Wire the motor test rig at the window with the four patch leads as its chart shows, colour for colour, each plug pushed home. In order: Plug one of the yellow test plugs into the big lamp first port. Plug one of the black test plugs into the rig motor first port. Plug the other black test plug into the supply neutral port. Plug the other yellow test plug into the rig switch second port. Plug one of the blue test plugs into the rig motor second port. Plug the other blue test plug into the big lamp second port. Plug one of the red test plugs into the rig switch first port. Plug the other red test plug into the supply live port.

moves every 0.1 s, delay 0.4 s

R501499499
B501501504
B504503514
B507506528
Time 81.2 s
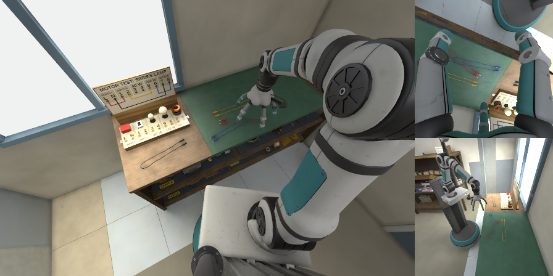C558 R554644372500600500401500511158t500410647i585472647m553573647r447573647l415472647e550532283

B510510542
B513513554
B516515563
B517516570
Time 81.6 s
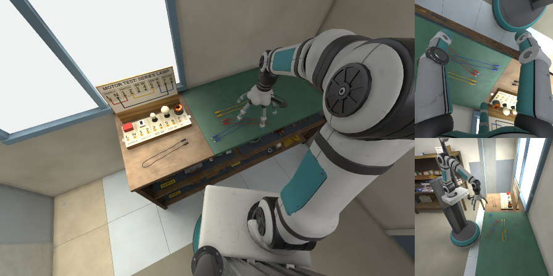C558 R554644372500600500401500511158t500410647i585472647m553573647r447573647l415472647e550532284

B518517574
B518518576
B518518574
B516516569
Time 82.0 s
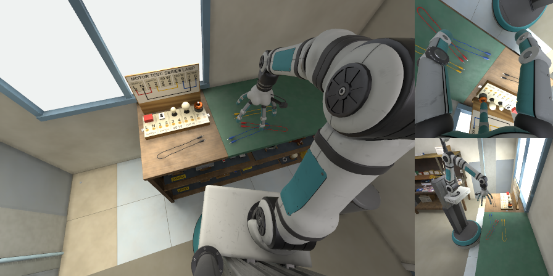C558 R554644372500600500401500511158t500410647i585472647m553573647r447573647l415472647e550532283

B515514561
B512512551
R502499498 B510509539
B506505525
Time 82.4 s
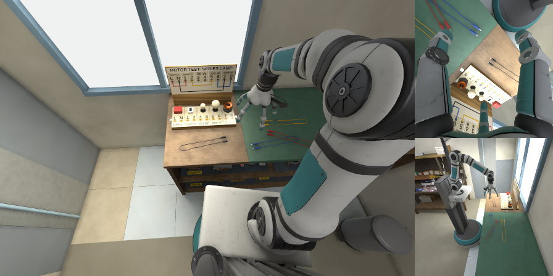C558 R554644372500600500401500511158t500410647i585472647m553573647r447573647l415472647e551532283

B503502511
hold
hold
hold
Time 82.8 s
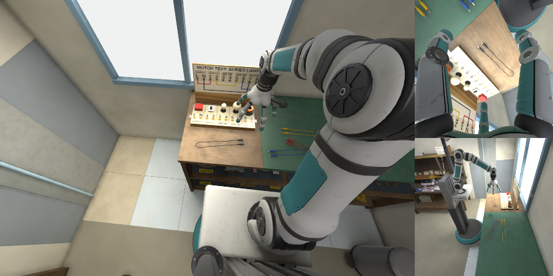C558 R554644372500600500401500511158t500410647i585472647m553573647r447573647l415472647e551531282

hold
R512506502500507500500t500503500i497501500m498498500r502498500l503501500
R525512504500516500500t500506500i494502500m496495500r504495500l506502500
R534517506500525501500t500509500i491503500m495492500r505492500l509503500
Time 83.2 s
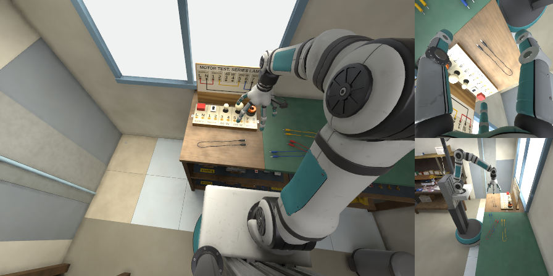C558 R554644372500600500401500511158t500410647i585472647m553573647r447573647l415472647e550532283

R538519506500531501500t500510500i490503500m494492500r506492500l510503500
R537520506500534500500t500509500i490503500m494491500r506491500l510503500
R535518506500535500500t500507500i490503500m494491500r506491500l510503500
R533517505500535500500t500505500i490503500m494491500r506491500l510503500
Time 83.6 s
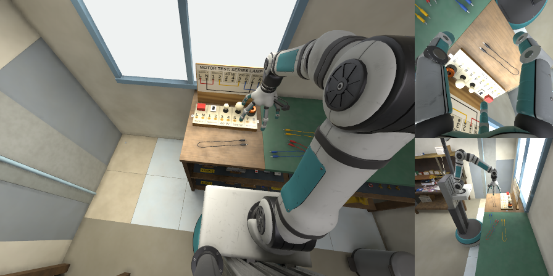C558 R563649374500600500405500532151t500416647i579474647m549567647r451567647l421474647e553533288

R531516505500536500500t500505500i490504500m494491500r506491500l510504500
R529516505500536500500t500506500i490504500m493491500r507491500l510504500
R529515505500536500500t500508500i490504500m493491500r507491500l510504500
R528514505500536500500t500508500i489503500m493491500r507491500l511503500
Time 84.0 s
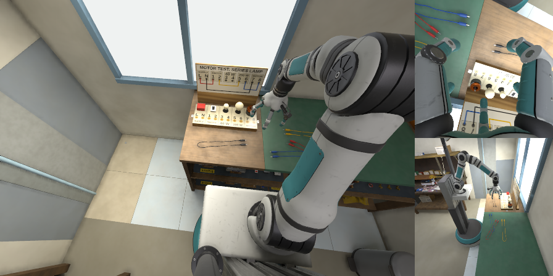C558 R577657377498600499433499575127t500427647i567478647m541557647r458557647l433478647e558537295

R528514505500536500500t500509500i489503500m493491500r507491500l511503500
R527514505499535501500t500509500i489503500m493491500r507491500l511503500
R527514505499535501500t500509500i489504500m493491500r507491500l511504500
R527514505499536500500t500509500i489504500m493490500r507490500l511504500
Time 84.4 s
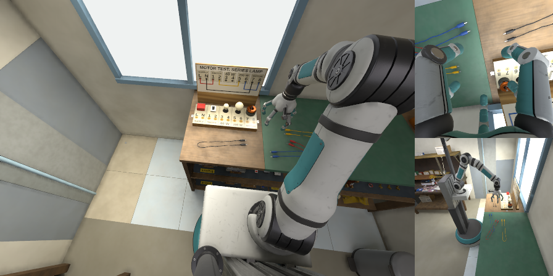C558 R590664379498600500481500598103t500435647i555483647m534546647r466546647l445483647e564541301

R528514504499536500500t500509500i488504500m493490500r507490500l512504500
R528515504499536500500t500510500i488504500m493490500r507490500l512504500
R528515505499536500500t500511500i488504500m493490500r507490500l512504500
R530515506499536500500t500511499i489504499m493490499r507490499l511504499
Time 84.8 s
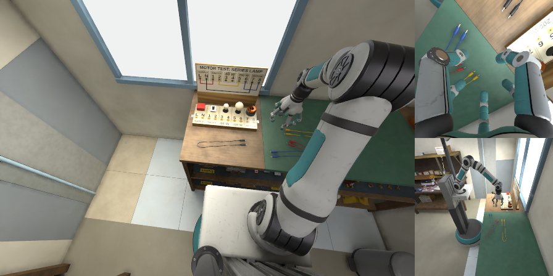C558 R601670382496600499534502594078t500446647i542487647m525535647r474535647l458487647e571547307

R531516506499536500500t500511499i494502499m496495499r504495499l506502499
R533518506499536500500t500511500i495502500m497496500r503496500l505502500
R534520506499535500500t500511500i497501500r502498500l503501500
R532525506499533501500t500502500i497501499m498497499r502497499l503501499
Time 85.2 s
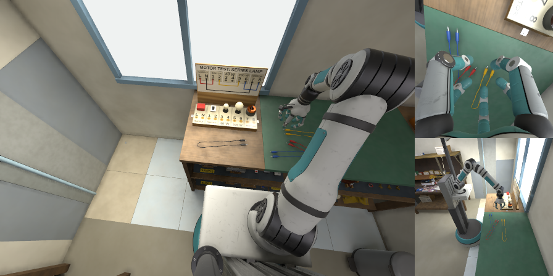C558 R613677385496600499577504564050t500459647i528491647m517524647r483524647l472491647e578554312

R527529505499530501500t500507497i487504494m492489494r508489494l513504494
R516530502499521500500t500502500i499500500m500499500r500499500l501500500
R506526500500512499500t500504500r498502501
R500515499
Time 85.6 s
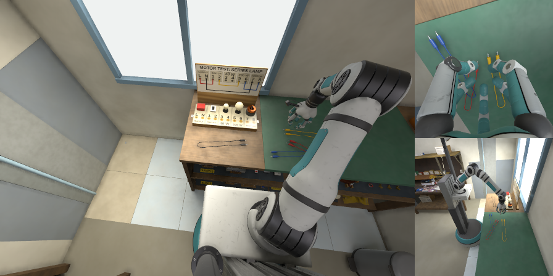C558 R627686387494600500598506517036t500471647i524493647m514520647r486520647l477493647e587564318

R499505499t500504498i494502497m496495497r504495497l506502497
Rt500511495i483505491m489486491r511486491l517505491
R499499499500500500500t500499501i501499501m500501501r499501501l499499501
Rt500497503i508497504m505507504r495507504l492497504
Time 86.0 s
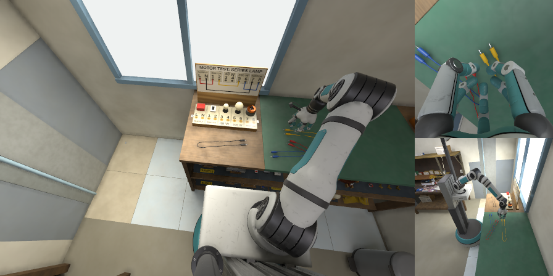C558 R632697388494600500600506495031t500475646i521493646m514518646r486518646l479493646e591572321

Ri511497505m507509505l489497505
hold
hold
hold
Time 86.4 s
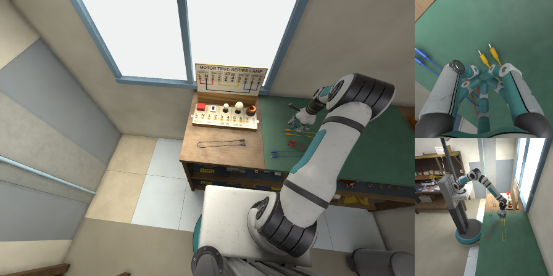C558 R632698388494600500600506495024t500477646i517494645m511515645r489515645l483494645e591572321

hold
R499498499
hold
R499498499
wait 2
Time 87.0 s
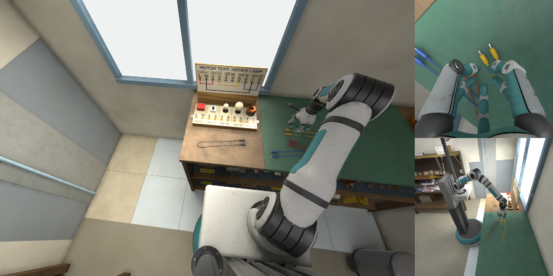C558 R632698388494600500600506495032t500476647i523493647m514519647r486520647l477493647e591572321

R495512501500503500500
R490526503500506500500
R490531502500505500500
R495527501501503500500
R498522499
R500517499
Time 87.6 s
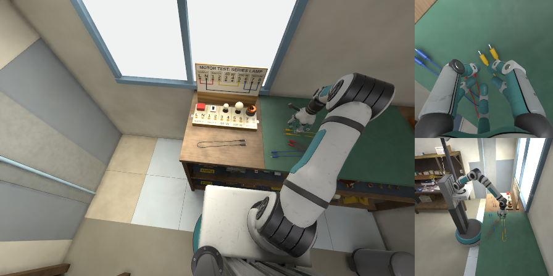C558 R630701389494600500600506492032t500476647i523493647m514519647r486520647l477493647e591575323

R500511499
R500507499
hold
hold
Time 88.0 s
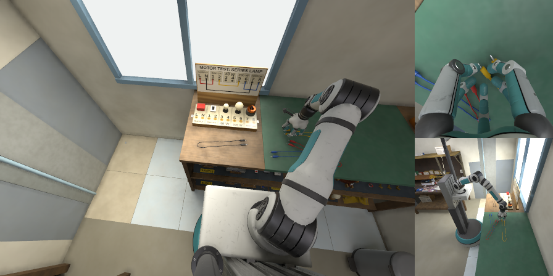C558 R628712389494600501599506488032t500476647i523493647m514519647r486520647l477493647e592581326

hold
Rt500505500i497501500m497497500r502497500l503501500
Rt500502499i499500499m498498499r501498499l502501499
Rt500503498i497501498m497496498r503497498l504501498
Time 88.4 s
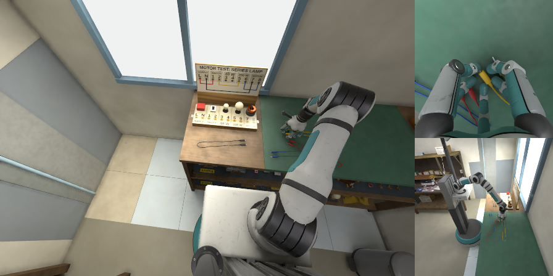C558 R628715389494600501599506488032t500476647i522493646m514519647r486520647l477493647e593582326

Rt500503499i497501499r503497499l504501499
R500499499500500503500t500500501i501500501m500501500r500501500l500500501
R501497499501500510500t500500499i500500501m498499499r501499499l501500500
R503496499502500515500t500500499r501499499l500500499
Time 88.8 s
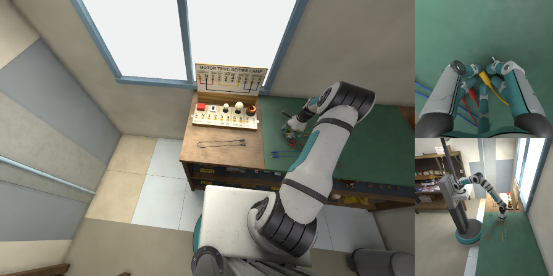C558 R628715389494600501599506488028t500478647i520493646m513517647r487518646l479493646e592582326

R503497499502500516500t500502499i498501499m497497499r502497499l502501499
R503498499502500516500
R502498499502500516500
R503497499502500516500
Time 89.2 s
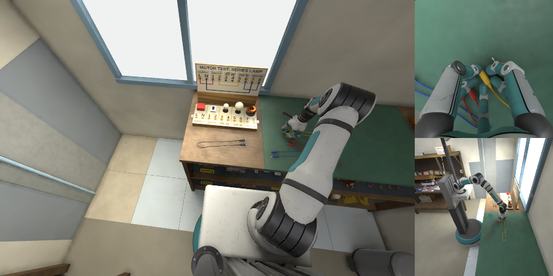C558 R629714389485599502598515488026t500479646i520494646m513517646r487517646l481494646e596585325

R503498498502500516500r503499499
R502498498502500513500
R501499499
hold
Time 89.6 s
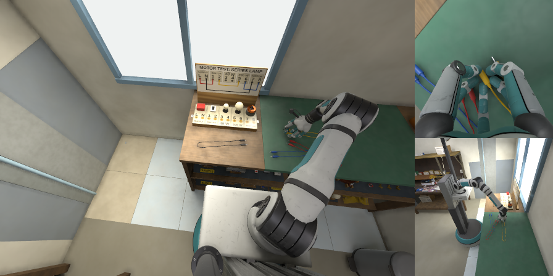C558 R629714389462592504592538489025t500479646i518494645m512515646r487516646l483495645e603595323

hold
hold
R501498499501501507500t500503499i498501499m496497498r504497498l502500499
R502498499501500512500t500505498i496501498m495495497r505495497l504501498
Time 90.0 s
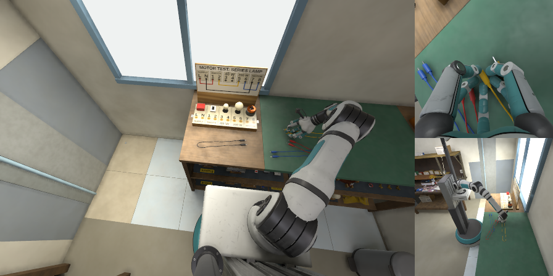C558 R629713389449586506585551490025t500479646i518494645m512515646r487516646l483495645e606601323

R502500498501500509500t500507497i493502497m494493496r507493496l507502497
Rm493493495l506502497
R497499499499500494500i495501498m494495497r506495497
R496499499499500488500
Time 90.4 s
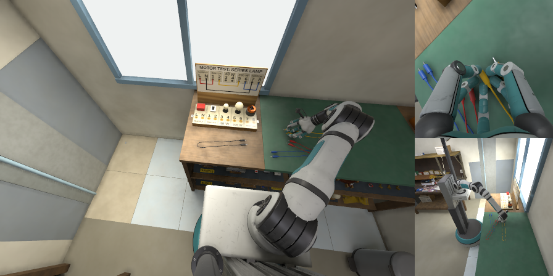C558 R630713389444582507582557490024t500480646i517495645m512515646r487516646l484495645e609607322

R496498500499500491500i498501499
Rr506497497
R500497499500500498500i499501499
R500492499500500496500m494497497
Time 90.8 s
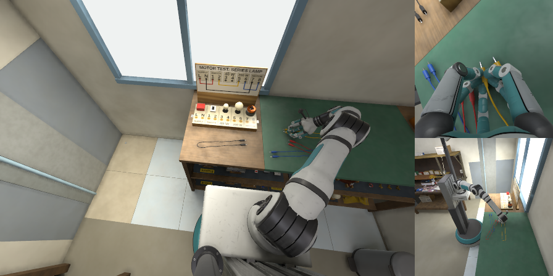C558 R629713389444583506582556490014t500486643i512496643m510510644r489511644l489496642e607603322

R499487499499500492500
R498482499498500487500
R497476500498500484500
R497473500498500482500
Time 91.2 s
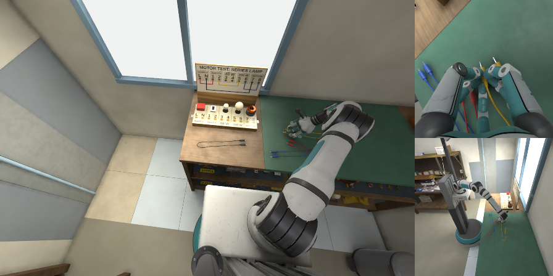C558 R629713389450586506586550490014t500486643i512496642m510510645r489511644l489496642e605599322

R497479499499500485500
R499489499
R500497499
R501500499499500500500r507497497
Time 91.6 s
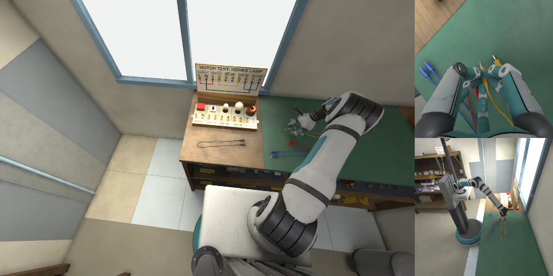C558 R630705389468595504594533488014t500486643i512496642m510510644r489511644l489496642e598582322

R500499499
R499499499
hold
R494491498500499499500t500504498i494503496m490493493r510493493l506502496
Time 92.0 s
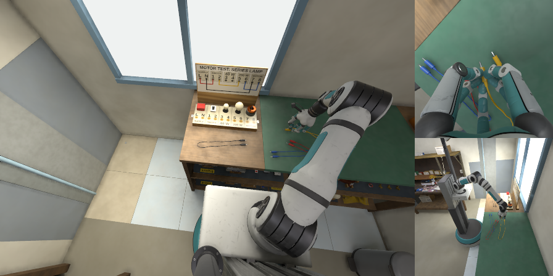C558 R630701389477597503597523488014t500486643i512496642m510510644r489511644l489496642e596578322

R486475497501498498500t500507496i490504493m488489490r512490490l510504493
R475463495501498496500t500507496i490504493r513490490
R464460493501497494500m488490490
R454467491501496493500t500506497i491503495r512491492
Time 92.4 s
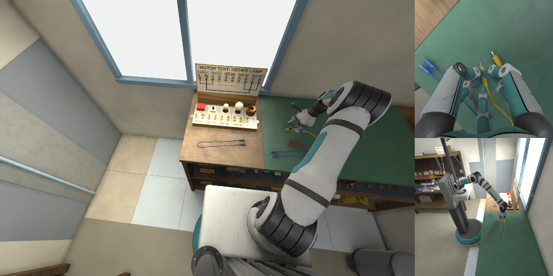C558 R629701389477597502597523488014t500486643i512496642m510510644r489511644l489496642e595577321

R446479490501495492500l509503495
R441491489501495492500m487491491
R439496490501495491500i491503494
R439498492501494490500
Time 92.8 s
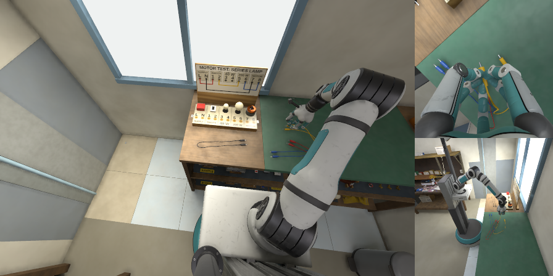C558 R618687387484599503598516492010t500488642i510496641m510509644r490510643l490497641e583560316

R439499496500494490500m487491490
R439500501500494491500
R440500506500494491500
R441499511500495491500
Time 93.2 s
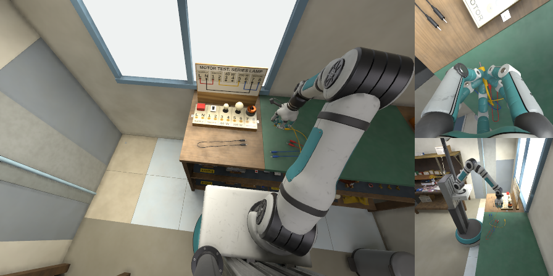C558 R593683383497600504600503500010t500488643i510496641m510509644r490510643l490497642e567549311

R442499515500495491500i490503493r513492491
R448499524500495492500m486491490
R458499536500495493500
R470505543500496494500
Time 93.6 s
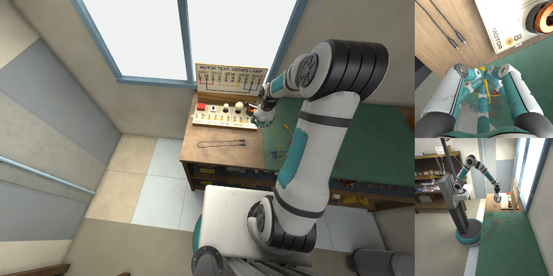C558 R568683385512599505599488509010t500488643i510496641m510509644r490510644l490497642e552547312

R481514542500497495500
R490521532500498496500m486492490
R495526519
R499521509
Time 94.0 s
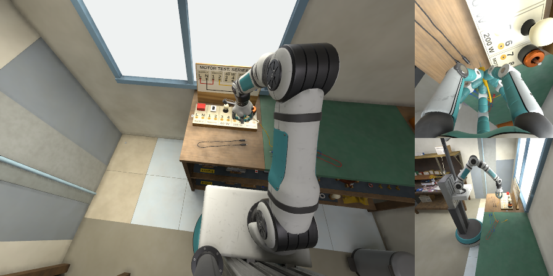C558 R547683398523597506596476516010t500488642i510496641m510509644r490510643l490497642e541555321

R501510502
hold
Rr513492492
Rl509504494
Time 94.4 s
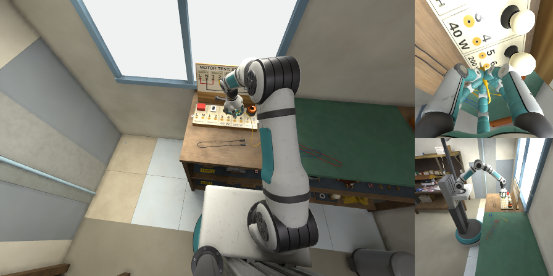C559 R543693410528596505594471518010t500488642i510496641m510509644r490510643l490497642e538567329

hold
hold
R502499499m485492490
hold
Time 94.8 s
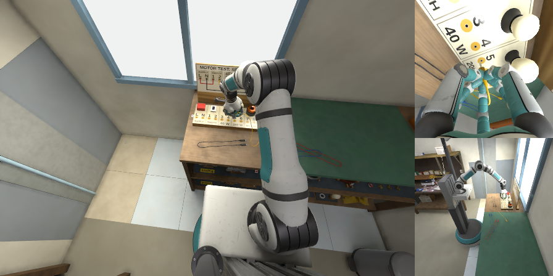C558 R543694410528596506594472518010t500488642i510496641m510509644r490510644l490497642e538567330

hold
hold
R500501500499500492500r514492491
R499503500497501484500
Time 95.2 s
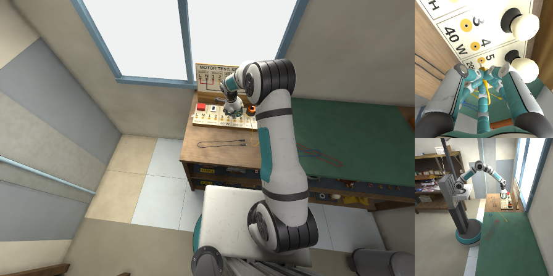C558 R543694410528596506594472518010t500489642i510497641m509509644r490510644l490497642e538567330

R497505501497501481500
R498505501497501481500
R499505500496501481500
R499506500497501482500
R498507500498501489500
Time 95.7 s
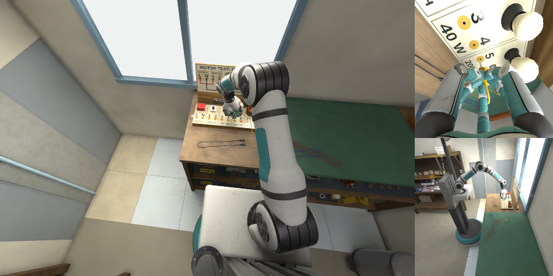C558 R543695411541591503589459519010t500489642i509497641m509509644r490510644l490497642e532574333

R498508500499500496500m485493490
R501506499t500506497i490503495m489488491r511488491l511504493
R503503498
R504501497
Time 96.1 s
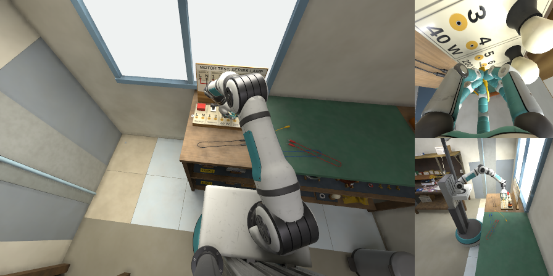C558 R543698411563577498576438520010t500489642i509497641m509509644r490510644l490497642e526585336

R504501498t500507496i490504494m488489490
R503502499
R501502499r512490491
R500501499
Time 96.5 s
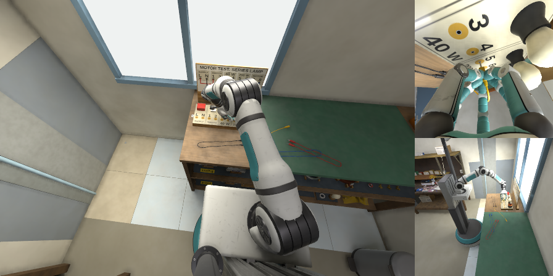C558 R543700411565576498575437520010t500488643i509496641m510509644r490509644l490496642e526587337

hold
hold
Rt500513491i482507486m482481481r517482483l520507485
Rt500518486i475509479m479476473r521477475l526509478
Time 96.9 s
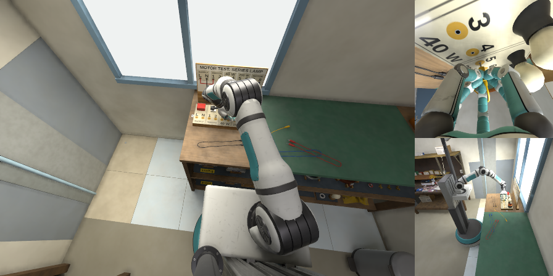C558 R544701411565576498575437520010t500489643i509496642m510509644r489509644l490497642e526587337

R501501499t500518486i475509478m478476472r521477474
R501502498l526508478
R502503498r521478476
R502504498
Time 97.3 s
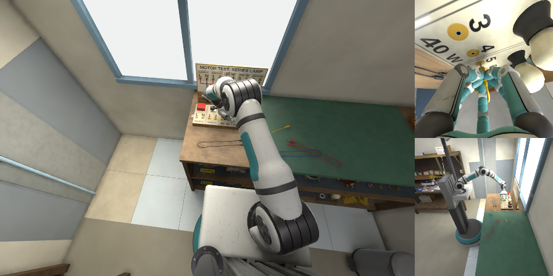C558 R544701411565576498575437520008t500490642i509497641m510508644r490508643l491497641e526588337

R502504499
R502503499t500516488i475508479
R502503498
hold
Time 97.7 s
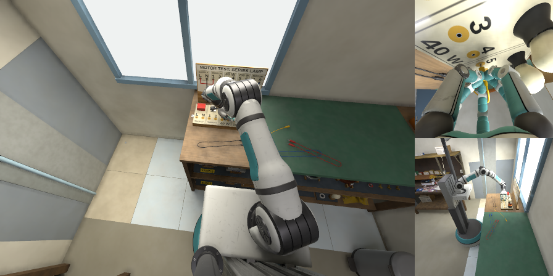C558 R544703411564576498575437520007t500491641i509497641m510508644r490508643l491497641e526588338

Rr522479476
hold
Rt500512491i480506484m482481480r516483483l520506484
R502500498t500504497i493502495m493493494r506494495l507502495
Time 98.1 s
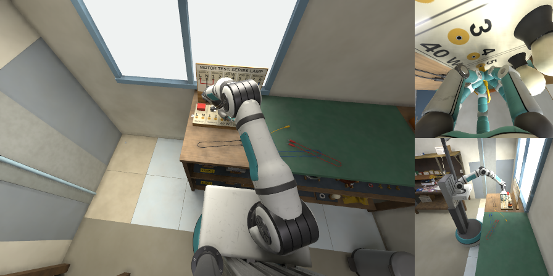C558 R544703411564576498575437520007t500491641i509497641m510508644r490508643l491497641e526589338

R502499498t500499500i500500501m500501500r500499500l500500501
Ri501500500r500501500l499500500
R502499499500500501500m500500499
R502499499501500508500
R503498499501500515500m499499499
R504498499501500519500r501498499
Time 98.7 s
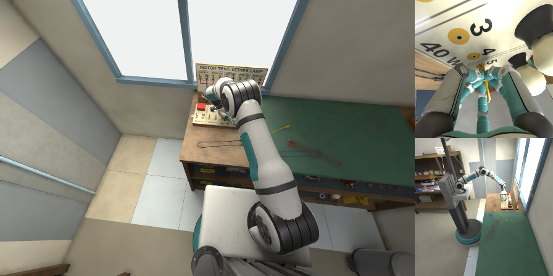C558 R544703411564576498575437520011t500489642i510497642m511510645r489509644l490497642e526588338

R504499499501500519500
R504499499500500519500
R504499499500500519500t500498501i501499501m500502500r501500500l498499501
R504499499501500520500t500495502i504498503m500503501r500503501l495498502
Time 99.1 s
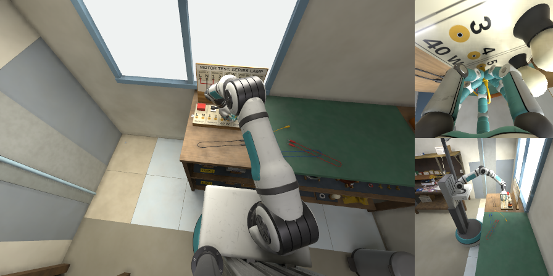C558 R544703411553585498583448520013t500489642i511497642m512511645r488510644l489497642e531582336

R504499498501500520500t500494505i509497505m500505502r501505503l492497505
R504500498500500519500t500497502i503499502m497500499r502502500l498499502
R503500499500500518500t500509495i486504492m489486490r511488491l514505492
R502499500501500512500t500500501i499500501m499500501r501500501l500500501
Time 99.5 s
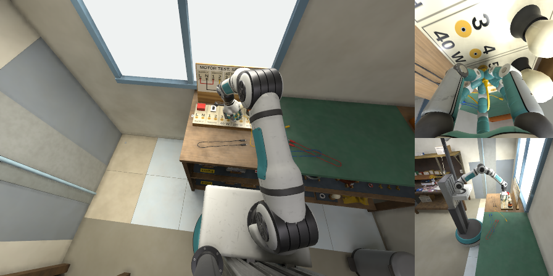C558 R544703411528596499594473520014t500487643i512496642m511512645r488511644l488496642e539575335

Rt500506498i492503496m495493496r505493496l508503496
Rt500513492i483506488m489485488r511485488l518506488
Rt500522485i472509477m482476477r517476477l528509477
Rt500527479i466511468m479471467r521471467l534511467
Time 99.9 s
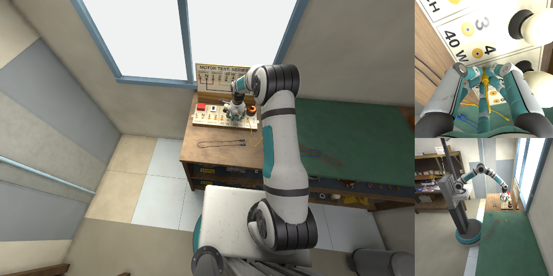C558 R545704411502600500598499520009t500487643i512496643m507510643r493510643l488496643e547573334

R501499499t500527478i466511466m478471465r521471466l535511465
R501501499t500527478
R501504499r521471466
R501506498
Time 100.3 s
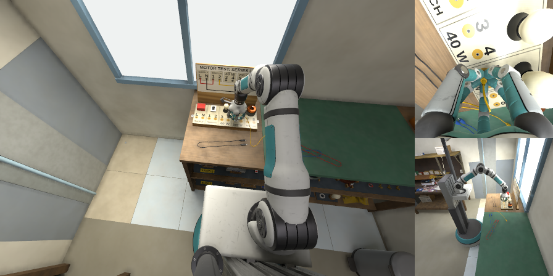C558 R544704411500600500598500520006t500489643i511496643m506509643r494509643l490497643e547573334

R501509498
R501511498
R501512498
R501511498
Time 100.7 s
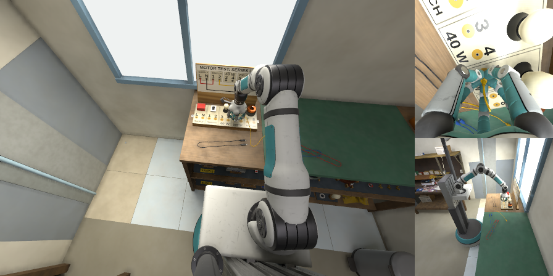C558 R544704411500600500598500520005t500489643i510497642m506509642r494508642l490497642e547573335

R501514498
hold
hold
R501507498
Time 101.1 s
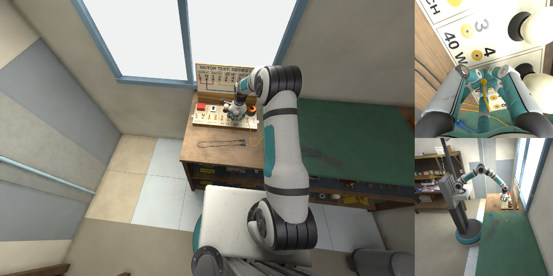C558 R544706412500600501598500520005t500490643i510497642m506509642r494509642l490497642e547575336

R500500498
R500498498
R501497498
hold
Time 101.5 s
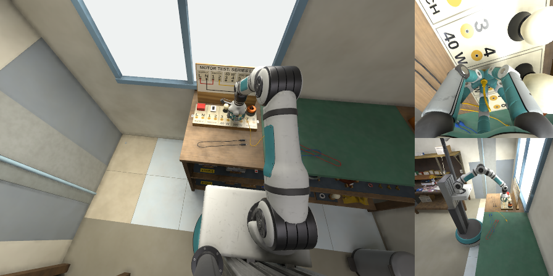C558 R544706412500600501598500520005t500490643i510497642m506509642r494509642l490497642e547575336

hold
hold
Rt500526479i467511468m479471467r521471467l534511467
Rt500518486i475508479m484478478r516478478l526508478
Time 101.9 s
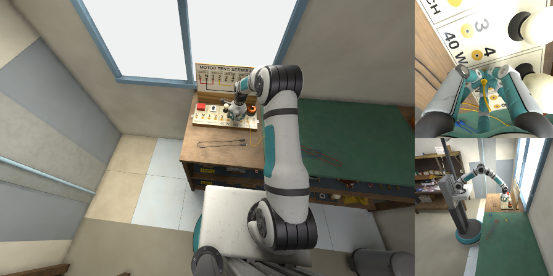C559 R545705410500600500598500520005t500490643i510497642m506509642r494509642l490497642e547574334

Rt500502498i494502496m496494496r504495496l506502496
Rt500489503i509497503m506508503r494508503l490497503
R500498499t500488503i512496504m508510504r492511504l488496504
Rt500488503i513496504m508511504r492511504l487496504
Rt500495501i507498502m504506502r496506502l493498502
Rt500499501i502499501m501502501r499501501l498499501
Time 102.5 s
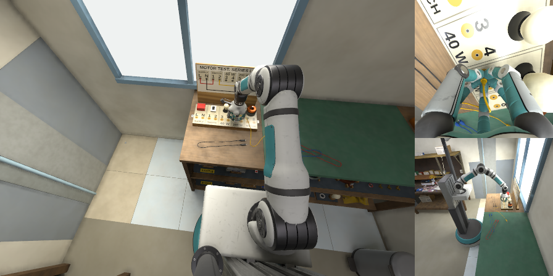C558 R545705410500600500598500520010t500486644i512496643m507510643r493510643l488496643e547574334

R501497499r500501500
R501486499r500501500
R501474498r500501500
R501463498500498500500r499500500
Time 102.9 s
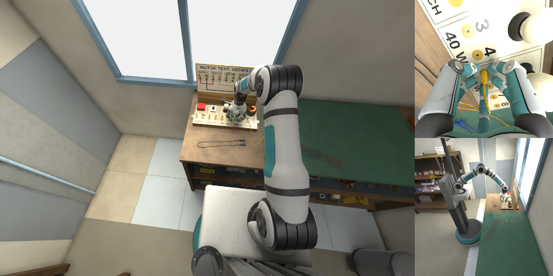C558 R544705411500600500598500520032t500476646i523493646m514519647r486519647l477493647e547574334

R502460496499494500500t500499500r500499500
R502466492499483500500
R503477488500472499500
R504486485500466499500
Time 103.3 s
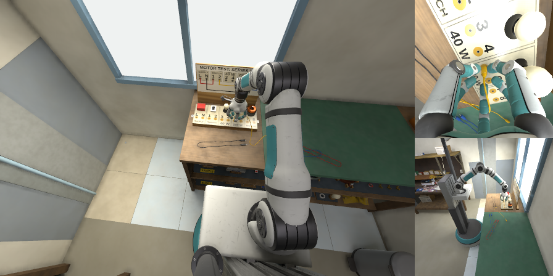C558 R544695410500600500598500521032t500476647i523492647m514519647r486520647l477492647e547568331

R505492483499465499500
R505497483499465499500
R504499484500465500500
R504500485499465500500
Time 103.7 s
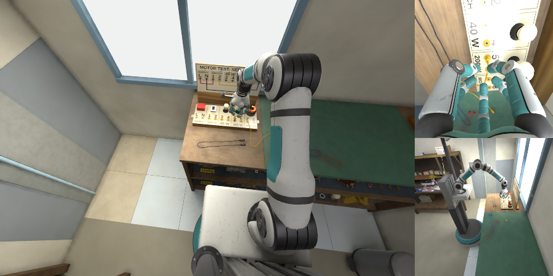C558 R545685406501600500584499554032t500476647i523492647m514519647r486519647l477492647e547560325

R504500485499465499500
R504501485499465499500
R504501485499465499500
R504501486499465500500
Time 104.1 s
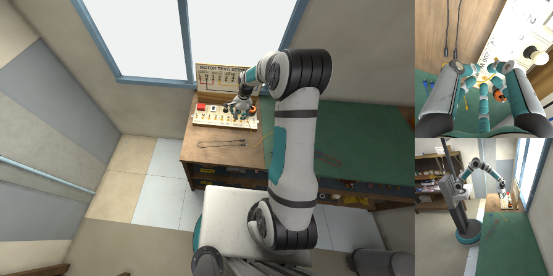C558 R547684400502600500546499589032t500476647i523492647m514519647r486519646l477492647e548556322

R504501486499466500500
R504501486499466499500
R503501486499465499500
R503501486499465499500
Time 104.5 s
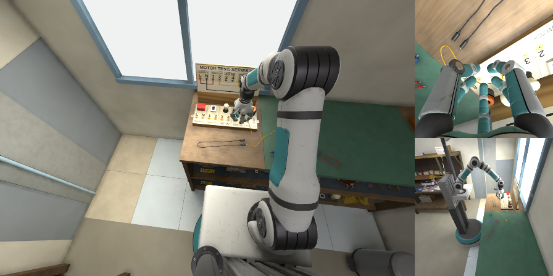C558 R548685394503600500496500600032t500476647i523492647m514519647r486519646l477492647e548553319

R504501485499465499500
R504501485498465499500
R504502485498465500500
R504503485498465500500
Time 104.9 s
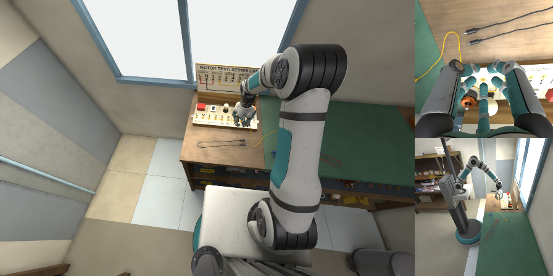C558 R550686388504600500447502585032t500476647i523492647m514519647r486519646l477492647e548551316

R505505484499465499500
R504510485499465499500
R503515487498467499500
R502520492498474499500
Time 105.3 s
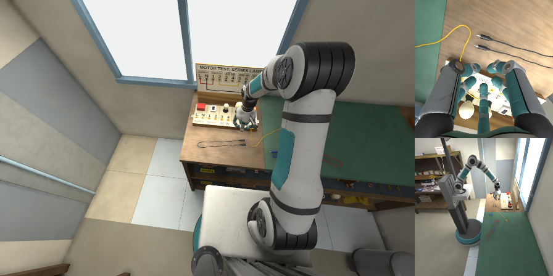C558 R551687382504600500412504548032t500476647i523492647m514519647r486519646l477492647e549548314

R501521497499482500500
R501514498500491500500
R501504499500497500500
hold
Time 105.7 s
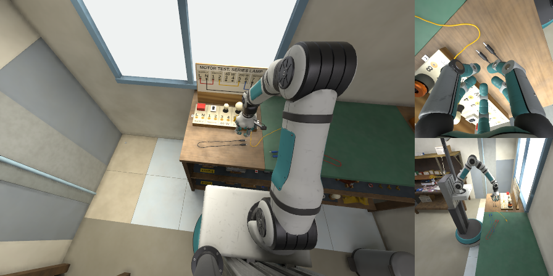C558 R552693378506600500400506503032t500476647i523492647m514519647r486519646l477492647e549550316

hold
R508513500
R513526500
R512531500
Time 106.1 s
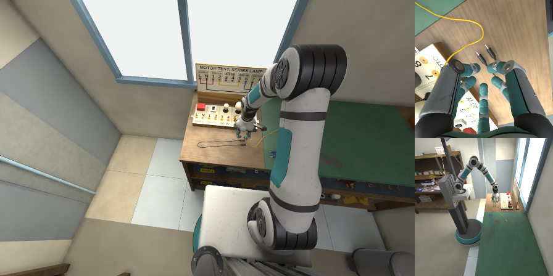C558 R552697377506600500400506494032t500476647i523492647m514519647r486519646l477492647e549552318

R507527500501501500500
R503522499
R501517499
R500512499
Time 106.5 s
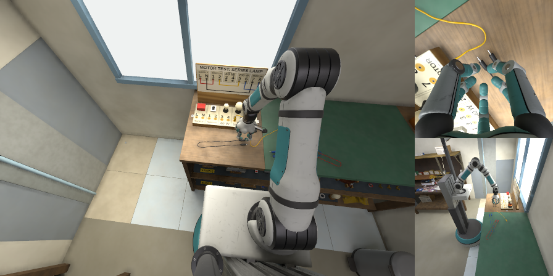C558 R556706378506600500400506494032t500476647i523492647m514519647r486519646l477492647e551557323

R500507499
R501503498
hold
Rt500501499i501500500
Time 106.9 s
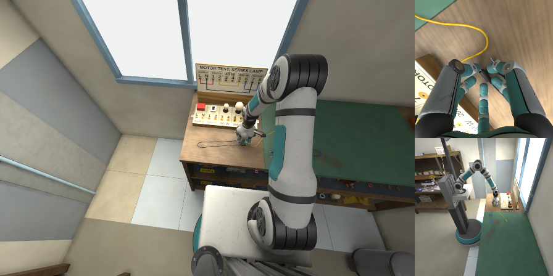C558 R556714378506600501400506495032t500476647i521492646m514519647r486519646l477492647e551563328

Rt500505499i497501500m497496499r502498500l504502499
Rt500502499i499501499m498498499r501499499l503501499
Rt500502500i497501499m498497499r502498499l503501499
Rt500502500r502497499l503501499
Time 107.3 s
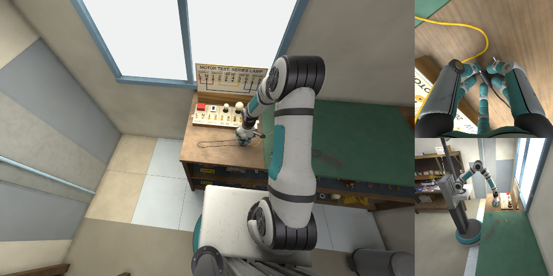C558 R556715378506600501400506495032t500476647i522492646m514519647r486519646l477492647e551563328

R500499499500500497500m498498499
R499497499500500490500t500502499i499501500r502498499
R497497499500500485500
R497497499501500484500t500500499
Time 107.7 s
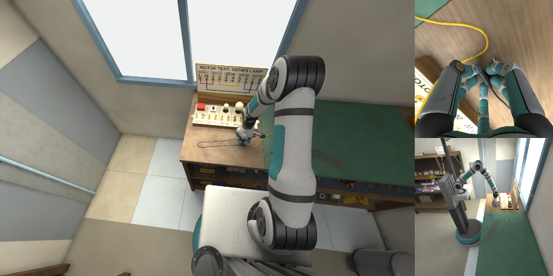C558 R556715378506600501400506495027t500478646i519493646m513517646r487518646l481494646e551563328

R498497499501500484500
R498497499501500484500
R498498499501500483500
R497498499502500483500
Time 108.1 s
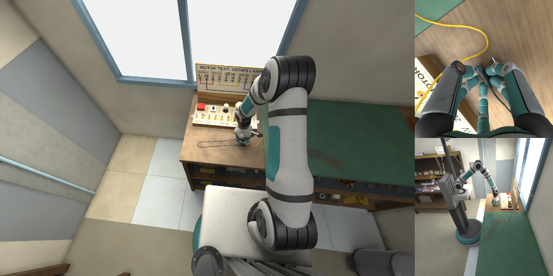C558 R556714378524597501403524495025t500480646i519494646m512516646r487516646l483494645e544564328

R498498499501500487500
R499499500501500494500
R501499500
hold
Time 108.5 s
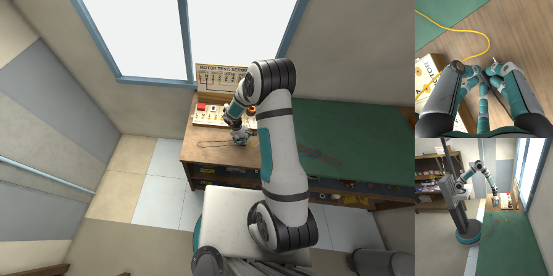C558 R555713378547588502412547495025t500479645i519494646m512516646r487516646l483494645e535568330

R501499498
Rt500503499i496501498m496495497r504496498l504501498
Rt500506498i492502496m494493495r506493496l507502496
R501497499500500501500m494493495
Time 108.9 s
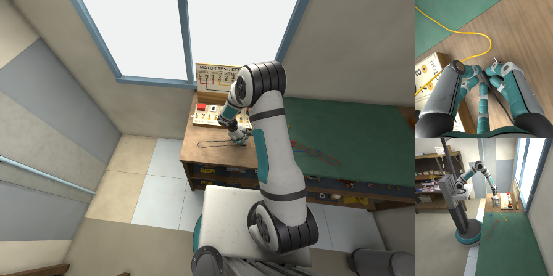C558 R555713378552586503414552496025t500479645i519494646m512516646r487516646l483494645e533569330

R501493499500500503500l505502497
R502488499499500508500r506497497l502501499
R502482499499500513500m494497498
R503477499499500517500
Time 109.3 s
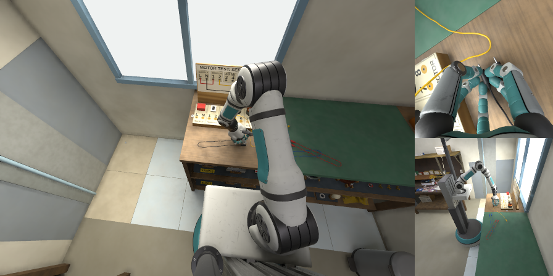C558 R555713378551586503414551496017t500484644i513496643m511512644r488512644l488496642e533568330

R503474499499500519500
R502479499499500515500
R501489500500500507500
Rr507498497
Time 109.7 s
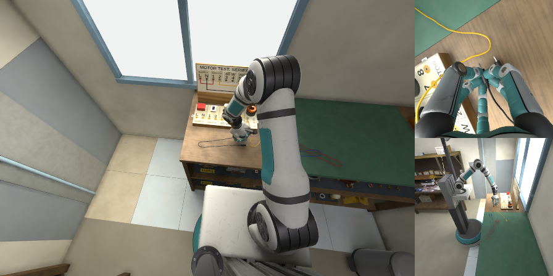C558 R555706378536593502407536495017t500484644i512496642m511511644r488512644l489496642e540560325

hold
hold
R504485505503504507500t500506497i494503497m490493494r510493494l506502497
R507471511505508514500t500509495i490504494m488490491r512490491l510503494
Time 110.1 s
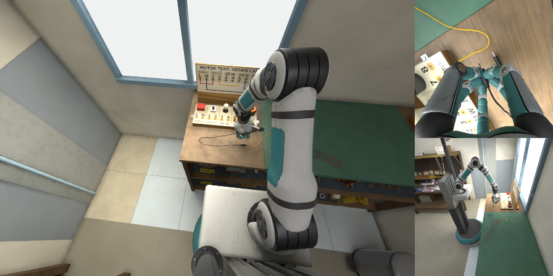C558 R555701378523597501403523495017t500484644i512496642m511511644r488512644l489496642e545555321

R511466514506510519500m487490490
R511470515506511521500r512491491
R512476519506513523500r512492492
R514483523506513524500m487491491
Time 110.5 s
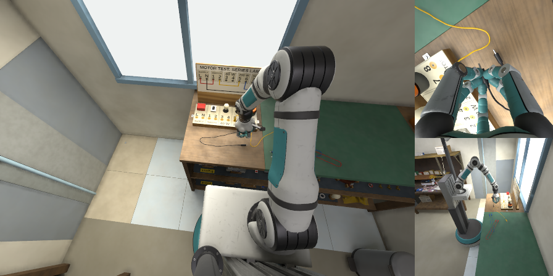C558 R556696380514599504401514501013t500487643i510496642m511510644r489511644l491497641e549551317

R516492527505513525500
R517500529504512526500l509503494
R516510530503511525500
R513519529501510523500r513492492
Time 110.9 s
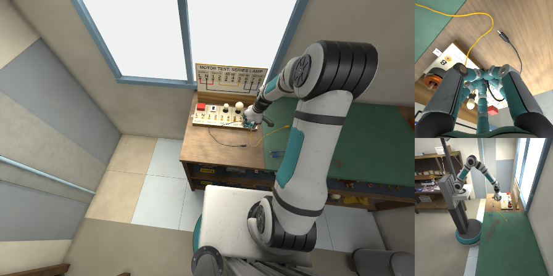C558 R560685389483598513404481519012t500488642i510497641m511510644r489510643l491497641e559549314

R509523524500507516500m486491491
R505523518501503508500
R502515510r513493492
R500506502500501500500
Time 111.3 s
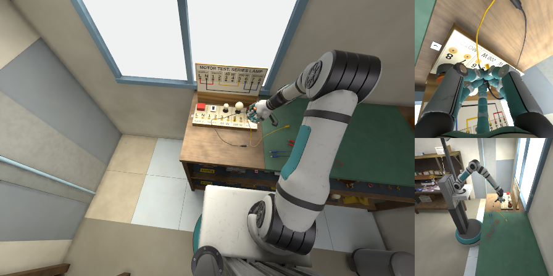C558 R565689402453586521421448533012t500488642i510497641m511510644r489510643l491497641e572561322

R500500499
hold
hold
Rm485492490
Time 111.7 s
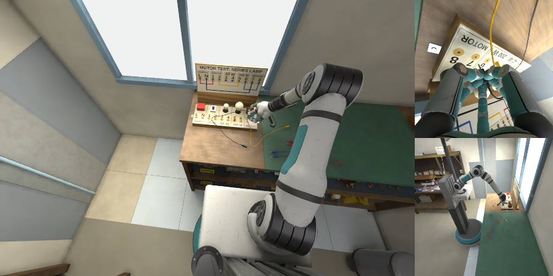C558 R566695407448582523426443535012t500488642i510497641m511510644r489510643l491497641e575569327

hold
R499499499
Rr513493493
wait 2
R501506499504500506500i493503495m484492490r514493492
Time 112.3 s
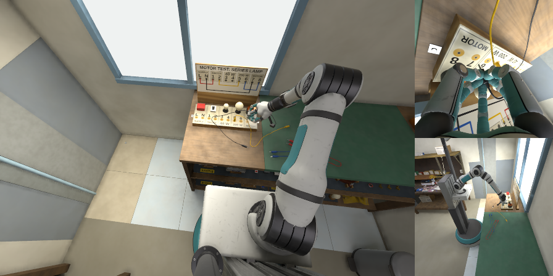C558 R566696407448582523426443535012t500488642i510497641m511510644r489510643l491497641e575569327

R502513499508500511500
R504515498506501508500
R503511497503501503500
R500505498
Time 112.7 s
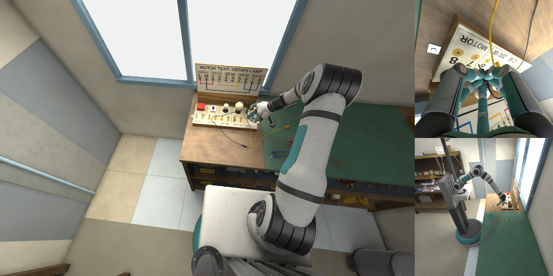C558 R566696408446580525427440534012t500488642i510497641m511510644r489511644l491497641e576570328

R498502500i493503496
R497501502
R497501502
R499502500t500506497i490503494m488488491r512489491l510503494
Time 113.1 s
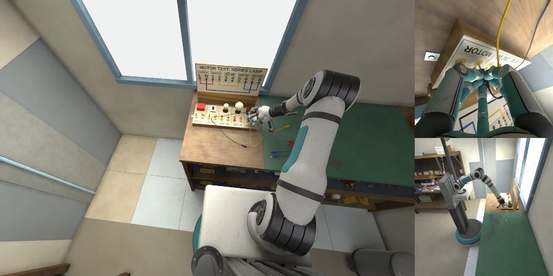C558 R567701407440574530432433531012t500488642i510497641m511510644r489511644l491497641e579575329

R500503499
hold
Rt500507496i489504493r512489491
hold
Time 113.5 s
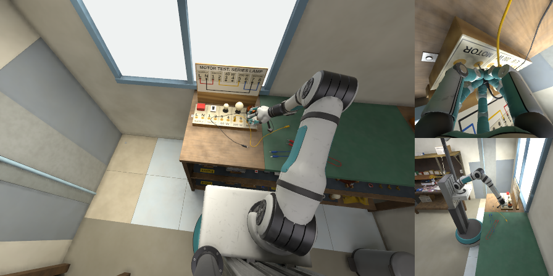C558 R566702408440574530432433531012t500488642i510497641m511510644r489510644l491497641e579576330

hold
Rt500513492i480507486m482481482r518481483l519506486
Rt500518487i474509478m478476474r521476475l525508479
R500502499t500519486m478475473r522476474l526508478
R500503499i473509477r522476474
R500504499t500518487
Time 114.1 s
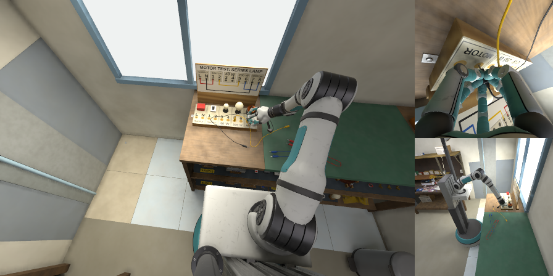C558 R566703408440574530432433531011t500489642i510497642m511509644r489510644l491497641e579577330

R499504500
R499505500l527508478
R499504500
hold
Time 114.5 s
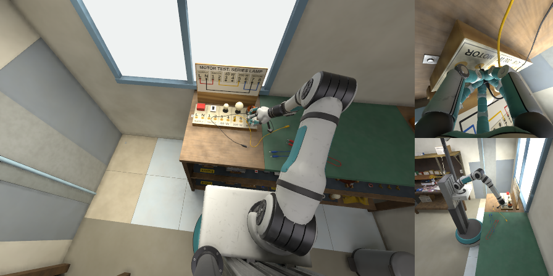C558 R566703408440574530432433531009t500491641i509497642m511508644r489509643l491498641e579577331

Rm477475473
hold
hold
R498501499t500514490i475507481m479477477r520478478l524507481
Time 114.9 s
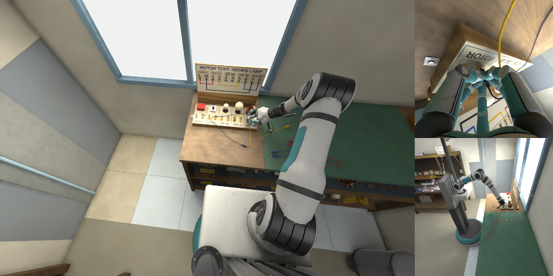C558 R566704409440574530432433531008t500491641i510498642m511508644r489509643l491498641e580578331

R498499499t500505497i488503492m487488489r512488490l512503493
Rt500493503i504498502m497502499r502502500l496498502
R499500500500500499500t500489505i510497505m501507503r499507503l489496505
R498499500497500494500i511497505m501508503r499508503l488496506
R498498500494500489500t500495502i508498503m500508502r500508502l491497504
R498497500493500486500i503499501m500504501r500504501l497499501
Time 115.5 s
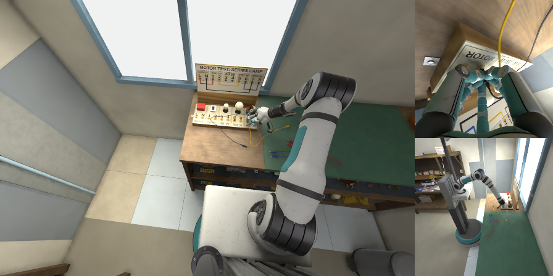C558 R566704408440574530432433531011t500489643i510497642m511509644r488509644l491497642e579577331

R498498499493499485500m500501500r500501500
R498497500493500485500r500499500
R498498500493500485500
R498497501493500485500m500499500
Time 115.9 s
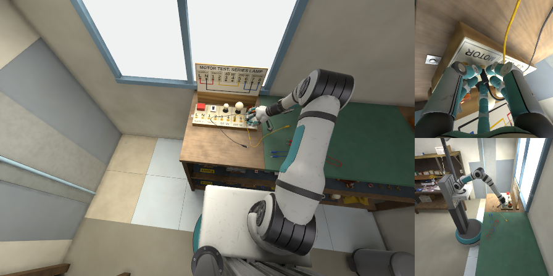C558 R566704408451584524424445535026t500480647i520494647m512517647r488518647l480493647e575574330

R499498500492500485500
R499498500493500485500
R498499500493500485500t500501500i498501500m499498500r501498500l502501500
R498498500493500485500t500503499i495501498m497496498r503496498l505502498
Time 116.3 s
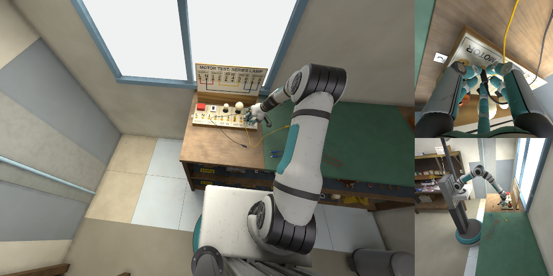C558 R566704408470594514414467539025t500480646i520494647m512517647r488517647l481493647e567571331

R499498500493500486500t500513493i481506489m488484489r511484489l519506489
R500499500496500491500t500502500i499500500m499500500r501499500l501501500
R501500499498500496500t500507497i490503495m493491495r506491495l509503495
Rt500512492i481506487m488484486r511485487l518506487
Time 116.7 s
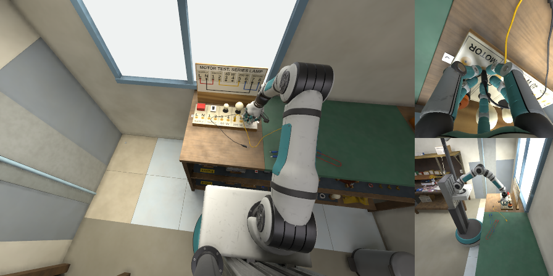C558 R566703408492600504410491542022t500481646i518494646m511515647r489515646l482494646e560571332

Rt500520486i472509478m482476477r517476478l528509478
R501499499t500526480i466512467m478470466r521471467l535512467
Rt500526480i465512466m478470465r522471466l535512466
R501501499t500526479i465512465
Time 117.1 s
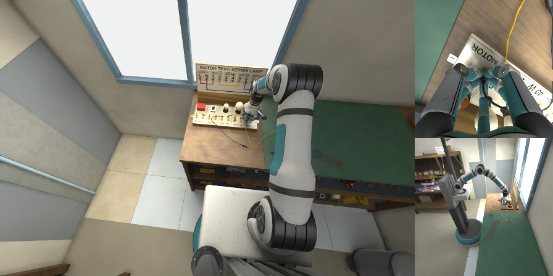C558 R566704408500600500409500542007t500488643i511496643m507509644r493509643l489496643e558572333

R501504499
R501507499m478470465
R501510499
R501512499
R501514498
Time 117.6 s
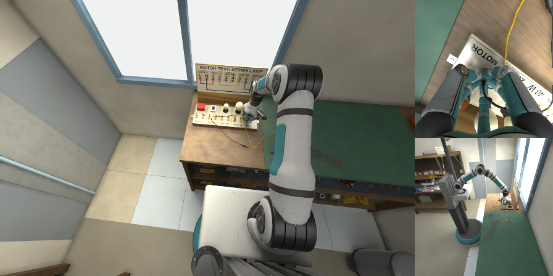C558 R566704409500600500409500542005t500489643i510496643m506508643r494509642l490497642e558572334

R501517498
R501518498
R501515498
hold
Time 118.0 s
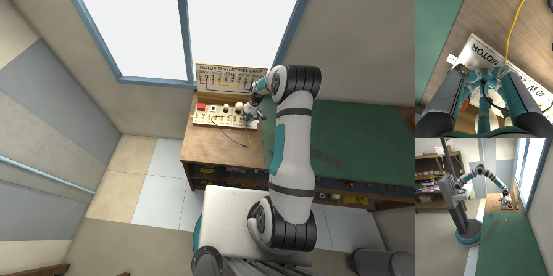C558 R566705410500600500409500542005t500490642i510497642m506508643r494509642l490497642e558574335

hold
R501508499
R501501499
R501499499
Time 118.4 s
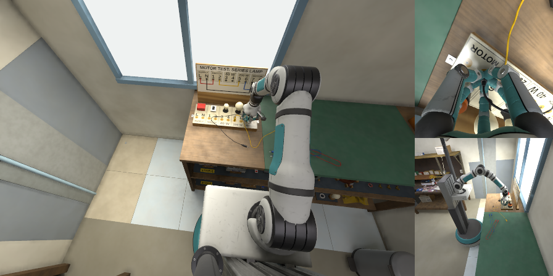C558 R566706410500600500409500542005t500490642i510497642m507508643r494509642l490497642e558574336

R501498499
R501497499
hold
hold
Rt500522483i468510471m480472470r519473471l532510471
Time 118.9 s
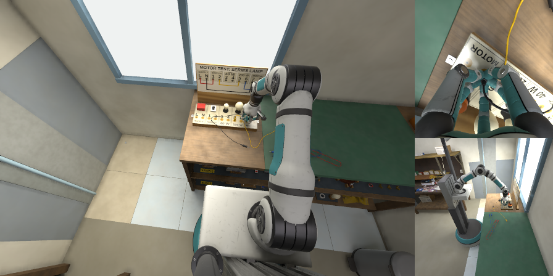C558 R566705409500600499409500542005t500490642i510497642m507508643r494509642l490497642e558573334

Rt500509493i483506487m489485486r510485487l517505487
Rt500494502i504499501m502503500r497503501l496498501
Rt500488504i512496504m507510504r492510504l488496504
Rt500487504i513496504m508512504r491511504l487496504
Rt500491503
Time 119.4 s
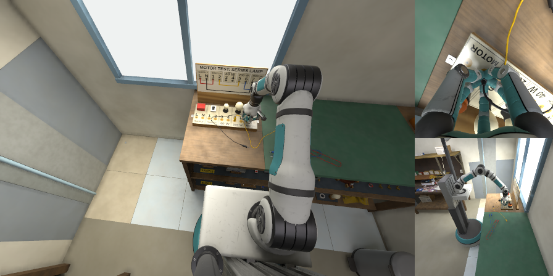C558 R566705408500600500409500542005t500489643i510497643m507508643r494509642l490497643e558573334

Rt500497501i504499501m502504501r498503501l496499501
Rt500501500
R501494498t500501500
R501482498
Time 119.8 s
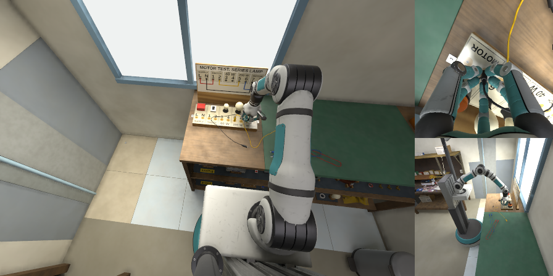C558 R566705409500600500409500542028t500477646i521493646m513517646r487517646l479493646e558573334

R501470499r500501500
R500462498
R497462488
R493467472500501499500
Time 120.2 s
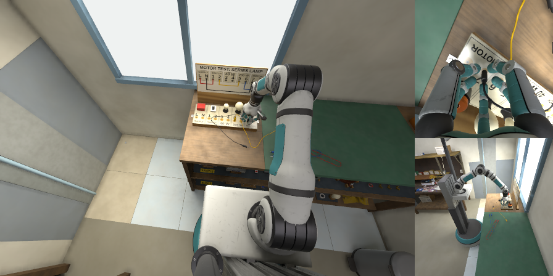C558 R566703408500600500409500542032t500476647i523492647m514519647r486519646l477493647e558571332

R490479457499501498500
R488493448499501498500
R487504445499502498500
R486507446498502498500
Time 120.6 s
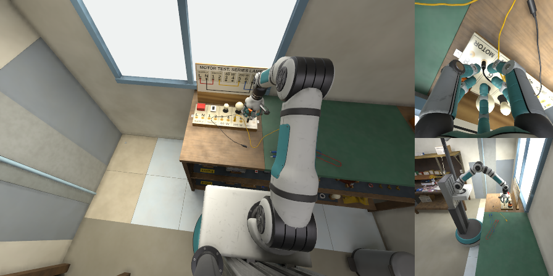C558 R565688405500600500409500542032t500476647i523492647m514520647r486520646l477493647e556559324

R488510453
R491516462499501499500
R495521475
R498524488
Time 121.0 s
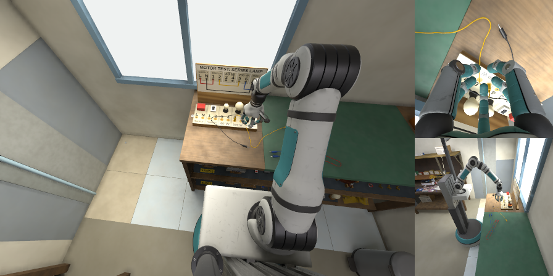C558 R559686384504600499410504544032t500476647i523492647m514520647r486520646l477493647e552548313

R500520497499500500500
R501509499
hold
hold
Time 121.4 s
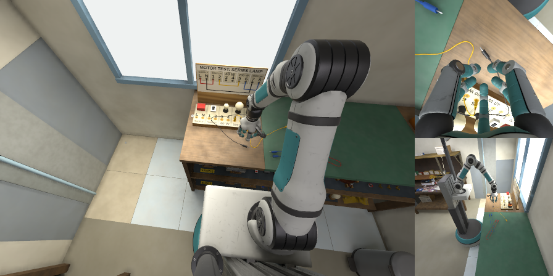C558 R556693370505600498411506545032t500476647i523492647m514520647r486520646l477493647e551548314

hold
hold
R502500500
hold
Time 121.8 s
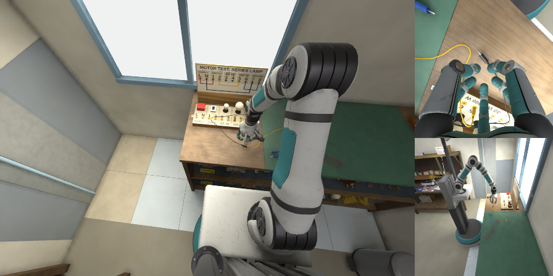C558 R556697370505600497411506545032t500476647i523492647m514520647r486520646l477493647e551550315

R501499499
hold
hold
R505513495500499500500
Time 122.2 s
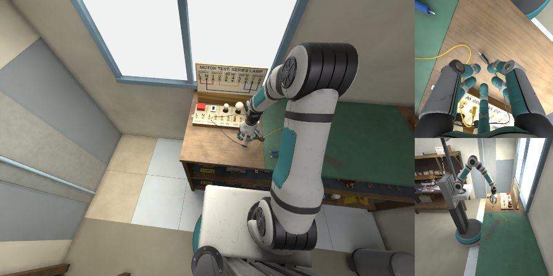C558 R556697370505600497411506545032t500476647i523492647m514520647r486520646l477493647e551550316

R509526491500498500500
R508531491500498500500
R504527495501498500500
R501522498
R501517499
R501511499500500500500
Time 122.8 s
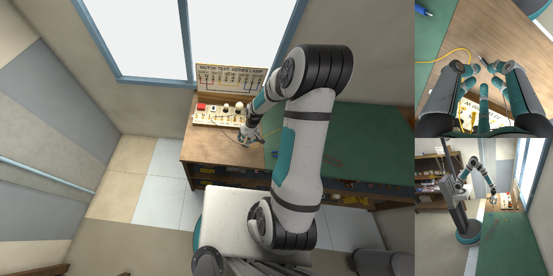C558 R558705368505600497410506543032t500476647i523492647m514520647r486520646l477493647e553554320

R501507499
hold
Rt500499500
hold
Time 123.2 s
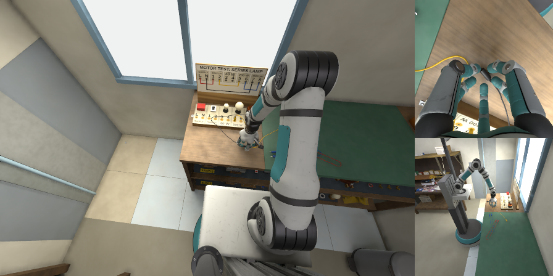C558 R558714367505600498409506542032t500476647i523492647m514520647r486520646l477493647e553560325

Rt500504500i496501500m498497500r502497500l503501500
Rt500505500i495502500m497496500r502496500l505501500
Rr502496500
Rt500503498i496501498m498497498r502497498l503501498
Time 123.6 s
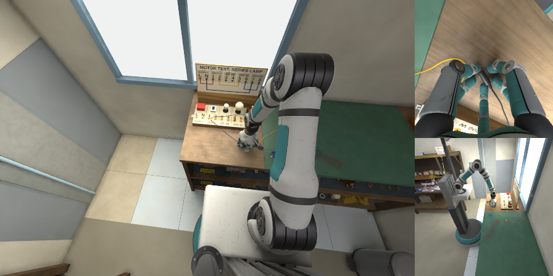C558 R558715367506600498409506542032t500476647i523492647m514520647r486520646l477493647e553560326

R500499499498500497500i498501498r502498498
R498498499496500492500t500500499i500500499m500499499r501500499l500500499
R497497500494500487500t500499500i503499501m500501500r500501501l498499501
R498496501493500485500t500498501m501501501l497499502
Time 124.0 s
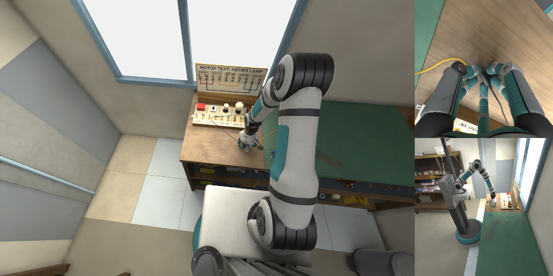C558 R558715367506600498409506542025t500480647i519494647m512517647r487517647l481494647e553560326

R499497501493500485500m500502501r500501501
R498498500494500485500
R498498501494500485500
R498498501493500485500
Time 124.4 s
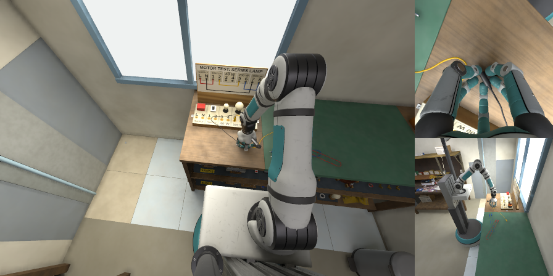C558 R558714367519598491411521541025t500480646i519494646m512516646r487517646l481494646e546563328

R498498500495500488500
hold
hold
Rm500499500
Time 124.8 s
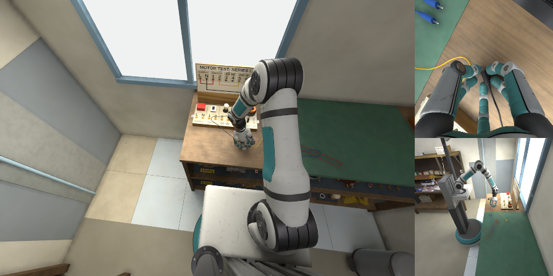C558 R558714368540590481419544538027t500479647i520494646m512518647r487517647l480493647e539569331

hold
hold
hold
hold
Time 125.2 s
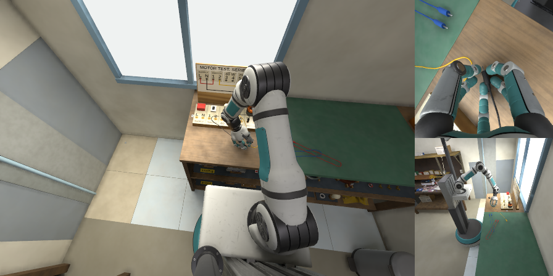C558 R557713368547586479422551537027t500479647i520494646m512518647r487517647l480493647e537570332

hold
Rt500504500i497501501m497497500r502497500l504501500
Rt500506500i496501501m496495500r503496500l505502500
Ri495502500r504495500l505502500
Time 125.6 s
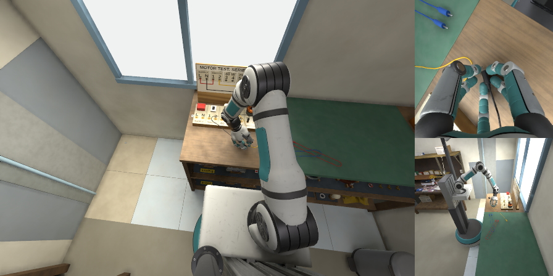C558 R557713368547586479422551537027t500478647i520494646m513517647r487517647l480493647e537570332

Rt500506499i494502499m500500499r501500499l506502499
Rt500506500i494502499l506502500
Rt500505500i495502500l505502500
Rt500505500i495501500l505502500
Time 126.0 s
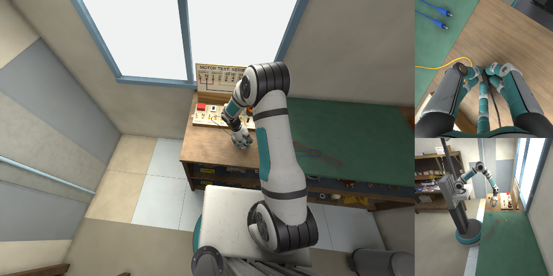C558 R557713368547586479422551537020t500483647i517495647m511514648r488515648l484495647e537570332

Rt500506500i495501500l506502500
Rt500506499i493502500m499500500l507502501
Rt500506499i492502501l508501501
Rt500505497i493501496m496496498r503496498l508501495
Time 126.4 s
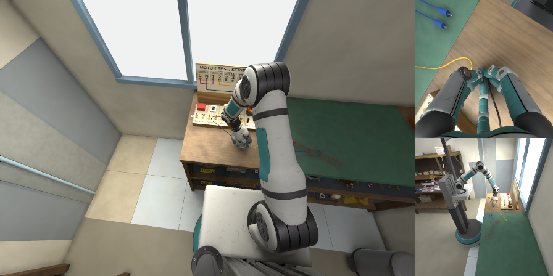C558 R557713368547586479422551537018t500489647i512497647m512515647r488516647l488497647e537570332

Rt500505496i493500494m496495497
R501497499500500501500l507500493
R501494499501500503500
R502488499503500507500t500504498
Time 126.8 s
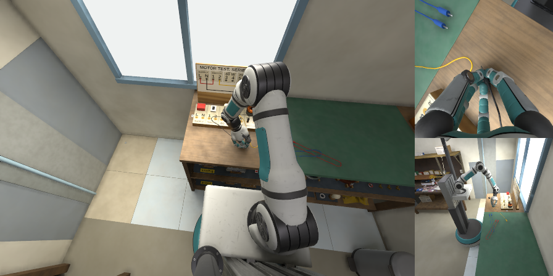C558 R557713368547586479422551537017t500491649i510499650m512516647r488516647l490499651e537570332

R502482498505500512500
R503477498507500515500i494500497l507500496
R503474498508500517500l506500496
R502479499507500513500t500503498
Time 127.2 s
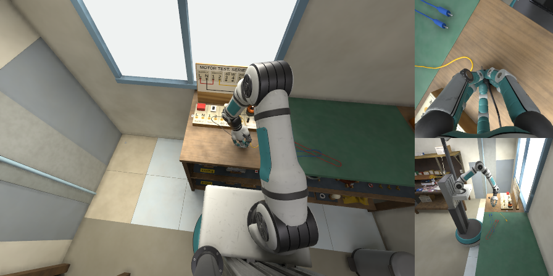C558 R557711368542588480420547537014t500492647i510499647m512514646r488515646l490499648e539567330

R501489500503500507500l506500497
Ri495500497
R501500499500500500500
hold
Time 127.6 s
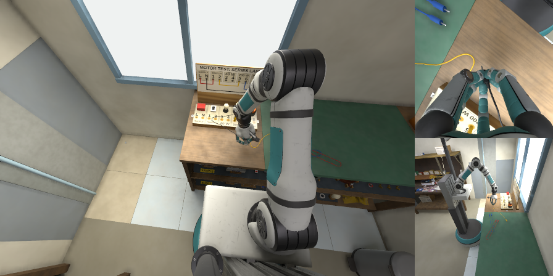C558 R557702368523597490412525541014t500492647i510499647m512514646r488514646l490499647e546554321

Ri495501497
Rl506501497
hold
hold
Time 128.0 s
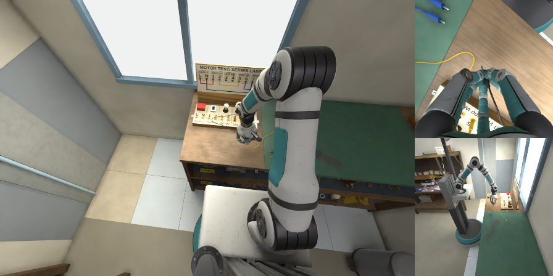C558 R557701368521597491412523541014t500492646i510499647m512514646r488514646l490499647e547554320

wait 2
R500483493499499502500
R500466485499498504500
R500459474500496505500l505501497
R499464463499495506500
R490477458499494507500t500502498i496501497
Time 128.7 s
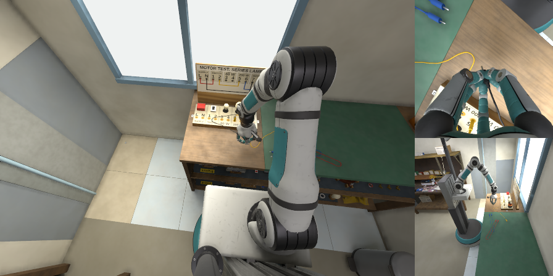C558 R557701368521597490412523541014t500492646i510500647m512514646r488514646l490500647e547552318

R478491460499494508500
R462498478498493509500
R450499499498493510500
R444500512499492511500
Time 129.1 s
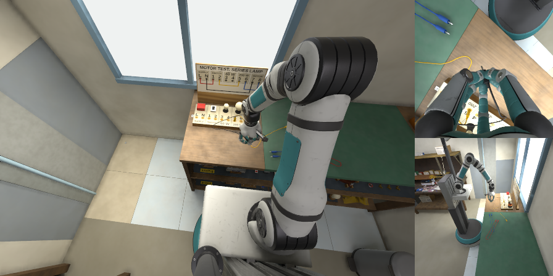C558 R556685356514599491408516535014t500492646i510500647m512514646r488514646l490500647e548539301

R444500515500492511500
R444500516500492512500
R444500516501492512500
R445499517501492512500
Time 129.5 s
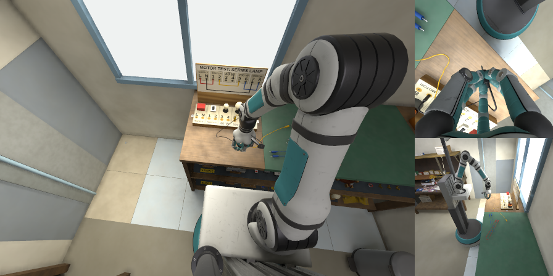C558 R538684349502599490403504525014t500492646i510500646m512514646r488514646l490500647e543538299

R446499519501491512500
R453500529502491512500
R462500540502492512500
R478500550502493512500
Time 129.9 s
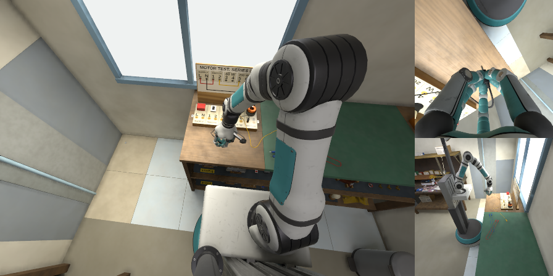C558 R514685356487599490402489513014t500492646i510500646m512514646r488514646l490500647e537542303

R492500557503493512500t500507496i488502493m492491494r508491494l512503492
R500499559503493511500t500513492i481505487m488485489r512485489l520504486
R502500559503494510500t500514492i479505486m487484488r513484488l522505485
R503501558503495509500
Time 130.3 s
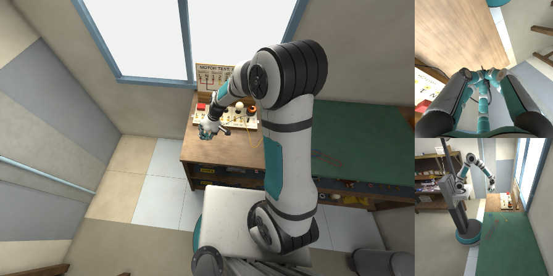C558 R495684370473596489404473501014t500492646i510500646m512514646r488514646l490500647e533550313

R503503557503495508500
R503509550503496506500t500513492l522504486
R503517540503497505500i479504486
R502523526
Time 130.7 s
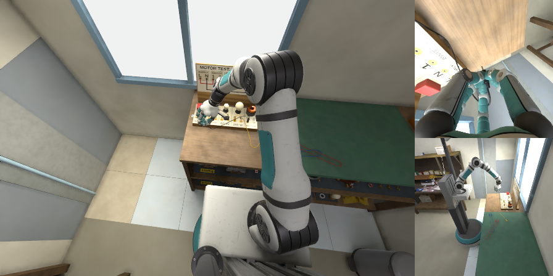C558 R494685395460591489409459490010t500494645i509500645m511512645r489512645l491500646e536564327

R502525514l522504485
R501516505
hold
R501498499501500501500
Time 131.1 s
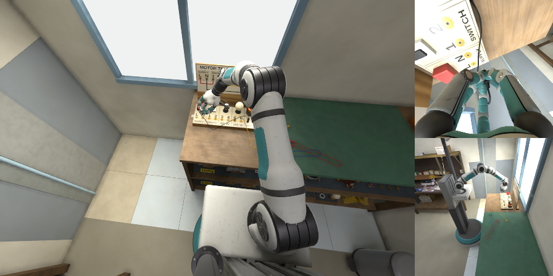C559 R495690415453588489414452483010t500494645i509500646m511512645r489512645l491500646e537581337

hold
hold
R502503498503501500500
R504508497505501500500
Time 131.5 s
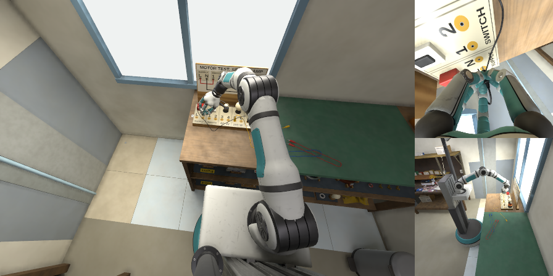C558 R495696417453588490414452483010t500494645i509500646m511512645r489512645l491500646e537585339

R505509497504501500500
R504509498
R501506499
R499503499
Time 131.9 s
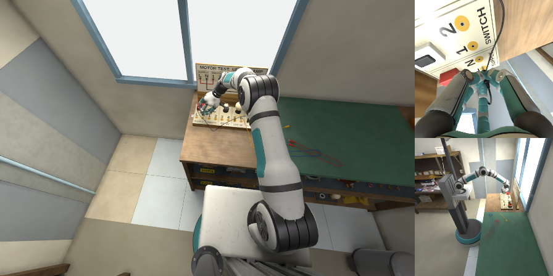C558 R495697417452587492414452482010t500494645i509500646m511512645r489512645l491500646e538584338

R498501499
R498501499
R499501500
R501502499
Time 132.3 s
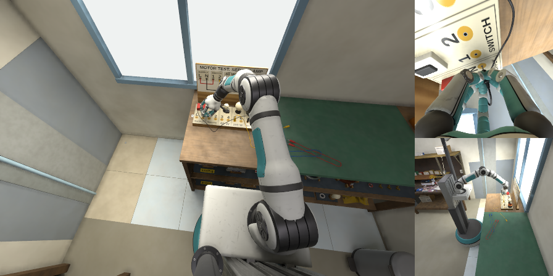C558 R496701417452588495414452482010t500494645i509500646m511512645r489512645l491500646e538585339

hold
R501500499
hold
hold
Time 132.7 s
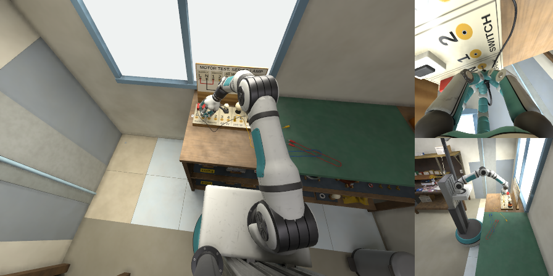C558 R495702417452588495414452482010t500494645i509500646m511512645r489512645l491500646e537586339

Rt500516489i475505482m485482485r515483485l526505481
Rt500524482i465508470m479474474r521474475l536507468
R501501499t500525480i464509467m478472471r522473472l538508465
R501502499
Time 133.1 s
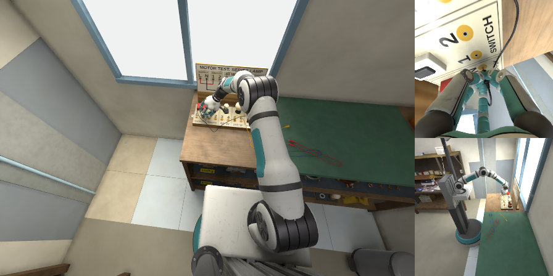C558 R495702417452588495414452482010t500494645i509500646m511512645r489512645l491500646e537586339

R500503498i464508467m478473472
R500503498
R500504499
R500503499
hold
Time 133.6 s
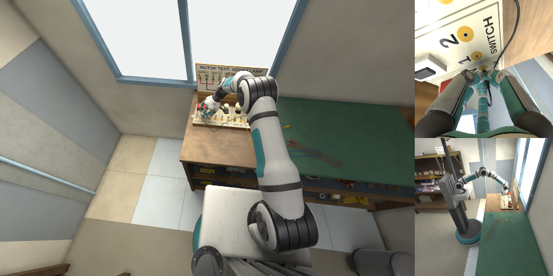C558 R495703417452588495414452482008t500496644i508501645m511512645r489511645l492501646e537587340

hold
R500500499t500513491i479505486m487485488r513485488l521504485
R500499499t500499500i499500500m500499500r500499500l501500500
Ri501500500m500501500r500501500l499500500
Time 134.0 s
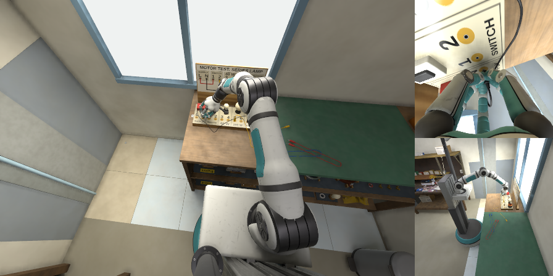C558 R495704418452588495414452482008t500496644i508501645m511512645r489511645l492501646e537587340

R500500498500500499500r500500499
R499499498501500493500t500501499i500500499m500499499l500500499
R497498498502500486500t500493500i504497500m501503500r499504500l495496499
R496497498502500483500t500491500i505495500m502505500r499505500l494495499
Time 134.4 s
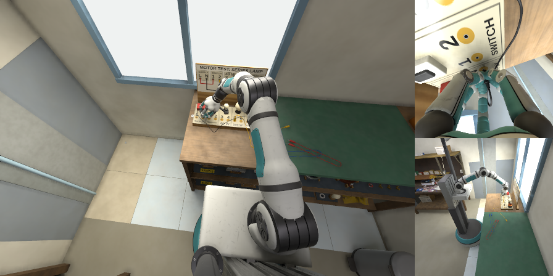C558 R495704417452588495414452482013t500493645i510500646m512514646r487513646l490500647e537587340

R496497498502500483500t500492501i505495500m501504500r499505501
R497497499502500484500t500495501r500502501
R497498499502500484500m499500501l498498501
R497498499502500483500m498499501r501499501
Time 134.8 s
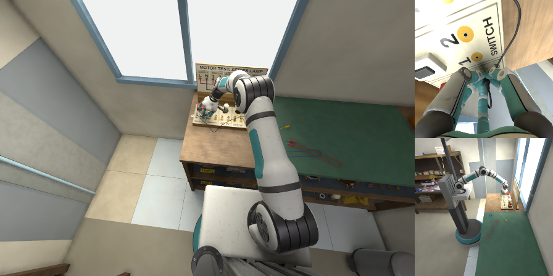C558 R494704417467594496407467481020t500488645i513498646m513516646r487516645l486498646e532585338

R496498499502500484500m498498500r502498500
R498498499501500490500m498498500r502498500
Rm498497500r502498500
Rr502498500
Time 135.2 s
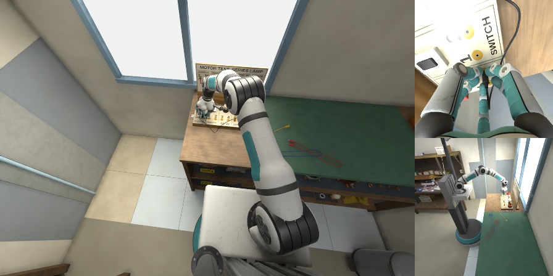C558 R494704417491600499402491481026t500483646i517495646m513518647r486518647l483495647e525585336

Rt500501500i499500500m499499500r501499500l502501500
Rt500504501i496501501m498497500r503496500l505502500
Rm497496500r503496500
Rt500505500i495501500m497496500r503495500l506502500
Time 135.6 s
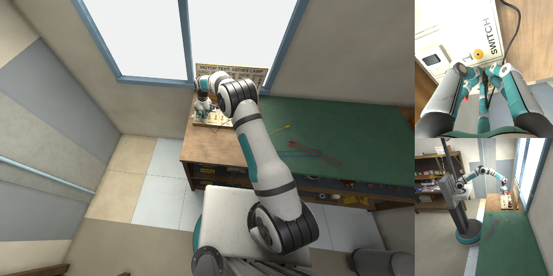C558 R493703417500600500402500481021t500483646i517495646m511515647r488516647l483494647e522586336

Rt500506500i494502500m497495500r503495500l506502500
Rt500506499i494502499m499499499r503495499l506502499
Ri499500499r501499499l502500499
Rt500515491i479507486m487482487r513482487l521507486
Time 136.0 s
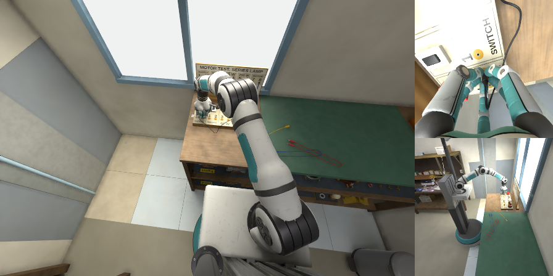C558 R493703417500600500402500481013t500487647i513496647m509512647r491512647l487496647e522586336

Rt500527480i464511469m477469471r522469470l536511469
Rt500534470i456514453m472462454r527462453l545514452
R500499499r527463454
R500501499m473463455l543514453
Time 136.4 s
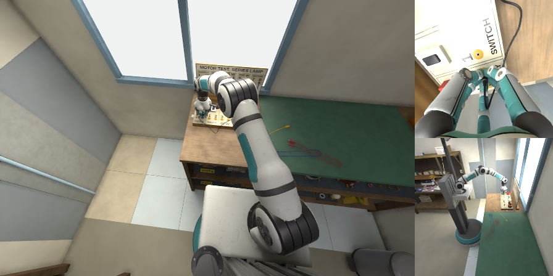C558 R493703417500600500402500481009t500491647i511497647m508511647r492511647l490497647e522586336

R501504499
R501507499
R501509498
R501511498
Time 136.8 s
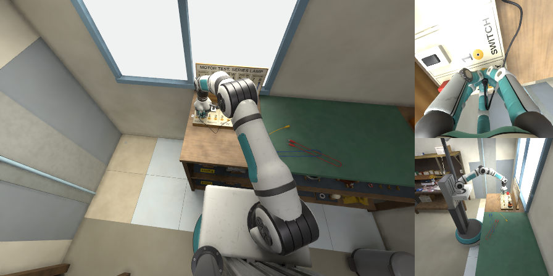C558 R493704417500600500402500481006t500492646i509497646m508510646r492509647l491498646e522586336

R501511499
R501513498
R501515498
R500515498500500499500
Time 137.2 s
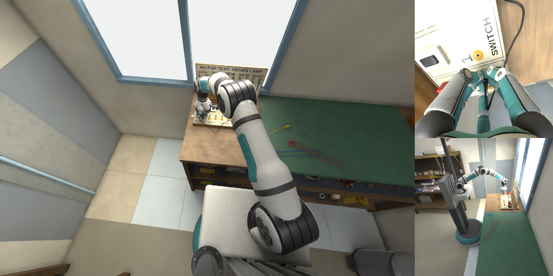C558 R493705418500600500402500481006t500492646i510497646m508510646r493509646l492498646e522588337

hold
hold
R501508498
R501501498
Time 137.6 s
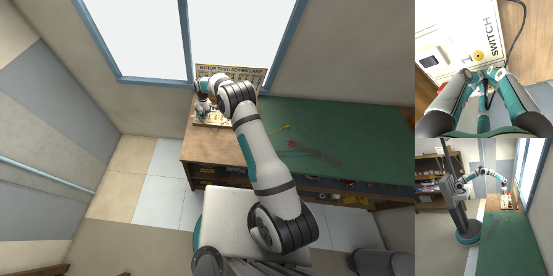C558 R493706419500600500402500481006t500492646i510497646m508510646r493509646l492497646e521589338

R501498499
R501497498
hold
hold
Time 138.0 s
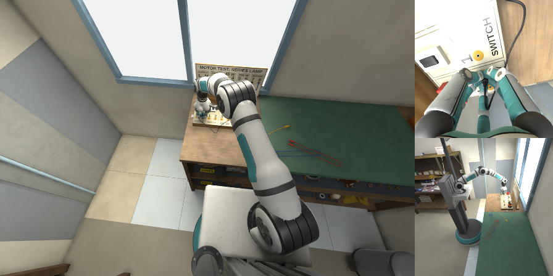C558 R493705418500600500402500480006t500492646i510497646m508510646r493509646l492497646e522588337

hold
hold
R500496498
hold
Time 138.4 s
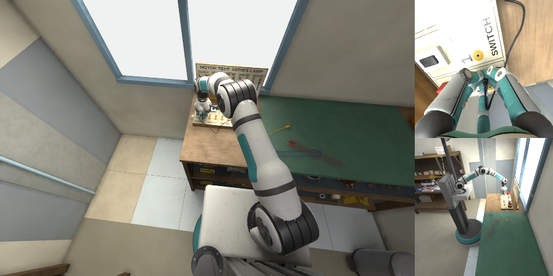C559 R493705417500600500402500481006t500492646i510497646m508510647r493509646l491498646e522587336

hold
R501496498
Rt500529475i461513460m475465460r525467460l539513459
Rt500514488i477508480m485479480r515480480l522507480
Rt500494498i501500496m499499496r501500496l498499496
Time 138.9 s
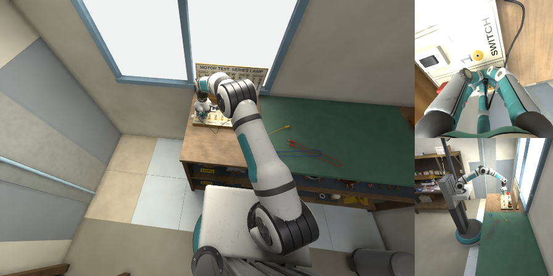C559 R493705417500600500402500481006t500492646i510497646m508510647r493509646l492497646e522586335

Rt500487501i510497500m505507500r495508500l488496500
R501495499t500487502i512498501m506509501r495510501l487497501
Rt500490502i512497502m506509502r495510502l489497502
Rt500497500i505499501m502503501r498504501l496499501
Ri500500501r499500500
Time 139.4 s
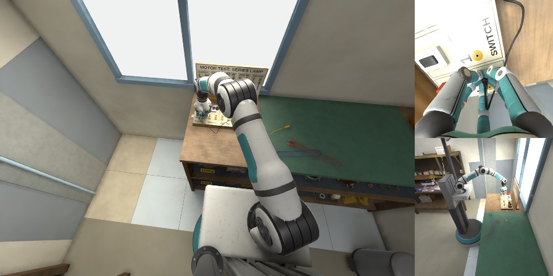C559 R493705416500600500402500481010t500488645i511495645m508511645r491510645l489496645e522586335

R501493499t500499500i501500500m500501500r499501500l499499500
R501480499r499501500
R502467499m501501500
R503459498
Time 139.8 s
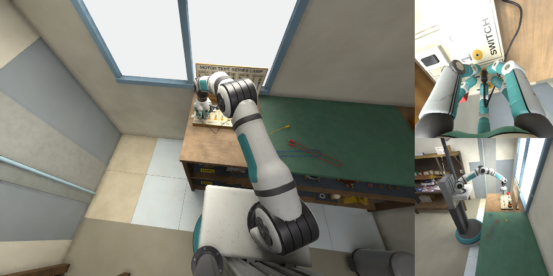C558 R493704417500600500402500481030t500477646i522493646m514519647r487519647l478493646e522586336

R514460497
R532467496500499500500
R549479494
R558491493500499500500
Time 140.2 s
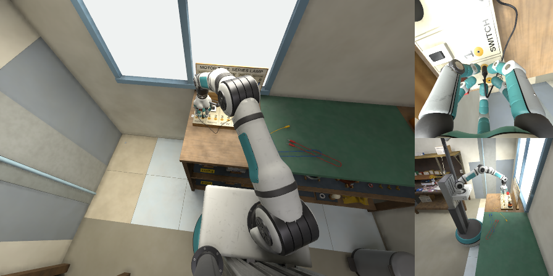C558 R494695417500600500402500481032t500476647i523493646m514519647r486519647l477492646e523579333

R561499493500499499500
R562501493500498499500
R562501493500498499500
R562501492
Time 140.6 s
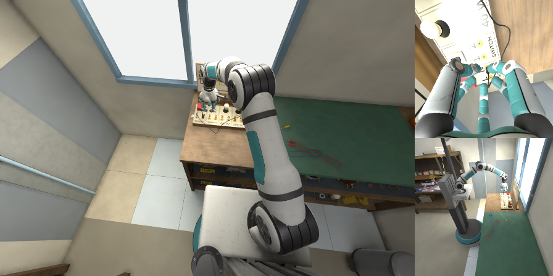C558 R509683415500600500402500480032t500476647i523493646m514519647r486520647l477492646e532568329

R561501492500499499500
R561501492500498498500
R562501493501498498500
R562501493501498499500
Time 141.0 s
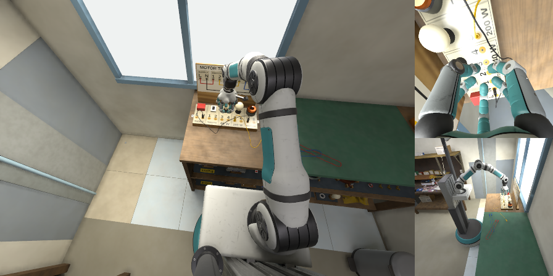C558 R535684413501600500403501477032t500476647i523493646m514519647r486520647l477492646e544563328

R562501493500498499500
R561501493500498499500
R561501493500498499500
R561501492
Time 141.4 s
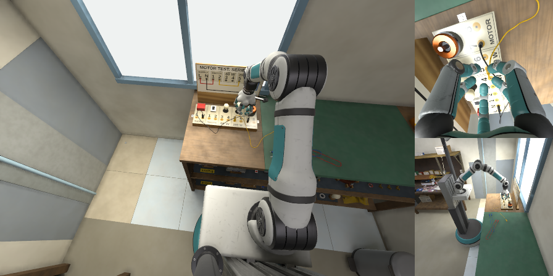C558 R561685410502600501403503475032t500476647i523493646m514519647r486520647l477492646e555562326

R561501492500499498500
R561501493501498498500
R560501493
R559501493500499499500
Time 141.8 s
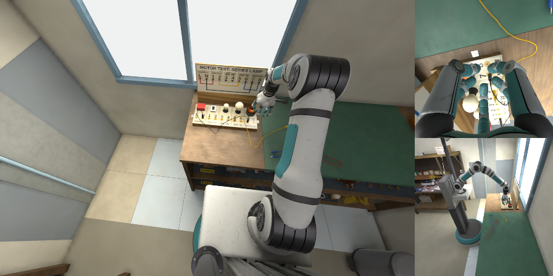C558 R587686407503600501404503472032t500476647i523493646m514519647r486520647l477492646e567563326

R552505493500499499500
R543513494
R528519496
R512523498
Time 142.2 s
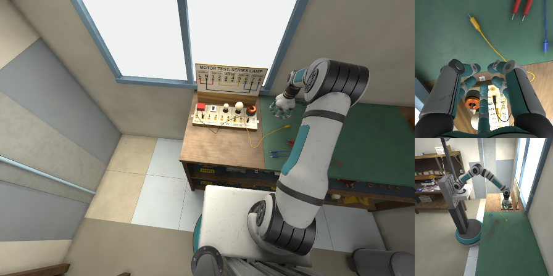C558 R612686404504600502405505470032t500476647i523493646m514519647r486520647l477492646e579568325

R502519499
R499509500
R499501499
hold
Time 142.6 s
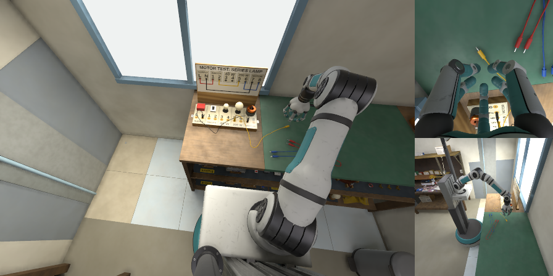C558 R628693403505600502405505469032t500476647i523493646m514519647r486520647l477492646e585575326

hold
hold
hold
R499500500
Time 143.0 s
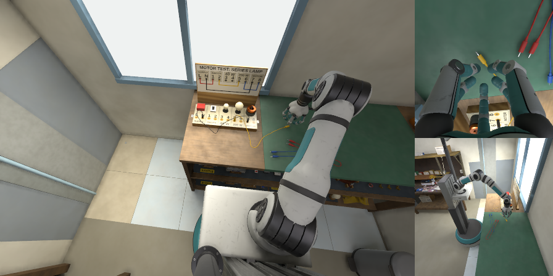C558 R628697403505600502405505469032t500476647i523493646m514519647r486520647l477492646e586577327

R498501501
hold
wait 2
R507512501
R512525503
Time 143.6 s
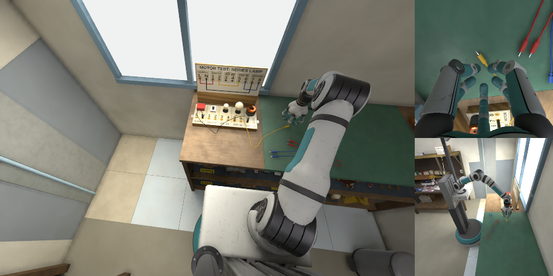C558 R628698403505600502405505469032t500476647i523493646m514519647r486520647l477492646e586577327

R511531502
R506527502
R502522500
R500517499
R500511499
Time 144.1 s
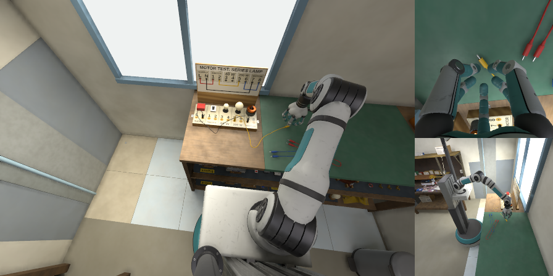C558 R631705404505600501405505469032t500476647i523493646m514519647r486520647l477492646e588585330

R499507499
R499503499
hold
hold
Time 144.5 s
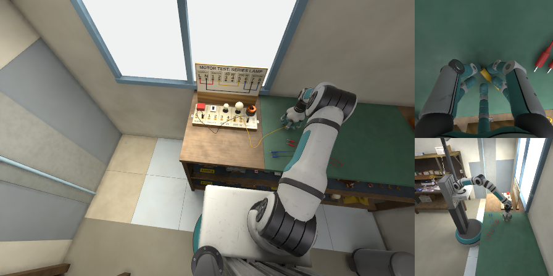C558 R632714404505600502405505469032t500476647i523493646m514519647r486520647l477492646e590591331

R500499499t500502500i499500500m499499500r501499500l501501500
Rt500505500i495501500m497496500r503496500l504502500
hold
Rt500501500i499500500m499499500r501499500l501500500
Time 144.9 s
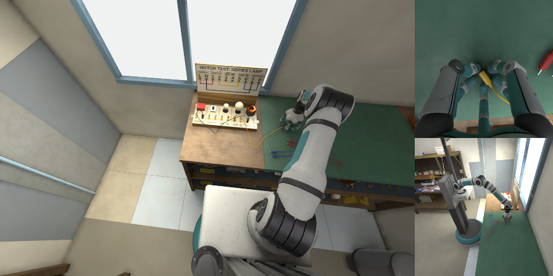C558 R632715405505600502405505469032t500476647i523493646m514519647r486520647l477492646e590591331

R499499499500500499500t500500499i499500499m499499499r501499499l501500499
R499498498502500493500i501500500m500500499r500500499l499500500
R498496498504500487500t500499500m501501500r499501500
R496495498505500485500
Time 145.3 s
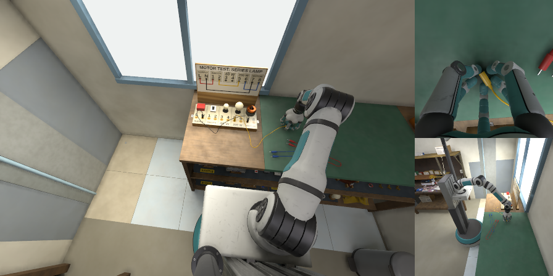C558 R632715405505600502405505469025t500480647i519494647m512517647r488517647l480494647e590592331

R496496498505500485500
R497497499505500484500
R497497499505500484500
R496498498505500484500
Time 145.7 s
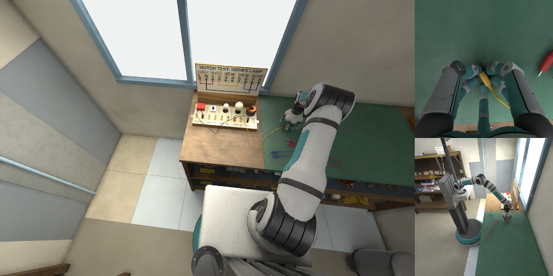C558 R632715404517598505406518470027t500479646i520494646m513517647r487517646l480494646e585586331

R497498498505500485500
R498498499504500491500
hold
hold
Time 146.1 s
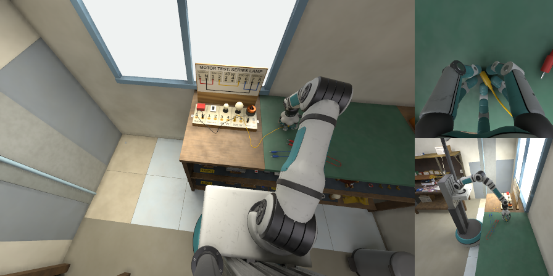C558 R631714404539591512413541472028t500479646i520494646m513518647r487518647l480494646e579581332

hold
hold
Rt500501500i499500500m498499500r501499500l501500500
Rt500505500i496501500m496496500r503496500l504501500
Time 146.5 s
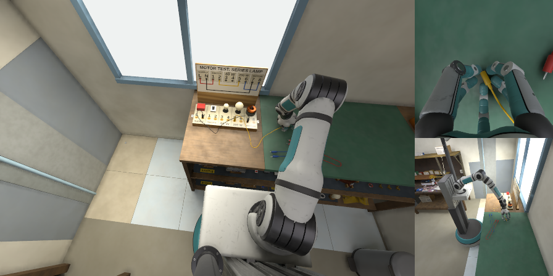C558 R631713404549586516418551474028t500479646i520494646m513518647r487518647l480494646e578581333

hold
Rt500505500i495501500m499499499r501500499l505501500
Rt500505500i495501500m500501499r500501499l505501500
Rt500505500i495502500l505501500
Rt500505500i495502500l505502500
Rt500505500i495502500l505502500
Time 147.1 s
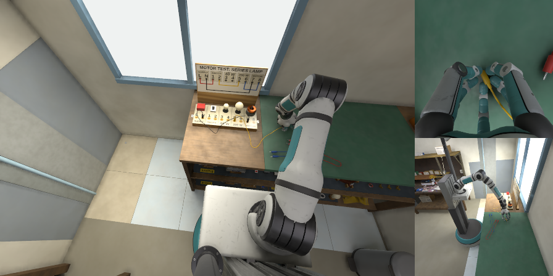C558 R631713404549586516418551474022t500483646i517495647m512515648r487515647l483495647e578581333

Rt500505500i494502500l505502500
Rt500506500i493502500l506502499
Rt500506499i492502501l508502501
Rt500503498i492501498m498497499r502498499l508501499
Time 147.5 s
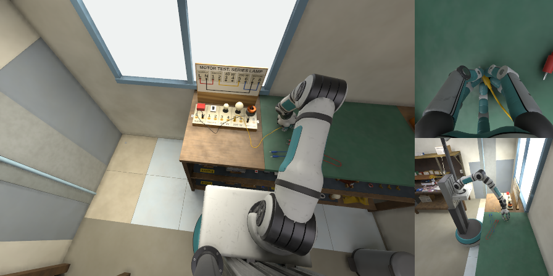C558 R631713404549586516418551474020t500489647i512496647m513517647r487517646l488496647e578581333

Rt500504497i492500494m496496498r504496498l507500495
R500496499499500502500t500504496
R500491499498500505500
R501485499497500509500m497497498
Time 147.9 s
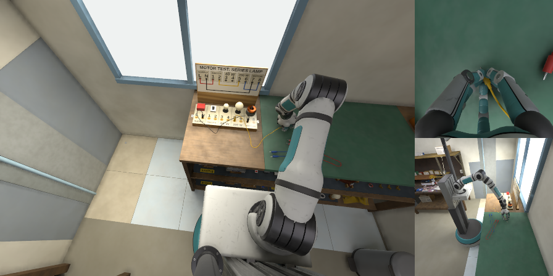C558 R631713404549586516418551474018t500491648i510499651m513517647r487517647l490499650e578581333

R502481499496500512500i494500496
R502478500495500515500
R501476500495500517500l505500497
R500481500496500513500i494500497
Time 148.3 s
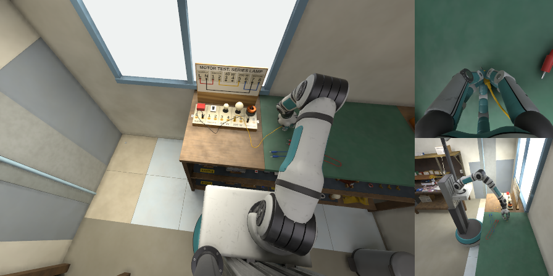C558 R631711404545588514416547473015t500492646i509500647m512515646r487515646l490499647e579579331

hold
R500498499500500502500
Rt500503498i495500497
R500499499
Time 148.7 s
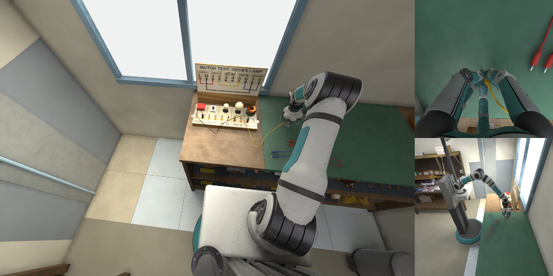C558 R631702404525597508408526471015t500492646i509500647m512514646r488515646l490500647e583576328

hold
Rt500502498
hold
Rt500502499i495501498
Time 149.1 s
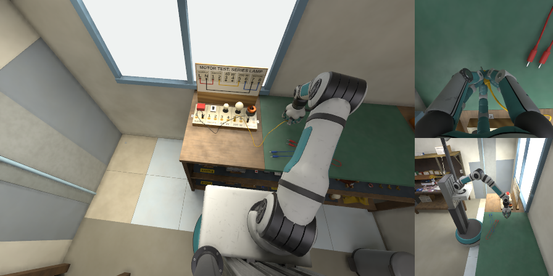C558 R631701404522597507407523470015t500492646i509500647m512514646r488515646l490500647e583576328

Rl504500497
hold
R497493497500502500500
R489480493502508500500l504500498
R479467489504515499500
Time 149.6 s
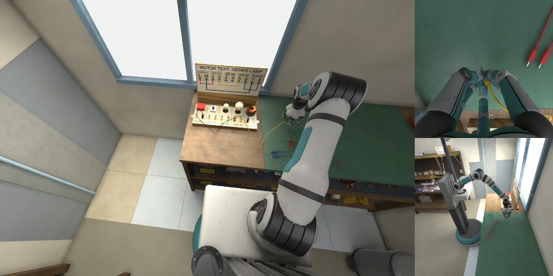C558 R631701404522597507407523470015t500492646i509500647m512514646r488515646l490500647e583576328

R469463484506522499500
R461469481507526499500
R457481478508529499500
R456491478508530499500i496501497
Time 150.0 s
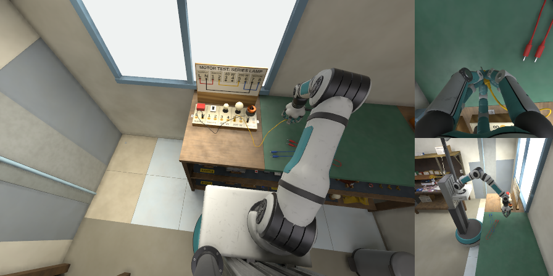C558 R626694402523597508405524482015t500492646i509500647m512514646r488515646l490500646e579568325

R457496479509530499500
R458499480510530500500
R460500482510530500500
R461500485510530500500
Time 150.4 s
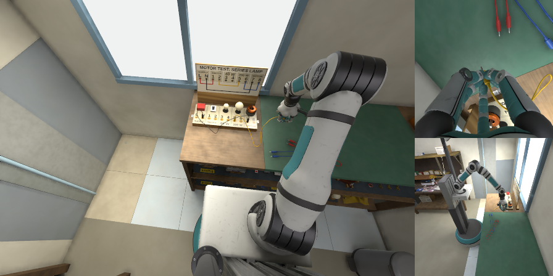C558 R609685394528596509406526524015t500492646i509500647m512514646r488515646l490500646e569555318

R461499490511530500500
R460499493512530500500
R461499497512530500500
R461500499512529500500
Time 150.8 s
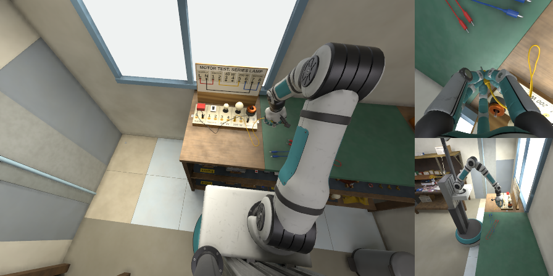C558 R592685386533594509426520565015t500492646i510500646m512514646r488515646l490500646e559549314

R462500502513529500500
R462500503513529500500
R462499503513529501500l504501499
R462499503514528501500l504501499
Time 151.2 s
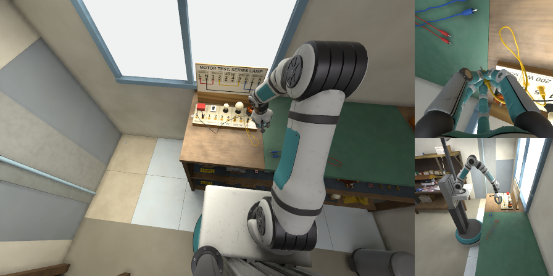C558 R575685385538592510461506592015t500492646i510500646m512514646r488515646l490500646e550548314

R462499504515528500500l504501498
R461500504515528500500t500506496i490502494m493493495r506494495l510502494
R460500503515528501500t500511493i482504489m489487491r511487491l518503488
R459499504515527501500t500514491i479505485m487485488r513485488l521504485
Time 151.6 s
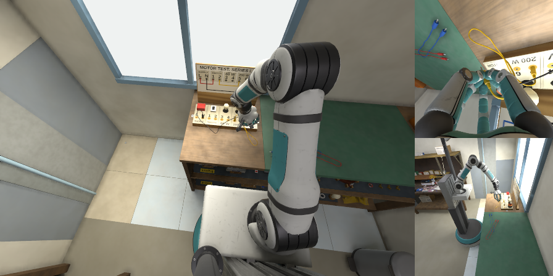C558 R558685387543590511502487599015t500492646i510500646m512514646r488515646l490500647e541550315

R458499505516527501500t500513492i479504486r512486489l520504486
R457499507516527501500m488486489r512487490
R457499513516527501500l520503486
R459500522517527501500
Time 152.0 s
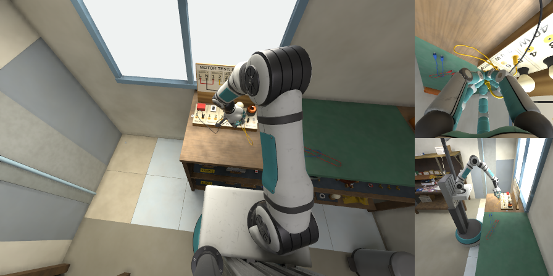C558 R541685389548587512540466585011t500494644i508501646m511513645r488513645l491501646e531554317

R464501534517526500500
R470504540516523500500t500513493i479503486l521503487
R477512539514519501500
R484519531511514501500t500511493i481503488m489488491r511488491l519503488
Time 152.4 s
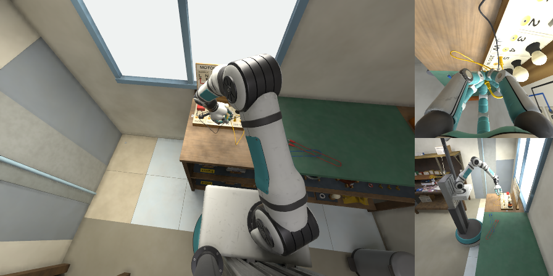C558 R523685395552584512569450552011t500494644i508501646m511512645r488513645l492501645e521561320

R491524520507508501500t500504497i490501494m495495496r505496497l510500494
R496522510503503500500t500500499i496499498m498500499r502500500l503499498
R500512503
Ri496500498m498499499
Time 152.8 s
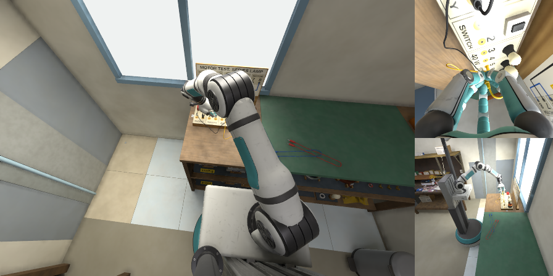C558 R512690411556582513580443519011t500494645i508501646m511513645r488513645l492501646e514578329

Rt500502499
Rm497498499
R501499499l504500498
hold
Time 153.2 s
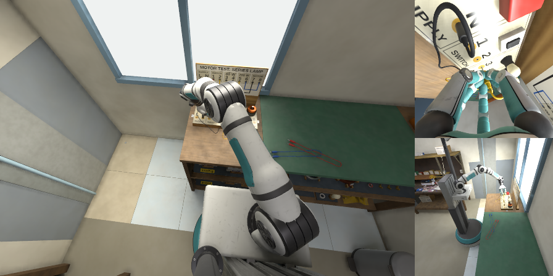C558 R511696414556582513580442515015t500492646i509501646m512514646r487514646l490500646e513585331

hold
R502499499
hold
hold
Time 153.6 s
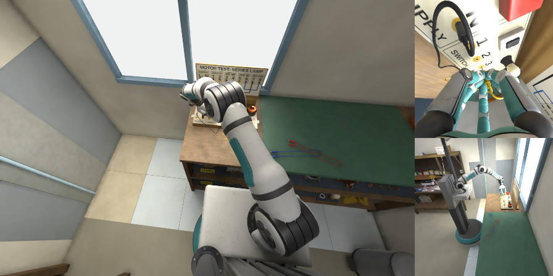C558 R511696414556582513580442516015t500492646i509501646m512514646r487514646l490500646e513585331

Rt500502499
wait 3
Ri496501498
hold
hold
Rt500501499l503500498
hold
hold
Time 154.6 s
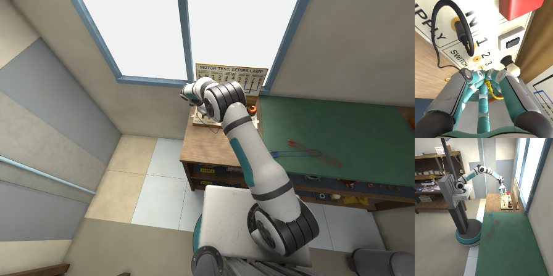C558 R511696414556582513580442516015t500492646i509501647m512514646r487514646l490500646e513585331

R497502498500500503500
R493506498500500505500
R494508498
R497509498
R500506499
R503503499
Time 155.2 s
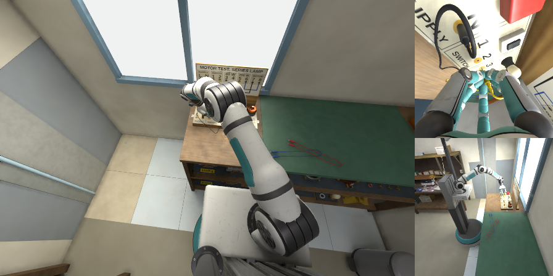C558 R509698414553584513582445516015t500492645i509501647m512514646r487514646l490500646e513585331

R505501499
R505501498
R502502498
R500502499
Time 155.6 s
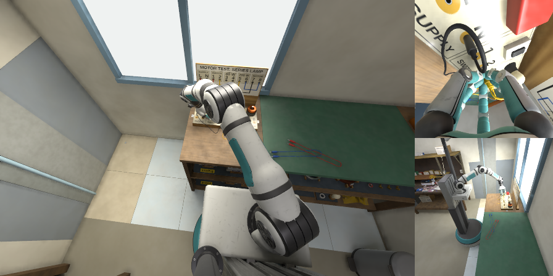C558 R509701414553584513582446516015t500492645i509501647m512514646r487514646l490500646e513587332

R500501499
hold
hold
R501499499
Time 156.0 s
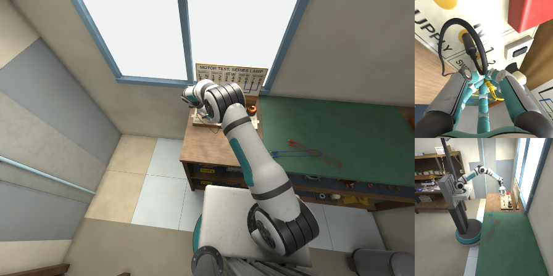C558 R510702414553584513582446516015t500492645i509501647m512514646r487514646l490500646e513588332

hold
hold
hold
hold
hold
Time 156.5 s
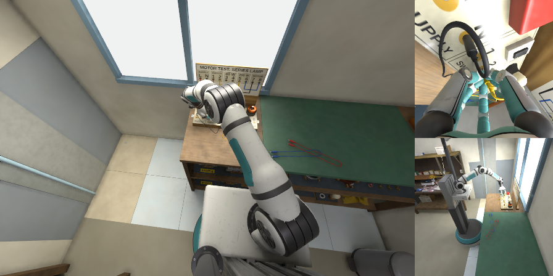C558 R510702414553584513582446516015t500492645i509501647m512514646r487514646l490500646e513588332

hold
R501501499
R501503499
R501504499
R501504499
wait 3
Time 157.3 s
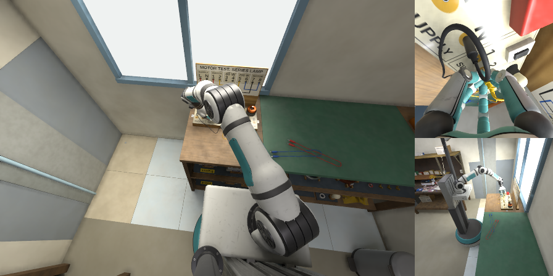C558 R509703414553584513582446516015t500492645i509501646m512514646r488514646l490500646e513589333

hold
hold
hold
hold
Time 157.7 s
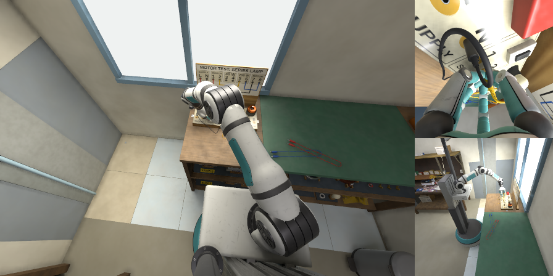C558 R510704414553584513582446516015t500492645i509501646m512514646r488514646l490500646e512589333

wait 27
Ri497501498
R501499498t500498499i500500499m497499499r502499499l500499499
Rt500492501i507497500m498500500r501501500l494497501
R501498499500500502500t500487501i512496501m499501501r501502501l489496501
R503498500499500508500i511496501m500502501l490496501
R506497501497500515500i507497501m499501500l494497501
R508497500495500518500t500499500
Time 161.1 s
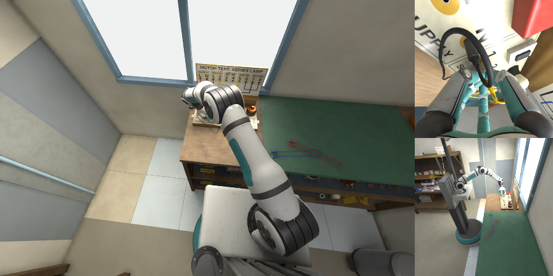C558 R510704414553584513582446516016t500490645i510500646m512514646r487514646l490500646e512589333

R508497500495500519500i500498500l500499500
R507497500495500519500r502500500
R508497501495500519500i497499500l502500500
R508498500495500519500t500501500i499500499m499499499r501499499l501499499
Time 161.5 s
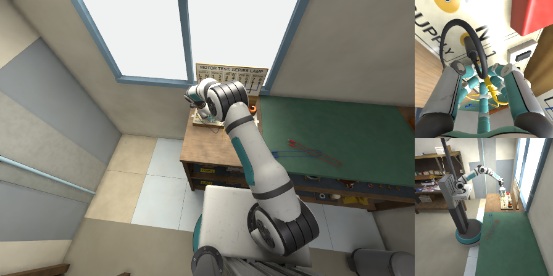C558 R511704414540591510589459517026t500479646i521496647m513516647r487516647l480495647e519583333

R507497500496500518500t500508496i487504493m491489493r508489493l513503493
R504498500497500512500t500520489i472508481m482476481r517476481l528508481
Rt500528480i462511467m477468467r523468467l537512467
R500499499t500496502i501499501m501502501r499502501l498500501
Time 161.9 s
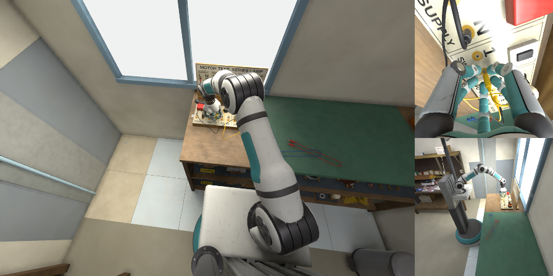C558 R513703414514599503597486519025t500479646i519495647m512516647r488517647l481495647e528579334

Rt500508496i486504491m492489492r508489492l513505492
Rt500519486i472509476m483478477r516478477l527509477
Rt500526479i465511465m479471466r521471466l535512465
R502502498m480472467r520472467l534511466
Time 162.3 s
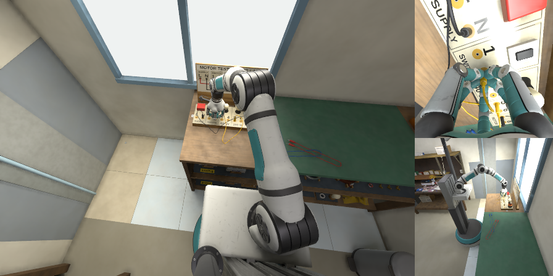C558 R513703414500600500598500520005t500487642i511497642m506508642r494508642l489496642e531579335

R501505498i466510467m480473468r520473468l533511467
R501507499
R500508498t500524481
R500508498r519473469l533511468
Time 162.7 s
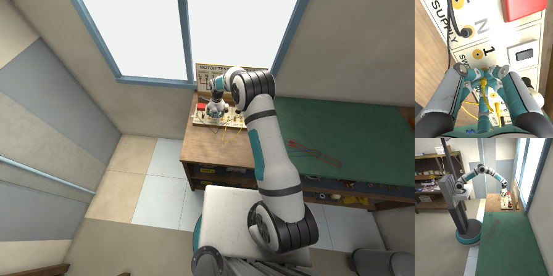C558 R513703414500600500598500520005t500487642i511497642m506507642r494507641l490496642e532579335

R500509498
R500512498
R500513497
R500513497
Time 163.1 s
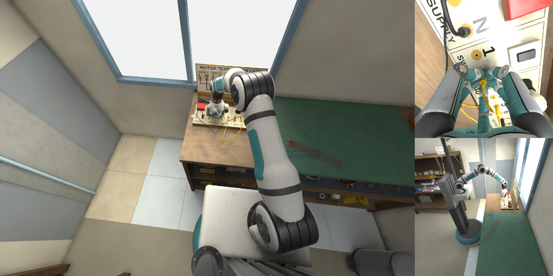C558 R513705415500600500598500520005t500488642i511497642m506507641r495507641l490497642e531580336

hold
hold
hold
hold
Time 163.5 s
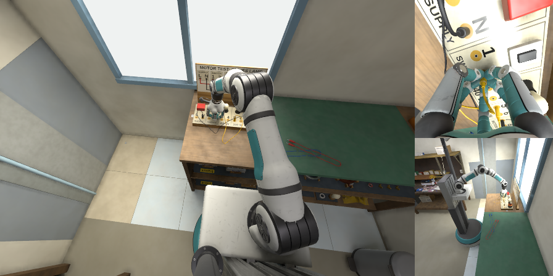C558 R513706416500600500598500520005t500488642i511497642m505508641r494507641l490497642e531581337

R499504498
R499500498
R499498498
R499497498
hold
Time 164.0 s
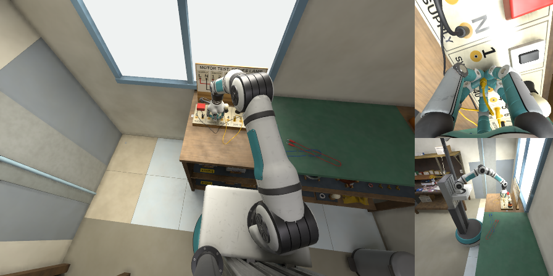C558 R513707415500600500598500520005t500488642i511498642m506508641r494507641l490497642e531581337

hold
R499497498t500513492i480506486m488484486r512484486l519506486
Rt500501500i499500500m500499500r500499500l501500500
Rt500499500i500500499m501500500r500500499l500500499
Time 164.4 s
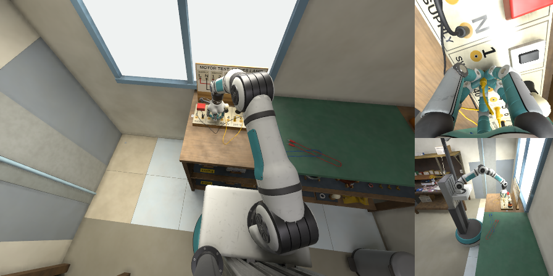C559 R514707414500600500598500520005t500488642i511498642m505508641r494507641l490497642e531581336

Ri500500499m500500499r500500499l500500499
Rt500499499i500500499r500499499l500500499
Ri500499499m500500499r500499499
Rt500497500i502499500m501501499r498501499l498499500
Ri502498500l498499500
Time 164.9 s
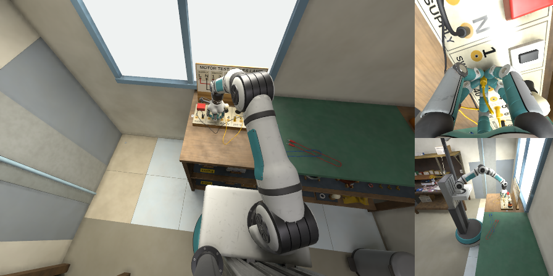C558 R513707414500600500598500520010t500486643i513497643m507510643r493510643l488496643e531581336

Rt500499500i502499500m501501499
Ri501500500
R501492499t500502500i499501500m500499499r501499500l501500500
R501480499m499498500
R501468499
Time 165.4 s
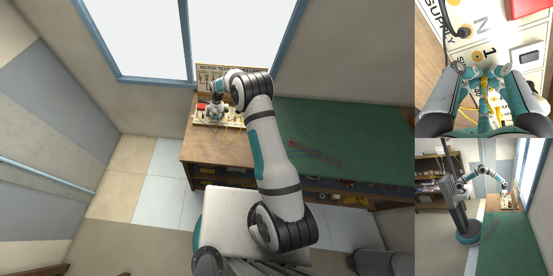C558 R513707414500600500598500520014t500483643i515496643m508512642r491511642l486495643e531580336

R501460498
R509458494t500496502i504498502m503504503r497505503l495499502
R522461486500501500500t500494503i506497503m505507504r495507504l493498503
R537471477500502501500t500493503i507497503m506508504r495509504l493498503
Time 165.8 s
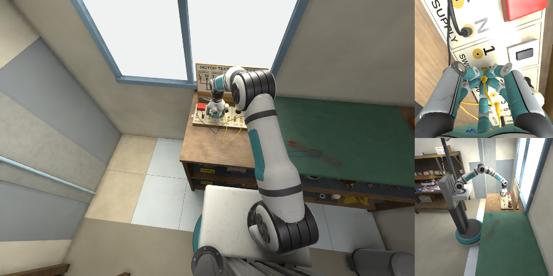C558 R513699414500600500598500520012t500485643i514497643m508511642r492510642l486495643e532576334

R547487470t500495502i505498502m504505502r496506502l495498502
R551499468499502501500t500497501r498503501
R552503467t500498501i502499501l498499501
R552502467500503500500
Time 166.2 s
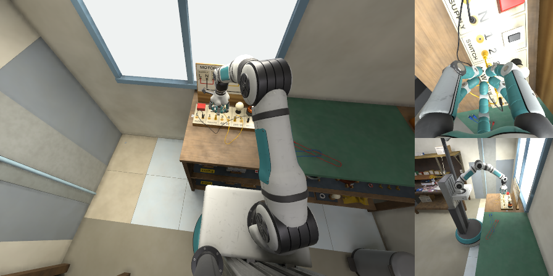C558 R522684409499600500598501518025t500480645i519494645m512517646r488516645l481494645e537562326

R552501466500503501500
R552501466500503501500
R552502467499503501500l499500500
R552502467
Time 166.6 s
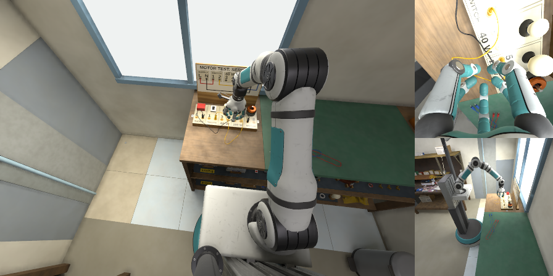C558 R543685395498600500599502515031t500477647i522493646m514519646r486519646l478493646e547553319

R552502467500502500500
R551502467500503500500
R551501467499503501500
R551502467499502501500
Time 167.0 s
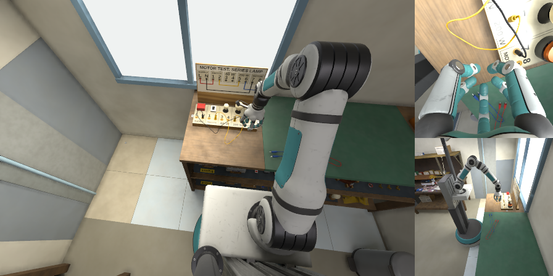C558 R565686381496600500599504512031t500476647i522493646m514519646r486519646l477493646e558548313

R550502468500502500500
R544506472500502500500
R535513478
R523520485
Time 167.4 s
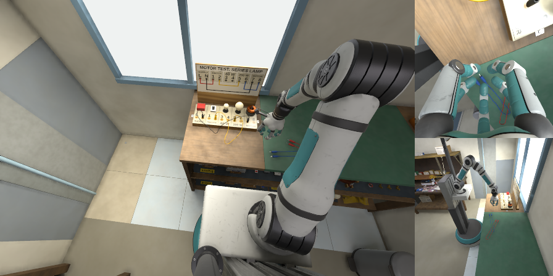C558 R587687368494600500600506508032t500476647i522493646m514519646r486519646l477493646e568545307

R510524493
R502520498
R499509499
hold
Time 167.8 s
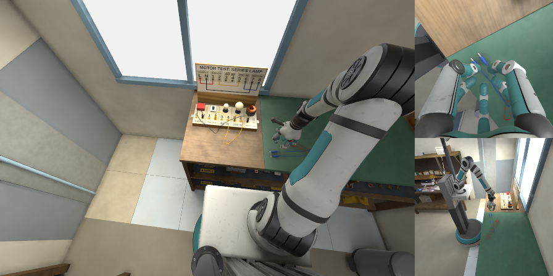C558 R602692358494600500600506506032t500476647i522493646m514519646r486519646l477493646e576547306

R500499499500501500500
R500499499
hold
hold
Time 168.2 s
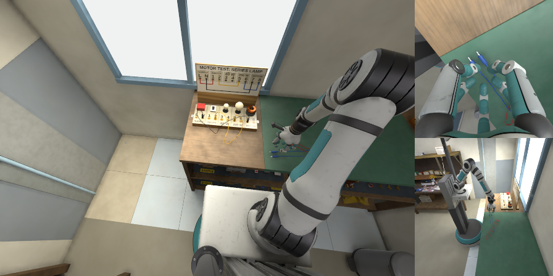C558 R602697358494600500600506506032t500476647i522493646m514519646r486519646l477493646e578550308

hold
R499499499
hold
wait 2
R495513499
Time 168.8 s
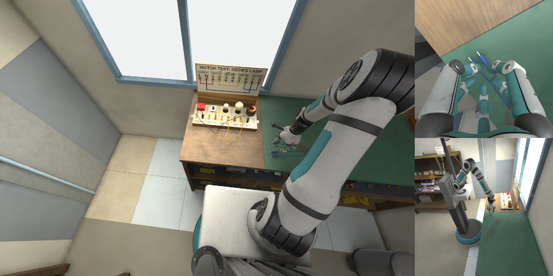C558 R602697358494600500600506505032t500476647i522493646m514519646r486519646l477493646e578550308

R490526499
R491531499
R495527499
R498522498
R499517498
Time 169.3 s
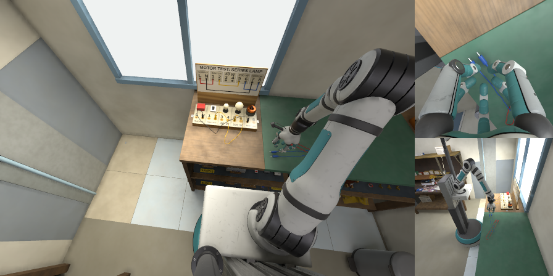C558 R601701358494600499600506505032t500476647i522493646m514519646r486519646l477493646e579553312

R500512499
R500507499
R500504499500501500500
Rl496499502
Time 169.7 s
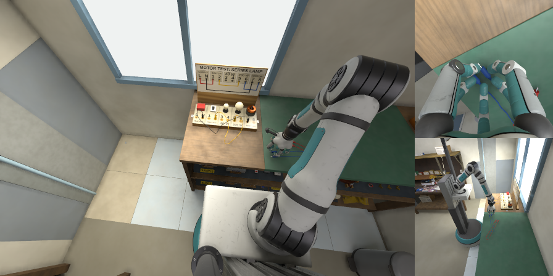C558 R599712357494600499600506505032t500476647i522493646m514519646r486519646l477493646e581560317

hold
R500499499t500502500i499500500m499499500r501499500l500500501
Rt500505500i496501500m497497500r502496500l503501501
Rl504501500
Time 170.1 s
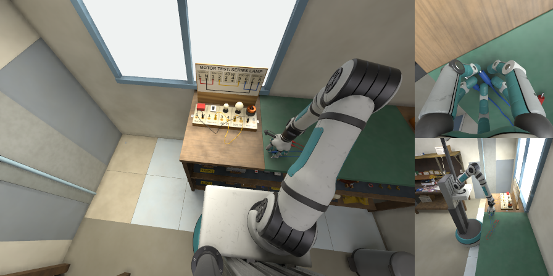C558 R599715358494600499600506504032t500476647i522493646m514519646r486519646l478493646e582561318

Rt500501499i498500499m499499499r501499499l502501499
R500499499500500501500t500501499i499500499m499499499r501499499l502501499
R501498499500500506500t500500499l500500499
R503496499499500513500t500499500i501500500r501500500l499500500
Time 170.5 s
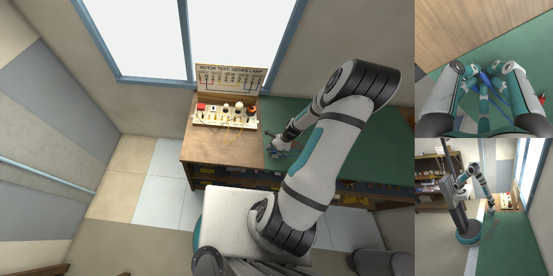C558 R599715358494600499600506504027t500479647i521493647m513518647r487518647l479493647e582561318

R504496499499500516500i501500501m500500501r500501501l499500501
R504497499500500517500t500499501
R503498500500500516500
R503498500500500516500
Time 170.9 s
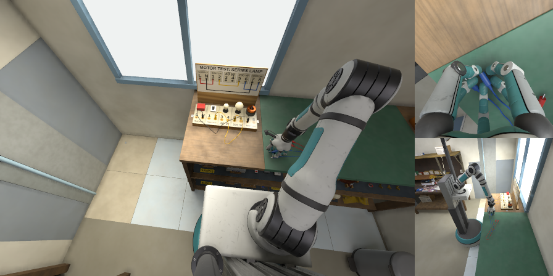C558 R599715357488599499599512504025t500480646i519494646m512517646r487516646l481494646e585562318

R503498500499500516500
R503498499499500516500
R502499499500500510500
hold
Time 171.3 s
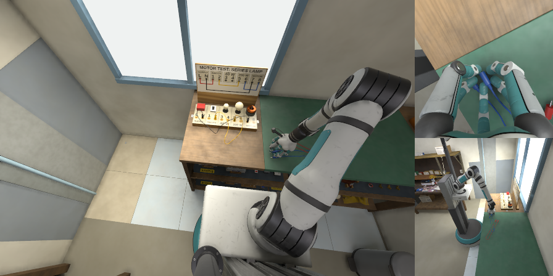C558 R599714358465594498593535504027t500479647i520494647m513517647r487518647l480494647e593568317

hold
hold
R499499499
hold
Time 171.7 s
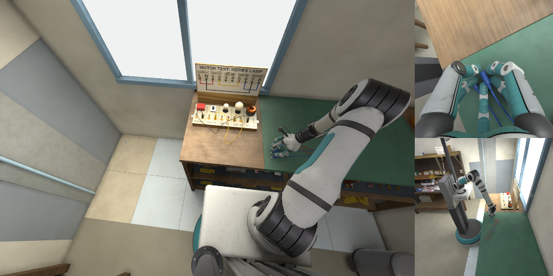C558 R600713358449586498586552504027t500479647i520494647m513517647r487518647l480494647e598573317

Rt500504500i497501500m497496500r503497500l504501500
Rt500506500i495501500m496495500r504495500l505502500
Ri495502500m498497500r502497500l505502500
Rt500506500i495502500m499500499r501500499l506502500
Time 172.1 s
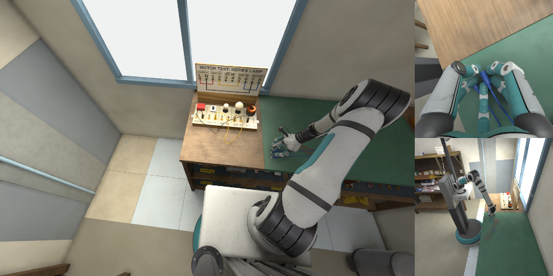C558 R600713358449586498586551504027t500479647i520494647m513517647r487518647l480494647e598573317

Rt500506500i495502500l506502500
Rt500506500i495502500l506502500
Rt500506499i494502499l506502499
Rt500506500i494502500l508502501
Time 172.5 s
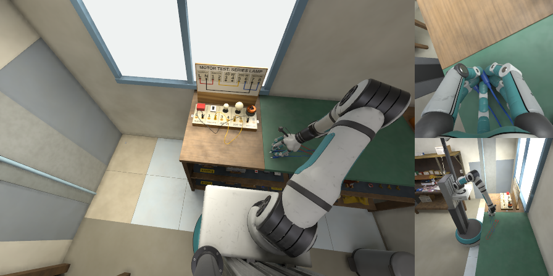C558 R600713358449586498586551504019t500484647i516495647m512514648r488515648l484495647e598573317

Rt500506499i493501500l508502501
Ri492501501l505500499
R500497499500500499500t500505496i493501496m496495497r504496497l510501494
R499493499500500497500t500508494i489502491m493491494r507492495l514502490
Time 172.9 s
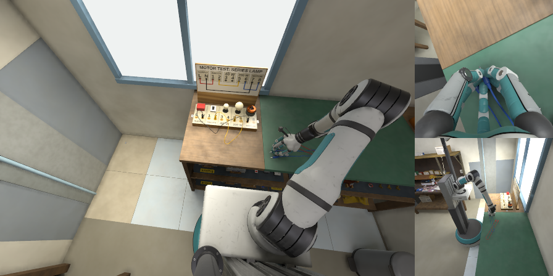C558 R600713358449586498586551504017t500490647i511497647m512515647r487516647l489498648e598573317

R499488499500500492500t500510494i487502489m491489493r508490494l516503490
R498482499501500487500m492491494
R497477499501500483500
R498474499501500482500t500503498i494499497m496497498r503498499l509500496
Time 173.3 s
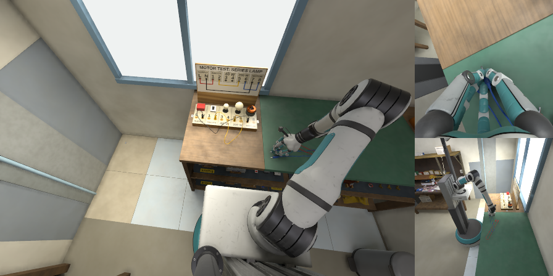C558 R600713357450586498586550504016t500492648i510499650m512515647r488516646l491499650e597572316

R498479500501500486500l508500496
R499489500500500493500i495500497
Rl508501496
hold
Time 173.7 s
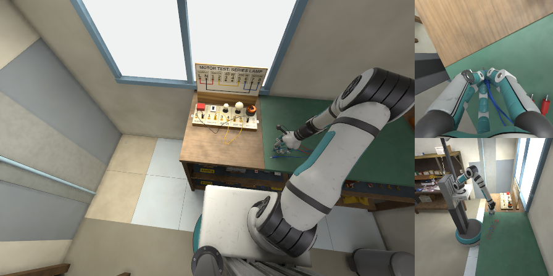C558 R600705357468595499595532504012t500493647i509500647m512513646r489513646l491500649e587558312

hold
Rt500503498
R501491503503495500500l507501496
R503476511507486499500
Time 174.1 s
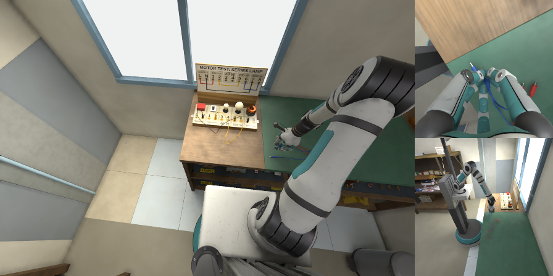C558 R600701358477597499597523504013t500492647i510499647m512513646r488514646l491500649e584555311

R505466518510478499500
R506466524512473499500t500503498i495501497
R508474528514471498500l507502496
R509482530514471497500
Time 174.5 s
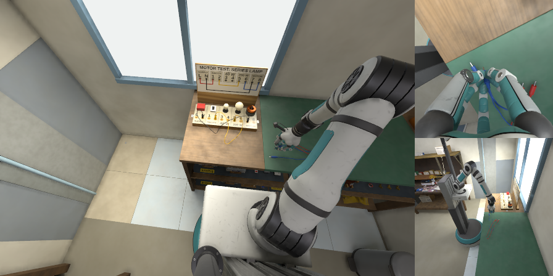C558 R600699359477597500597523510014t500492647i510499647m512513646r488514646l491500649e583553309

R508490530514471496500t500503498
R507495530514470496500
R506497530514470495500i496501497
R502499530515471494500
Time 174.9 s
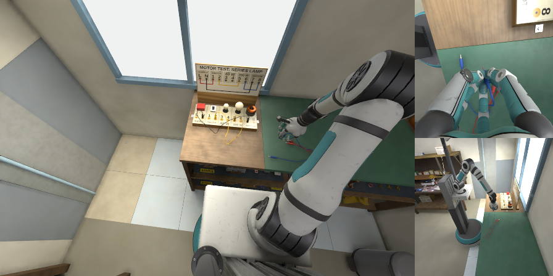C558 R604686370478597509585514551014t500492646i510499647m512513646r488514646l491500649e581550307

R495499529515471493500t500505497i492502495m494494496r505495496l510502494
R488499527514471492500t500511493i484504490m489488491r510488491l519504488
R480499523514471491500t500515490i478505485m486483487r513484487l524506483
R474499518515472491500t500515491i479505486r513485489l524505484
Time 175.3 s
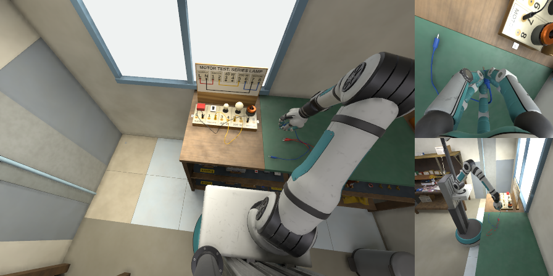C558 R606684384478596519555496583014t500492646i510500646m512513646r488514646l491500648e582553310

R469499514515472490500l524505484
R465501512514472489500i479504486m486485488
R463506511513473489500
R462512510513475489500t500514492l525504483
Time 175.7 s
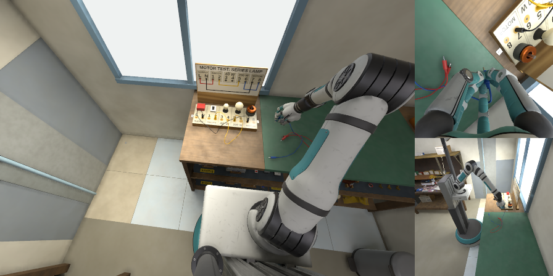C558 R600685395479593530514473595010t500494645i509500646m512512645r489512645l492500648e578554313

R468520508510480491500
R479526505506489494500
R491522503503496498500
R498510500
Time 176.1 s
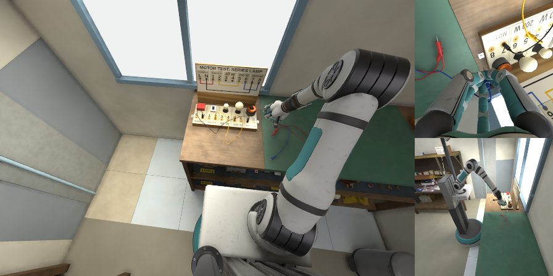C558 R585686402479590539472456585010t500495645i509500646m512512646r489512645l492501648e572554315

R500500499500499500500
hold
hold
hold
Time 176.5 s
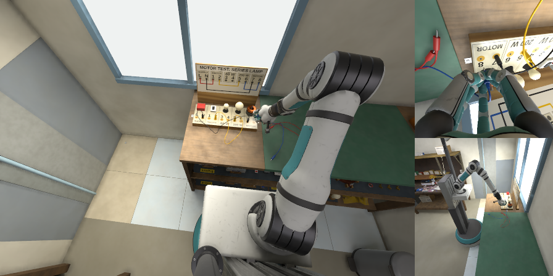C558 R578696404480588543457452576010t500495646i509500646m512512646r489512645l492501648e571558320

hold
R499504500496501497500
R497508501492501494500
R498509501493500494500
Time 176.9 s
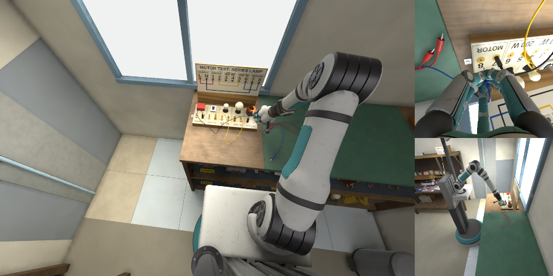C558 R577696404480588543456453576010t500495646i509500646m512512646r489512645l492501648e571558320

R500508499
R501507497
R501504499
R501502502
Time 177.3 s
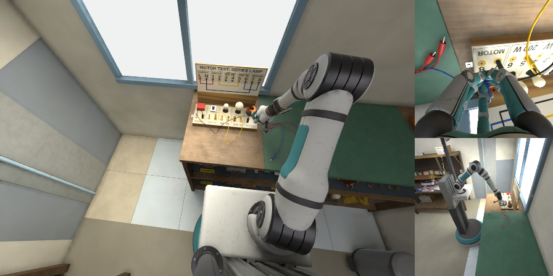C558 R577699404485592536454462580010t500495646i509500646m512512646r489512645l492501648e569560322

R500501503
R500502501
R500503499
hold
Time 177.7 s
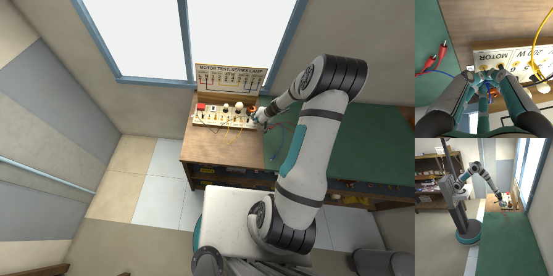C558 R577701404486592535454462580010t500495646i509500646m512512646r489512645l492501648e569561324

hold
hold
R500500499t500521485i470507476m481477479r518478480l534507473
R500502499t500526479i464509467m477472471r522473472l540509463
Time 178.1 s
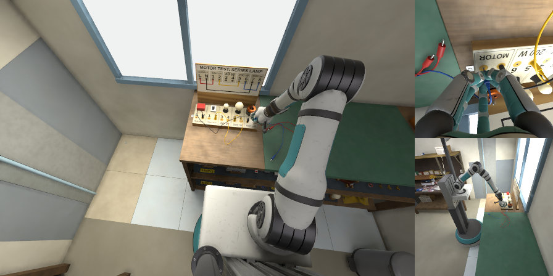C558 R577702405486592535454462580010t500495646i509500646m512512646r489512645l492501648e569562324

R500503499i463509467r522473472l541509463
R500503499m476472471l541508462
R500504499i464508467
R500505499
R500504499
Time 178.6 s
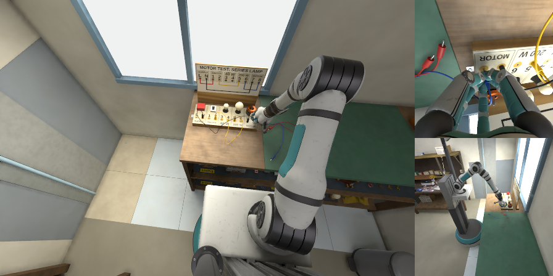C558 R577703405486592535454462580008t500496645i508501645m512511645r489511645l492501648e569563325

hold
hold
R500501499t500519486i471506477m481478480r517479481l533507474
R500499499t500507496i489502494m493492495r507492495l512503493
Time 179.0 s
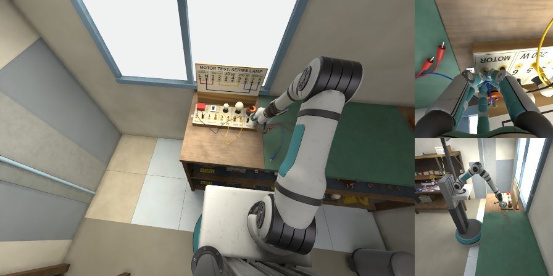C558 R577704405486592536454462580008t500496645i508501645m511511645r489511645l492501648e569563325

Rt500499500i501500500m500500501r501500500l500500499
R499499500499500500500m500500499r500500499l500500499
R498499501495500499500t500500499i500500499m500500499r500500499l500500499
R498499502492500497500t500494499i503498499m500503499r499503499l496497498
R498498503490500495500t500491500i506496500m502506500r498506501l493495499
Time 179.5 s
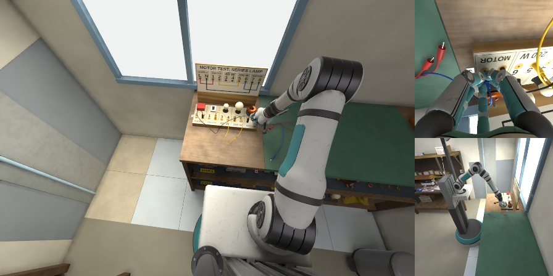C558 R577704405486592535453462580011t500494646i510501646m512513646r488513646l491501648e569563325

R498498503487500494500t500491501i505495500m501505500l494495499
R499498504485500494500r499505502
R499498505484500493500m500503501
R499499504484501493500m500503502r500502501l500499500
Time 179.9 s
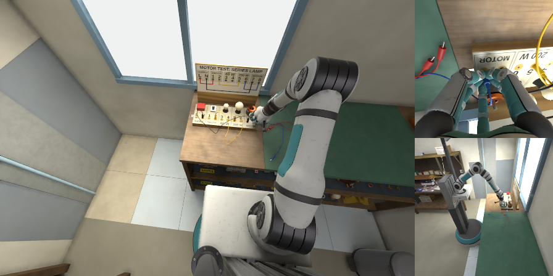C558 R576704406489596526452472583019t500489645i513499646m513516646r487515645l487498647e567564327

R499498502490501496500r501500501
Rm500500501r502499500
Rm499498500r502498500
Rt500502500i499500501r502498500l502501500
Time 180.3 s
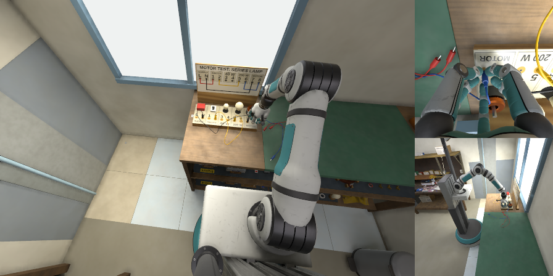C558 R576703407499600503451497587027t500483647i516495646m513519646r486519647l483495647e563571332

Rt500505500i496501501m497495500r503496500l505502500
Ri495501500m497495500r503495500l505502500
Rt500505500i494502500m497495500r503495500l506502500
Rt500505500i494502499m496495499r503495499l506502499
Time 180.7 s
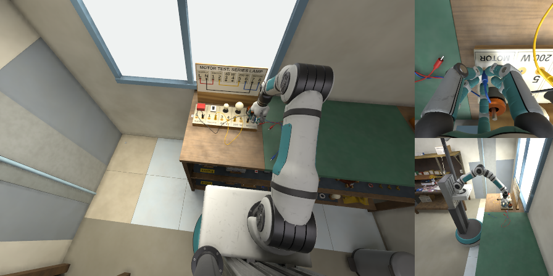C558 R576703407500600500451500587024t500483647i516495646m513518647r488517647l484495647e563572332

Rt500505500i494502499m496495499r504495499l506502499
Rt500506500i498500499m496495500r502497500l501500499
Rt500508495i488504493m493491494r507490494l513503493
Rt500522484i469510476m482475478r518475478l532509476
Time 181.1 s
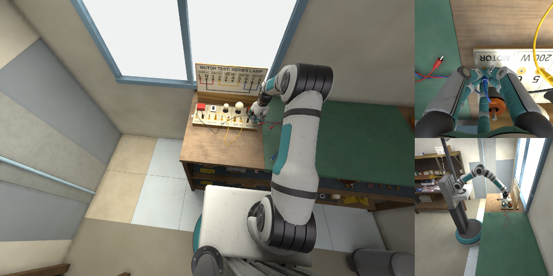C558 R576703407500600500451500587012t500489647i512497648m510513647r491512647l488497648e563572332

Rt500533472i456514458m474464459r526464459l544513457
R501500499t500535470i455515452m473463454r528462454l546514451
R500502499
R500505499
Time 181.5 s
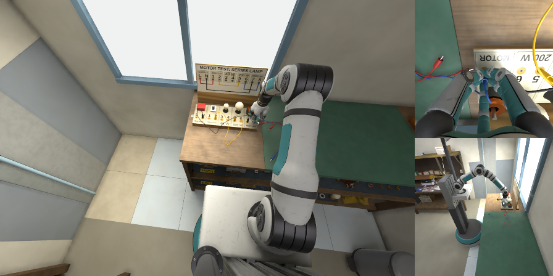C558 R576703407500600500451500587008t500491647i510497647m508511647r492511647l490497647e563572332

R500508500l545513452
R500511499
R500512499
R500513500
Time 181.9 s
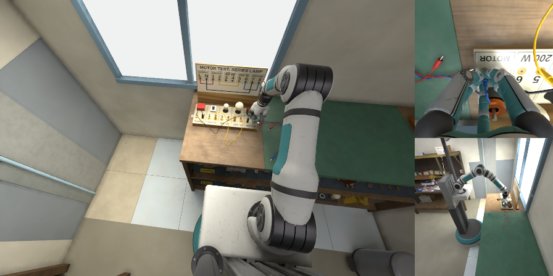C558 R576703407500600501451499587006t500493646i509498647m508510647r492510647l491498647e563572333

R500514500
R500517500
hold
hold
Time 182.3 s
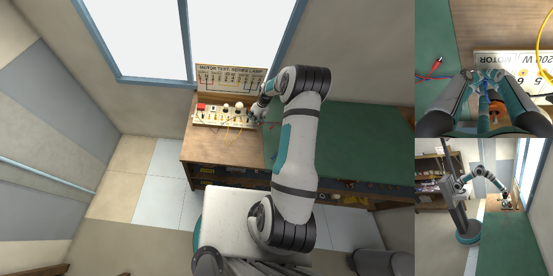C558 R576705408500600501451499587006t500492646i509497647m509509646r492509646l491498647e563573334

R500508500
R500501499
R500498500
R500497500
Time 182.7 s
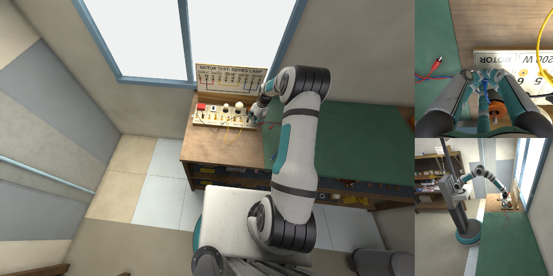C558 R576705409500600501451499587006t500492646i509497647m509509646r492509646l491498647e563574335

R500497500500500499500
hold
hold
Rt500534471m473465456r527464455l545513452
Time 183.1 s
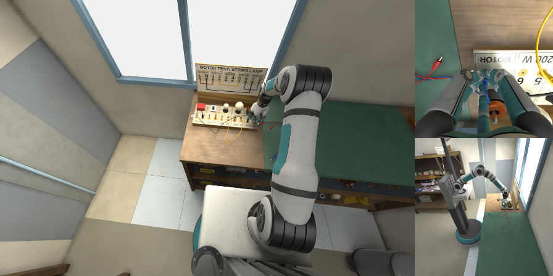C558 R576704407500600500451500587006t500492646i509497647m509509646r492509647l491498647e563573333

Rt500524481i465511468m478472470r522471470l535510468
Rt500504494i489503489m492491490r508490490l511503489
Rt500488500i509497499m503506499r497506499l491496499
Rt500487500i512496500m504508500r495508500l488496500
Rt500487501i513497501m505509501r495509501l488496501
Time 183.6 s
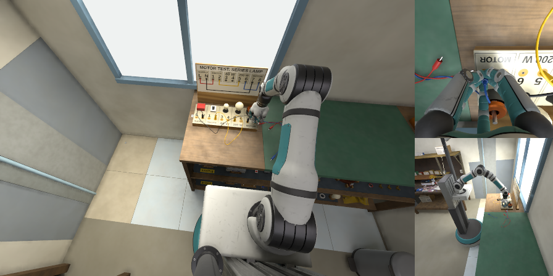C558 R576705407500600500451500587006t500492646i509497647m508509646r492510647l491498647e563573333

Rt500494501i508498501m503506502r495508502l493498501
Rt500499501i502500501m501502501r497506501l498499501
R500498499t500499500i501500500m501502500r497506500l498499500
R500487499m501501500
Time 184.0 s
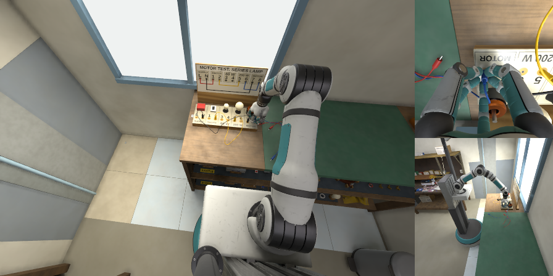C558 R576704407500600500451500587024t500479646i519494646m512516646r488515646l481494646e563572333

R501475499r498503500
R503464498
R508460497501500501500
R526468496503501502500r501498500
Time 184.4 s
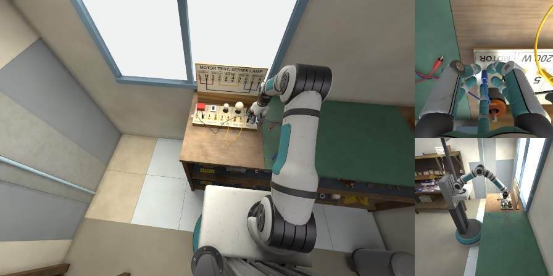C558 R576702407500600500451500587033t500477646i522493646m513519646r485521646l478493646e562571332

R546481494505502502500r502497500
R558492492507502503500
R561497491509503504500r501498500
R562499491510504505500
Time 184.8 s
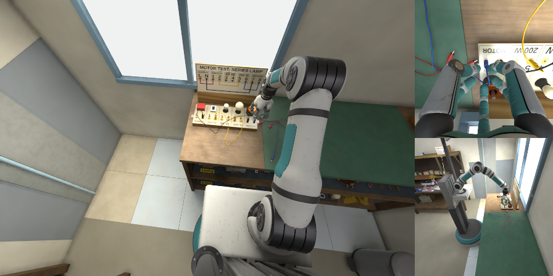C558 R581687407499600502452498588034t500476646i522493646m514519647r484523646l477492646e565562326

R561499491511504505500
R561500492511504505500
R561500492511504504500
R561501491510503504500
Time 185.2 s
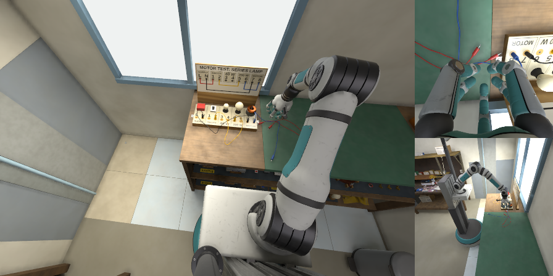C558 R606685404494599515456484588032t500476646i522493646m514519647r486520646l477492646e577561320

R557501492509503504500
R535501495506502503500
R512500498
hold
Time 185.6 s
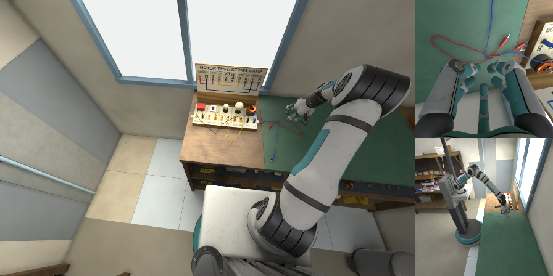C558 R631686401488595530463467587032t500476646i522493646m514519647r486520646l477492646e591565316

hold
hold
hold
R500510501
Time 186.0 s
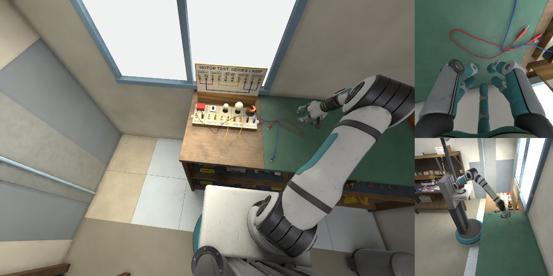C558 R641686400486592535465462586032t500476646i522493646m514519647r486520646l477492646e596568314

R501523503501500500500
R502533505502501501500
R503535506502501501500
R502533505502501501500
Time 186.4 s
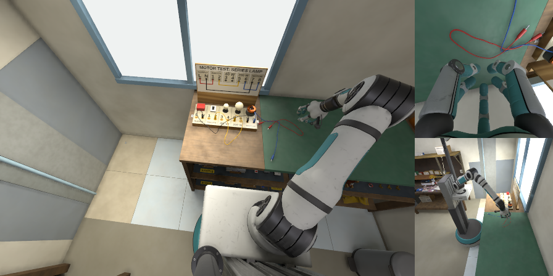C558 R641688401486592535465462586032t500476646i522493646m514519647r486520646l477492646e597569315

R501530503502501501500
R501525501
R500520500501500500500
R499514499501500500500
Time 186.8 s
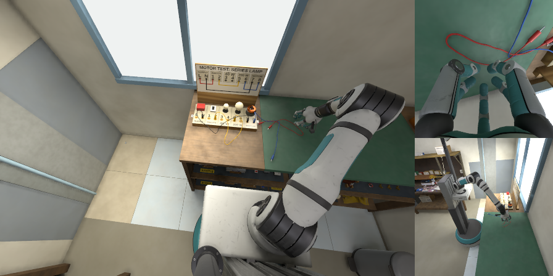C558 R642702403485591538467460585032t500476646i522493646m514519647r486520646l477492646e600580319

R501509499
R508504495
R515500492
R519499490
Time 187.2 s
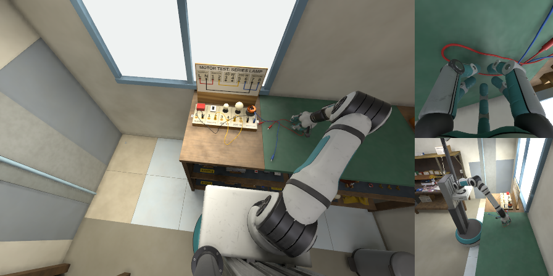C558 R642712404484591539467458585032t500476646i522493646m514519647r486520646l477492646e603587321

R520499490
R519499490
R519499491
R519499490
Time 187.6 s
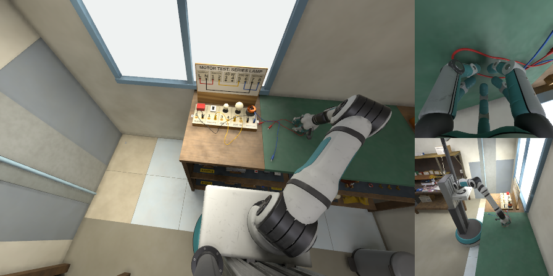C558 R648713401485591539467458585032t500476646i522493646m514519647r486520646l477492646e605589319

R519499490
R518499487
R517498484
R516498482
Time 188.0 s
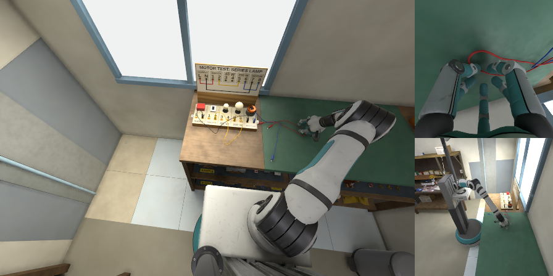C558 R656713397485591539467458585032t500476646i522493646m514519647r486520646l477492646e609592317

R515499482
R515499483
R515499483
R516499483
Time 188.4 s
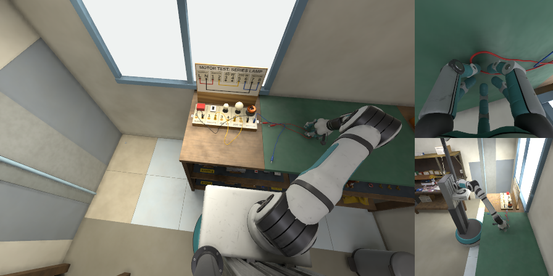C558 R664713391484591539467458585032t500477646i522493646m514519647r486520646l477492646e613593313

R515499482
R515499482
R514498484
R509498490
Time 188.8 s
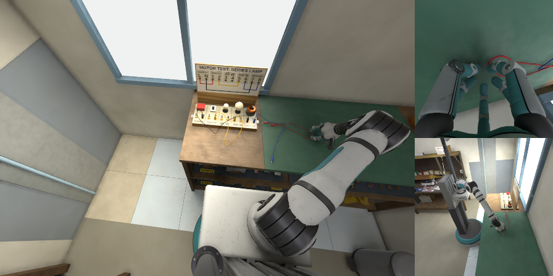C558 R671713384485591539467458584032t500476646i522493646m514519647r486520646l477492646e616595310

hold
R499499499
hold
hold
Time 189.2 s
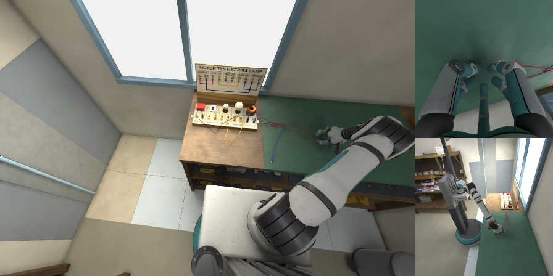C558 R677713378484591539467458585032t500476646i522493646m514519647r486520646l477492646e619596307

hold
R498498500
hold
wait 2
R498488500501500500500
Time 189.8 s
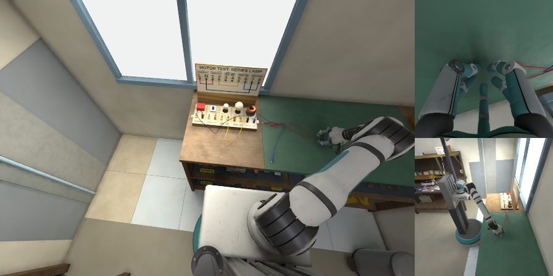C558 R677713378485591539467458585032t500476646i522493646m514519647r486520646l477492646e619596306

R496478501
R487478508502500500500
R475487516503500501500
R467493522503500502500
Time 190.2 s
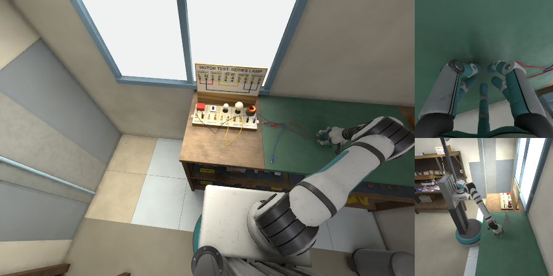C558 R676712378484590540467457584032t500476646i522493646m514519647r486520646l477492646e619594306

R465497524503500502500
R467501522503500501500
R472505518503500501500
R483510511
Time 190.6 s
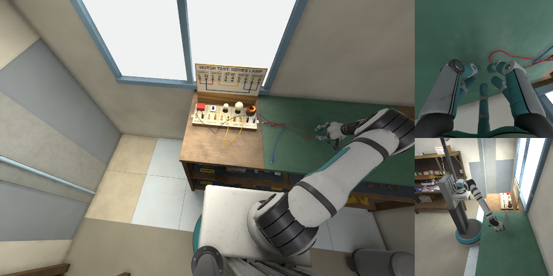C558 R668705385483589543468454583032t500476646i522493646m514519647r486520646l477492646e614587308

R493515504
R498515500501500500500
R500512498
R505506493
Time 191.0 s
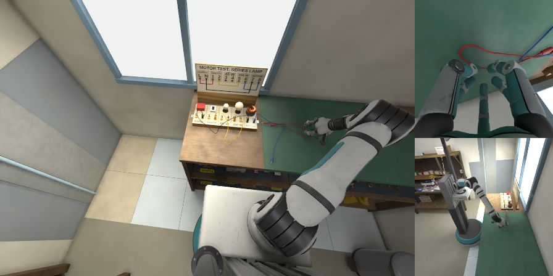C558 R657708393482587546469451581032t500476646i522493646m514519647r486520646l477492646e611586313

R510501488
R514498486
R514499486
R513499487
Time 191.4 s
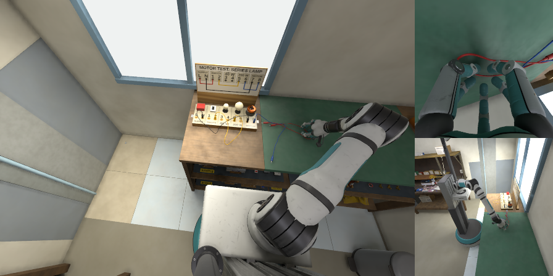C558 R657713392482587547469450581032t500477646i522493646m514519647r486520646l477492646e612590313

R513499486
R513499486
R513498486
R513498486
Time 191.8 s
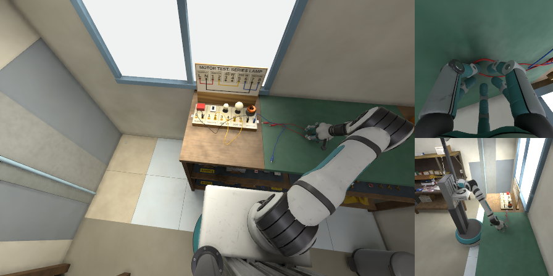C558 R663713387482587547469450581032t500477646i522493646m514519647r486520646l477492646e615591310

R513499486
R513499485
R512499484
R512499483
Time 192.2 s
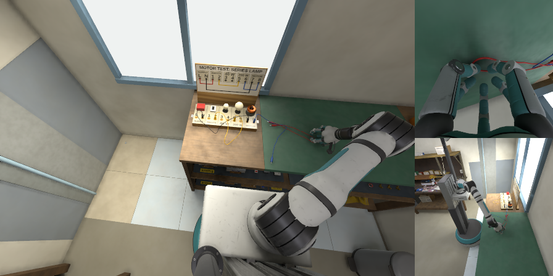C558 R669713381482587547469450581032t500477646i522493646m514519647r486520646l477492646e618592307

R511499483t500498501
R511499483
R512499483
R512499483
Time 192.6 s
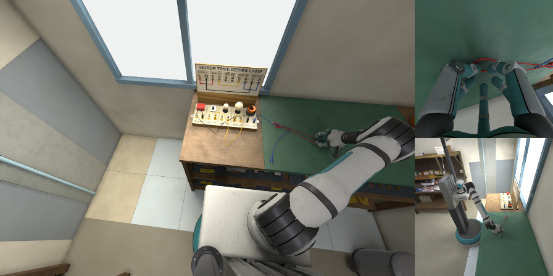C558 R675713375482587547469450581031t500477646i522493646m514519647r486520646l477492646e620593303

R512499482t500498501
R511499483t500497501
R511499483
R512499483
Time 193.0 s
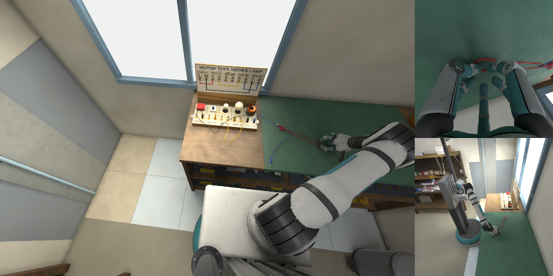C558 R680713368482587547469450581032t500477646i522493646m514519647r486520646l477492646e623594299

R512499483t500497501
R512499483
R512499483t500497502
R512499482
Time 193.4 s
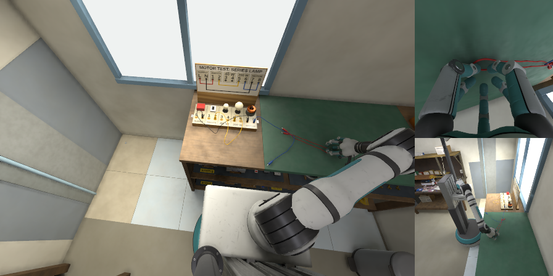C558 R686713361482587547469450581032t500476646i522493646m514519647r486520646l477492646e625595296

R511499483
R511500483
R511500484
R507499490t500496501
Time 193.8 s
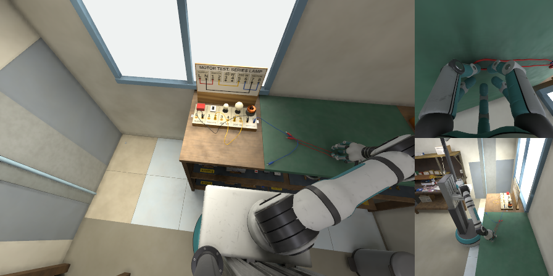C558 R691713354482587547469450581032t500477647i522493646m514519647r486520646l477492646e628597292

R502499496t500495501
R499499499
hold
hold
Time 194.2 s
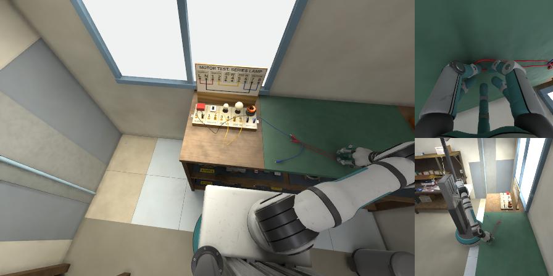C558 R695713348482587547469450581031t500477647i522493646m514519647r486520646l477492646e629599289

Rt500496502
R500499498500501500500
R507499494500506500500
R514499490500513500500
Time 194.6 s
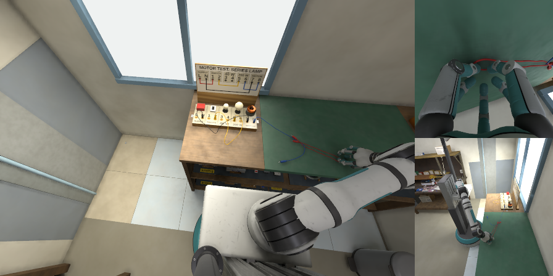C558 R695713348482587547469450581032t500476646i522493646m514519647r486520646l477492646e629599289

R517499487500517500500
R518499487500517500500
R518499487500517500500
R518500487500517500500t500496501
R517500486500517499500
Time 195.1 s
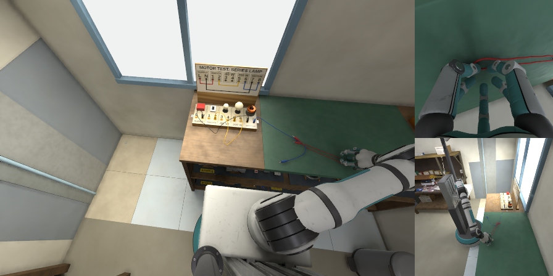C558 R701713344489587549482450585032t500476647i522493646m514519647r486520646l477492646e630598286

R517500486500517499500
R518499487500516500500
R518499487500516500500
R518500487500517499500t500496502
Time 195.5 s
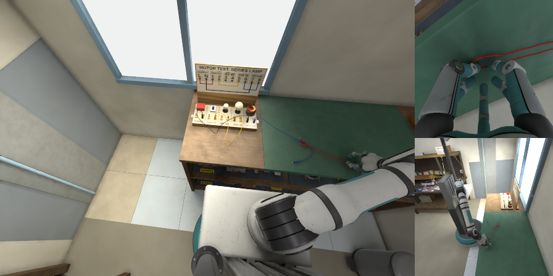C558 R709713339502587550504450587032t500476646i522493646m514519647r486520646l477492646e631596284

R517499486500517499500
R517499486500517500500
R517500487500516500500
R510500492500510499500
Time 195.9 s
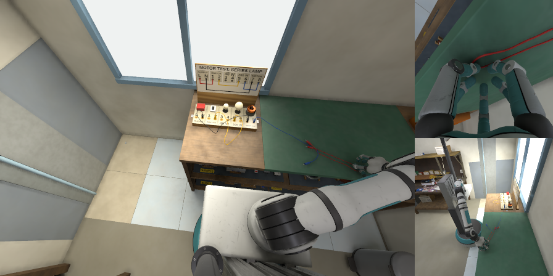C558 R717713334514587548525450583032t500476646i522493646m514519647r486520646l477492646e631596281

hold
Rt500497501
R499500500
hold
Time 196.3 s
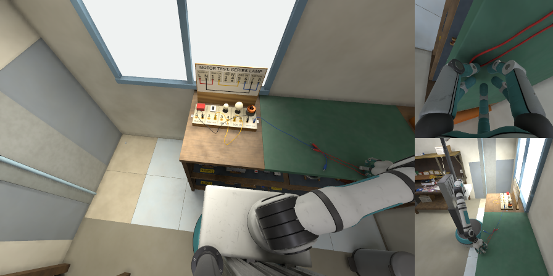C558 R724713329524587544542450576033t500475647i522493646m514519647r486520646l477492646e631596280

hold
hold
hold
R506499499500505500500t500497501
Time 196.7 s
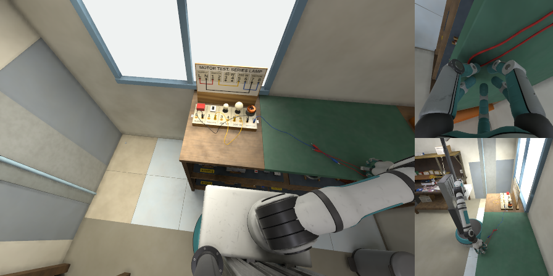C558 R724713328524587543542450576032t500476647i522493646m514519647r486520646l477492646e632596280

R513499497500511500500
R517500496501513500500
R517500495501513500500t500498501
R517500495500513499500
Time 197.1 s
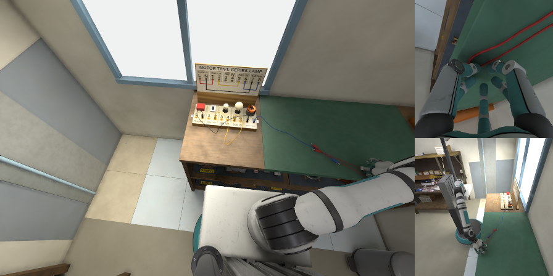C558 R725713328525587543544450575033t500475647i522493646m514519647r486520646l477492646e632596280

R517499496500513499500t500498501
R517499496500513500500
R517500495500513500500
R517500495500514499500t500499501
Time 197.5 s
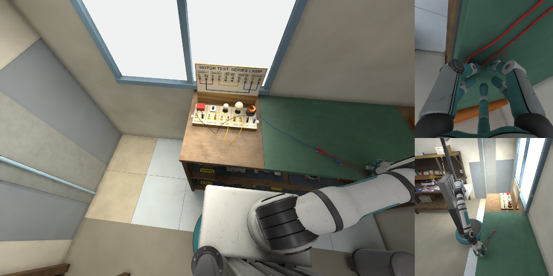C558 R733713326533587537558450564033t500475647i522493646m514519647r486520646l477492646e632600281

R516500495500514499500
R517499495500513499500
R517499494500513500500
R517499494500514500500t500498500
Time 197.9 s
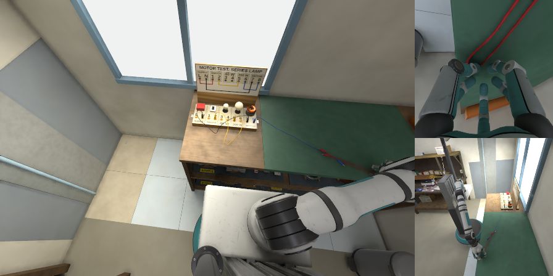C558 R741713324540587530570450551032t500476647i522493646m514519647r486520646l477492646e633605282

R516500495500513500500
R509500497500508499500t500499500
hold
hold
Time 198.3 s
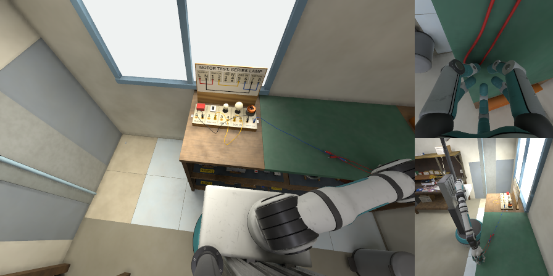C558 R749713322545587522579450537032t500476647i522493646m514519647r486520646l477492646e633612282

hold
hold
hold
hold
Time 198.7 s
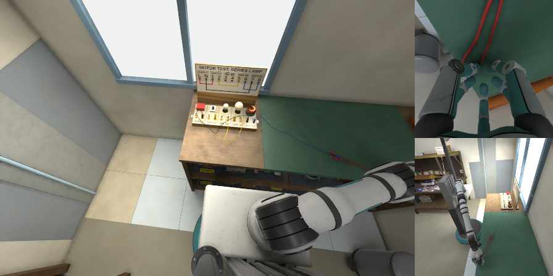C558 R751713321547586518581450531032t500476646i522493646m514519647r486520646l477492646e633616283

Rt500498501
hold
hold
hold
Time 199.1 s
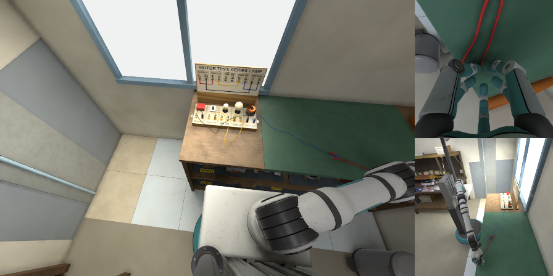C558 R751713321547586518581450531032t500476646i522493646m514519647r486520646l477492646e633616283

R496487500
R493473501
R489460503500500500500t500500501
R482460506t500501499
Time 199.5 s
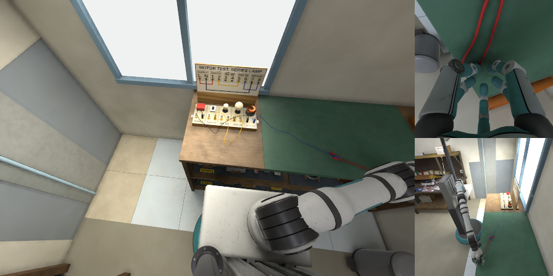C558 R751713321547586518581450531032t500476646i522493646m514519647r486520646l477492646e633616283

R470467516499500501500
R457479526t500501499
R450489533499500502500
R448495534
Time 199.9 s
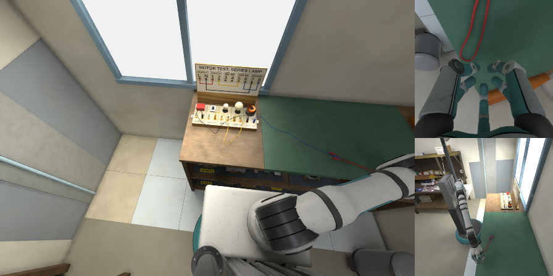C558 R747700323547586518581450531033t500475647i522493646m514519647r486520646l477492646e631598284

R448498534499500502500
R447498535499500503500
R447497535
R447497535500500503500
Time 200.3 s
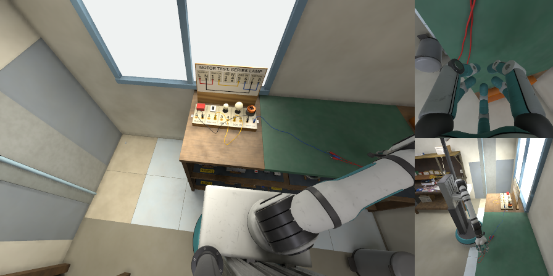C558 R727694335545587517582452532032t500476646i522493646m514519647r486520646l477492646e622581290

R448497535499500503500
R448498535499500503500
R447498535
R447497534500500502500
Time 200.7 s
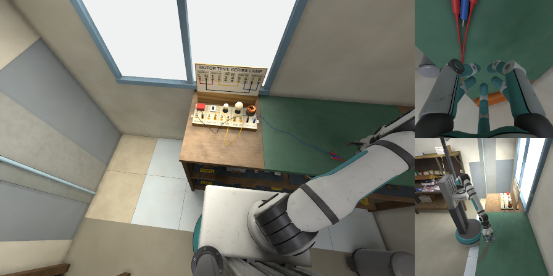C558 R705694351542589516583455532032t500476646i522493646m514519647r486520646l477492646e613572298

R448497534499500502500
R448498534499500503500
R451498533
R456498529
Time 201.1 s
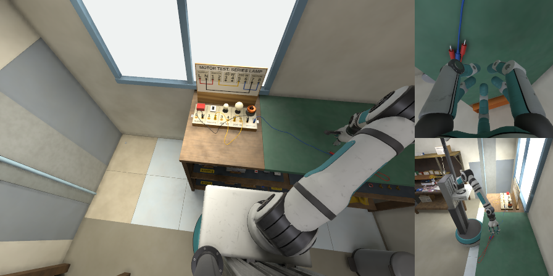C558 R683693366540590515584457533032t500476646i522493646m514519647r486520646l477492646e603566306

R462498524500500501500
R469498519
R482499511
hold
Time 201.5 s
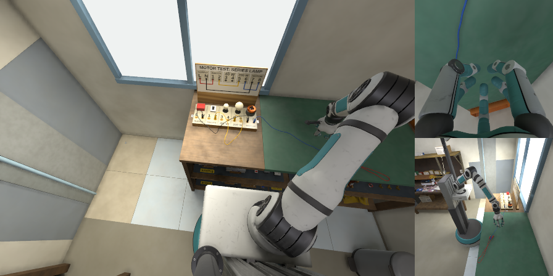C558 R662693380538591514585460533032t500476646i522493646m514519647r486520646l477492646e593564313

hold
R500499499
R499501499
R499512499
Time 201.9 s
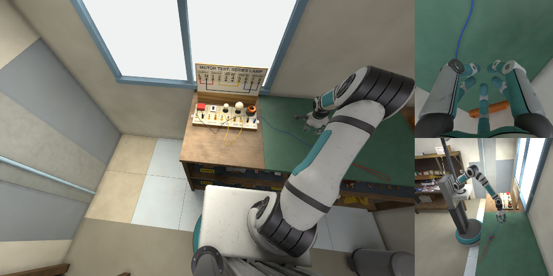C558 R654692385537592514586460533032t500476646i522493646m514519647r486520646l477492646e589564316

R499525498
R499531498
R499530498
R499526498
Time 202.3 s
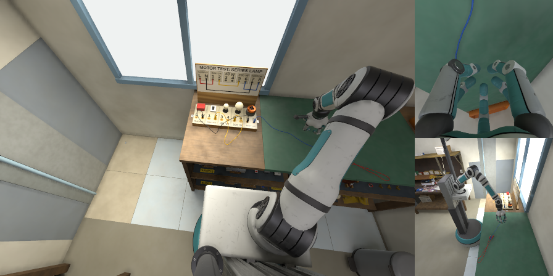C558 R654694386537592514586461533032t500476646i522493646m514519647r486520646l477492646e590565317

R499522497
R499517498
R497513498
R489506495
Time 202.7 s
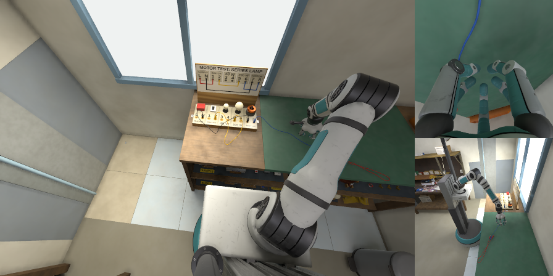C558 R653708385537592514586461533032t500476646i522493646m514519647r486520646l477492646e592573321

R480502490500500501500
R475499488
R473499487
R473499487
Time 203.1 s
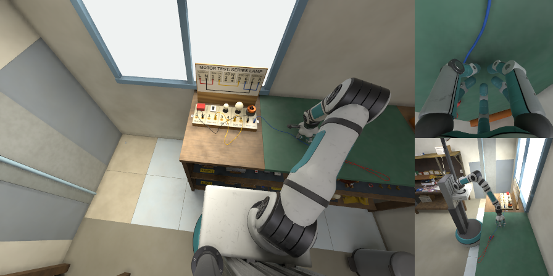C558 R651714384537592514586461533032t500476646i522493646m514519647r486520646l477492646e593576322

R474499488499500501500
R475499488
R475499487
R474500487
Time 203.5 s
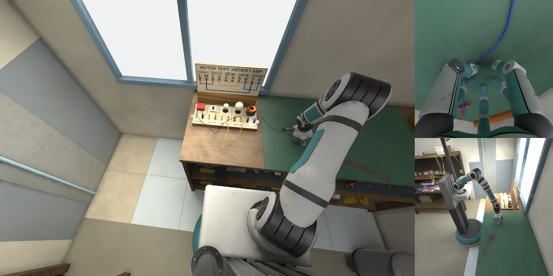C558 R641714379536592514586461533032t500476646i522493646m514519647r486520646l477492646e589571322

R474500487500500501500
R475500487
R475499487
R475499488
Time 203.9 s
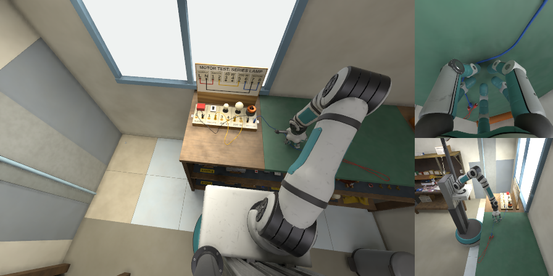C558 R630714374535593513586462533032t500476646i522493646m514519647r486520646l477492646e584567322

R474500488500500501500
R475500487
R475500487
R475500487
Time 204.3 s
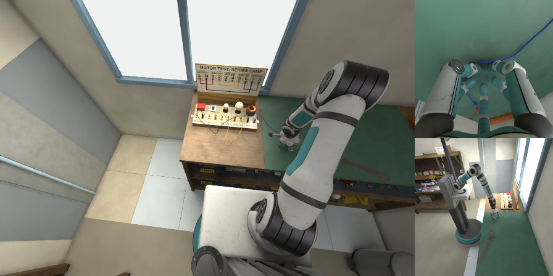C558 R619714369535593513587463533032t500476646i522493646m514519647r486520646l477492646e579563321

R475499488499500501500
R475499487
R475500487
R475500487500500501500
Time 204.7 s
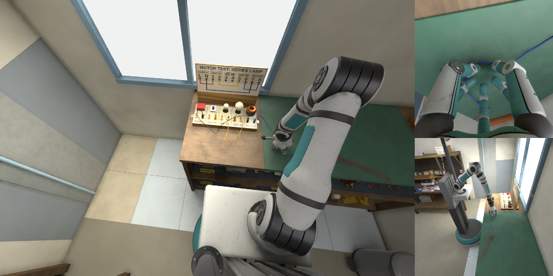C558 R608714364534593513587463533032t500476646i522493646m514519647r486520646l477492646e574560321

R475500488
R475500487
R475500487
R475499487500500501500
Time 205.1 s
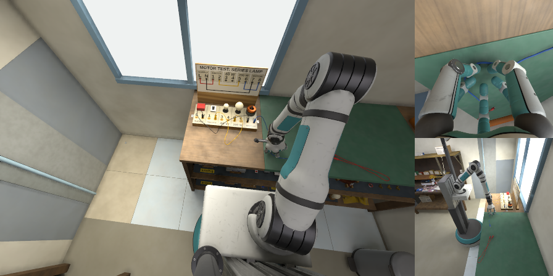C558 R598714359533594513587465534032t500476646i522493646m514519647r486520646l477492646e568558321

R477499488
R486500492
hold
hold
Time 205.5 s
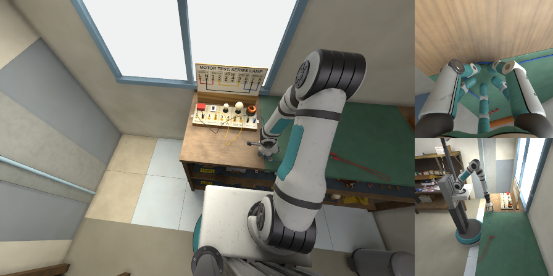C558 R587714354533594512587465534032t500476646i522493646m514519647r486520646l477492646e561556321

hold
hold
hold
hold
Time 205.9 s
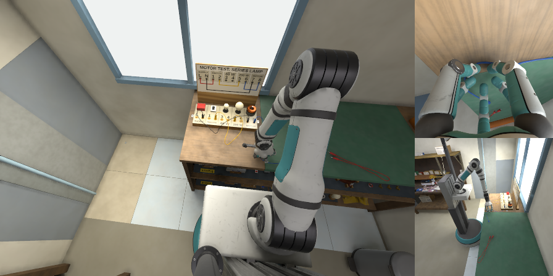C558 R583714352532594512588465534032t500476646i522493646m514519647r486520646l477492646e559556321

R502500499t500499501
hold
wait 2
R501489499497491500500
R501479499493482500500
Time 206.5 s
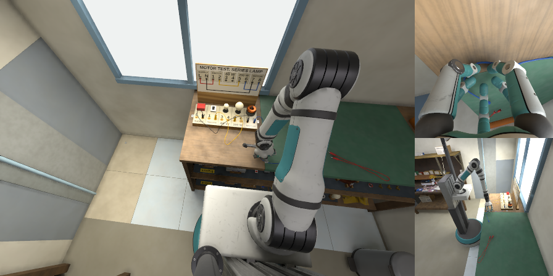C558 R583714352532594512588466534032t500476647i522493646m514519647r486520646l477492646e560556321

R501475499492479499500
R501478499493478499500
R502480499493477499500t500500499
R504481499492477500500
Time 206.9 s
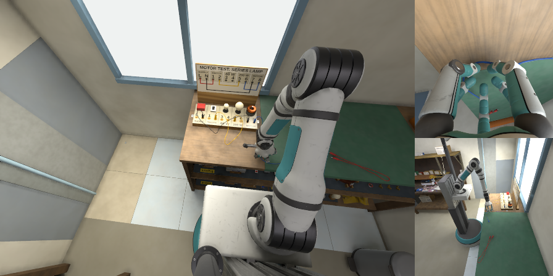C558 R583710352531594512582468546032t500476647i522493646m514519647r486520646l477492646e560552317

R506483498492477500500
R509484498492476500500
R511486497492475499500
R513488498492474499500
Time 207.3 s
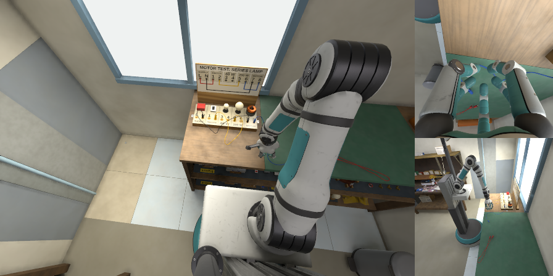C558 R584701352528595511562473573032t500476646i522493646m514519647r486520646l477492646e560546310

R515491497492473500500
R517493497492471500500
R518494496492470500500
R518495496492470500500
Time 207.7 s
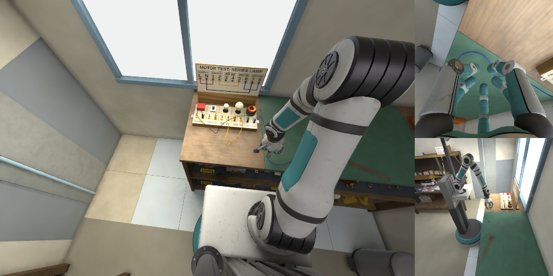C558 R588695352525596509532483593032t500476646i522493646m514519647r486520646l477492646e562542304

R518496496492470500500
R518496496493470500500
R518496496493469500500
R519496497493468501500
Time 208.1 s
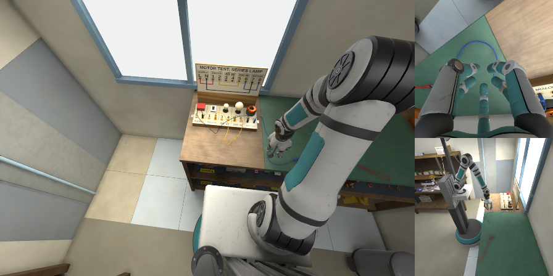C558 R595693350521598508490494599032t500476646i522493646m514519647r486520646l477492646e566541301

R519496497494468501500
R520496496494468501500
R521495496494467501500
R521496495494465501500
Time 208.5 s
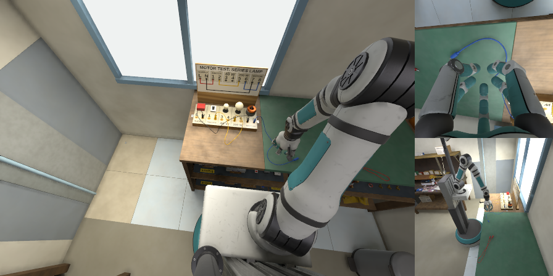C558 R603691349517598506448504585032t500476646i522493646m514519647r486520646l477492646e570542300

R523495495495464501500
R524495495495464502500
R527498495495464502500
R528505495495464502500
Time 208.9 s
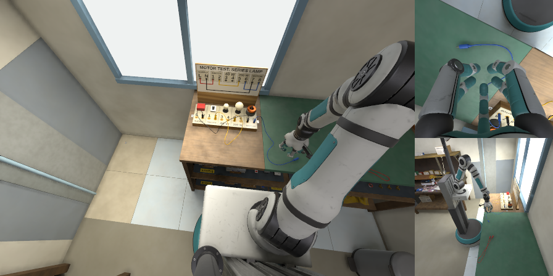C558 R611690348512599504414508550032t500476646i522493646m514519647r486520646l477492646e575542298

R523514496496469501500
R512522497498478501500
R503520498499487501500
R500510499500495500500
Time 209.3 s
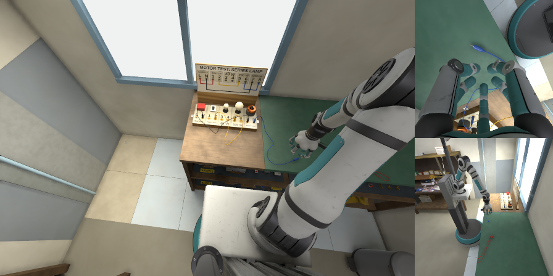C558 R622690346507600502400507499032t500476646i522493646m514519647r486520646l477492646e581545298

hold
hold
hold
hold
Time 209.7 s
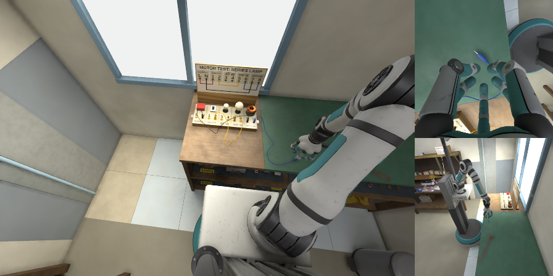C558 R625698346505600501403505477032t500476646i522493646m514519647r486520646l477492646e586550302

hold
R499499499
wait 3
R507512500500493500500
R514524501500487500500
R513530501500488500500
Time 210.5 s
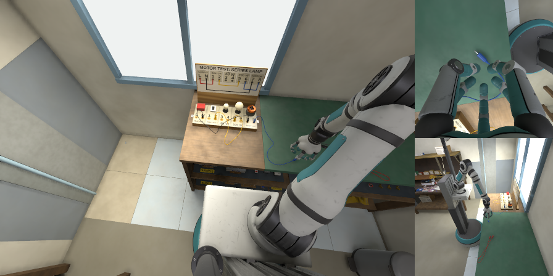C558 R625697346505600501403506477032t500476646i522493646m514519647r486520646l477492646e586550302

R508528501500492500500
R503523500501496500500
R501517499
R500511499500500499500
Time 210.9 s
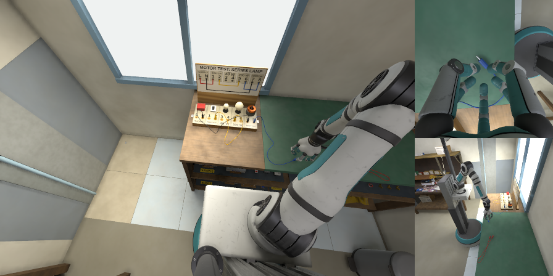C558 R629706346505600502407505465032t500476646i522493646m514519647r486520646l477492646e591556306

R499508499
hold
hold
hold
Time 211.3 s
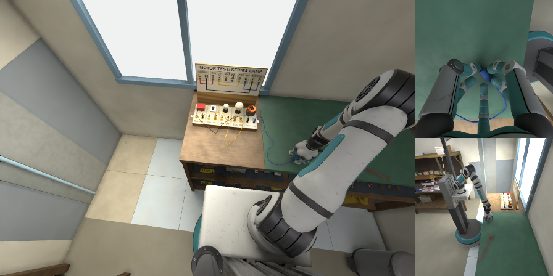C558 R630714346505600502408505461032t500476646i522493646m514519647r486520646l477492646e595562309

Rt500503500i497501500m498497500r502497500l503501500
Rt500504500i496501500m497496500r503496500l504502500
Ri496501500l504502500
Rt500501500i499500499m499498499r501499499l501500499
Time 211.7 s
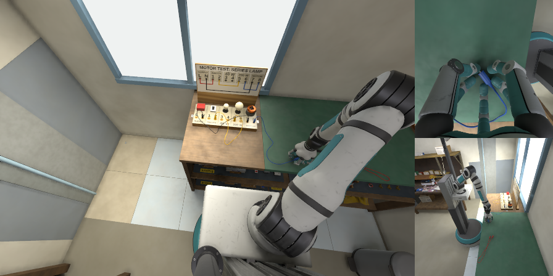C558 R630715346505600502408506461032t500475646i522493646m514519647r486520646l477492646e595562310

Rt500501499i499500499m498498498r502498498l501500499
R500500499
R500500499500504500500
R500499499500511500500
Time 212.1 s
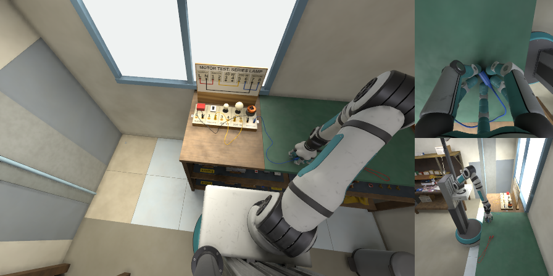C558 R630715346505600502408506461027t500478647i519494646m513516647r487517647l480494646e595562310

R500499499501516500500
R500499499501518500500
R499499499500515497500
R499498499500507493500
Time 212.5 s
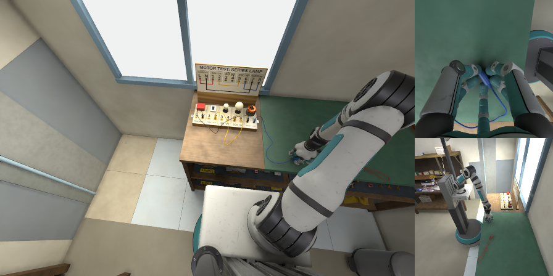C558 R630715346506600501405506468025t500479646i519494646m512515646r487516646l481494646e595562310

R498497499501502490500
R497496499502500490500
R497497499502500491500
R498498499501500492500
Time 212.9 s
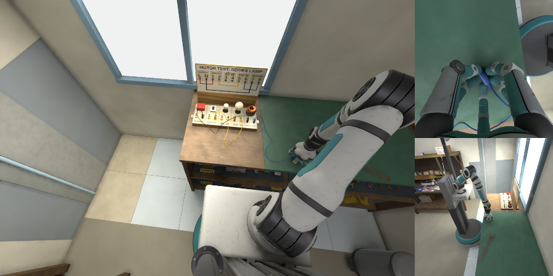C558 R630715346510599501401510487025t500479646i519494646m512515646r487516646l481494646e594562310

R499499499501500492500
R498499499501500491500
R498498499501500491500
R498498499501500491500
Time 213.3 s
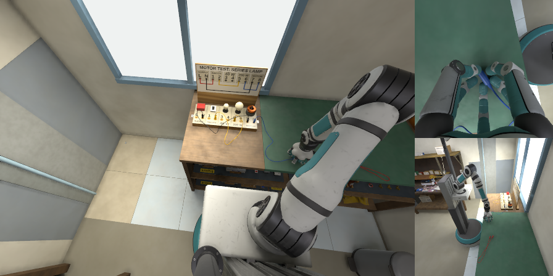C558 R630714346524597503404524488025t500479646i519494646m512515646r487516646l481494646e590560312

R498498499502500489500
R497499499502500487500
R498498501502500488500
hold
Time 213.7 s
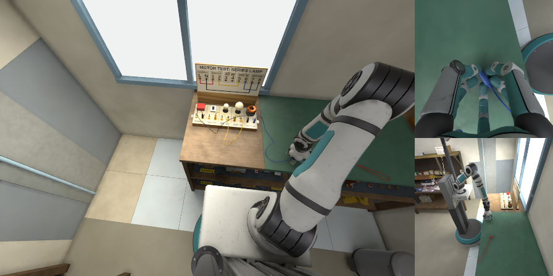C558 R629714346536593504407536488025t500479646i519494646m512515646r487516646l481494646e587560314

R500498499501500498500
hold
R500499499
hold
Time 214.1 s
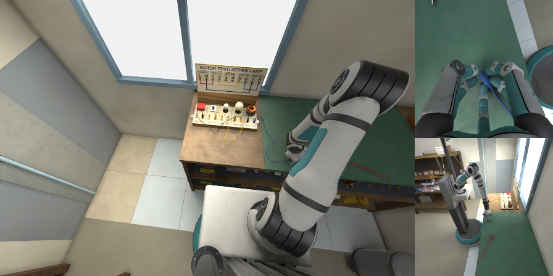C558 R629713346549587506414549489025t500479646i519494646m512515646r487516646l481494646e584561317

R499500499500501497500t500503499i496501498m496496498r504497498l504501498
R498499499501501492500t500505498i492503496m494493496r506493496l508503496
R497499499502500488500
R497499499502500486500t500506497i494502497m494494496r506494496l506502497
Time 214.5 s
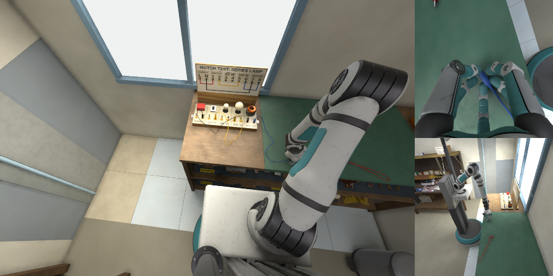C558 R629713346549587507414550489025t500479646i519494646m512515646r487516646l481494646e584561317

R497499499501500488500i497501499m494496497l503501499
Rm494497497r505497497
R501500499500500503500i499500500l501500500
R504500499498500514500t500501500i499500499m494497497r506497497l502500499
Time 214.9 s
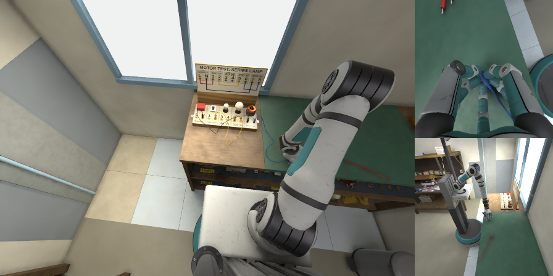C558 R629713346562578508423563490020t500480645i512496642m511512645r488513645l488496642e580564322

R505499499498500518500t500499501i498501499m493497497
Rr507498498
R500498500500500505500m493498497l502501499
R499494500500500504500
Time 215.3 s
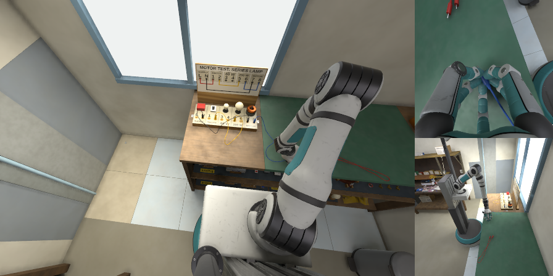C558 R629713346559580507420560490016t500485643i511496642m511512644r488512644l488496642e581564321

R500490499499500506500
R501487498498500508500r508498497
R501486498498500510500
R501486499499500511500m492499497
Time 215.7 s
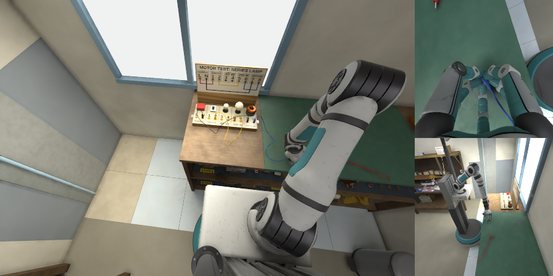C558 R629712346549587506414550489017t500484644i510496642m511511644r488512645l489496642e583560316

R501487499499500510500
R501488500499500509500r508499497
R501488499499500508500
R501488499499500508500
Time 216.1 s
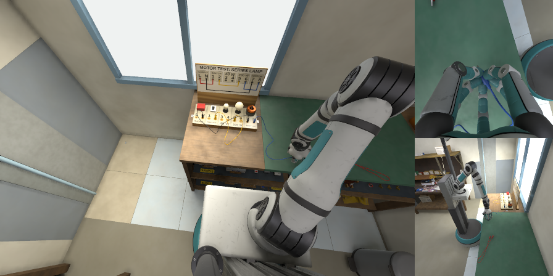C558 R629707346537593504408537488017t500484644i510496642m511511644r489512645l489496642e584555310

R500491500500500506500t500499501
R499496500i498501499m491499497r509498497
R499499499500499501500i498501498l502501498
R499499499r509499497
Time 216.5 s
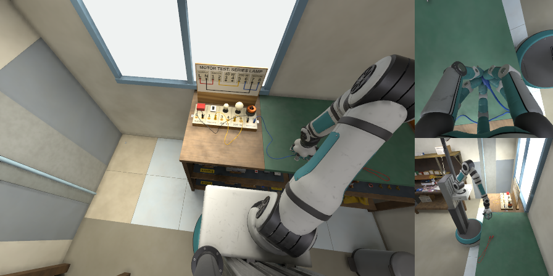C558 R629702346526597503404526488017t500484644i510496642m511512645r489512645l489496642e585551306

hold
Rr509498496l501500500
R495492501500501501500t500506496i496501498m492491493r508491493l504501498
R487478504501502504500t500509494i492503495m489488490r511488490l508503495
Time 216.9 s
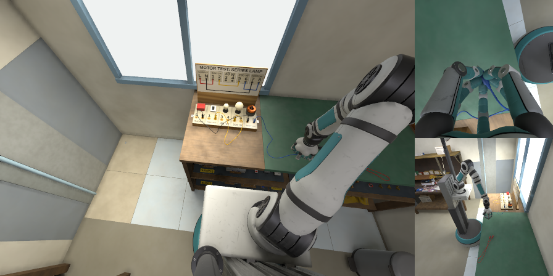C558 R629701346523597503403523487018t500483645i510497641m511512645r489513645l489497641e585551305

R477467507503503506500t500508495l509503494
R468465510504505509500i492503495l508503495
R460472514504506511500
R453483517503507513500
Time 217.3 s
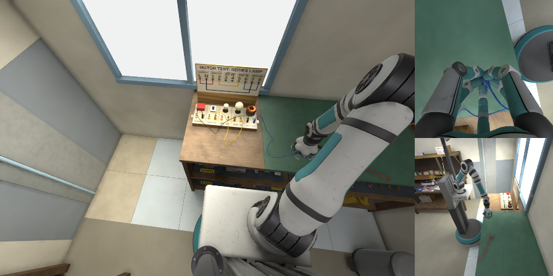C558 R626697347520598503403521489013t500486642i509496641m511509644r489510644l491496641e582548303

R449492518503507514500r511491492
R447497518504508516500t500506497i492503495m488490491r512490491l508503495
R447499518504509517500
R448500518504509518500
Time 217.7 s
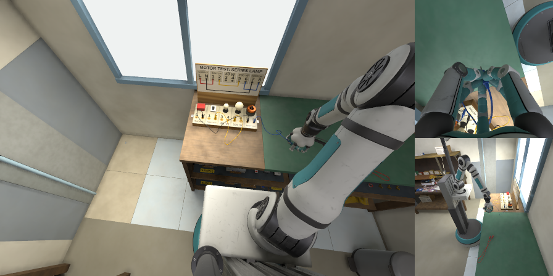C558 R610686353507599508400507498012t500487642i508497640m511509643r489509643l491497640e574541297

R448500519503508518500
R448500519503508518500
R450501523502509518500m488489491
R455501530502509518500
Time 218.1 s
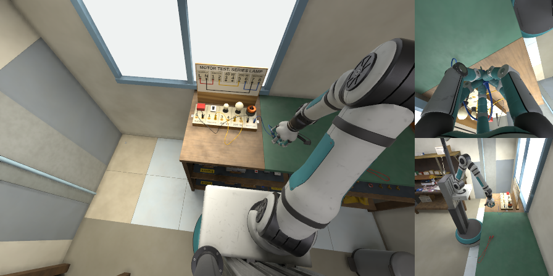C558 R587685361485598513402484510011t500488642i508497640m511509643r489509643l491497640e570541299

R464500538501508518500i491504495
R475500546501507517500
R485501552500506516500
R492503554500506515500t500506497r512490491
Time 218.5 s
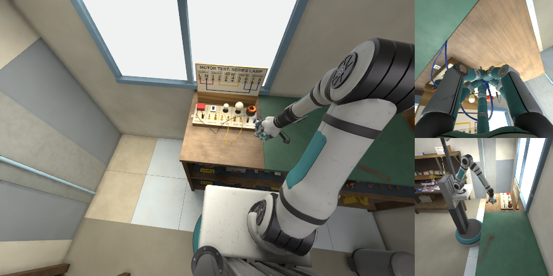C558 R565685372463591519411460521011t500488642i508496640m511509644r489509643l491497640e568545306

R495508551500505512500l509504495
R497515543500504510500
R498522531500503507500r512489491
R499527519t500507496i491504494m487489490
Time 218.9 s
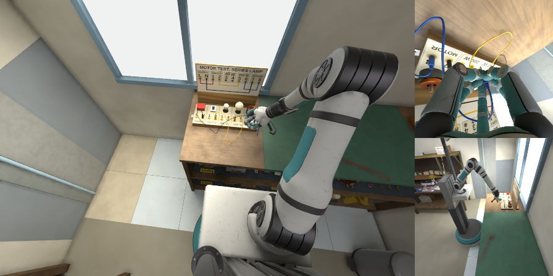C558 R557685394446581524425441529011t500488642i508497641m511509644r489509643l491497640e570556318

R500522509
R500511502
Ri490504494l509503494
hold
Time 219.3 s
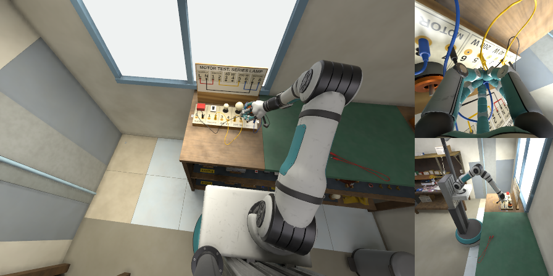C558 R555694408439575525432434532011t500488642i508497641m511509644r489509644l492497641e573570328

R501499499500500501500
hold
hold
hold
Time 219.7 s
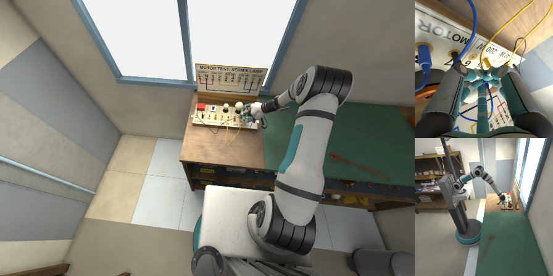C558 R555696409439575526432434532011t500488642i508497641m511509644r489509644l492497641e573572330

hold
hold
R500499499
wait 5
R500500499498500495500
R500500500496500490500
R499500501495500488500
R499501500495500488500
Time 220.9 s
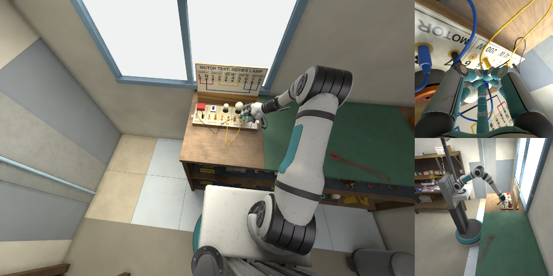C558 R555696409438574526433433532011t500488642i508497641m511509644r489509644l491497641e573572330

R500500500496500487500
R499500500496500488500
R500500500497500493500
hold
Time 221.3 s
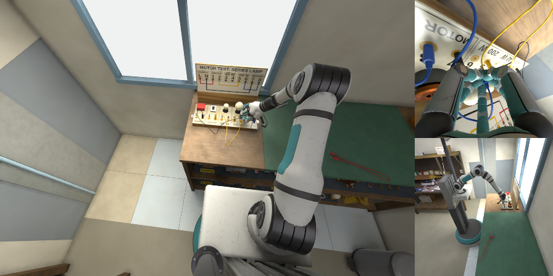C558 R555697409449583521425445536011t500488642i508497641m511509644r489509644l491497641e569569330

R501499499
hold
hold
hold
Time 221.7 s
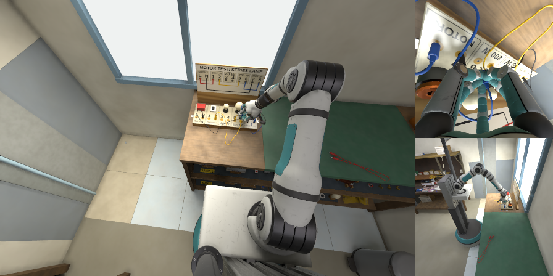C558 R556698410460590517418457538011t500488642i508497641m511509644r489509644l491497641e565568329

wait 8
R502501498502501501500
R504503496503501502500
R504506496
R503508497501500501500
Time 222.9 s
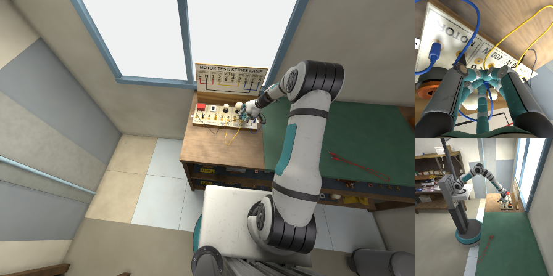C558 R555698409460590517418457538011t500488642i508497641m511509644r489509644l491497641e565568329

R500507499
R499504500
R498502501
R498501501
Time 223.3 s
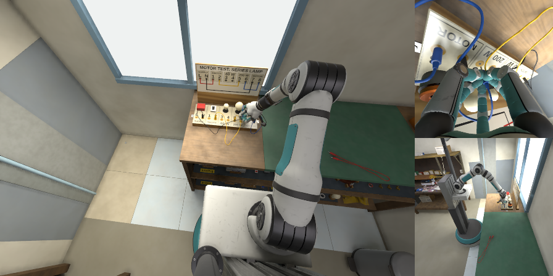C558 R556700409459589519419454537011t500488642i508497641m511509644r489509644l491497641e567569330

R499502501
R500503500
Rr513489490
R501501499
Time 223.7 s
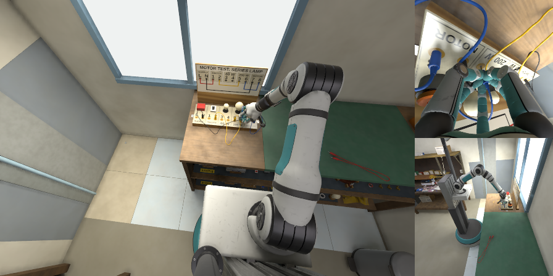C558 R556702409459589519419454537011t500488642i508497641m511509644r489509644l491497641e566570331

hold
hold
hold
hold
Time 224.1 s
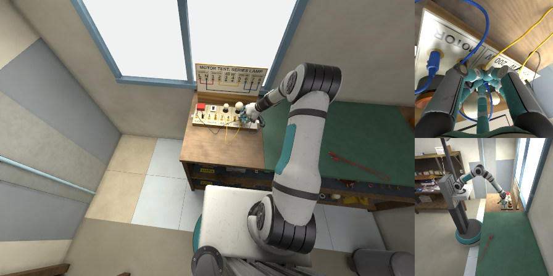C558 R556703409459589519419454537011t500488642i508497641m511509644r488509644l491497641e566571331

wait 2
Rt500509495i486505491m485485487r515486487l513505491
Rt500517488i477508481m479477476r522477476l523508481
R500502499t500519487i475508479m478475474r523476474l525508479
R500503500t500518487i474508478m478475473r523476474
R500504500l526508479
R500505499
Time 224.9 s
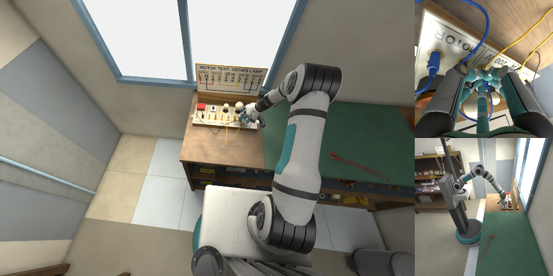C558 R556703409458589519419454537009t500489642i508497641m510509644r489508644l492497641e567571331

R500506499l526509478
R499506499t500518487m477475473
hold
hold
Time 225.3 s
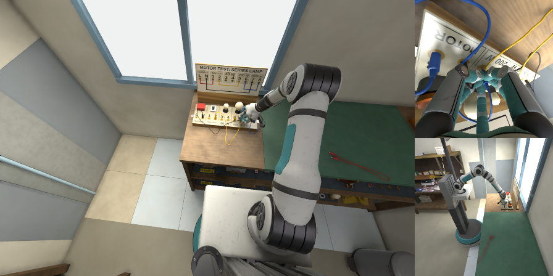C558 R556703410458589520419454537008t500490642i508497641m510508644r488507643l492497641e567571332

R499502500t500517487i474508478m478475473r522476474l526508478
R499500500t500511492i481506486m482481482r517482483l519506487
Rt500499500i497501499m493495496r507496496l503501499
R500500499500500499500t500491504i509497505m501506502r499507502l491497505
R499500499497500494500t500490504i511497505m501508502r498508503l489497505
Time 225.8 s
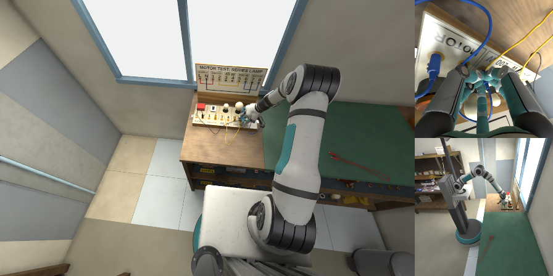C558 R556704410459589520419454537008t500491642i508498641m510508644r489507643l492497641e567572332

R498500500495500489500t500491504i511497505m501508502r499508503
R498498501494500486500t500494502i506498502r501508502l493498503
R498497501493500485500t500496502i502499501m500502501l495498502
R498497501493500485500t500498501m500499500
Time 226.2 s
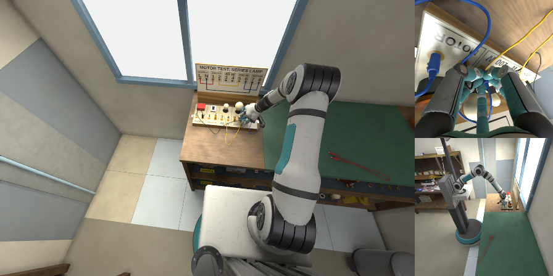C558 R556704409462591518418458538018t500483645i514495645m511512646r487512645l487495644e565571332

R499497501493500485500t500502500i498501500m499498500r501499500l501500501
R499497501493500486500t500506497i495502497m497495497r503495497l506502497
R498497501494500486500t500516492i482506490m489485490r510483490l519506489
R499498500496500491500t500503499i499500500m499499500r500499500l502501499
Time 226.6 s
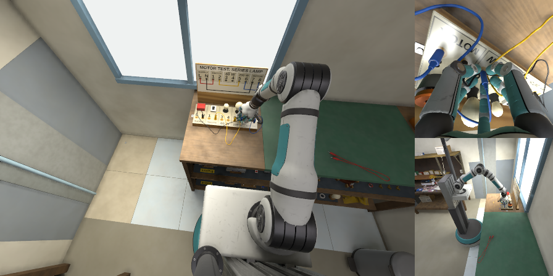C558 R555704410482598509411480541028t500477648i519494647m512517647r489518647l480493647e558570332

Rt500504498i495502498m496495497r503495497l507502497
Rt500510494i485505490m490486490r510487490l517505490
Rt500517489i477508483m485480482r515480483l524507483
Rt500524482i468511470m479472469r521472470l533510469
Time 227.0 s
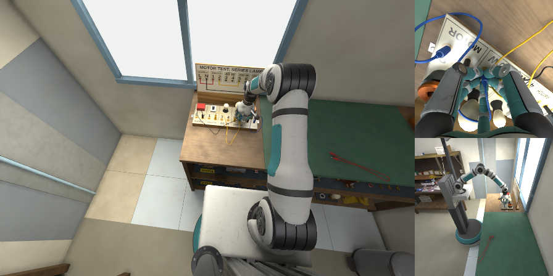C558 R555703410500600500409499542011t500486644i511496643m508510644r492510644l487496643e553572334

R501499499t500526479i465512465m478470464r522470465l536511464
R501501499m478471465r522471465
R501504499t500521484i470511473m481475473r519475473l531509472
R501507498t500518488i474510478m483477478r517478478l528508477
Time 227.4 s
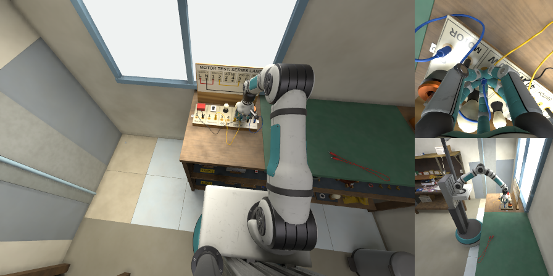C558 R555704410500600500409500542006t500489643i510496643m507509643r493508643l489497643e552572334

R501510498t500521485i470511473m481475473r519475473l531509472
R500513498t500523482i467512468m479472468r521472468l534510467
R500515498t500525480i466512466m478471466r522471466l536510465
R501518498
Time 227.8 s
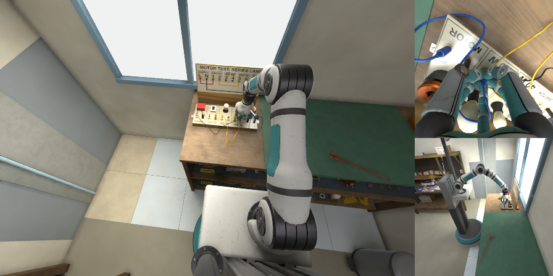C558 R555704411500600500409500542006t500489642i510496643m507508643r493508643l489497643e553573335

R501519498
hold
R501519498
hold
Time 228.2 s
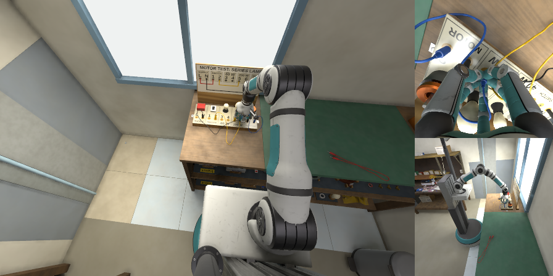C558 R555705412500600501409499542005t500490642i510496642m507508642r493508642l489497643e553574336

hold
R500510498
R500502498
R501499498
R501498498
hold
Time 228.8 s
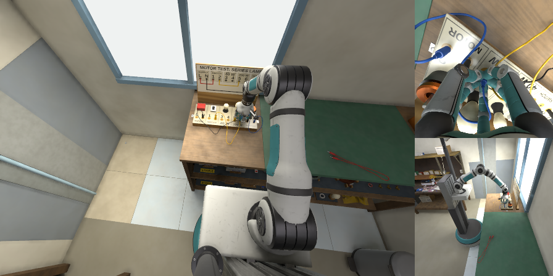C558 R555705412500600501409499542005t500490642i509496642m507508642r493508642l489497643e553574336

hold
R500499499t500520485i471510474m481475474r519475474l530509473
R499500499t500516489i476509480m484479480r516479480l526508479
R499502499
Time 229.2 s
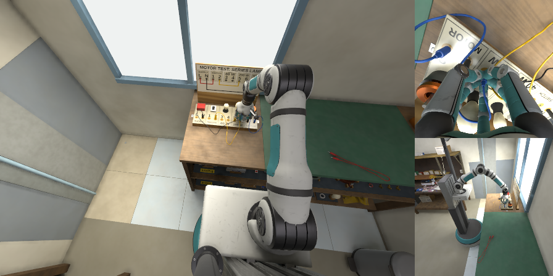C558 R555704410500600500409500542005t500490642i510496642m507508642r493508643l489497643e553573334

R500505499t500518487i474510478m483477477r517477477l528508477
R500507499t500521484i470511473m481474472r519474472l531509472
R500510498t500524481i467512468m479472468r521472468l534510467
R500512498t500525480i466512466m478471466r522471466l536511465
R500515498
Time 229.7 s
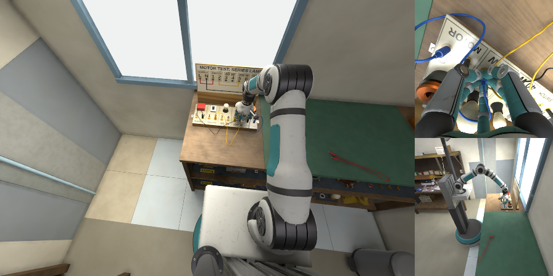C558 R555704410500600500409500542006t500489642i510496643m507508643r493508643l489497643e552573334

R500517498
R500519498
R500522498
R500520499
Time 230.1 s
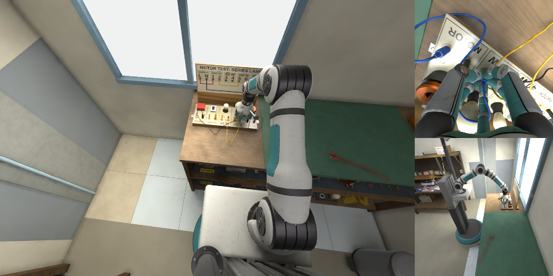C558 R555705411500600501409500542005t500490642i510496642m507508642r493508642l489497643e552574336

R500520499
hold
hold
R500510499
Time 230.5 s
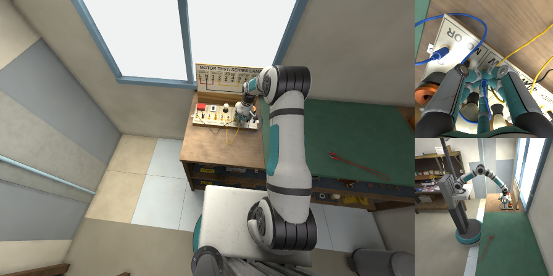C558 R555706412500600501409499542005t500490642i510496642m507508642r493508642l490497642e552575337

R500502499
R500499499
R500498499
hold
hold
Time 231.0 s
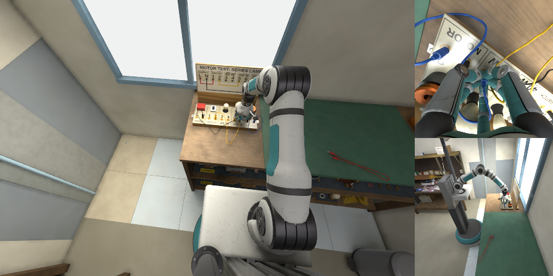C558 R555705411500600501409500542005t500490642i510496642m507508642r493508642l490497643e552574336

Rt500522483i469511471m480474471r520474471l532510470
Rt500509493i483507487m489486487r511486487l518505487
Rt500493502i504500501m501504501r498504501l497498501
Rt500488504i512497504m506511504r493511504l489496504
Rt500487504i513497504m507512504r492512504l487496504
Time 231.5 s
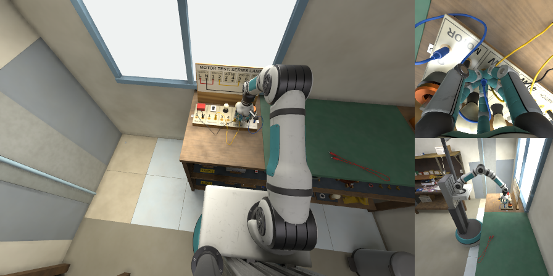C558 R555705410500600500409500542006t500489642i510495643m507508643r493508643l489497643e552573334

Ri511497503r492512504l488496503
Rt500497501i504499501m504506502r494509503l495498501
Rt500501500m502504501r496507502l499500500
R500492500t500501500m502503501r497506502l501500500
R500479500r498505501
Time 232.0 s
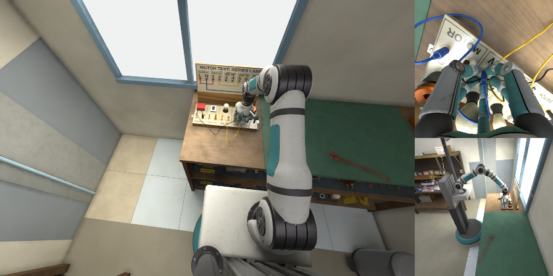C558 R555705410500600500409500542030t500476646i522493646m513518646r487517646l478493647e552573334

R501464500m499500500
R502453500501502500500m499498499
R513454497501508500500m498498499r499505501
R533465487500517500500
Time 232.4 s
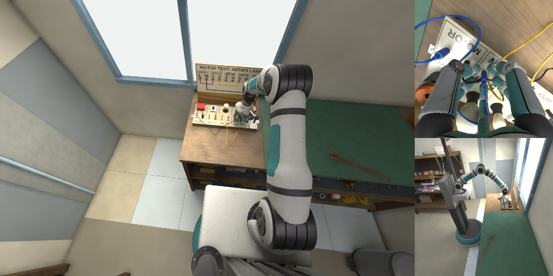C558 R555702409500600500409500542035t500476647i523492647m516522647r484521647l477493647e552571333

R550481478500526500500r502498499
R558493475500531501500r502496499
R558499475500534501500r502496499
R556501476500535501500r501497499
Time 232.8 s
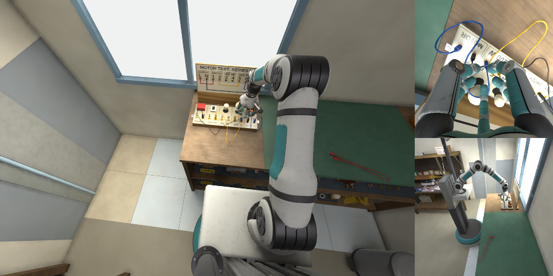C558 R562685407500600501415500553036t500476647i523492647m514520647r484524648l477492647e556561326

R552501477499536500500
R550501479499536500500
R547501480500535501500
R546501480500535501500
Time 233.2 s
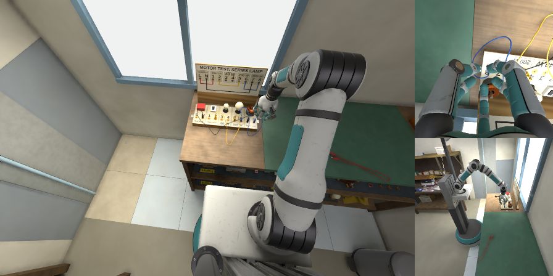C558 R585684397499600501451498587033t500476647i523492647m514520646r486521647l477492647e566556320

R545500480500536500500
R544501481499536500500
R544501481499535501500
R544501481499535501500
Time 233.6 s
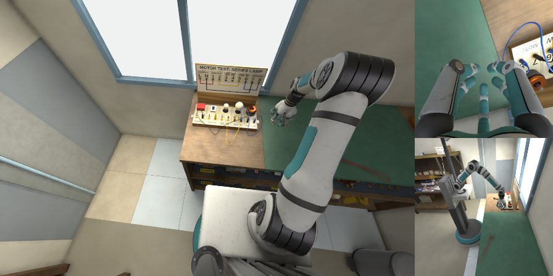C558 R606685389498600501502499600033t500476647i523492647m514520646r486520646l477492647e576556316

R543500481499536501500
R543500481500536500500
R544501481500536500500
R544501481499536501500
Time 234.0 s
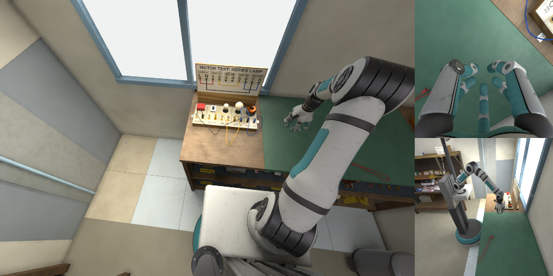C558 R625686381497600501552500585033t500476647i523492647m514520646r486520646l477492647e585558313

R545501480499535501500
R547500479499535501500
R549501478499536501500
R551501478499536501500
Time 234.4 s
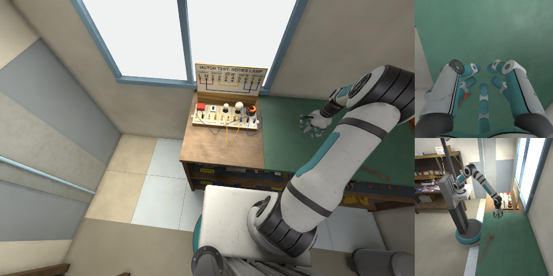C558 R644686373496600502589502546033t500476647i523492647m514520646r486520646l477492647e594561310

R553501477499534501500
R555501476499533501500
R551505477499529501500
R543511481499523500500
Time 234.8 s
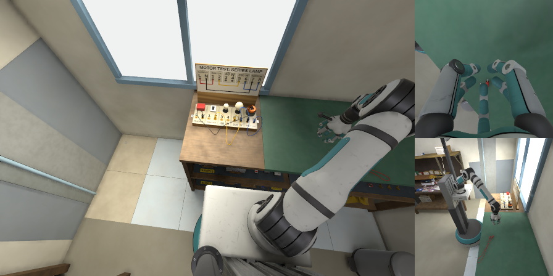C558 R665687364496600503600505495033t500476647i523492647m514520646r486520646l477492647e604568306

R528518487499516500500
R512524494500509500500
R502520498500504499500
R499510499500502499500
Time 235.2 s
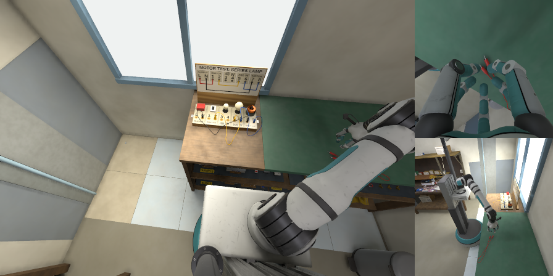C558 R686690355495600503589506454033t500476647i523492647m514520646r486520646l477492647e615579302

hold
hold
hold
hold
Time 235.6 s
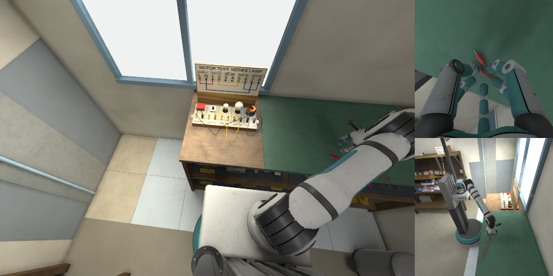C558 R690698353495600503584506446033t500476647i523492647m514520646r486520646l477492647e618586303

R498498500
hold
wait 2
R490506504t500496500i503499500m502502500r498502500l497499500
R482515508500501500500i504499500m503503500r498503500l496499500
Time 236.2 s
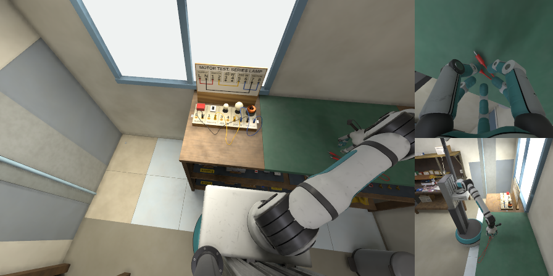C558 R690698354495600503584506446033t500476647i523492647m514520646r486520646l477492647e618586303

R478521510500502500500
R480523509
R486524506500501500500
R494522502
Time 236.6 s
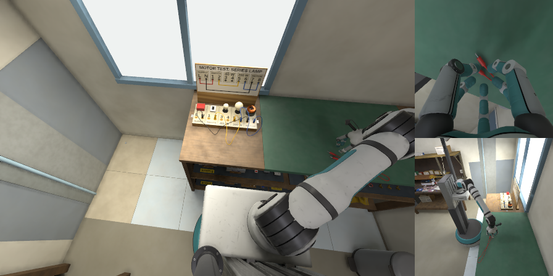C558 R686701356495600503583506445037t500473647i525492647m515521646r485521646l475492647e617586304

R498518500
R499513500
R501506502500502499500
R503501504500504499500
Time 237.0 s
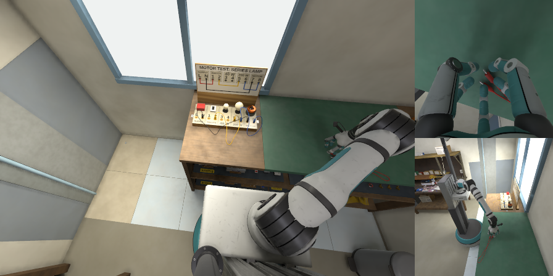C558 R681711358495600503583506444040t500472647i527491647m517523647r484523647l473491647e617590307

R504499506500505500500
R504499507500505500500
R504499507501505500500
R504497506501505500500
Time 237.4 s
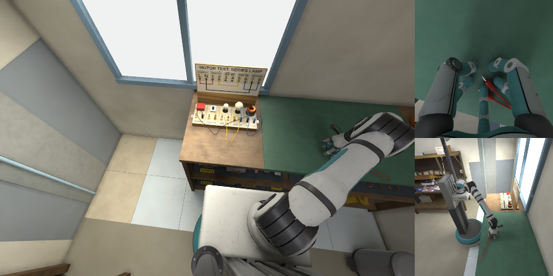C558 R681715360496600503581505441040t500472647i527491647m517523647r484523647l473491647e617594308

R502492503
R499487499t500502500i498501500m499499500r501499500l502501500
R500476498
R503469496t500506498i492503497m495493497r505493497l508503497
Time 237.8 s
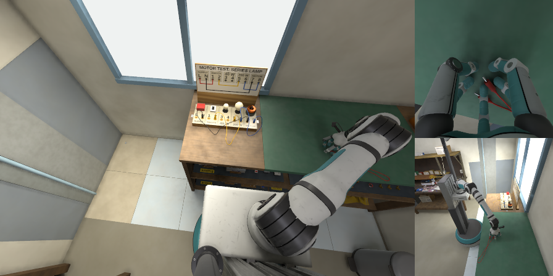C558 R684715363495600504576506435040t500472647i527491647m517523647r484523647l473491647e618597309

R509467491500501500500t500502500i499500500m499499500r501499500l502500500
R514470486t500501500i499500500m499499500r501499500l502500500
R514479485500501500500t500508496i490503495m494492495r506492495l511503495
R510489488500501500500t500500501i500500501m500500501r500500501l500500501
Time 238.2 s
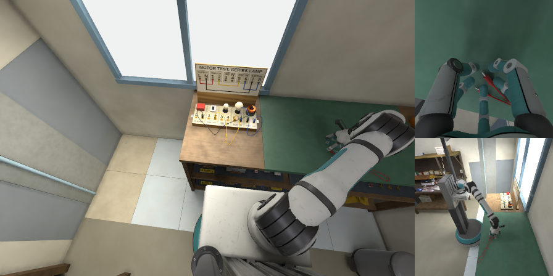C558 R684706362496600504576506435036t500475646i524492646m515521646r485521646l476492646e617591308

R505496494t500502499i497501499m498497499r502497499l503501499
Rt500496502i505498503m503504503r497504503l494498503
R499499499
hold
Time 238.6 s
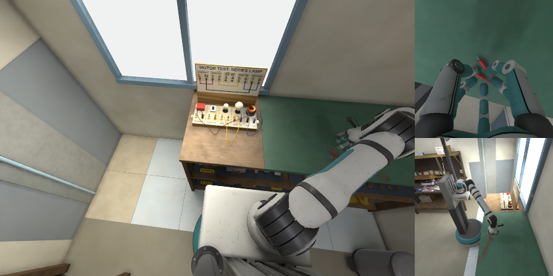C558 R690698357495600504575506434023t500480644i518494644m511516644r489516644l483494644e618588304

hold
hold
hold
hold
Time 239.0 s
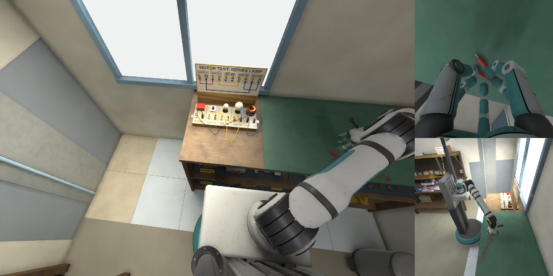C558 R691698357495600504575506434031t500477646i522493646m514519646r486519646l477492647e618588304

R494512501
R489525502500499500500
R489531502
R494527501
R497522500
R499516499
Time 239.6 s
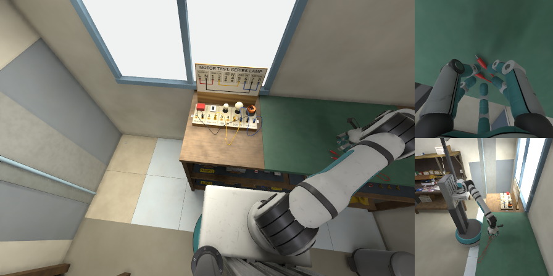C558 R688703357495600504575506434032t500476646i522493647m514519646r486519646l477492647e618590305

R499511499
R499507499
hold
R499500500
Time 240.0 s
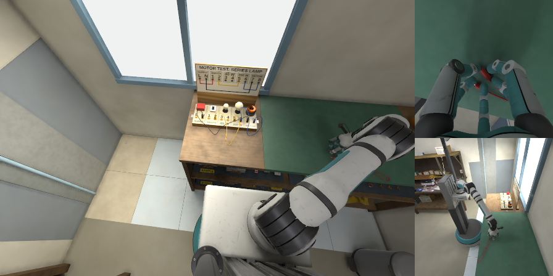C558 R687713358495600504575506434032t500476646i522493647m514519646r486519646l477492647e619596306

Rt500501500i499501500m499499500r501499500l502501500
R499499499t500504500i495502500m497496500r502496500l505502500
Rt500504500
Rt500501500i498501499m499499499r501498499l502501499
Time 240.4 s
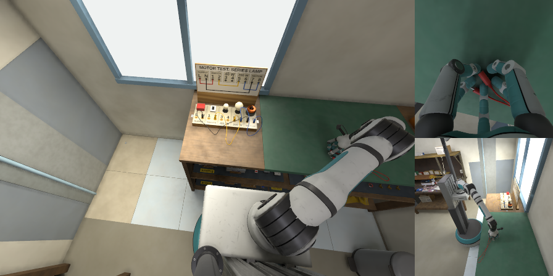C558 R687716358495600504575506434032t500476646i522493647m514519646r486519646l477492647e620597306

Rt500501499i498501498m499498498r502498498l503501498
R500497498504499505500i500500499m499499499r501499499l501500499
R501496498508499510500t500500501i501499500m500500501r500501500l499500500
R502496497511500512500t500499501i502499501m500501501r500501501l497499501
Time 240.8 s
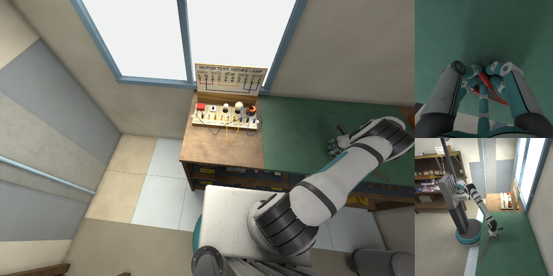C558 R687716358495600504575506434025t500479647i518494646m512517647r487516647l481494647e620597306

R501497497511500512500i502499501r500501501
R501497497511500512500
R501497497511500513500
R502497497511500513500
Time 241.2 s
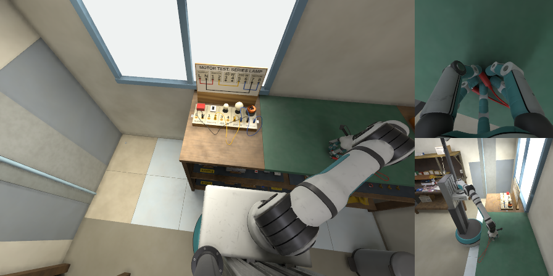C558 R687715358484598513574521436026t500479647i519494646m513517647r488516646l481494646e623601303

R502498497510500511500
R500499498507500507500
hold
Rr500501500
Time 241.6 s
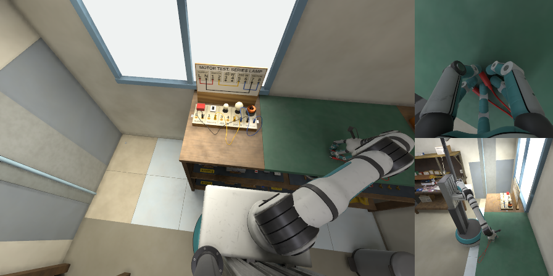C558 R688714357466590528568544441026t500479647i520493646m513517647r487517647l480494646e627613298

hold
Rr500501500
hold
hold
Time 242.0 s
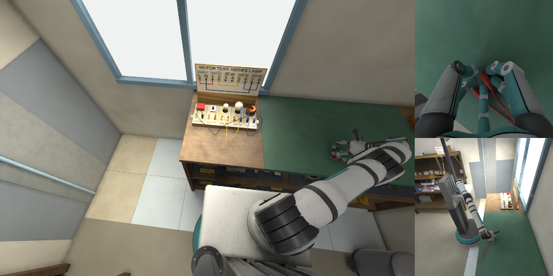C558 R688714357461586533565552444026t500479647i520493646m513517647r488517647l480494646e628619296

hold
Rt500502500m499499500r501499500l501500500
Rt500505500i496501500m497496500r503496500l504501500
Rt500505500
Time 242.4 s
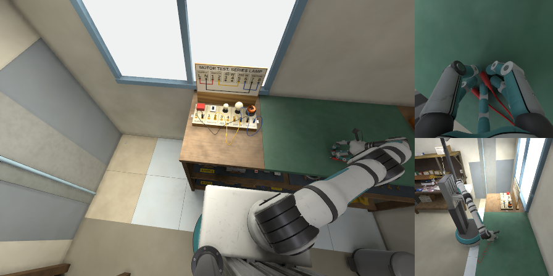C558 R688714357461586533565551444027t500479647i520493646m513517647r487517647l480494646e628619296

Rt500505500m499500500r500500499l505502500
Rt500505500i496502500r500501499l505502500
Rt500505500i496502500l505502500
Rt500505500i496502500l505502500
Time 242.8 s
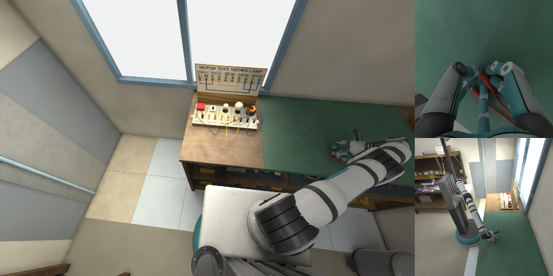C558 R688714357461586533565551444021t500483647i518494646m512515647r488515647l482494647e628619296

Rt500506500i495501500l505502500
Rt500506499i495501500l506501499
Rt500506499i495501500l507501500
Ri494501499l508501501
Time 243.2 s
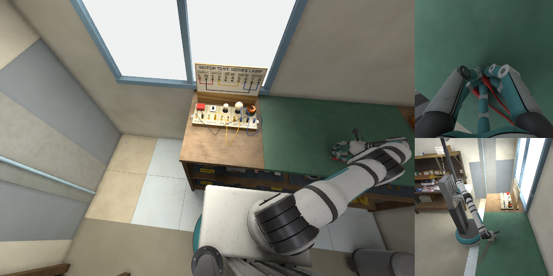C558 R688714357461586533565551444019t500488647i513496647m512516647r488516646l487496647e628619296

Ri492501501l508501501
Ri492501500m497497498r502498499l507500496
Rt500508495i491502493m494493496r505494497l512502491
R499498499t500511493i487503488m492489493r507491494l516503487
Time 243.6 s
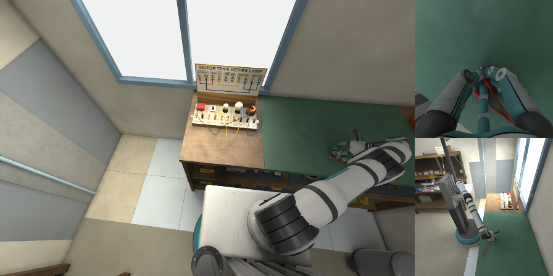C558 R688714357461586533565551444017t500491648i511498648m512517647r488516647l490498650e628619296

R499495499499500498500i487502490l515503490
R499491499497500496500t500506496i491500494m494494496r505495497l512500493
R498484500493500493500
R497479500490500489500t500506497
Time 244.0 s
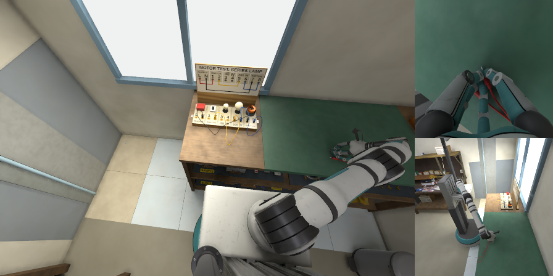C558 R688713357461586533565552444013t500494647i510500648m512515646r488515646l491500648e628619296

R497474501489500486500t500507497i489500494m494494496r505495497l513501493
R497474500489500486500t500508496m493493495r506494496l514501492
R498482500492500491500i487501493m492492495l515501491
Rt500506497i491500495m494495497r504496497l512500494
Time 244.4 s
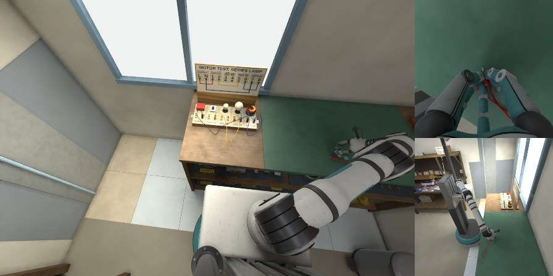C558 R688708357470592526570539440013t500494646i510500647m512514646r488514646l491500648e626605298

R500499499
hold
R499498499
R498496499t500507496i489500494m493494496r505495497l513501493
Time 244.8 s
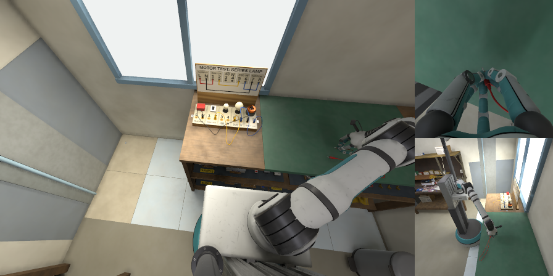C558 R688701357483597515574523436012t500494647i510500647m512514646r488514645l491500648e622593301

R491485501501496499500t500510494i484502491m491490493r508491494l518502489
R481472504502492499500t500511493i483502490m490489492r509490493l519502488
R469465506503487499500
R460467508503484500500
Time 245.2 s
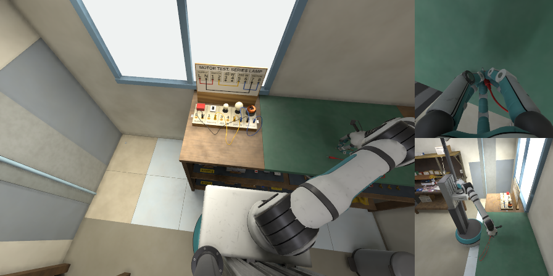C558 R688701357482597515574523436012t500494647i510500647m512514646r488514645l491500648e622592301

R452476510504481500500t500511493i483502489m489489492r509490493l520503487
R446487512505479499500t500513492i481503487m488487490r510489491l522503485
R443494512506477499500t500511493i483502489m489489492r509490493l520502487
R443497512507476499500t500510494i484502490m490490493r509491494l519502488
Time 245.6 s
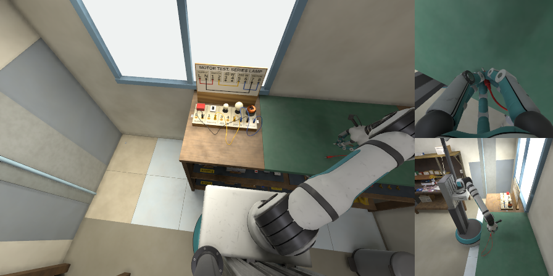C558 R677689360481597516584524451011t500495646i510500647m512513646r489513645l491501648e615577301

R443499512507475499500t500512493i482502489m489488491r510490493l521503487
R443499512508474499500t500513492i480503487m488486490r511488491l523503485
R443499512509472499500t500515490i478504485m486485488r512486489l525504483
R443499511509472498500
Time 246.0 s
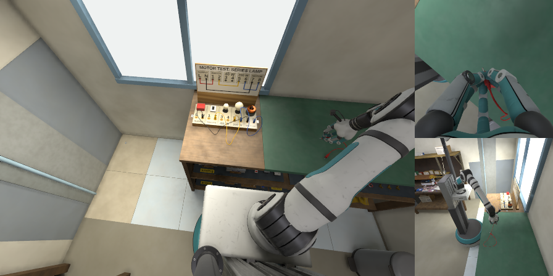C558 R653686365478596517595525483011t500495646i509500646m512513646r489513645l491501648e604564303

R444499510509472498500
R444499509510471498500t500512492i481503487m488487490r511489491l522503485
R445499507511471498500t500513491i479503486m487486489r512488490l524503484
R446498504511471498500t500512493i481502488m488488491r510490492l522503486
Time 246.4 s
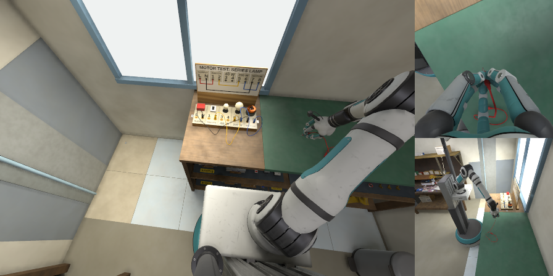C558 R629686371473594519594522525010t500495646i509501646m512513646r489512645l491501648e594557305

R446499502511471498500t500514491i479503486m487486489r512488490l524503484
R446499501512472497500i478503485m486485488r512487490l525504483
R447499500513472497500t500510494i484502490m490490493r509491494l519502488
R447499499513472497500r508492494
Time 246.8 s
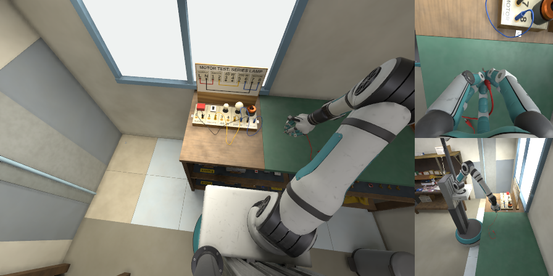C558 R605685374468593520575512565010t500495646i509501646m512513646r489512645l491501648e585552306

R447499500513472497500t500512493i482502488m489488491r510490492l521503486
R447499501513472497500t500510494i484502490m490490492r509491493l519502488
R446499503513472497500t500512493i482502489m489488491r510490492l521503487
R446499505514472497500t500511493i483502489m489489492r509491493l520502487
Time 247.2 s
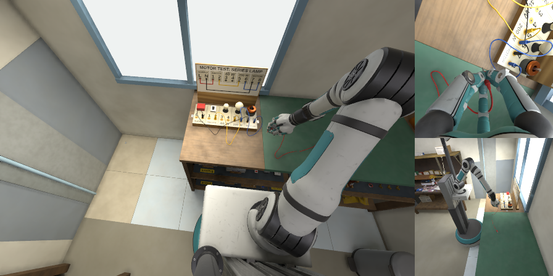C558 R582685375464590523543494590010t500495646i509501647m512513646r489513645l491501648e576548306

R445499507515473496500t500510494i484502490m490490493l519502488
R444499509515474496500t500512492i482502488m489488491r510490492l521503486
R444499510514474496500t500511493i483502489m489489492r509491493l520502487
R445499511514475497500t500512492i481503487m488487490r510489491l522503485
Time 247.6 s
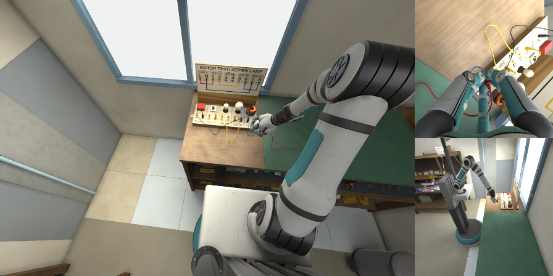C558 R559685377459588524502475597010t500495646i509500647m512513646r489513645l491501648e566546308

R445499512514476497500t500514491i479503486m487486489r512487490l524503484
R445499513514477497500i478504485m486485488l525504483
R450499521514479497500
R456499531513481497500
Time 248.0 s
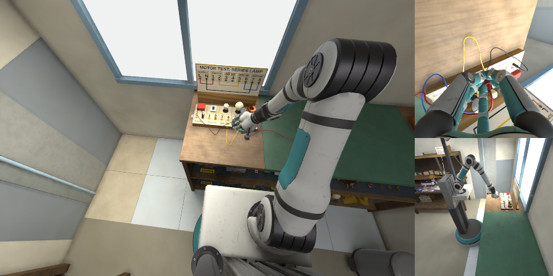C558 R535685381455585525465457583010t500495646i509501646m512513646r489512645l491501648e556546311

R469500542512482497500
R481501550511484497500
R491508548509487498500
R494516539508489498500
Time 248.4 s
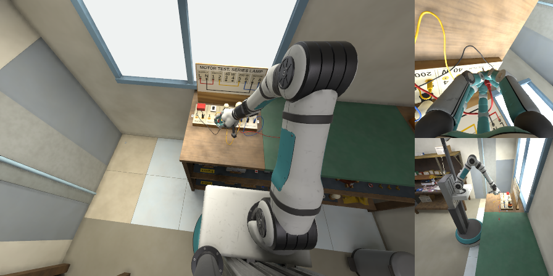C558 R513686391451583527440445558010t500495646i509501646m512513646r489512645l491501648e547550316

R497523526506493499500
R499524514503497500500
R501516505
Rt500512492i481503487m488487490r510489491l522503485
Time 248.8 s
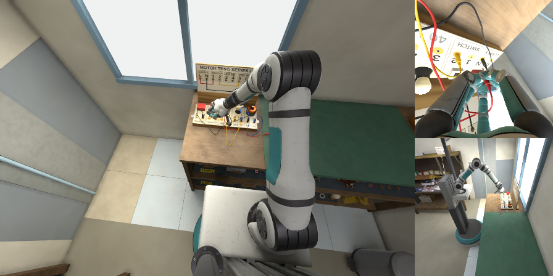C558 R506690410449581527427442536010t500495646i509501646m512513646r489512645l491501648e544561326

Rt500510494i484502490m490490493r508492494l519502488
hold
hold
hold
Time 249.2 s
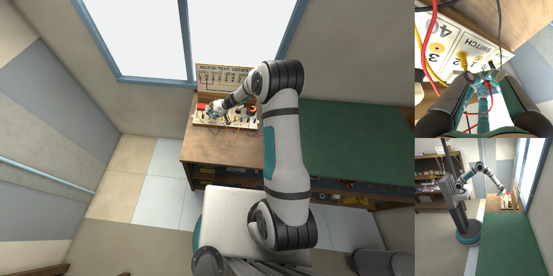C558 R506697414448581528426441533010t500495646i509501646m512513646r489512645l491501648e544568331

R502499499
R503499499
hold
hold
hold
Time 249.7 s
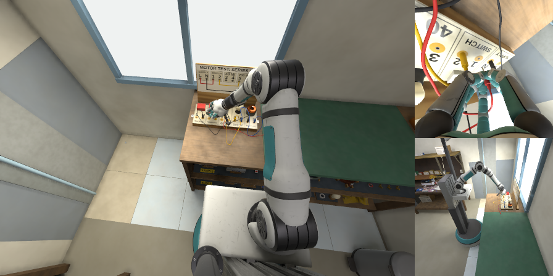C558 R506697414448581528426441533010t500495646i509501646m512513646r489513645l491501648e544568331

R499503498496500493500
R499507497493500488500
R499509498495500491500i483502490m489489492r509490493
R502509498i484502490m490490492r509491494
R502506498500500499500
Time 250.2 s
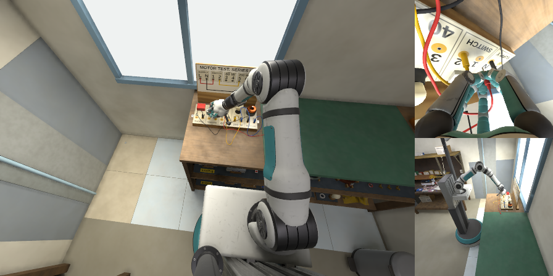C558 R506697414449581527426442533010t500495646i509501646m512513646r489513645l491501648e543568331

R500502500
R498500501
R499501502
R500502501
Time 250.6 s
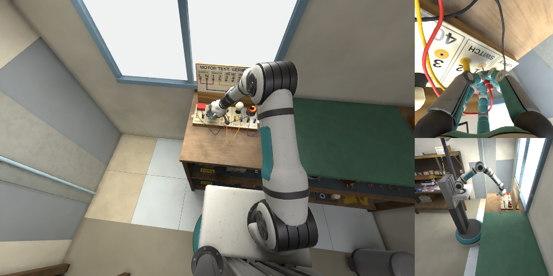C558 R507701414458588522420453536010t500495646i509500647m512513646r489513645l491501648e541570332

R501503499
hold
hold
hold
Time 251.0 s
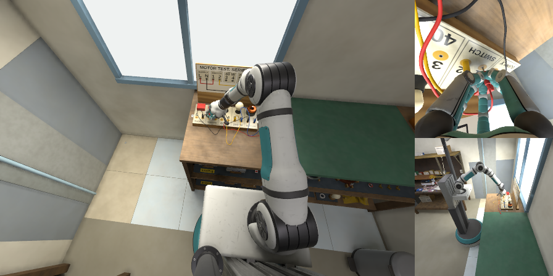C558 R506702415458588522420453536010t500495646i509501647m512513646r489513645l491501648e540571333

hold
hold
Rt500515490i477504484m486484487r513485488l526504482
Rt500519486i472506478m483479482r516481483l531505475
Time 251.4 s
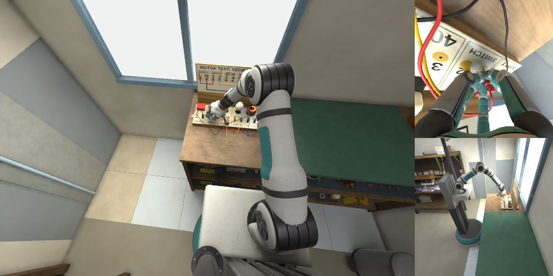C558 R506703415458588522420453536010t500495646i509501647m512513646r489513645l491501648e540571333

R501501499t500520486i471506478m482479482r516481483
R501503499l531506475
R501503499t500520485i470506476m481478480r517480482l533506473
R500504499t500522483i467507472m479476477r519477479l536506469
R500505499t500525480i464508468m478473473r521475475l539507465
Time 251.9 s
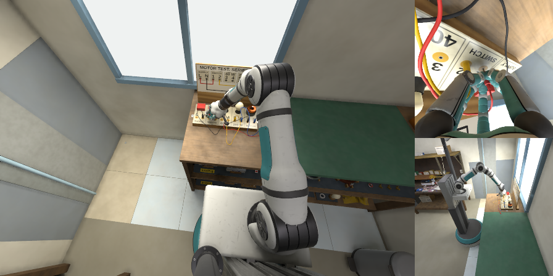C558 R506703415458588522420453536009t500496645i509501646m512512645r489512644l492501647e540572333

R500504499t500526479i463508465m477472471r521474473l540507462
Ri463508466
Rm477473472l540507463
hold
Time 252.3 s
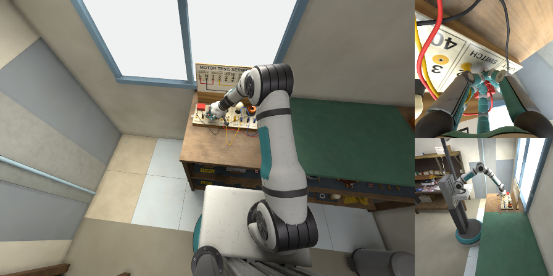C558 R506705415458588522420453536008t500497645i509501646m511512645r489512644l492501647e540573334

hold
R500501499t500522482i467507470m479475475r520476477l536507467
R500500499t500508492i481503485m486485488r513485489l520502483
R500499499t500492500i501496498m495498499r504498500l500496497
R500499499499500499500t500486502i508494501m499503502r501503502l492494500
R499499499497500494500t500486502i507495501r501504502l493495500
R498499501494500489500t500489502m497503501r502503501
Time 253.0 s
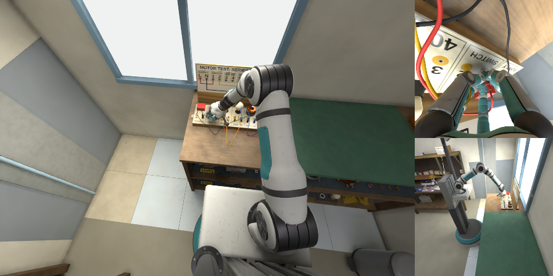C558 R506705415458588522420453536007t500497645i509501646m512511645r489512644l492502647e540573334

R496497502493499486500t500495501r503502501
R496496502492500485500t500500501
R497496502492500485500t500502500r503501500
R498497502492500485500t500503499
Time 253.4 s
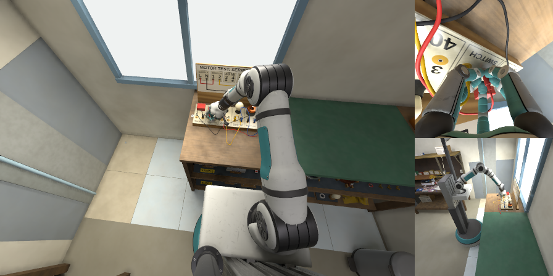C558 R505705414463591519417458538021t500483646i515495646m512514647r487514647l485496646e538573333

R497497502493500485500m500499499r502500499
R497497501493500486500
R499497500496500491500r500499500
Rr499500500
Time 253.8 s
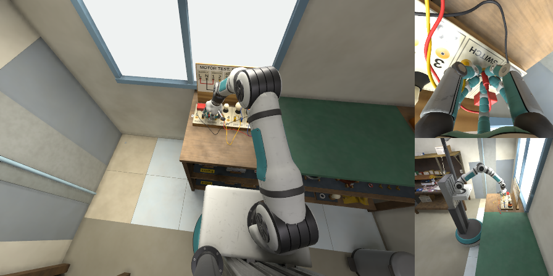C558 R504704415483598508411482541021t500481647i516495646m510515647r490515647l484495646e531577334

R501499499500500499500
Rt500501500i499500500m500499500r500498500l501500500
Rt500504500i496501500m498496500r502496500l504501500
hold
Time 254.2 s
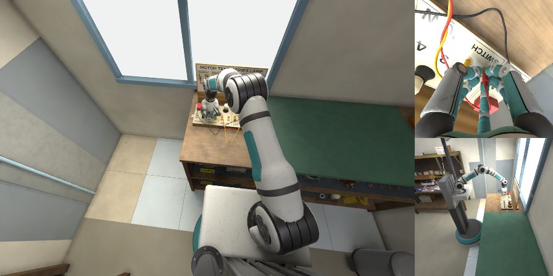C558 R504703416500600500409500542018t500482646i516495646m510515646r492514646l484495646e527581335

Rt500504500i495502500m497496500r499500500l504502500
Rt500504500i495502500m500501500r499501500l505502500
Rt500504500i495502500
Rt500504500i500500499l505501500
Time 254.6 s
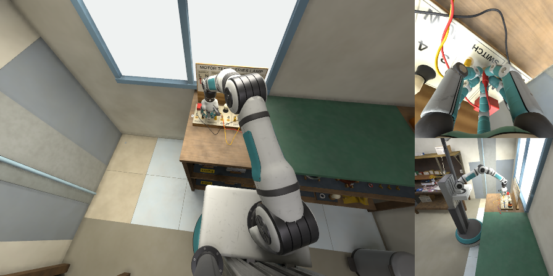C558 R504703416500600500409500542015t500485646i515495647m510513647r492512647l485495647e527582335

Rt500505500l501500500
Rt500506500l501500499
Rt500506500
Rt500509495i488503494m493490494r507491494l514503493
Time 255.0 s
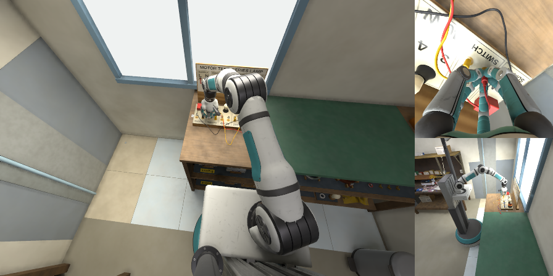C558 R504703416500600500409500542013t500488647i512497648m509513647r491512647l489497647e527582335

Rt500522484i470509479m482475480r518475480l532508477
Rt500533471i458513461m475464462r525465462l544512458
Rt500535469i457513456m474463457r526464457l545512452
hold
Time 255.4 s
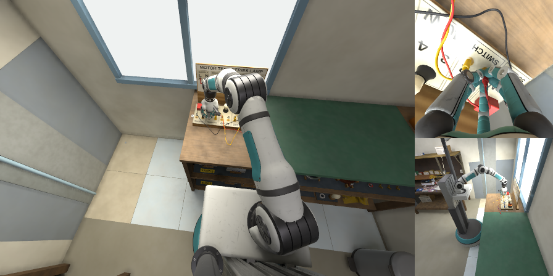C558 R504703416500600500409500542011t500491649i513497647m510514647r491513647l488498647e527582335

R500501499
R500505499
R500508499
R501511499
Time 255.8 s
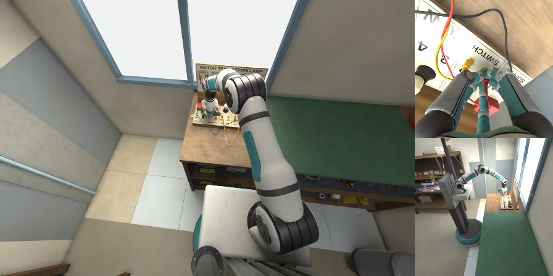C558 R504704416500600500409500542006t500493647i509497646m509511646r492509645l492499646e527582335

R501513499
R500516499
R500515499
R500518499
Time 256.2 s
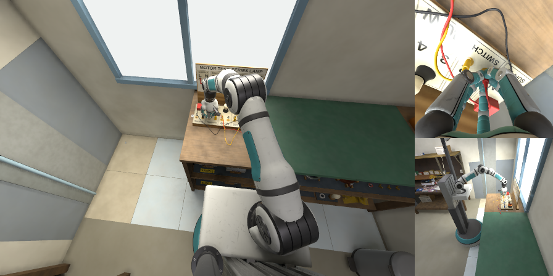C558 R504704417500600500409500542006t500493647i510497646m509511646r492509645l492499646e527583337

hold
R500518499
hold
hold
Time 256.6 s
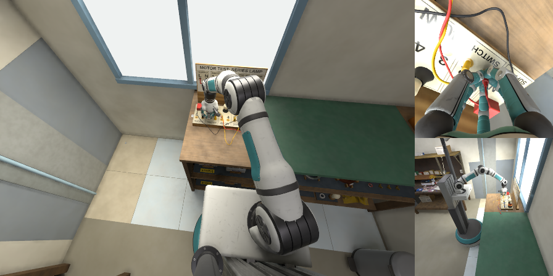C558 R503706417500600501409500542006t500493647i510496646m509510646r493508645l492499646e526584338

R500509499
R500501499
R500499499
R500498499
hold
R500498499
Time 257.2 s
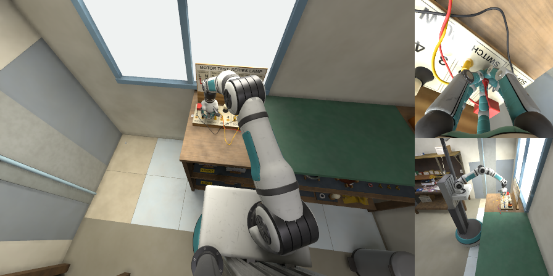C558 R504705417500600500409500542006t500492647i510496646m509510646r493509645l492498646e526583337

hold
hold
Rt500531473i462513461m475468463r523468463l540512458
Rt500515487i478508481m484481482r514482482l523506480
Rt500494497i501500497m498499497r500501497l498498496
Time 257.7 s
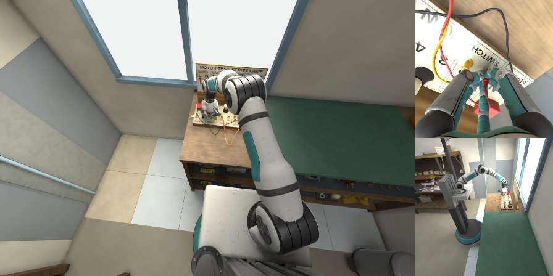C558 R504705416500600500409500542006t500492647i510496646m509510646r493509645l492498646e527583336

Rt500487500i510497501m504507501r495509501l488495500
Rt500487501i512498502m504508502r494510502l487495501
Rt500491502i511498502m504508502r495510503l488496502
Rt500497500i504499501m502503501r496508502l495498501
Rr497506502l500500501
R500492499t500498500i501500500m501502500r496507501l499499500
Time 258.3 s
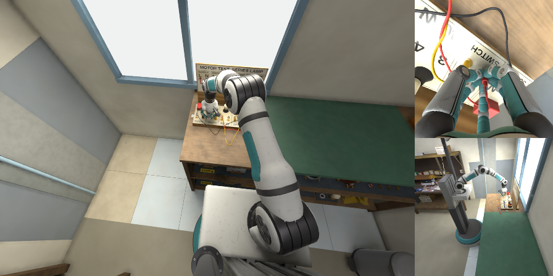C558 R504705416500600500409500542017t500484646i515494645m511513645r490512644l486496645e527582335

R500479499
R501465499
R502456499r498503501l499500500
R511452495500499500500
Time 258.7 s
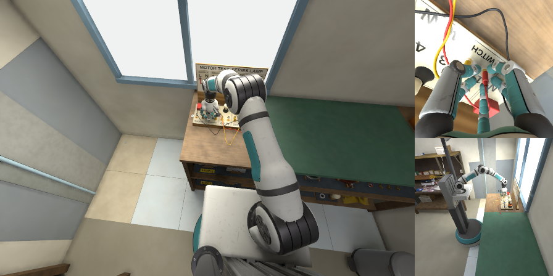C558 R504705416500600500409500542029t500478646i522493647m513518647r486519647l478493647e527582335

R526454487499497500500r501498500
R541464480499496499500r502496499
R551479475500495499500
R557490472500494499500
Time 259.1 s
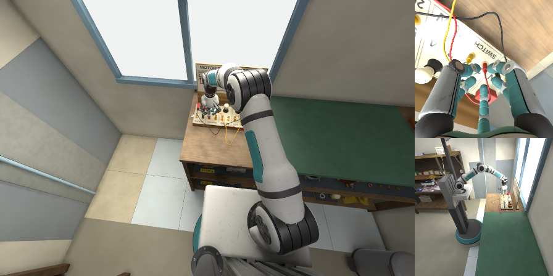C558 R504690416500600501409500542036t500476647i523493647m514520647r483524647l477492646e529571330

R559493472499494499500
R559493473499494498500r501499500
R559495474499494498500
R561498476499493498500
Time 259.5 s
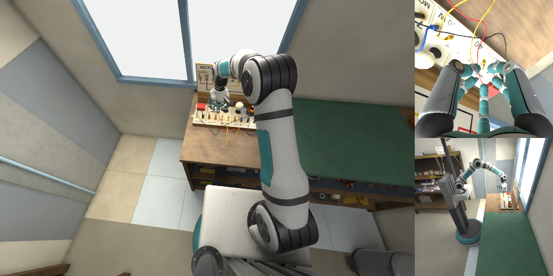C558 R522677407501600501407500536033t500476647i523493647m514520647r485521647l477493646e539557322

R562501481499493498500
R563505486499494498500
R563507489500494499500
R562508490500494499500
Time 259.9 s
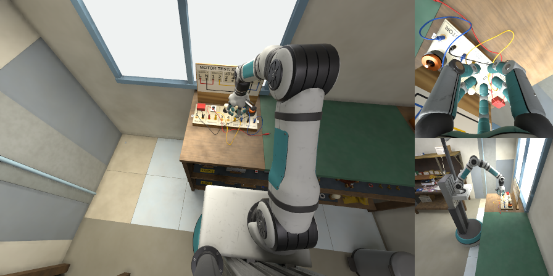C558 R547675396503600500404502527033t500476647i523493647m514520647r486520647l477493646e549549315

R561507490500495498500
R555507491500496498500
R548506492
R534504494500498499500
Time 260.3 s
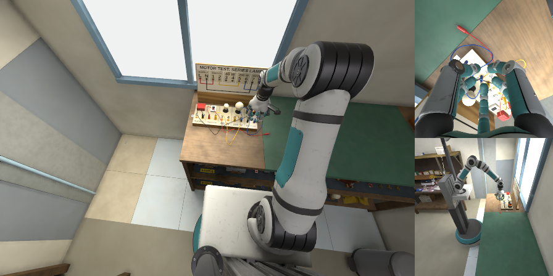C558 R574678391504600500402504517032t500476647i523493647m514520647r486520647l477493646e560549314

R516501497
hold
hold
hold
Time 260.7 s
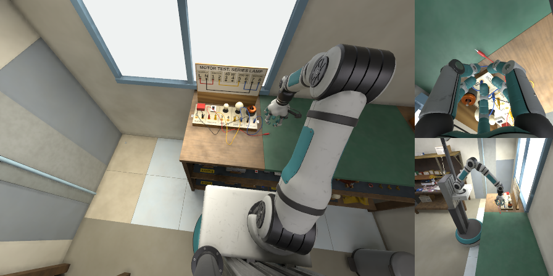C558 R596681387505600500401505513032t500476647i523493647m514520647r486520647l477493646e569552314

hold
hold
R499500499
hold
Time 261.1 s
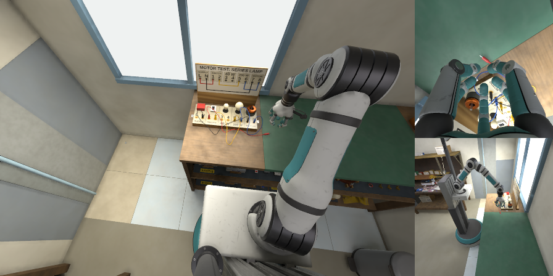C558 R598681387506600500401506511032t500476647i523493647m514520647r486520647l477493646e569552314

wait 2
R496508501500495500500
R492518503500489500500
R490526504500484500500
R491527504500482500500
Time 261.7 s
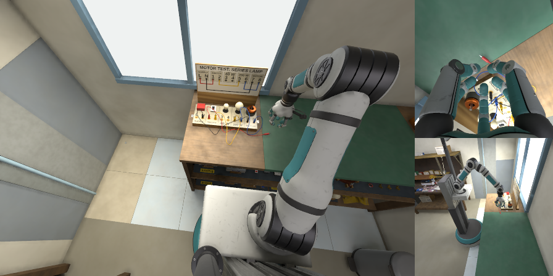C558 R598681387506600500401506512032t500476647i523493647m514520647r486520647l477493646e569552314

R493526502500487500500
R496522500500493500500
R499512499
hold
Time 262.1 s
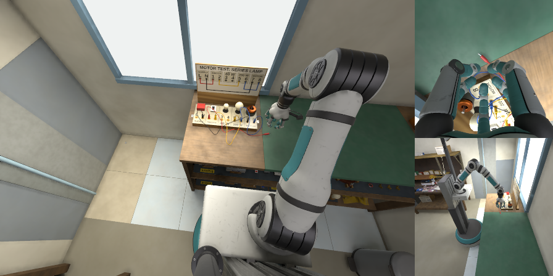C558 R594690389506600500400506494032t500476647i523493647m514520647r486520647l477493646e569557320

R501499499
hold
R501502499
R505513500
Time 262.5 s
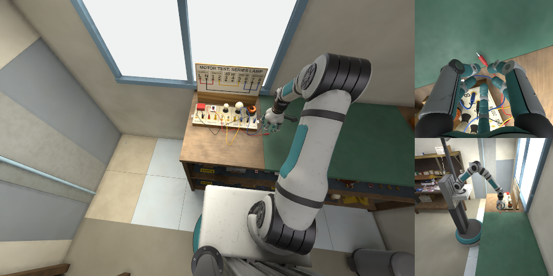C558 R593698389506600500401506484032t500476647i523493647m514520647r486520647l477493646e569560322

R509525501500499500500
R509529501
R506527500501499500500
R502522499
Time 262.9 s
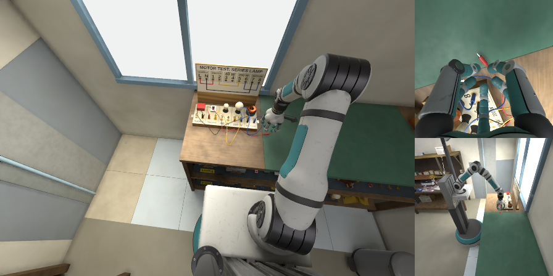C558 R594700390506600501401506484032t500476647i523493647m514520647r486520647l477493646e570562324

R500517499
R500511499
R501507499
hold
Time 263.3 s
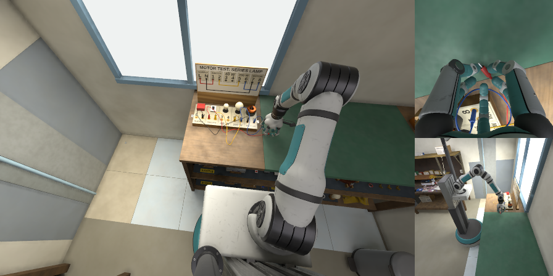C558 R596712390506600501402506483032t500476647i523493647m514520647r486520647l477493646e573570328

R500501499
Rt500502500i498500500m499498500r501499500l501500500
Rt500505500i495501500m497496500r503496500l504501500
Rt500505500
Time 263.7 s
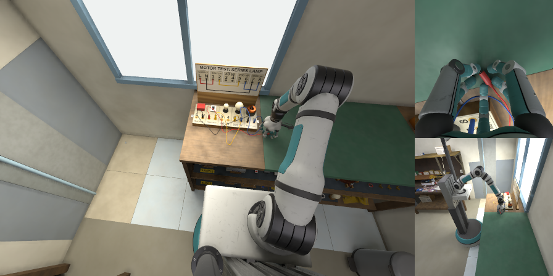C558 R596716390506600501402506483032t500476647i523493647m514520647r486520647l477493646e573572330

Rt500502500i498501500m499499500r501498500l502501500
R500499498t500502499i497501499m499498499r501498499l502501499
R500499493
R499499487t500503499i497501499m498497499r502497499l503501499
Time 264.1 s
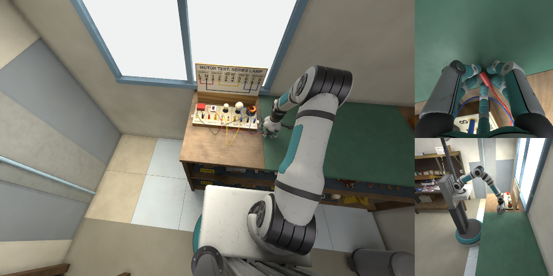C558 R596716390506600501402506483026t500480647i520493647m512517647r488517647l480493646e573572330

R498499484i498501499
R498499485500500499500r501499499
R499498490501500494500t500499500i501500500m500501500r500500499l499500500
R498497496502500488500m501501500r499501500l498499500
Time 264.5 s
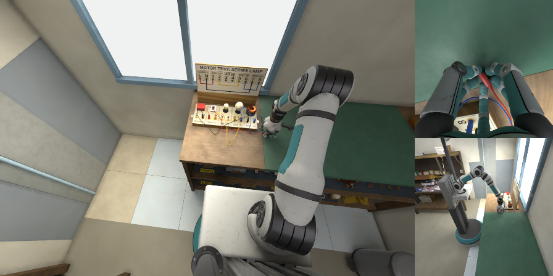C558 R596715387506600501402506483023t500481646i517494646m512516646r488516646l482494646e573571329

R497496499502500484500t500498500i502499500m501502500r499502500l497499500
R496497499503500484500i502499500l499500500
R496497499503500484500
R497498499503500484500
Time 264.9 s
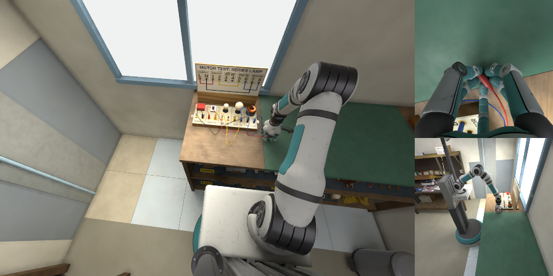C558 R595715383515599502403515483023t500481646i517495646m512515646r488515646l482494645e570568328

R497498499503500483500
R498498499503500485500
R499498500502500490500
hold
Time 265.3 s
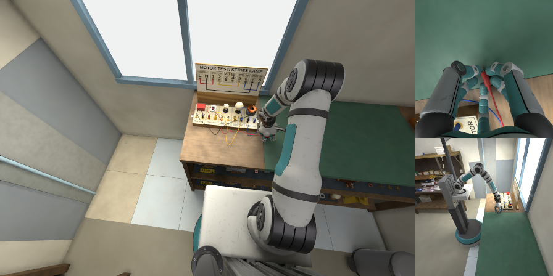C558 R595714383537593506409538484026t500480646i518494646m512517646r487517646l481494645e562567330

hold
hold
hold
Rt500501500i500500501m499499500r500500501l499499501
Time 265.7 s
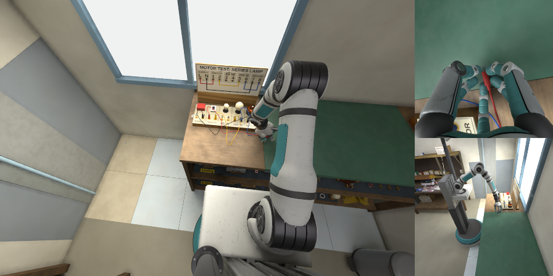C558 R594713384551586509416552485026t500480646i519494646m513517646r487517646l481494645e558569331

Rt500504500i497501500m497497500r502497500l502500501
Rt500504500i497501500r503497500
Rt500504500i496501500m497496500r503496500l504501500
Rt500504500i496501500m500501500r500501500l504501500
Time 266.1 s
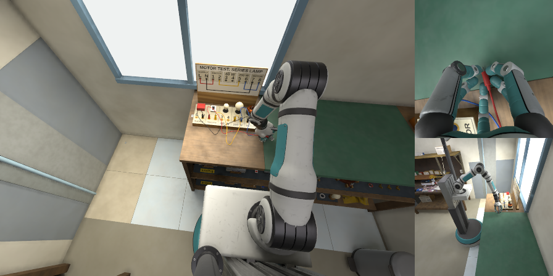C558 R594713384551586509416552485026t500480646i519494646m512517646r487517646l481494645e557569331

Rt500504500i496501500l504501500
Rt500504500i496502500l504502500
Rt500504500i496502500l504502500
Rt500505500i496502500l505502500
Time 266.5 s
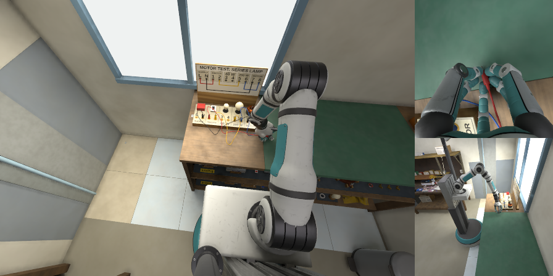C558 R594713384551586508416552485019t500485646i515495646m511514647r488515647l484495646e557569332

Rt500505500i495501500l505501500
Rt500505500i494501500l506501500
Rt500506499i492501502l507501501
Rt500503499i492501501m499499500r501499500l508502501
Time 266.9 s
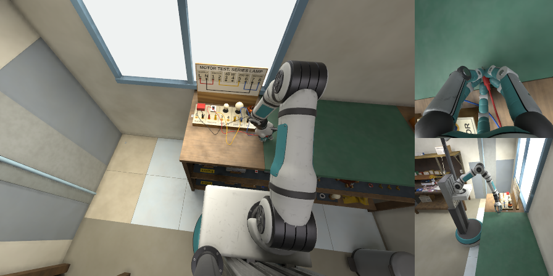C558 R594713384551586508416552485018t500489647i512497647m512516647r487517647l488497647e557569331

Rt500505497i492501494m497495498r504495498l507501495
Rt500505496m496495497r504495497
R501496498500500502500
R501491498500500505500
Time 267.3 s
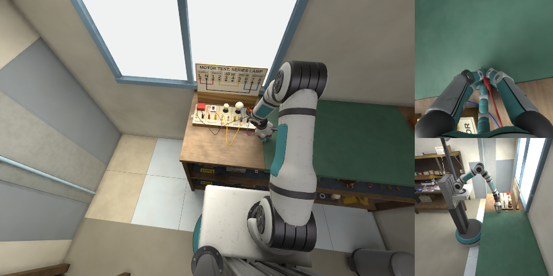C558 R594713384551586508416552485018t500491649i510499652m512516647r487517647l490498651e557569332

R502484499498501511500
R502479499497501515500i494500496
R503477500497500517500
R503477500498500517500
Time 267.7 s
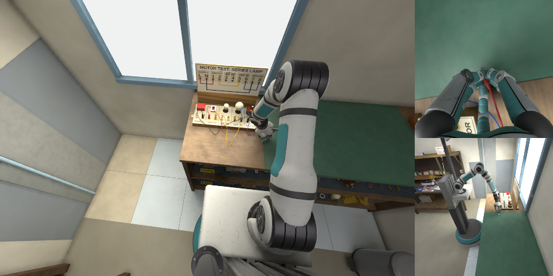C558 R594712383548587508414549485014t500493646i510500648m511514646r487515646l490499647e558567330

R502483501499500512500t500503498
Rl506500496
R499499499i494500497l505500497
hold
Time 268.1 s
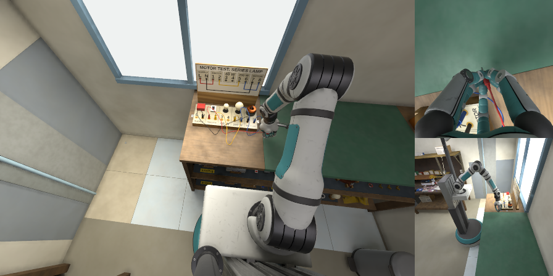C558 R594703383527596504405527484014t500493646i510500647m511514646r487515646l490499647e564559323

hold
hold
Ri495500497
Rt500502498l505500497
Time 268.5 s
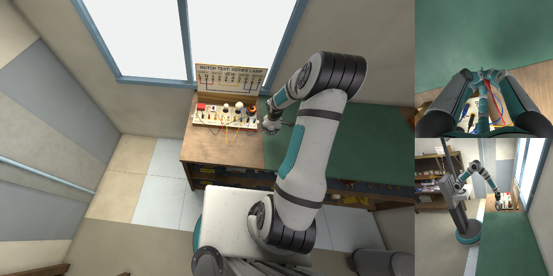C558 R594702384523597504404523484014t500493646i510500647m511514646r487515646l490500647e565558322

hold
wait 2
Ri495501497
hold
Rt500502499
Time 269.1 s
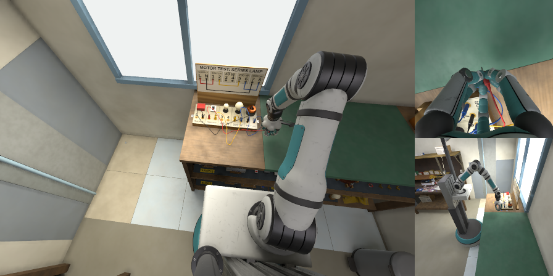C558 R594702384523597504404523484014t500492645i510500647m511514646r487515646l490500647e565558322

R496492494
R487480486501502501500
R476472480503506501500
R466471476506512500500
R457478475508516500500
R450487477509519501500
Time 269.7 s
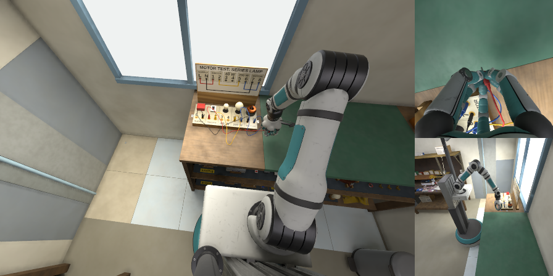C558 R592698381522597504404523485014t500492645i510500647m511514646r487515646l490500647e564555319

R449494480510520502500
R451498483510520503500
R454500485510521503500i496501498l504501498
R455500489510521504500
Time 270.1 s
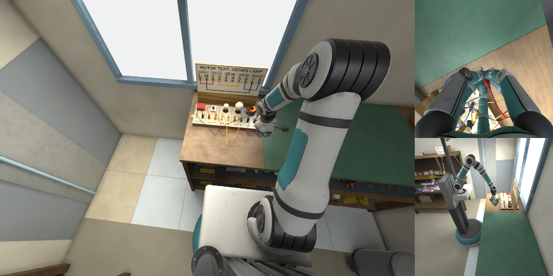C558 R574689372524597510403523509014t500492645i510500647m511514646r487515646l490500647e554544308

R455500492511521505500
R454500495512522505500
R452500497512524505500
R450499500513525506500
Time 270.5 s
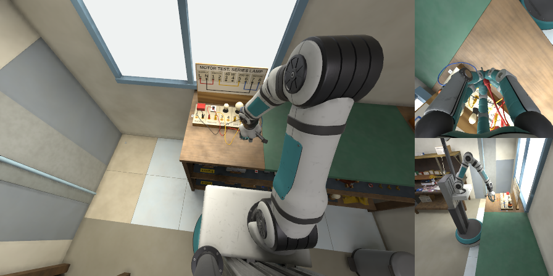C558 R554688366525595518410516540014t500492645i510500647m511514646r487515646l490500647e544541303

R449499503514525508500
R449500504514526509500
R447500507514527509500
R446499512515527510500
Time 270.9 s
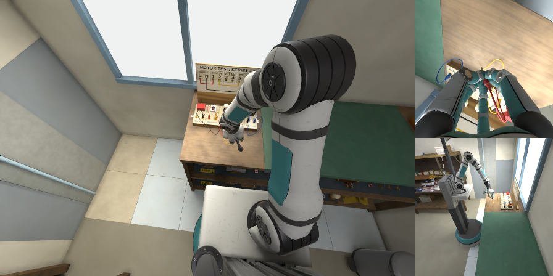C558 R533688366526593526428500569014t500492645i510500647m511514646r487515646l490500647e534541302

R447499517515526510500
R448499521515525511500
R449499525514523511500
R451499527514522511500
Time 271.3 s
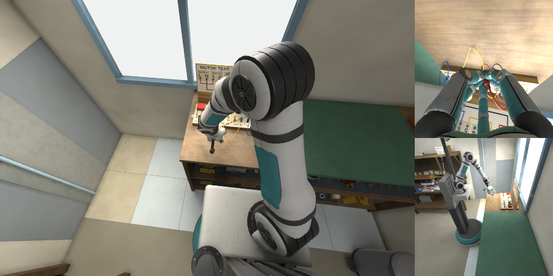C558 R510688370526590536461476589014t500492645i510500647m512514646r487515646l490500647e522545302

R452500528513521511500
R454500531512518511500
R461502538511516510500
R472505544510514509500
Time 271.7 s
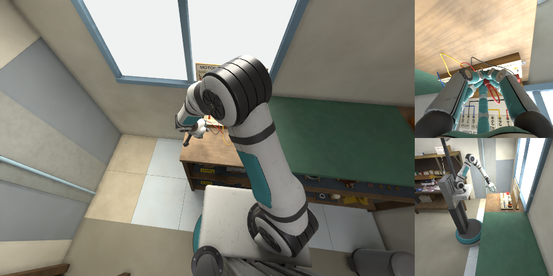C558 R488688381528585545498454589014t500492645i510500647m512514646r487515646l490500647e510553305

R487509549507509506500
R502510549505505504500
R517511540
R524511528501500501500
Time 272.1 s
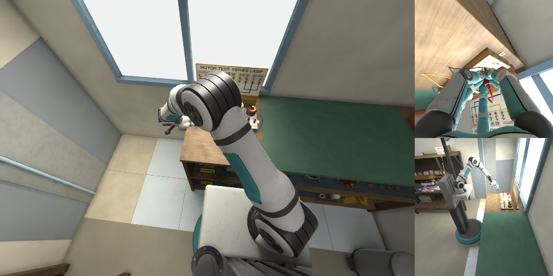C558 R471690397528582551527443577014t500492645i510500647m511514646r487515646l490500647e501566312

R526509514
R523506504
R514503499
R505500499
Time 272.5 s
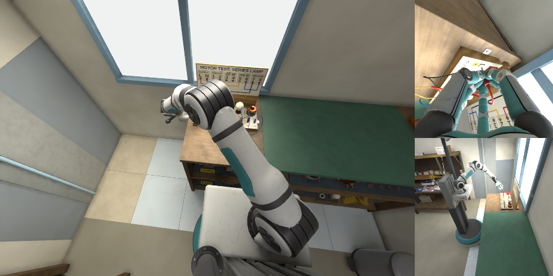C558 R475695414528581552533441574014t500492645i510500647m511514646r487515646l490500647e503576320

hold
hold
hold
hold
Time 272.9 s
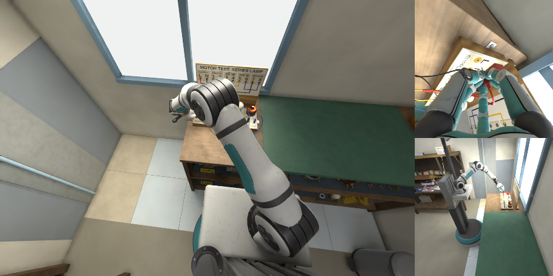C558 R481697416528580553533441574014t500492645i510500647m511514646r487515646l490500647e505576322

R502498499
hold
hold
hold
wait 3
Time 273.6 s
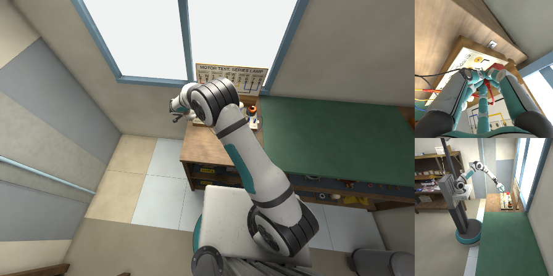C558 R481697416528580553532441574014t500492645i510500647m511514646r487515646l490500647e505575322

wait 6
R500502497
R498506495500500501500
R498508495
R498508497
R500506499
R502503500
R504500501
R504500501t500504498i492502496m495495497r505495497l508501496
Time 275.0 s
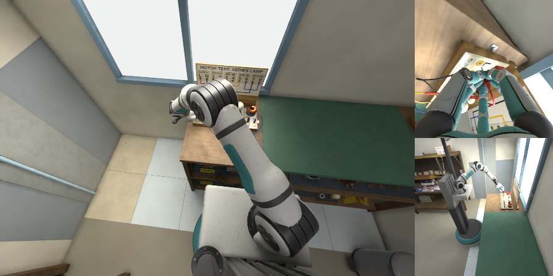C558 R480700414527581552533441574014t500492645i510500647m512514646r487515646l490500647e504577322

R502502500t500510494i484504490m490488492r510489492l516503490
R501503499t500514491i478505485m487484488r513484488l521505485
Rl521504486
Rl521504486
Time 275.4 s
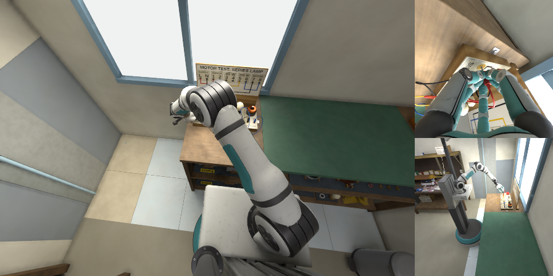C558 R481702415527581553533441574014t500492645i510500647m511514646r487515646l490500647e505578323

R501499499t500512493
Ri479504485
Rt500513493
Rt500516490i474505481m485482485r515483486l526504482
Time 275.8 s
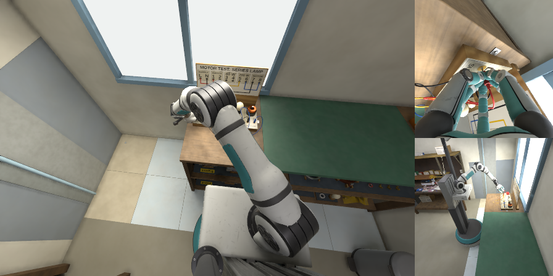C558 R481703415527581553533441574010t500495644i509501646m511512645r488512645l491500646e504579323

Rt500524482i464508468m479474474r521475475l535507469
Rt500525481i463508466m478472472r522473473l537507467
R501500499t500524480i463508465m478472471l537507466
R501501499500500500500
R501503499
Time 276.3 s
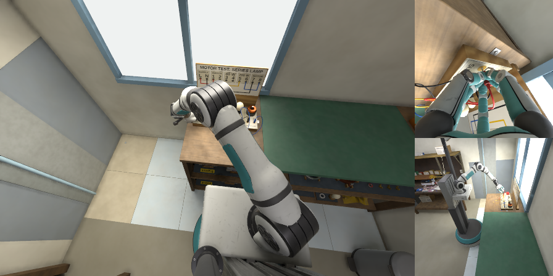C558 R481703415527581552533441574009t500496645i508501646m511512645r488512645l491500646e504579323

R501503500
R501504500
R501504499t500523481
hold
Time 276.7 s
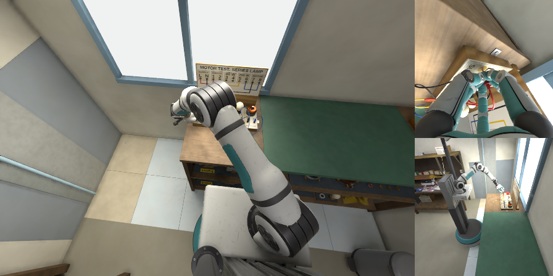C558 R481704415527581552533441574008t500497644i508501646m511512645r489511644l491501646e504579324

hold
hold
hold
R501501500i464508466m478473472l536507467
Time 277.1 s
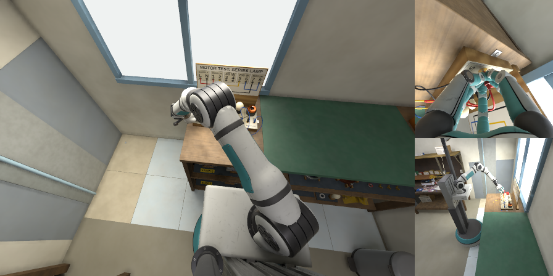C558 R481704415527581553533441574008t500497644i508502646m510512645r488511644l492501646e504580324

R501499500t500515488i473505477m483478481r518480482l528505478
Rt500498498i492499493m492491494r509493495l508499493
R501500499499500501500t500487502i508494500m499502501r502503502l493494500
R502499500494500503500t500487502i509494501m500503501r501504502l491494501
R504499502488500506500m499504502r502505502
R505497504485500508500
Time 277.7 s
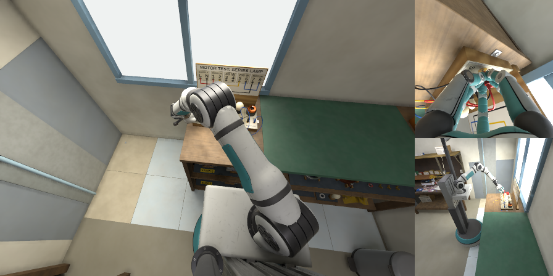C558 R481704415527581552533441574009t500495644i509500646m511512645r488511645l491500646e504580324

R504497503485500508500m498502500
R503497503485500508500
R503497503485500508500m498500499r502500500
R503497503485500508500m500499500
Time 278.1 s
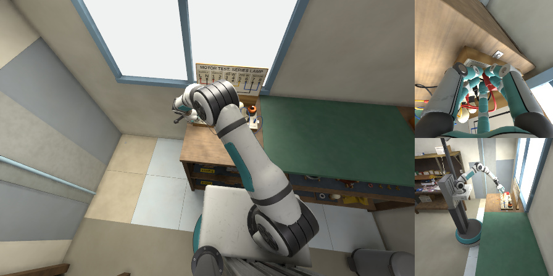C558 R482704416521589540537455581023t500482646i517495647m513516648r488516647l483494647e508580326

R503497503484500508500t500501501i499500500m500498500r501499500l501500500
R503497503484500508500t500503499i494502497m497494497r503494497l506502497
R503498503486500508500t500500501i499500500m500498500r500499500l501501500
R503499501491500505500
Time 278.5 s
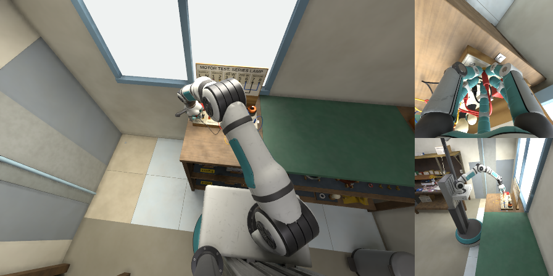C558 R482704417511598519541478589022t500482646i518495647m510516647r490516647l482494647e513583330

Rt500499500
Rr499503501
Rt500503500i499500500m498498500r501500500l501500500
Rt500505500i495501500m496496500r503496500l505501500
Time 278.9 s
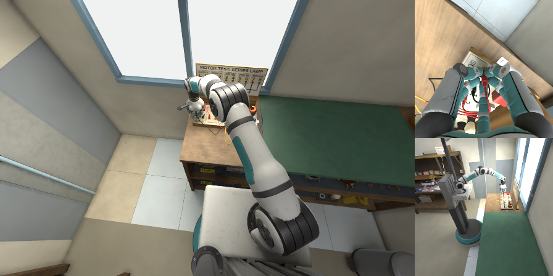C559 R483703418501600500542500591018t500482647i515495646m510513647r490512646l484495646e517591335

Rm496495500
R501499499t500505500i495502500m499499499r503496500l505501500
Rt500505500i495502500r500501500l505502500
Rt500503500i499501500r500501499l506502500
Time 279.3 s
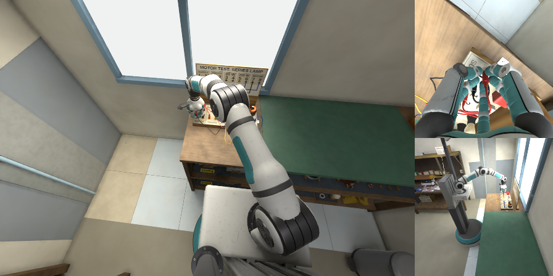C558 R483703418501600500542500591015t500485647i515495647m509513647r491512647l485495647e517591335

Rt500507496i490503494m494492495r507491494l509503494
Rt500520487i472508479m482476481r519475480l527508479
Rt500530476i460512461m475465463r526464462l539512460
Rt500532472i457514454m473463456r528463454l542514454
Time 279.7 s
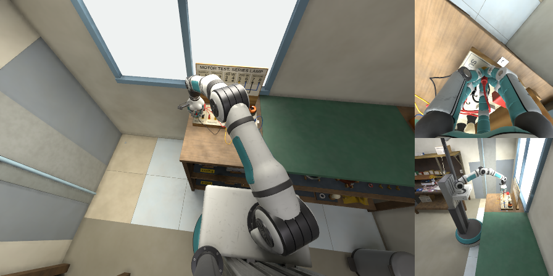C558 R483703418501600500542500591011t500489647i512497648m509512647r491512648l489497648e517591335

Rl541514455
R501501499
R501504499l541513455
R501508498i458514455
R501511498
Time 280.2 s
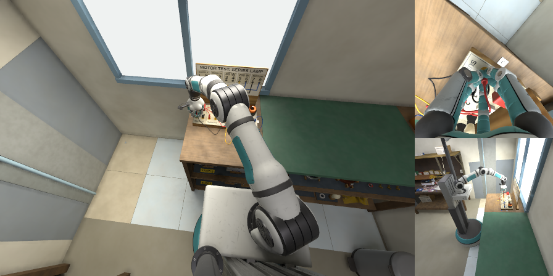C558 R483704418501600500542500591006t500491646i509496646m507510646r492508646l491497646e517591335

R501512499
R502513499
R502514499500500501500
R502517499
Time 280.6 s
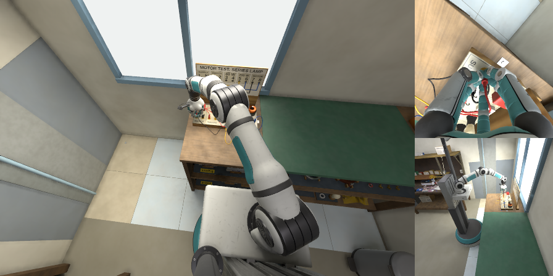C558 R482705418501600500542500591006t500492645i510496646m507510646r492508646l491497646e517592336

R502518499
hold
hold
R502509499
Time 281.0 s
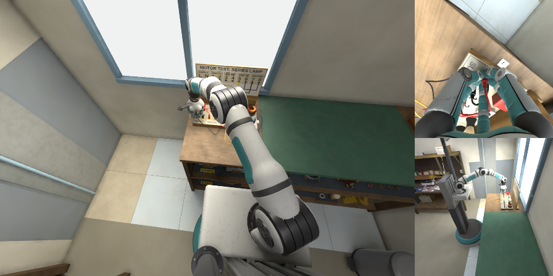C558 R482706419500600501542499591005t500491645i509496646m507509646r492508646l491497646e516593337

R502501499
R502499499
R502498499
R502497499
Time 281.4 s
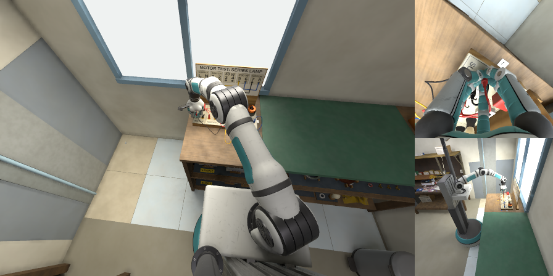C558 R482706419500600501542499591005t500491645i509496646m507509646r492508646l491497646e516593337

hold
hold
Rt500528477i462514461m475467462r526467461l537513462
Rt500514489i478508481m485481481r515481481l521507481
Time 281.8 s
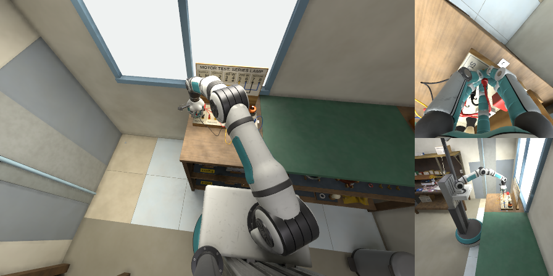C558 R483705418500600500542500591005t500491645i510496646m508509646r492508646l491497646e517592336

Rt500495499i501501497m499500497r501501497l498500497
Rt500488501i511498500m505508500r495509500l489497500
Rt500487502i512498501m506509502r494511501l488497502
Ri511498502m505509502r494511502l488497503
Rt500497501i504499501m502504501r496508502l495499502
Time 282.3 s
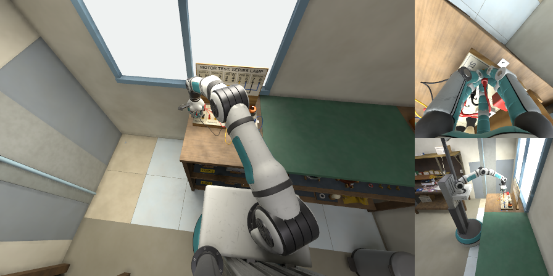C559 R483705418500600500542500591007t500489645i511495646m508510645r492508646l490496645e517592335

Rt500501500m500501500l499500500
R501493499t500499500i501499500m501501500r497506501l499500500
R501480499
R501466498500499500500r498503500
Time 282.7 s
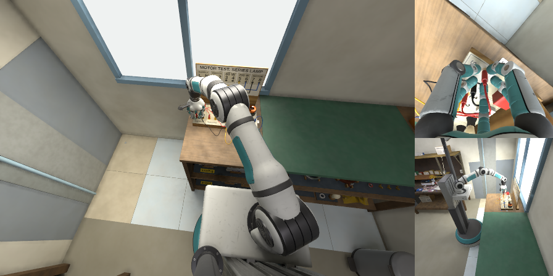C558 R483705418500600500542500591030t500477647i522493647m513519647r486519646l478493647e517591336

R502456497501498500500
R509455493504493499500r501498500
R521459487507486498500r502496500
R531465481510481497500
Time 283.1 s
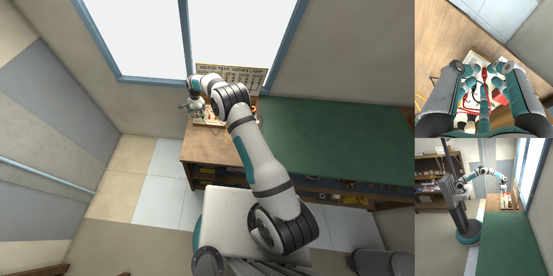C558 R483698418500600500542500591035t500476647i523493647m514519647r484524647l477493647e518587334

R538474477513477496500
R542483474514473494500
R545487472515472491500
R546487472515472489500
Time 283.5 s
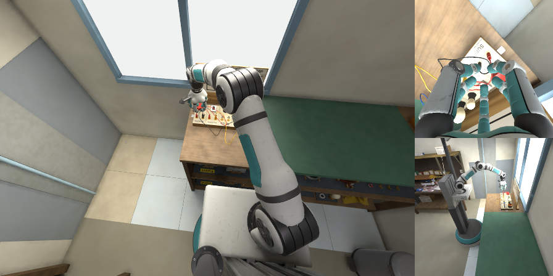C558 R490681413502599510524490596033t500476647i523492647m514520647r485521647l477493647e523566325

R544487472513474488500
R541488474512478489500
R537489477510482490500
R533490479507487492500
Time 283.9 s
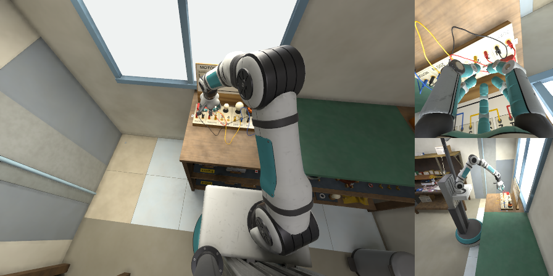C558 R509674403504594533482468593033t500476647i523492647m514520647r486520647l477493647e532547310

R524493485504492495500
R511497493
R503499498
hold
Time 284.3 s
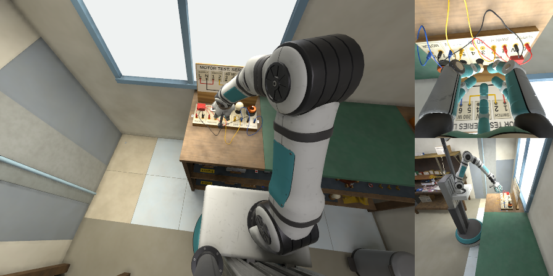C558 R524669394505587548453460578033t500476647i523492647m514520647r486520647l477493647e539538298

hold
hold
hold
hold
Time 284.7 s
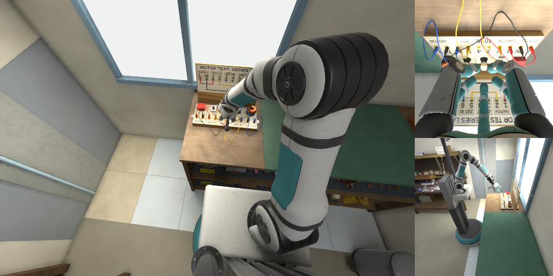C558 R527668393505587550450459576033t500476647i523492647m514520647r486520647l477493647e540537296

hold
hold
hold
hold
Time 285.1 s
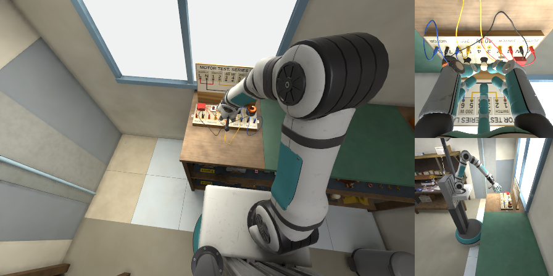C558 R527668393506587550450459577033t500476647i523492647m514520647r486520647l477493647e540537296

hold
hold
hold
hold
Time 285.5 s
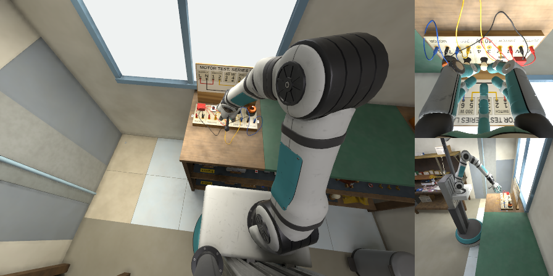C558 R527668393506587550450460577033t500476647i523492647m514520647r486520647l477493647e540537296

done
